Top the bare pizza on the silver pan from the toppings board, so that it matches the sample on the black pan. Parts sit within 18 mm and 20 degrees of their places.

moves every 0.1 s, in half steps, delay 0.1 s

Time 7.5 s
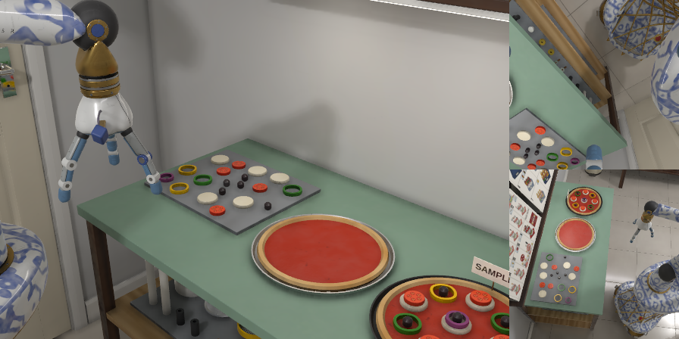C525 R440610475499600500407500537142t500418647i571541647m429541647e365542446

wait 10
B503499495
B509497483
B518493468
B526490454
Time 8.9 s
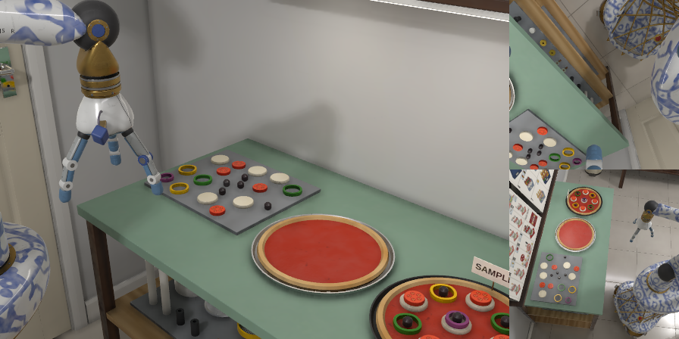C525 R442610474500600500408500540142t500418647i571541647m429541647e367542450

B532487443
B536486436
B537485432
B537484432
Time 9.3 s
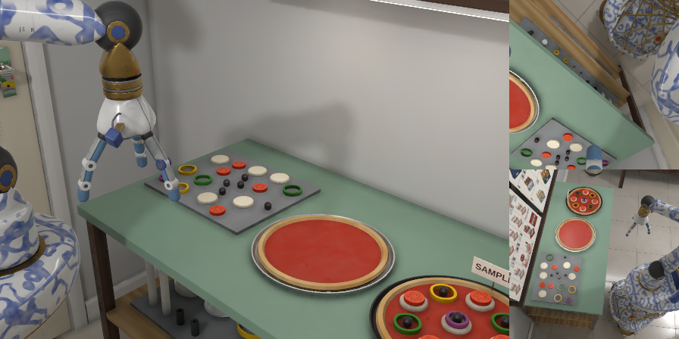C525 R451610472500600500416500554142t500418647i571541647m429541647e372542458

B535486438
B530489447
B523491459
B514494474
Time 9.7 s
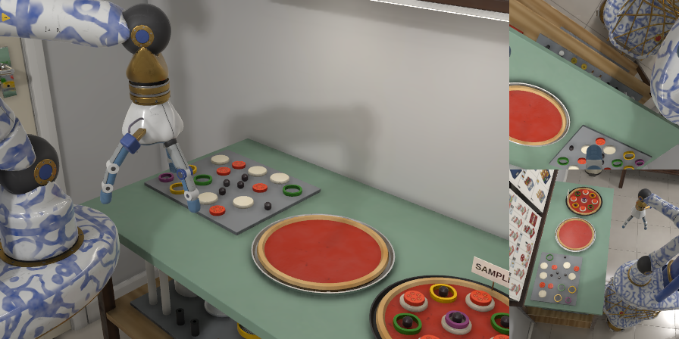C525 R461610466499600500428500570142t500418647i571541647m429541647e382542469

hold
hold
hold
hold
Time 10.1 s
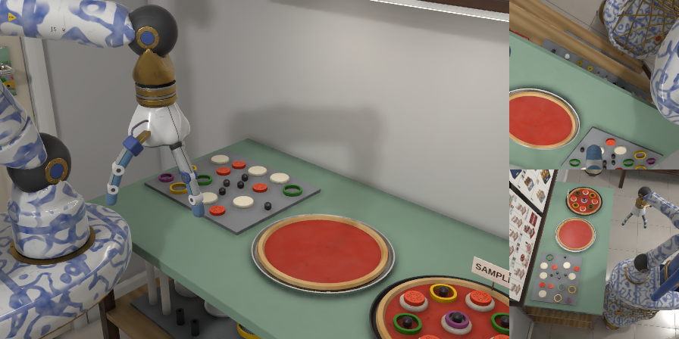C525 R463610464500600500431500572142t500418647i571541647m429541647e383542470

R503510535500502500500t500503500i497499500m503499500
R505520570t500509500i493496500m507496500
R520528586500504500500t500512500i490494500m510494500
R534532589t500510500i491494500m509494500
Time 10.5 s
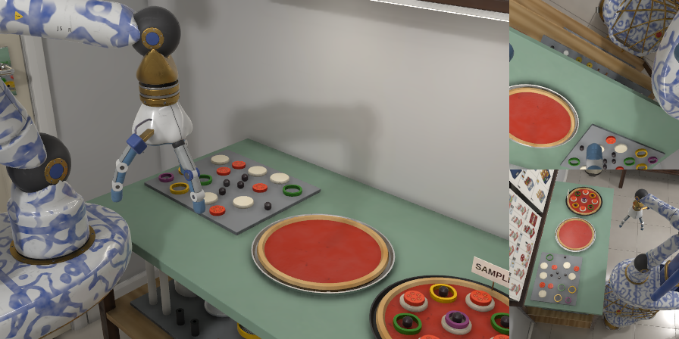C525 R464613474499600500431500573135t500425647i565538647m435538647e385540473

R537534592501504498500t500507500i491495500m509495500
R530534597501506498500t500505500i491495500m509495500
R522532600503506499500t500505500i491495500m509495500
R516532602503506499500t500506500i491495500m509495500
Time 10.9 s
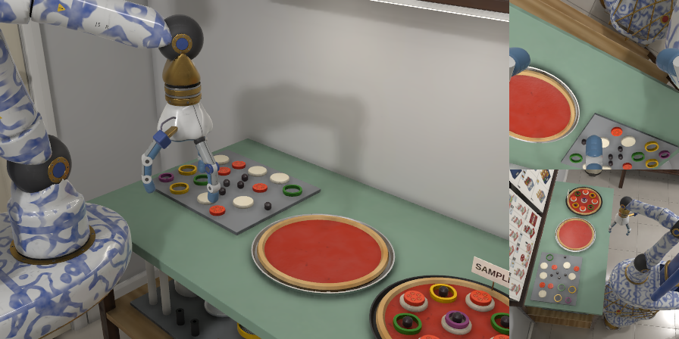C525 R470620492499600499434500575113t500434647i555532647m445532647e394536480

R509534603503506499500t500507500i491495500m509495500
R503534602503504499500t500508500i491494500m509495500
R497534599501504498500t500508499i490494498m510494498
R488532595501506498500t500508499i490494494m510494494
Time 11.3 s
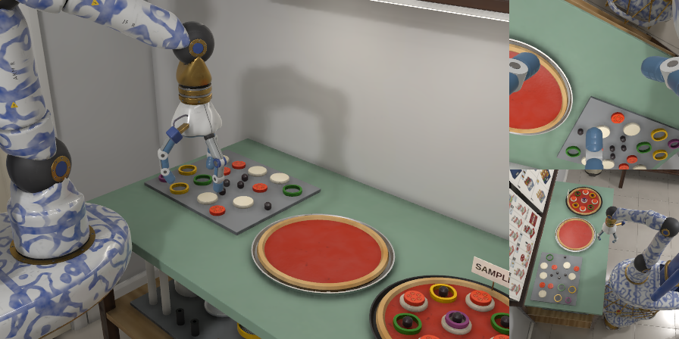C525 R473628517499600499437500578087t500444647i543524647m457525647e404532496

R477532587503506499500t500508500i494497497m506497497
R471534581503504499500t500509500i496498495m504497495
R482534585503504499500t500511494m502499497
R495534591503506499500t500502500i496498498m504498498
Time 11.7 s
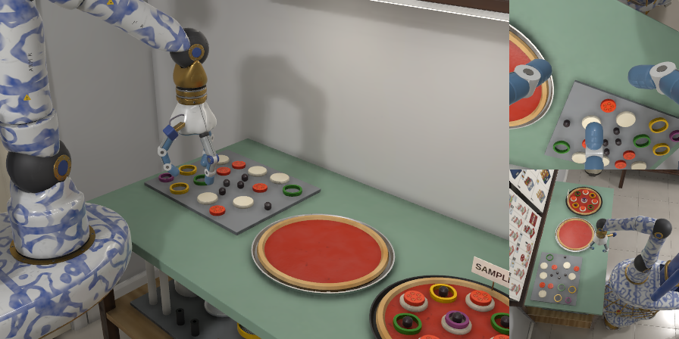C525 R468636537500600499440501580066t500455646i534519641m466519641e407532506

R503534593503506499500t500504501i493496497m507496497
R505532592503506499500t500503496i500500499m500500499
R505532594t500504498i499500500m501500500
R506534595503504499500t500505498i497498499m503498499
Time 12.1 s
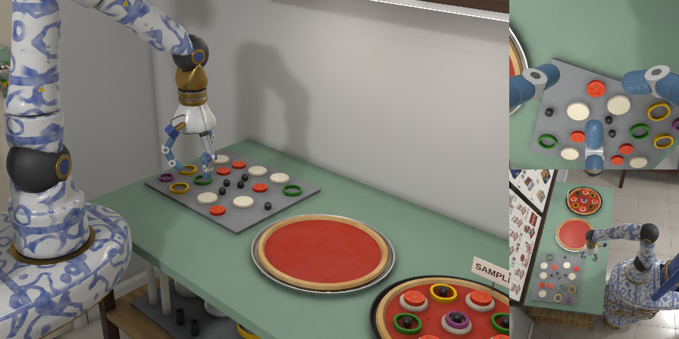C525 R468643557500600499444501583056t500461643i530517639m470517639e412535524

R506534595503506499500t500500498i503501501m497501501
R506534595502506501500
R506534595502504501500m496502501e513536578
R507534593503504499500e510540574
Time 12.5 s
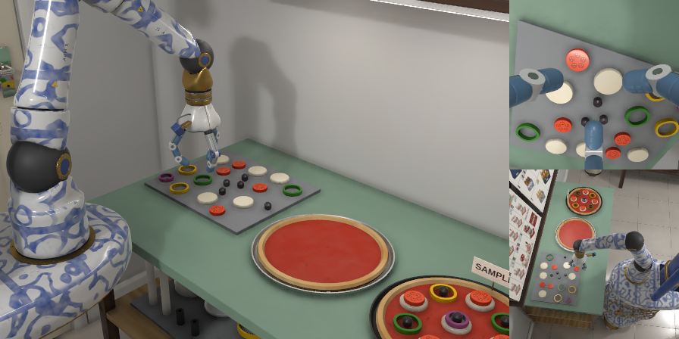C525 R470651577499600499447501585059t500462640i532518640m468518640e416542543

R506534595503504499500e511542568
R506534595503506499500e512546566
R506534595503506499500
R506534595503504499500
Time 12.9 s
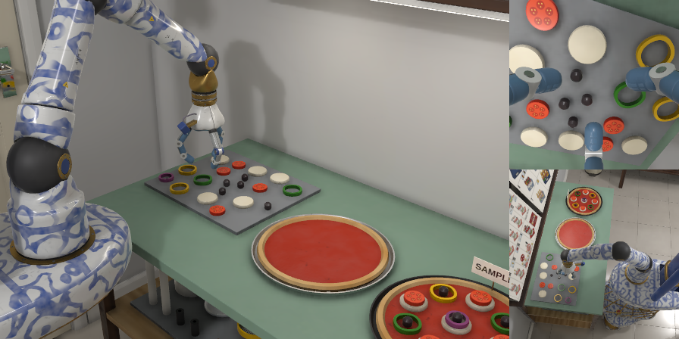C525 R471658598499600499450501587060t500462640i533519640m467519640e419553558

R507532593503504499500
R506532595503506499500
R506532595503506499500
R506534595503504499500
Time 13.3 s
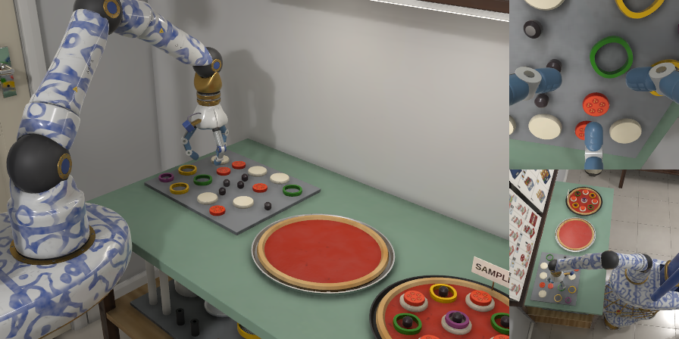C525 R472664616499600499453501588060t500462640i533519640m467519640e421563568

R506534595503504499500
R507534593503506499500
R507530580
R505522563504502500500
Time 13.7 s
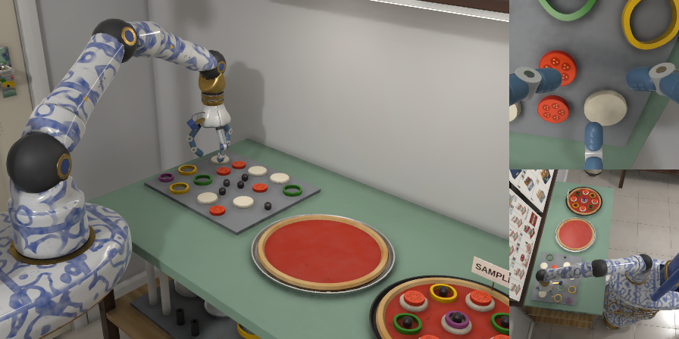C525 R473672637499600498457501590060t500462640i533519640m467519640e426581578

R503512535504502500500
R503504513
hold
hold
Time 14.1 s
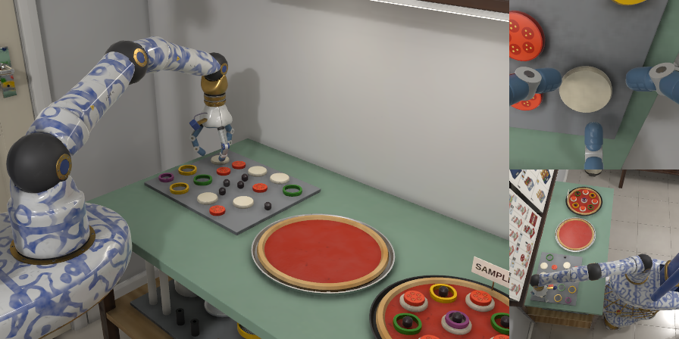C525 R474675645499600500458500591060t500462640i533519640m467519640e429591581

hold
hold
hold
R503498499
hold
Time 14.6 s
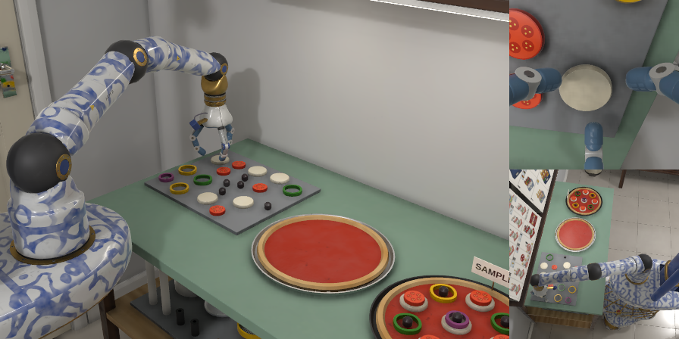C525 R474675645500600500458500591060t500462640i533519640m467519640e429591581

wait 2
R503500499
R505504498
R507506499
R509506500
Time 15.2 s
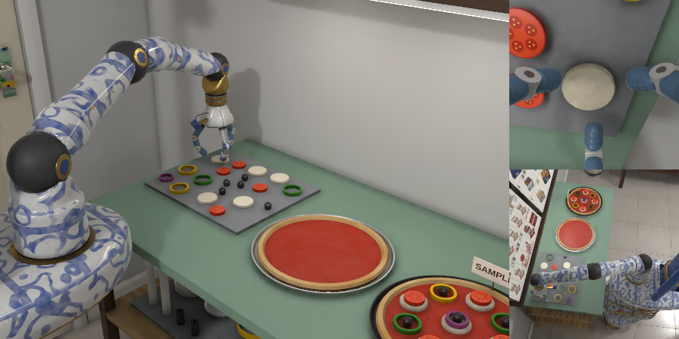C525 R475676645500600500458500591060t500462640i533519640m467519640e430592581

R509506500
R509506500
R506508501
R502510501
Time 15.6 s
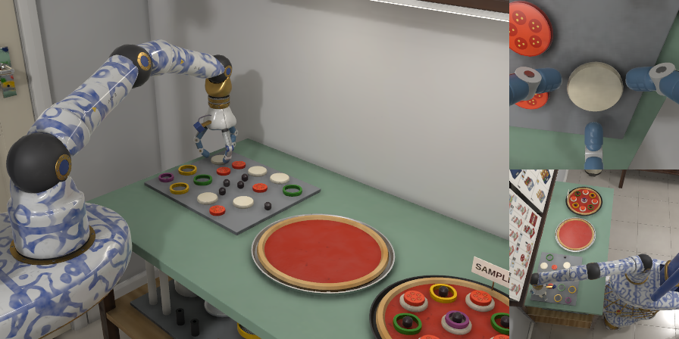C525 R477677645499600500458500591060t500462640i533519640m467519640e432594581

R500510500
R500510500
R501512498
R501512498
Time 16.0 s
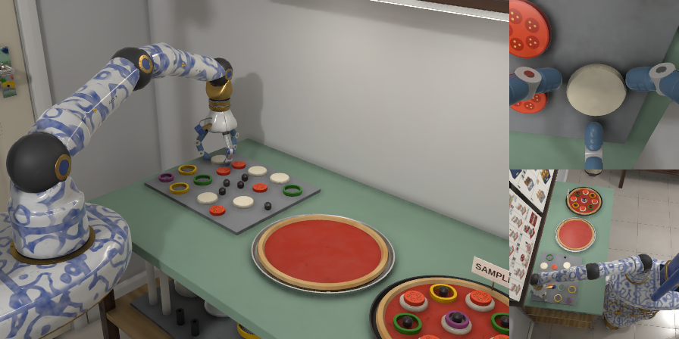C525 R477679645500600500458500591060t500462640i533519640m467519640e432595581

R500498500
R500498500
hold
hold
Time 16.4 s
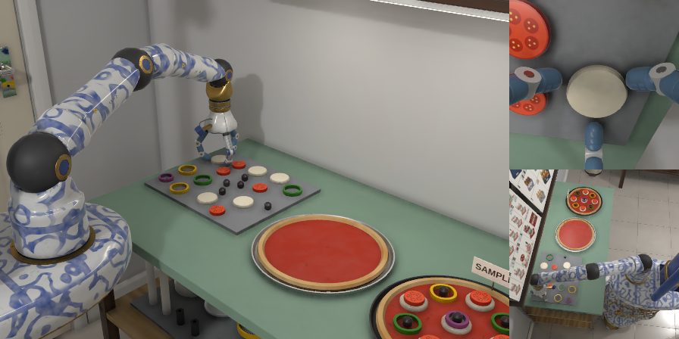C525 R477679645500600500458500591060t500462640i533519640m467519640e432595581

hold
Rt500501500
Rt500503497i498499497m502499497
Rt500510493i493496493m507496493
Rt500510494i496498498m503498498
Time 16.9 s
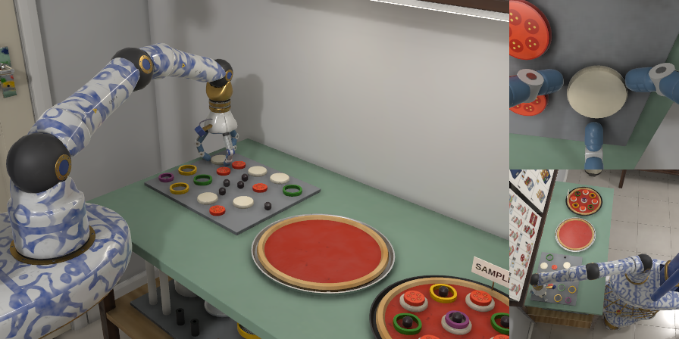C525 R477679645500600500458500591056t500464638i532518638m469518638e432595581

R498502499t500500501i498499500m502499500
R500504500t500494503i500500497m500500497
R500504500t500499498i502501500m502499496
Rt500507496m502499497
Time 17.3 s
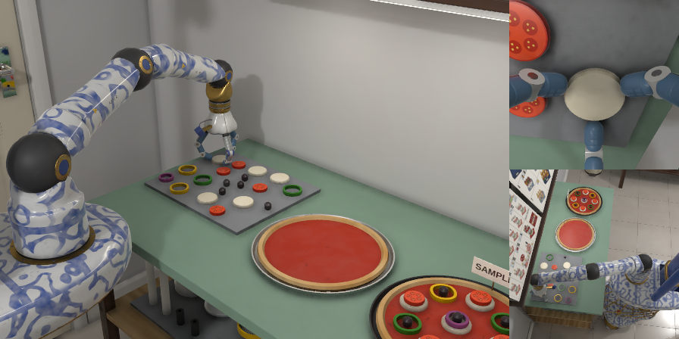C525 R477680645500600500458500591049t500466637i528516634m472516634e432595581

R500498500501500498500t500504497m503498500
R500498500m504498500
Rt500496501i499500499m501500499
Rt500498501i495498498m503499498
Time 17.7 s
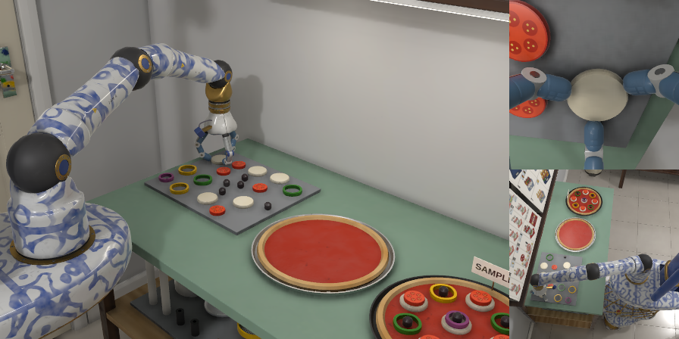C525 R477680645500600500458500591047t500470633i531517636m475514633e431595581

Rt500502500i492496497m505497497
Rt500505497i491495496m507496497
Ri493496497
hold
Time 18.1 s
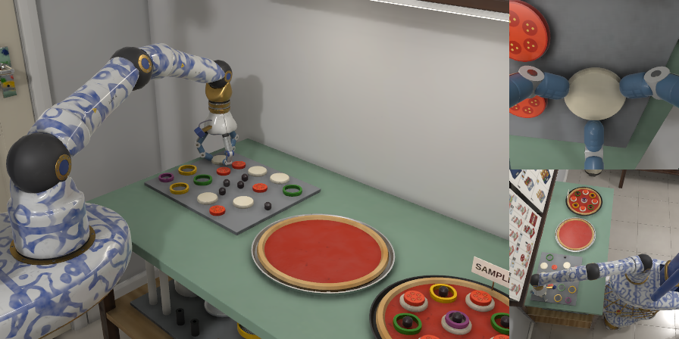C525 R477680645500600500458500591044t500469633i527516635m476514632e431595581

hold
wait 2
R498502499
hold
hold
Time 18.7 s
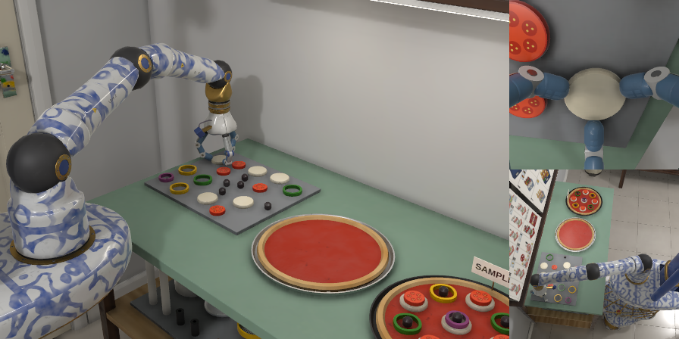C525 R477680645500600501458500591044t500469633i527516635m476514632e431595581

R498490499
R501478498
R504464491
R512458475500502500500
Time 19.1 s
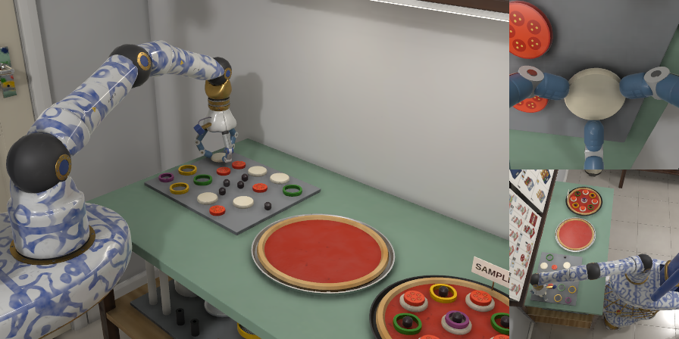C525 R477676644500600501458500591044t500469633i527516635m476514632e431591581

R529468445
R546482416498504499500
R551488402
R549490402499502502500
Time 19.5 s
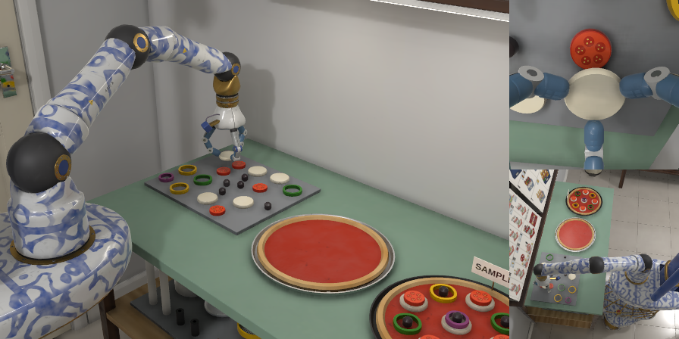C525 R486671628501600501460500592044t500469633i527516635m476514632e433578574

R552494401499502502500e517460466
R554498402498504499500i494496497m507495496e518468469
R551498402e524470465
R552498401498502499500t500506499i493496496m506497499e528474462
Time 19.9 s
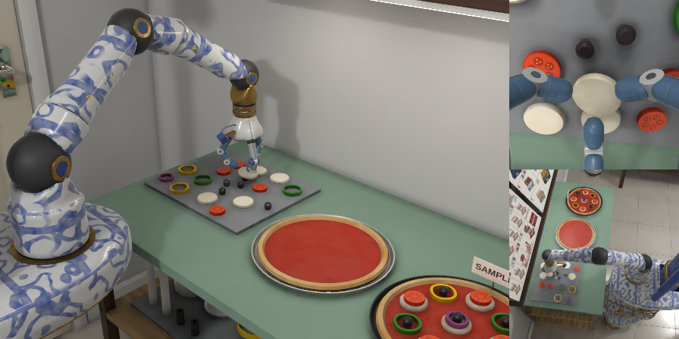C525 R497670606500600501462499592033t500473631i522513632m482510629e437570566

R552498401497504501500t500505499e529480463
R541500422t500500502i502501502m495504504e525488472
R519500462i504502503e511494487
Re501500498
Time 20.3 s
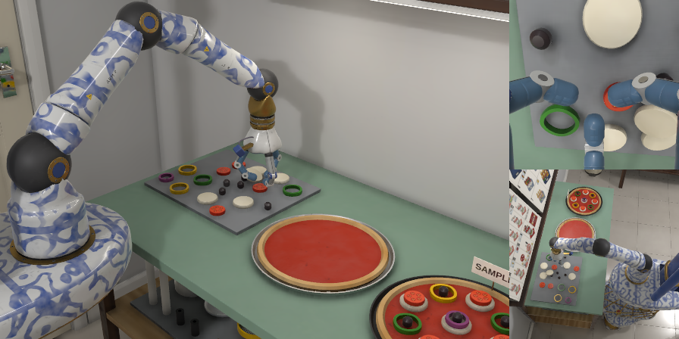C525 R505670590500600500464500593029t500476632i520511631m482511631e442567560

hold
R499498506500498500500t500497500i503502500m497501500
R499490524500494500500t500492501i507504502m493504502
R496486549500490500500t500489506i510506507m489506507
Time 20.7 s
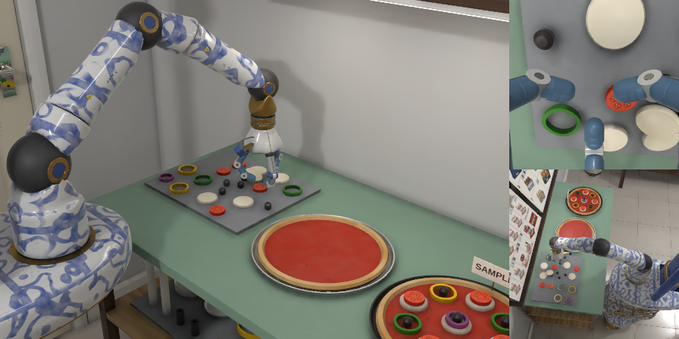C525 R505670591500600500462500593038t500473633i523513633m477513633e442567560

R492488579500486500500
R490494600500484500500i505503504m495503504
R490500609500482500500t500498502
R492506601502482501500t500498501
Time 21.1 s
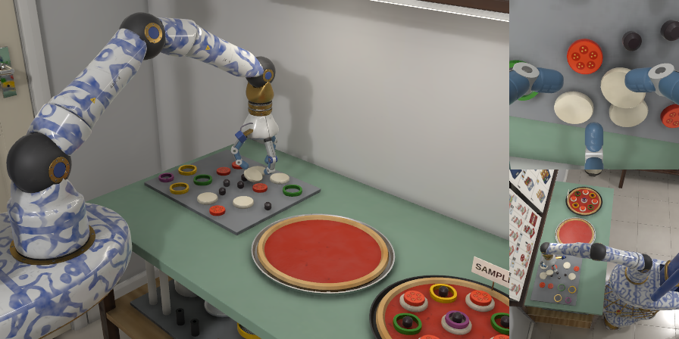C525 R504668613500600499451501587059t500463639i532519639m467519639e443577567

R493514577503482499500t500500499
R497522550503484499500t500500499
R499526529503486499500t500499500
R499524515503490499500t500499501
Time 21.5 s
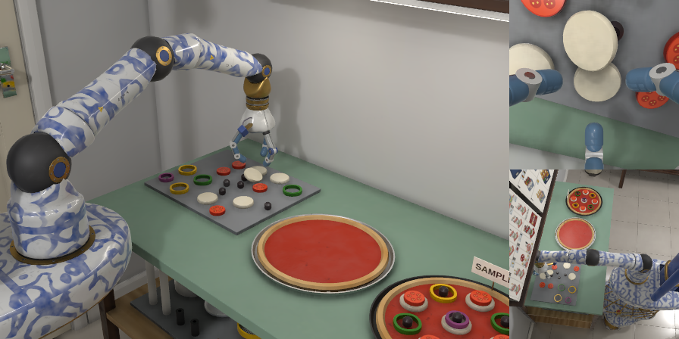C525 R503672625500600499440501580060t500462639i533519639m467519639e445588572

R499512506
hold
hold
R499520497
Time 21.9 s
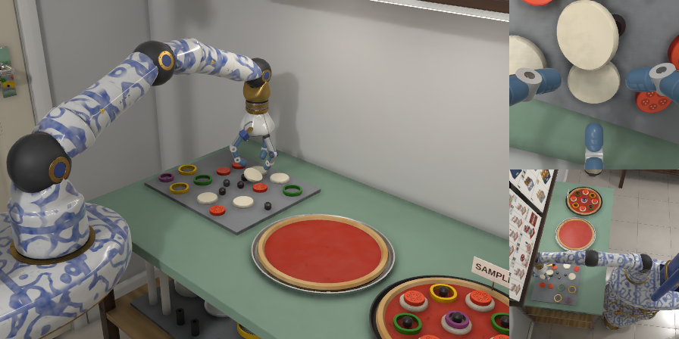C525 R503674626500600500439500579060t500462640i533519639m467519639e446589572

R500536496t500502498i498499497m503498497
R501528498t500508493i493496493m507496493
R500510500t500510495i499500500m501500500
R500504500t500502500i497499500m502499500
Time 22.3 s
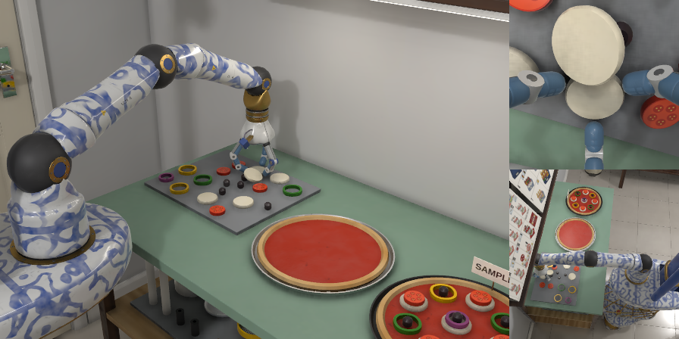C525 R503679625500600500439500579049t500469634i529516635m472516635e446591572

R500506500t500495502i499500497m501499497
Rt500500498i494496496m505497496
Rt500507496i498498497m502499497
Rt500504497i498498499m503498499
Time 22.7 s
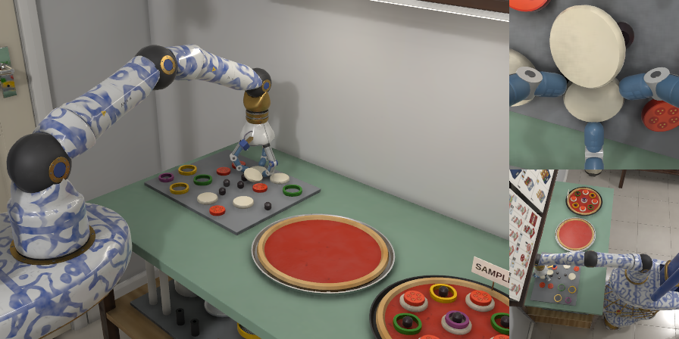C525 R503680626500600500439500579044t500470634i526515633m474515633e446592573

Rt500498501i498499499m502499499
Rt500498501i494497498m505497498
Rt500502499i492496496m507496496
Rt500504499i492496496m508496496
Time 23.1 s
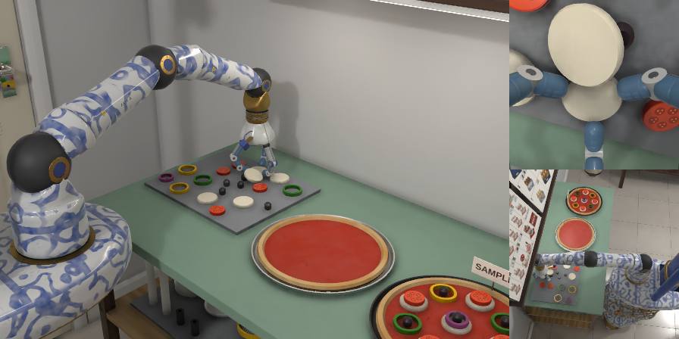C525 R503680626500600500439500579045t500468634i525514633m474515633e446592573

Rt500505498i492496496m508496496
hold
hold
R503500504
R503496508
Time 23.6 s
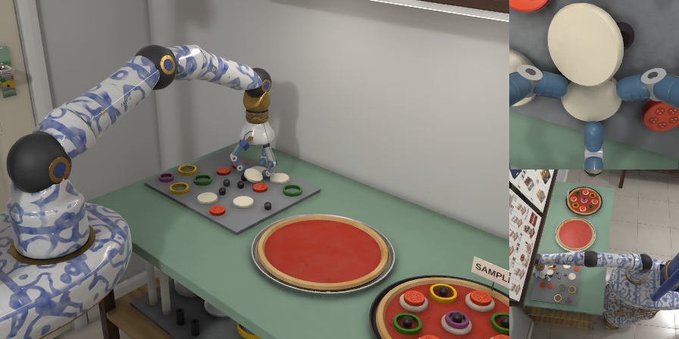C525 R503680626500600500439500579044t500468634i525514633m474514633e446592573

R504486509
R504476506
R504462500500502500500
R507454486500506500500
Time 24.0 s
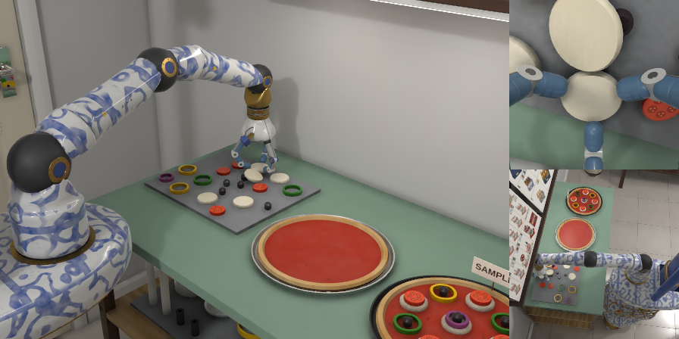C525 R503677627500600500439500579044t500468634i525514633m474514633e447593573

R517464448500510500500e495448484
R530480412499510502500e498440472
R536490397499512502500
R535494394500512500500
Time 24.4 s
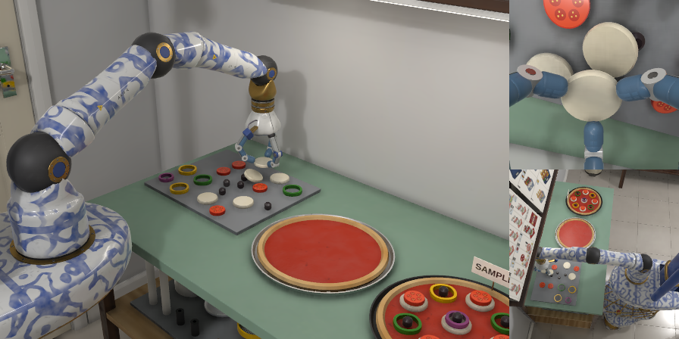C525 R508670614500600500445500583044t500468634i525514633m474514633e447580566

R535494394498512499500
R535496394498512499500i493495496
R536500397497512501500
R536500397497512501500
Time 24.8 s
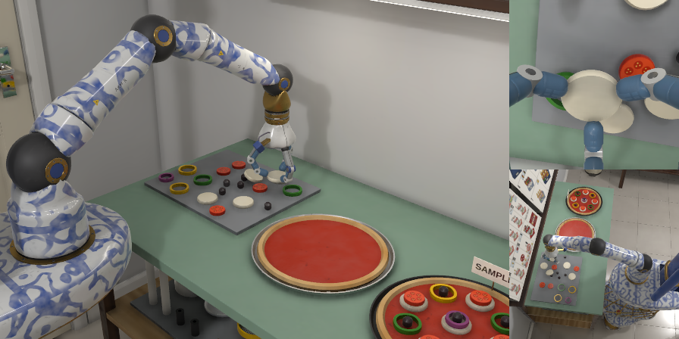C525 R515669593500600501452500588044t500468634i525514633m474514633e449572559

R536498397500510500500e518482464
R534498396500512500500
R535498394498512499500
R537500395497512501500
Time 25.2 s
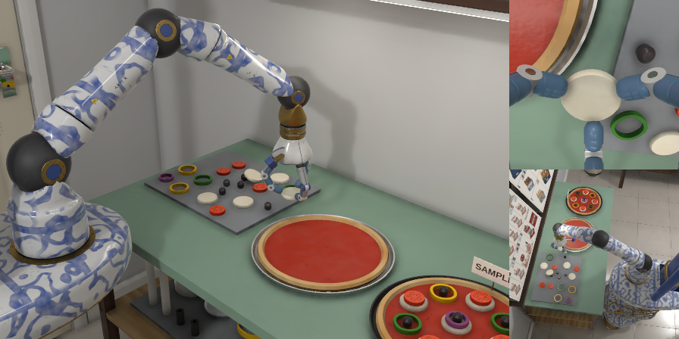C525 R523669570500600501460499592044t500468634i525514633m475514633e454568551

R536504397499512502500
R536508397500512500500
R535510394498512499500t500506498m507495497
R534512401498510499500e529512465
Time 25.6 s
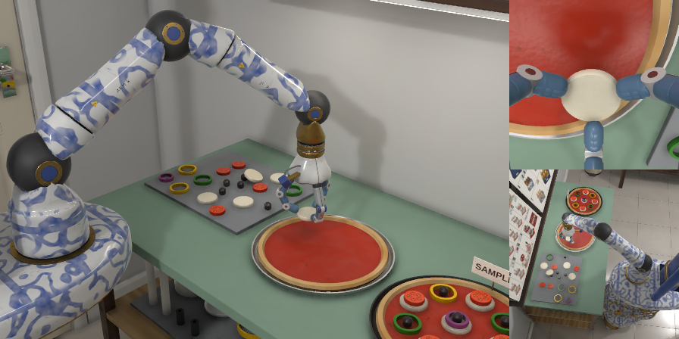C525 R532670544500600500470500595044t500468634i525514633m475514633e462568538

R524518429500510500500e525516477
R513524460500508500500
R505528480
R501530494
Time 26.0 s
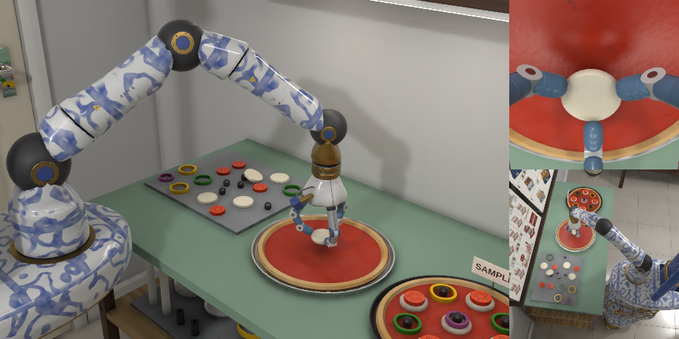C525 R536674531499600500476500597044t500467635i525513633m474514633e466571535

R500522500
R499514502
R500506500
R500502500
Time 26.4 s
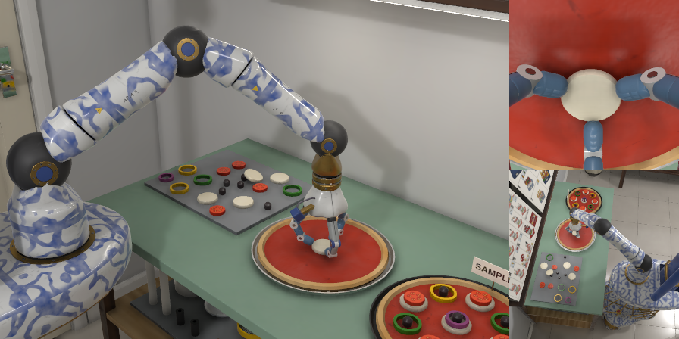C525 R536679530499600500476500597044t500468635i525513633m474514633e468573535

hold
hold
Rt500503499i497498499m504498499
R500498500t500501500i499500500m501500500
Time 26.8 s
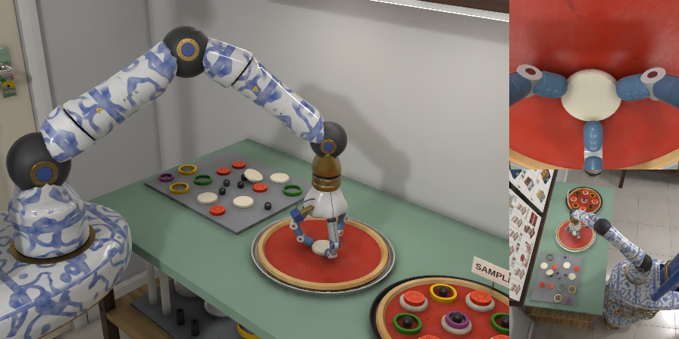C525 R536679530500600500476500597044t500468635i525514633m474514633e468573535

Rt500499500i501501500m499500500
Rt500498502i502501500m498501500
Rt500496504i503501500m497501500
Rt500495506i507504506m494504506
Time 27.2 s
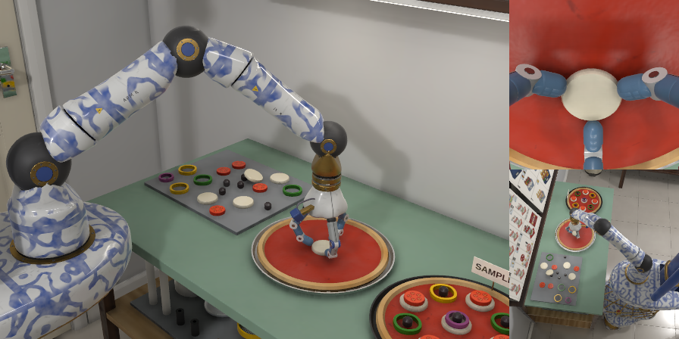C525 R536679530500600500476500597047t500466636i526514633m473514633e468573535

Rt500498502
Ri504503504m497503504
R500498500t500499499
R500482500t500500499
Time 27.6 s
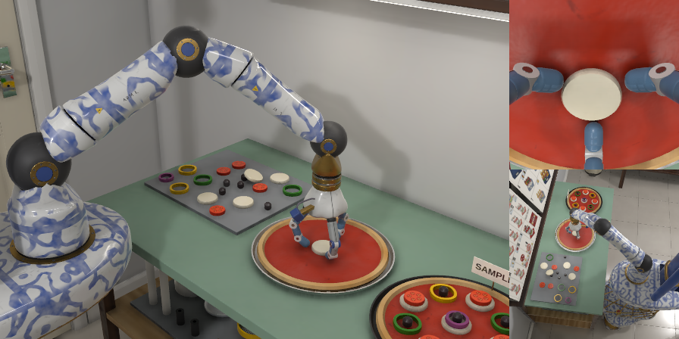C525 R536679530500600500476500597058t500463639i532518639m468518639e468573535

R499466502t500499500i501501501m499501501
R496462512500502500500
R495466529500506500500t500499501
R487478558500508500500
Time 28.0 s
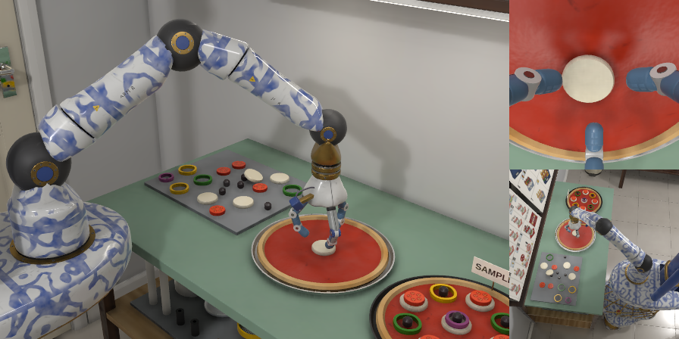C525 R536672532500600500477500597060t500462639i533519639m467519640e466570535

R482488585500508500500
R479492597500508500500
R478494598500508500500e475510550
R479498597500508500500e478516549
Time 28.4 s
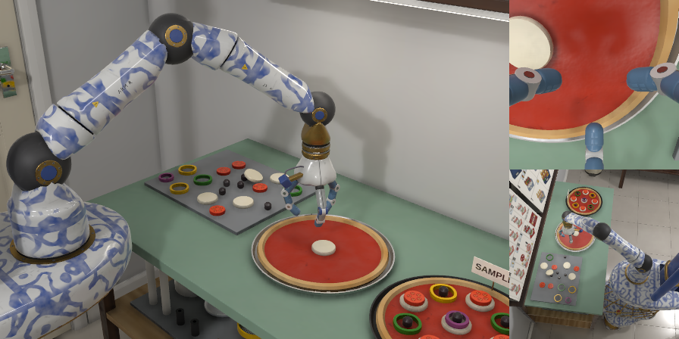C525 R531670553500600500484500599061t500462639i533519639m467519640e459570545

R479500597500508500500e480516544
R479500597502508501500e484518541
R479500597502508501500
R479500597500508500500
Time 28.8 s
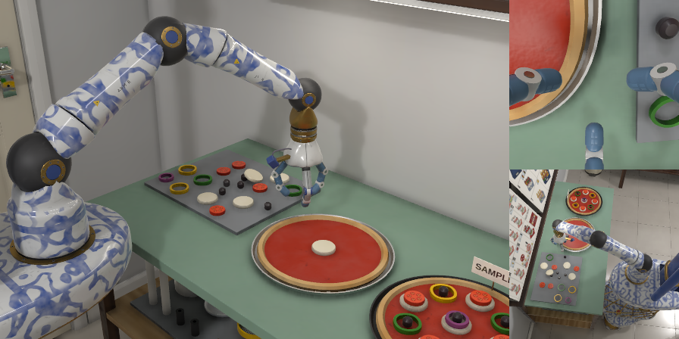C525 R526670575500600500491500600061t500462639i533519639m467519640e455574555

R480500598500508500500
R479502597502508501500
R479506597502508501500
R479510597503508499500
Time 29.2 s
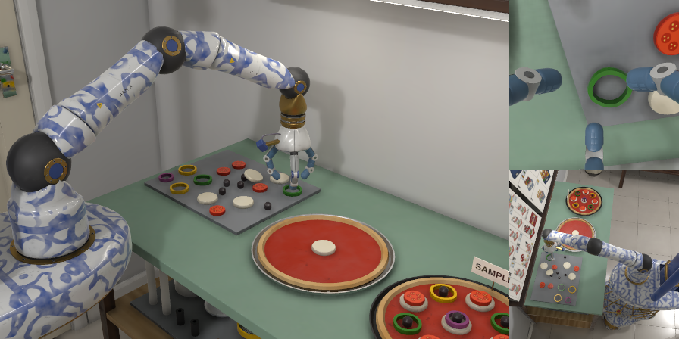C525 R522670596499600499497501600061t500462639i533519639m467519640e453582563

R480512593503508499500
R482516581500508500500
R488518561500506500500
R493512532
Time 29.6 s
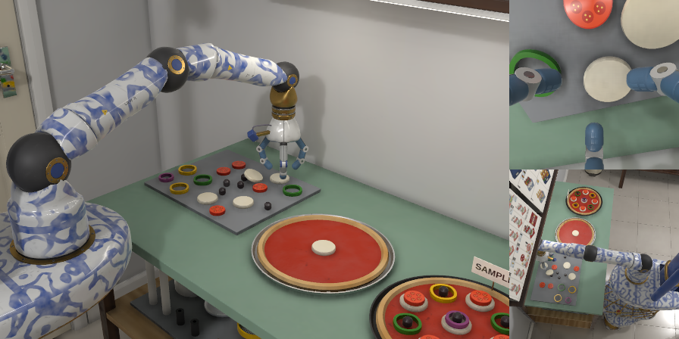C525 R518673614500600499503501600061t500462639i533519639m467519640e453595568

hold
hold
hold
R499504497
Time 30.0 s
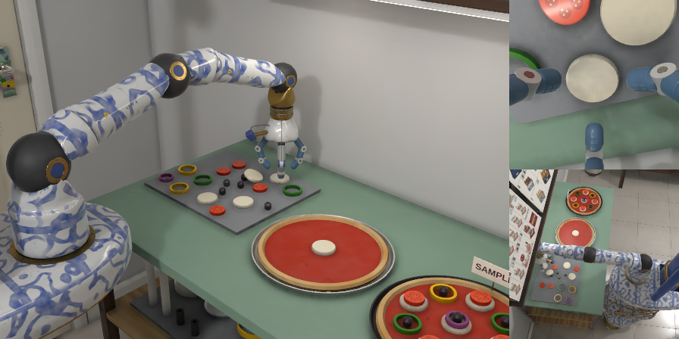C525 R518674615500600499503501600061t500462639i533519639m467519640e453595568

R496510494
R497520496
R499526497t500502498i497498497m503498497
R501520498t500509493i492496493m507495493
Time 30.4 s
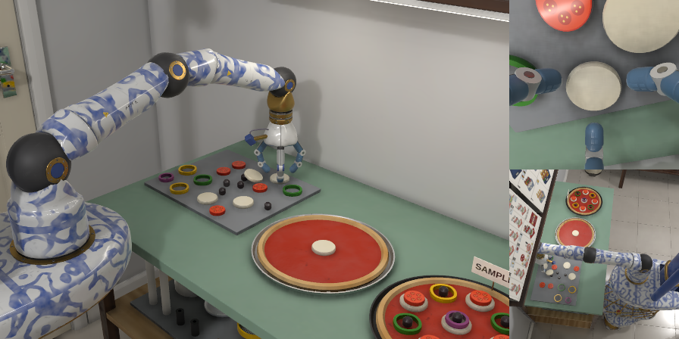C525 R517677615500600500503500600060t500462639i533519639m467519640e453595569

R500510500t500511495i497498499m503498499
R500506500t500501500i498499500m502499500
R500506500t500494503i500500498m500500498
Rt500494503i498499496m502499496
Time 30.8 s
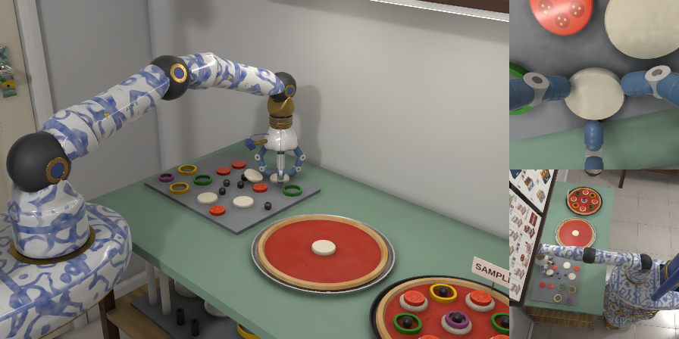C525 R517680614500600500503500600049t500467636i528516636m472516636e453597569

Rt500496502i498499497m502499497
Ri497498499m503498499
hold
Rt500506495i497498498m504498498
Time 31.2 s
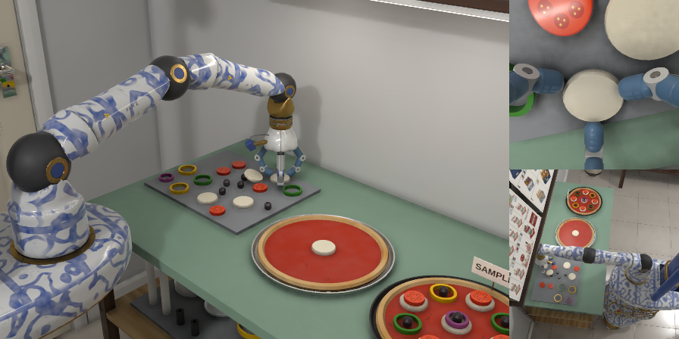C525 R517680614500600500503500600047t500464638i525514633m475514633e453597569

Rt500509494i494497497m506497497
Rt500509494i492496496m508496496
Rm508495496
Rt500506498
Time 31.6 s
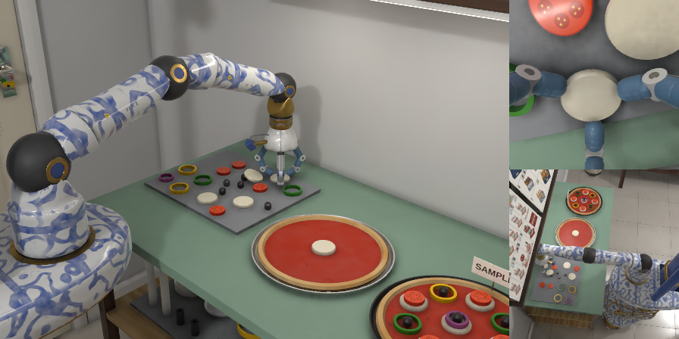C525 R517680614500600500503500600045t500467634i525515632m475515633e453597569

hold
Ri491495496
hold
R500490500
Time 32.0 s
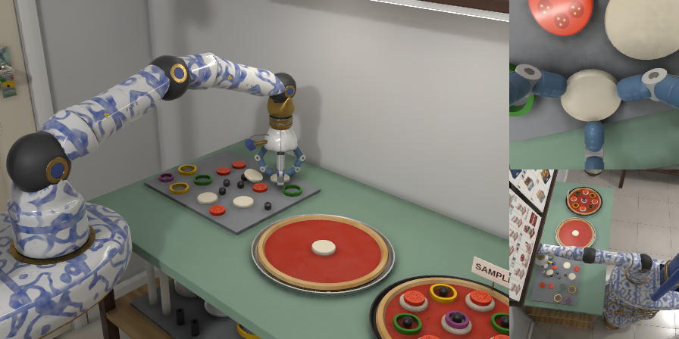C525 R517680614500600500503500600045t500467634i525514632m475515633e453596569

R501478498500502500500
R505464489500508500500
R512458475500514500500
R528466445500520500500e501466485
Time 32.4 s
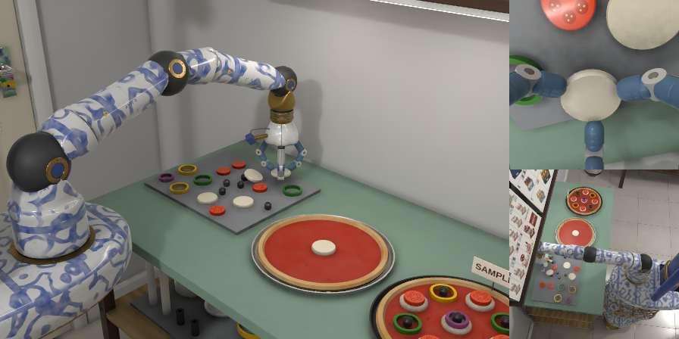C525 R518674613500600500507500600045t500467634i525514632m475515633e453594568

R541478418500524500500t500505498i491496495m509495495
R546488407500528500500
R548494403500528500500
R548498403499528502500
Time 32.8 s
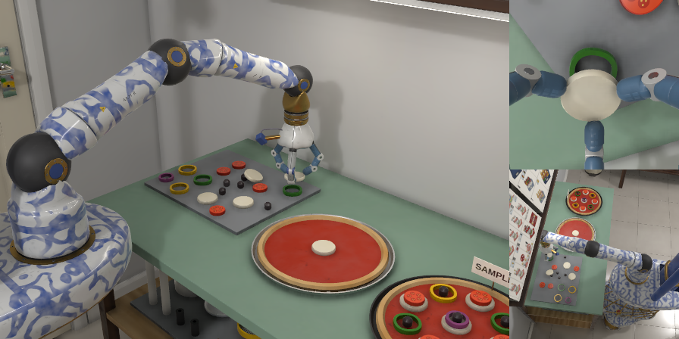C525 R528670592500600500528500596045t500467634i525514632m475515633e456585561

R549498406499528502500
R549500406498526499500
R547500405498526499500e527502469
R547500405500528500500e530508466
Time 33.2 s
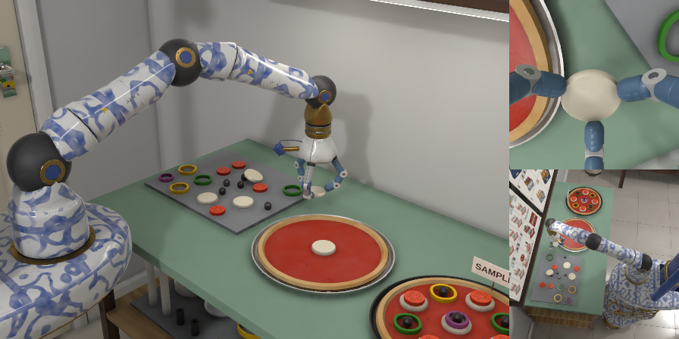C525 R539670571500600500548500588045t500467634i525514632m475515633e463584553

R548502403500528500500
R548506403498526499500
R546510411498526499500t500505499i490496495m510496495
R534518436501522498500
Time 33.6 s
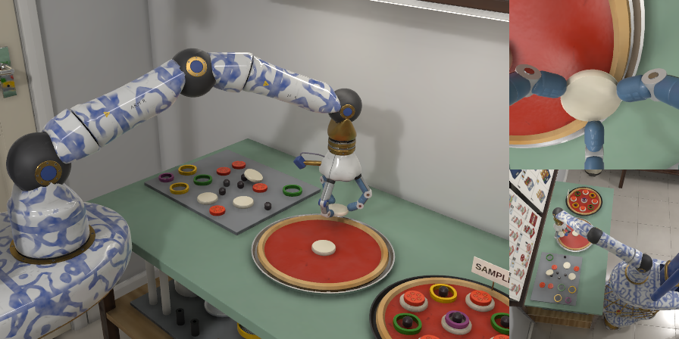C525 R549671551499600500565501576045t500467634i525515632m475515633e471588543

R520524461501518498500
R507528481
R502528496
R499522502
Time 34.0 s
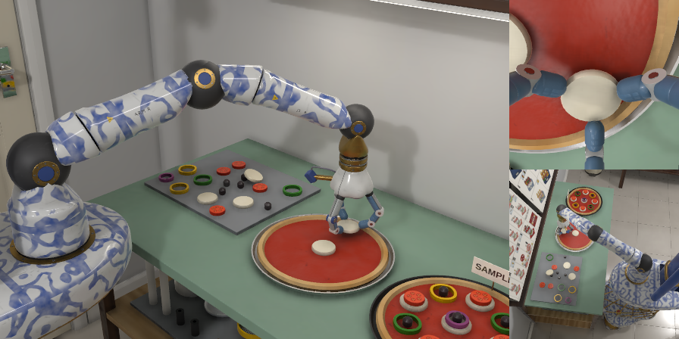C525 R552677545500600500571500571045t500467635i525515632m475515633e474591541

R500514500
R500508500
hold
hold
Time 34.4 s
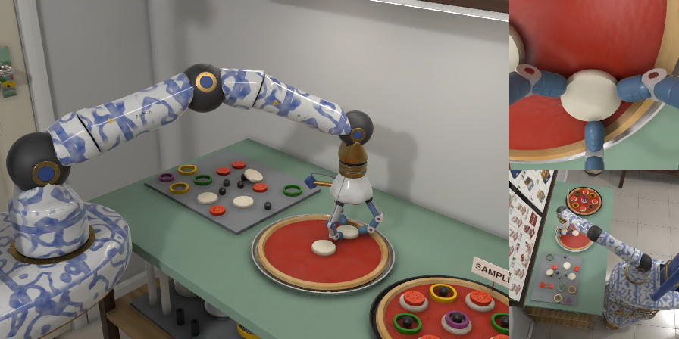C525 R552680545500600500571500571045t500467635i525514632m475515632e474593541

R500502500t500504499i492498496m508497496
Rt500501500i497499499m503499499
Rt500500501i501500500m499500500
Rt500499500i501501500m499501500
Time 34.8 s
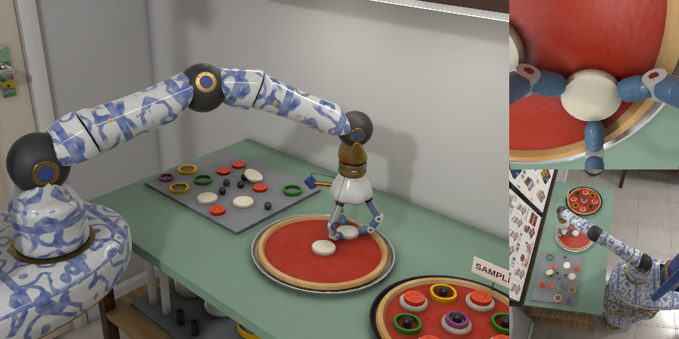C525 R552680545500600500571500571046t500466636i525515632m475515632e474593541

Rt500498502i502501500m498501500
Rt500497504i503501501m497502501
Rt500495506i506503506m494503506
Rt500494504
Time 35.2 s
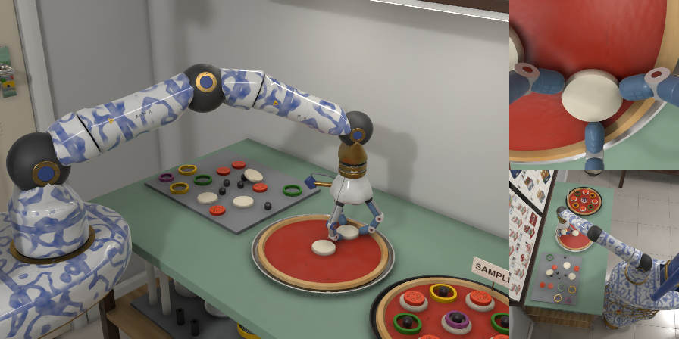C525 R552679545500600500571500571052t500464639i529516634m472517634e474593541

Rt500497501
R498502499t500497499
R498488499t500498497
R499470502t500502498i498499497m502499497
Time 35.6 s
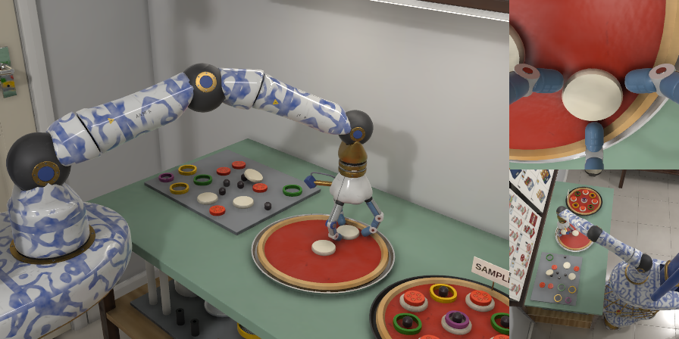C525 R552678545500600500571500571059t500462638i532518638m468518638e474592541

R491458509501498498500t500513494i493496494m507496494
R479460519499496497500t500513496i490494495m510494495
R458472539498494495500i490494497m509494497e457452541
R439486559498492495500t500503499i495497499m505497499e442448554
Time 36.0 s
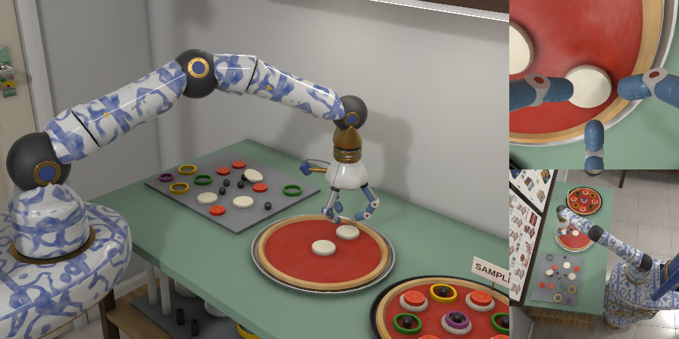C525 R549671548502600500569499572038t500474633i524514633m476514633e471586543

R431490566498490495500i496498500m504498500e437450549
R431494566498490495500t500502500i498499500m502499500e438456543
R431496566498490495500t500498499i498499499m503499499e438462539
R429498565498490495500t500502500i499500500m501500500e439468537
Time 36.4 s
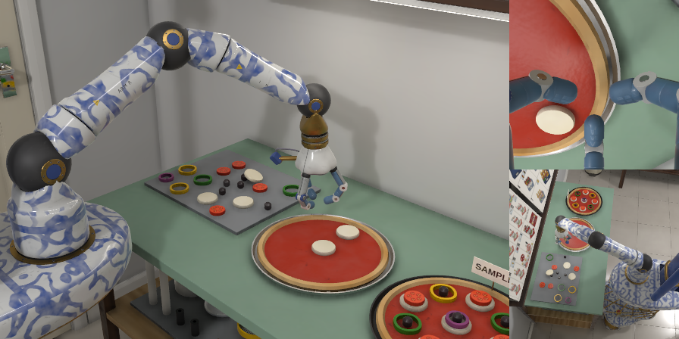C525 R532670565508600500563495578030t500476633i519511632m481511633e454573555

R429500565498490495500
R431500566498490495500
R431498566500490496500
R432500564500490496500
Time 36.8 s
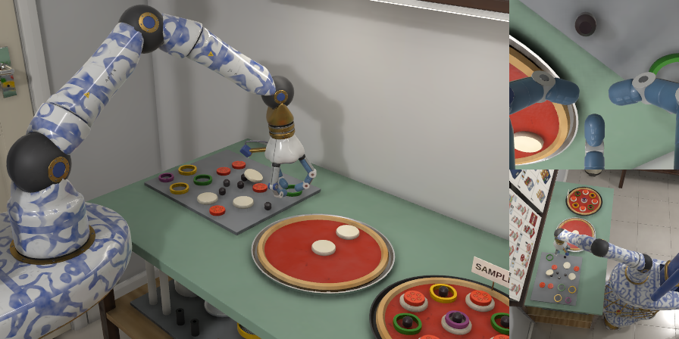C525 R519670578512599500557493582028t500478633i519511633m481511633e443568561

R432504564499490493500
R431506566499492493500e438496530
R429512565498492495500
R432518564498490495500
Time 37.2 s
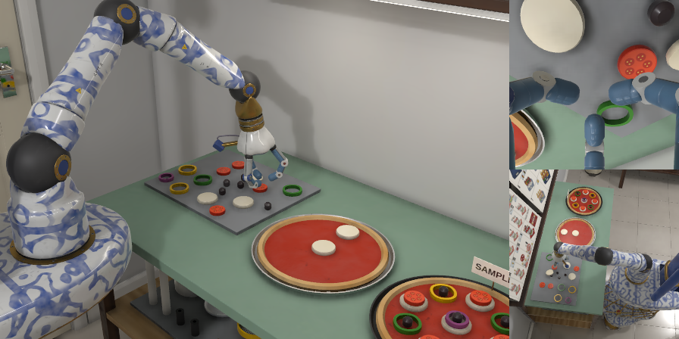C525 R501671594518598500550491586028t500478633i519511633m481511633e427566568

R444520555500492496500
R457518541500494496500
R475512523
hold
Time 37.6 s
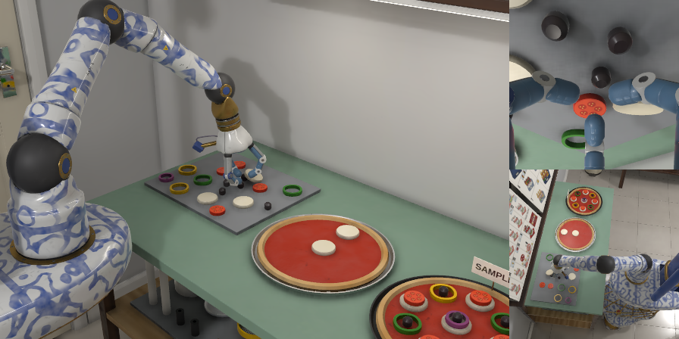C525 R492675604521598500546490588028t500478633i519511633m481511633e420567571

hold
hold
R499518502
R498534504t500502500i498498500m502498500
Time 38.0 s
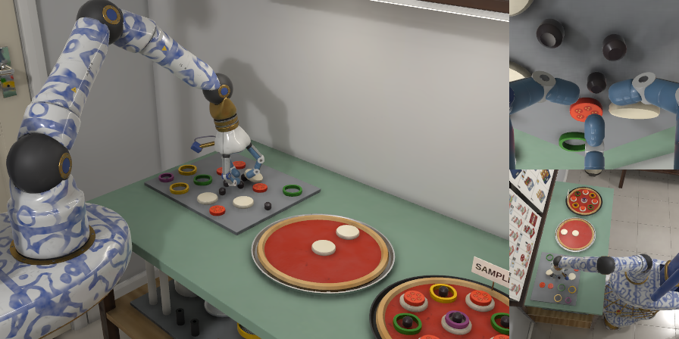C525 R492677604521598501546490588028t500478633i519511633m481511633e420568572

R499528502t500504500i496497500m504497500
R500512500t500504500i496497500m504497500
Rt500504500i496497500m505497500
Rt500504500i495498500m505497500
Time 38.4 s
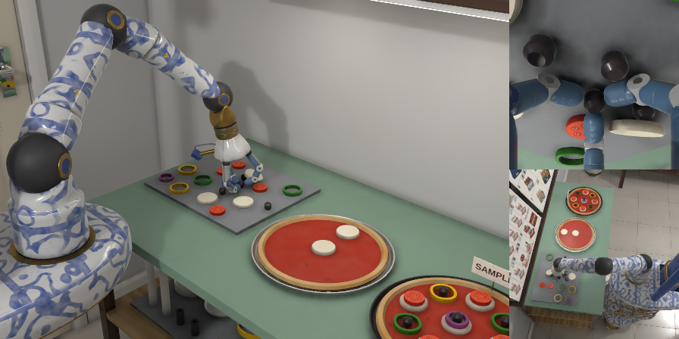C525 R492681604521598501546490588018t500482633i515508633m486508633e421570573

Rt500504500i495498500m505497500
Rt500500499i499500499m501499499
Rt500501498i497498497m504498497
Rt500503497i494496495m506497495
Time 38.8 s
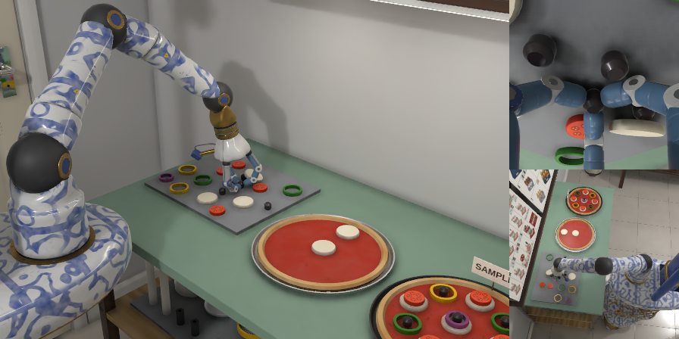C525 R492680604521598501546490588015t500484633i513508633m487507633e421570573

Rt500505497i493496495m508496495
hold
Rm506497496
hold
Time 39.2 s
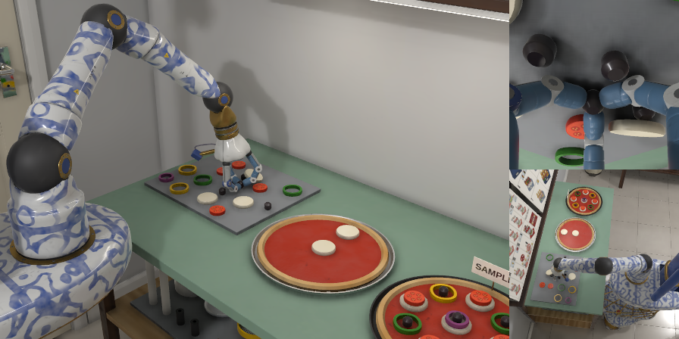C525 R492681604521598501546490588013t500484632i513507632m489506632e421570573

hold
R500490500
R501478498500498500500
R507464490500496500500
R519458480500494500500
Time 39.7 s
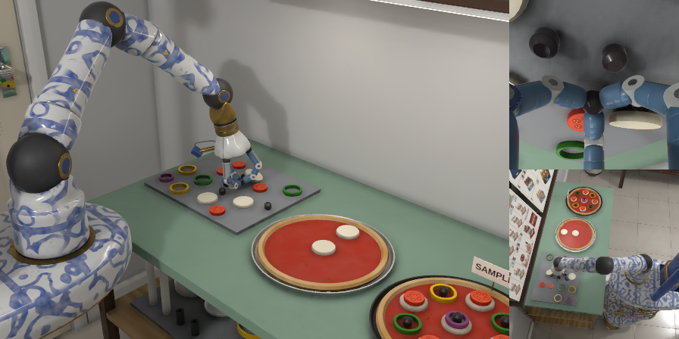C525 R492677604521598501545490589013t500484632i513507632m489506632e421569572

R540468455500492500500e523478476
R561482432500492500500e541482471
R571490421499490502500e555486465
R571492421500490500500e557490461
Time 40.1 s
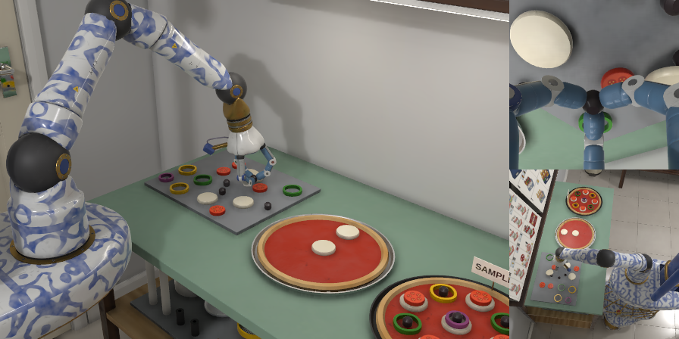C525 R502671592521598502539489591013t500484632i513507632m489506632e426563567

R571496421500490500500e557494461
R571498421500490500500
R572500422500490500500
R572500422500490500500
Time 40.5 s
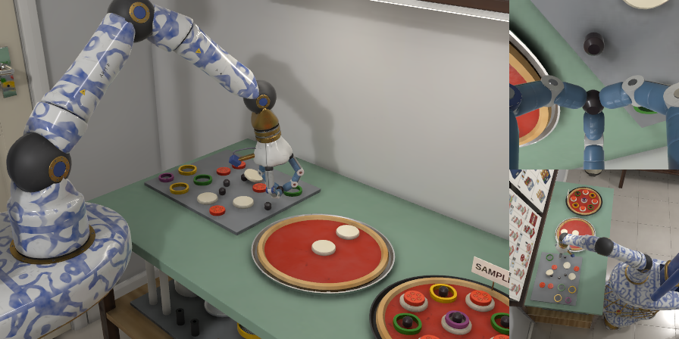C525 R520671573520598504531490595013t500484632i513507632m489506632e443562555

R571498421499490497500
R571498421499490497500
R570500423500490500500e553518457
R571502421500490500500e553524457
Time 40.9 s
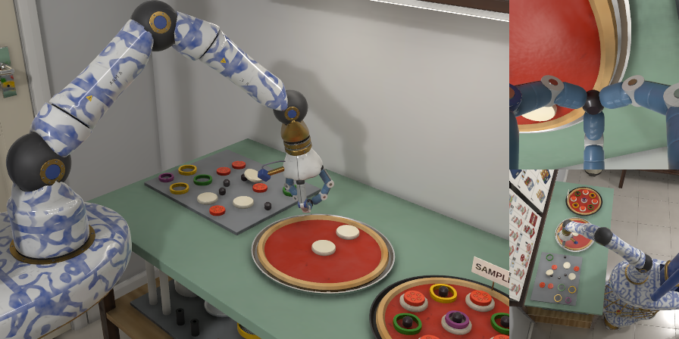C525 R534671557520598505524490597013t500484632i513507632m489506632e452564548

R570502423501490498500e552526454
R571504421501490498500e552532450
R571506421501490498500e553538448
R566508426501490498500e552542450
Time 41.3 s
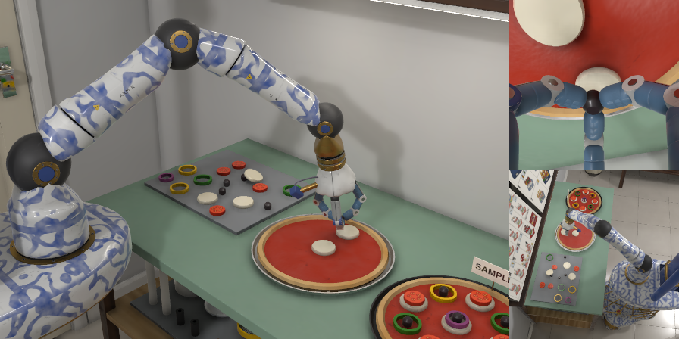C525 R551672538519598507515490598013t500484632i513507632m489506632e467573535

R547516445501492498500
R528524467501494498500
R513528487
R504528497
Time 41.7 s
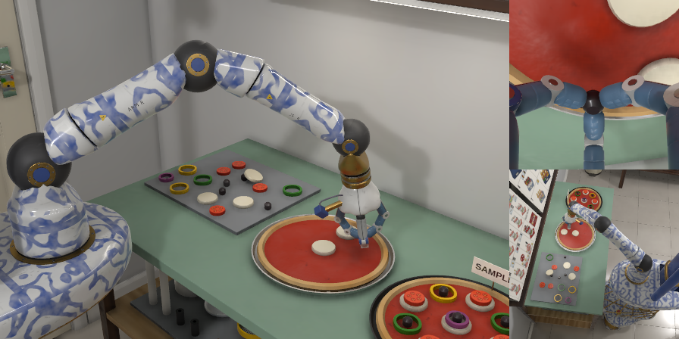C525 R558676530519598508511489599013t500484632i513507632m489506632e473579529

R499524502498500499500
R500514500
R500506500
hold
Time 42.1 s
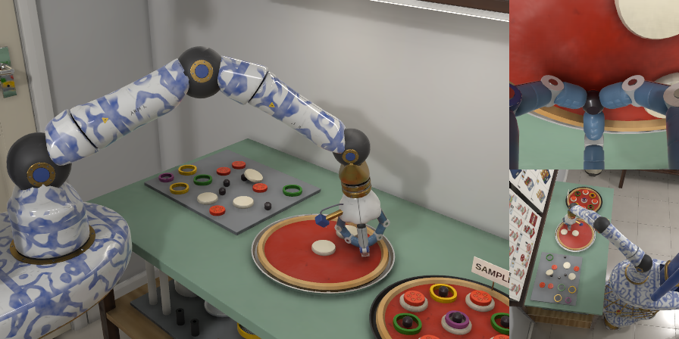C525 R559680529519598508510490599013t500484632i513507632m489506632e474582529

hold
hold
R500502500t500503499i495497497m504497498
Rt500501499i498499499m501499499
Rt500499500i501500500m500501500
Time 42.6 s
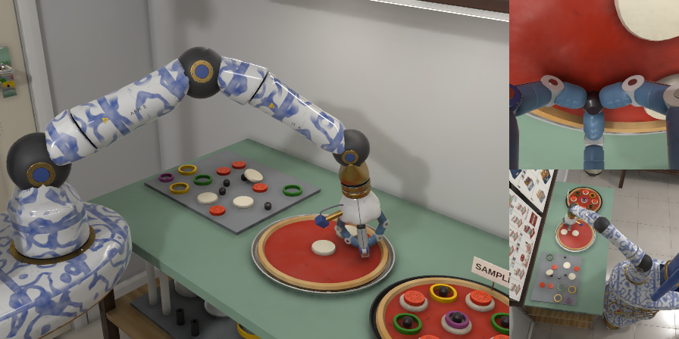C525 R559680530519598508510490599013t500484632i513506632m488506632e474582529

Rt500499500i501501500m499501500
Rt500498500i502501500m499501500
Rt500497500i502501500m498501500
Rt500495500i505503500m495503499
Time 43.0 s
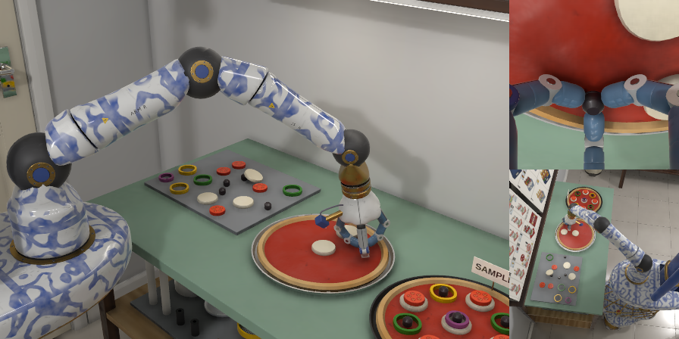C525 R559680530519598508510490599017t500482632i514508632m487508633e475582529

Rt500497500i504503500m495503500
hold
R500496500
R500482500
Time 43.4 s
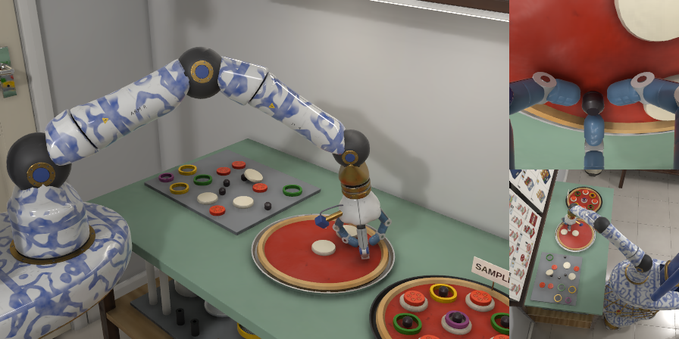C525 R559680530519598508510490599026t500479632i518510632m482510632e475582529

R499468502t500498500i502501500m498501500
R493462510499496502500t500492500i507504500m493504500
R482466522498492504500t500490501i508505500m491505500
R462476548497488505500m493504500
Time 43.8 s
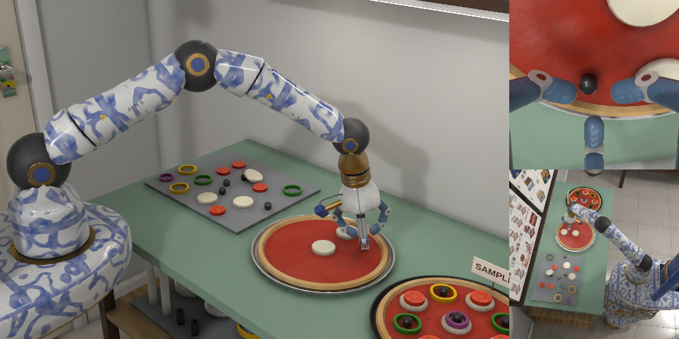C525 R557673532518598508508491599040t500472632i524514632m476514632e472577530

R446486572497486505500
R438492583496486504500
R438494585495486506500e462480550
R438496583496486507500e464486549
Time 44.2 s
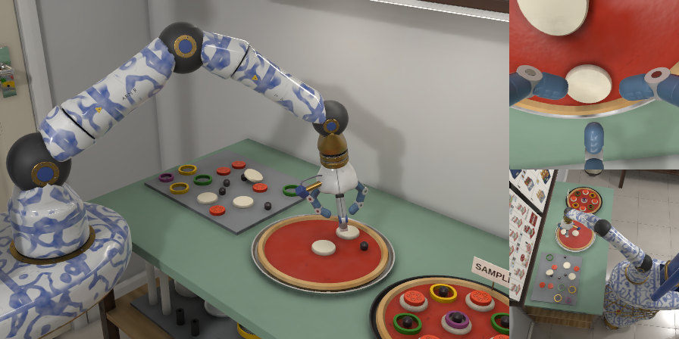C525 R546671547514599507499493600047t500468633i527516632m473516632e466572536

R438498583496486507500
R437500582496486507500
R437500582496488507500
R439500581495486506500
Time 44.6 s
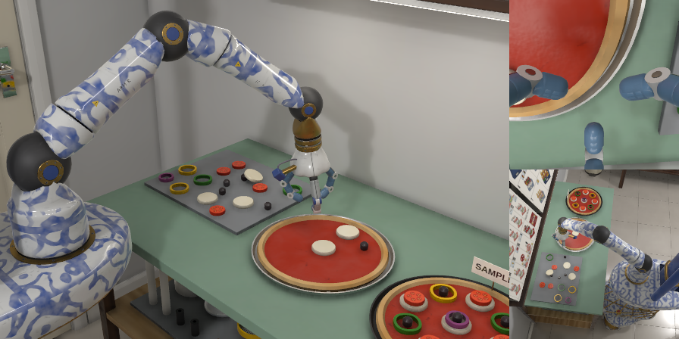C525 R532671565509599505488496599047t500468633i527516632m473516632e458569546

R438502583495486506500
R438504583497486505500
R437506582497486505500
R437510581496486507500e471516541
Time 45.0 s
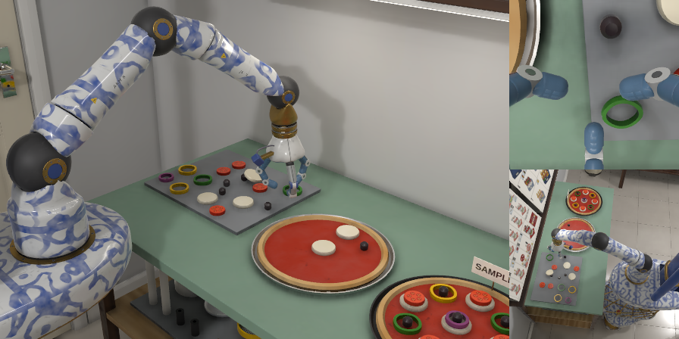C525 R516671586504600502477499597047t500468633i527516632m473516632e449568556

R440516580496486507500
R450518569497488505500
R462518550498492504500
R480512526499496502500
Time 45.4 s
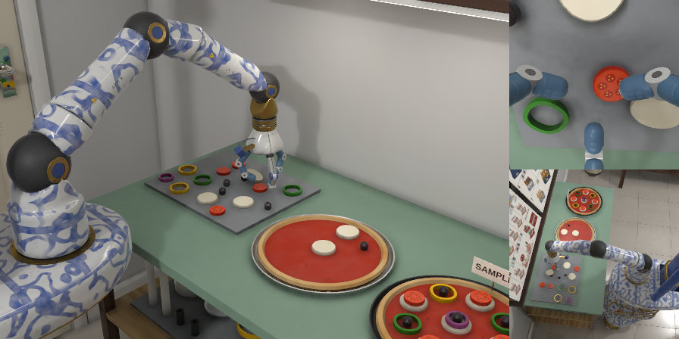C525 R505675601500600500469500595047t500468633i527516632m473516632e444573564

R494504508
hold
hold
R501516498
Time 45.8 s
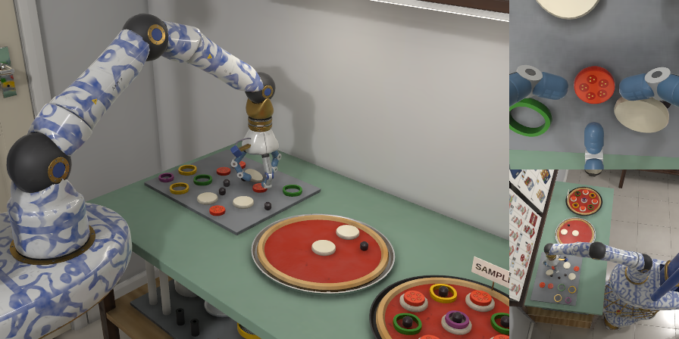C525 R504676602500600500468500595047t500468633i527516632m473516632e444573564

R499532497t500502500i498499500m502499500
R499528497t500508500i493496500m507496500
R498514499t500511500i490494500m510494500
Rt500506499i496498500m506497500
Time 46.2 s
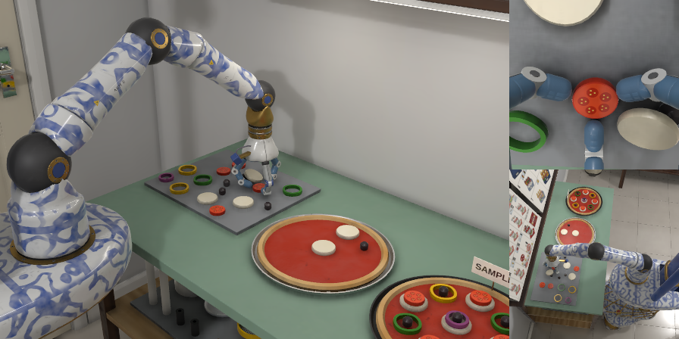C525 R504681601500600500468500595035t500475633i522513633m478513633e445576565

R500500500t500499500m501500500
Rt500501498i497498498m503498498
Rt500504497i494496496m506496496
Rt500506497i493496496m507496496
Rm507496496
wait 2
R500488500
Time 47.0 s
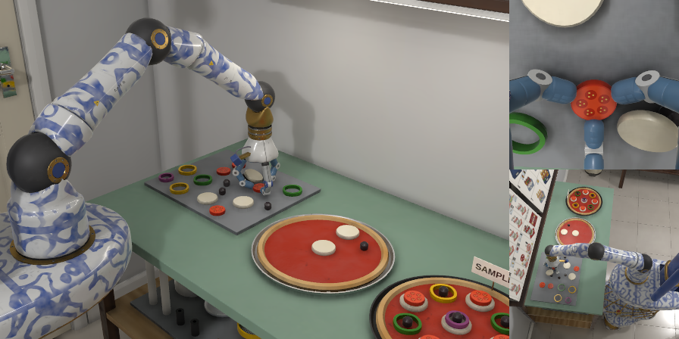C525 R504681601500600500468500595033t500475632i521512632m479512632e445576565

R501476498
R507464490500502500500
R519460480500506500500
R539466457500510500500
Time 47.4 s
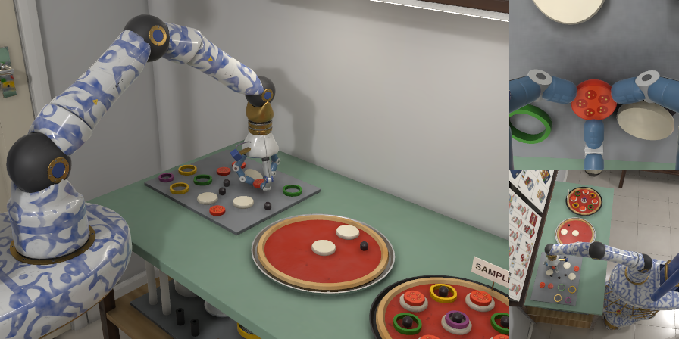C525 R505675600500600500469500595033t500475632i521512632m479512632e445572563

R558480433500512500500
R565490423500512500500e534502472
R566494421500512500500e536508473
R565498423500512500500
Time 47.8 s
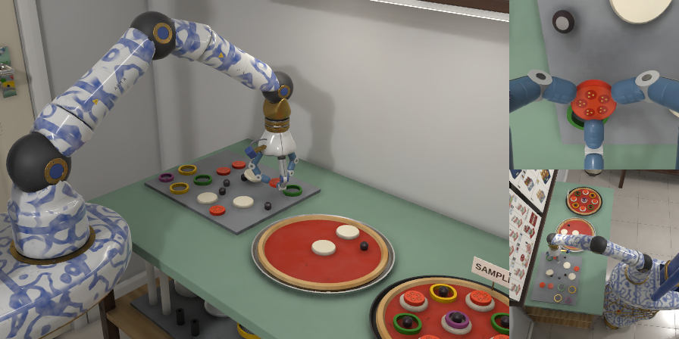C525 R517671586500600500478500597033t500475632i521512632m479512632e452572556

R566500421500512500500
R565500423500512500500
R565500423500512500500
R565500423500512500500
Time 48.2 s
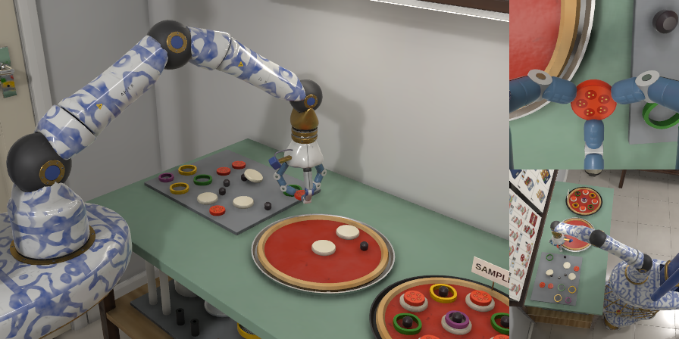C525 R530671571500600500486500599033t500475632i521512632m479512632e459575550

R567500424499512497500
R565502423499512497500
R562504426500512500500
R546510444500510500500
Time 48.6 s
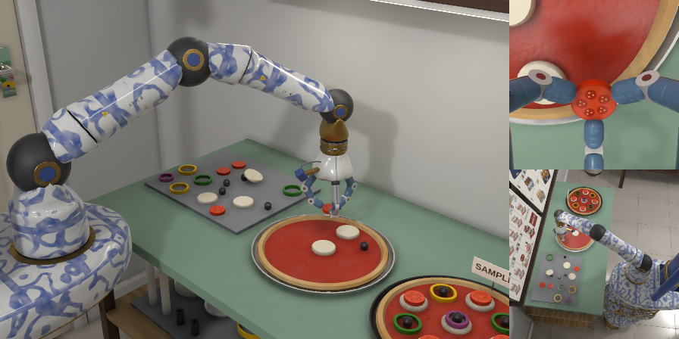C525 R546671551500600500496500600033t500475632i521512632m479512632e472584539

R527516469501508498500
R513522488
R504526496e504516506
R500522500
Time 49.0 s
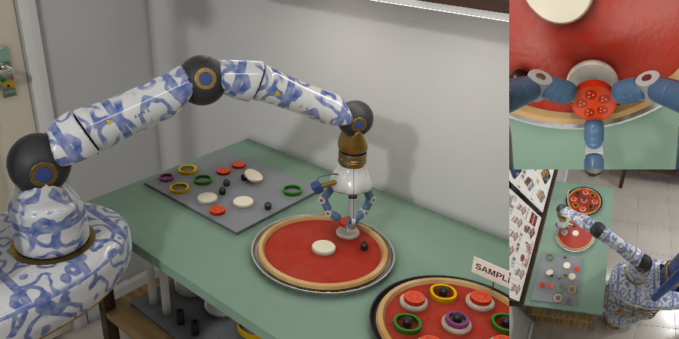C525 R552676545500600500501500600033t500475632i521512632m479512632e475589537

R499516502
R500508500
hold
hold
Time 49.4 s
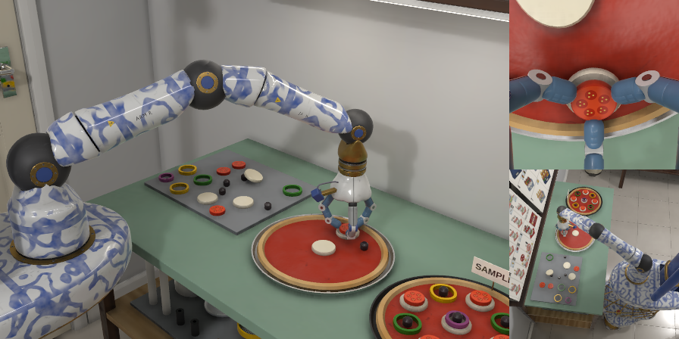C525 R552679545500600500501500600033t500475632i521512632m479512632e475590537

R500502500t500502499i497498498m503498498
Rt500501500i499500500m501500500
Rt500499500i501501500m499500500
Rt500498500i502501500m498501500
Rt500497500i502501500m498501500
Rt500497500i503501500m498502500
Rt500496500i503502500m497502500
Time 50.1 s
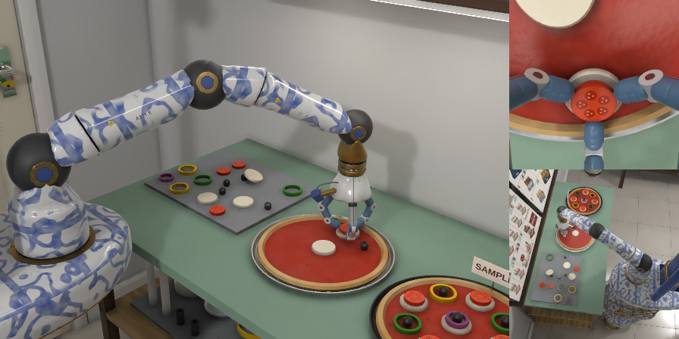C525 R552679545500600500501500600038t500473632i523513632m477513632e475590537

hold
R500496500
R500482500
R499468502t500497502i504502503m496502503
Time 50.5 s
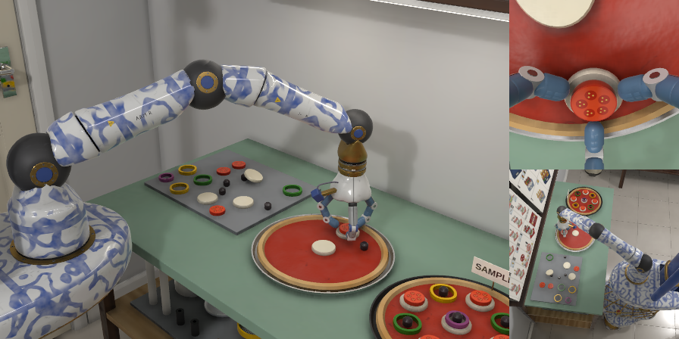C525 R552678545500600500501500600044t500470632i526515632m474515632e475590537

R493464510501498503500t500494506i507504507m493504507
R484468523503494508500t500494507
R468474547504492511500t500496504i504502504
R451482567505492512500t500497502
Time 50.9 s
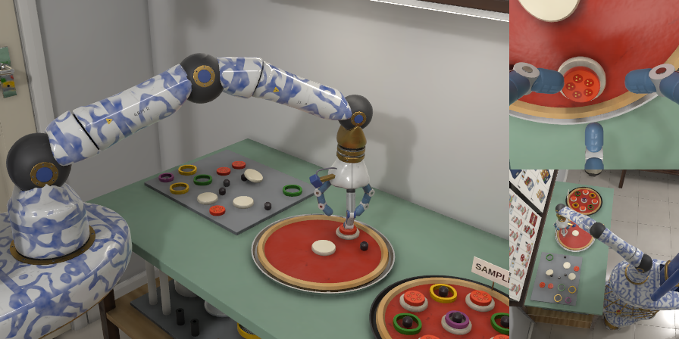C525 R548670551495600502497498600059t500463639i533519639m467519639e473586538

R445488575505492512500t500499501
R446492576504492513500t500500499
R446498578504490513500t500501499
R446500576504490513500t500499500
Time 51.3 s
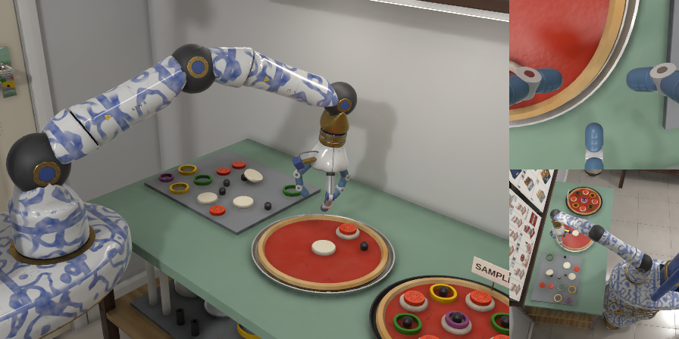C525 R535669568486599504491494599060t500463639i533519639m467519639e469584544

R446498576506492514500t500499500
R446500576506492514500
R446500578505490512500e487512531
R444500577505490512500e486514533
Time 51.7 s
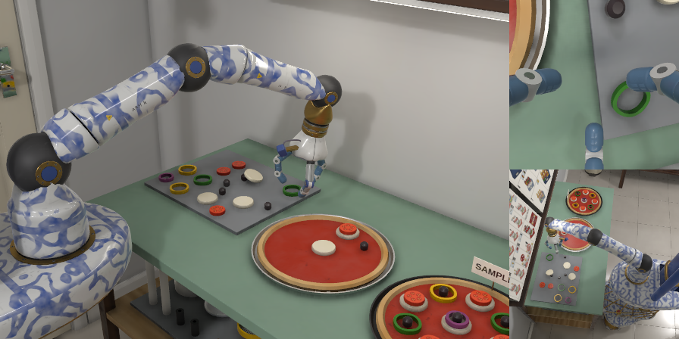C525 R525669583478597507486490598061t500462639i533519639m467519639e467585549

R445500575506490514500e490522529
R447502574506492514500
R446502576504492513500
R447502574505492512500
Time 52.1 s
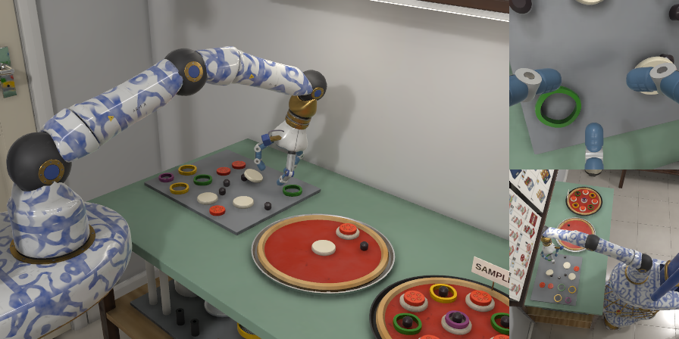C525 R511669602467594508479484597061t500462639i533519639m467519639e463591557

R455510563506492510500
R467516548504494509500
R481510529
hold
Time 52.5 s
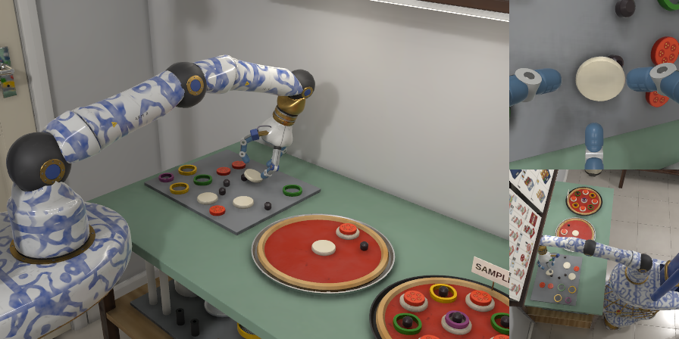C525 R503671613461592509476481595061t500462639i533519639m467519639e463599561

R500498500502500501500
R501500498
R498504499
R492522503
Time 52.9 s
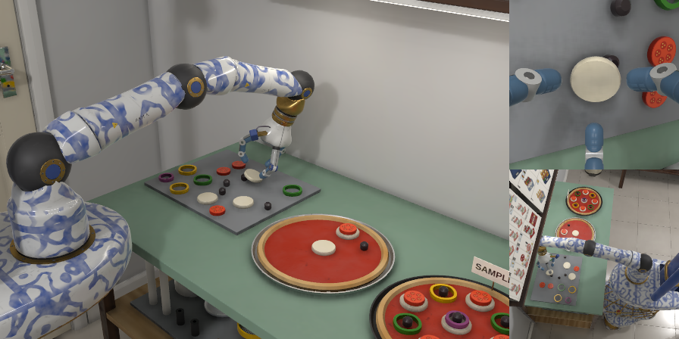C525 R503671613461591509476480595061t500462639i533519639m467519639e463599560

R484538505t500502499i497499497m503498497
R487530504t500508494i492496493m508495493
R495512502t500511495i499499500m501499500
R497506501t500502500i497498500m503498500
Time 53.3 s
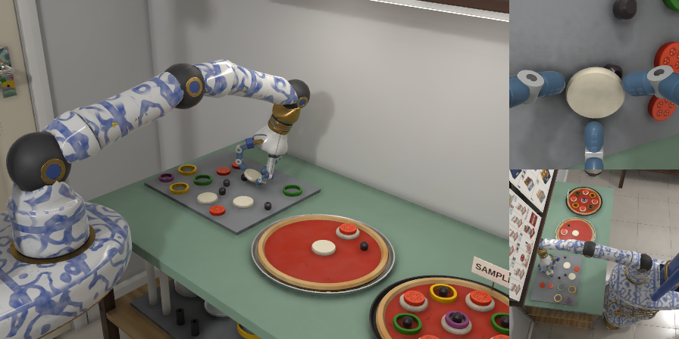C525 R500677614460591509476480595049t500467635i528517635m472516635e462599562

R497506501t500495502i499499497m501500497
Rt500500498m502499496
Rt500502496i503502501m502499497
Rt500504497m503498499
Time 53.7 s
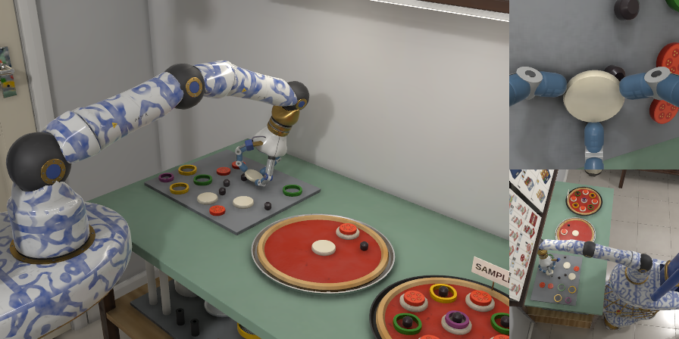C525 R500678614461591509476480595047t500468634i527516633m473516633e462599562

Rm505497500
Rt500502500
Rt500502500
Rm500500499
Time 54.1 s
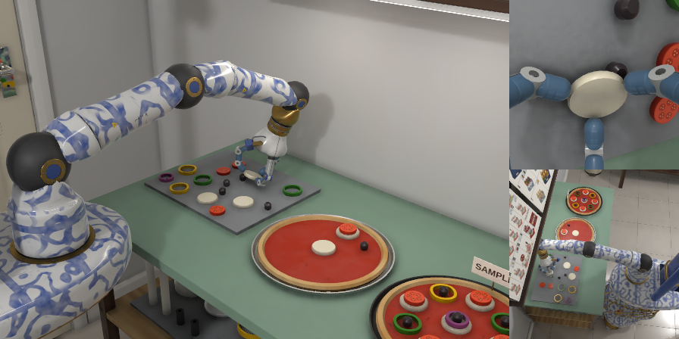C525 R500678614461591509476480595045t500471633i531518637m477513633e462599562

Rt500502500m499500500
Rt500504499i496498499m503498499
Rt500505498i493496497m506496497
Rt500506497i491494496m508496496
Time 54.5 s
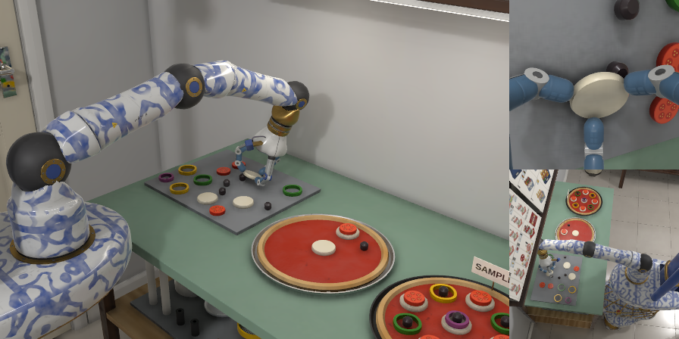C525 R500678614461591509476480595041t500474632i530518636m479512632e462599562

Rt500503498i495496498m504498498
Rt500502500i498498499m501500500
Rt500497502i498499499m494503503
Rt500497502
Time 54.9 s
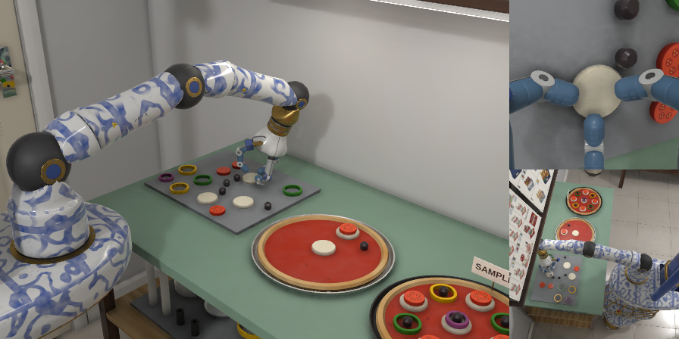C525 R500678614461591509476480595030t500478631i524513634m484510630e462599562

hold
hold
R500482500m499501501
R500466500499502497500t500494501i505503500m494504501
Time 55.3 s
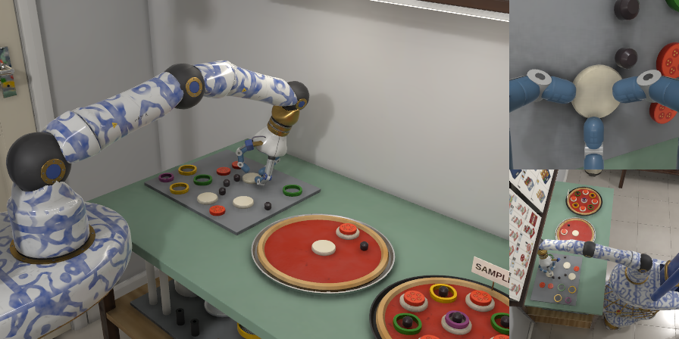C525 R500677614461591509476480595034t500475632i522513633m478512632e462598562

R497472501495510488500t500490504i510506506m490506506
R495486502489520481500t500490506i510506507m490506507
R495494502489524477500
R495496502488526474500
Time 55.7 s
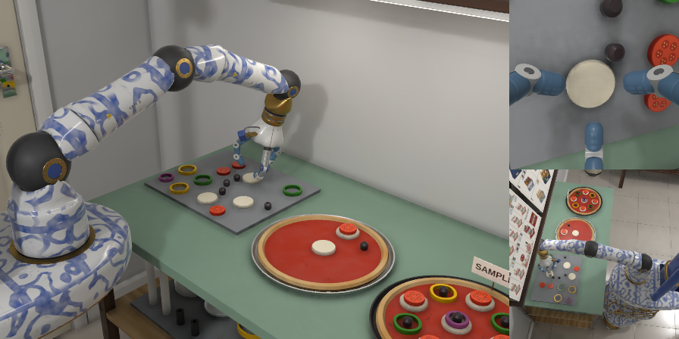C525 R500673614471595508484487598056t500465637i531518639m469518639e457590563

R493498501488526474500t500498501
R495500502488524474500
R495502502487524476500t500500499
R494504504487524476500t500501500
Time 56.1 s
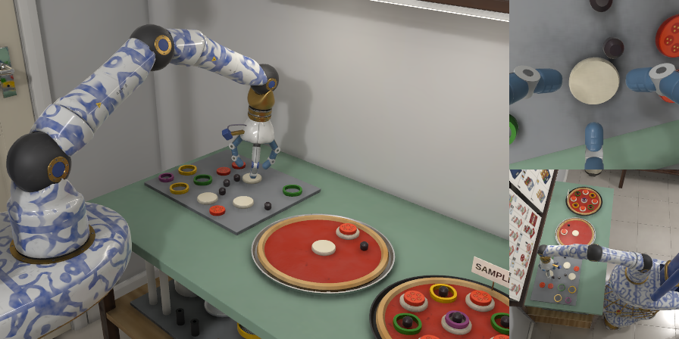C525 R499673615493600503504497600060t500463639i533519640m467519640e444579568

R496504503492514485500t500499501
Rt500499501
hold
hold
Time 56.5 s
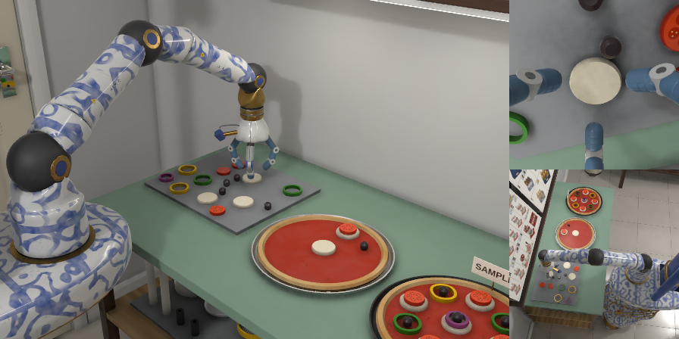C525 R499674615500600500511500599060t500462639i533519640m467519640e440578570

hold
hold
R500518500
R499536502t500502498i498499497m502499497
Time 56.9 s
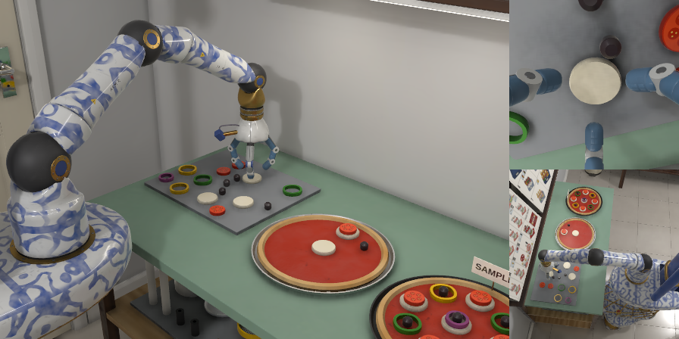C525 R499675615500600500510500599060t500462639i533519640m467519640e440579571

R499528502t500508494i493496493m507496493
R500512500t500510494i497498498m503498498
R498506499t500501500i498499500m502499500
R498506499t500495503i500500498m500500498
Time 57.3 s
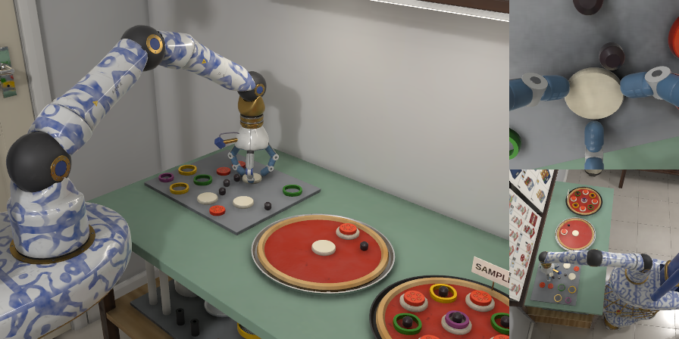C525 R499680615500600500510500599048t500470634i528516636m471517636e441581571

Rt500500498i498499496m502499496
Rt500502496i498499497m502499497
Rt500504497i497498499m503498499
Ri496497500m504497500
Rt500502500i496498500m504498500
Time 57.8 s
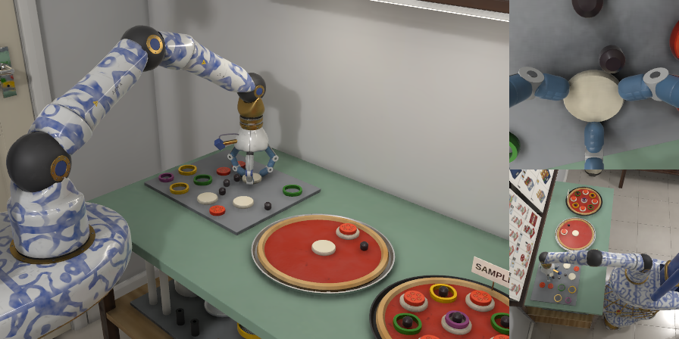C525 R499680615500600500510500599045t500469633i526515633m474515633e441581571

Rt500500501i497499498m503499498
Rt500502499i494497497m505497497
Rt500505498i492496495m508496495
hold
Rm508496496
hold
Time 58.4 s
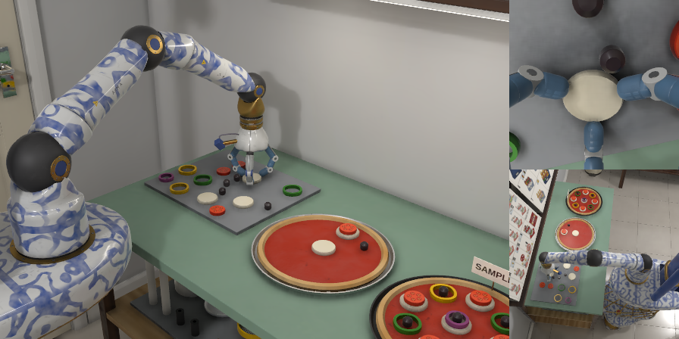C525 R499680615500600500510500599044t500469634i526514633m474514633e441581571

hold
R500490500
R501478498
R505464489500502500500
R514458476
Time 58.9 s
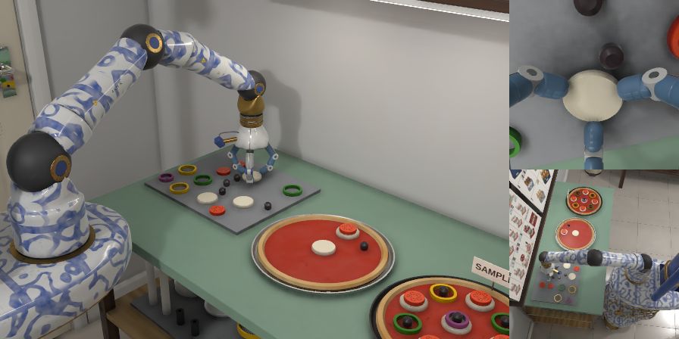C525 R499678615500600500510500599044t500469634i525514633m474514633e440580571

R529468445500502500500
R544482417e514472471
R549490406500502500500e521476468
R550492404
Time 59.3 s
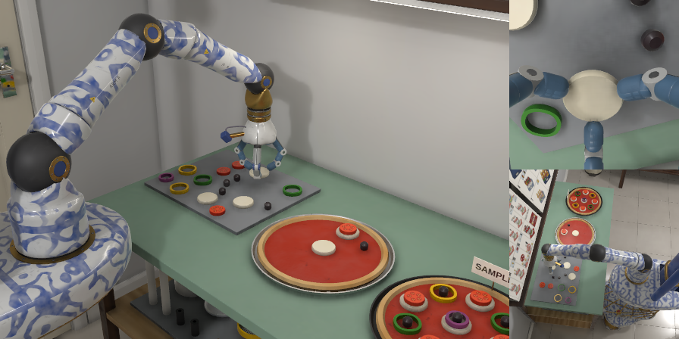C525 R505671604500600500512500599044t500469634i525514633m474514633e442573566

R550494404498504499500
R550498404
R549500406
R550498404500502500500
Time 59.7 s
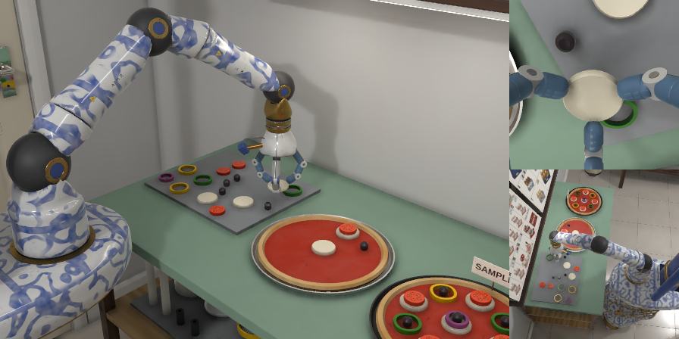C525 R516670582500600500514500599044t500469634i525514633m474514633e449569557

R550498404500504500500t500506497i493496497m507496497
R550500404e533506465
R550500404498502499500
R549500406498504499500
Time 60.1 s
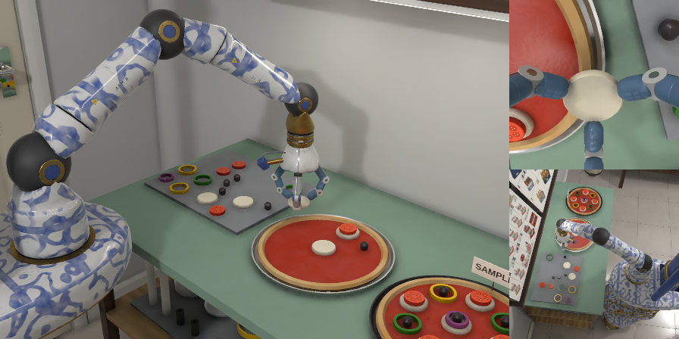C525 R527670561500600500516500599044t500469634i526514633m474515633e456569548

R550500404
R550500404500502500500
R550502404500502500500
R549504406500502500500
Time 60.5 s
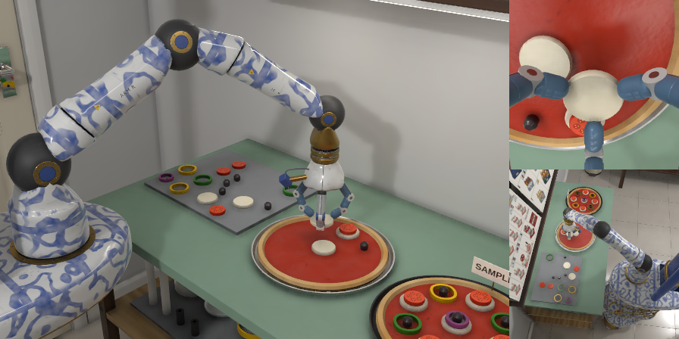C525 R539670537500600500518500598044t500469634i526514633m474515633e467573535

R549508406498504499500
R547508410499504497500e536534455
R534516432e529532468
R520524461
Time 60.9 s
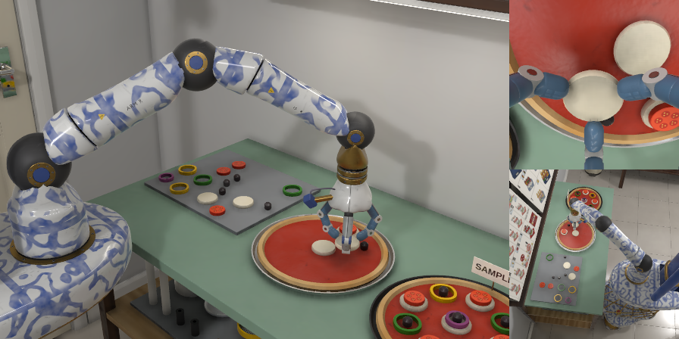C525 R548672519499600499520501598044t500469634i526514633m474515633e474579527

R508528484
R502528496500502500500
R500522500
R499516502
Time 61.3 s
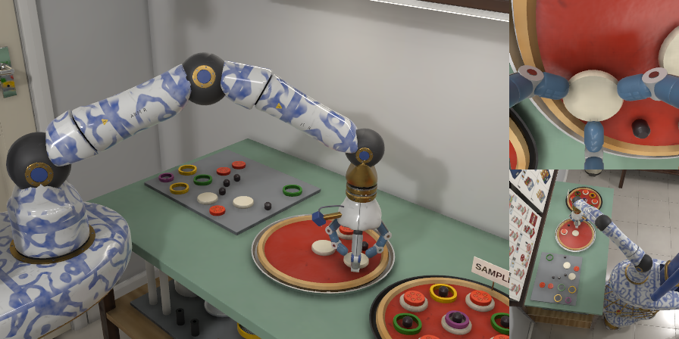C525 R551678514500600500521500598044t500469634i526514633m474515633e477584524

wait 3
R500500500
Rt500503499i497498499m503497499
R500502500t500499500i499500500m501500500
Rt500499501i501500500m499501500
Ri502501500m498501500
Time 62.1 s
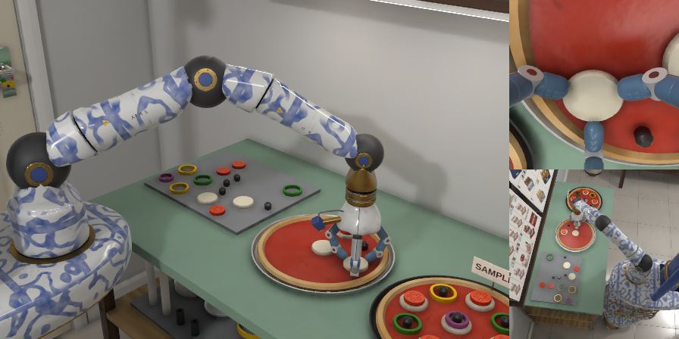C525 R551680514500600500521500598045t500468634i526514633m474515633e477585524

Rt500497503i503502500
Rt500496505i503502502m497502502
Rt500494506i505503506m495503506
Rt500496503
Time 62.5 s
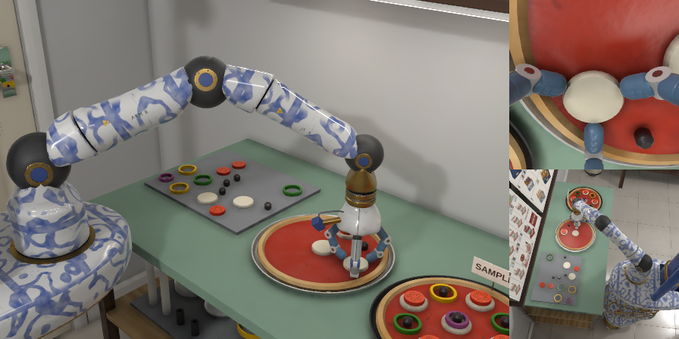C525 R551680514500600500521500598050t500465637i528516633m472516633e477585524

Rt500494502
Rt500497499
R501494498t500497499
R501478498t500501496
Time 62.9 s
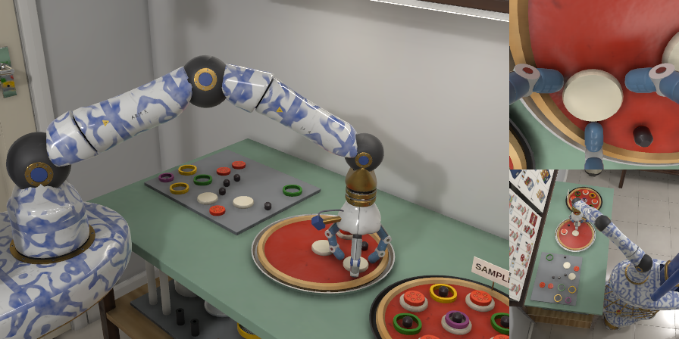C525 R551679514500600499521501598059t500462638i532518639m468519639e477584524

R496462504500498500500t500501500i501501501m499500501
R486458515500494500500t500500502
R471466535500492500500t500499503
R453480559500490500500
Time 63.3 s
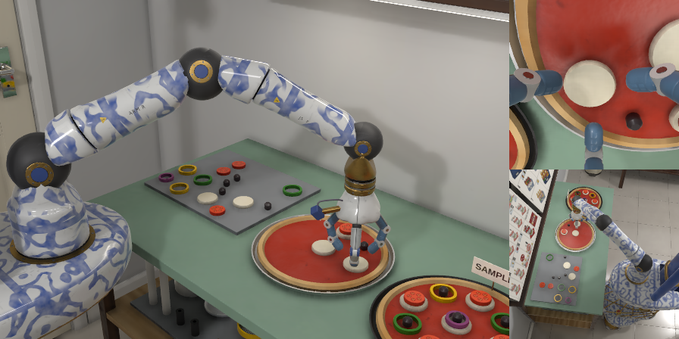C525 R549672516500600500518500598060t500462638i533519640m467519640e473577526

R437488576500488500500
R431492580499488502500e452456547
R432496578499488502500e453464546
R434498579499488502500e454468539
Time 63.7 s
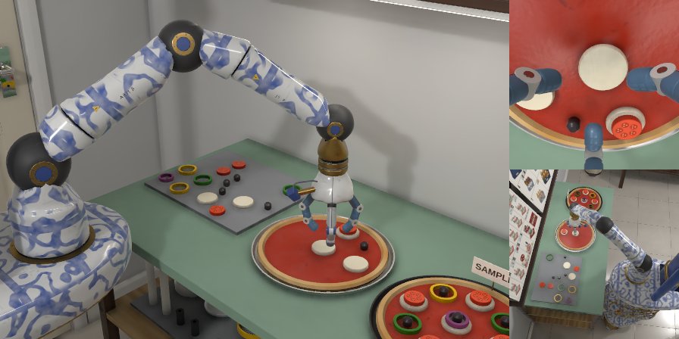C525 R537670530501600500510500599061t500462639i533519640m467519640e465569534

R434498579499488502500e455470536
R432500578501488503500e456474534
R435500577502488501500
R435498577500488500500
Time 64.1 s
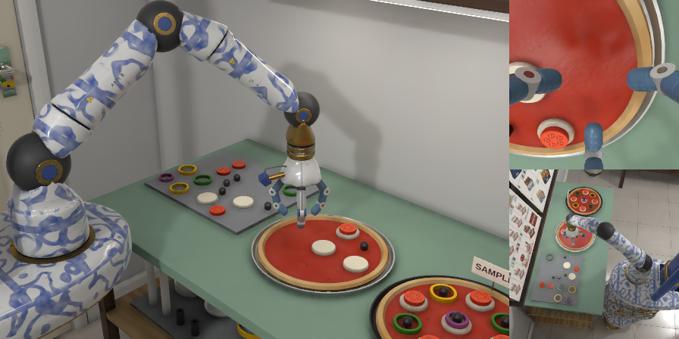C525 R521670550500600500500500600061t500462639i533519640m467519640e452561544

R434500579499488502500
R434504579499488502500
R432506578501488503500
R434508579502488501500
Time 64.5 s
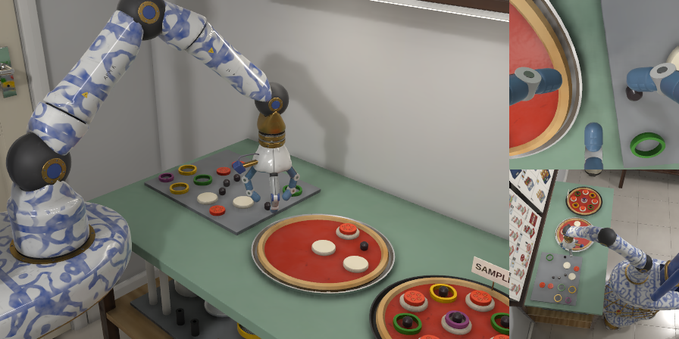C525 R506670568500600500491500600061t500462639i533519640m467519640e443558550

R440514571500490500500
R452518556499492502500e473508531
R469514536500494500500
R487506516
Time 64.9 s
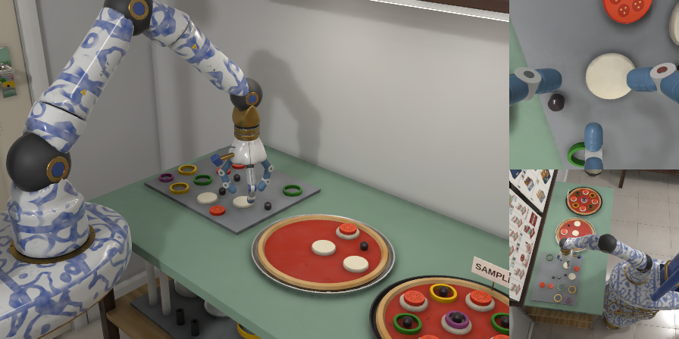C525 R494673582500600499484501599061t500462639i533519640m467519640e437559556

hold
R501500498
hold
R498510499
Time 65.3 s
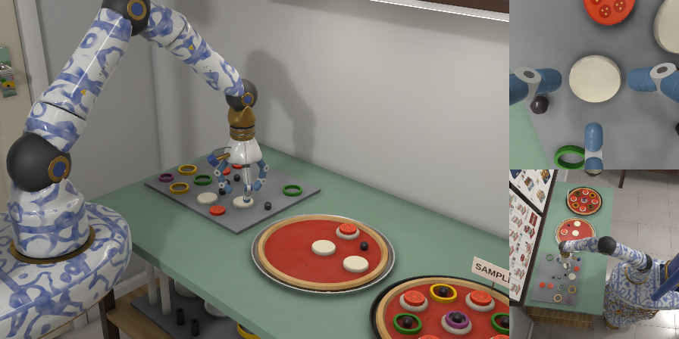C525 R493674583501600500483500599061t500462639i533519640m467519640e437559556

R496528498
R496532498t500504496i495497493m505498493
R498518499t500512493i490494493m510495493
R500508500t500506497i498499500m502499500
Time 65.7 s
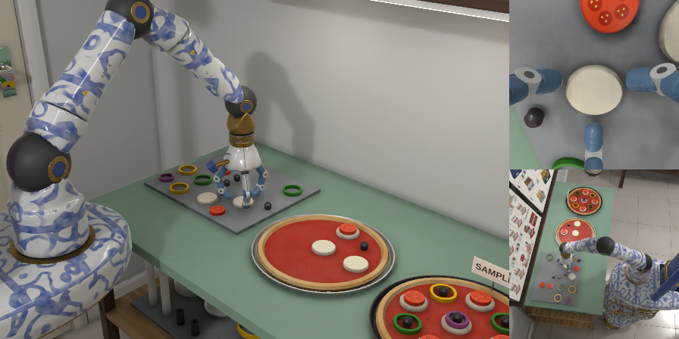C525 R493679582500600500483500599057t500463638i532518638m468518638e439561557

R500506500t500502499i498499501m502499501
R500504500t500496501i499499498m502499498
R501502498t500503498i499499496m501499496
Rt500501498i499499497m501499497
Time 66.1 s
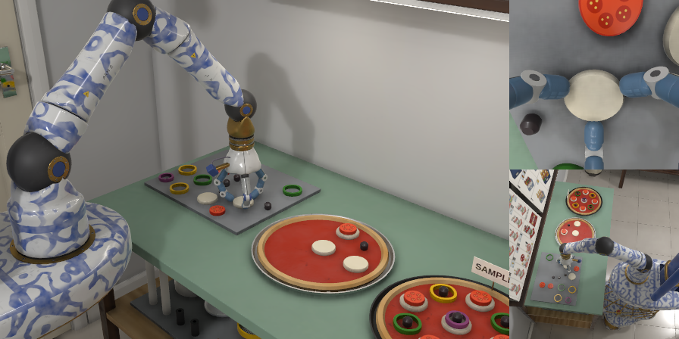C525 R493680582501600500483500599046t500468635i526515634m474515634e439561557

R500500500t500502498i496498499m504498499
Rt500498501i496498499m504498499
Rt500501500i494497497m507497497
Rt500504499i491496495m509495495
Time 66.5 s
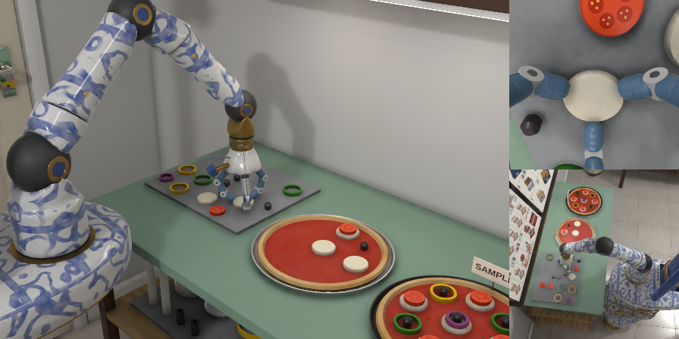C525 R493680582501600500483500599045t500468634i526514633m474514633e439561557

Ri492496496
hold
hold
R500490500
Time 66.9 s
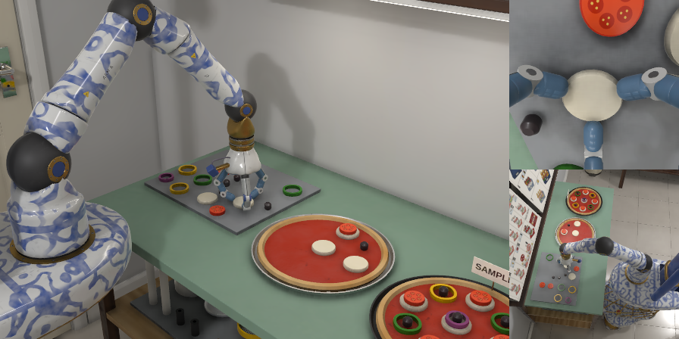C525 R493680582501600500483500599044t500468634i526514633m474514633e439561557

R501478498500498500500
R507464490500492500500
R515456479500486500500
R532464458499480502500
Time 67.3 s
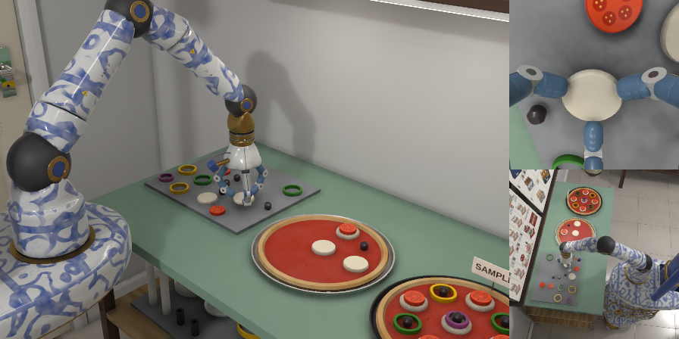C525 R494676581501600500480500598044t500468634i526514633m474514633e438559555

R546478438499476502500
R553490430500474500500
R551496429500474500500
R551500429500472500500e534504468
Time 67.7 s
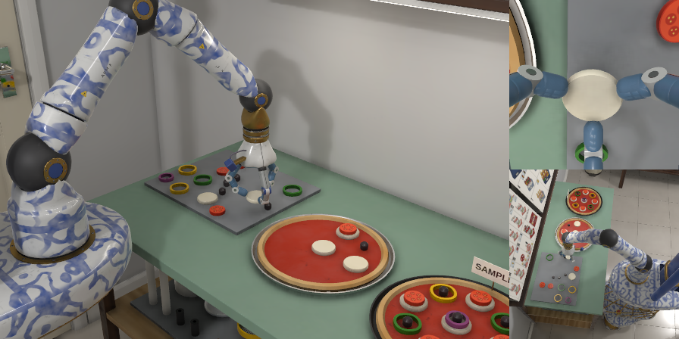C525 R502670569500600500464500593044t500468634i526514633m474514633e444556547

R552502427500472500500e533508470
R551506429500474500500
R549510433501474498500
R537518449499478497500
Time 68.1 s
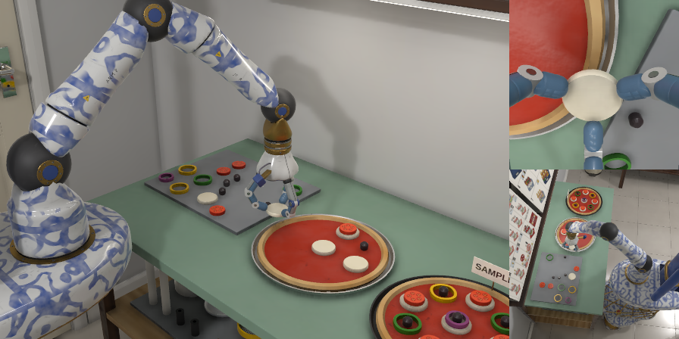C525 R515671552499600500443500582044t500468634i526514633m474514633e454559537

R523524467498484499500
R512528486500492500500
R504530497
R500524500
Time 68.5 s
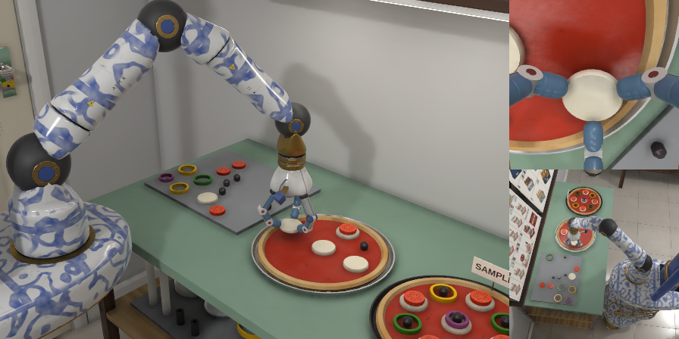C525 R520677546500600500435500576044t500468634i526514633m474514633e459562536

R498516499
hold
hold
R500502500t500504498i494497497m506497497
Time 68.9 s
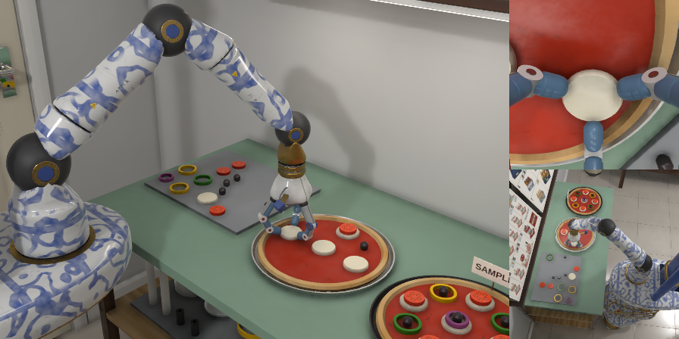C525 R520680545500600500435500576044t500468634i526514633m474514633e460563536

Rt500501499i498499499m502499499
Rt500499501i501500500m499500500
Ri501501500m499501500
Rt500498503i502501500m498501500
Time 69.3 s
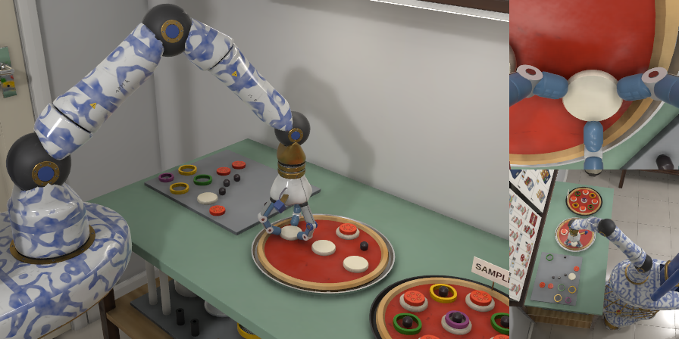C525 R520680545500600500435500576046t500467635i526514633m474514633e460563536

Rt500497504i503502501m497502501
Rt500492507i506503505m494503505
Rt500494505i505503506m495503506
Rt500494503m497502504
Rt500495500
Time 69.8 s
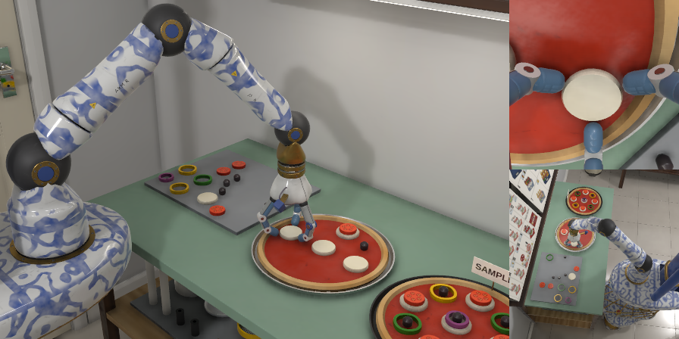C525 R519679546500600500435500576056t500464640i532517637m468517637e459563536

R500496500t500497498
R500480500t500498498
R496464503500498500500t500502499i500501501m500501501
R487458512500496500500t500501501
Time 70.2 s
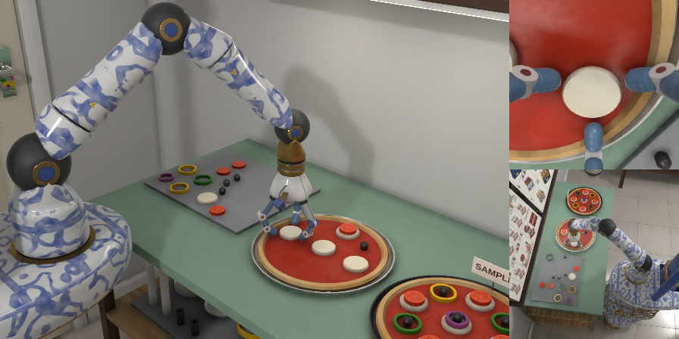C525 R520678546500600500435500576060t500461638i533518639m468518638e459562536

R469464527500496500500
R446476547500496500500t500500501
R430486559499494502500
R426494564499492502500e454480529
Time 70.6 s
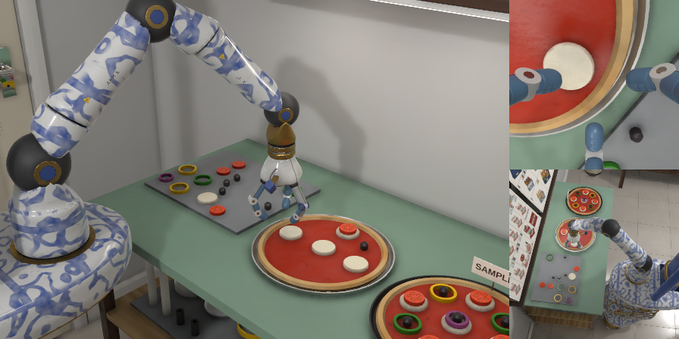C525 R513670552501600500433500574060t500462639i533519640m467519639e451556537

R425498565500494500500e454484530
R425500565500494500500e458486526
R424500563501494503500e462488523
R426500564501494503500
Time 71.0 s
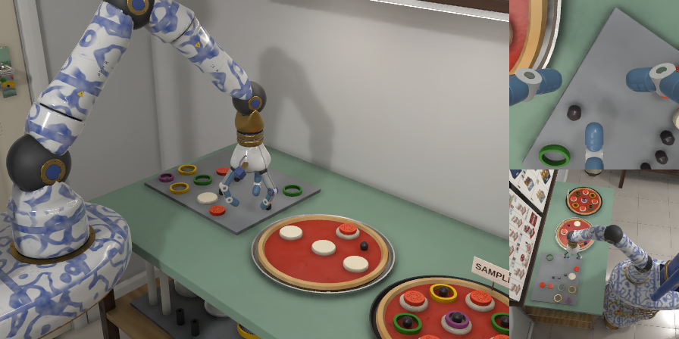C525 R494670568501600500428501570060t500462639i533519640m467519639e439551544

R425504565499492502500
R425510565500492500500
R430516559500494500500
R443518547
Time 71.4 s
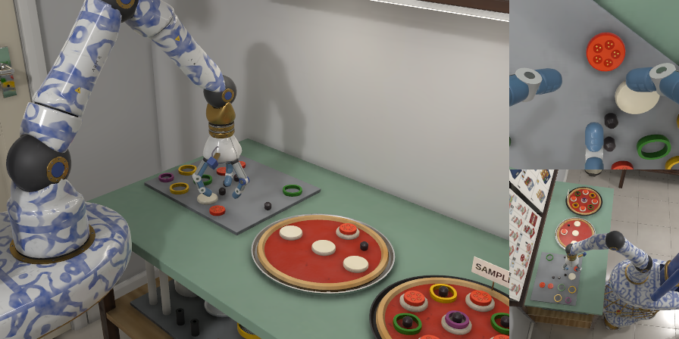C525 R478671582501600500425501566060t500462639i533519640m467519639e431550549

R462516532502498501500
R484508514502498501500
hold
hold
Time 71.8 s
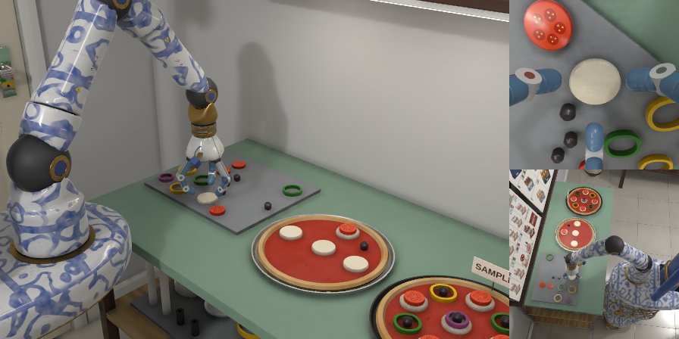C525 R471674588501600500424500565060t500462639i533519640m467519639e429551552

R498518499
R498536499t500502499i498499497m502498497
R500528500t500508494i493496493m507496493
R501510498t500511495i497498499m503498499
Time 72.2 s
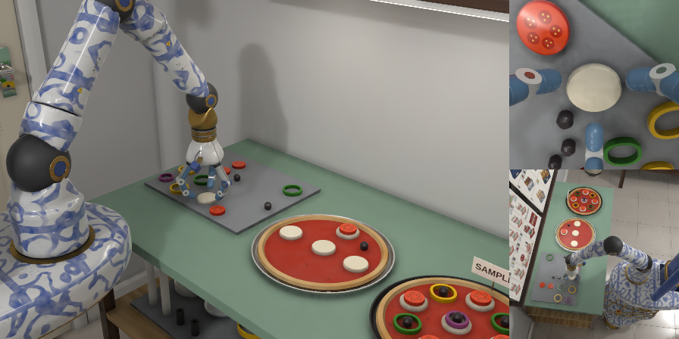C525 R471679588500600500424500565056t500463638i531518638m469518638e431554554

R501504498500500500500t500502499i498499500m502499500
R500506500t500495502i500500497m500500497
R500506500t500500498i498499496m502499496
Rt500502496i498499497m502499497
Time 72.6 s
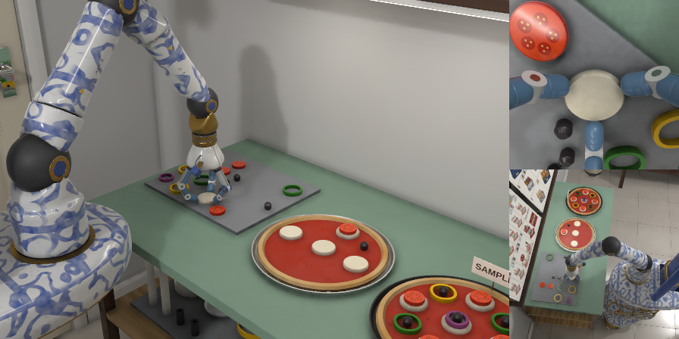C525 R471680588500600500424500565048t500468636i528516636m472516635e432554554

Rt500503497i497498499m504498499
Rt500502499i495497500m504498500
Rt500498502i499500500m501500500
Rt500501500i496498498m503498498
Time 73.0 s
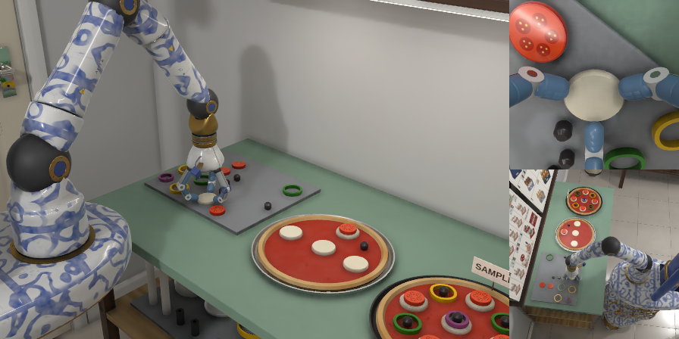C525 R471680588500600500424500565045t500469633i526515633m474515633e432554554

Rt500503499i494497496m506497496
Rt500505498i492496496m508496496
hold
hold
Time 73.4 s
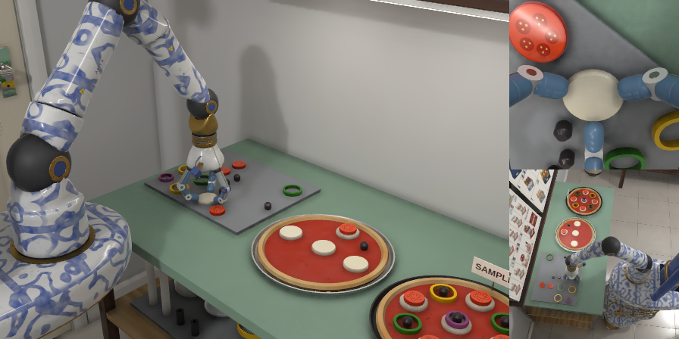C525 R471680588500600500424500565044t500469634i526515633m474515632e432554554

hold
R500488500
R501476498
R505464489500506500500
R516458477500512500500
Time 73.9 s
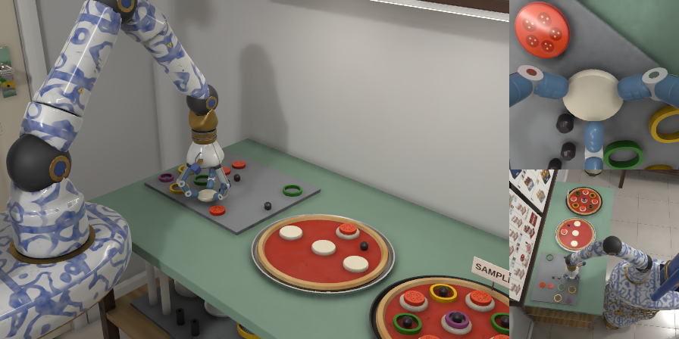C525 R471677587500600500424500565044t500469634i526515633m474515632e431553553

R534468450500516500500
R551482425500518500500e513488469
R559490413499520502500
R560494411499522502500
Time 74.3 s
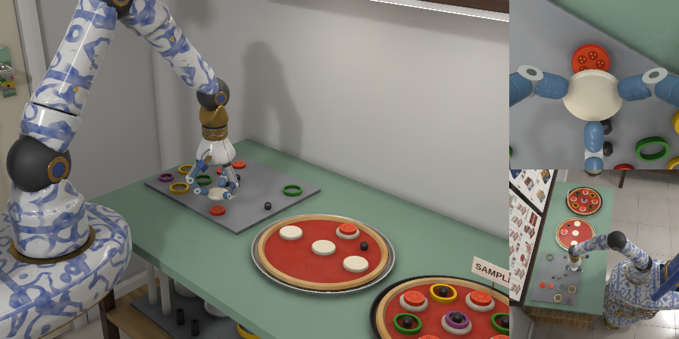C525 R481671572500600500435500576044t500469634i526515633m474514632e433548544

R560496411498522499500
R559498413498520499500
R559500413500520500500
R560500411500520500500
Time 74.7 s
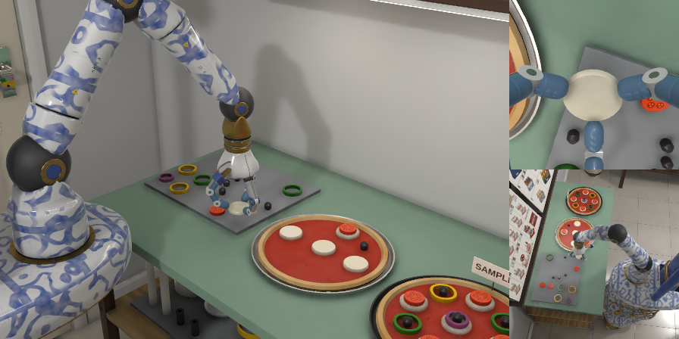C525 R494670553499600500448499585044t500469634i526515633m474514632e441549537

R559498413498522499500
R557500412498522499500e532512480
R559502413499520497500
R559504413499520497500
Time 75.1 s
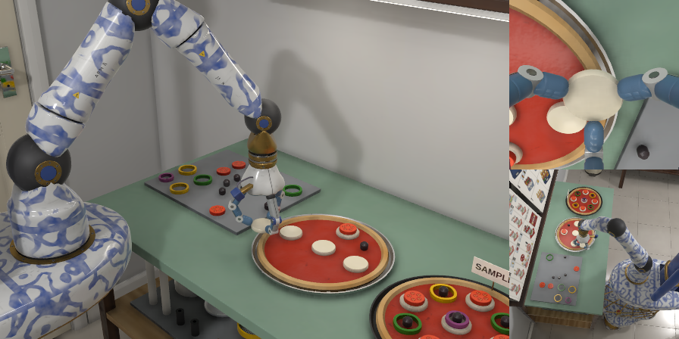C525 R507670533500600500462500593044t500469634i526515633m474514632e449551531

R558506410500522500500
R555510416500520500500
R541518440500518500500
R524524465498514499500
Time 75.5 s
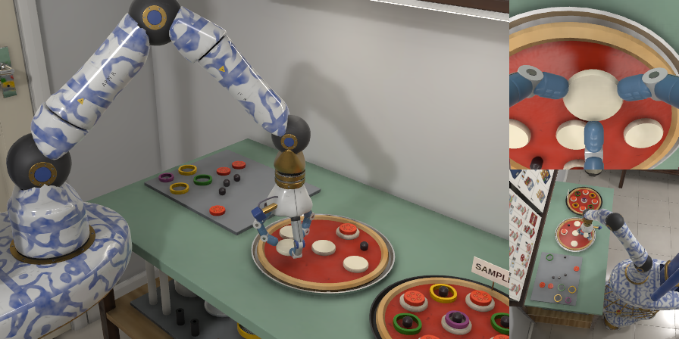C525 R518673516499600500477499597044t500469634i526515633m474514632e458557525

R510528485
R503530495499502497500
R500524500
R499516502
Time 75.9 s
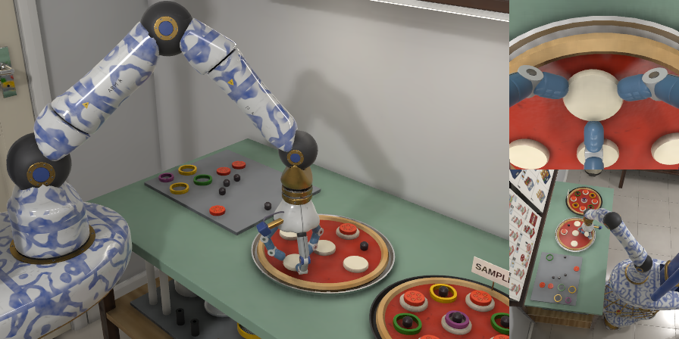C525 R520679514500600500480500598044t500469634i526515633m474514632e462560524

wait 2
R500502500t500504498i495497497m505497498
Rt500501499i498499499m502499499
Rt500499501i501500500m499500500
Ri501501500m499501500
R498502499t500498503i502501500m498501501
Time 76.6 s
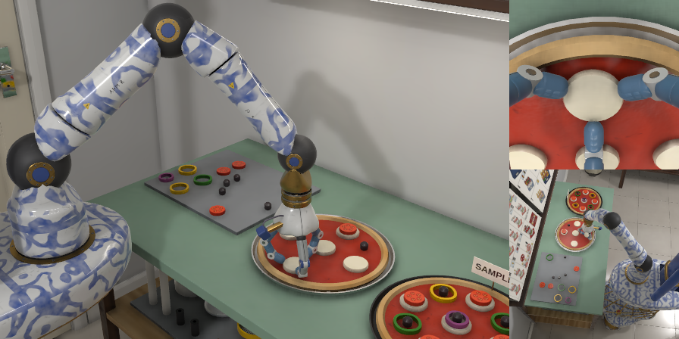C525 R520680514500600500480500598046t500468634i526515633m474515632e462561524

Rt500497504i503502501m497502502
Rt500491508i506503506m495503506
Rt500495505i505503506m495503506
Rt500495502
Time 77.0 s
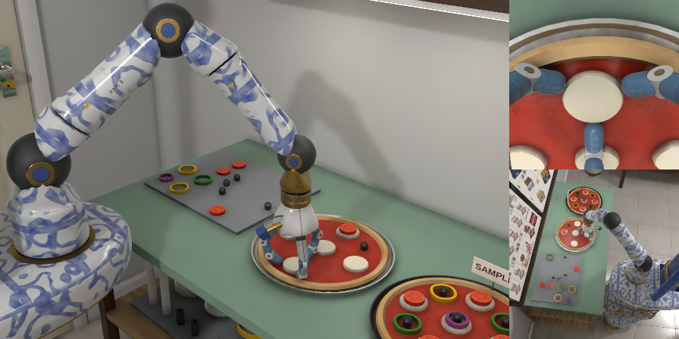C525 R520680514501600499480501598054t500465639i531517636m470517636e462561524

R500502500t500495500m499501501
R500486500502500501500t500494499
R499470502t500500499i497498497m502499497e487486504
R495460511t500514493i492496494m507496494
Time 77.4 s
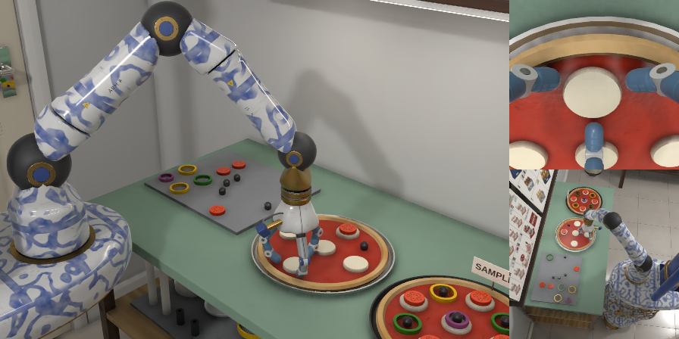C525 R520676514500600500480500598059t500461639i532518638m468518638e460559525

R487460527t500515494i489494495m510494495
R473472554t500510496i491495497m510494497
R460484581t500503499m506497499
R455492591i496498499m504498499
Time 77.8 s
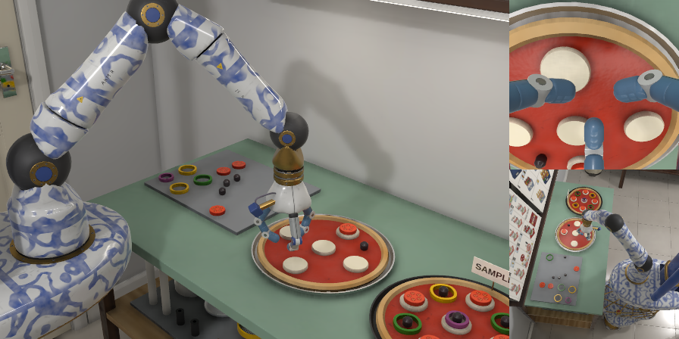C525 R514670525501600500480500598033t500475633i521512633m479512633e453554530

R454494593t500502500
R454496593t500503500
R454500593
R454500593e465500543
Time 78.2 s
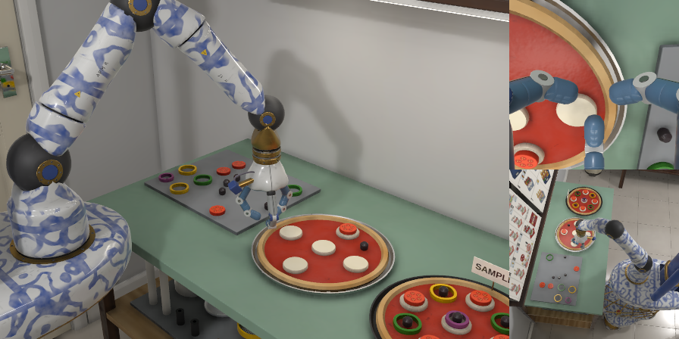C525 R505669544501600500480500598029t500477633i519511632m481511632e446551536

R454500593
R454500593
R455500591
R455504591
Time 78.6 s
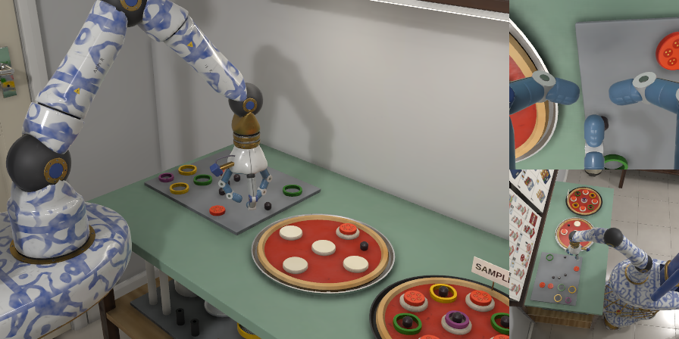C525 R493669567501600500480500598029t500478633i519511632m481511632e437552547

R454510593
R452518592
R454522589502502501500
R463522573e481526542
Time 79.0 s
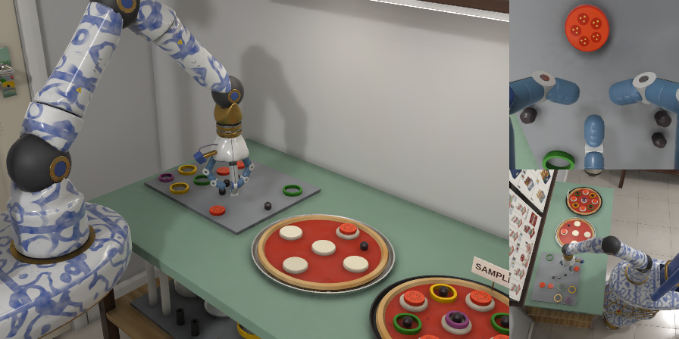C525 R484672585500600499480501598028t500478633i519511632m481511632e433554554

R472520555
R485512530
hold
hold
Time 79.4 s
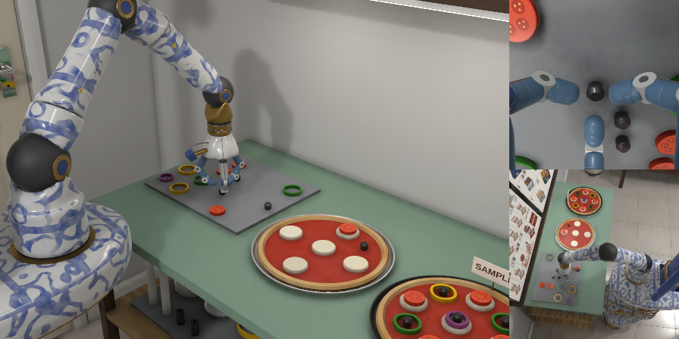C525 R479676595500600500481500598028t500478633i519511632m481511632e430559561

hold
R500518500
R501532503t500502500i498498500m502499500
R501526503t500504500i496497500m504497500
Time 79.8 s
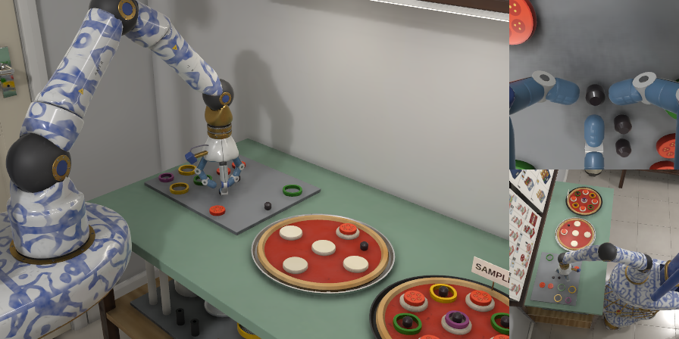C525 R480680595500600500481500598028t500478633i519511632m481511632e431561562

R500512500t500504500
R500504500t500504500i496498500m504498500
Rt500504500i496498500m504498500
Rt500504500i496498500m504498500
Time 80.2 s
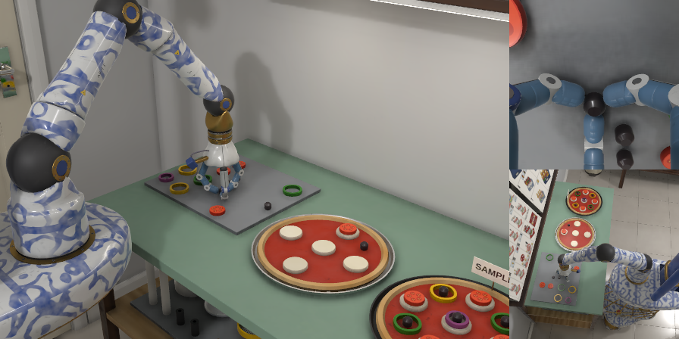C525 R480681595500600500481500598018t500483633i514508633m485508633e431562563

Rt500504500i496498500m504497500
Rt500500499i498499499m502499499
Rt500502497i496497496m504497496
Rt500504496i493496494m507496494
hold
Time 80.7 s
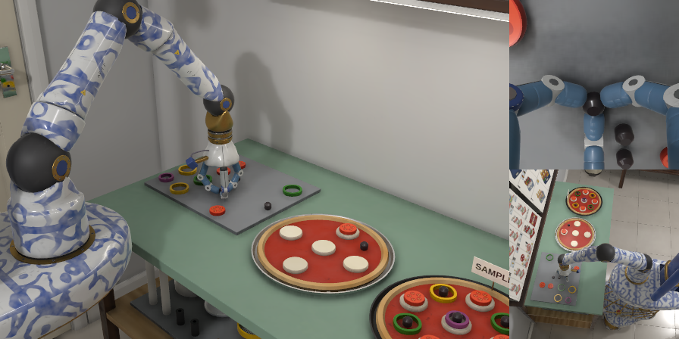C525 R480681595500600500481500598014t500484633i513507633m487507633e431562563

Ri494497496m506497496
hold
hold
R500490500
R501476498
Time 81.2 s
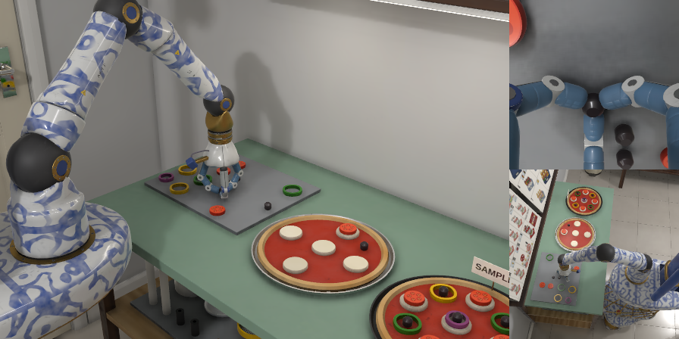C525 R480681595500600500481500598013t500485632i512507632m488507632e431562563

R505464489500506500500
R512458475500512500500
R526468448499516502500
R541480422499520502500
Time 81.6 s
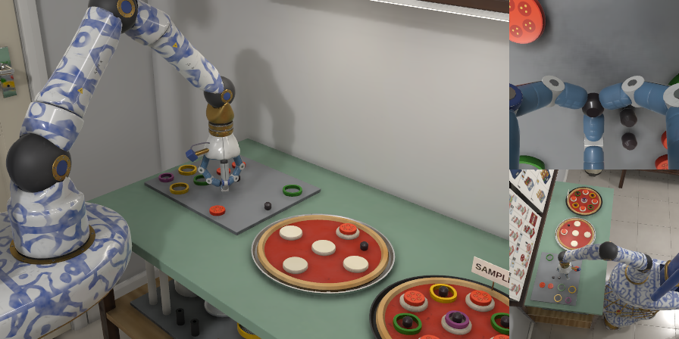C525 R482673591500600500487500599013t500485632i512507632m488507632e431556557

R548490412500524500500
R546494411498524499500e521490475
R546496411498522499500e522494478
R546500411500522500500
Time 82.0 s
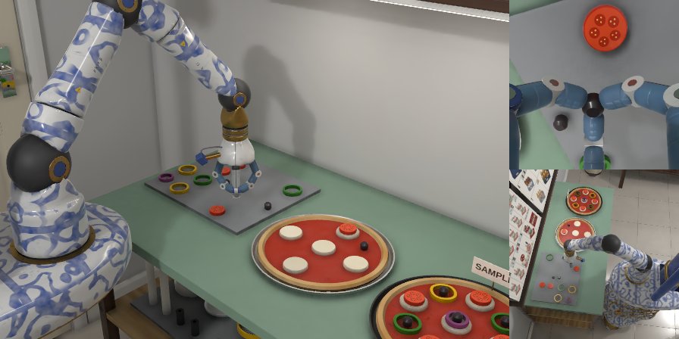C525 R492671572500600500504500600013t500485632i512507632m488507632e436554550

R547500410500524500500
R547500410498524499500
R546500411498522499500
R546502411500522500500
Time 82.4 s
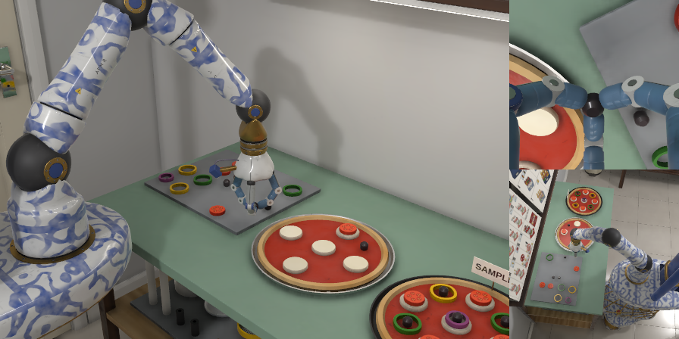C525 R501671555500600500520500598013t500485632i512507632m488507632e442553545

R545506410500522500500
R545510415498522499500e537518480
R533518438498520499500e531522491
R519526462500514500500e527520495
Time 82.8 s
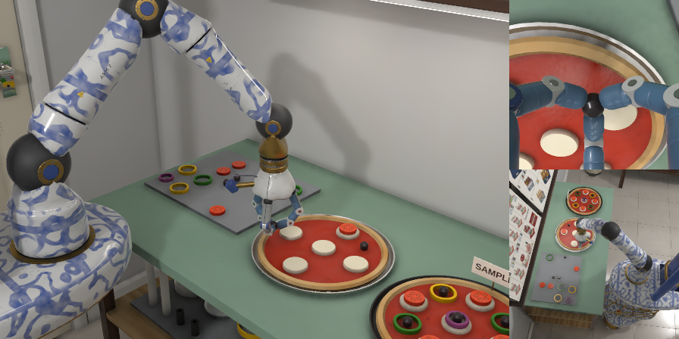C525 R511673535500600500536500593013t500485632i512507632m488507632e450556539

R509528482500508500500e521518499
R503528495
R500522500
R499514502
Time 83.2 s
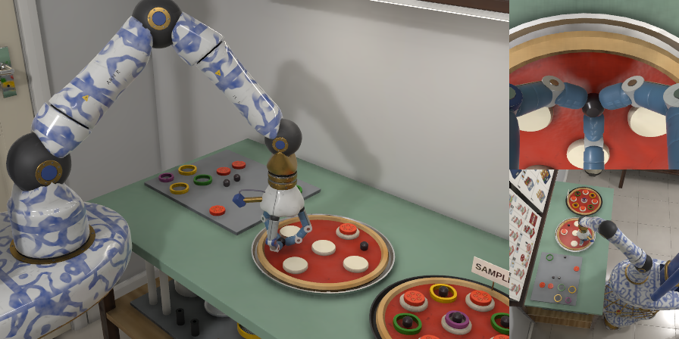C525 R513679530499600500543500590013t500485632i512507632m488507632e456561539

R499508502
hold
hold
hold
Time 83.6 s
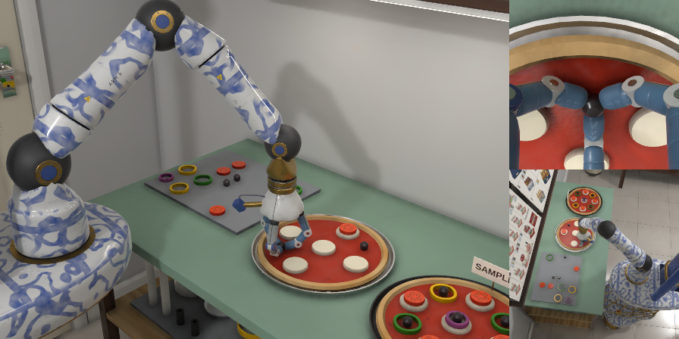C525 R513681530500600500543500590013t500485632i512507632m488507632e456561539

Rt500502499i497498498m503498498
R500502500t500500501i499500500m501500500
Rt500499500i501500500m499500500
Rt500498500i501501500m499501500
Rt500498500i502501500m498501500
Rt500497500i502502500m497502500
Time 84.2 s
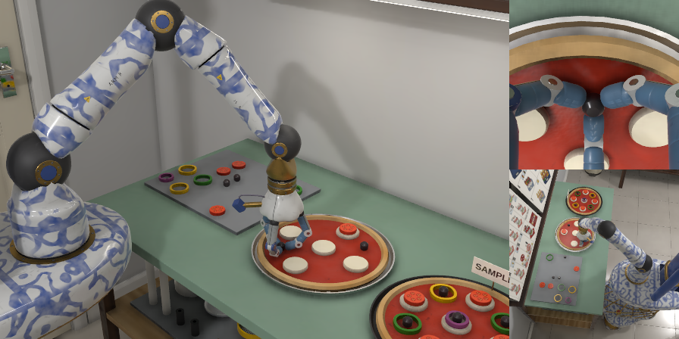C525 R513681530500600500543500590016t500483632i514507632m486508632e456561539

Rt500496500i505503500m496503500
hold
hold
R500482500
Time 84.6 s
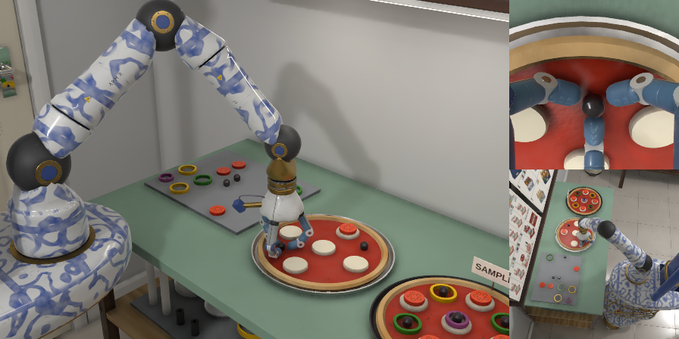C525 R513681530500600500543500590026t500479632i518510632m482510632e456561539

R499464502t500499500m499501500
R495462511500496500500
R491468527500490500500
R485478557500486500500i500500501m499500501
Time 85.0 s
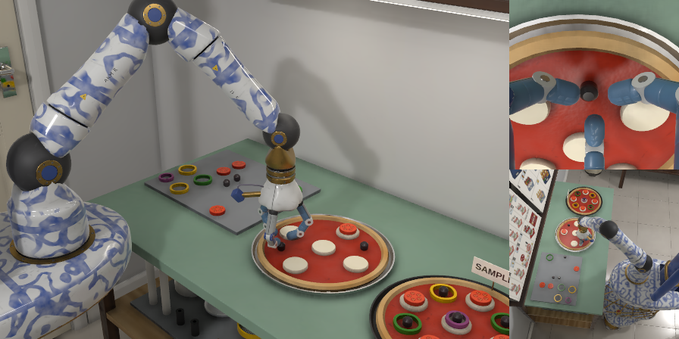C525 R512674533500600500540500592027t500478632i519511632m481511632e452557539

R476486584500484500500
R472492596500484500500
R472494596500482500500
R472498596500482500500
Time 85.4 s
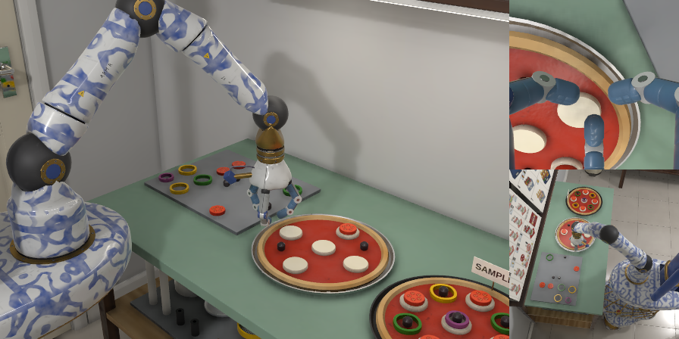C525 R507672553500600500527500596028t500478632i519511633m481511633e445556546

R472500598500484500500e473510540
R472500598500484500500e475514541
R472500596502482501500e478514536
R471500595502482501500
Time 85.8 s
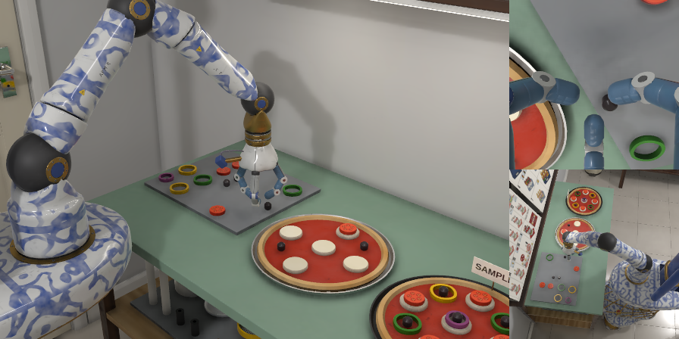C525 R501671574500600500515500599028t500478632i519511633m481511633e440559554

R472500596500482500500
R472502596500484500500
R472506596502484501500
R471510595502482501500
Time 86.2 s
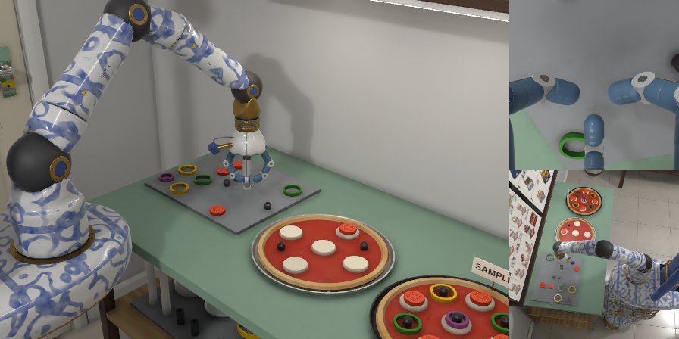C525 R495672593500600499503501600028t500478632i519511633m481511633e437563560

R472512591503482499500
R477516578503486499500
R482516558502490501500
R490510533
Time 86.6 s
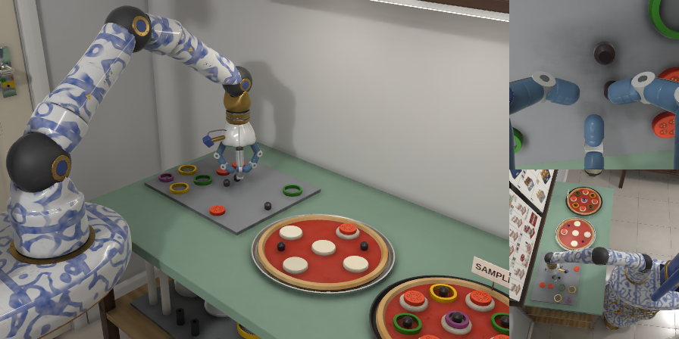C525 R489675613500600499491501600028t500478632i519511633m481511633e435572569

R497504510501498498500
hold
hold
R501516498
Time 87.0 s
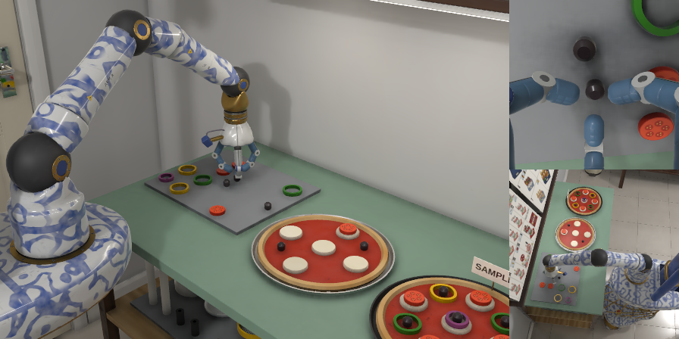C525 R489676614500600500490500599028t500478632i519511633m481511633e435572569

R501532498t500503501i497499500m503498500e501518512
R500528500t500505501i495497500m505497500
R498512499t500505500
R498504499t500505500i495497500m505497500
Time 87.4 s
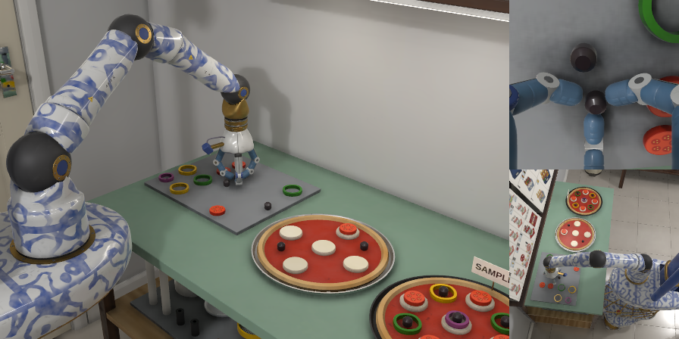C525 R489681614500600500490500599021t500482633i516509633m484509633e435575571

Rt500504500i495497500m505497500
Rt500504500i497499500m502499500
Rt500500499i498499498m502499498
Rt500502497i495497496m505497496
Rt500504496i492496494m508496494
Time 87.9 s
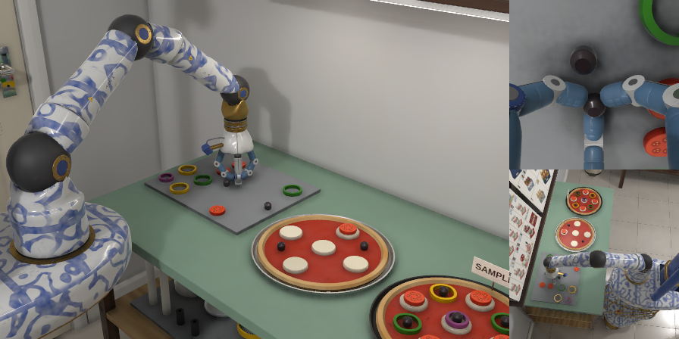C525 R489681614500600500490500599015t500485633i513507633m486507633e435575571

hold
hold
R500488500
R501476498
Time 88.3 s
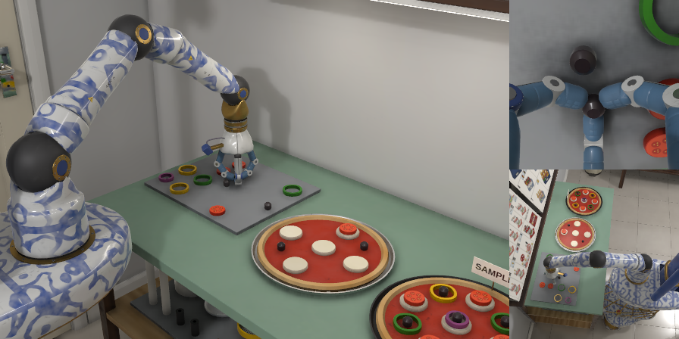C525 R489681614500600500490500599013t500485632i512506632m487507632e435575571

R505464489500502500500
R514458476500504500500
R529468450500508500500
R543482423499510502500
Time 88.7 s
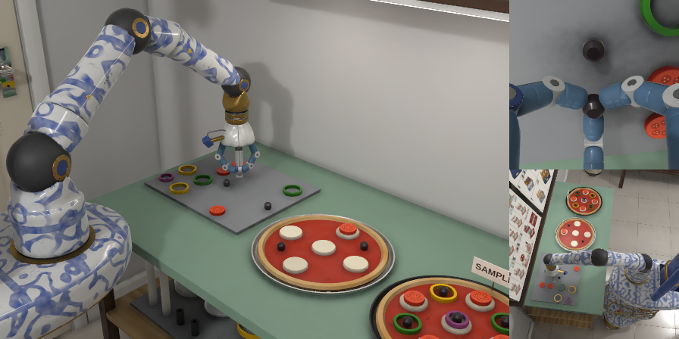C525 R491673610501600500492500600013t500485632i512507632m487507632e435569567

R550490413499508502500
R551492411500508500500
R549494410500510500500
R549498410500510500500e525490472
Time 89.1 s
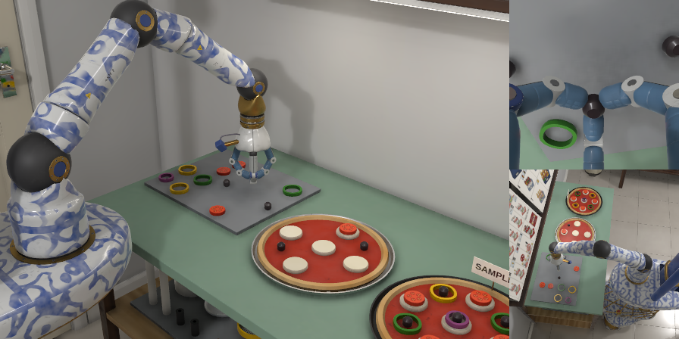C525 R500671593500600500498500600013t500485632i512507632m487507632e440565560

R551500411498508499500
R548500412498508499500
R549500410500510500500
R549500410500510500500
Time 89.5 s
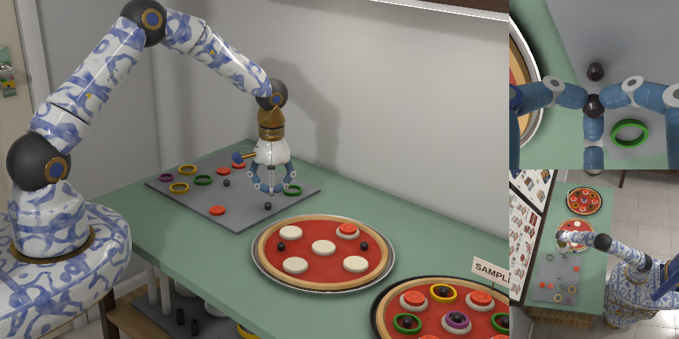C525 R513671571500600500506500600013t500485632i512507632m487507632e449563551

R548500412498508499500
R550500413498508499500
R551500411500510500500
R549500410500510500500e535516466
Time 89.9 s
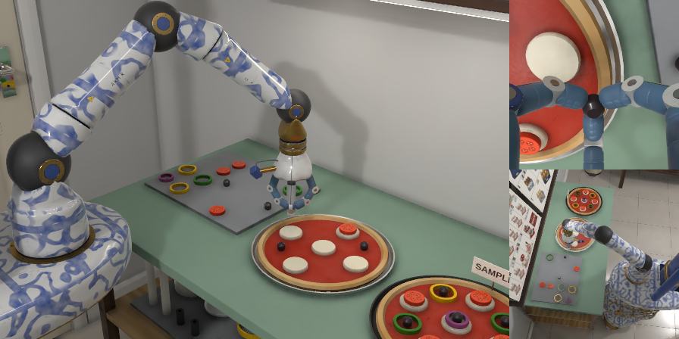C525 R522671554500600500512500599013t500485632i512507632m487507632e455564545

R548500412498508499500e534518468
R546504418498508499500e535520466
R536508437501508498500e529518472
R521516463500506500500
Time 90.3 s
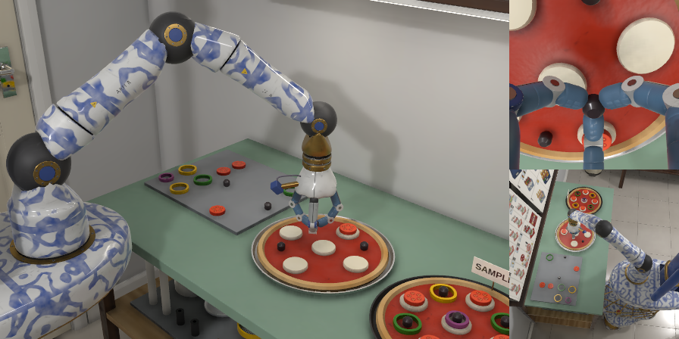C525 R534672533500600500520500598013t500485632i512507632m487507632e464569536

R508522484
R502528496
R500522500
R500514500
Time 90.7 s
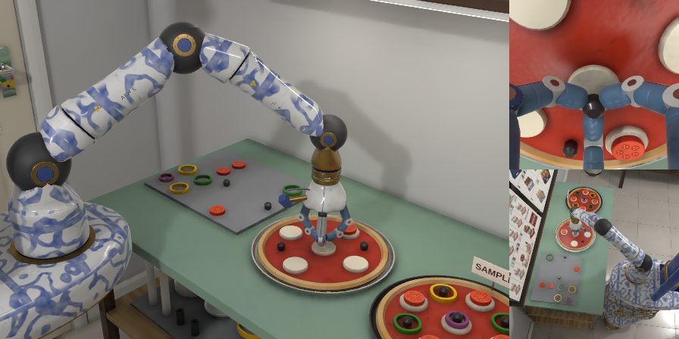C525 R536676530499600500521501598013t500485632i512507632m487507632e467572535

R500508500
hold
hold
hold
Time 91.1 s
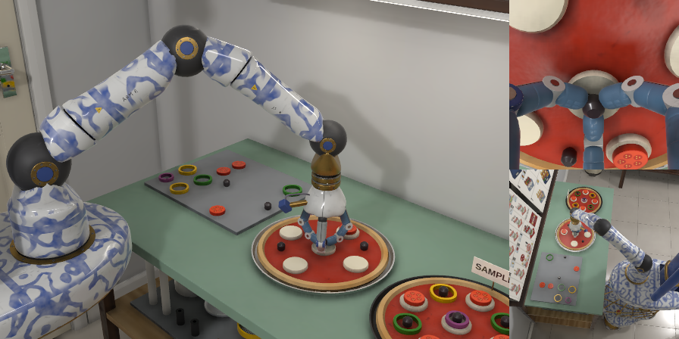C525 R536679530500600500521501598013t500485632i512507632m487507632e467573535

Rt500502499i496498498m504498498
R500502500t500501500i499500500m501500500
Rt500499500i501500500m499500500
Rt500498500i501501500m499501500
Rt500497500i502501500m498501500
Rt500497500i502502500m498502500
Rt500496500i505503500m496503500
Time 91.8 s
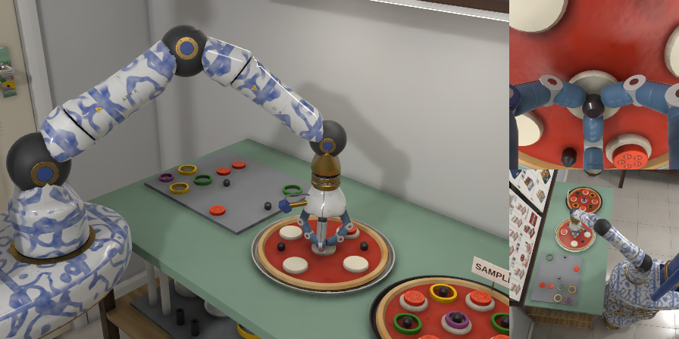C525 R536679530500600500521500598018t500482632i514508633m485508633e467573535

hold
hold
R500482500
R499466502t500499500i501501500
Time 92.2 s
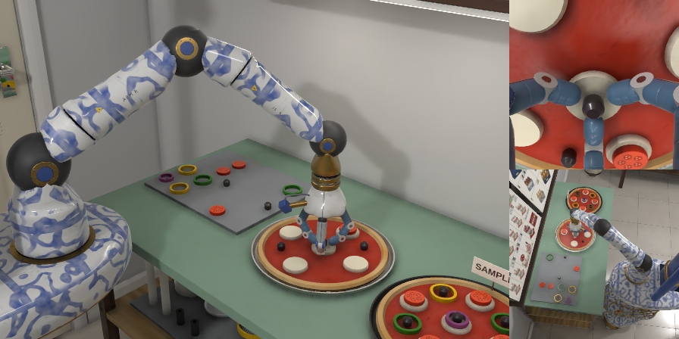C525 R536679530500600500521501598026t500479632i518510633m482510633e467573535

R492468512
R485478526
R469486549500500500500
R455490572
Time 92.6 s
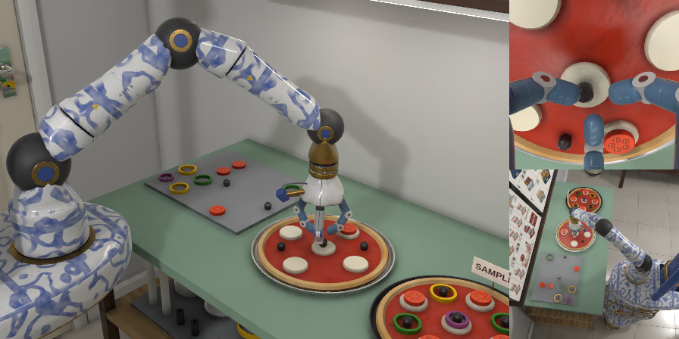C525 R533672534500600500521500598028t500478632i519511633m481511633e462568538

R450494582
R449498584e461486543
R449500584e461490543
R449500584e462492539
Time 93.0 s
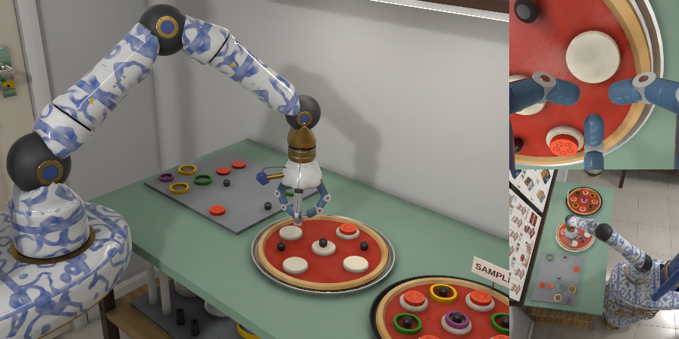C525 R522672552500600500521500598028t500478632i519511633m481511633e453564547

R449506584e466498537
R451514581e471504537
R459520569e477508533
R467518553e483510525
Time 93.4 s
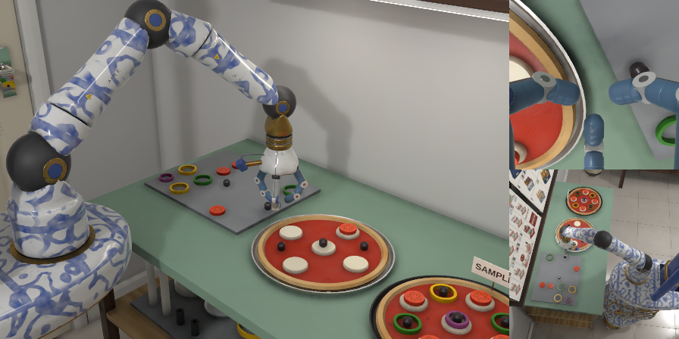C525 R513673568500600500521500598028t500478632i519511633m481511633e448564553

R481510529
hold
hold
hold
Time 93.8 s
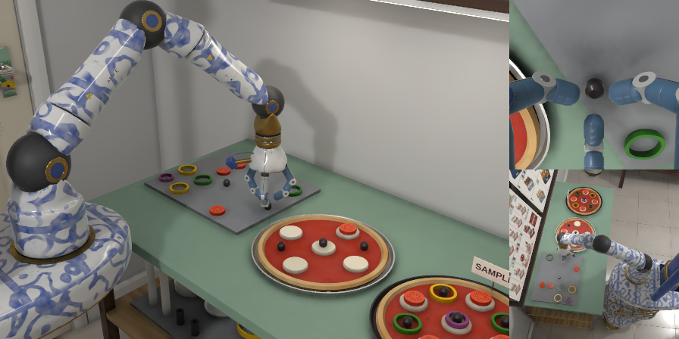C525 R508676575500600500521500598028t500478632i519511633m481511633e445565556

R500518500
R500534500t500503500i497499500m503499500
R500528500t500505500i496497500m504498500
R500512500i496497500m504498500
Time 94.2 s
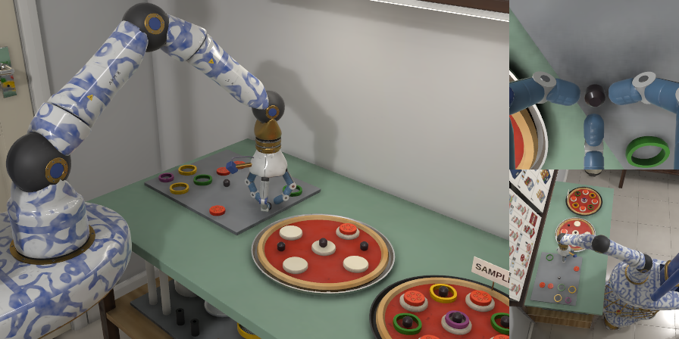C525 R508680575500600500521500598027t500479632i519511633m482510633e447567557

R498504499500498500500t500504501i496497500m504497500
Rt500503501i495498500m504497500
Rt500504500i495498500m504497500
Rt500500499i499499499m501499499
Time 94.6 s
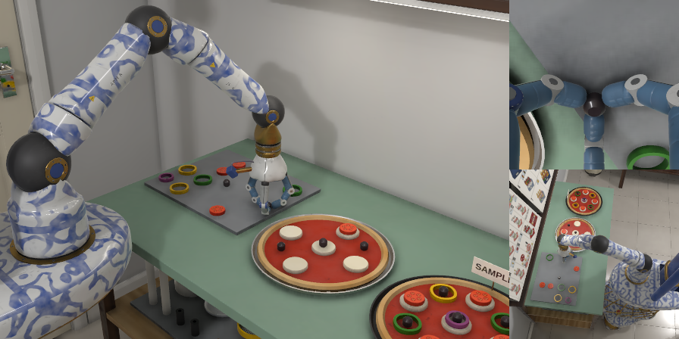C525 R508681575500600500521500598015t500485633i513508633m487507633e447568557

Rt500502498i496498497m504498497
Rt500504497i494496495m507497495
Rt500505497i493496495m507496495
hold
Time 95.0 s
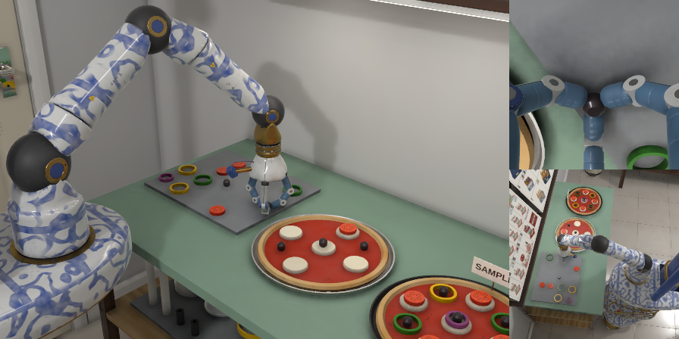C525 R508681575500600500520500598014t500485632i513507633m487507632e447568557

hold
R500488500
R501476498500502500500
R505466489500506500500
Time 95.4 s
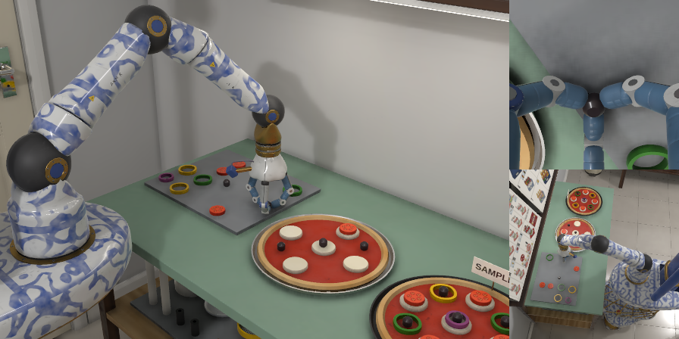C525 R508680575500600500520500598013t500485632i513507632m488507632e447567557

R511460474500512500500
R522466446500520500500
R533478420500524500500
R539490408500524500500
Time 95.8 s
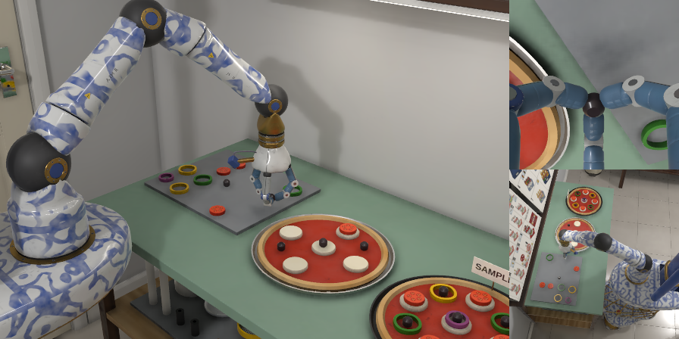C525 R512672567500600500532500595013t500485632i513507632m488507632e447562551

R540494406500524500500e527500473
R537498407500526500500
R537500407500526500500
R538500405498524499500
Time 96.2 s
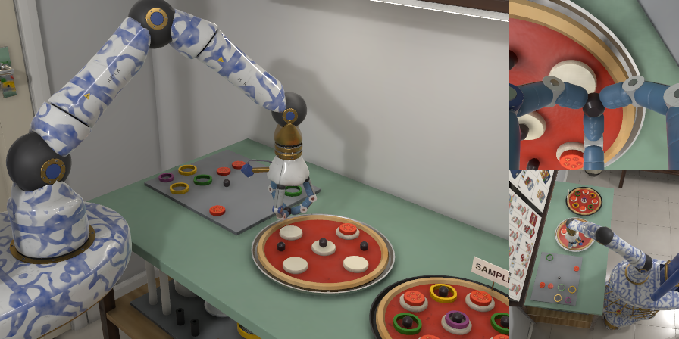C525 R520671546500600500549500587013t500485632i513507632m488507632e454563544

R539500408498524499500
R538500410500526500500
R537502407500526500500
R538506405498524499500e538526465
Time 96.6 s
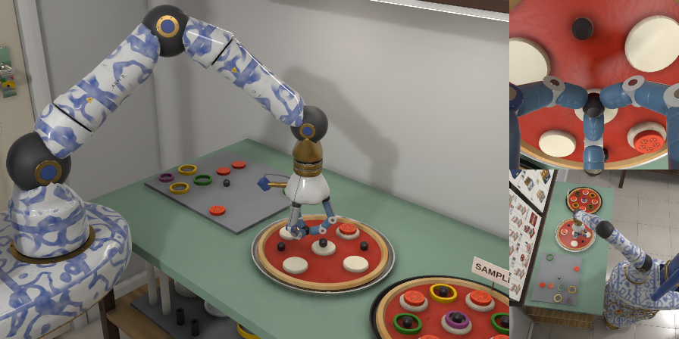C525 R529671525500600500565500576013t500485632i513507632m488507632e462566536

R537510413500524500500e537530467
R528518436501520498500
R515526461499516497500
R506528483
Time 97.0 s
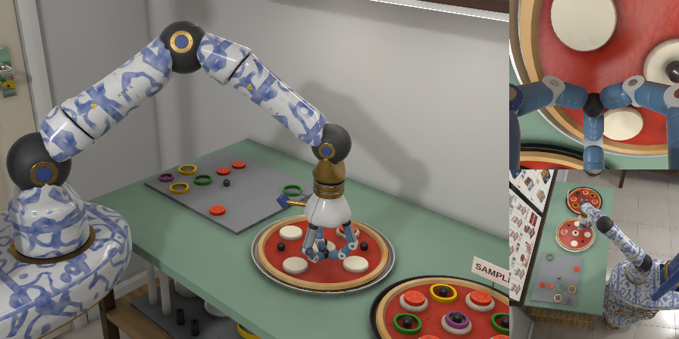C525 R535675509500600500577500564013t500485632i513507632m488507632e469572530

R502528496500502500500
R500522500
R500516500
hold
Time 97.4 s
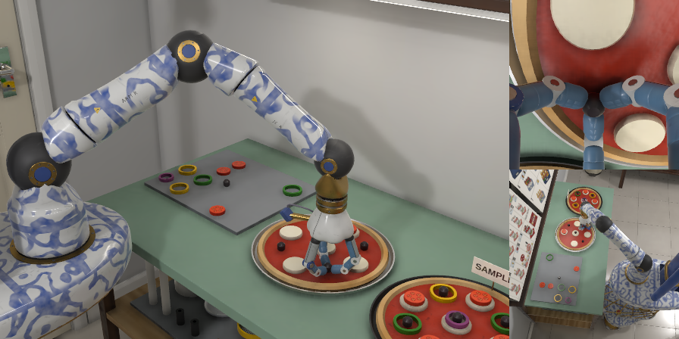C525 R536680508500600500578500562013t500485632i513507632m488507632e470574530

hold
hold
R500500500
Rt500503498i496497497m505498497
Rt500501499i498499499m502499499
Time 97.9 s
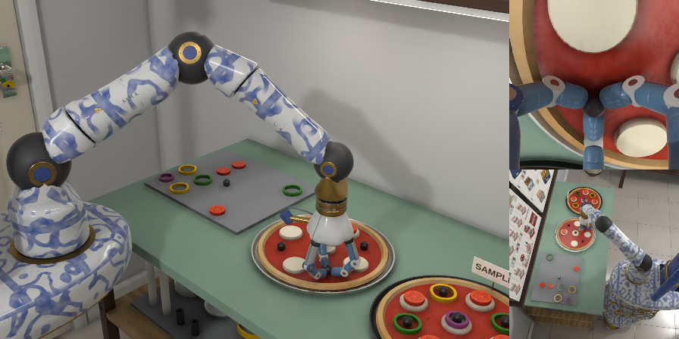C525 R536681507500600500578500562013t500485632i513507632m488507632e471575530

R500502500t500499500i501500500m499500500
Rt500499500i501501500m499501500
Rt500498500i501501500m498501500
Rt500497500i502501500m498501500
Rt500495500i505503500m495503500
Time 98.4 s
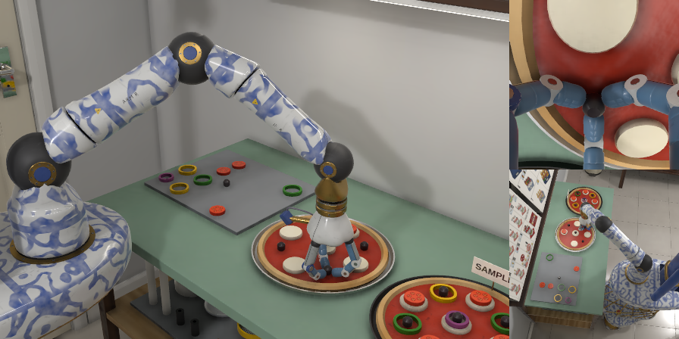C525 R536681508500600500578500562018t500482632i514508632m486508632e471575530

hold
Ri503502500
R500496500
R500482500
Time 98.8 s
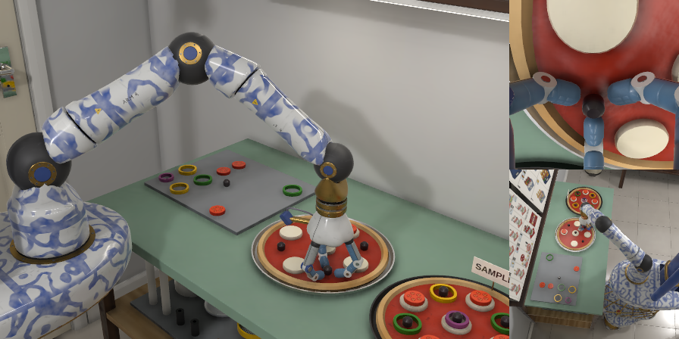C525 R536681508500600500578500562027t500479632i519510632m482510632e471575530

R497466501
R493462510500496500500
R488468525500494500500
R471480555500492500500
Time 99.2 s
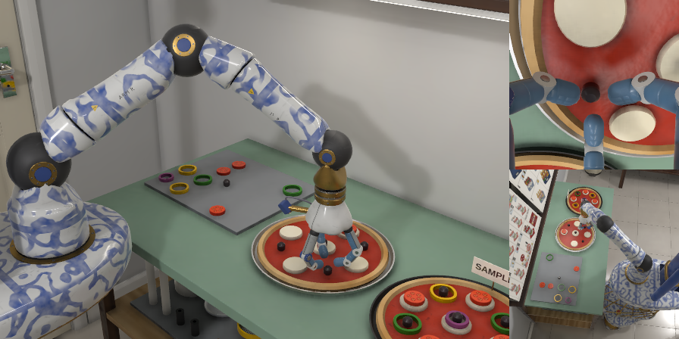C525 R534674510500600500577500564027t500478632i519510632m481511632e467570531

R456488579500488500500
R451490590499486502500e455474549
R451492590499488502500
R450498591499488502500
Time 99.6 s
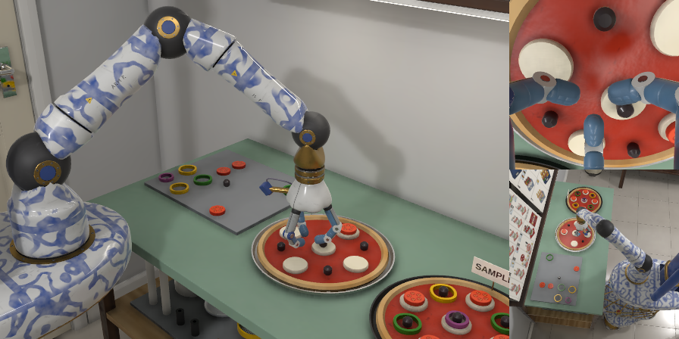C525 R526672526500600500571500570027t500478632i519510632m481511632e460565538

R450498591500488500500
R450500591502488501500
R451500590501488503500
R451500590499488502500e459496538
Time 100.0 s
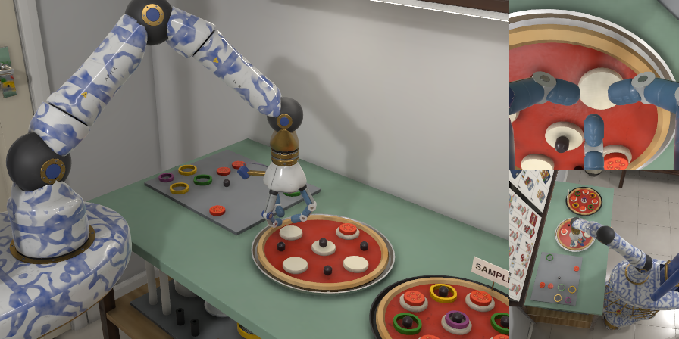C525 R513672549500600500564500577027t500478632i519511632m481511632e448560548

R448500590500488500500e456496539
R448498590502488501500e461498534
R451498590502486501500
R451500590500486500500
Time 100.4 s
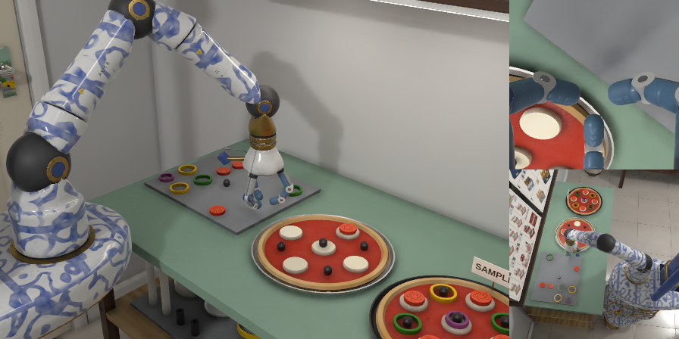C525 R502671569500600500556500583027t500478632i519511632m481511632e439559555

R451502590500488500500
R451504590500488500500
R451506590501488503500
R450508591502488501500
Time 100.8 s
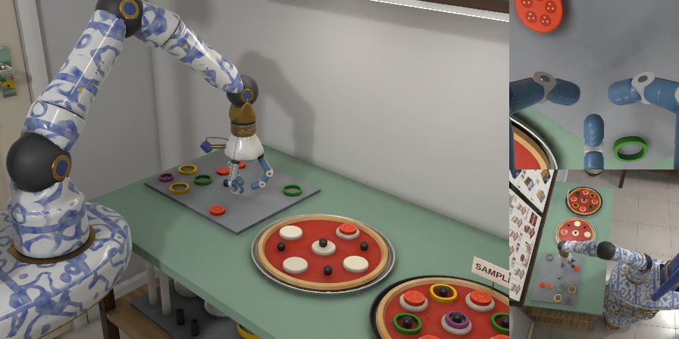C525 R493672587500600499549500587027t500478632i519511632m481511632e433561561

R452510588500488500500
R459514573500490500500e475524532
R471518555502492501500e483522525
R486512529
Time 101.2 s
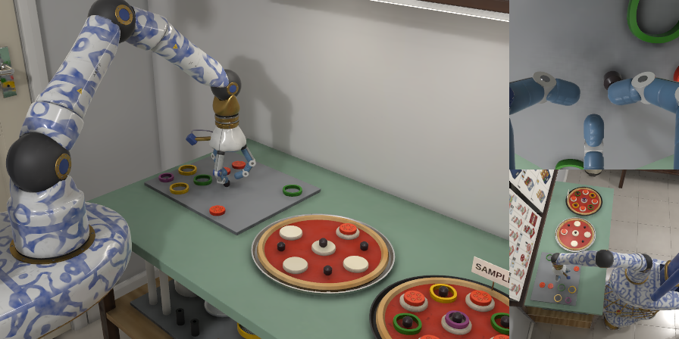C525 R482675605500600499541501591027t500478632i519511632m481511632e426567569

hold
hold
R500498500
R500502500
R502518501
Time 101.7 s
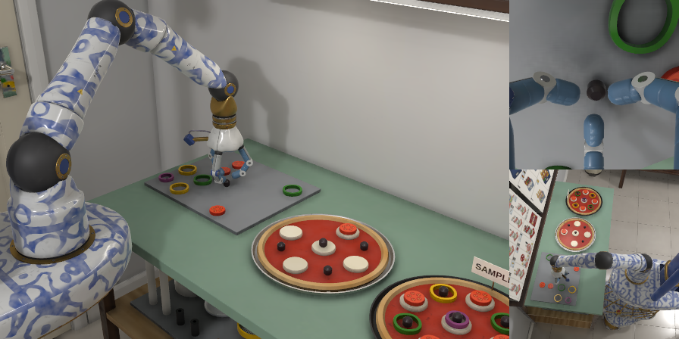C525 R482676607500600500540500591027t500478632i519511632m481511632e426567569

R502532501t500503500i498499500m502499500
R501526503t500505500i496498500m504498500
R501510503i496498500
R500504500t500504500i496498500m504498500
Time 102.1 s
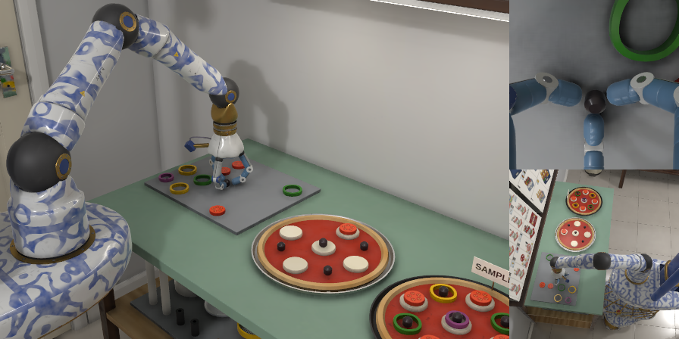C525 R482681607500600500540500591023t500481632i517510632m483510632e428570571

Rt500503500i496498500m504498500
Rt500503500i496498500m504498500
Rt500499500i499500500m501500500
Rt500501499i497498498m502499498
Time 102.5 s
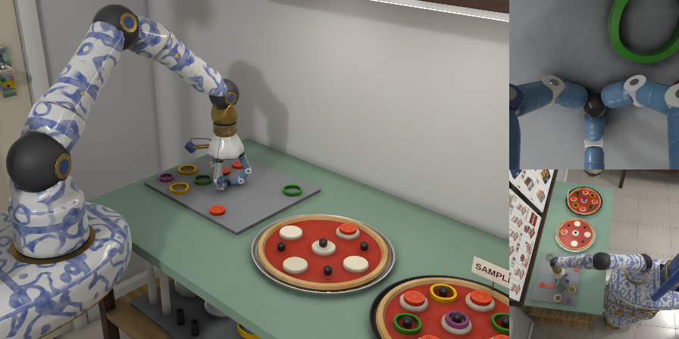C525 R482681607500600500540500591015t500485633i513508633m487508633e428570571

Rt500503498i495497496m505497496
Rt500505497i493496495m507496495
hold
hold
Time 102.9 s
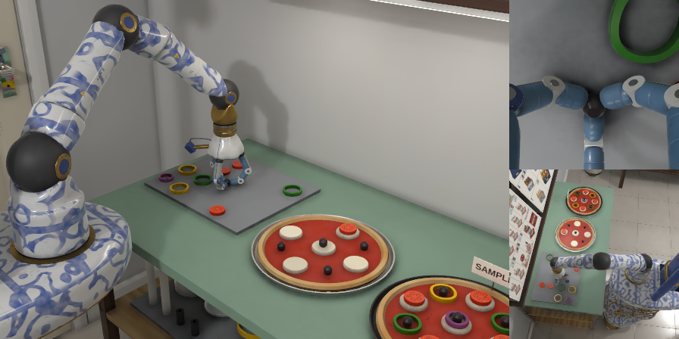C525 R482681607500600500540500591013t500486632i512507632m487507632e428570571

R500488500
R501476498
R509464491500496500500
R521458481500492500500
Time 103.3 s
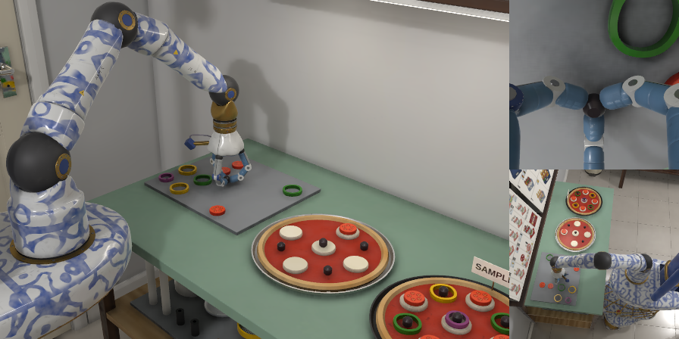C525 R483677606500600500539500592013t500486632i512507632m487507632e428567569

R542468456500490500500
R564480434500490500500
R574490423500488500500
R574494423498486499500e545500473
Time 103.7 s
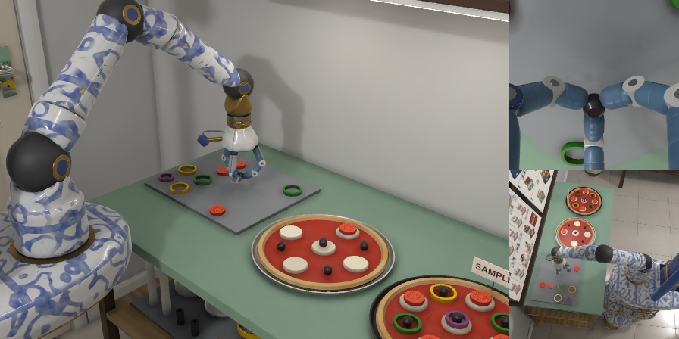C525 R493672596500600500533500594013t500486632i512507632m487507632e432564564

R573496425498488499500e546506476
R573500425500488500500e550508471
R576500424500488500500e552510468
R575500426500488500500e552514468
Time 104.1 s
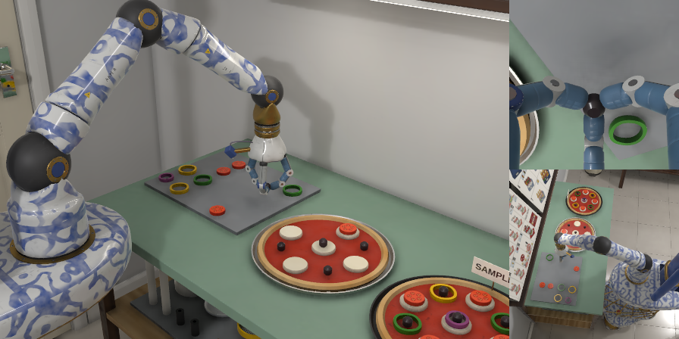C525 R512671577500600500522500598013t500486632i512507632m487507632e446565556

R573502425500488500500e551518465
R574502423499488497500e550520462
R574506423499488497500e552524463
R571510430500488500500e552530463
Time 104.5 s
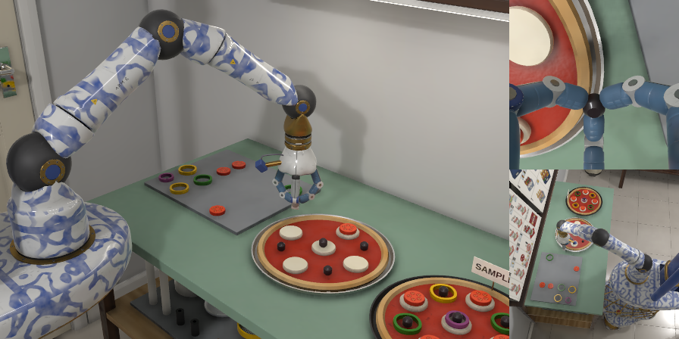C525 R528672560500600500513501599013t500486632i512507632m487507632e458570548

R553518448500490500500e540530473
R529526468501492498500
R511528487
R504528497
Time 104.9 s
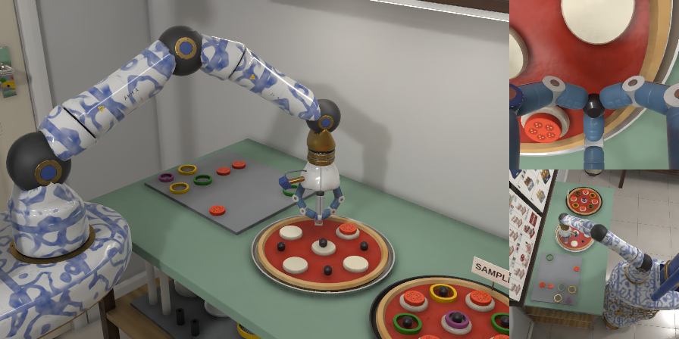C525 R536676552499600500507500600013t500486632i512507632m487507632e464575544

R500522500
R500516500
R500508500
hold
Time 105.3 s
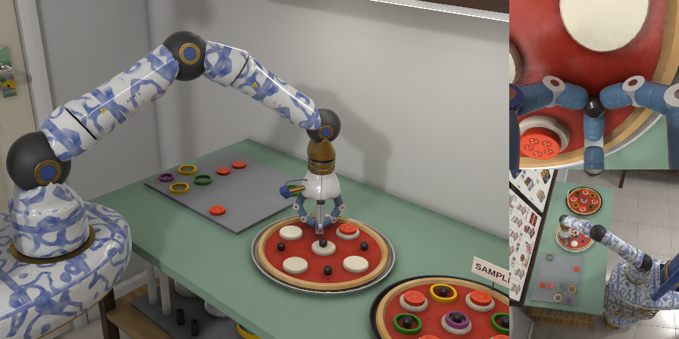C525 R536681552500600500507500600013t500486632i512507632m487507632e466578544

hold
R497500501t500503498i496497497m504497497
Rt500501499i498499499m501499499
R500502500t500499500i501500500m500501500
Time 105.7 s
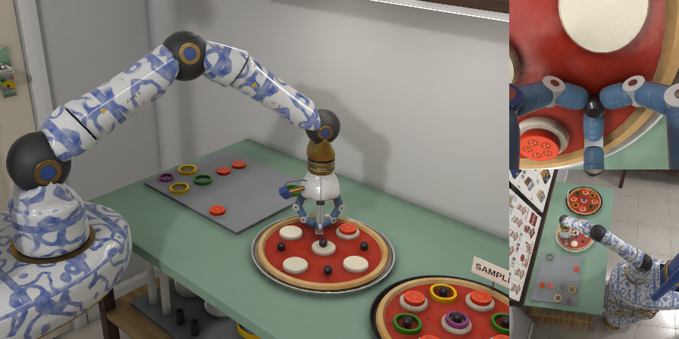C525 R536681552500600500507500600013t500485631i513507632m487507632e466578544

Rt500499500i501501500m499501500
Rt500498500i502501500m498501500
Rt500497500i502501500m498501500
R500500500t500495500i504502500m496502500
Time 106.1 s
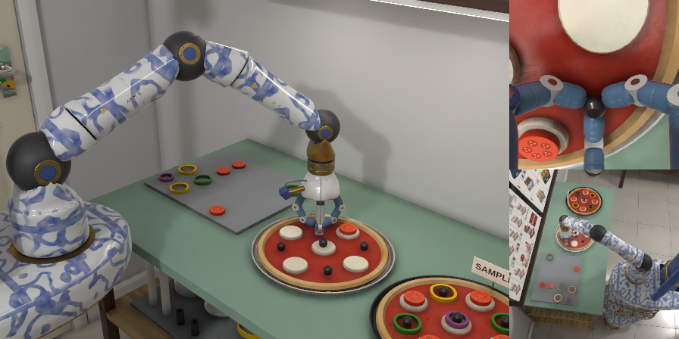C525 R536681552500600500507500600017t500483632i514508632m486508632e466578544

Rt500497500
Rt500498501i503502501
R500496500t500499501m499501501
R500482500m499501501
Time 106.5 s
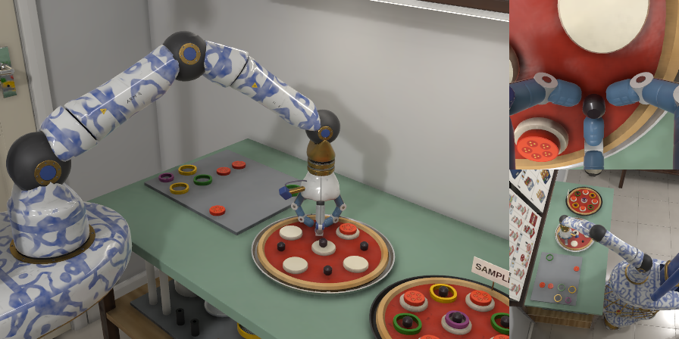C525 R536681552500600500507500600026t500479632i518510633m482510632e466578544

R499466502t500498500i502502500m498502501
R496456512500496500500t500492500i507504500m493504500
R493452528500494500500t500488502i511507503m489507503
R486464551500494500500t500487507i512507507m487507507
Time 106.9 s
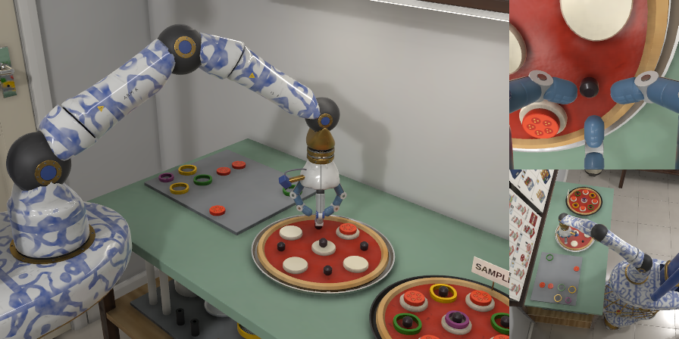C525 R535672555500600500504500600040t500472633i524514633m476514633e463573544

R482480572500492500500t500492505
R480492580499492502500t500496503
R480498581500492500500
R480500581500490500500t500499501e484518537
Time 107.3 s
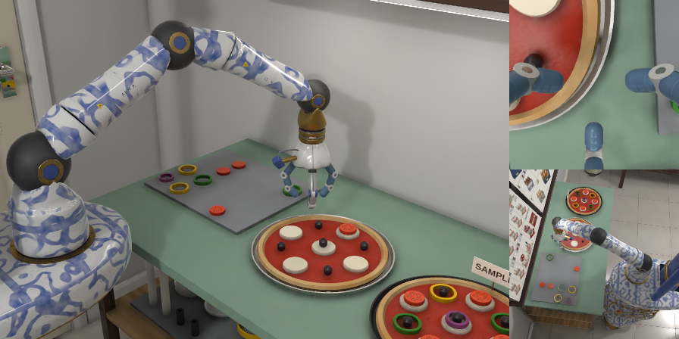C525 R532669569500600500499500600058t500464638i532519639m467519640e460574549

R478502581500490500500t500499500e487522536
R478508581502492501500t500500499e488526532
R480514577502492501500t500499501
R483518570500492500500t500499501
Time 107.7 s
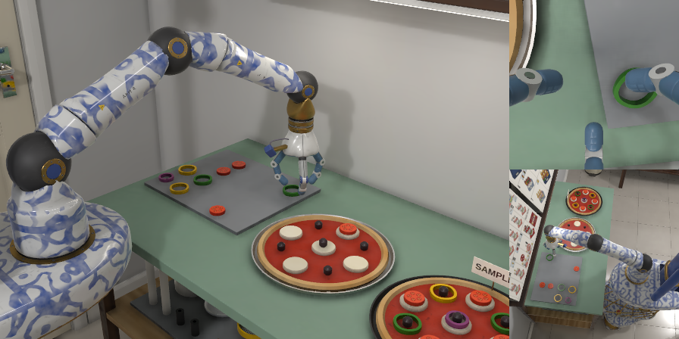C525 R526671589500600499491501600059t500463639i532519640m467519640e457581558

R485520557501494498500
R491512531
R497502510
hold
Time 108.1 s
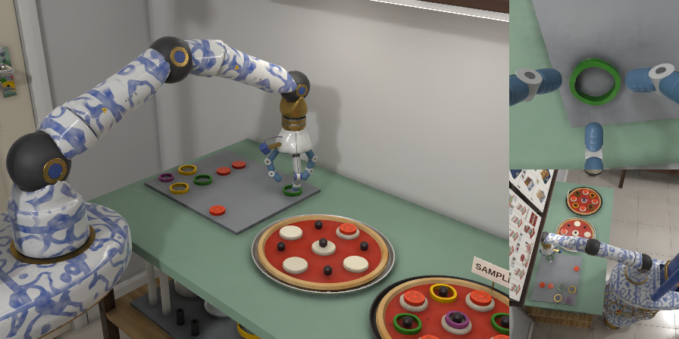C525 R524674597500600499489501599060t500462640i532519640m467519640e456585561

R500500500
R500504500
R501520498
R501534498t500502498i498499497m502499497
R500526500t500508493i493496493m507496493
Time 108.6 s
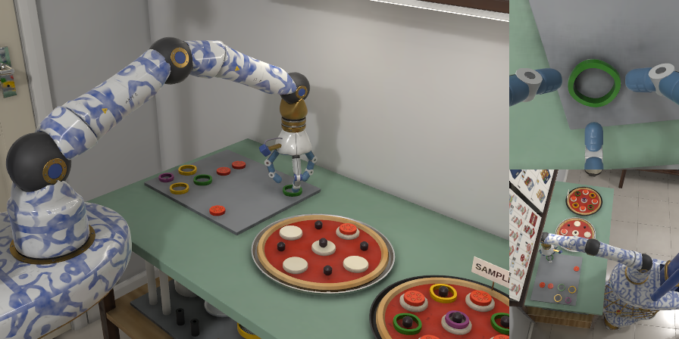C525 R524677597500600500489500599059t500462639i532519639m467519640e457587562

R500512500t500511495i497498499m503498499
R500506500t500502500i498499500m502499500
R500508500t500495503i500500498m500500498
R500506500t500496501i497498496m504498496
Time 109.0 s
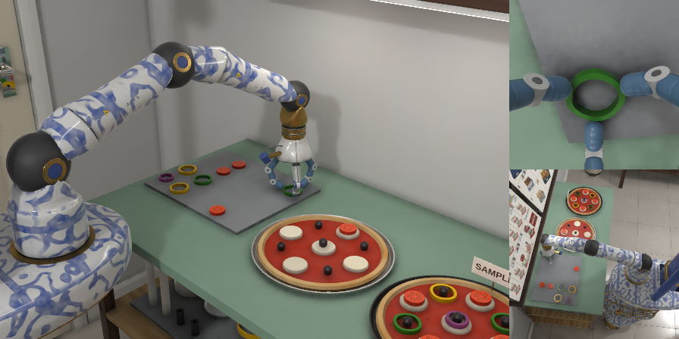C525 R524680597500600500489500599048t500469636i528516636m471516637e457588562

R500504500t500495502i498499497m502499497
R500504500t500497502i498499499m503499499
Rm502499499
Rt500503497i496498498m504498498
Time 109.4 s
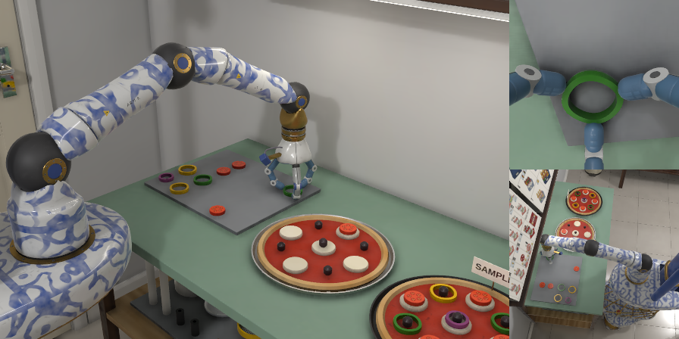C525 R524681597501600500489500599047t500466637i526515633m474515633e457588562

Rt500506496i494496497m506496497
R500500500t500507496i492495496m508496496
R500488500i493496497
R501478498t500505498
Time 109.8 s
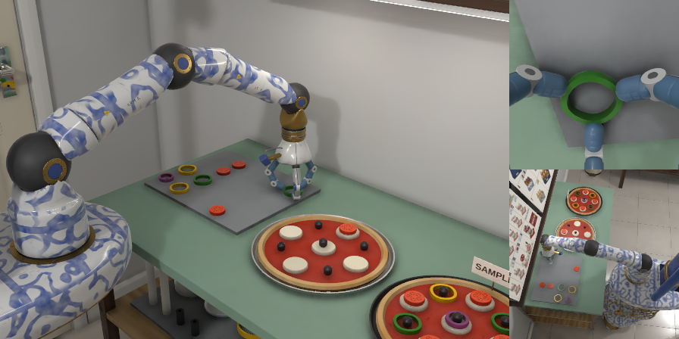C525 R524681597500600500489500599044t500468634i525514632m475514632e457587562

R505466489500498500500
R512458475499494502500m508496496
R526466448499492502500
R539480421500492500500
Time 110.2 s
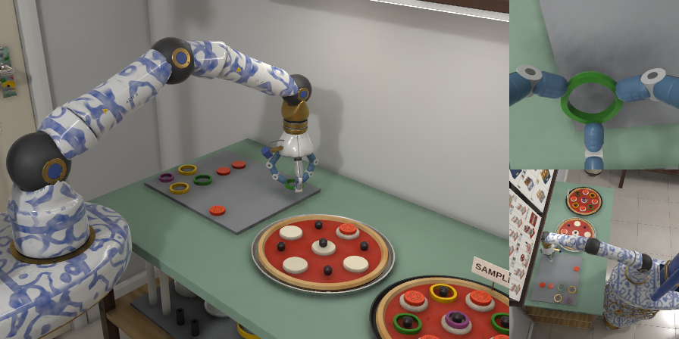C525 R526673593500600500486500599044t500468634i525514632m475514632e458583558

R545488410500492500500
R544494408500490500500
R545498410500490500500e526496462
R545500410500490500500e528504462
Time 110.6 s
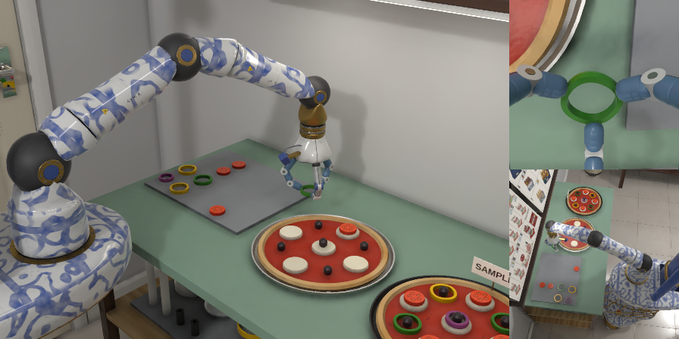C525 R536671573500600500479500598044t500468634i525514632m475514632e464580549

R545500410498492499500
R545498410498492499500t500504499i492497496
R545500410500490500500
R545504409500490500500
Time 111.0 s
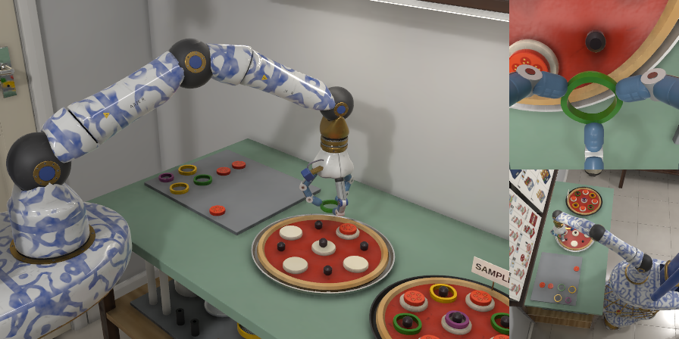C525 R545671556500600500473500596044t500468634i524514632m475514632e469582541

R545504410501490498500
R542506416501492498500
R531508433498492499500
R522508455498492499500
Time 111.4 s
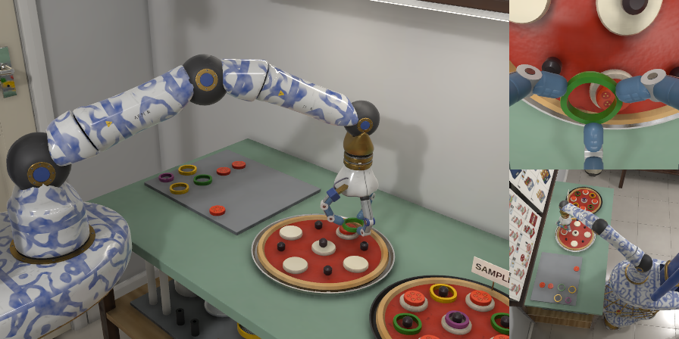C525 R555672534500600500465500594044t500467634i524514632m475514632e478588528

R511512479500492500500
R504520491500494500500
R502526496
R500526500
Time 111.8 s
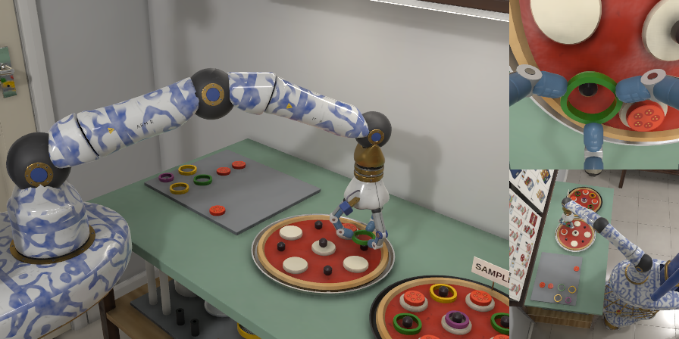C525 R557675530499600500460500592044t500467634i524514632m475514632e479591526

R500522500501500498500
R500516500
hold
Rt500504499i493497497m509497495
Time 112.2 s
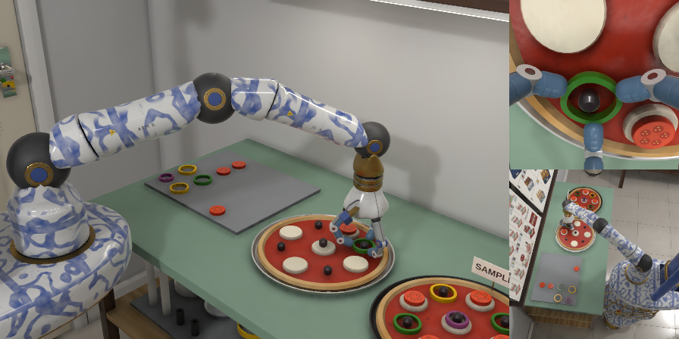C525 R557680530500600500460500592044t500467634i524514632m475514632e480593526

hold
hold
Rt500502500i496498499m505498498
R500498500t500500499i499500500m500500501
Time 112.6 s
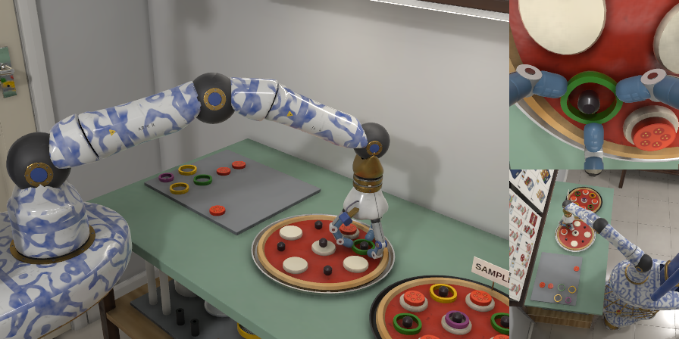C525 R557680530500600500460500592044t500467635i524514632m475514632e480593526

Rt500499500i501501500m499500500
R500498500t500499502m498501500
Rt500497504i502501500m498501500
Ri503501501m498501501
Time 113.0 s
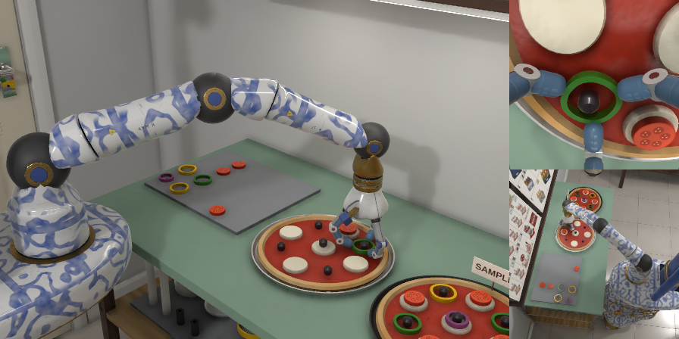C525 R557680530500600500460500592047t500465636i525515632m473515633e480593526

Rt500499501i505503504m496502504
Ri504502504
Rt500497501
R500498500t500498500m499501501
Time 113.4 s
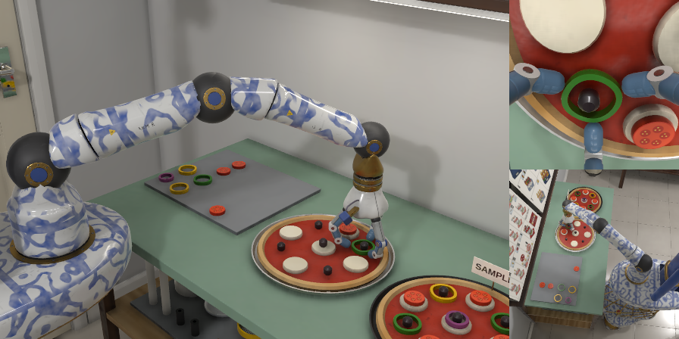C525 R557680530500600500460500592054t500465638i530517636m470517636e480593526

R500484500t500499499
R497468501t500500499i501501502m499501502
R489460508500502500500t500499502i502501503m498501503
R479462521499504502500
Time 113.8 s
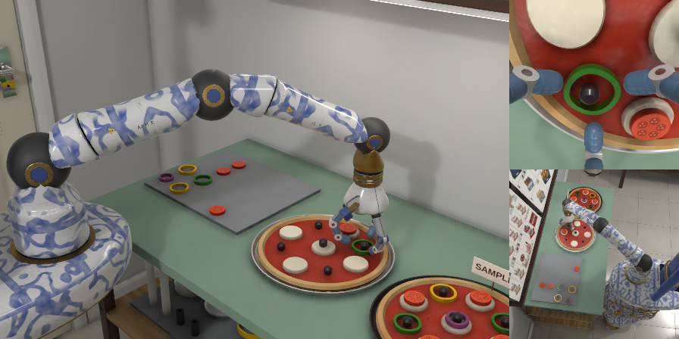C525 R557676530500600500460500592056t500463637i531518637m469518637e479591526

R455474540499508502500m499501501e465448539
R434486561500510500500
R423490569500510500500
R421492568499510502500
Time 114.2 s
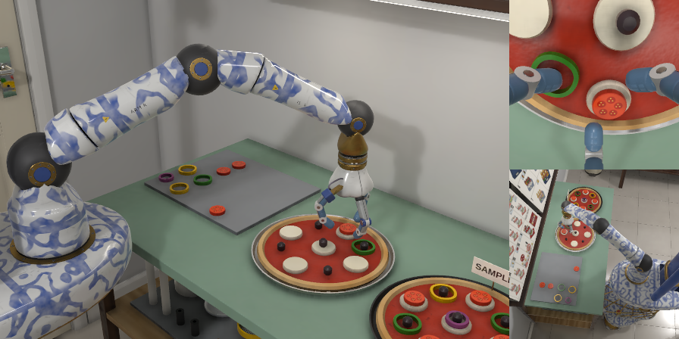C525 R546670541501600500466500594060t500462640i533519639m467519639e469575535

R423496569499510502500
R425498570499508502500
R423498569499508502500
R423498569499510502500e448474541
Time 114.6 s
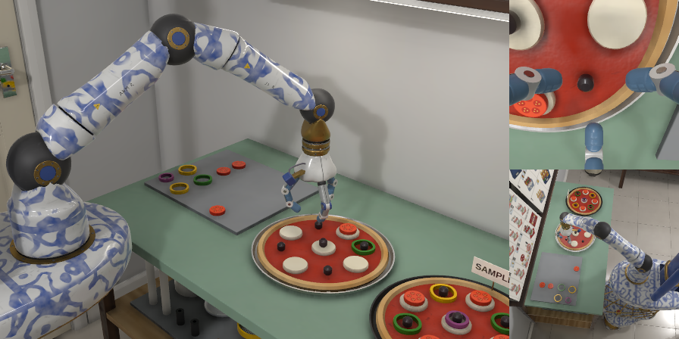C525 R529670556501600500473500596060t500462640i533519639m467519639e457566544

R425498570499510502500e449478539
R425500570501510503500e452480534
R424500567502510501500
R424498567500510500500
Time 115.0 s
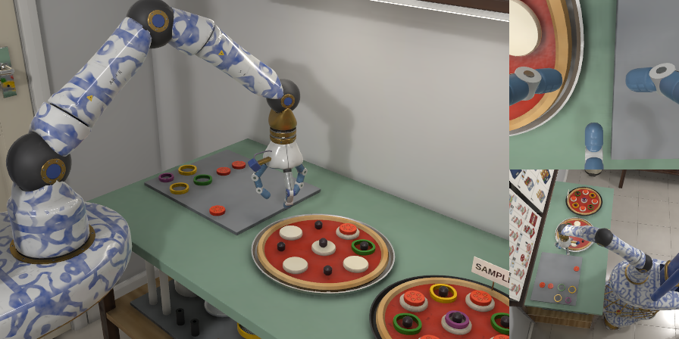C525 R514670569500600500480500598060t500462640i533519639m467519639e449562550

R423500569499510502500
R423500569499510502500
R424500567499510502500
R423500569502508501500
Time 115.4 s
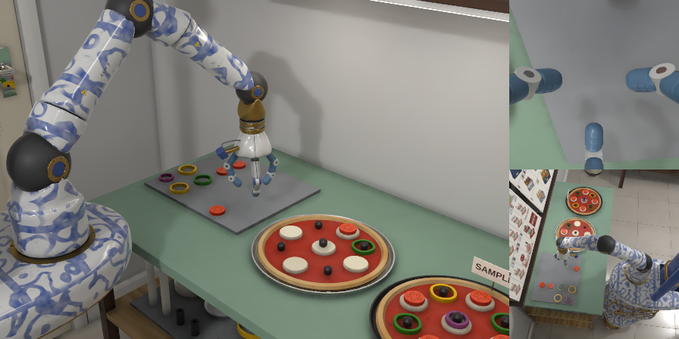C525 R497670585501600500488500599060t500462640i533519639m467519639e438559556

R423504569502508501500e452502530
R426506568499510502500
R425508570499510502500
R427510566500510500500
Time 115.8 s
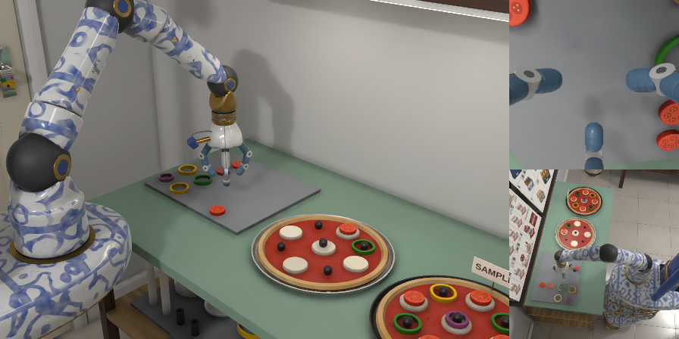C525 R478671602500600499496501600060t500462640i533519639m467519639e425560564

R437514554500508500500
R453516541502506501500
R475510523
hold
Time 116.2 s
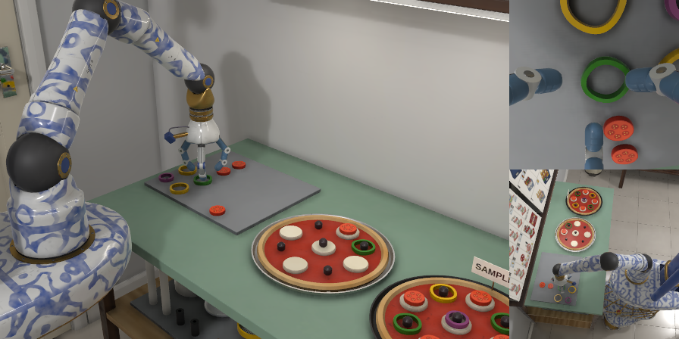C525 R466674613500600500502500600060t500462640i533519639m467519639e419562568

hold
R501500498
hold
R503504504
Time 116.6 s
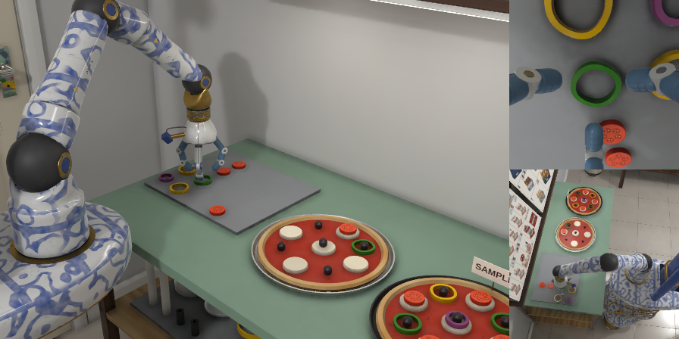C525 R466674613500600500502500600060t500462640i533519639m467519639e419562568

R506510505
R504522504
R502528501t500502498i498499497m503499497
R500520500t500509493i493496493m508496493
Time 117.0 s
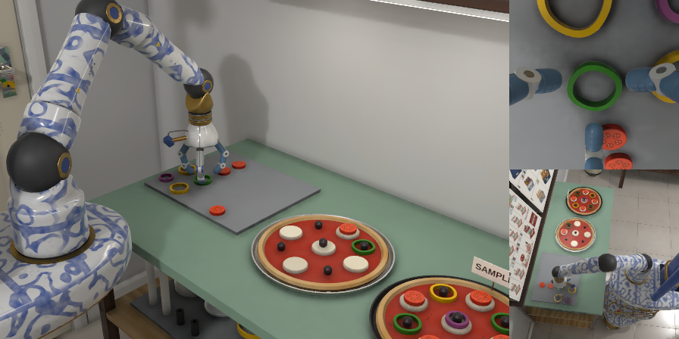C525 R466678614500600500502500600058t500463639i532518639m468519639e421565570

R500510500t500510495i499500500m501499500
R501508498t500502499i498499500m502498500
R501508498t500495502i499500497m500499497
R500506500t500493504i495497496m505497496
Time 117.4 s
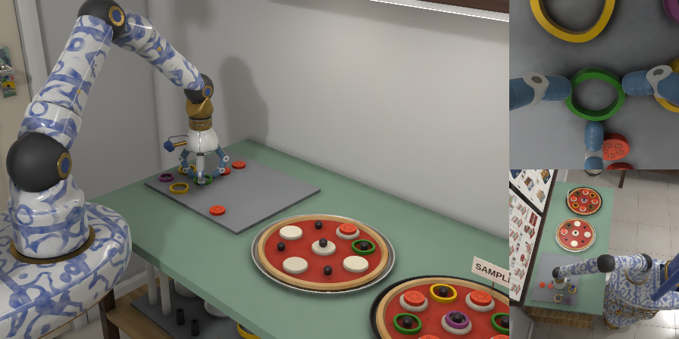C525 R466680614500600500502500600049t500470635i529517636m471516637e421566570

R500504500t500497501i501500500m499501500
R500502500t500504497i498498499m503499499
Rt500509494i493496496m507496496
Rt500508494i491495494m508495494
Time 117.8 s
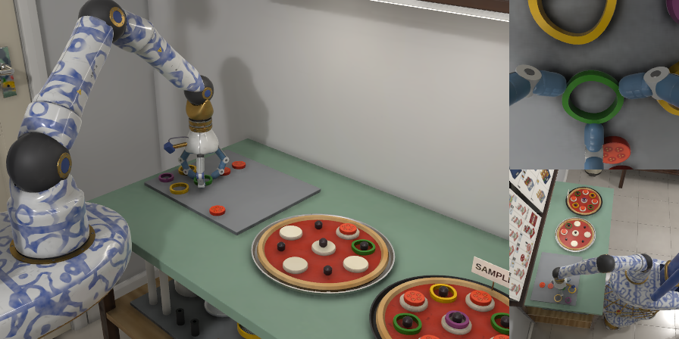C525 R466681614500600500502500600046t500467635i526515634m474515634e421566571

Rt500506496i493496496m507496496
R500498500
R500490500t500505498
R501478498
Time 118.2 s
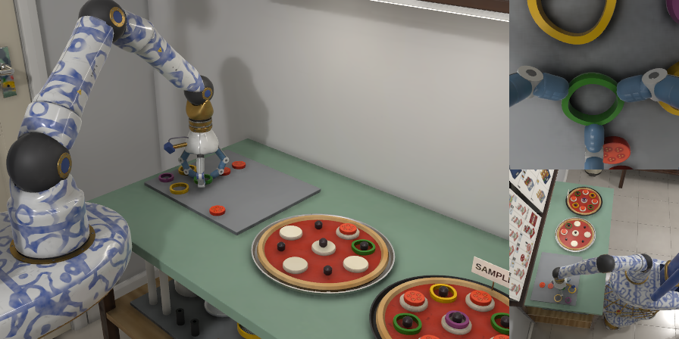C525 R466680614500600500502500600044t500469632i525514632m475515632e421566570

R505464489500504500500
R514458476500508500500e491476482
R529468450500512500500
R541482427498512499500
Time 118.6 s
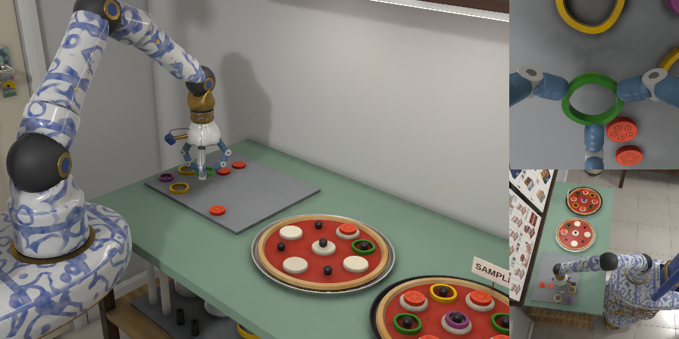C525 R469673610500600501506499600044t500469632i525514632m475515632e420562568

R549490415498514499500
R550492413499514502500
R550496413499514502500
R550498413498514499500
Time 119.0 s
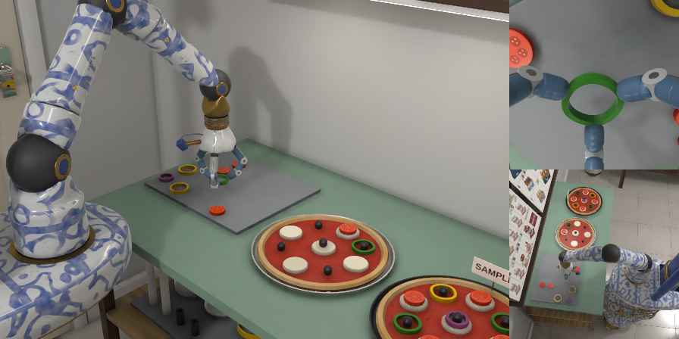C525 R479671591500600500516500599044t500469632i525514632m475515632e425556560

R547498414498514499500
R547498414500514500500e528494476
R550500413500514500500
R550500413498514499500
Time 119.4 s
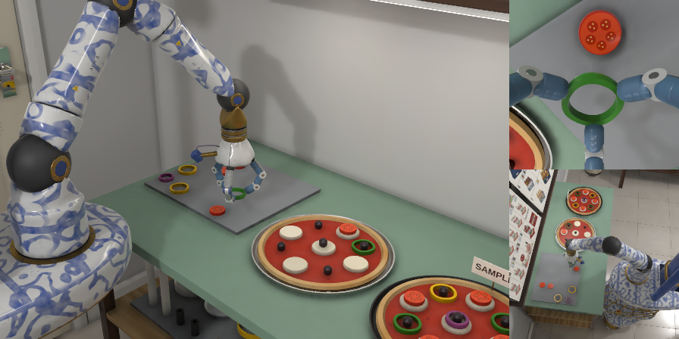C525 R490671572500600501527499596044t500469632i525514632m475515632e432554554

R549500415498514499500
R549500415498514499500
R548502412500514500500
R548502412500514500500
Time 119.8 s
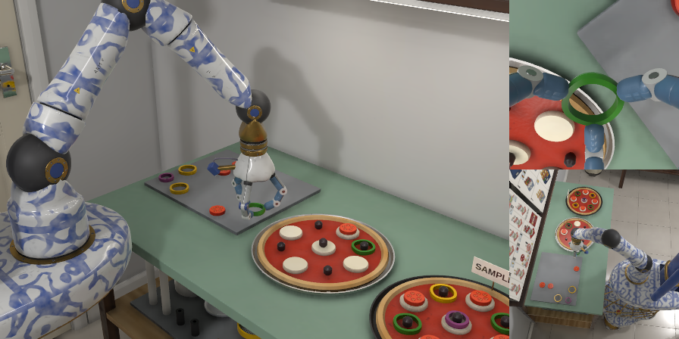C525 R502671551500600500538500592044t500469632i525514632m475515632e442554545

R549504415498514499500e538514478
R547506419498514499500e538516481
R536508437500514500500e533514483
R524510456500514500500
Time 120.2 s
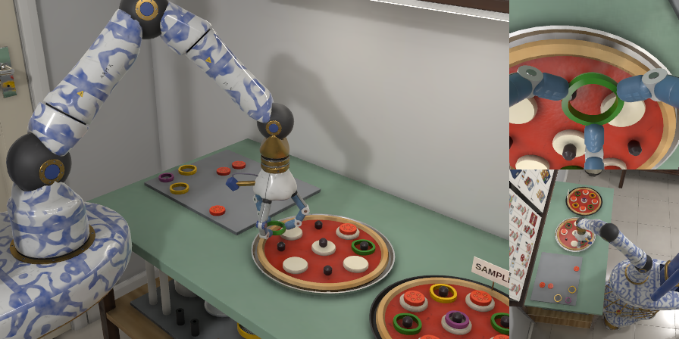C525 R512673533499600500548500588044t500469632i525514632m475515632e451557540

R513516478498512499500
R504520491498510499500
R501524498
R500526500t500504499
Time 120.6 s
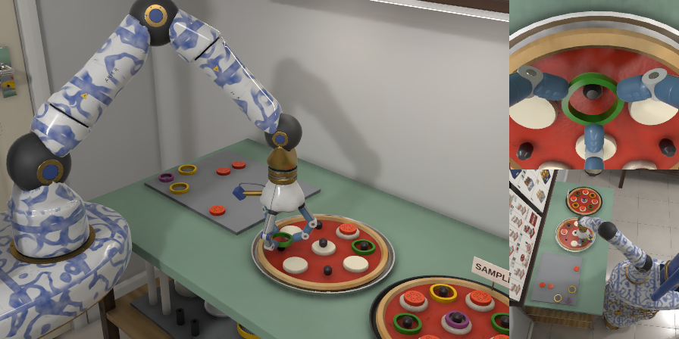C525 R514677530500600499554501584044t500469632i525514632m475515632e454560540

R500522500501500498500
R498516499
hold
hold
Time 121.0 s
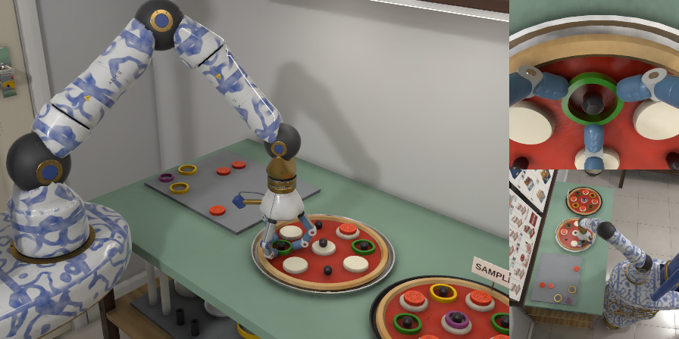C525 R514681530500600500554500584044t500469633i525514632m475515632e456562540

hold
Rt500502499i497498498m503498498
R500498500t500500499i499500500m501500500
Rt500499501i501500500m499501500
Rt500499503i501501500m499501500
Rt500499503i502501501m498501501
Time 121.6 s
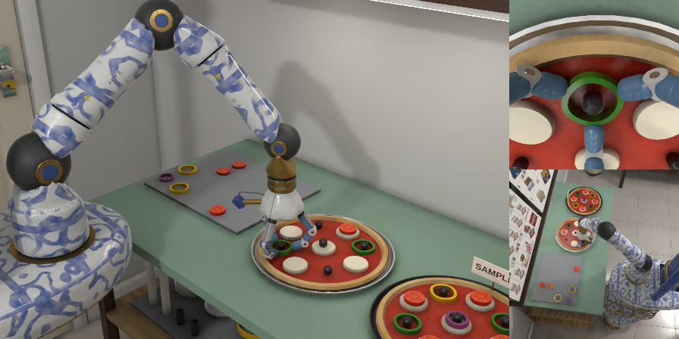C525 R514680530500600500554500584046t500467633i526515632m474515632e455561540

Rt500497504i502501502m498501502
Ri502501503m498501503
Ri503502504m497502504
Rt500496502
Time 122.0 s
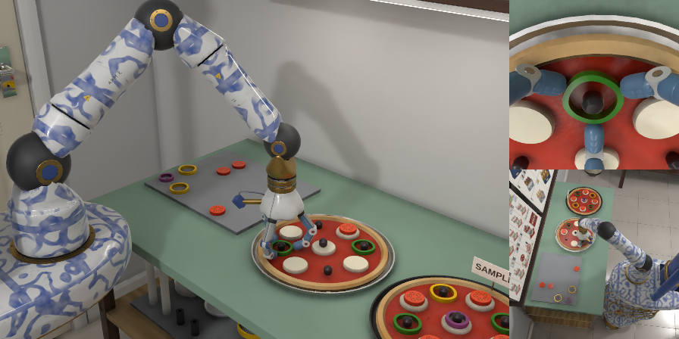C525 R514680530500600500554500584052t500466637i529517635m471517636e455561540

R500498500t500498499
R500484500t500497499
R499468502t500502499i498499497m502499497
R490460511t500504496i497498496m503498496
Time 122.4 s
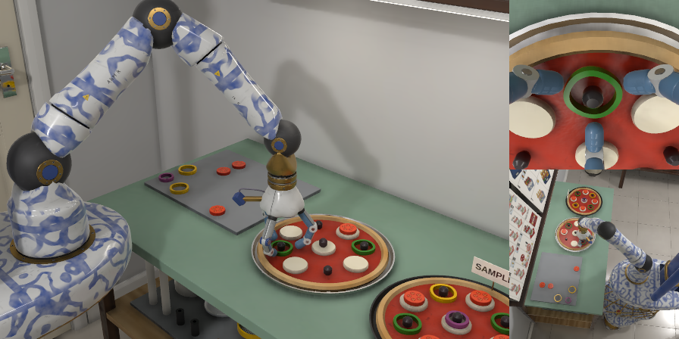C525 R514677530500600500554500584055t500464636i530517636m470518637e454559540

R481460524500498500500t500504498i498499500m502498500
R462472546t500500499i499500498m501499498
R442486567499498502500t500500501i499500499m501499499
R434492579499496502500t500501501i496498497m504498497
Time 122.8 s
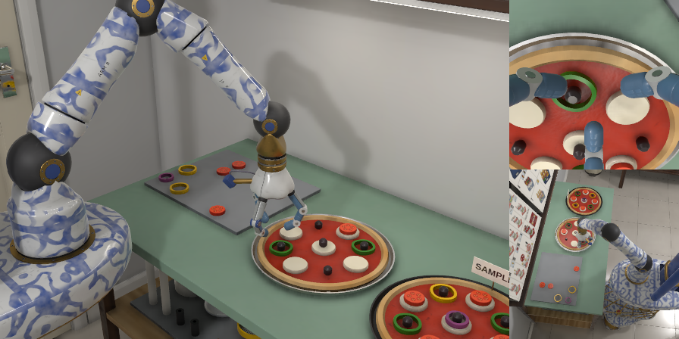C525 R507671538501600500554500584049t500467634i528516634m472516634e447555541

R434492579t500501498i500500499m500500499e445484529
R434494579502498501500t500503497i498499498m502499498e445488529
R434498579502498501500t500500498i502501500m498501500
R434500579
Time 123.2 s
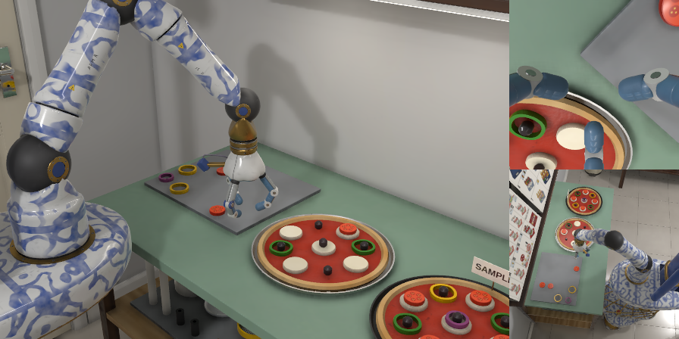C525 R492669556500600500552500586045t500469632i526515632m474515632e435551547

R434500579499498502500
R432500578499496502500
R434500579
R434500579502498501500
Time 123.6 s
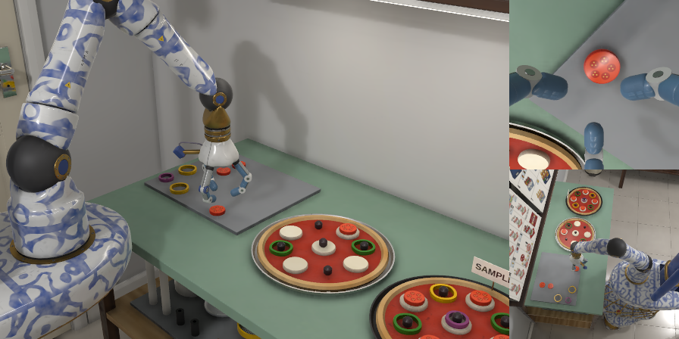C525 R478669573500600499550501587048t500468632i527516632m472516632e425550552

R434500579502496501500e454506524
R435500577
R434502579500498500500
R434506579500498500500
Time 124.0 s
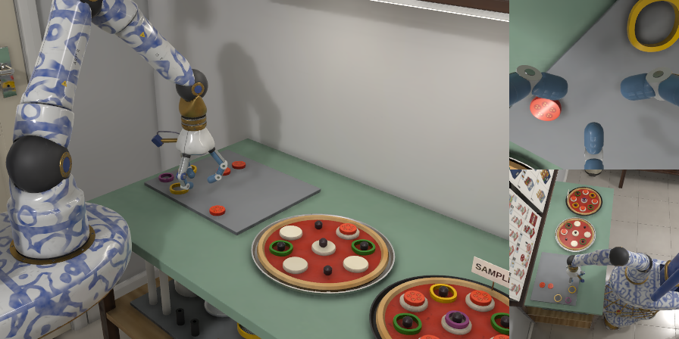C525 R463670591500600499549500587048t500468632i528516632m472516632e415551557

R432512578502498501500
R434516579502496501500
R436520575
R446520564502498501500
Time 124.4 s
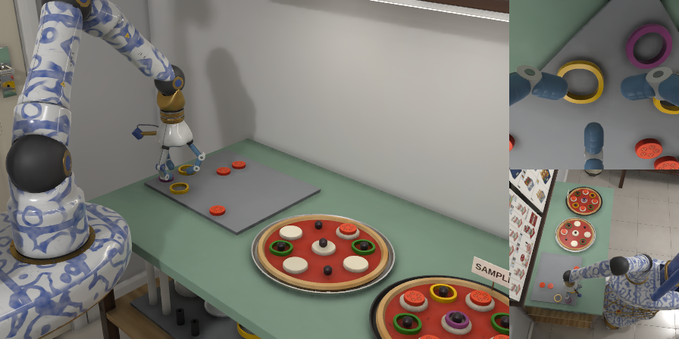C525 R448672608500600499547501588048t500468632i528516632m472516632e406555564

R461518547e477524524
R479510525
hold
hold
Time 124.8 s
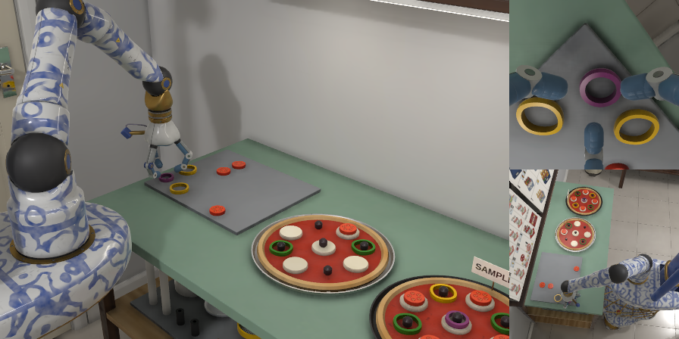C525 R441676617500600499546500589048t500468632i528516632m472516632e401561569

hold
R504506506
R506512510
R505520507
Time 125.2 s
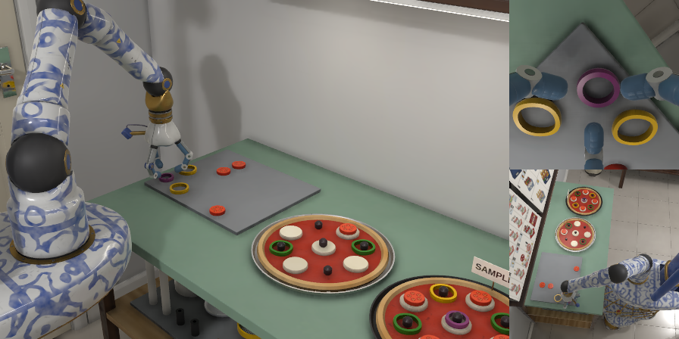C525 R441676618500600500546500589048t500468632i528516632m472516632e402561570

R501524503t500502500i498499500m502499500
R500520500t500508500i493496500m507496500
R501512498t500511500i490494500m510494500
Rt500506500i494497500m504498500
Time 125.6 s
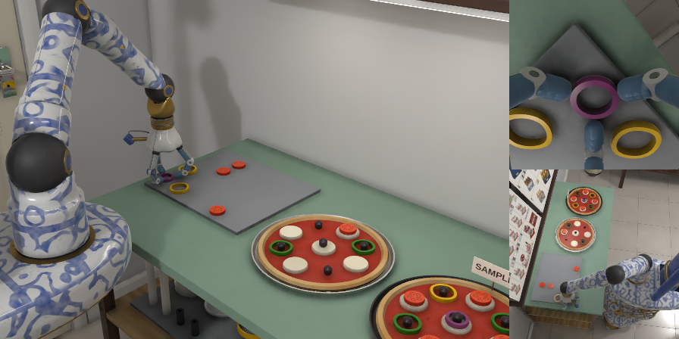C525 R442681618500600500546500589036t500475633i523513633m478513633e403564572

R500500500t500499500i500499500
Rt500502498i497498497m503498497
Rt500504497i494496496m506496496
Rt500506497i492496496m508496496
hold
Ri493496497m507496497
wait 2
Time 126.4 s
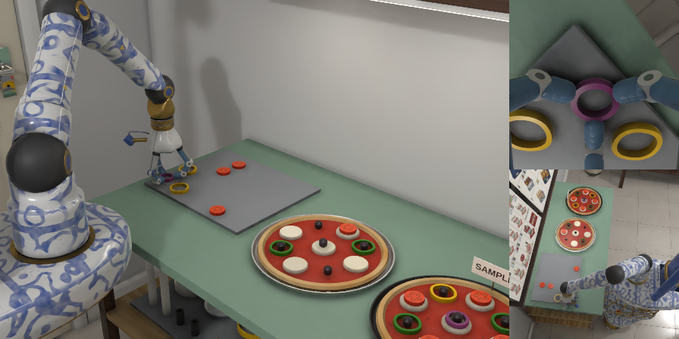C525 R442681618500600500546500589035t500475632i522513632m478513632e403564572

R500488500
R501476498
R509466491
R521460481
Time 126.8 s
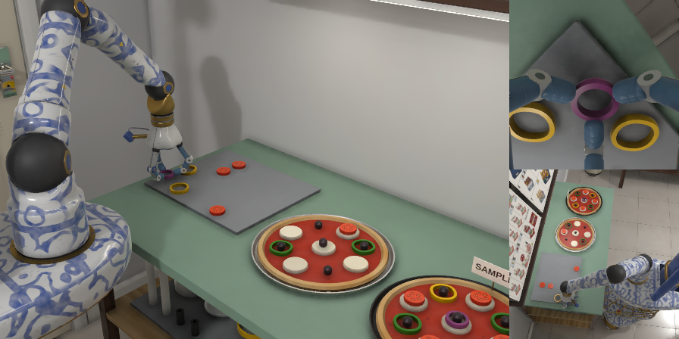C525 R443677618500600500546500589035t500475632i522513632m478512632e403561570

R546468458
R568482436
R580490426
R580492424e541486480
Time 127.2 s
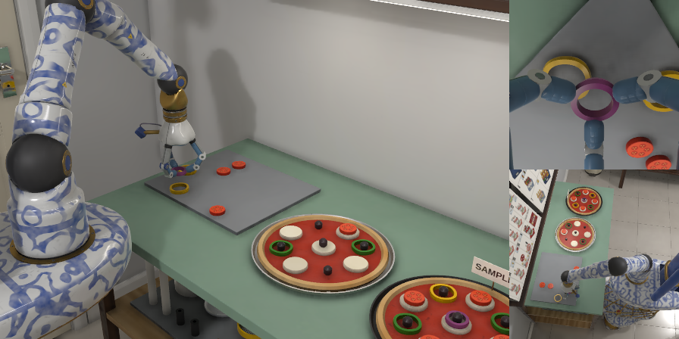C525 R456672605500600500546500589035t500475632i522513632m478512632e410556564

R580494424
R580498426
R580500424
R580500426
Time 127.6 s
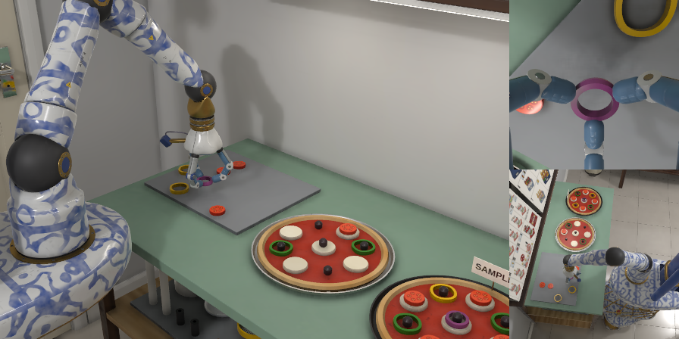C525 R471671590500600500546500589035t500475632i522513632m478512632e418554560

R580500426
R580500426e549508482
R580498426e548510484
R580498426
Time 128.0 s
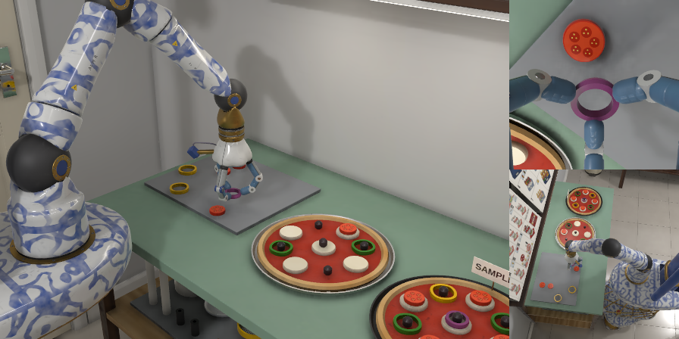C525 R491671572499600500546500589034t500475632i522513632m478512632e433555555

R580500424
R580502424
R580500426
R580500426
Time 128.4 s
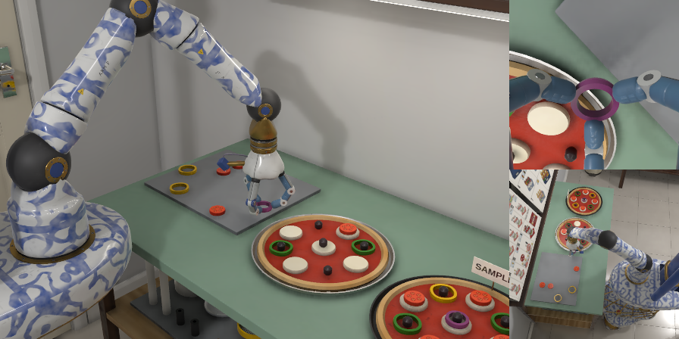C525 R507671557499600500546500589034t500475632i522513632m478512632e442557550

R580500426e553528475
R580500426
R580500426
R576500428
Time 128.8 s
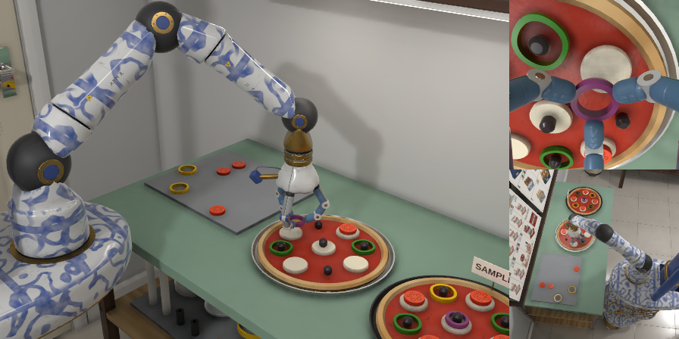C525 R524671540499600500546500589034t500475632i522513632m478512632e455564544

R556500445
R536502464
R520510483
R508520493
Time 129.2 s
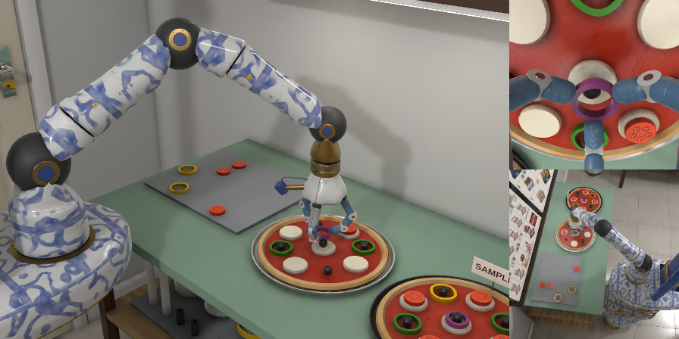C525 R536672529499600500546500589034t500475632i522513632m478512632e465571536

R501524498i494495496m506495496
R500526500
R500522500
R499514502
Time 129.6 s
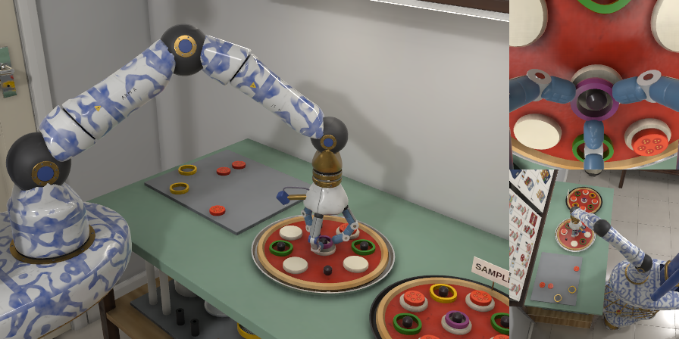C525 R536678529500600500546500589034t500475632i522512632m478512632e467573537

hold
R500502500
hold
hold
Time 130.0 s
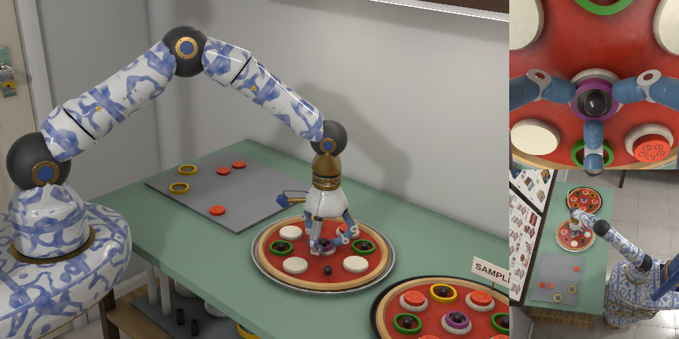C525 R536679529500600500546500589034t500475632i522512632m478512632e467574537

hold
R500500500t500504498i495497498m504497498
R500498500t500501499i498499499m502499499
Rt500499500i501500500m499500500
Rt500499500i501501500m499501500
Rt500498500i502501500m498501500
Rt500497500i502501500m498501500
Rt500496500i503502500m497502500
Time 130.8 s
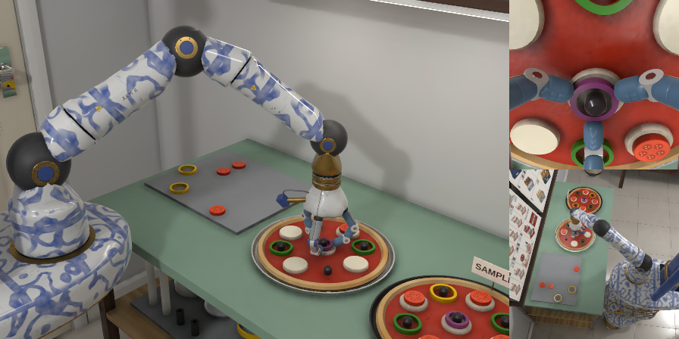C525 R536678529500600500546500589039t500472632i524513632m476513632e467574537

hold
hold
R500482500m499501500
R497466501t500498502i503502503m496502503
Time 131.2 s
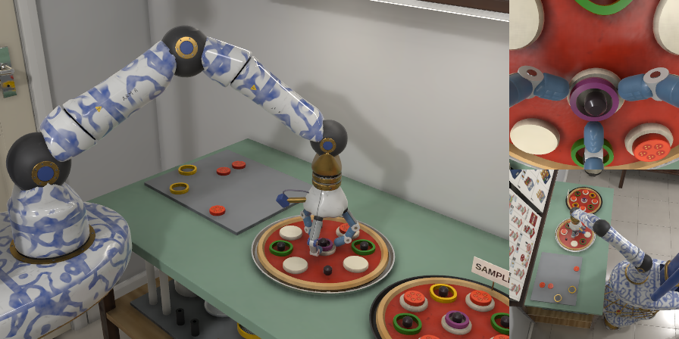C525 R536677529500600500546500589045t500469632i526515632m474515632e467573537

R489464508t500494506i507504507m493504507
R478474518t500494506e476478517
R455482540t500496504
R433488558t500497502
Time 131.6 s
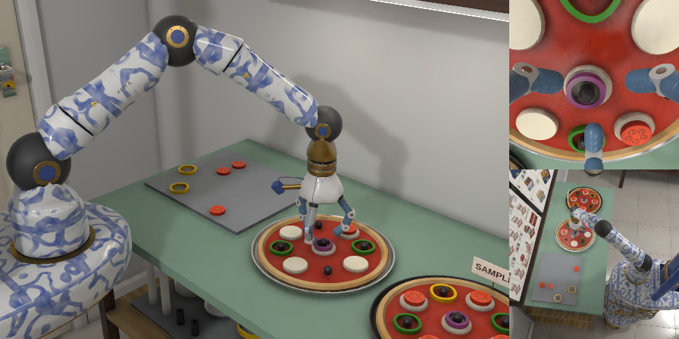C525 R532671532500600500546500589059t500463638i533519639m467519639e463569538

R422492566
R422494566t500501500
R422496566t500501499
R422498566t500501500
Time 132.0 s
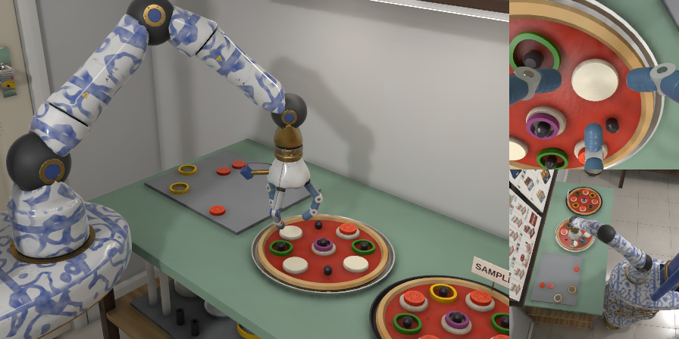C525 R516670547501600500546500589060t500462639i533519639m467519639e451560544

R422498566t500499500e445480530
R422500566
R424500567
R425500565
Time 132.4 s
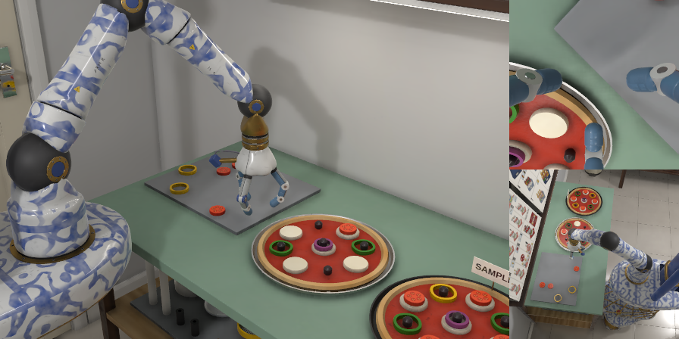C525 R499670562500600500546500589060t500462639i533519639m467519639e439555550

R423498564
R422500566
R422500566
R424500567
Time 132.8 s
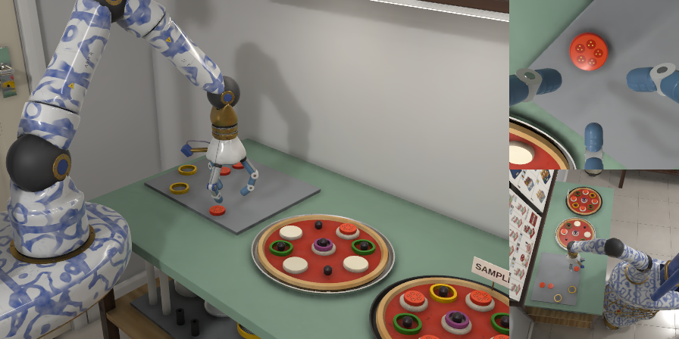C525 R479670578500600500546500589061t500462639i533519639m467519639e425551555

R423502564e449502522
R423506564
R424508567
R427510566
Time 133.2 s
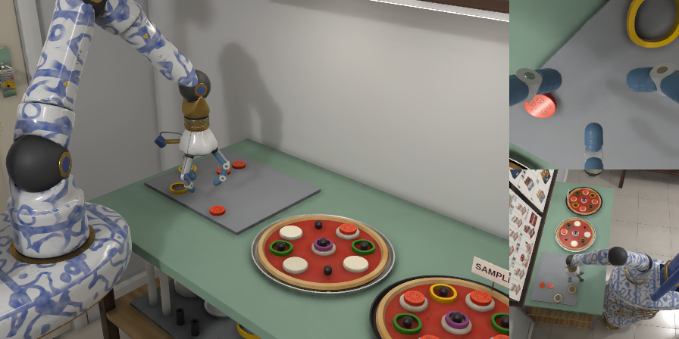C525 R462671593500600500546500589061t500462639i533519639m467519639e414552559

R437514554
R452516539
R474512521
R492504507
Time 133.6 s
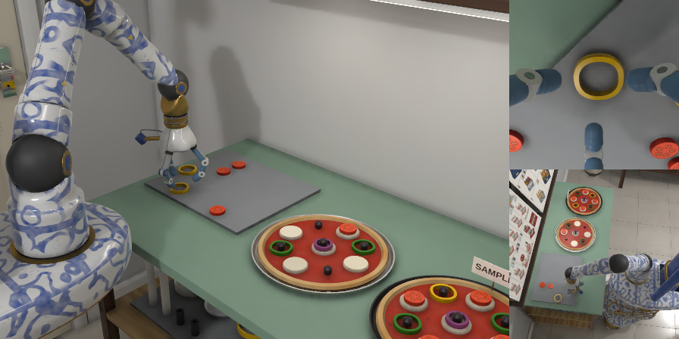C525 R452674602500600500546500589061t500462639i533519639m467519639e408555563

hold
hold
R501518498
R501536498t500502499i497498497m503499497
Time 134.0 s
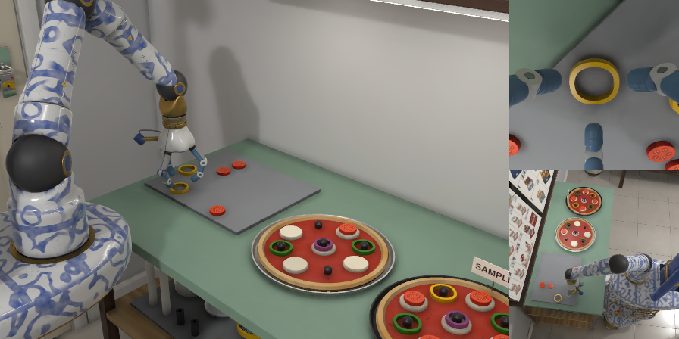C525 R452674602500600500546500589061t500462639i533519639m467519639e408555563

R500528500t500508493i492496493m508496493
R500512500t500511495i499499500m501499500
R500506500t500502500i497499500m503498500
R500508500t500495503i499500498m501500498
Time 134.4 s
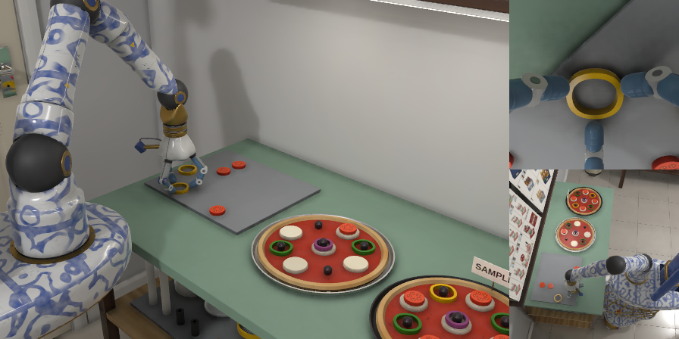C525 R452680602500600500546500589049t500470635i529517637m471517637e410558566

R500508500t500500498i495497496m505497496
Rt500507496i498499497m502499497
R500502500t500503497i502501500m498501500
Rt500499499i499499498m501499498
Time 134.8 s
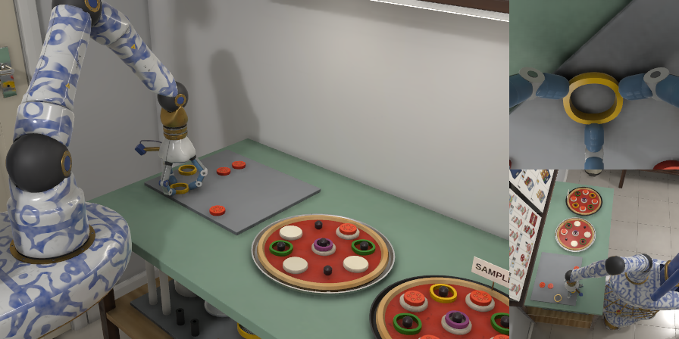C525 R452681602500600500546500589046t500470634i527516633m473516634e410558566

Rt500500499i495496497m505496497
Rt500503499i491495495m509495495
R500498500t500504499i493496497m507497497
R500488500
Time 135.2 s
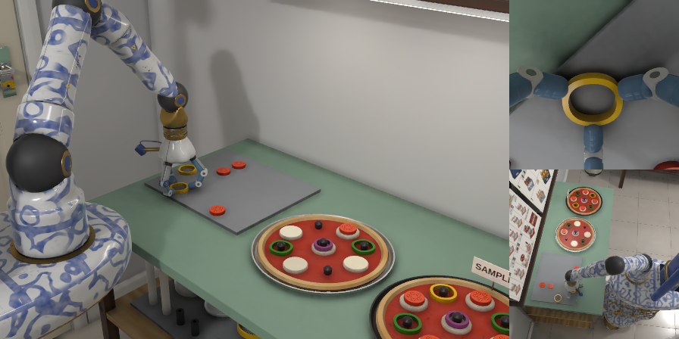C525 R452681602500600500546500589044t500469633i526514632m474514632e410558566

R503476499500502500500t500504499
R509466491500504500500e489484486
R518460478500506500500i494498498
R540468455500508500500
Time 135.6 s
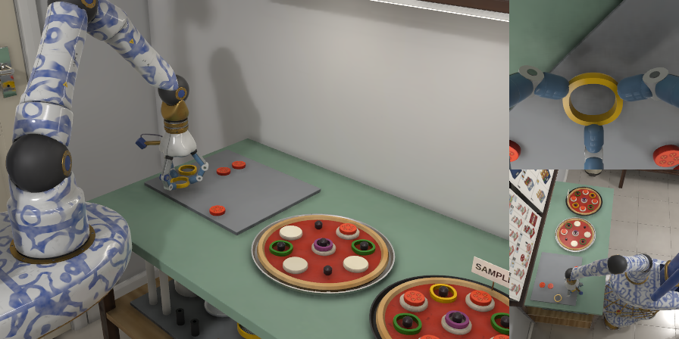C525 R453675601500600500548500588044t500469634i526514632m475514632e409556564

R563482433500510500500
R571492421498512499500
R571492419498512499500
R571494419500512500500
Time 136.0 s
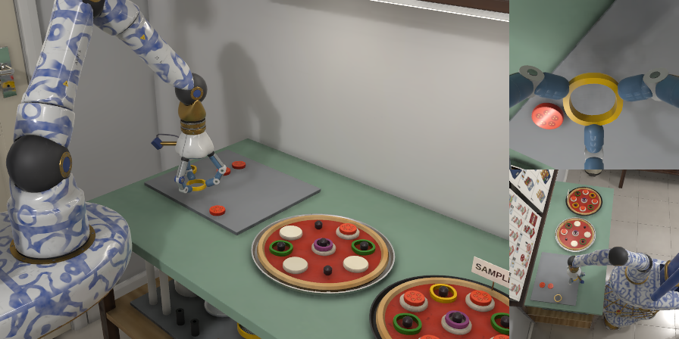C525 R468671584500600500556500583044t500469634i526515632m475515632e418551557

R571498419500512500500e542500483
R571500419498512499500
R571500421498512499500
R571500421500510500500
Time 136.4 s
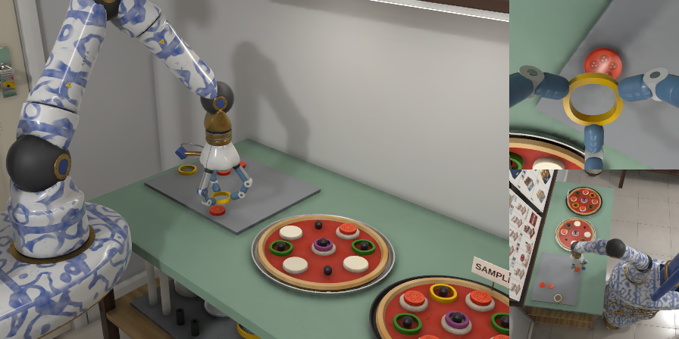C525 R482671568500600500562500578044t500469634i526515632m475515632e425551553

R571500419500512500500
R571500419498512499500
R571500421498512499500e548518484
R571498421498512499500e549520482
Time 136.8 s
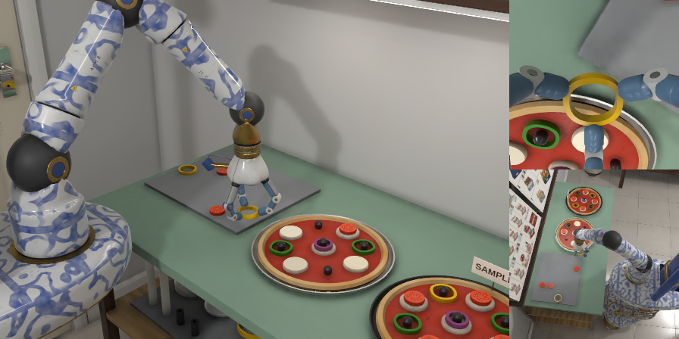C525 R500671548499600500570500572044t500469634i526515632m475515632e440554547

R571500419500512500500e551520478
R571500419501512498500
R571500421499512497500
R571502421498510499500
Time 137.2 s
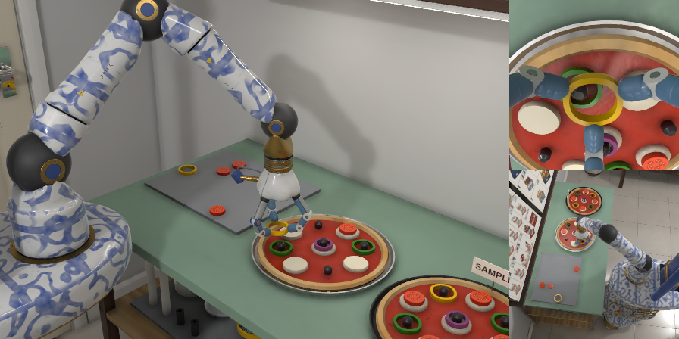C525 R516671530500600500576500565044t500469634i526515632m475515632e452559542

R571504421500510500500
R571504421501512498500
R567506424501512498500
R552508441501512498500e539538475
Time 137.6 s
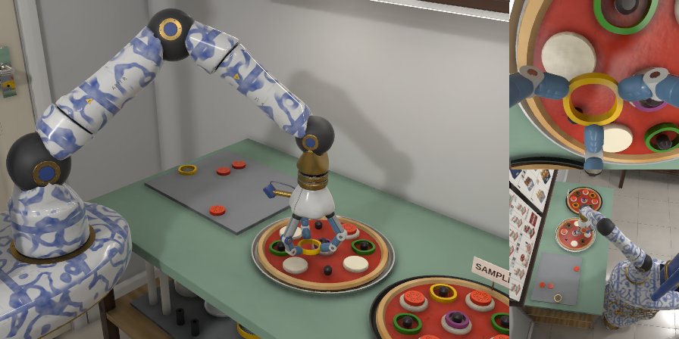C525 R531672513499600500581501558044t500469634i526515632m475515632e465568533

R533512461499512497500e526530488
R516516481499510497500
R506520492499508497500
R501524498
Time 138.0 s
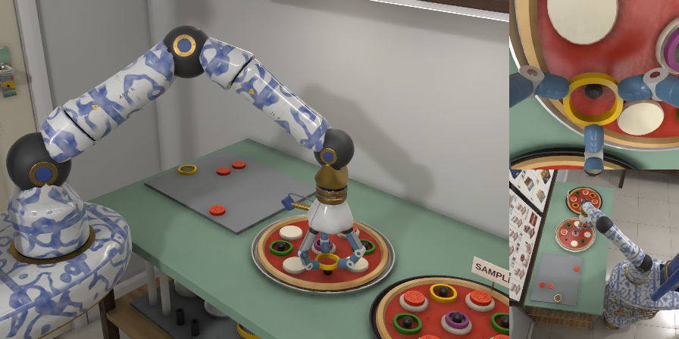C525 R536676507500600500586500552044t500469634i526515632m475515632e469573531

R499526502
R499522502500500500500t500504498i493497497m506499498
R500516500
hold
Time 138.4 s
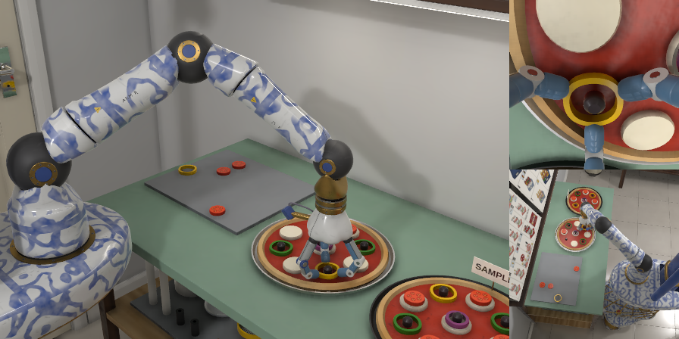C525 R536680507500600500586500551044t500469633i526515632m475515632e470575531

hold
R500500500
hold
Rt500503499i494498498m504498499
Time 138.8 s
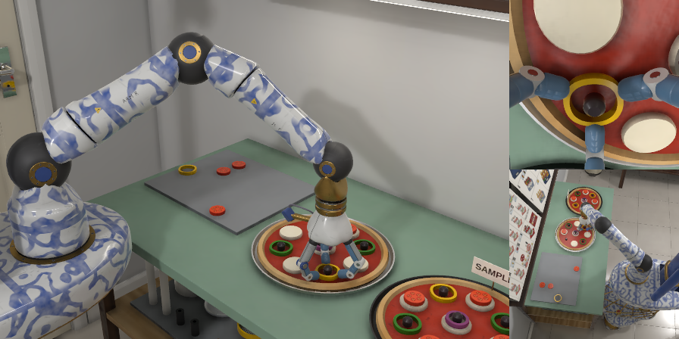C525 R536681507500600500586500551044t500470633i526515632m475515632e470575531

R500498500t500501500i498499500m502499500
Rt500499500i501500500m499500500
Rt500499500i501500500m499501500
Rt500498500i501501501m499501501
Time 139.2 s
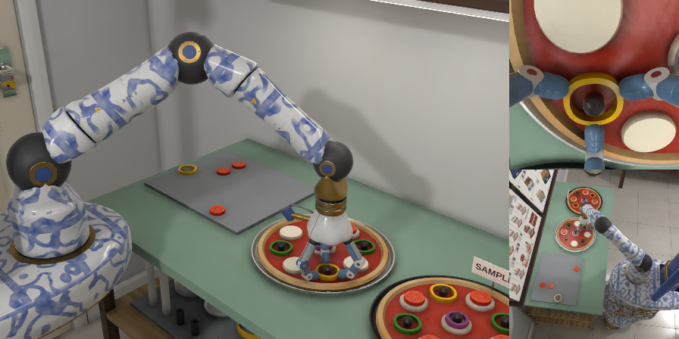C525 R536680507500600500586500551046t500468634i527515633m474516633e470575531

Rt500497500i502501502m498502502
Rt500496503i504503506m496503505
Ri504502505m497502504
R500496500t500499502i502501502
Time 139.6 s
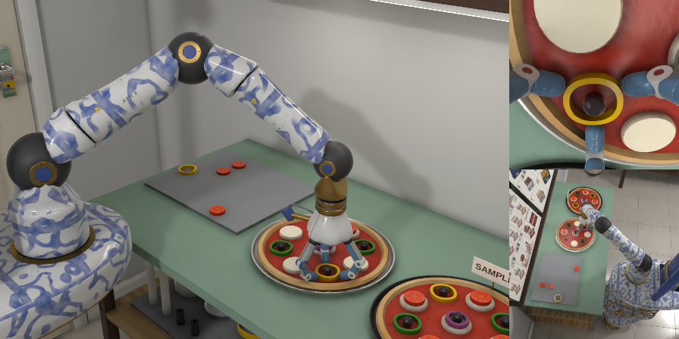C525 R536680507500600500586500551054t500464636i529517636m471518636e470575531

R500484500i502502501m498500501
R498468504t500500501i503502502m497500502
R492458512500496500500t500498503i503502503m497501503
R484460523500490500500i502501502m498501502
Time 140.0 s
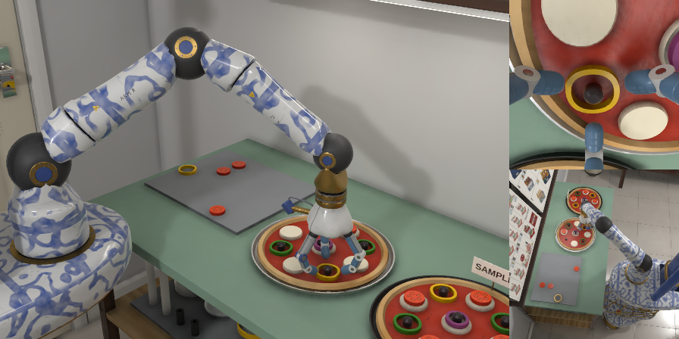C525 R535674509500600500585500552058t500464638i532519639m467519639e468571531

R466472550499486502500
R451486576499484502500
R444494586500482500500
R442494585502482501500e451472540
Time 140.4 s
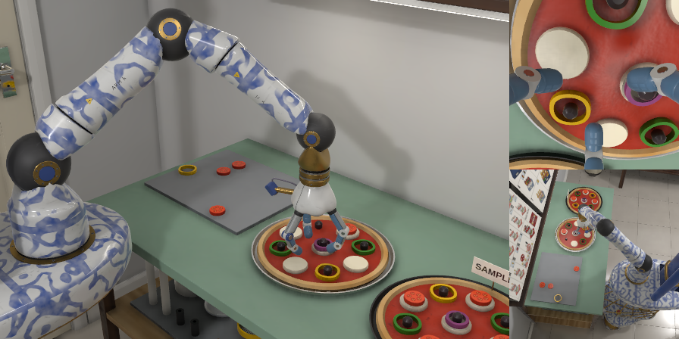C525 R526670523501600500578500562060t500463640i533519640m467519640e458563538

R443494583501484503500
R444496586499484502500
R444498586499482502500
R442498585500482500500
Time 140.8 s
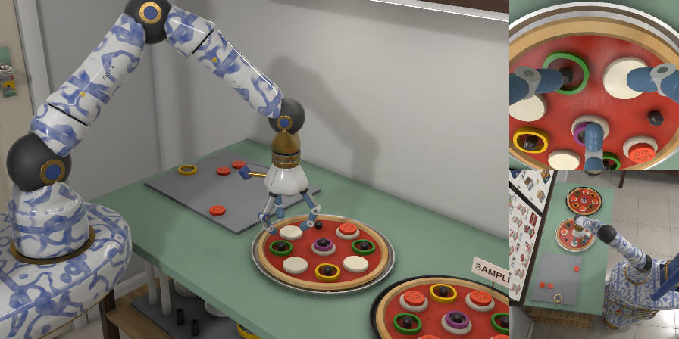C525 R514669540500600500571500571060t500463640i533519640m467519640e450559544

R444500586500484500500
R442500585499482502500
R442500585501482503500e458494530
R445500584502482501500
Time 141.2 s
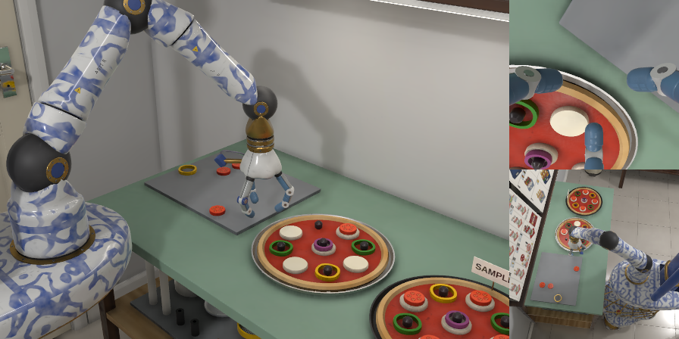C525 R500669561500600500559500581060t500463640i533519640m467519640e437556552

R445500584500482500500
R442500585500484500500
R442500585502484501500
R444500586502482501500
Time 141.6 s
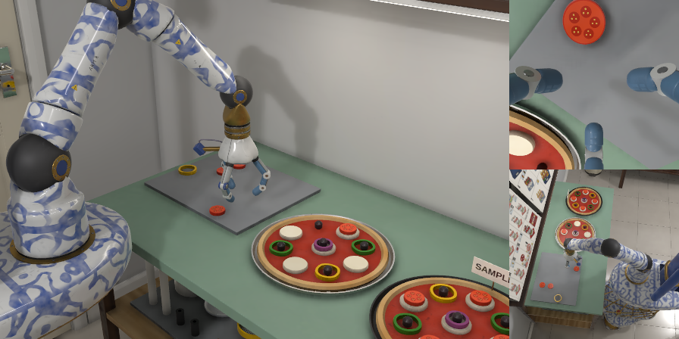C525 R487670580501600500548500588060t500463640i533519640m467519640e429555557

R444500586500482500500
R442500585499482502500e465512530
R442500585501482503500e465516530
R445502584502484501500
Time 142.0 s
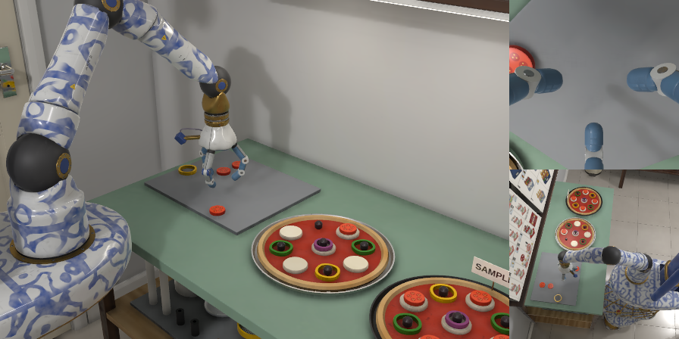C525 R475670599500600499535501594060t500463640i533519640m467519640e421558563

R445506584502484501500
R444506586502482501500
R442508585502482501500
R444508581501484498500
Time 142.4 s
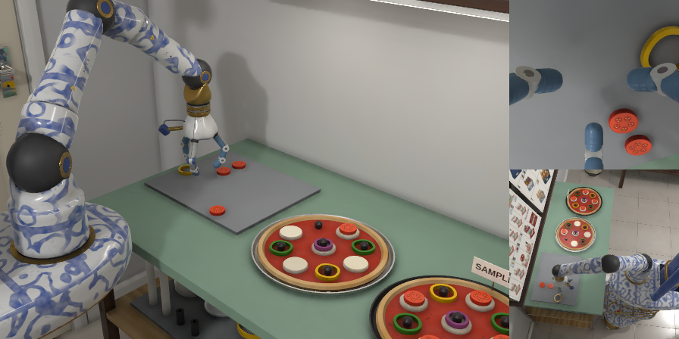C525 R464671616500600499525501597060t500463640i533519640m467519640e417562568

R453512568500486500500
R465516552502488501500
R482512527
hold
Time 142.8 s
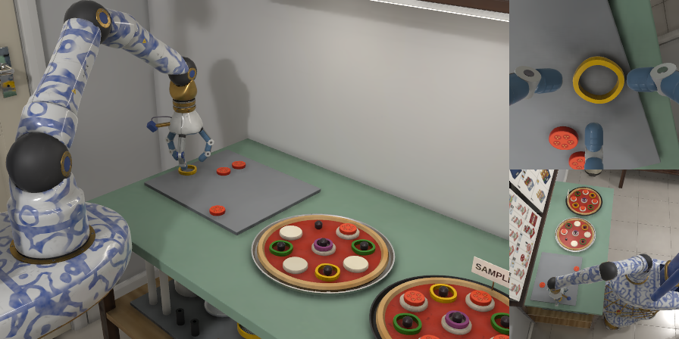C525 R455674629500600499515501599060t500463640i533519640m467519640e413569575

hold
hold
hold
R503518499
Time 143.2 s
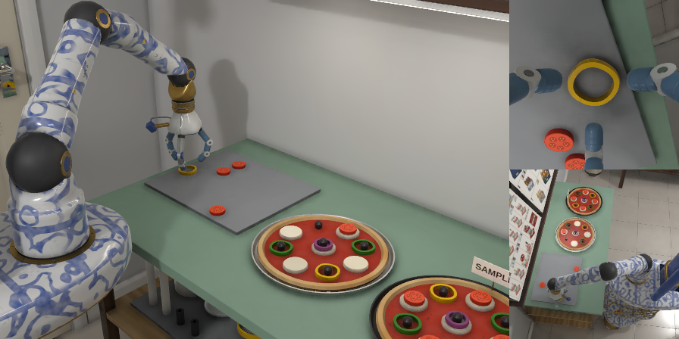C525 R455674629500600500515500599060t500463640i533519640m467519640e413569574

R503536499t500502498i497498497m503499497
R503528499t500510493i492495493m508496493
R501512498t500510494i496498498m504498498
R500506500t500501499i498499501m502499501
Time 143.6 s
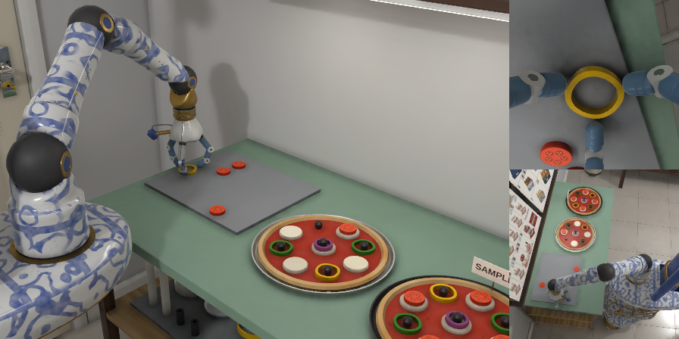C525 R455679629500600500515500599046t500471634i528516635m472516635e414571576

R500508500t500494503i500500498m500500498
R500508500t500499498i498499496m502498496e493506505
R500506500t500497502
R500502500t500497503i497498499m503498499
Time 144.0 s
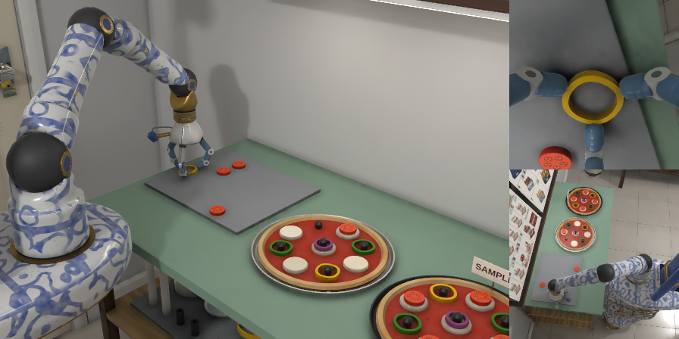C525 R455681629500600500515500599047t500468634i527516633m473515633e413572577

Rt500501500i498499499m501499499
Rt500505496i496497498m504498498
Rt500507495i493496496m507497496
R500498500m507496496
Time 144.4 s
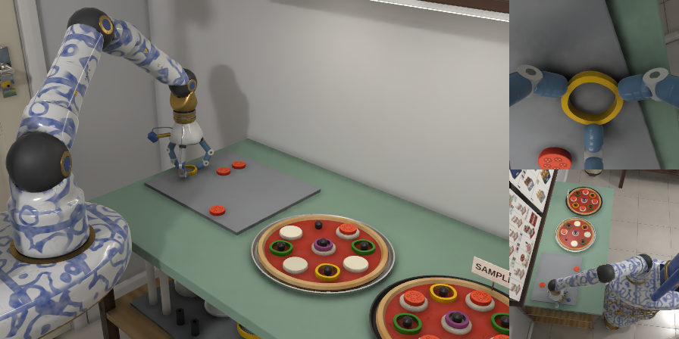C525 R455681629500600500515500599044t500469634i525515632m475515632e413573577

R500488500
R501478498i493496497m506496497
R509466491t500504499
R521458481500498500500
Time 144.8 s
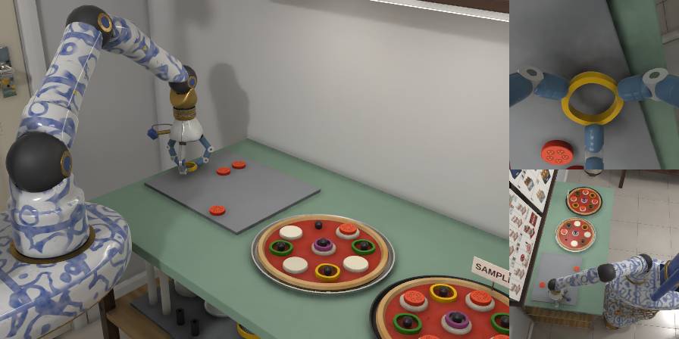C525 R456677629500600500515500599044t500469633i525515632m475514632e413570575

R543468459
R566482439500498500500
R575490430
R576492428500498500500
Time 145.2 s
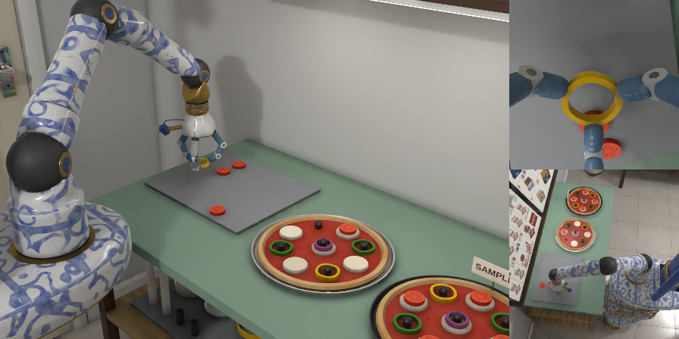C525 R466672619500600500513500599044t500468634i525514632m475514632e417565571

R576494428498498499500
R576498428498498499500e538496481
R576500428
R576500428500498500500
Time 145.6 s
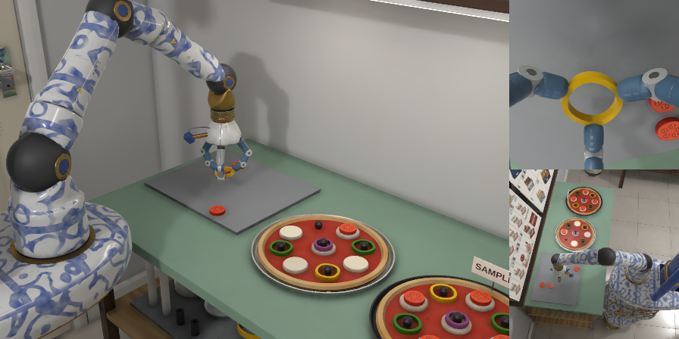C525 R485671601500600500512500599044t500468634i525514632m475514632e429562564

R576498428
R575498430498498499500
R573500429498498499500
R576500428e546512476
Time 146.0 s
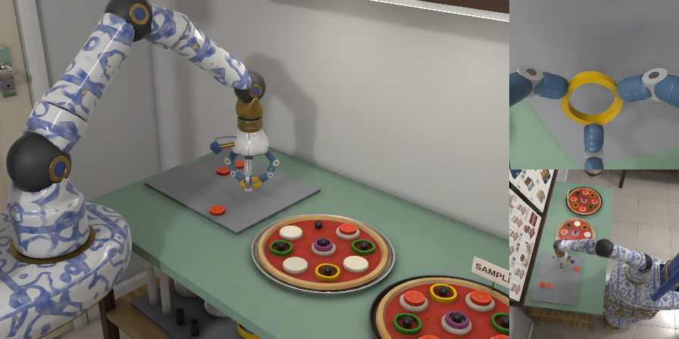C525 R502671585500600500510500599044t500468634i525514632m475514632e440563558

R576500428500498500500t500504499i493497496m507497497e546514476
R574500427e549516473
R576502428501498498500e550518471
R575504430
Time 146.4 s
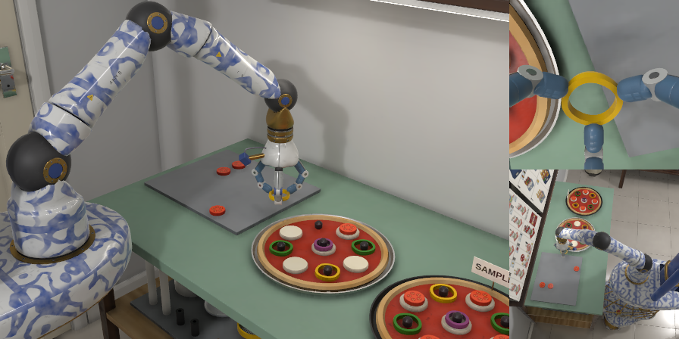C525 R519671569500600500509500600044t500468634i525514632m475514632e451566552

R575504430
R572504431500498500500
R555506447
R535510466499498497500
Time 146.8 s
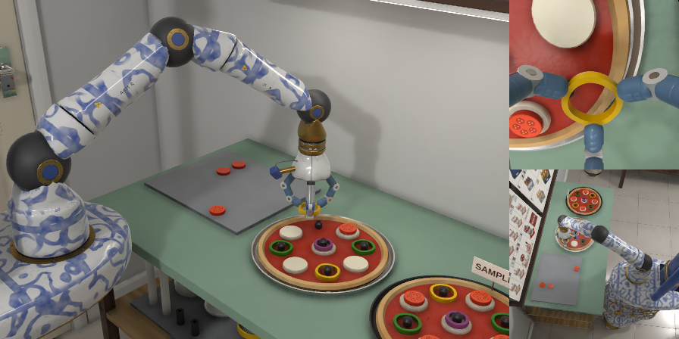C525 R534672555499600500507500600044t500468634i525514632m475514632e462573545

R518516482499498497500
R508520493
R502526496
R500526500
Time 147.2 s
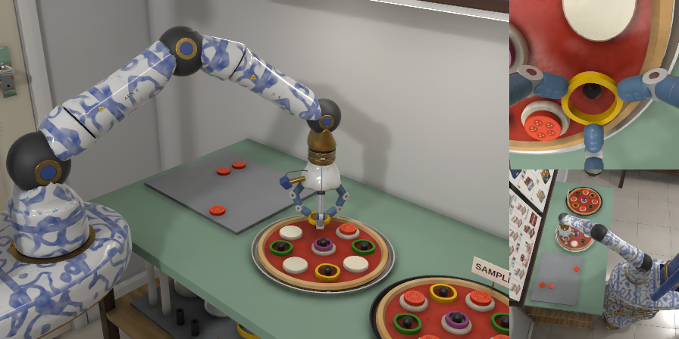C525 R536677552500600500506500600044t500468634i525514632m475514632e465576544

R499520502
R499514502
R500508500
hold
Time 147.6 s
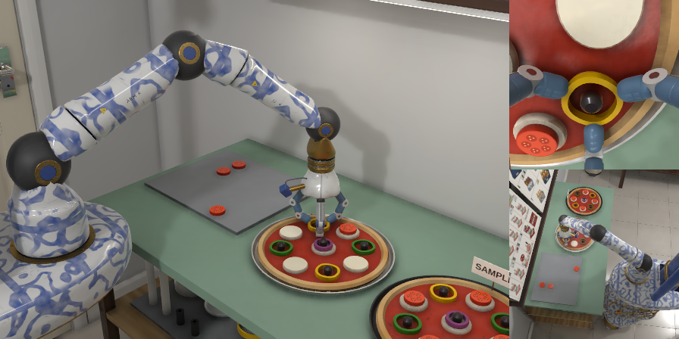C525 R536680552500600500506500600044t500468634i525514632m475514632e466577544

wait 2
Rt500502499i496499498m504498498
R500498500t500499500i499500500m501500500
Rt500499501i501500500m499500500
Ri502501500m498501500
R498498499t500498503i502501501m498501501
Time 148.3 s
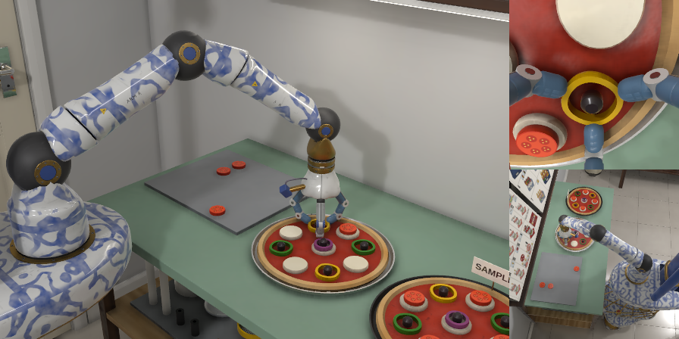C525 R536680552500600500507500600047t500467635i526515632m474515632e466578544

Rt500496505i502501503m498502503
Rt500497503i503502504m497502504
hold
R500500500t500497500i502501502m498501502
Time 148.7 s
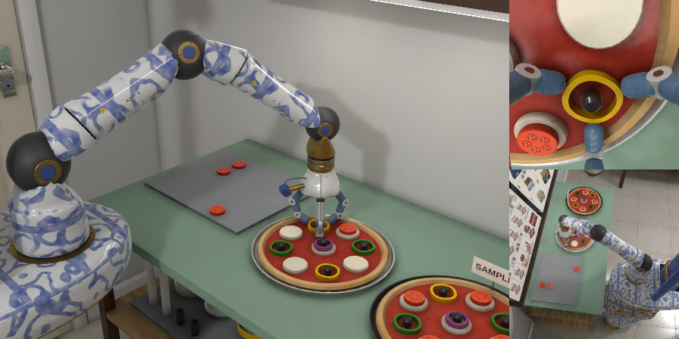C525 R536680552500600500506500600052t500465638i529517635m471517635e466577544

R500486500t500498499
R499468502t500502497i498499497m502499497
R495458511500498500500t500504496i499499499m501499499
R486460524t500505497i496498499m504498499
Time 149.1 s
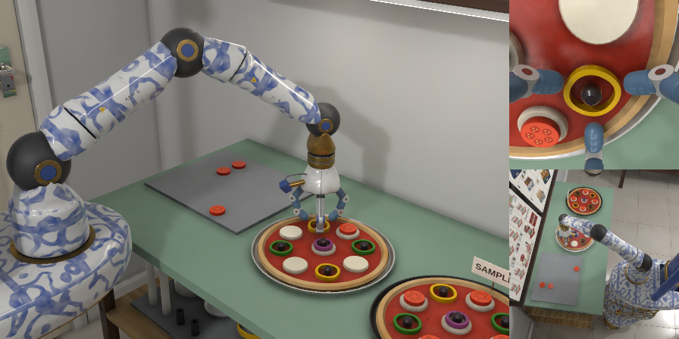C525 R536676552500600500507500600054t500464637i530517636m470517636e465575544

R471474550500498500500t500502498i499500500m501500500e471484526
R460486576500496500500t500500501i497498498m503498498e465490539
R454492584t500502501i495497497m505497497e467494539
R454494584500496500500t500499500i500500498m500500498e467494535
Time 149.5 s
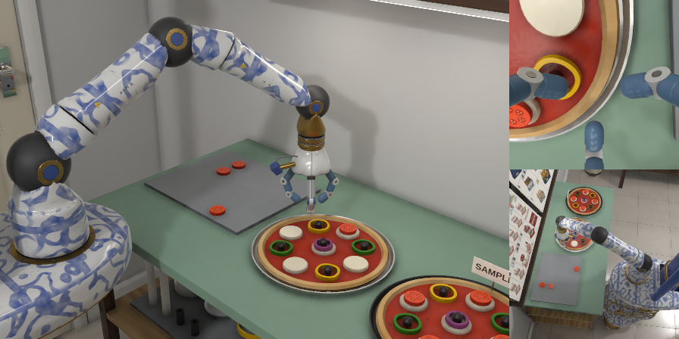C525 R530670563501600500504500600047t500468634i527516634m473516634e458572548

R453496586502496501500t500500498e469498536
R453498586501496503500
R453500586
R451500585500496500500
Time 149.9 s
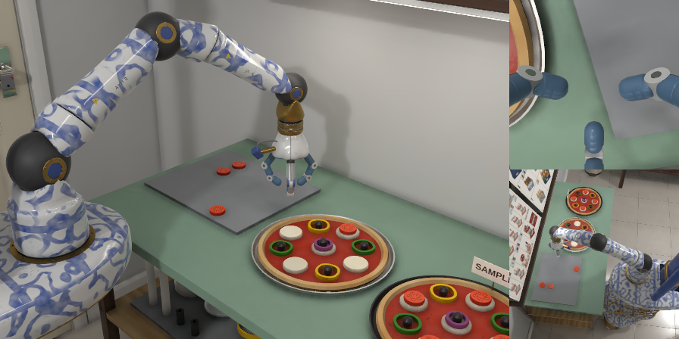C525 R518670584500600500501500600047t500468633i527516632m473516632e450572558

R452500583
R454500584500496500500
R454500587502496501500
R453500586502496501500
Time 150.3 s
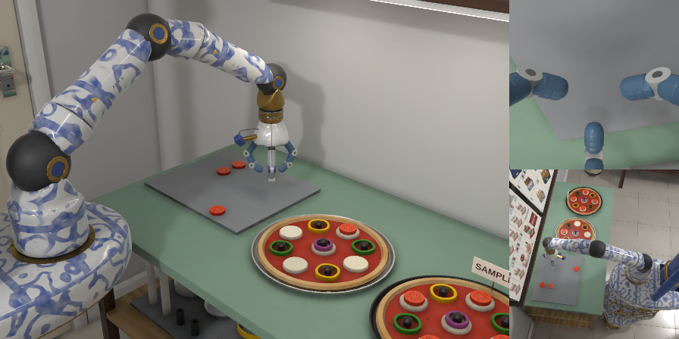C525 R509670601500600499499501600047t500468633i527516632m473516632e445574564

R452506583
R454512584500496500500
R454518584e480546535
R454522582502496501500e480552535
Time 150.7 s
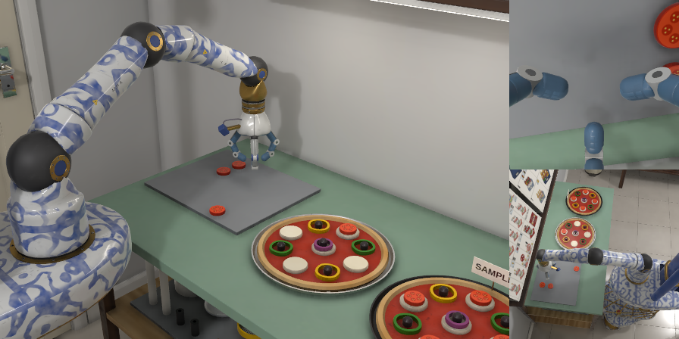C525 R498671622500600499496501600047t500468633i527516632m473516632e440583573

R460522572
R471518555
R484510528
R496504509503498499500
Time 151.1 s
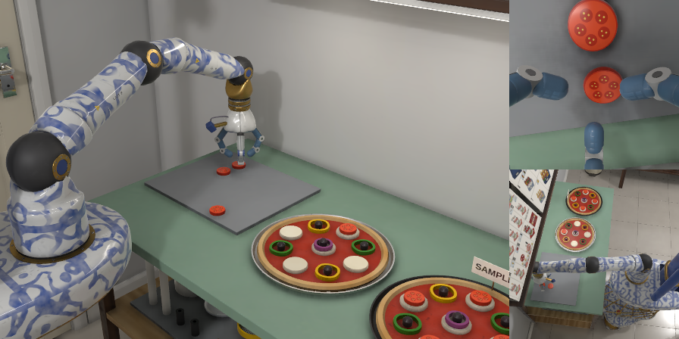C525 R490676636500600499495501600047t500468633i527516632m473516632e438592578

hold
hold
R502516496
R504532497t500502500i498499500m502499500
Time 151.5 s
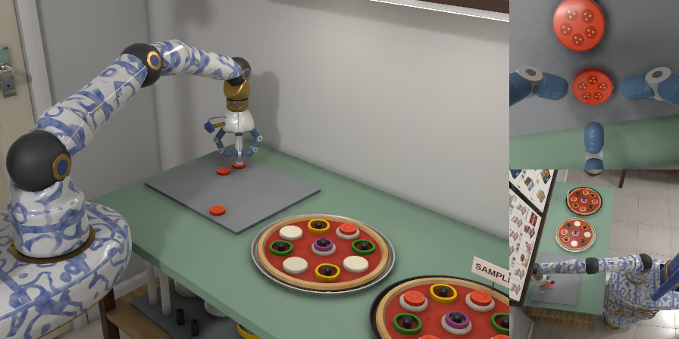C525 R490676637500600500494500600047t500468633i527516632m473516632e438592578

R503528499t500507500i493496500m507496500
R501512498t500511500i490494500m510494500
R501504498t500506500i494497500m504498500
Rt500499500i500499500
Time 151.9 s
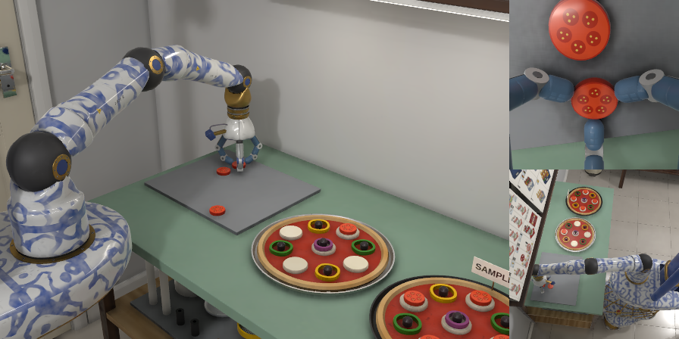C525 R490681636500600500494500600034t500475633i521513633m479512633e438594578

Rt500501498i497498498m503498498
Rt500504497i494496496m506496496
Ri493496496
Rt500503499i495497498m504498498
hold
Rm505498498
Ri495497497
Rt500504498m505497498
R500498500i494497497
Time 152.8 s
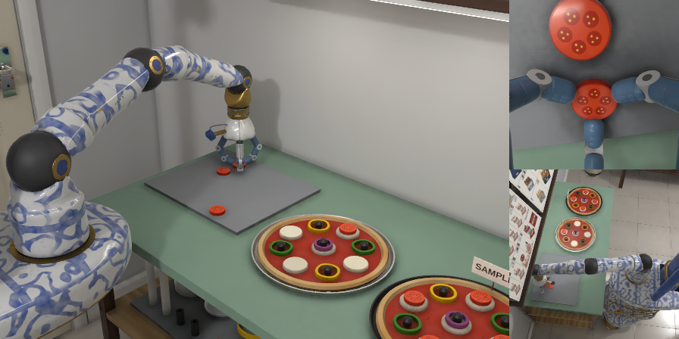C525 R490681636500600500494500600033t500475632i521512632m479512632e439595578

R500488500
R499478497i494496497m506497497
R502466487
R506458474
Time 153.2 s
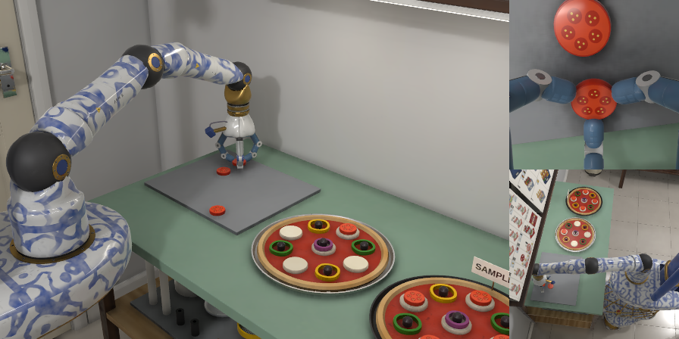C525 R490677635500600500494500600033t500475632i521512632m479512632e438591577

R516468441
R522482411
R525488396i493496496
R526490394t500505497
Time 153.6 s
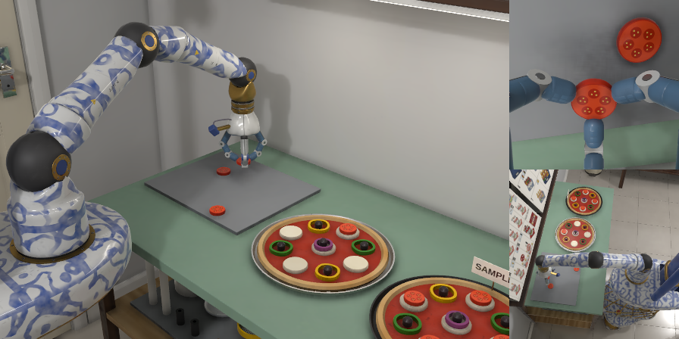C525 R495672618500600501494499600033t500475632i521512632m479512632e438576570

R526494394e504454464
R526496394m507496496e506462465
R525498396e512464462
R527500397
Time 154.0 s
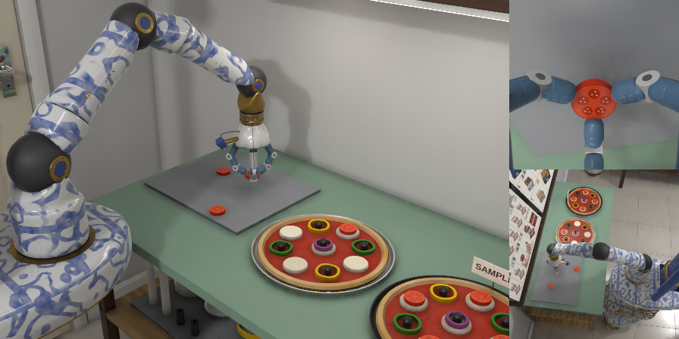C525 R500671595500600501494499600033t500475632i521512632m479512632e439566561

R528500395
R526498394
R525498396
R527500397498500499500
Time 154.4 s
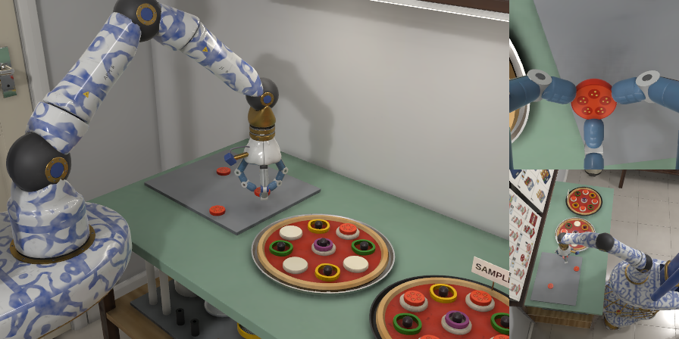C525 R506671572500600501494499600033t500475632i521512632m479512632e444560551

R525500396
R525498396
R526498394e521494462
R528500395
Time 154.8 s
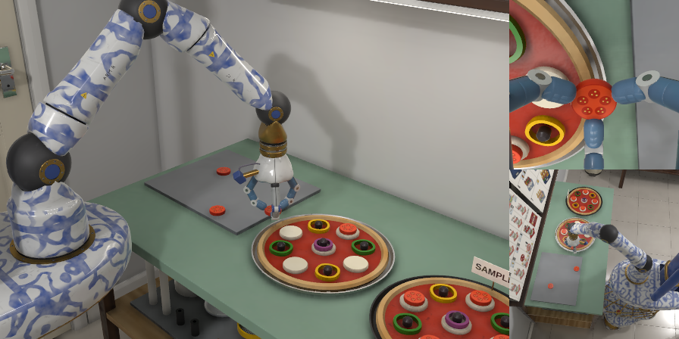C525 R512671548500600501493499600033t500475632i521512632m479512632e449557541

R527500397
R527500397
R525500396
R525502401t500505498i494495496
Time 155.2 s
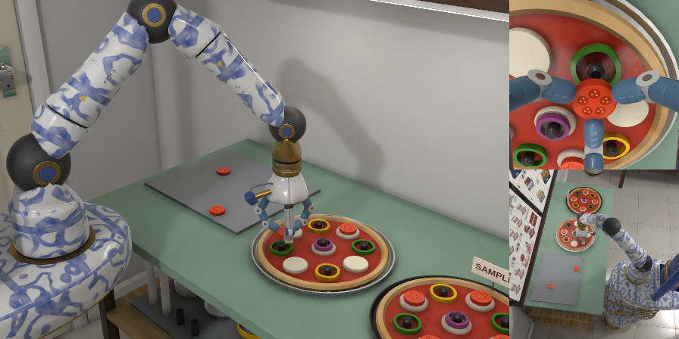C525 R517671525500600501493499600033t500475632i521512632m479512632e455556531

R518508428498498499500
R510516458
R504524482
R501528494
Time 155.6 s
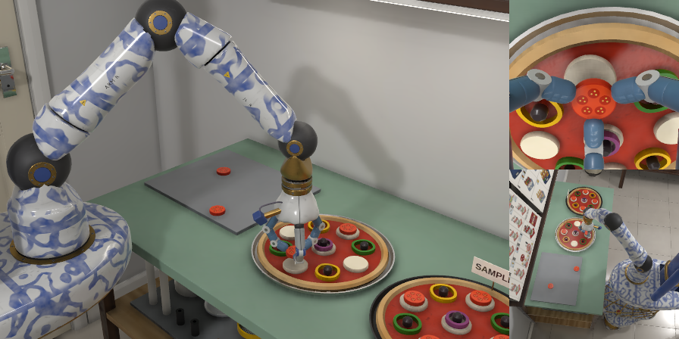C525 R520675514500600500493500600033t500475632i521512632m479512632e460559525

R500522500
R499514502
R499508502
hold
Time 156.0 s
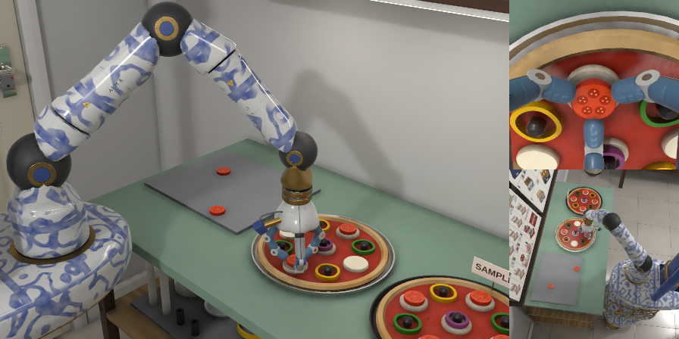C525 R520679514500600500493500600033t500475632i521512632m479512632e461561526

hold
Rt500504498i495496497m505497498
R500500500t500501499i498499499m502499499
Rt500499500i501500500m499500500
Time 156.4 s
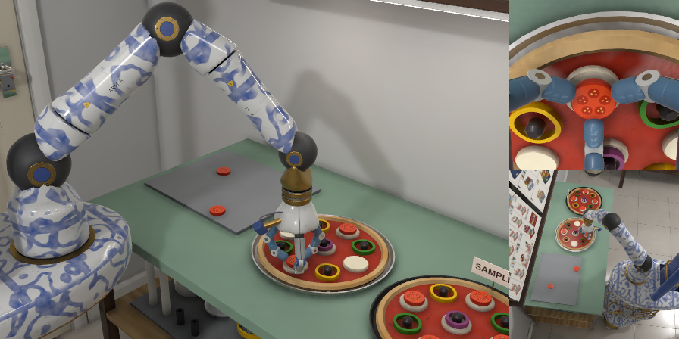C525 R520679514500600500493500600033t500475632i521512632m479512632e461561526

Ri501501500m499501500
Rt500498500i502501500m498501500
Rt500497500i502501500m498501500
Rt500495500i504502500m496502500
Rt500497500i503502500
Rm497502500
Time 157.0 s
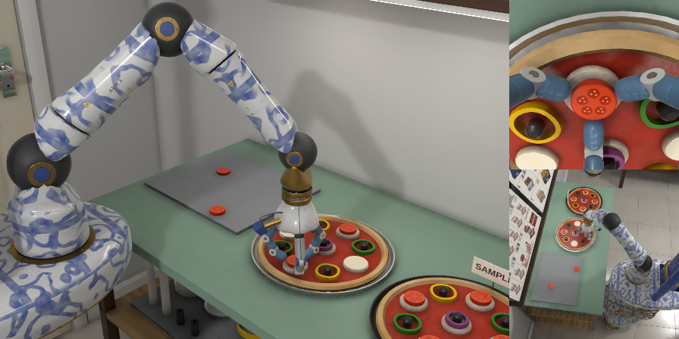C525 R520679514500600500493500600043t500469632i526514632m475514632e461561526

R500498500
R500484500
R499468502t500499500i501501500m499501500
R491468509
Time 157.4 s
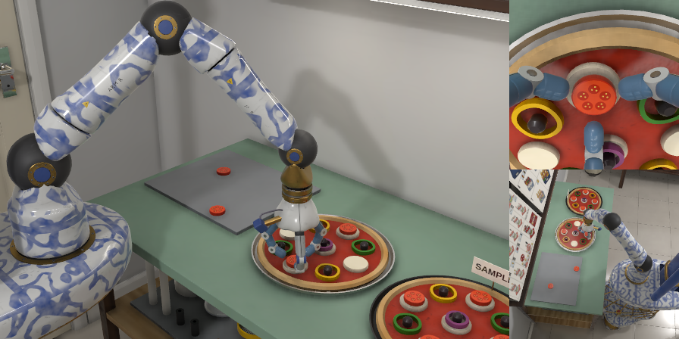C525 R520676514501600500493500600045t500469632i526515632m473515632e461560526

R482478522e479484519
R468488547
R454492569
R446494576
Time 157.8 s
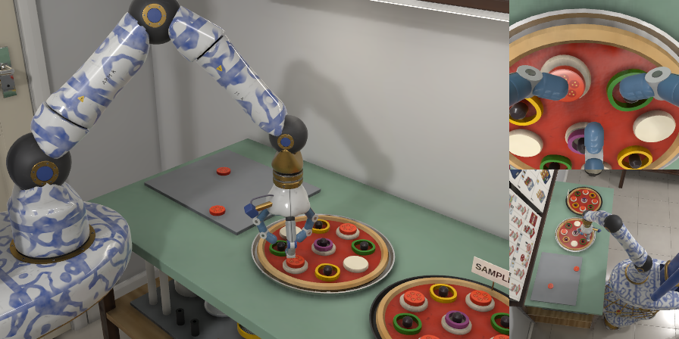C525 R515672522501600500493500600047t500468632i527516632m473516633e455556529

R444496577
R446500578
R446500576
R446500576
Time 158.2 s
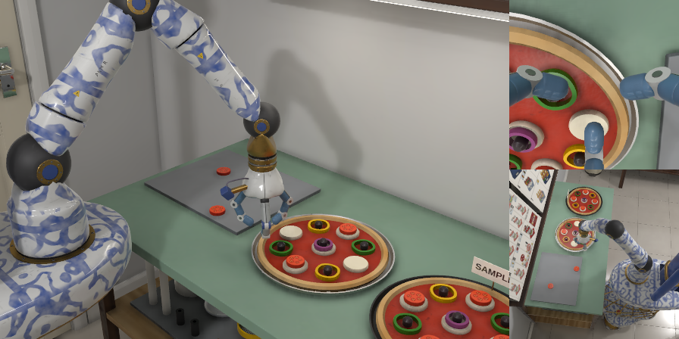C525 R503672539501600500493500600047t500468632i527516632m473516633e446551536

R446500576
R446502578e461498534
R444502577e462500535
R445506575e466502532
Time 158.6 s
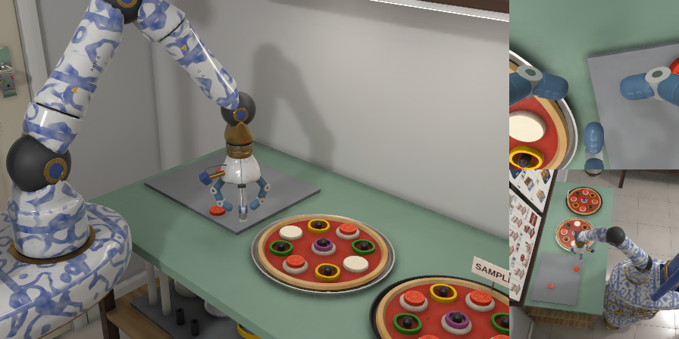C525 R491672556501600500493500600047t500468632i527516632m473516633e438550543

R448512573
R454518564
R466518550
R482510527502502501500
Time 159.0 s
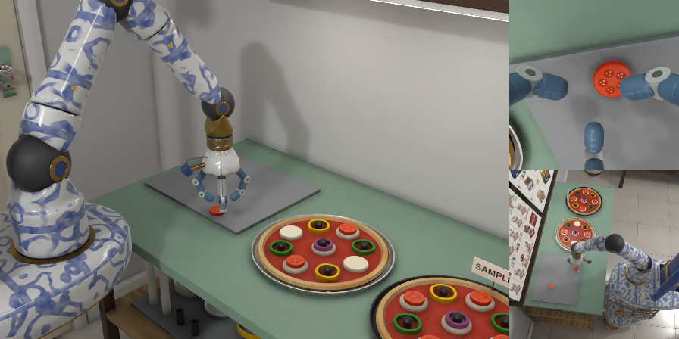C525 R480675571501600499493501600047t500468632i527516632m473516633e431551550

R494502508
hold
hold
R497504496
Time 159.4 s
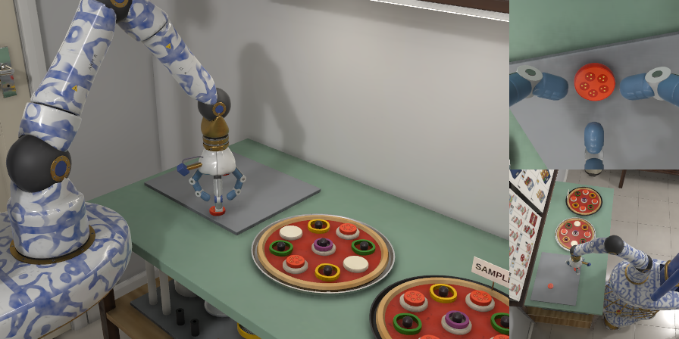C525 R478676574500600500494500600047t500468632i527516632m473516633e430551551

R496510496
R497520496
R498526499t500502500i498499500m502499500
R498520499t500508500i493496500m507496500
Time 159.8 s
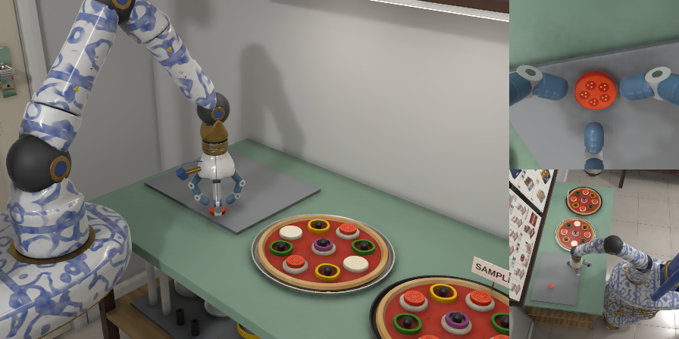C525 R478680573500600500494500600047t500469632i527515632m473516633e432553553

R500510500t500511500i490494500m510494500
Rt500506500i496498500m504497500
Rt500499500m501500500
Rt500501498i497498497m503498497
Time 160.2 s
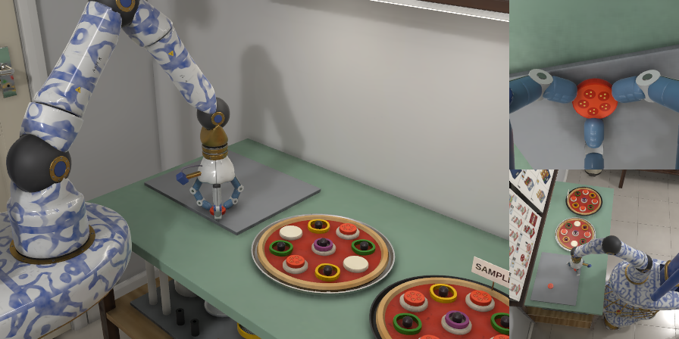C525 R478681573500600500494500600034t500475633i522512633m479512633e432554553

Rt500503497i494496496m506497496
Rt500503498i495497497m505497497
hold
Rt500504498i494497497m506497497
Rt500505498i493496497m507496497
Ri492496496m507496496
hold
R500494500
R500484500
R504472496500498500500
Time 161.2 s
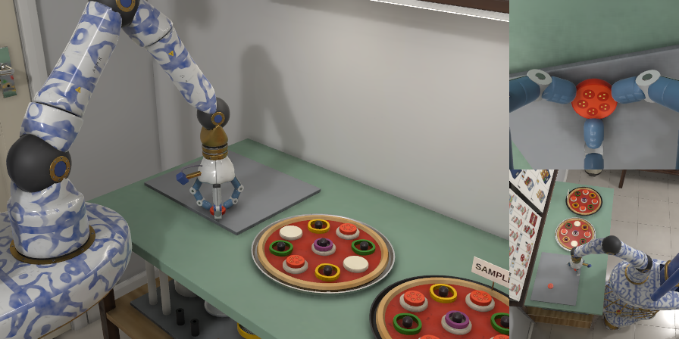C525 R478681573500600500494500600033t500475632i521512632m479512632e432553553

R515460492
R536460478499496502500
R562472461500494500500
R581486449500494500500e539510484
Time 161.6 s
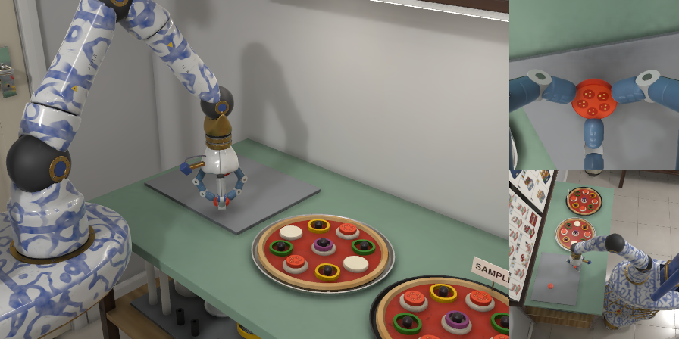C525 R481673570500600500492500600033t500475632i521512632m479512632e431550549

R587494447500494500500
R585498446500494500500
R583500445498494499500
R585500446499494497500
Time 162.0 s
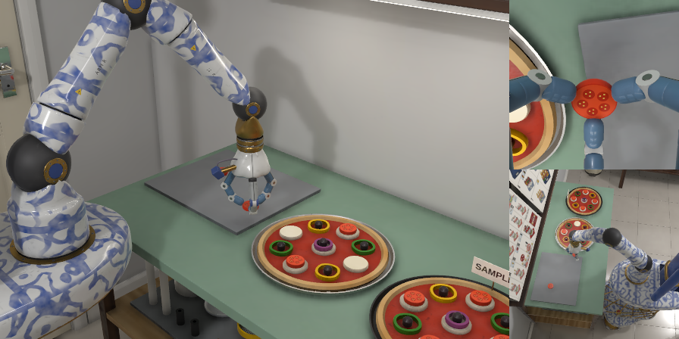C525 R502671557499600500486500599033t500475632i521512632m479512632e445555544

R584502448501494498500
R571506455500494500500
R546514470
R523520485501498498500
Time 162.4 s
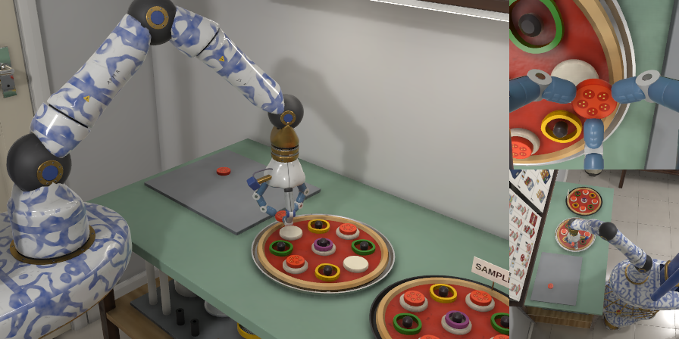C525 R517672548499600500482500598033t500475632i521512632m479512632e454560540

R510526494
R501526498e508514511
R499518502
R498510499
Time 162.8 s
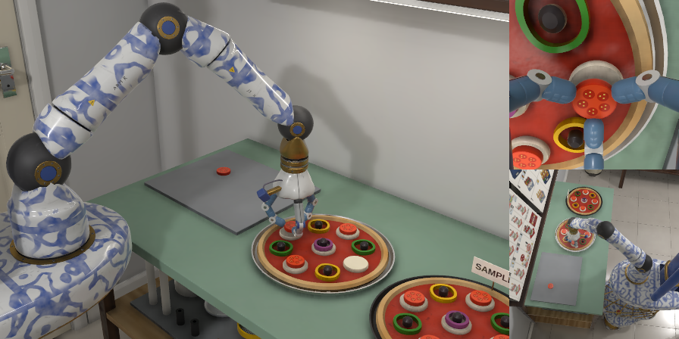C525 R521677546499600500481500598033t500475632i521512632m479512632e458564540

R500504500
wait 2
Rt500504498i495496497m505497497
R500500500t500501499i498499499m502499499
Rt500499500i501500500m499500500
Rt500498500i501501500m499501500
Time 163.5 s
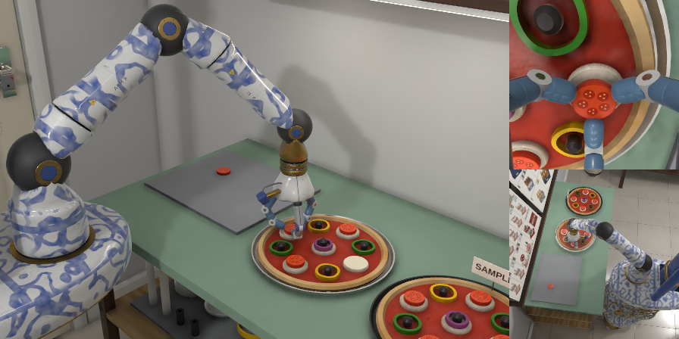C525 R521678546500600500481500598036t500474632i522512632m478512632e458564541

Rt500498500i502501500m498501500
Rt500497500i502502500m497502500
Rt500496500i504502500m496502500
Ri503502500m497502500
hold
R500496500
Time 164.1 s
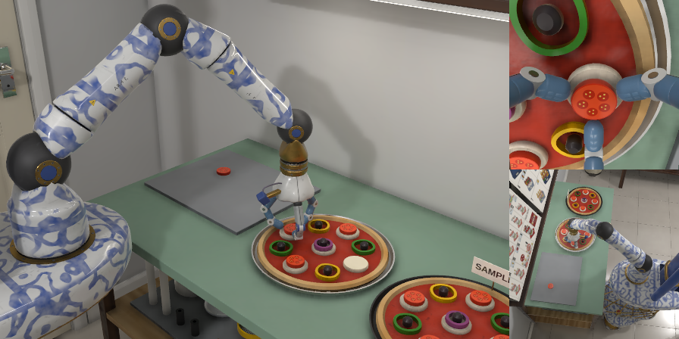C525 R521678546500600500481500598044t500470632i526515632m474515632e458564541

R500480500
R497468501t500499500i501501500m499501500
R492470512
R487478527
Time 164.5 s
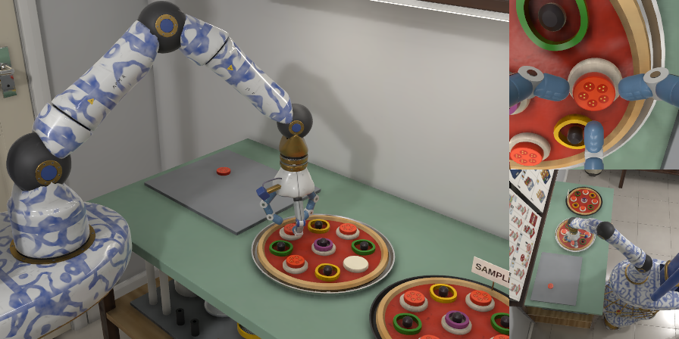C525 R520674546500600500481500598046t500469632i527515633m474515633e455561540

R473490554t500500501
R460496581500498500500
R454498593
R451498594
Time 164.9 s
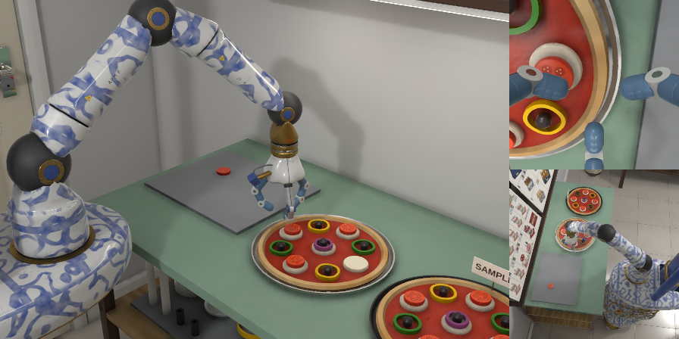C525 R513672560500600500481500598047t500469633i527516633m473516633e449560547

R452500592
R452500592e465508543
R454500593500498500500
R454500593
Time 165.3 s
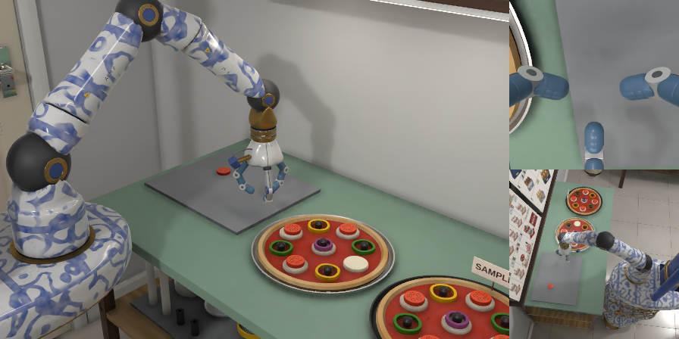C525 R503672580500600500480500598047t500469633i527516633m473516633e441561556

R452500592
R452500592
R452502592
R452506592
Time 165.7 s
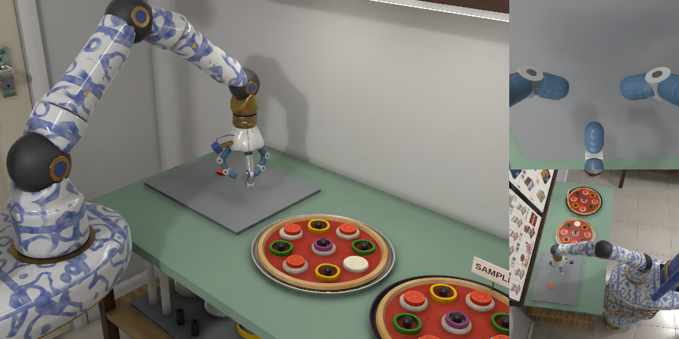C525 R494671599501600500480501598047t500469633i527516633m473516633e436564562

R454508593502498501500e475534541
R455512590e475540541
R461516574
R470516556
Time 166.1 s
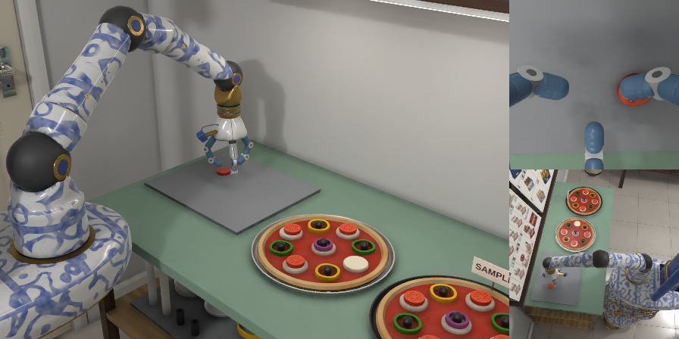C525 R482674621500600499479501598047t500469633i527516633m473516633e430574573

R485510530
hold
hold
hold
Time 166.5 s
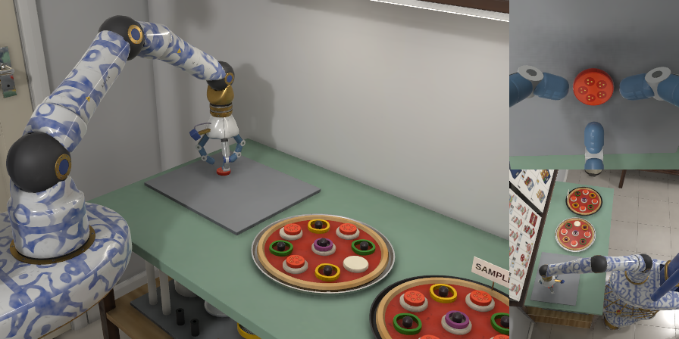C525 R479676627500600500479500598047t500469633i527516633m473516633e429576574

R503518499
R504534500t500501500i498499500m502499500
R503528499t500507500i493496500m507496500
R500512500t500510500i490494500m510494500
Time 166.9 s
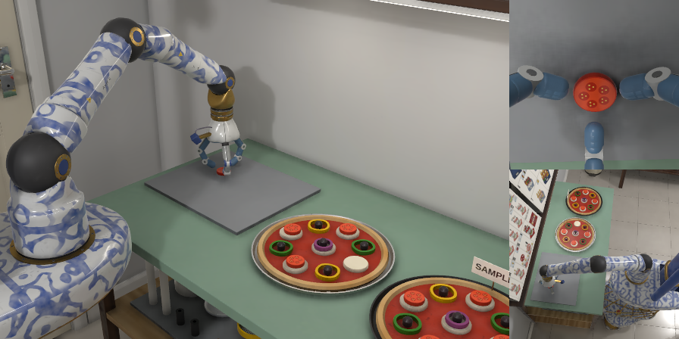C525 R480680627500600500479500598045t500470633i526515633m474515633e431579575

Rt500506500i496497500m504497500
R500500500t500500499i499500499m501500499
Rt500501497i497498497m503498497
Rt500504497i494496496m506496496
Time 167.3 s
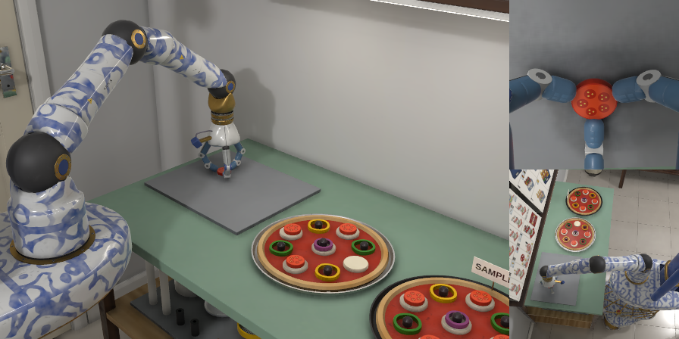C525 R480681627500600500479500598034t500475632i522512632m479512632e431579575

Rt500505497i492496496m507496496
Rt500505498i493496497
hold
hold
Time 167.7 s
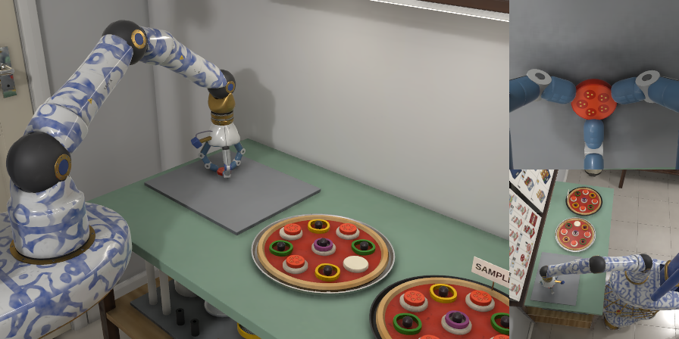C525 R480681627500600500479500598033t500475632i521512632m479512632e431579575

R500490500
R501476498
R505464489
R514460476
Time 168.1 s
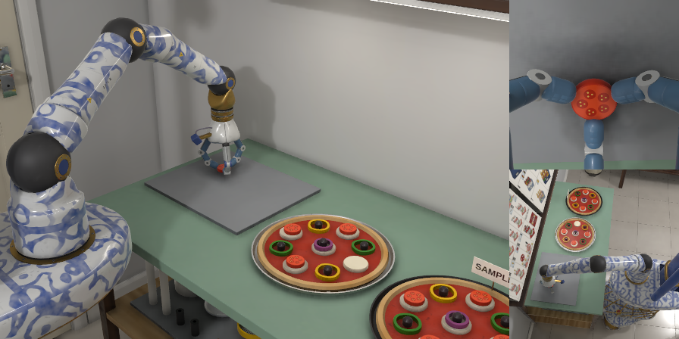C525 R480677626500600500479500598033t500475632i521512632m479512632e430576574

R532470449
R549482424
R557490412
R557492412
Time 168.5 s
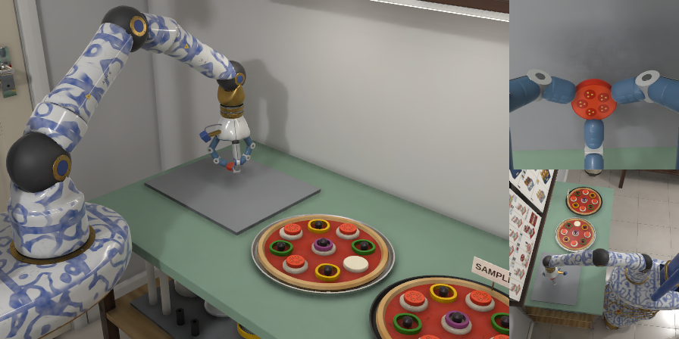C525 R490672611500600501479500598033t500475632i521512632m479512632e435569567

R556494414e526482470
R555496411498502499500
R555498411
R555500411
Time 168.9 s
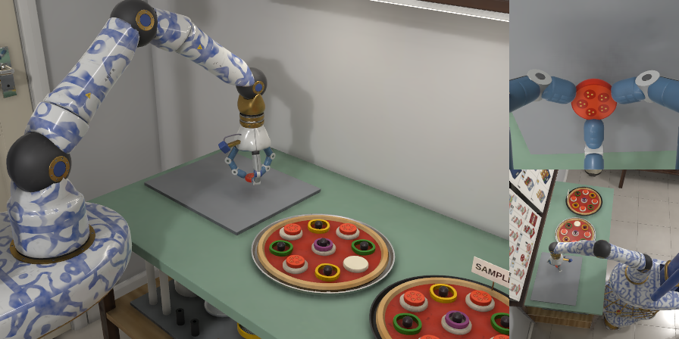C525 R500671594500600500480500598033t500475632i521512632m479512632e439565561

R556500414
R556498414
R557498412
R555500411e536506469
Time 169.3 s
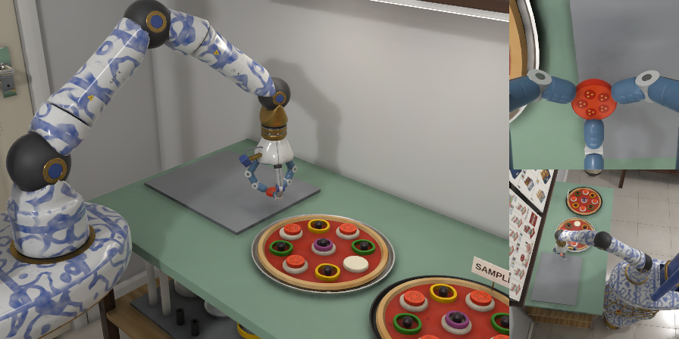C525 R515671572500600500480500598033t500475632i521512632m479512632e450564550

R555500411
R556500414500502500500
R556500414
R554500413
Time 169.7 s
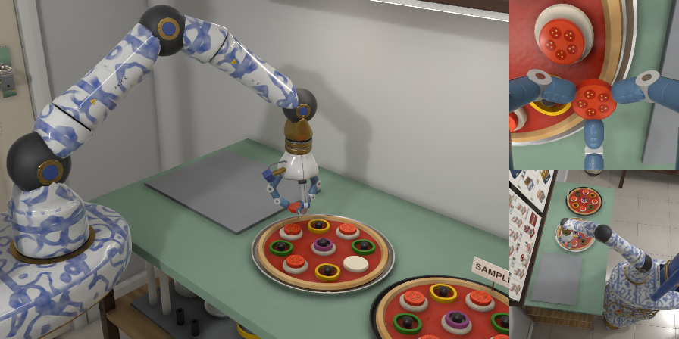C525 R527671553500600500481500598033t500475632i521512632m479512632e459566542

R555500411
R555500411
R555502411e537528462
R557500412
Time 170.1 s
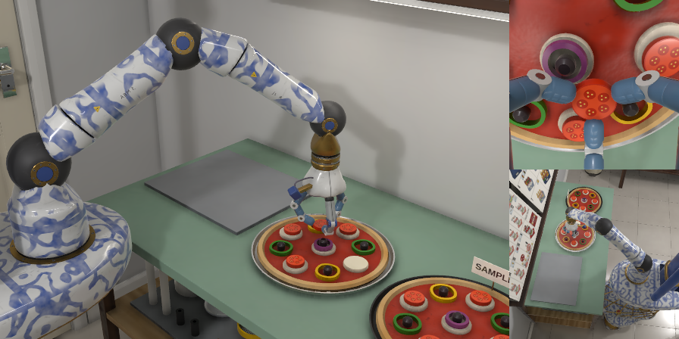C525 R539671533499600500481500598033t500475632i521512632m479512632e467571533

R556500414499502497500
R553502417
R537510438
R522516464
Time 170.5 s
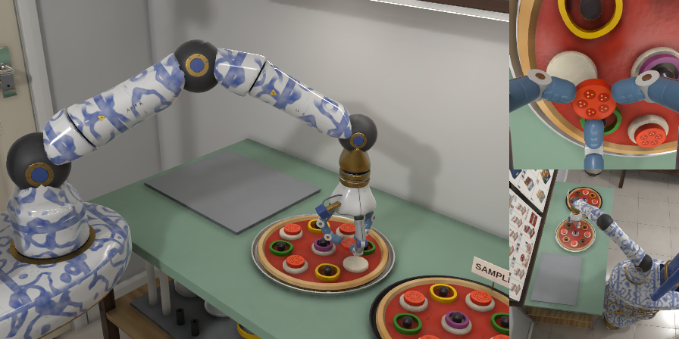C525 R549672517500600500482500598033t500475632i521512632m479512632e474577525

R510522485
R502528496
R500522500
R500514500
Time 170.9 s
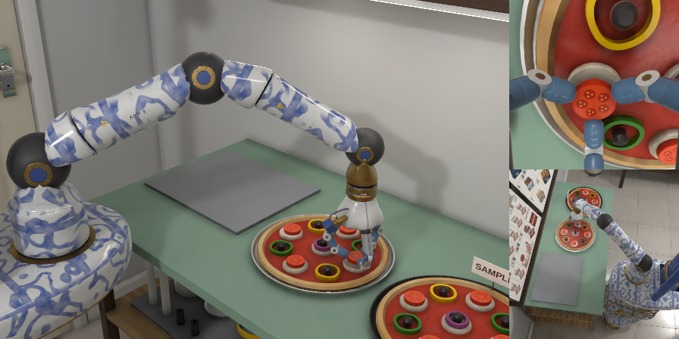C525 R551678514500600500481500598033t500475632i521512632m479512632e477583522

R500508500
hold
hold
R500498500t500503499i495497497m505497498
Rt500501499i498499499m502499499
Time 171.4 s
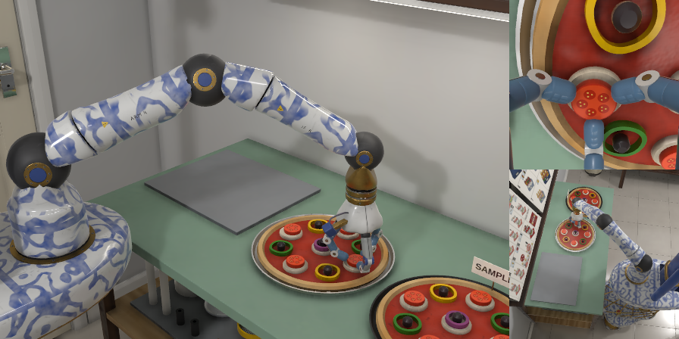C525 R551678514500600500481500598033t500475632i521512632m479512632e477583522

Rt500499500i501500500m499500500
Rt500499500i501501500m499501500
Rt500498500i502501500m498501500
Rt500497500i502501500m498502500
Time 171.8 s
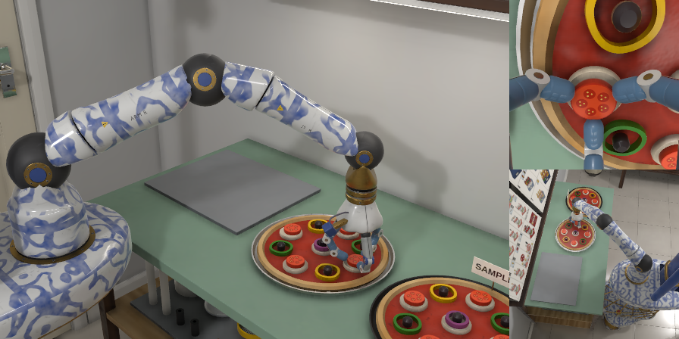C525 R551678514501600500481501598036t500473632i522513632m477513632e477583522

Rt500496500i503502500m497502500
Ri503502500m497502500
hold
R500496500
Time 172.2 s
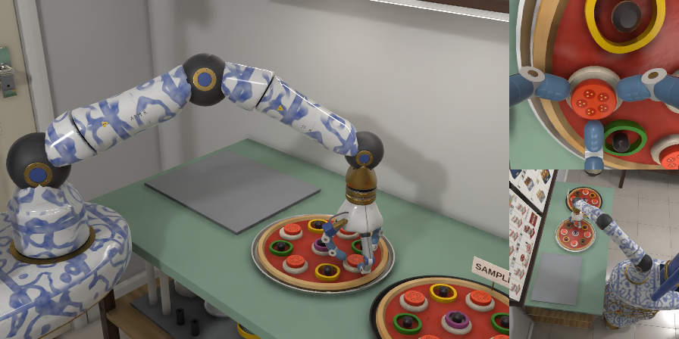C525 R551678514501600500481501598044t500470632i526515632m474515632e477583522

R500482500
R497464501t500497502i504502503m496502503
R489446499t500494506i508505509m492505509
R477436497t500488513i510506512m492505511
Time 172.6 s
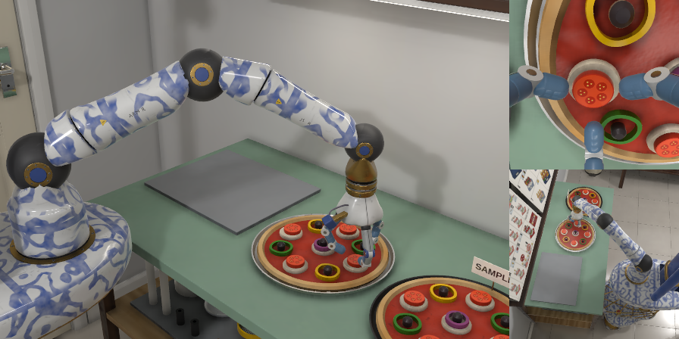C525 R550671514501600500482501598052t500466635i530517636m470517636e475578522

R443446494m493504509
R410462488m496502505e438414512
R394468488t500496502
R394470488t500500499
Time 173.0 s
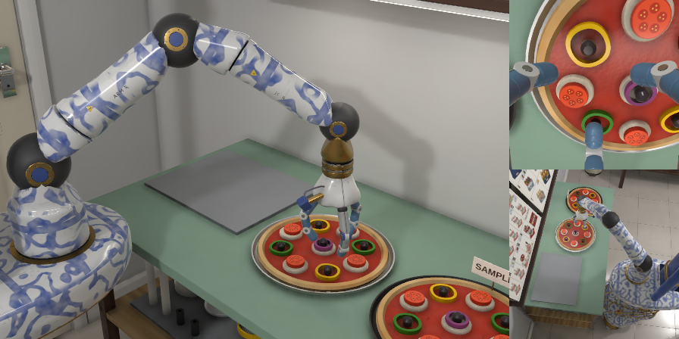C525 R533661512502600500482500598070t500456646i537521645m463521645e462560523

R394472488
R393472487
R393470487
R394470488
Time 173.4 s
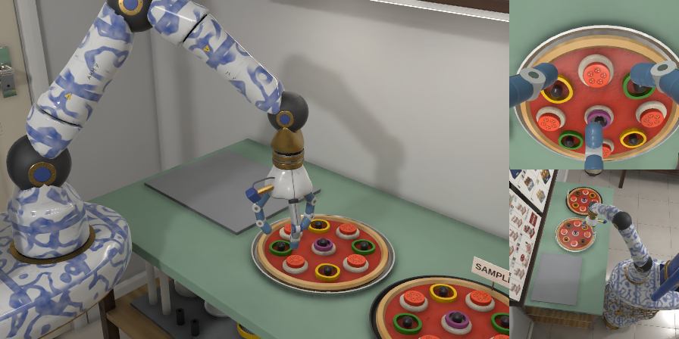C525 R513656509502600500482500598070t500457645i537521645m463521646e449548521

R394470488
R397472487
R418478490
R443484494
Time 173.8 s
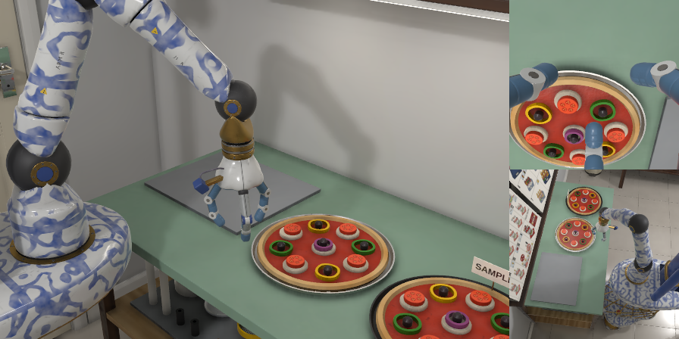C525 R490650507502600500482500598070t500457645i537521645m463521646e429537515

R472492497
R492498498
hold
hold
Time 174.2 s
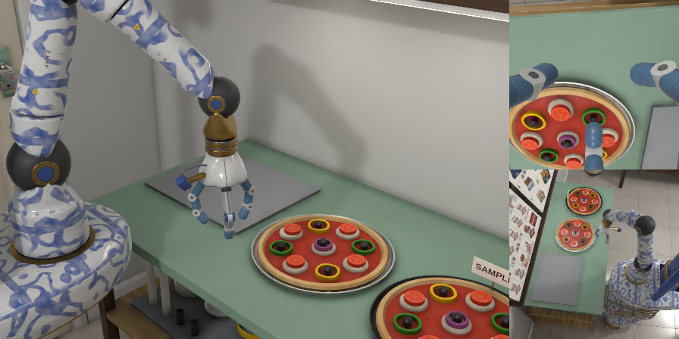C525 R485649506501600500482500598070t500457645i537521645m463521646e422534512

hold
hold
hold
hold
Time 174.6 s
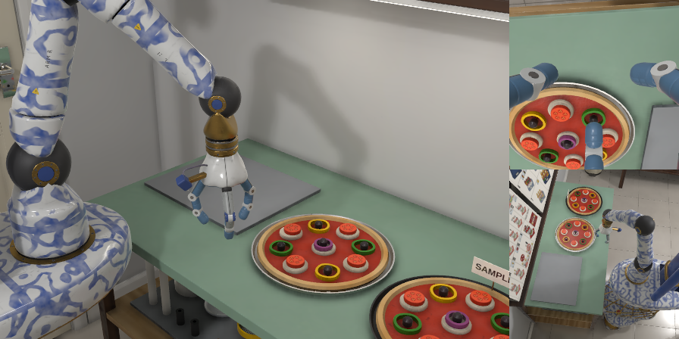C525 R485649506500600500482500598070t500457645i537521645m463521646e422534512

hold
hold
hold
hold
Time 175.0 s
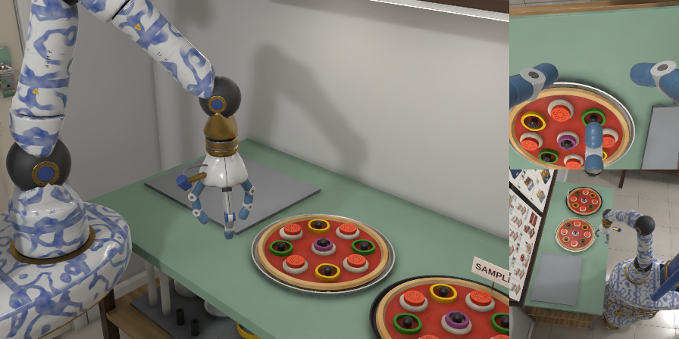C525 R485649506500600500482500598070t500457645i537521645m463521646e422534512

done
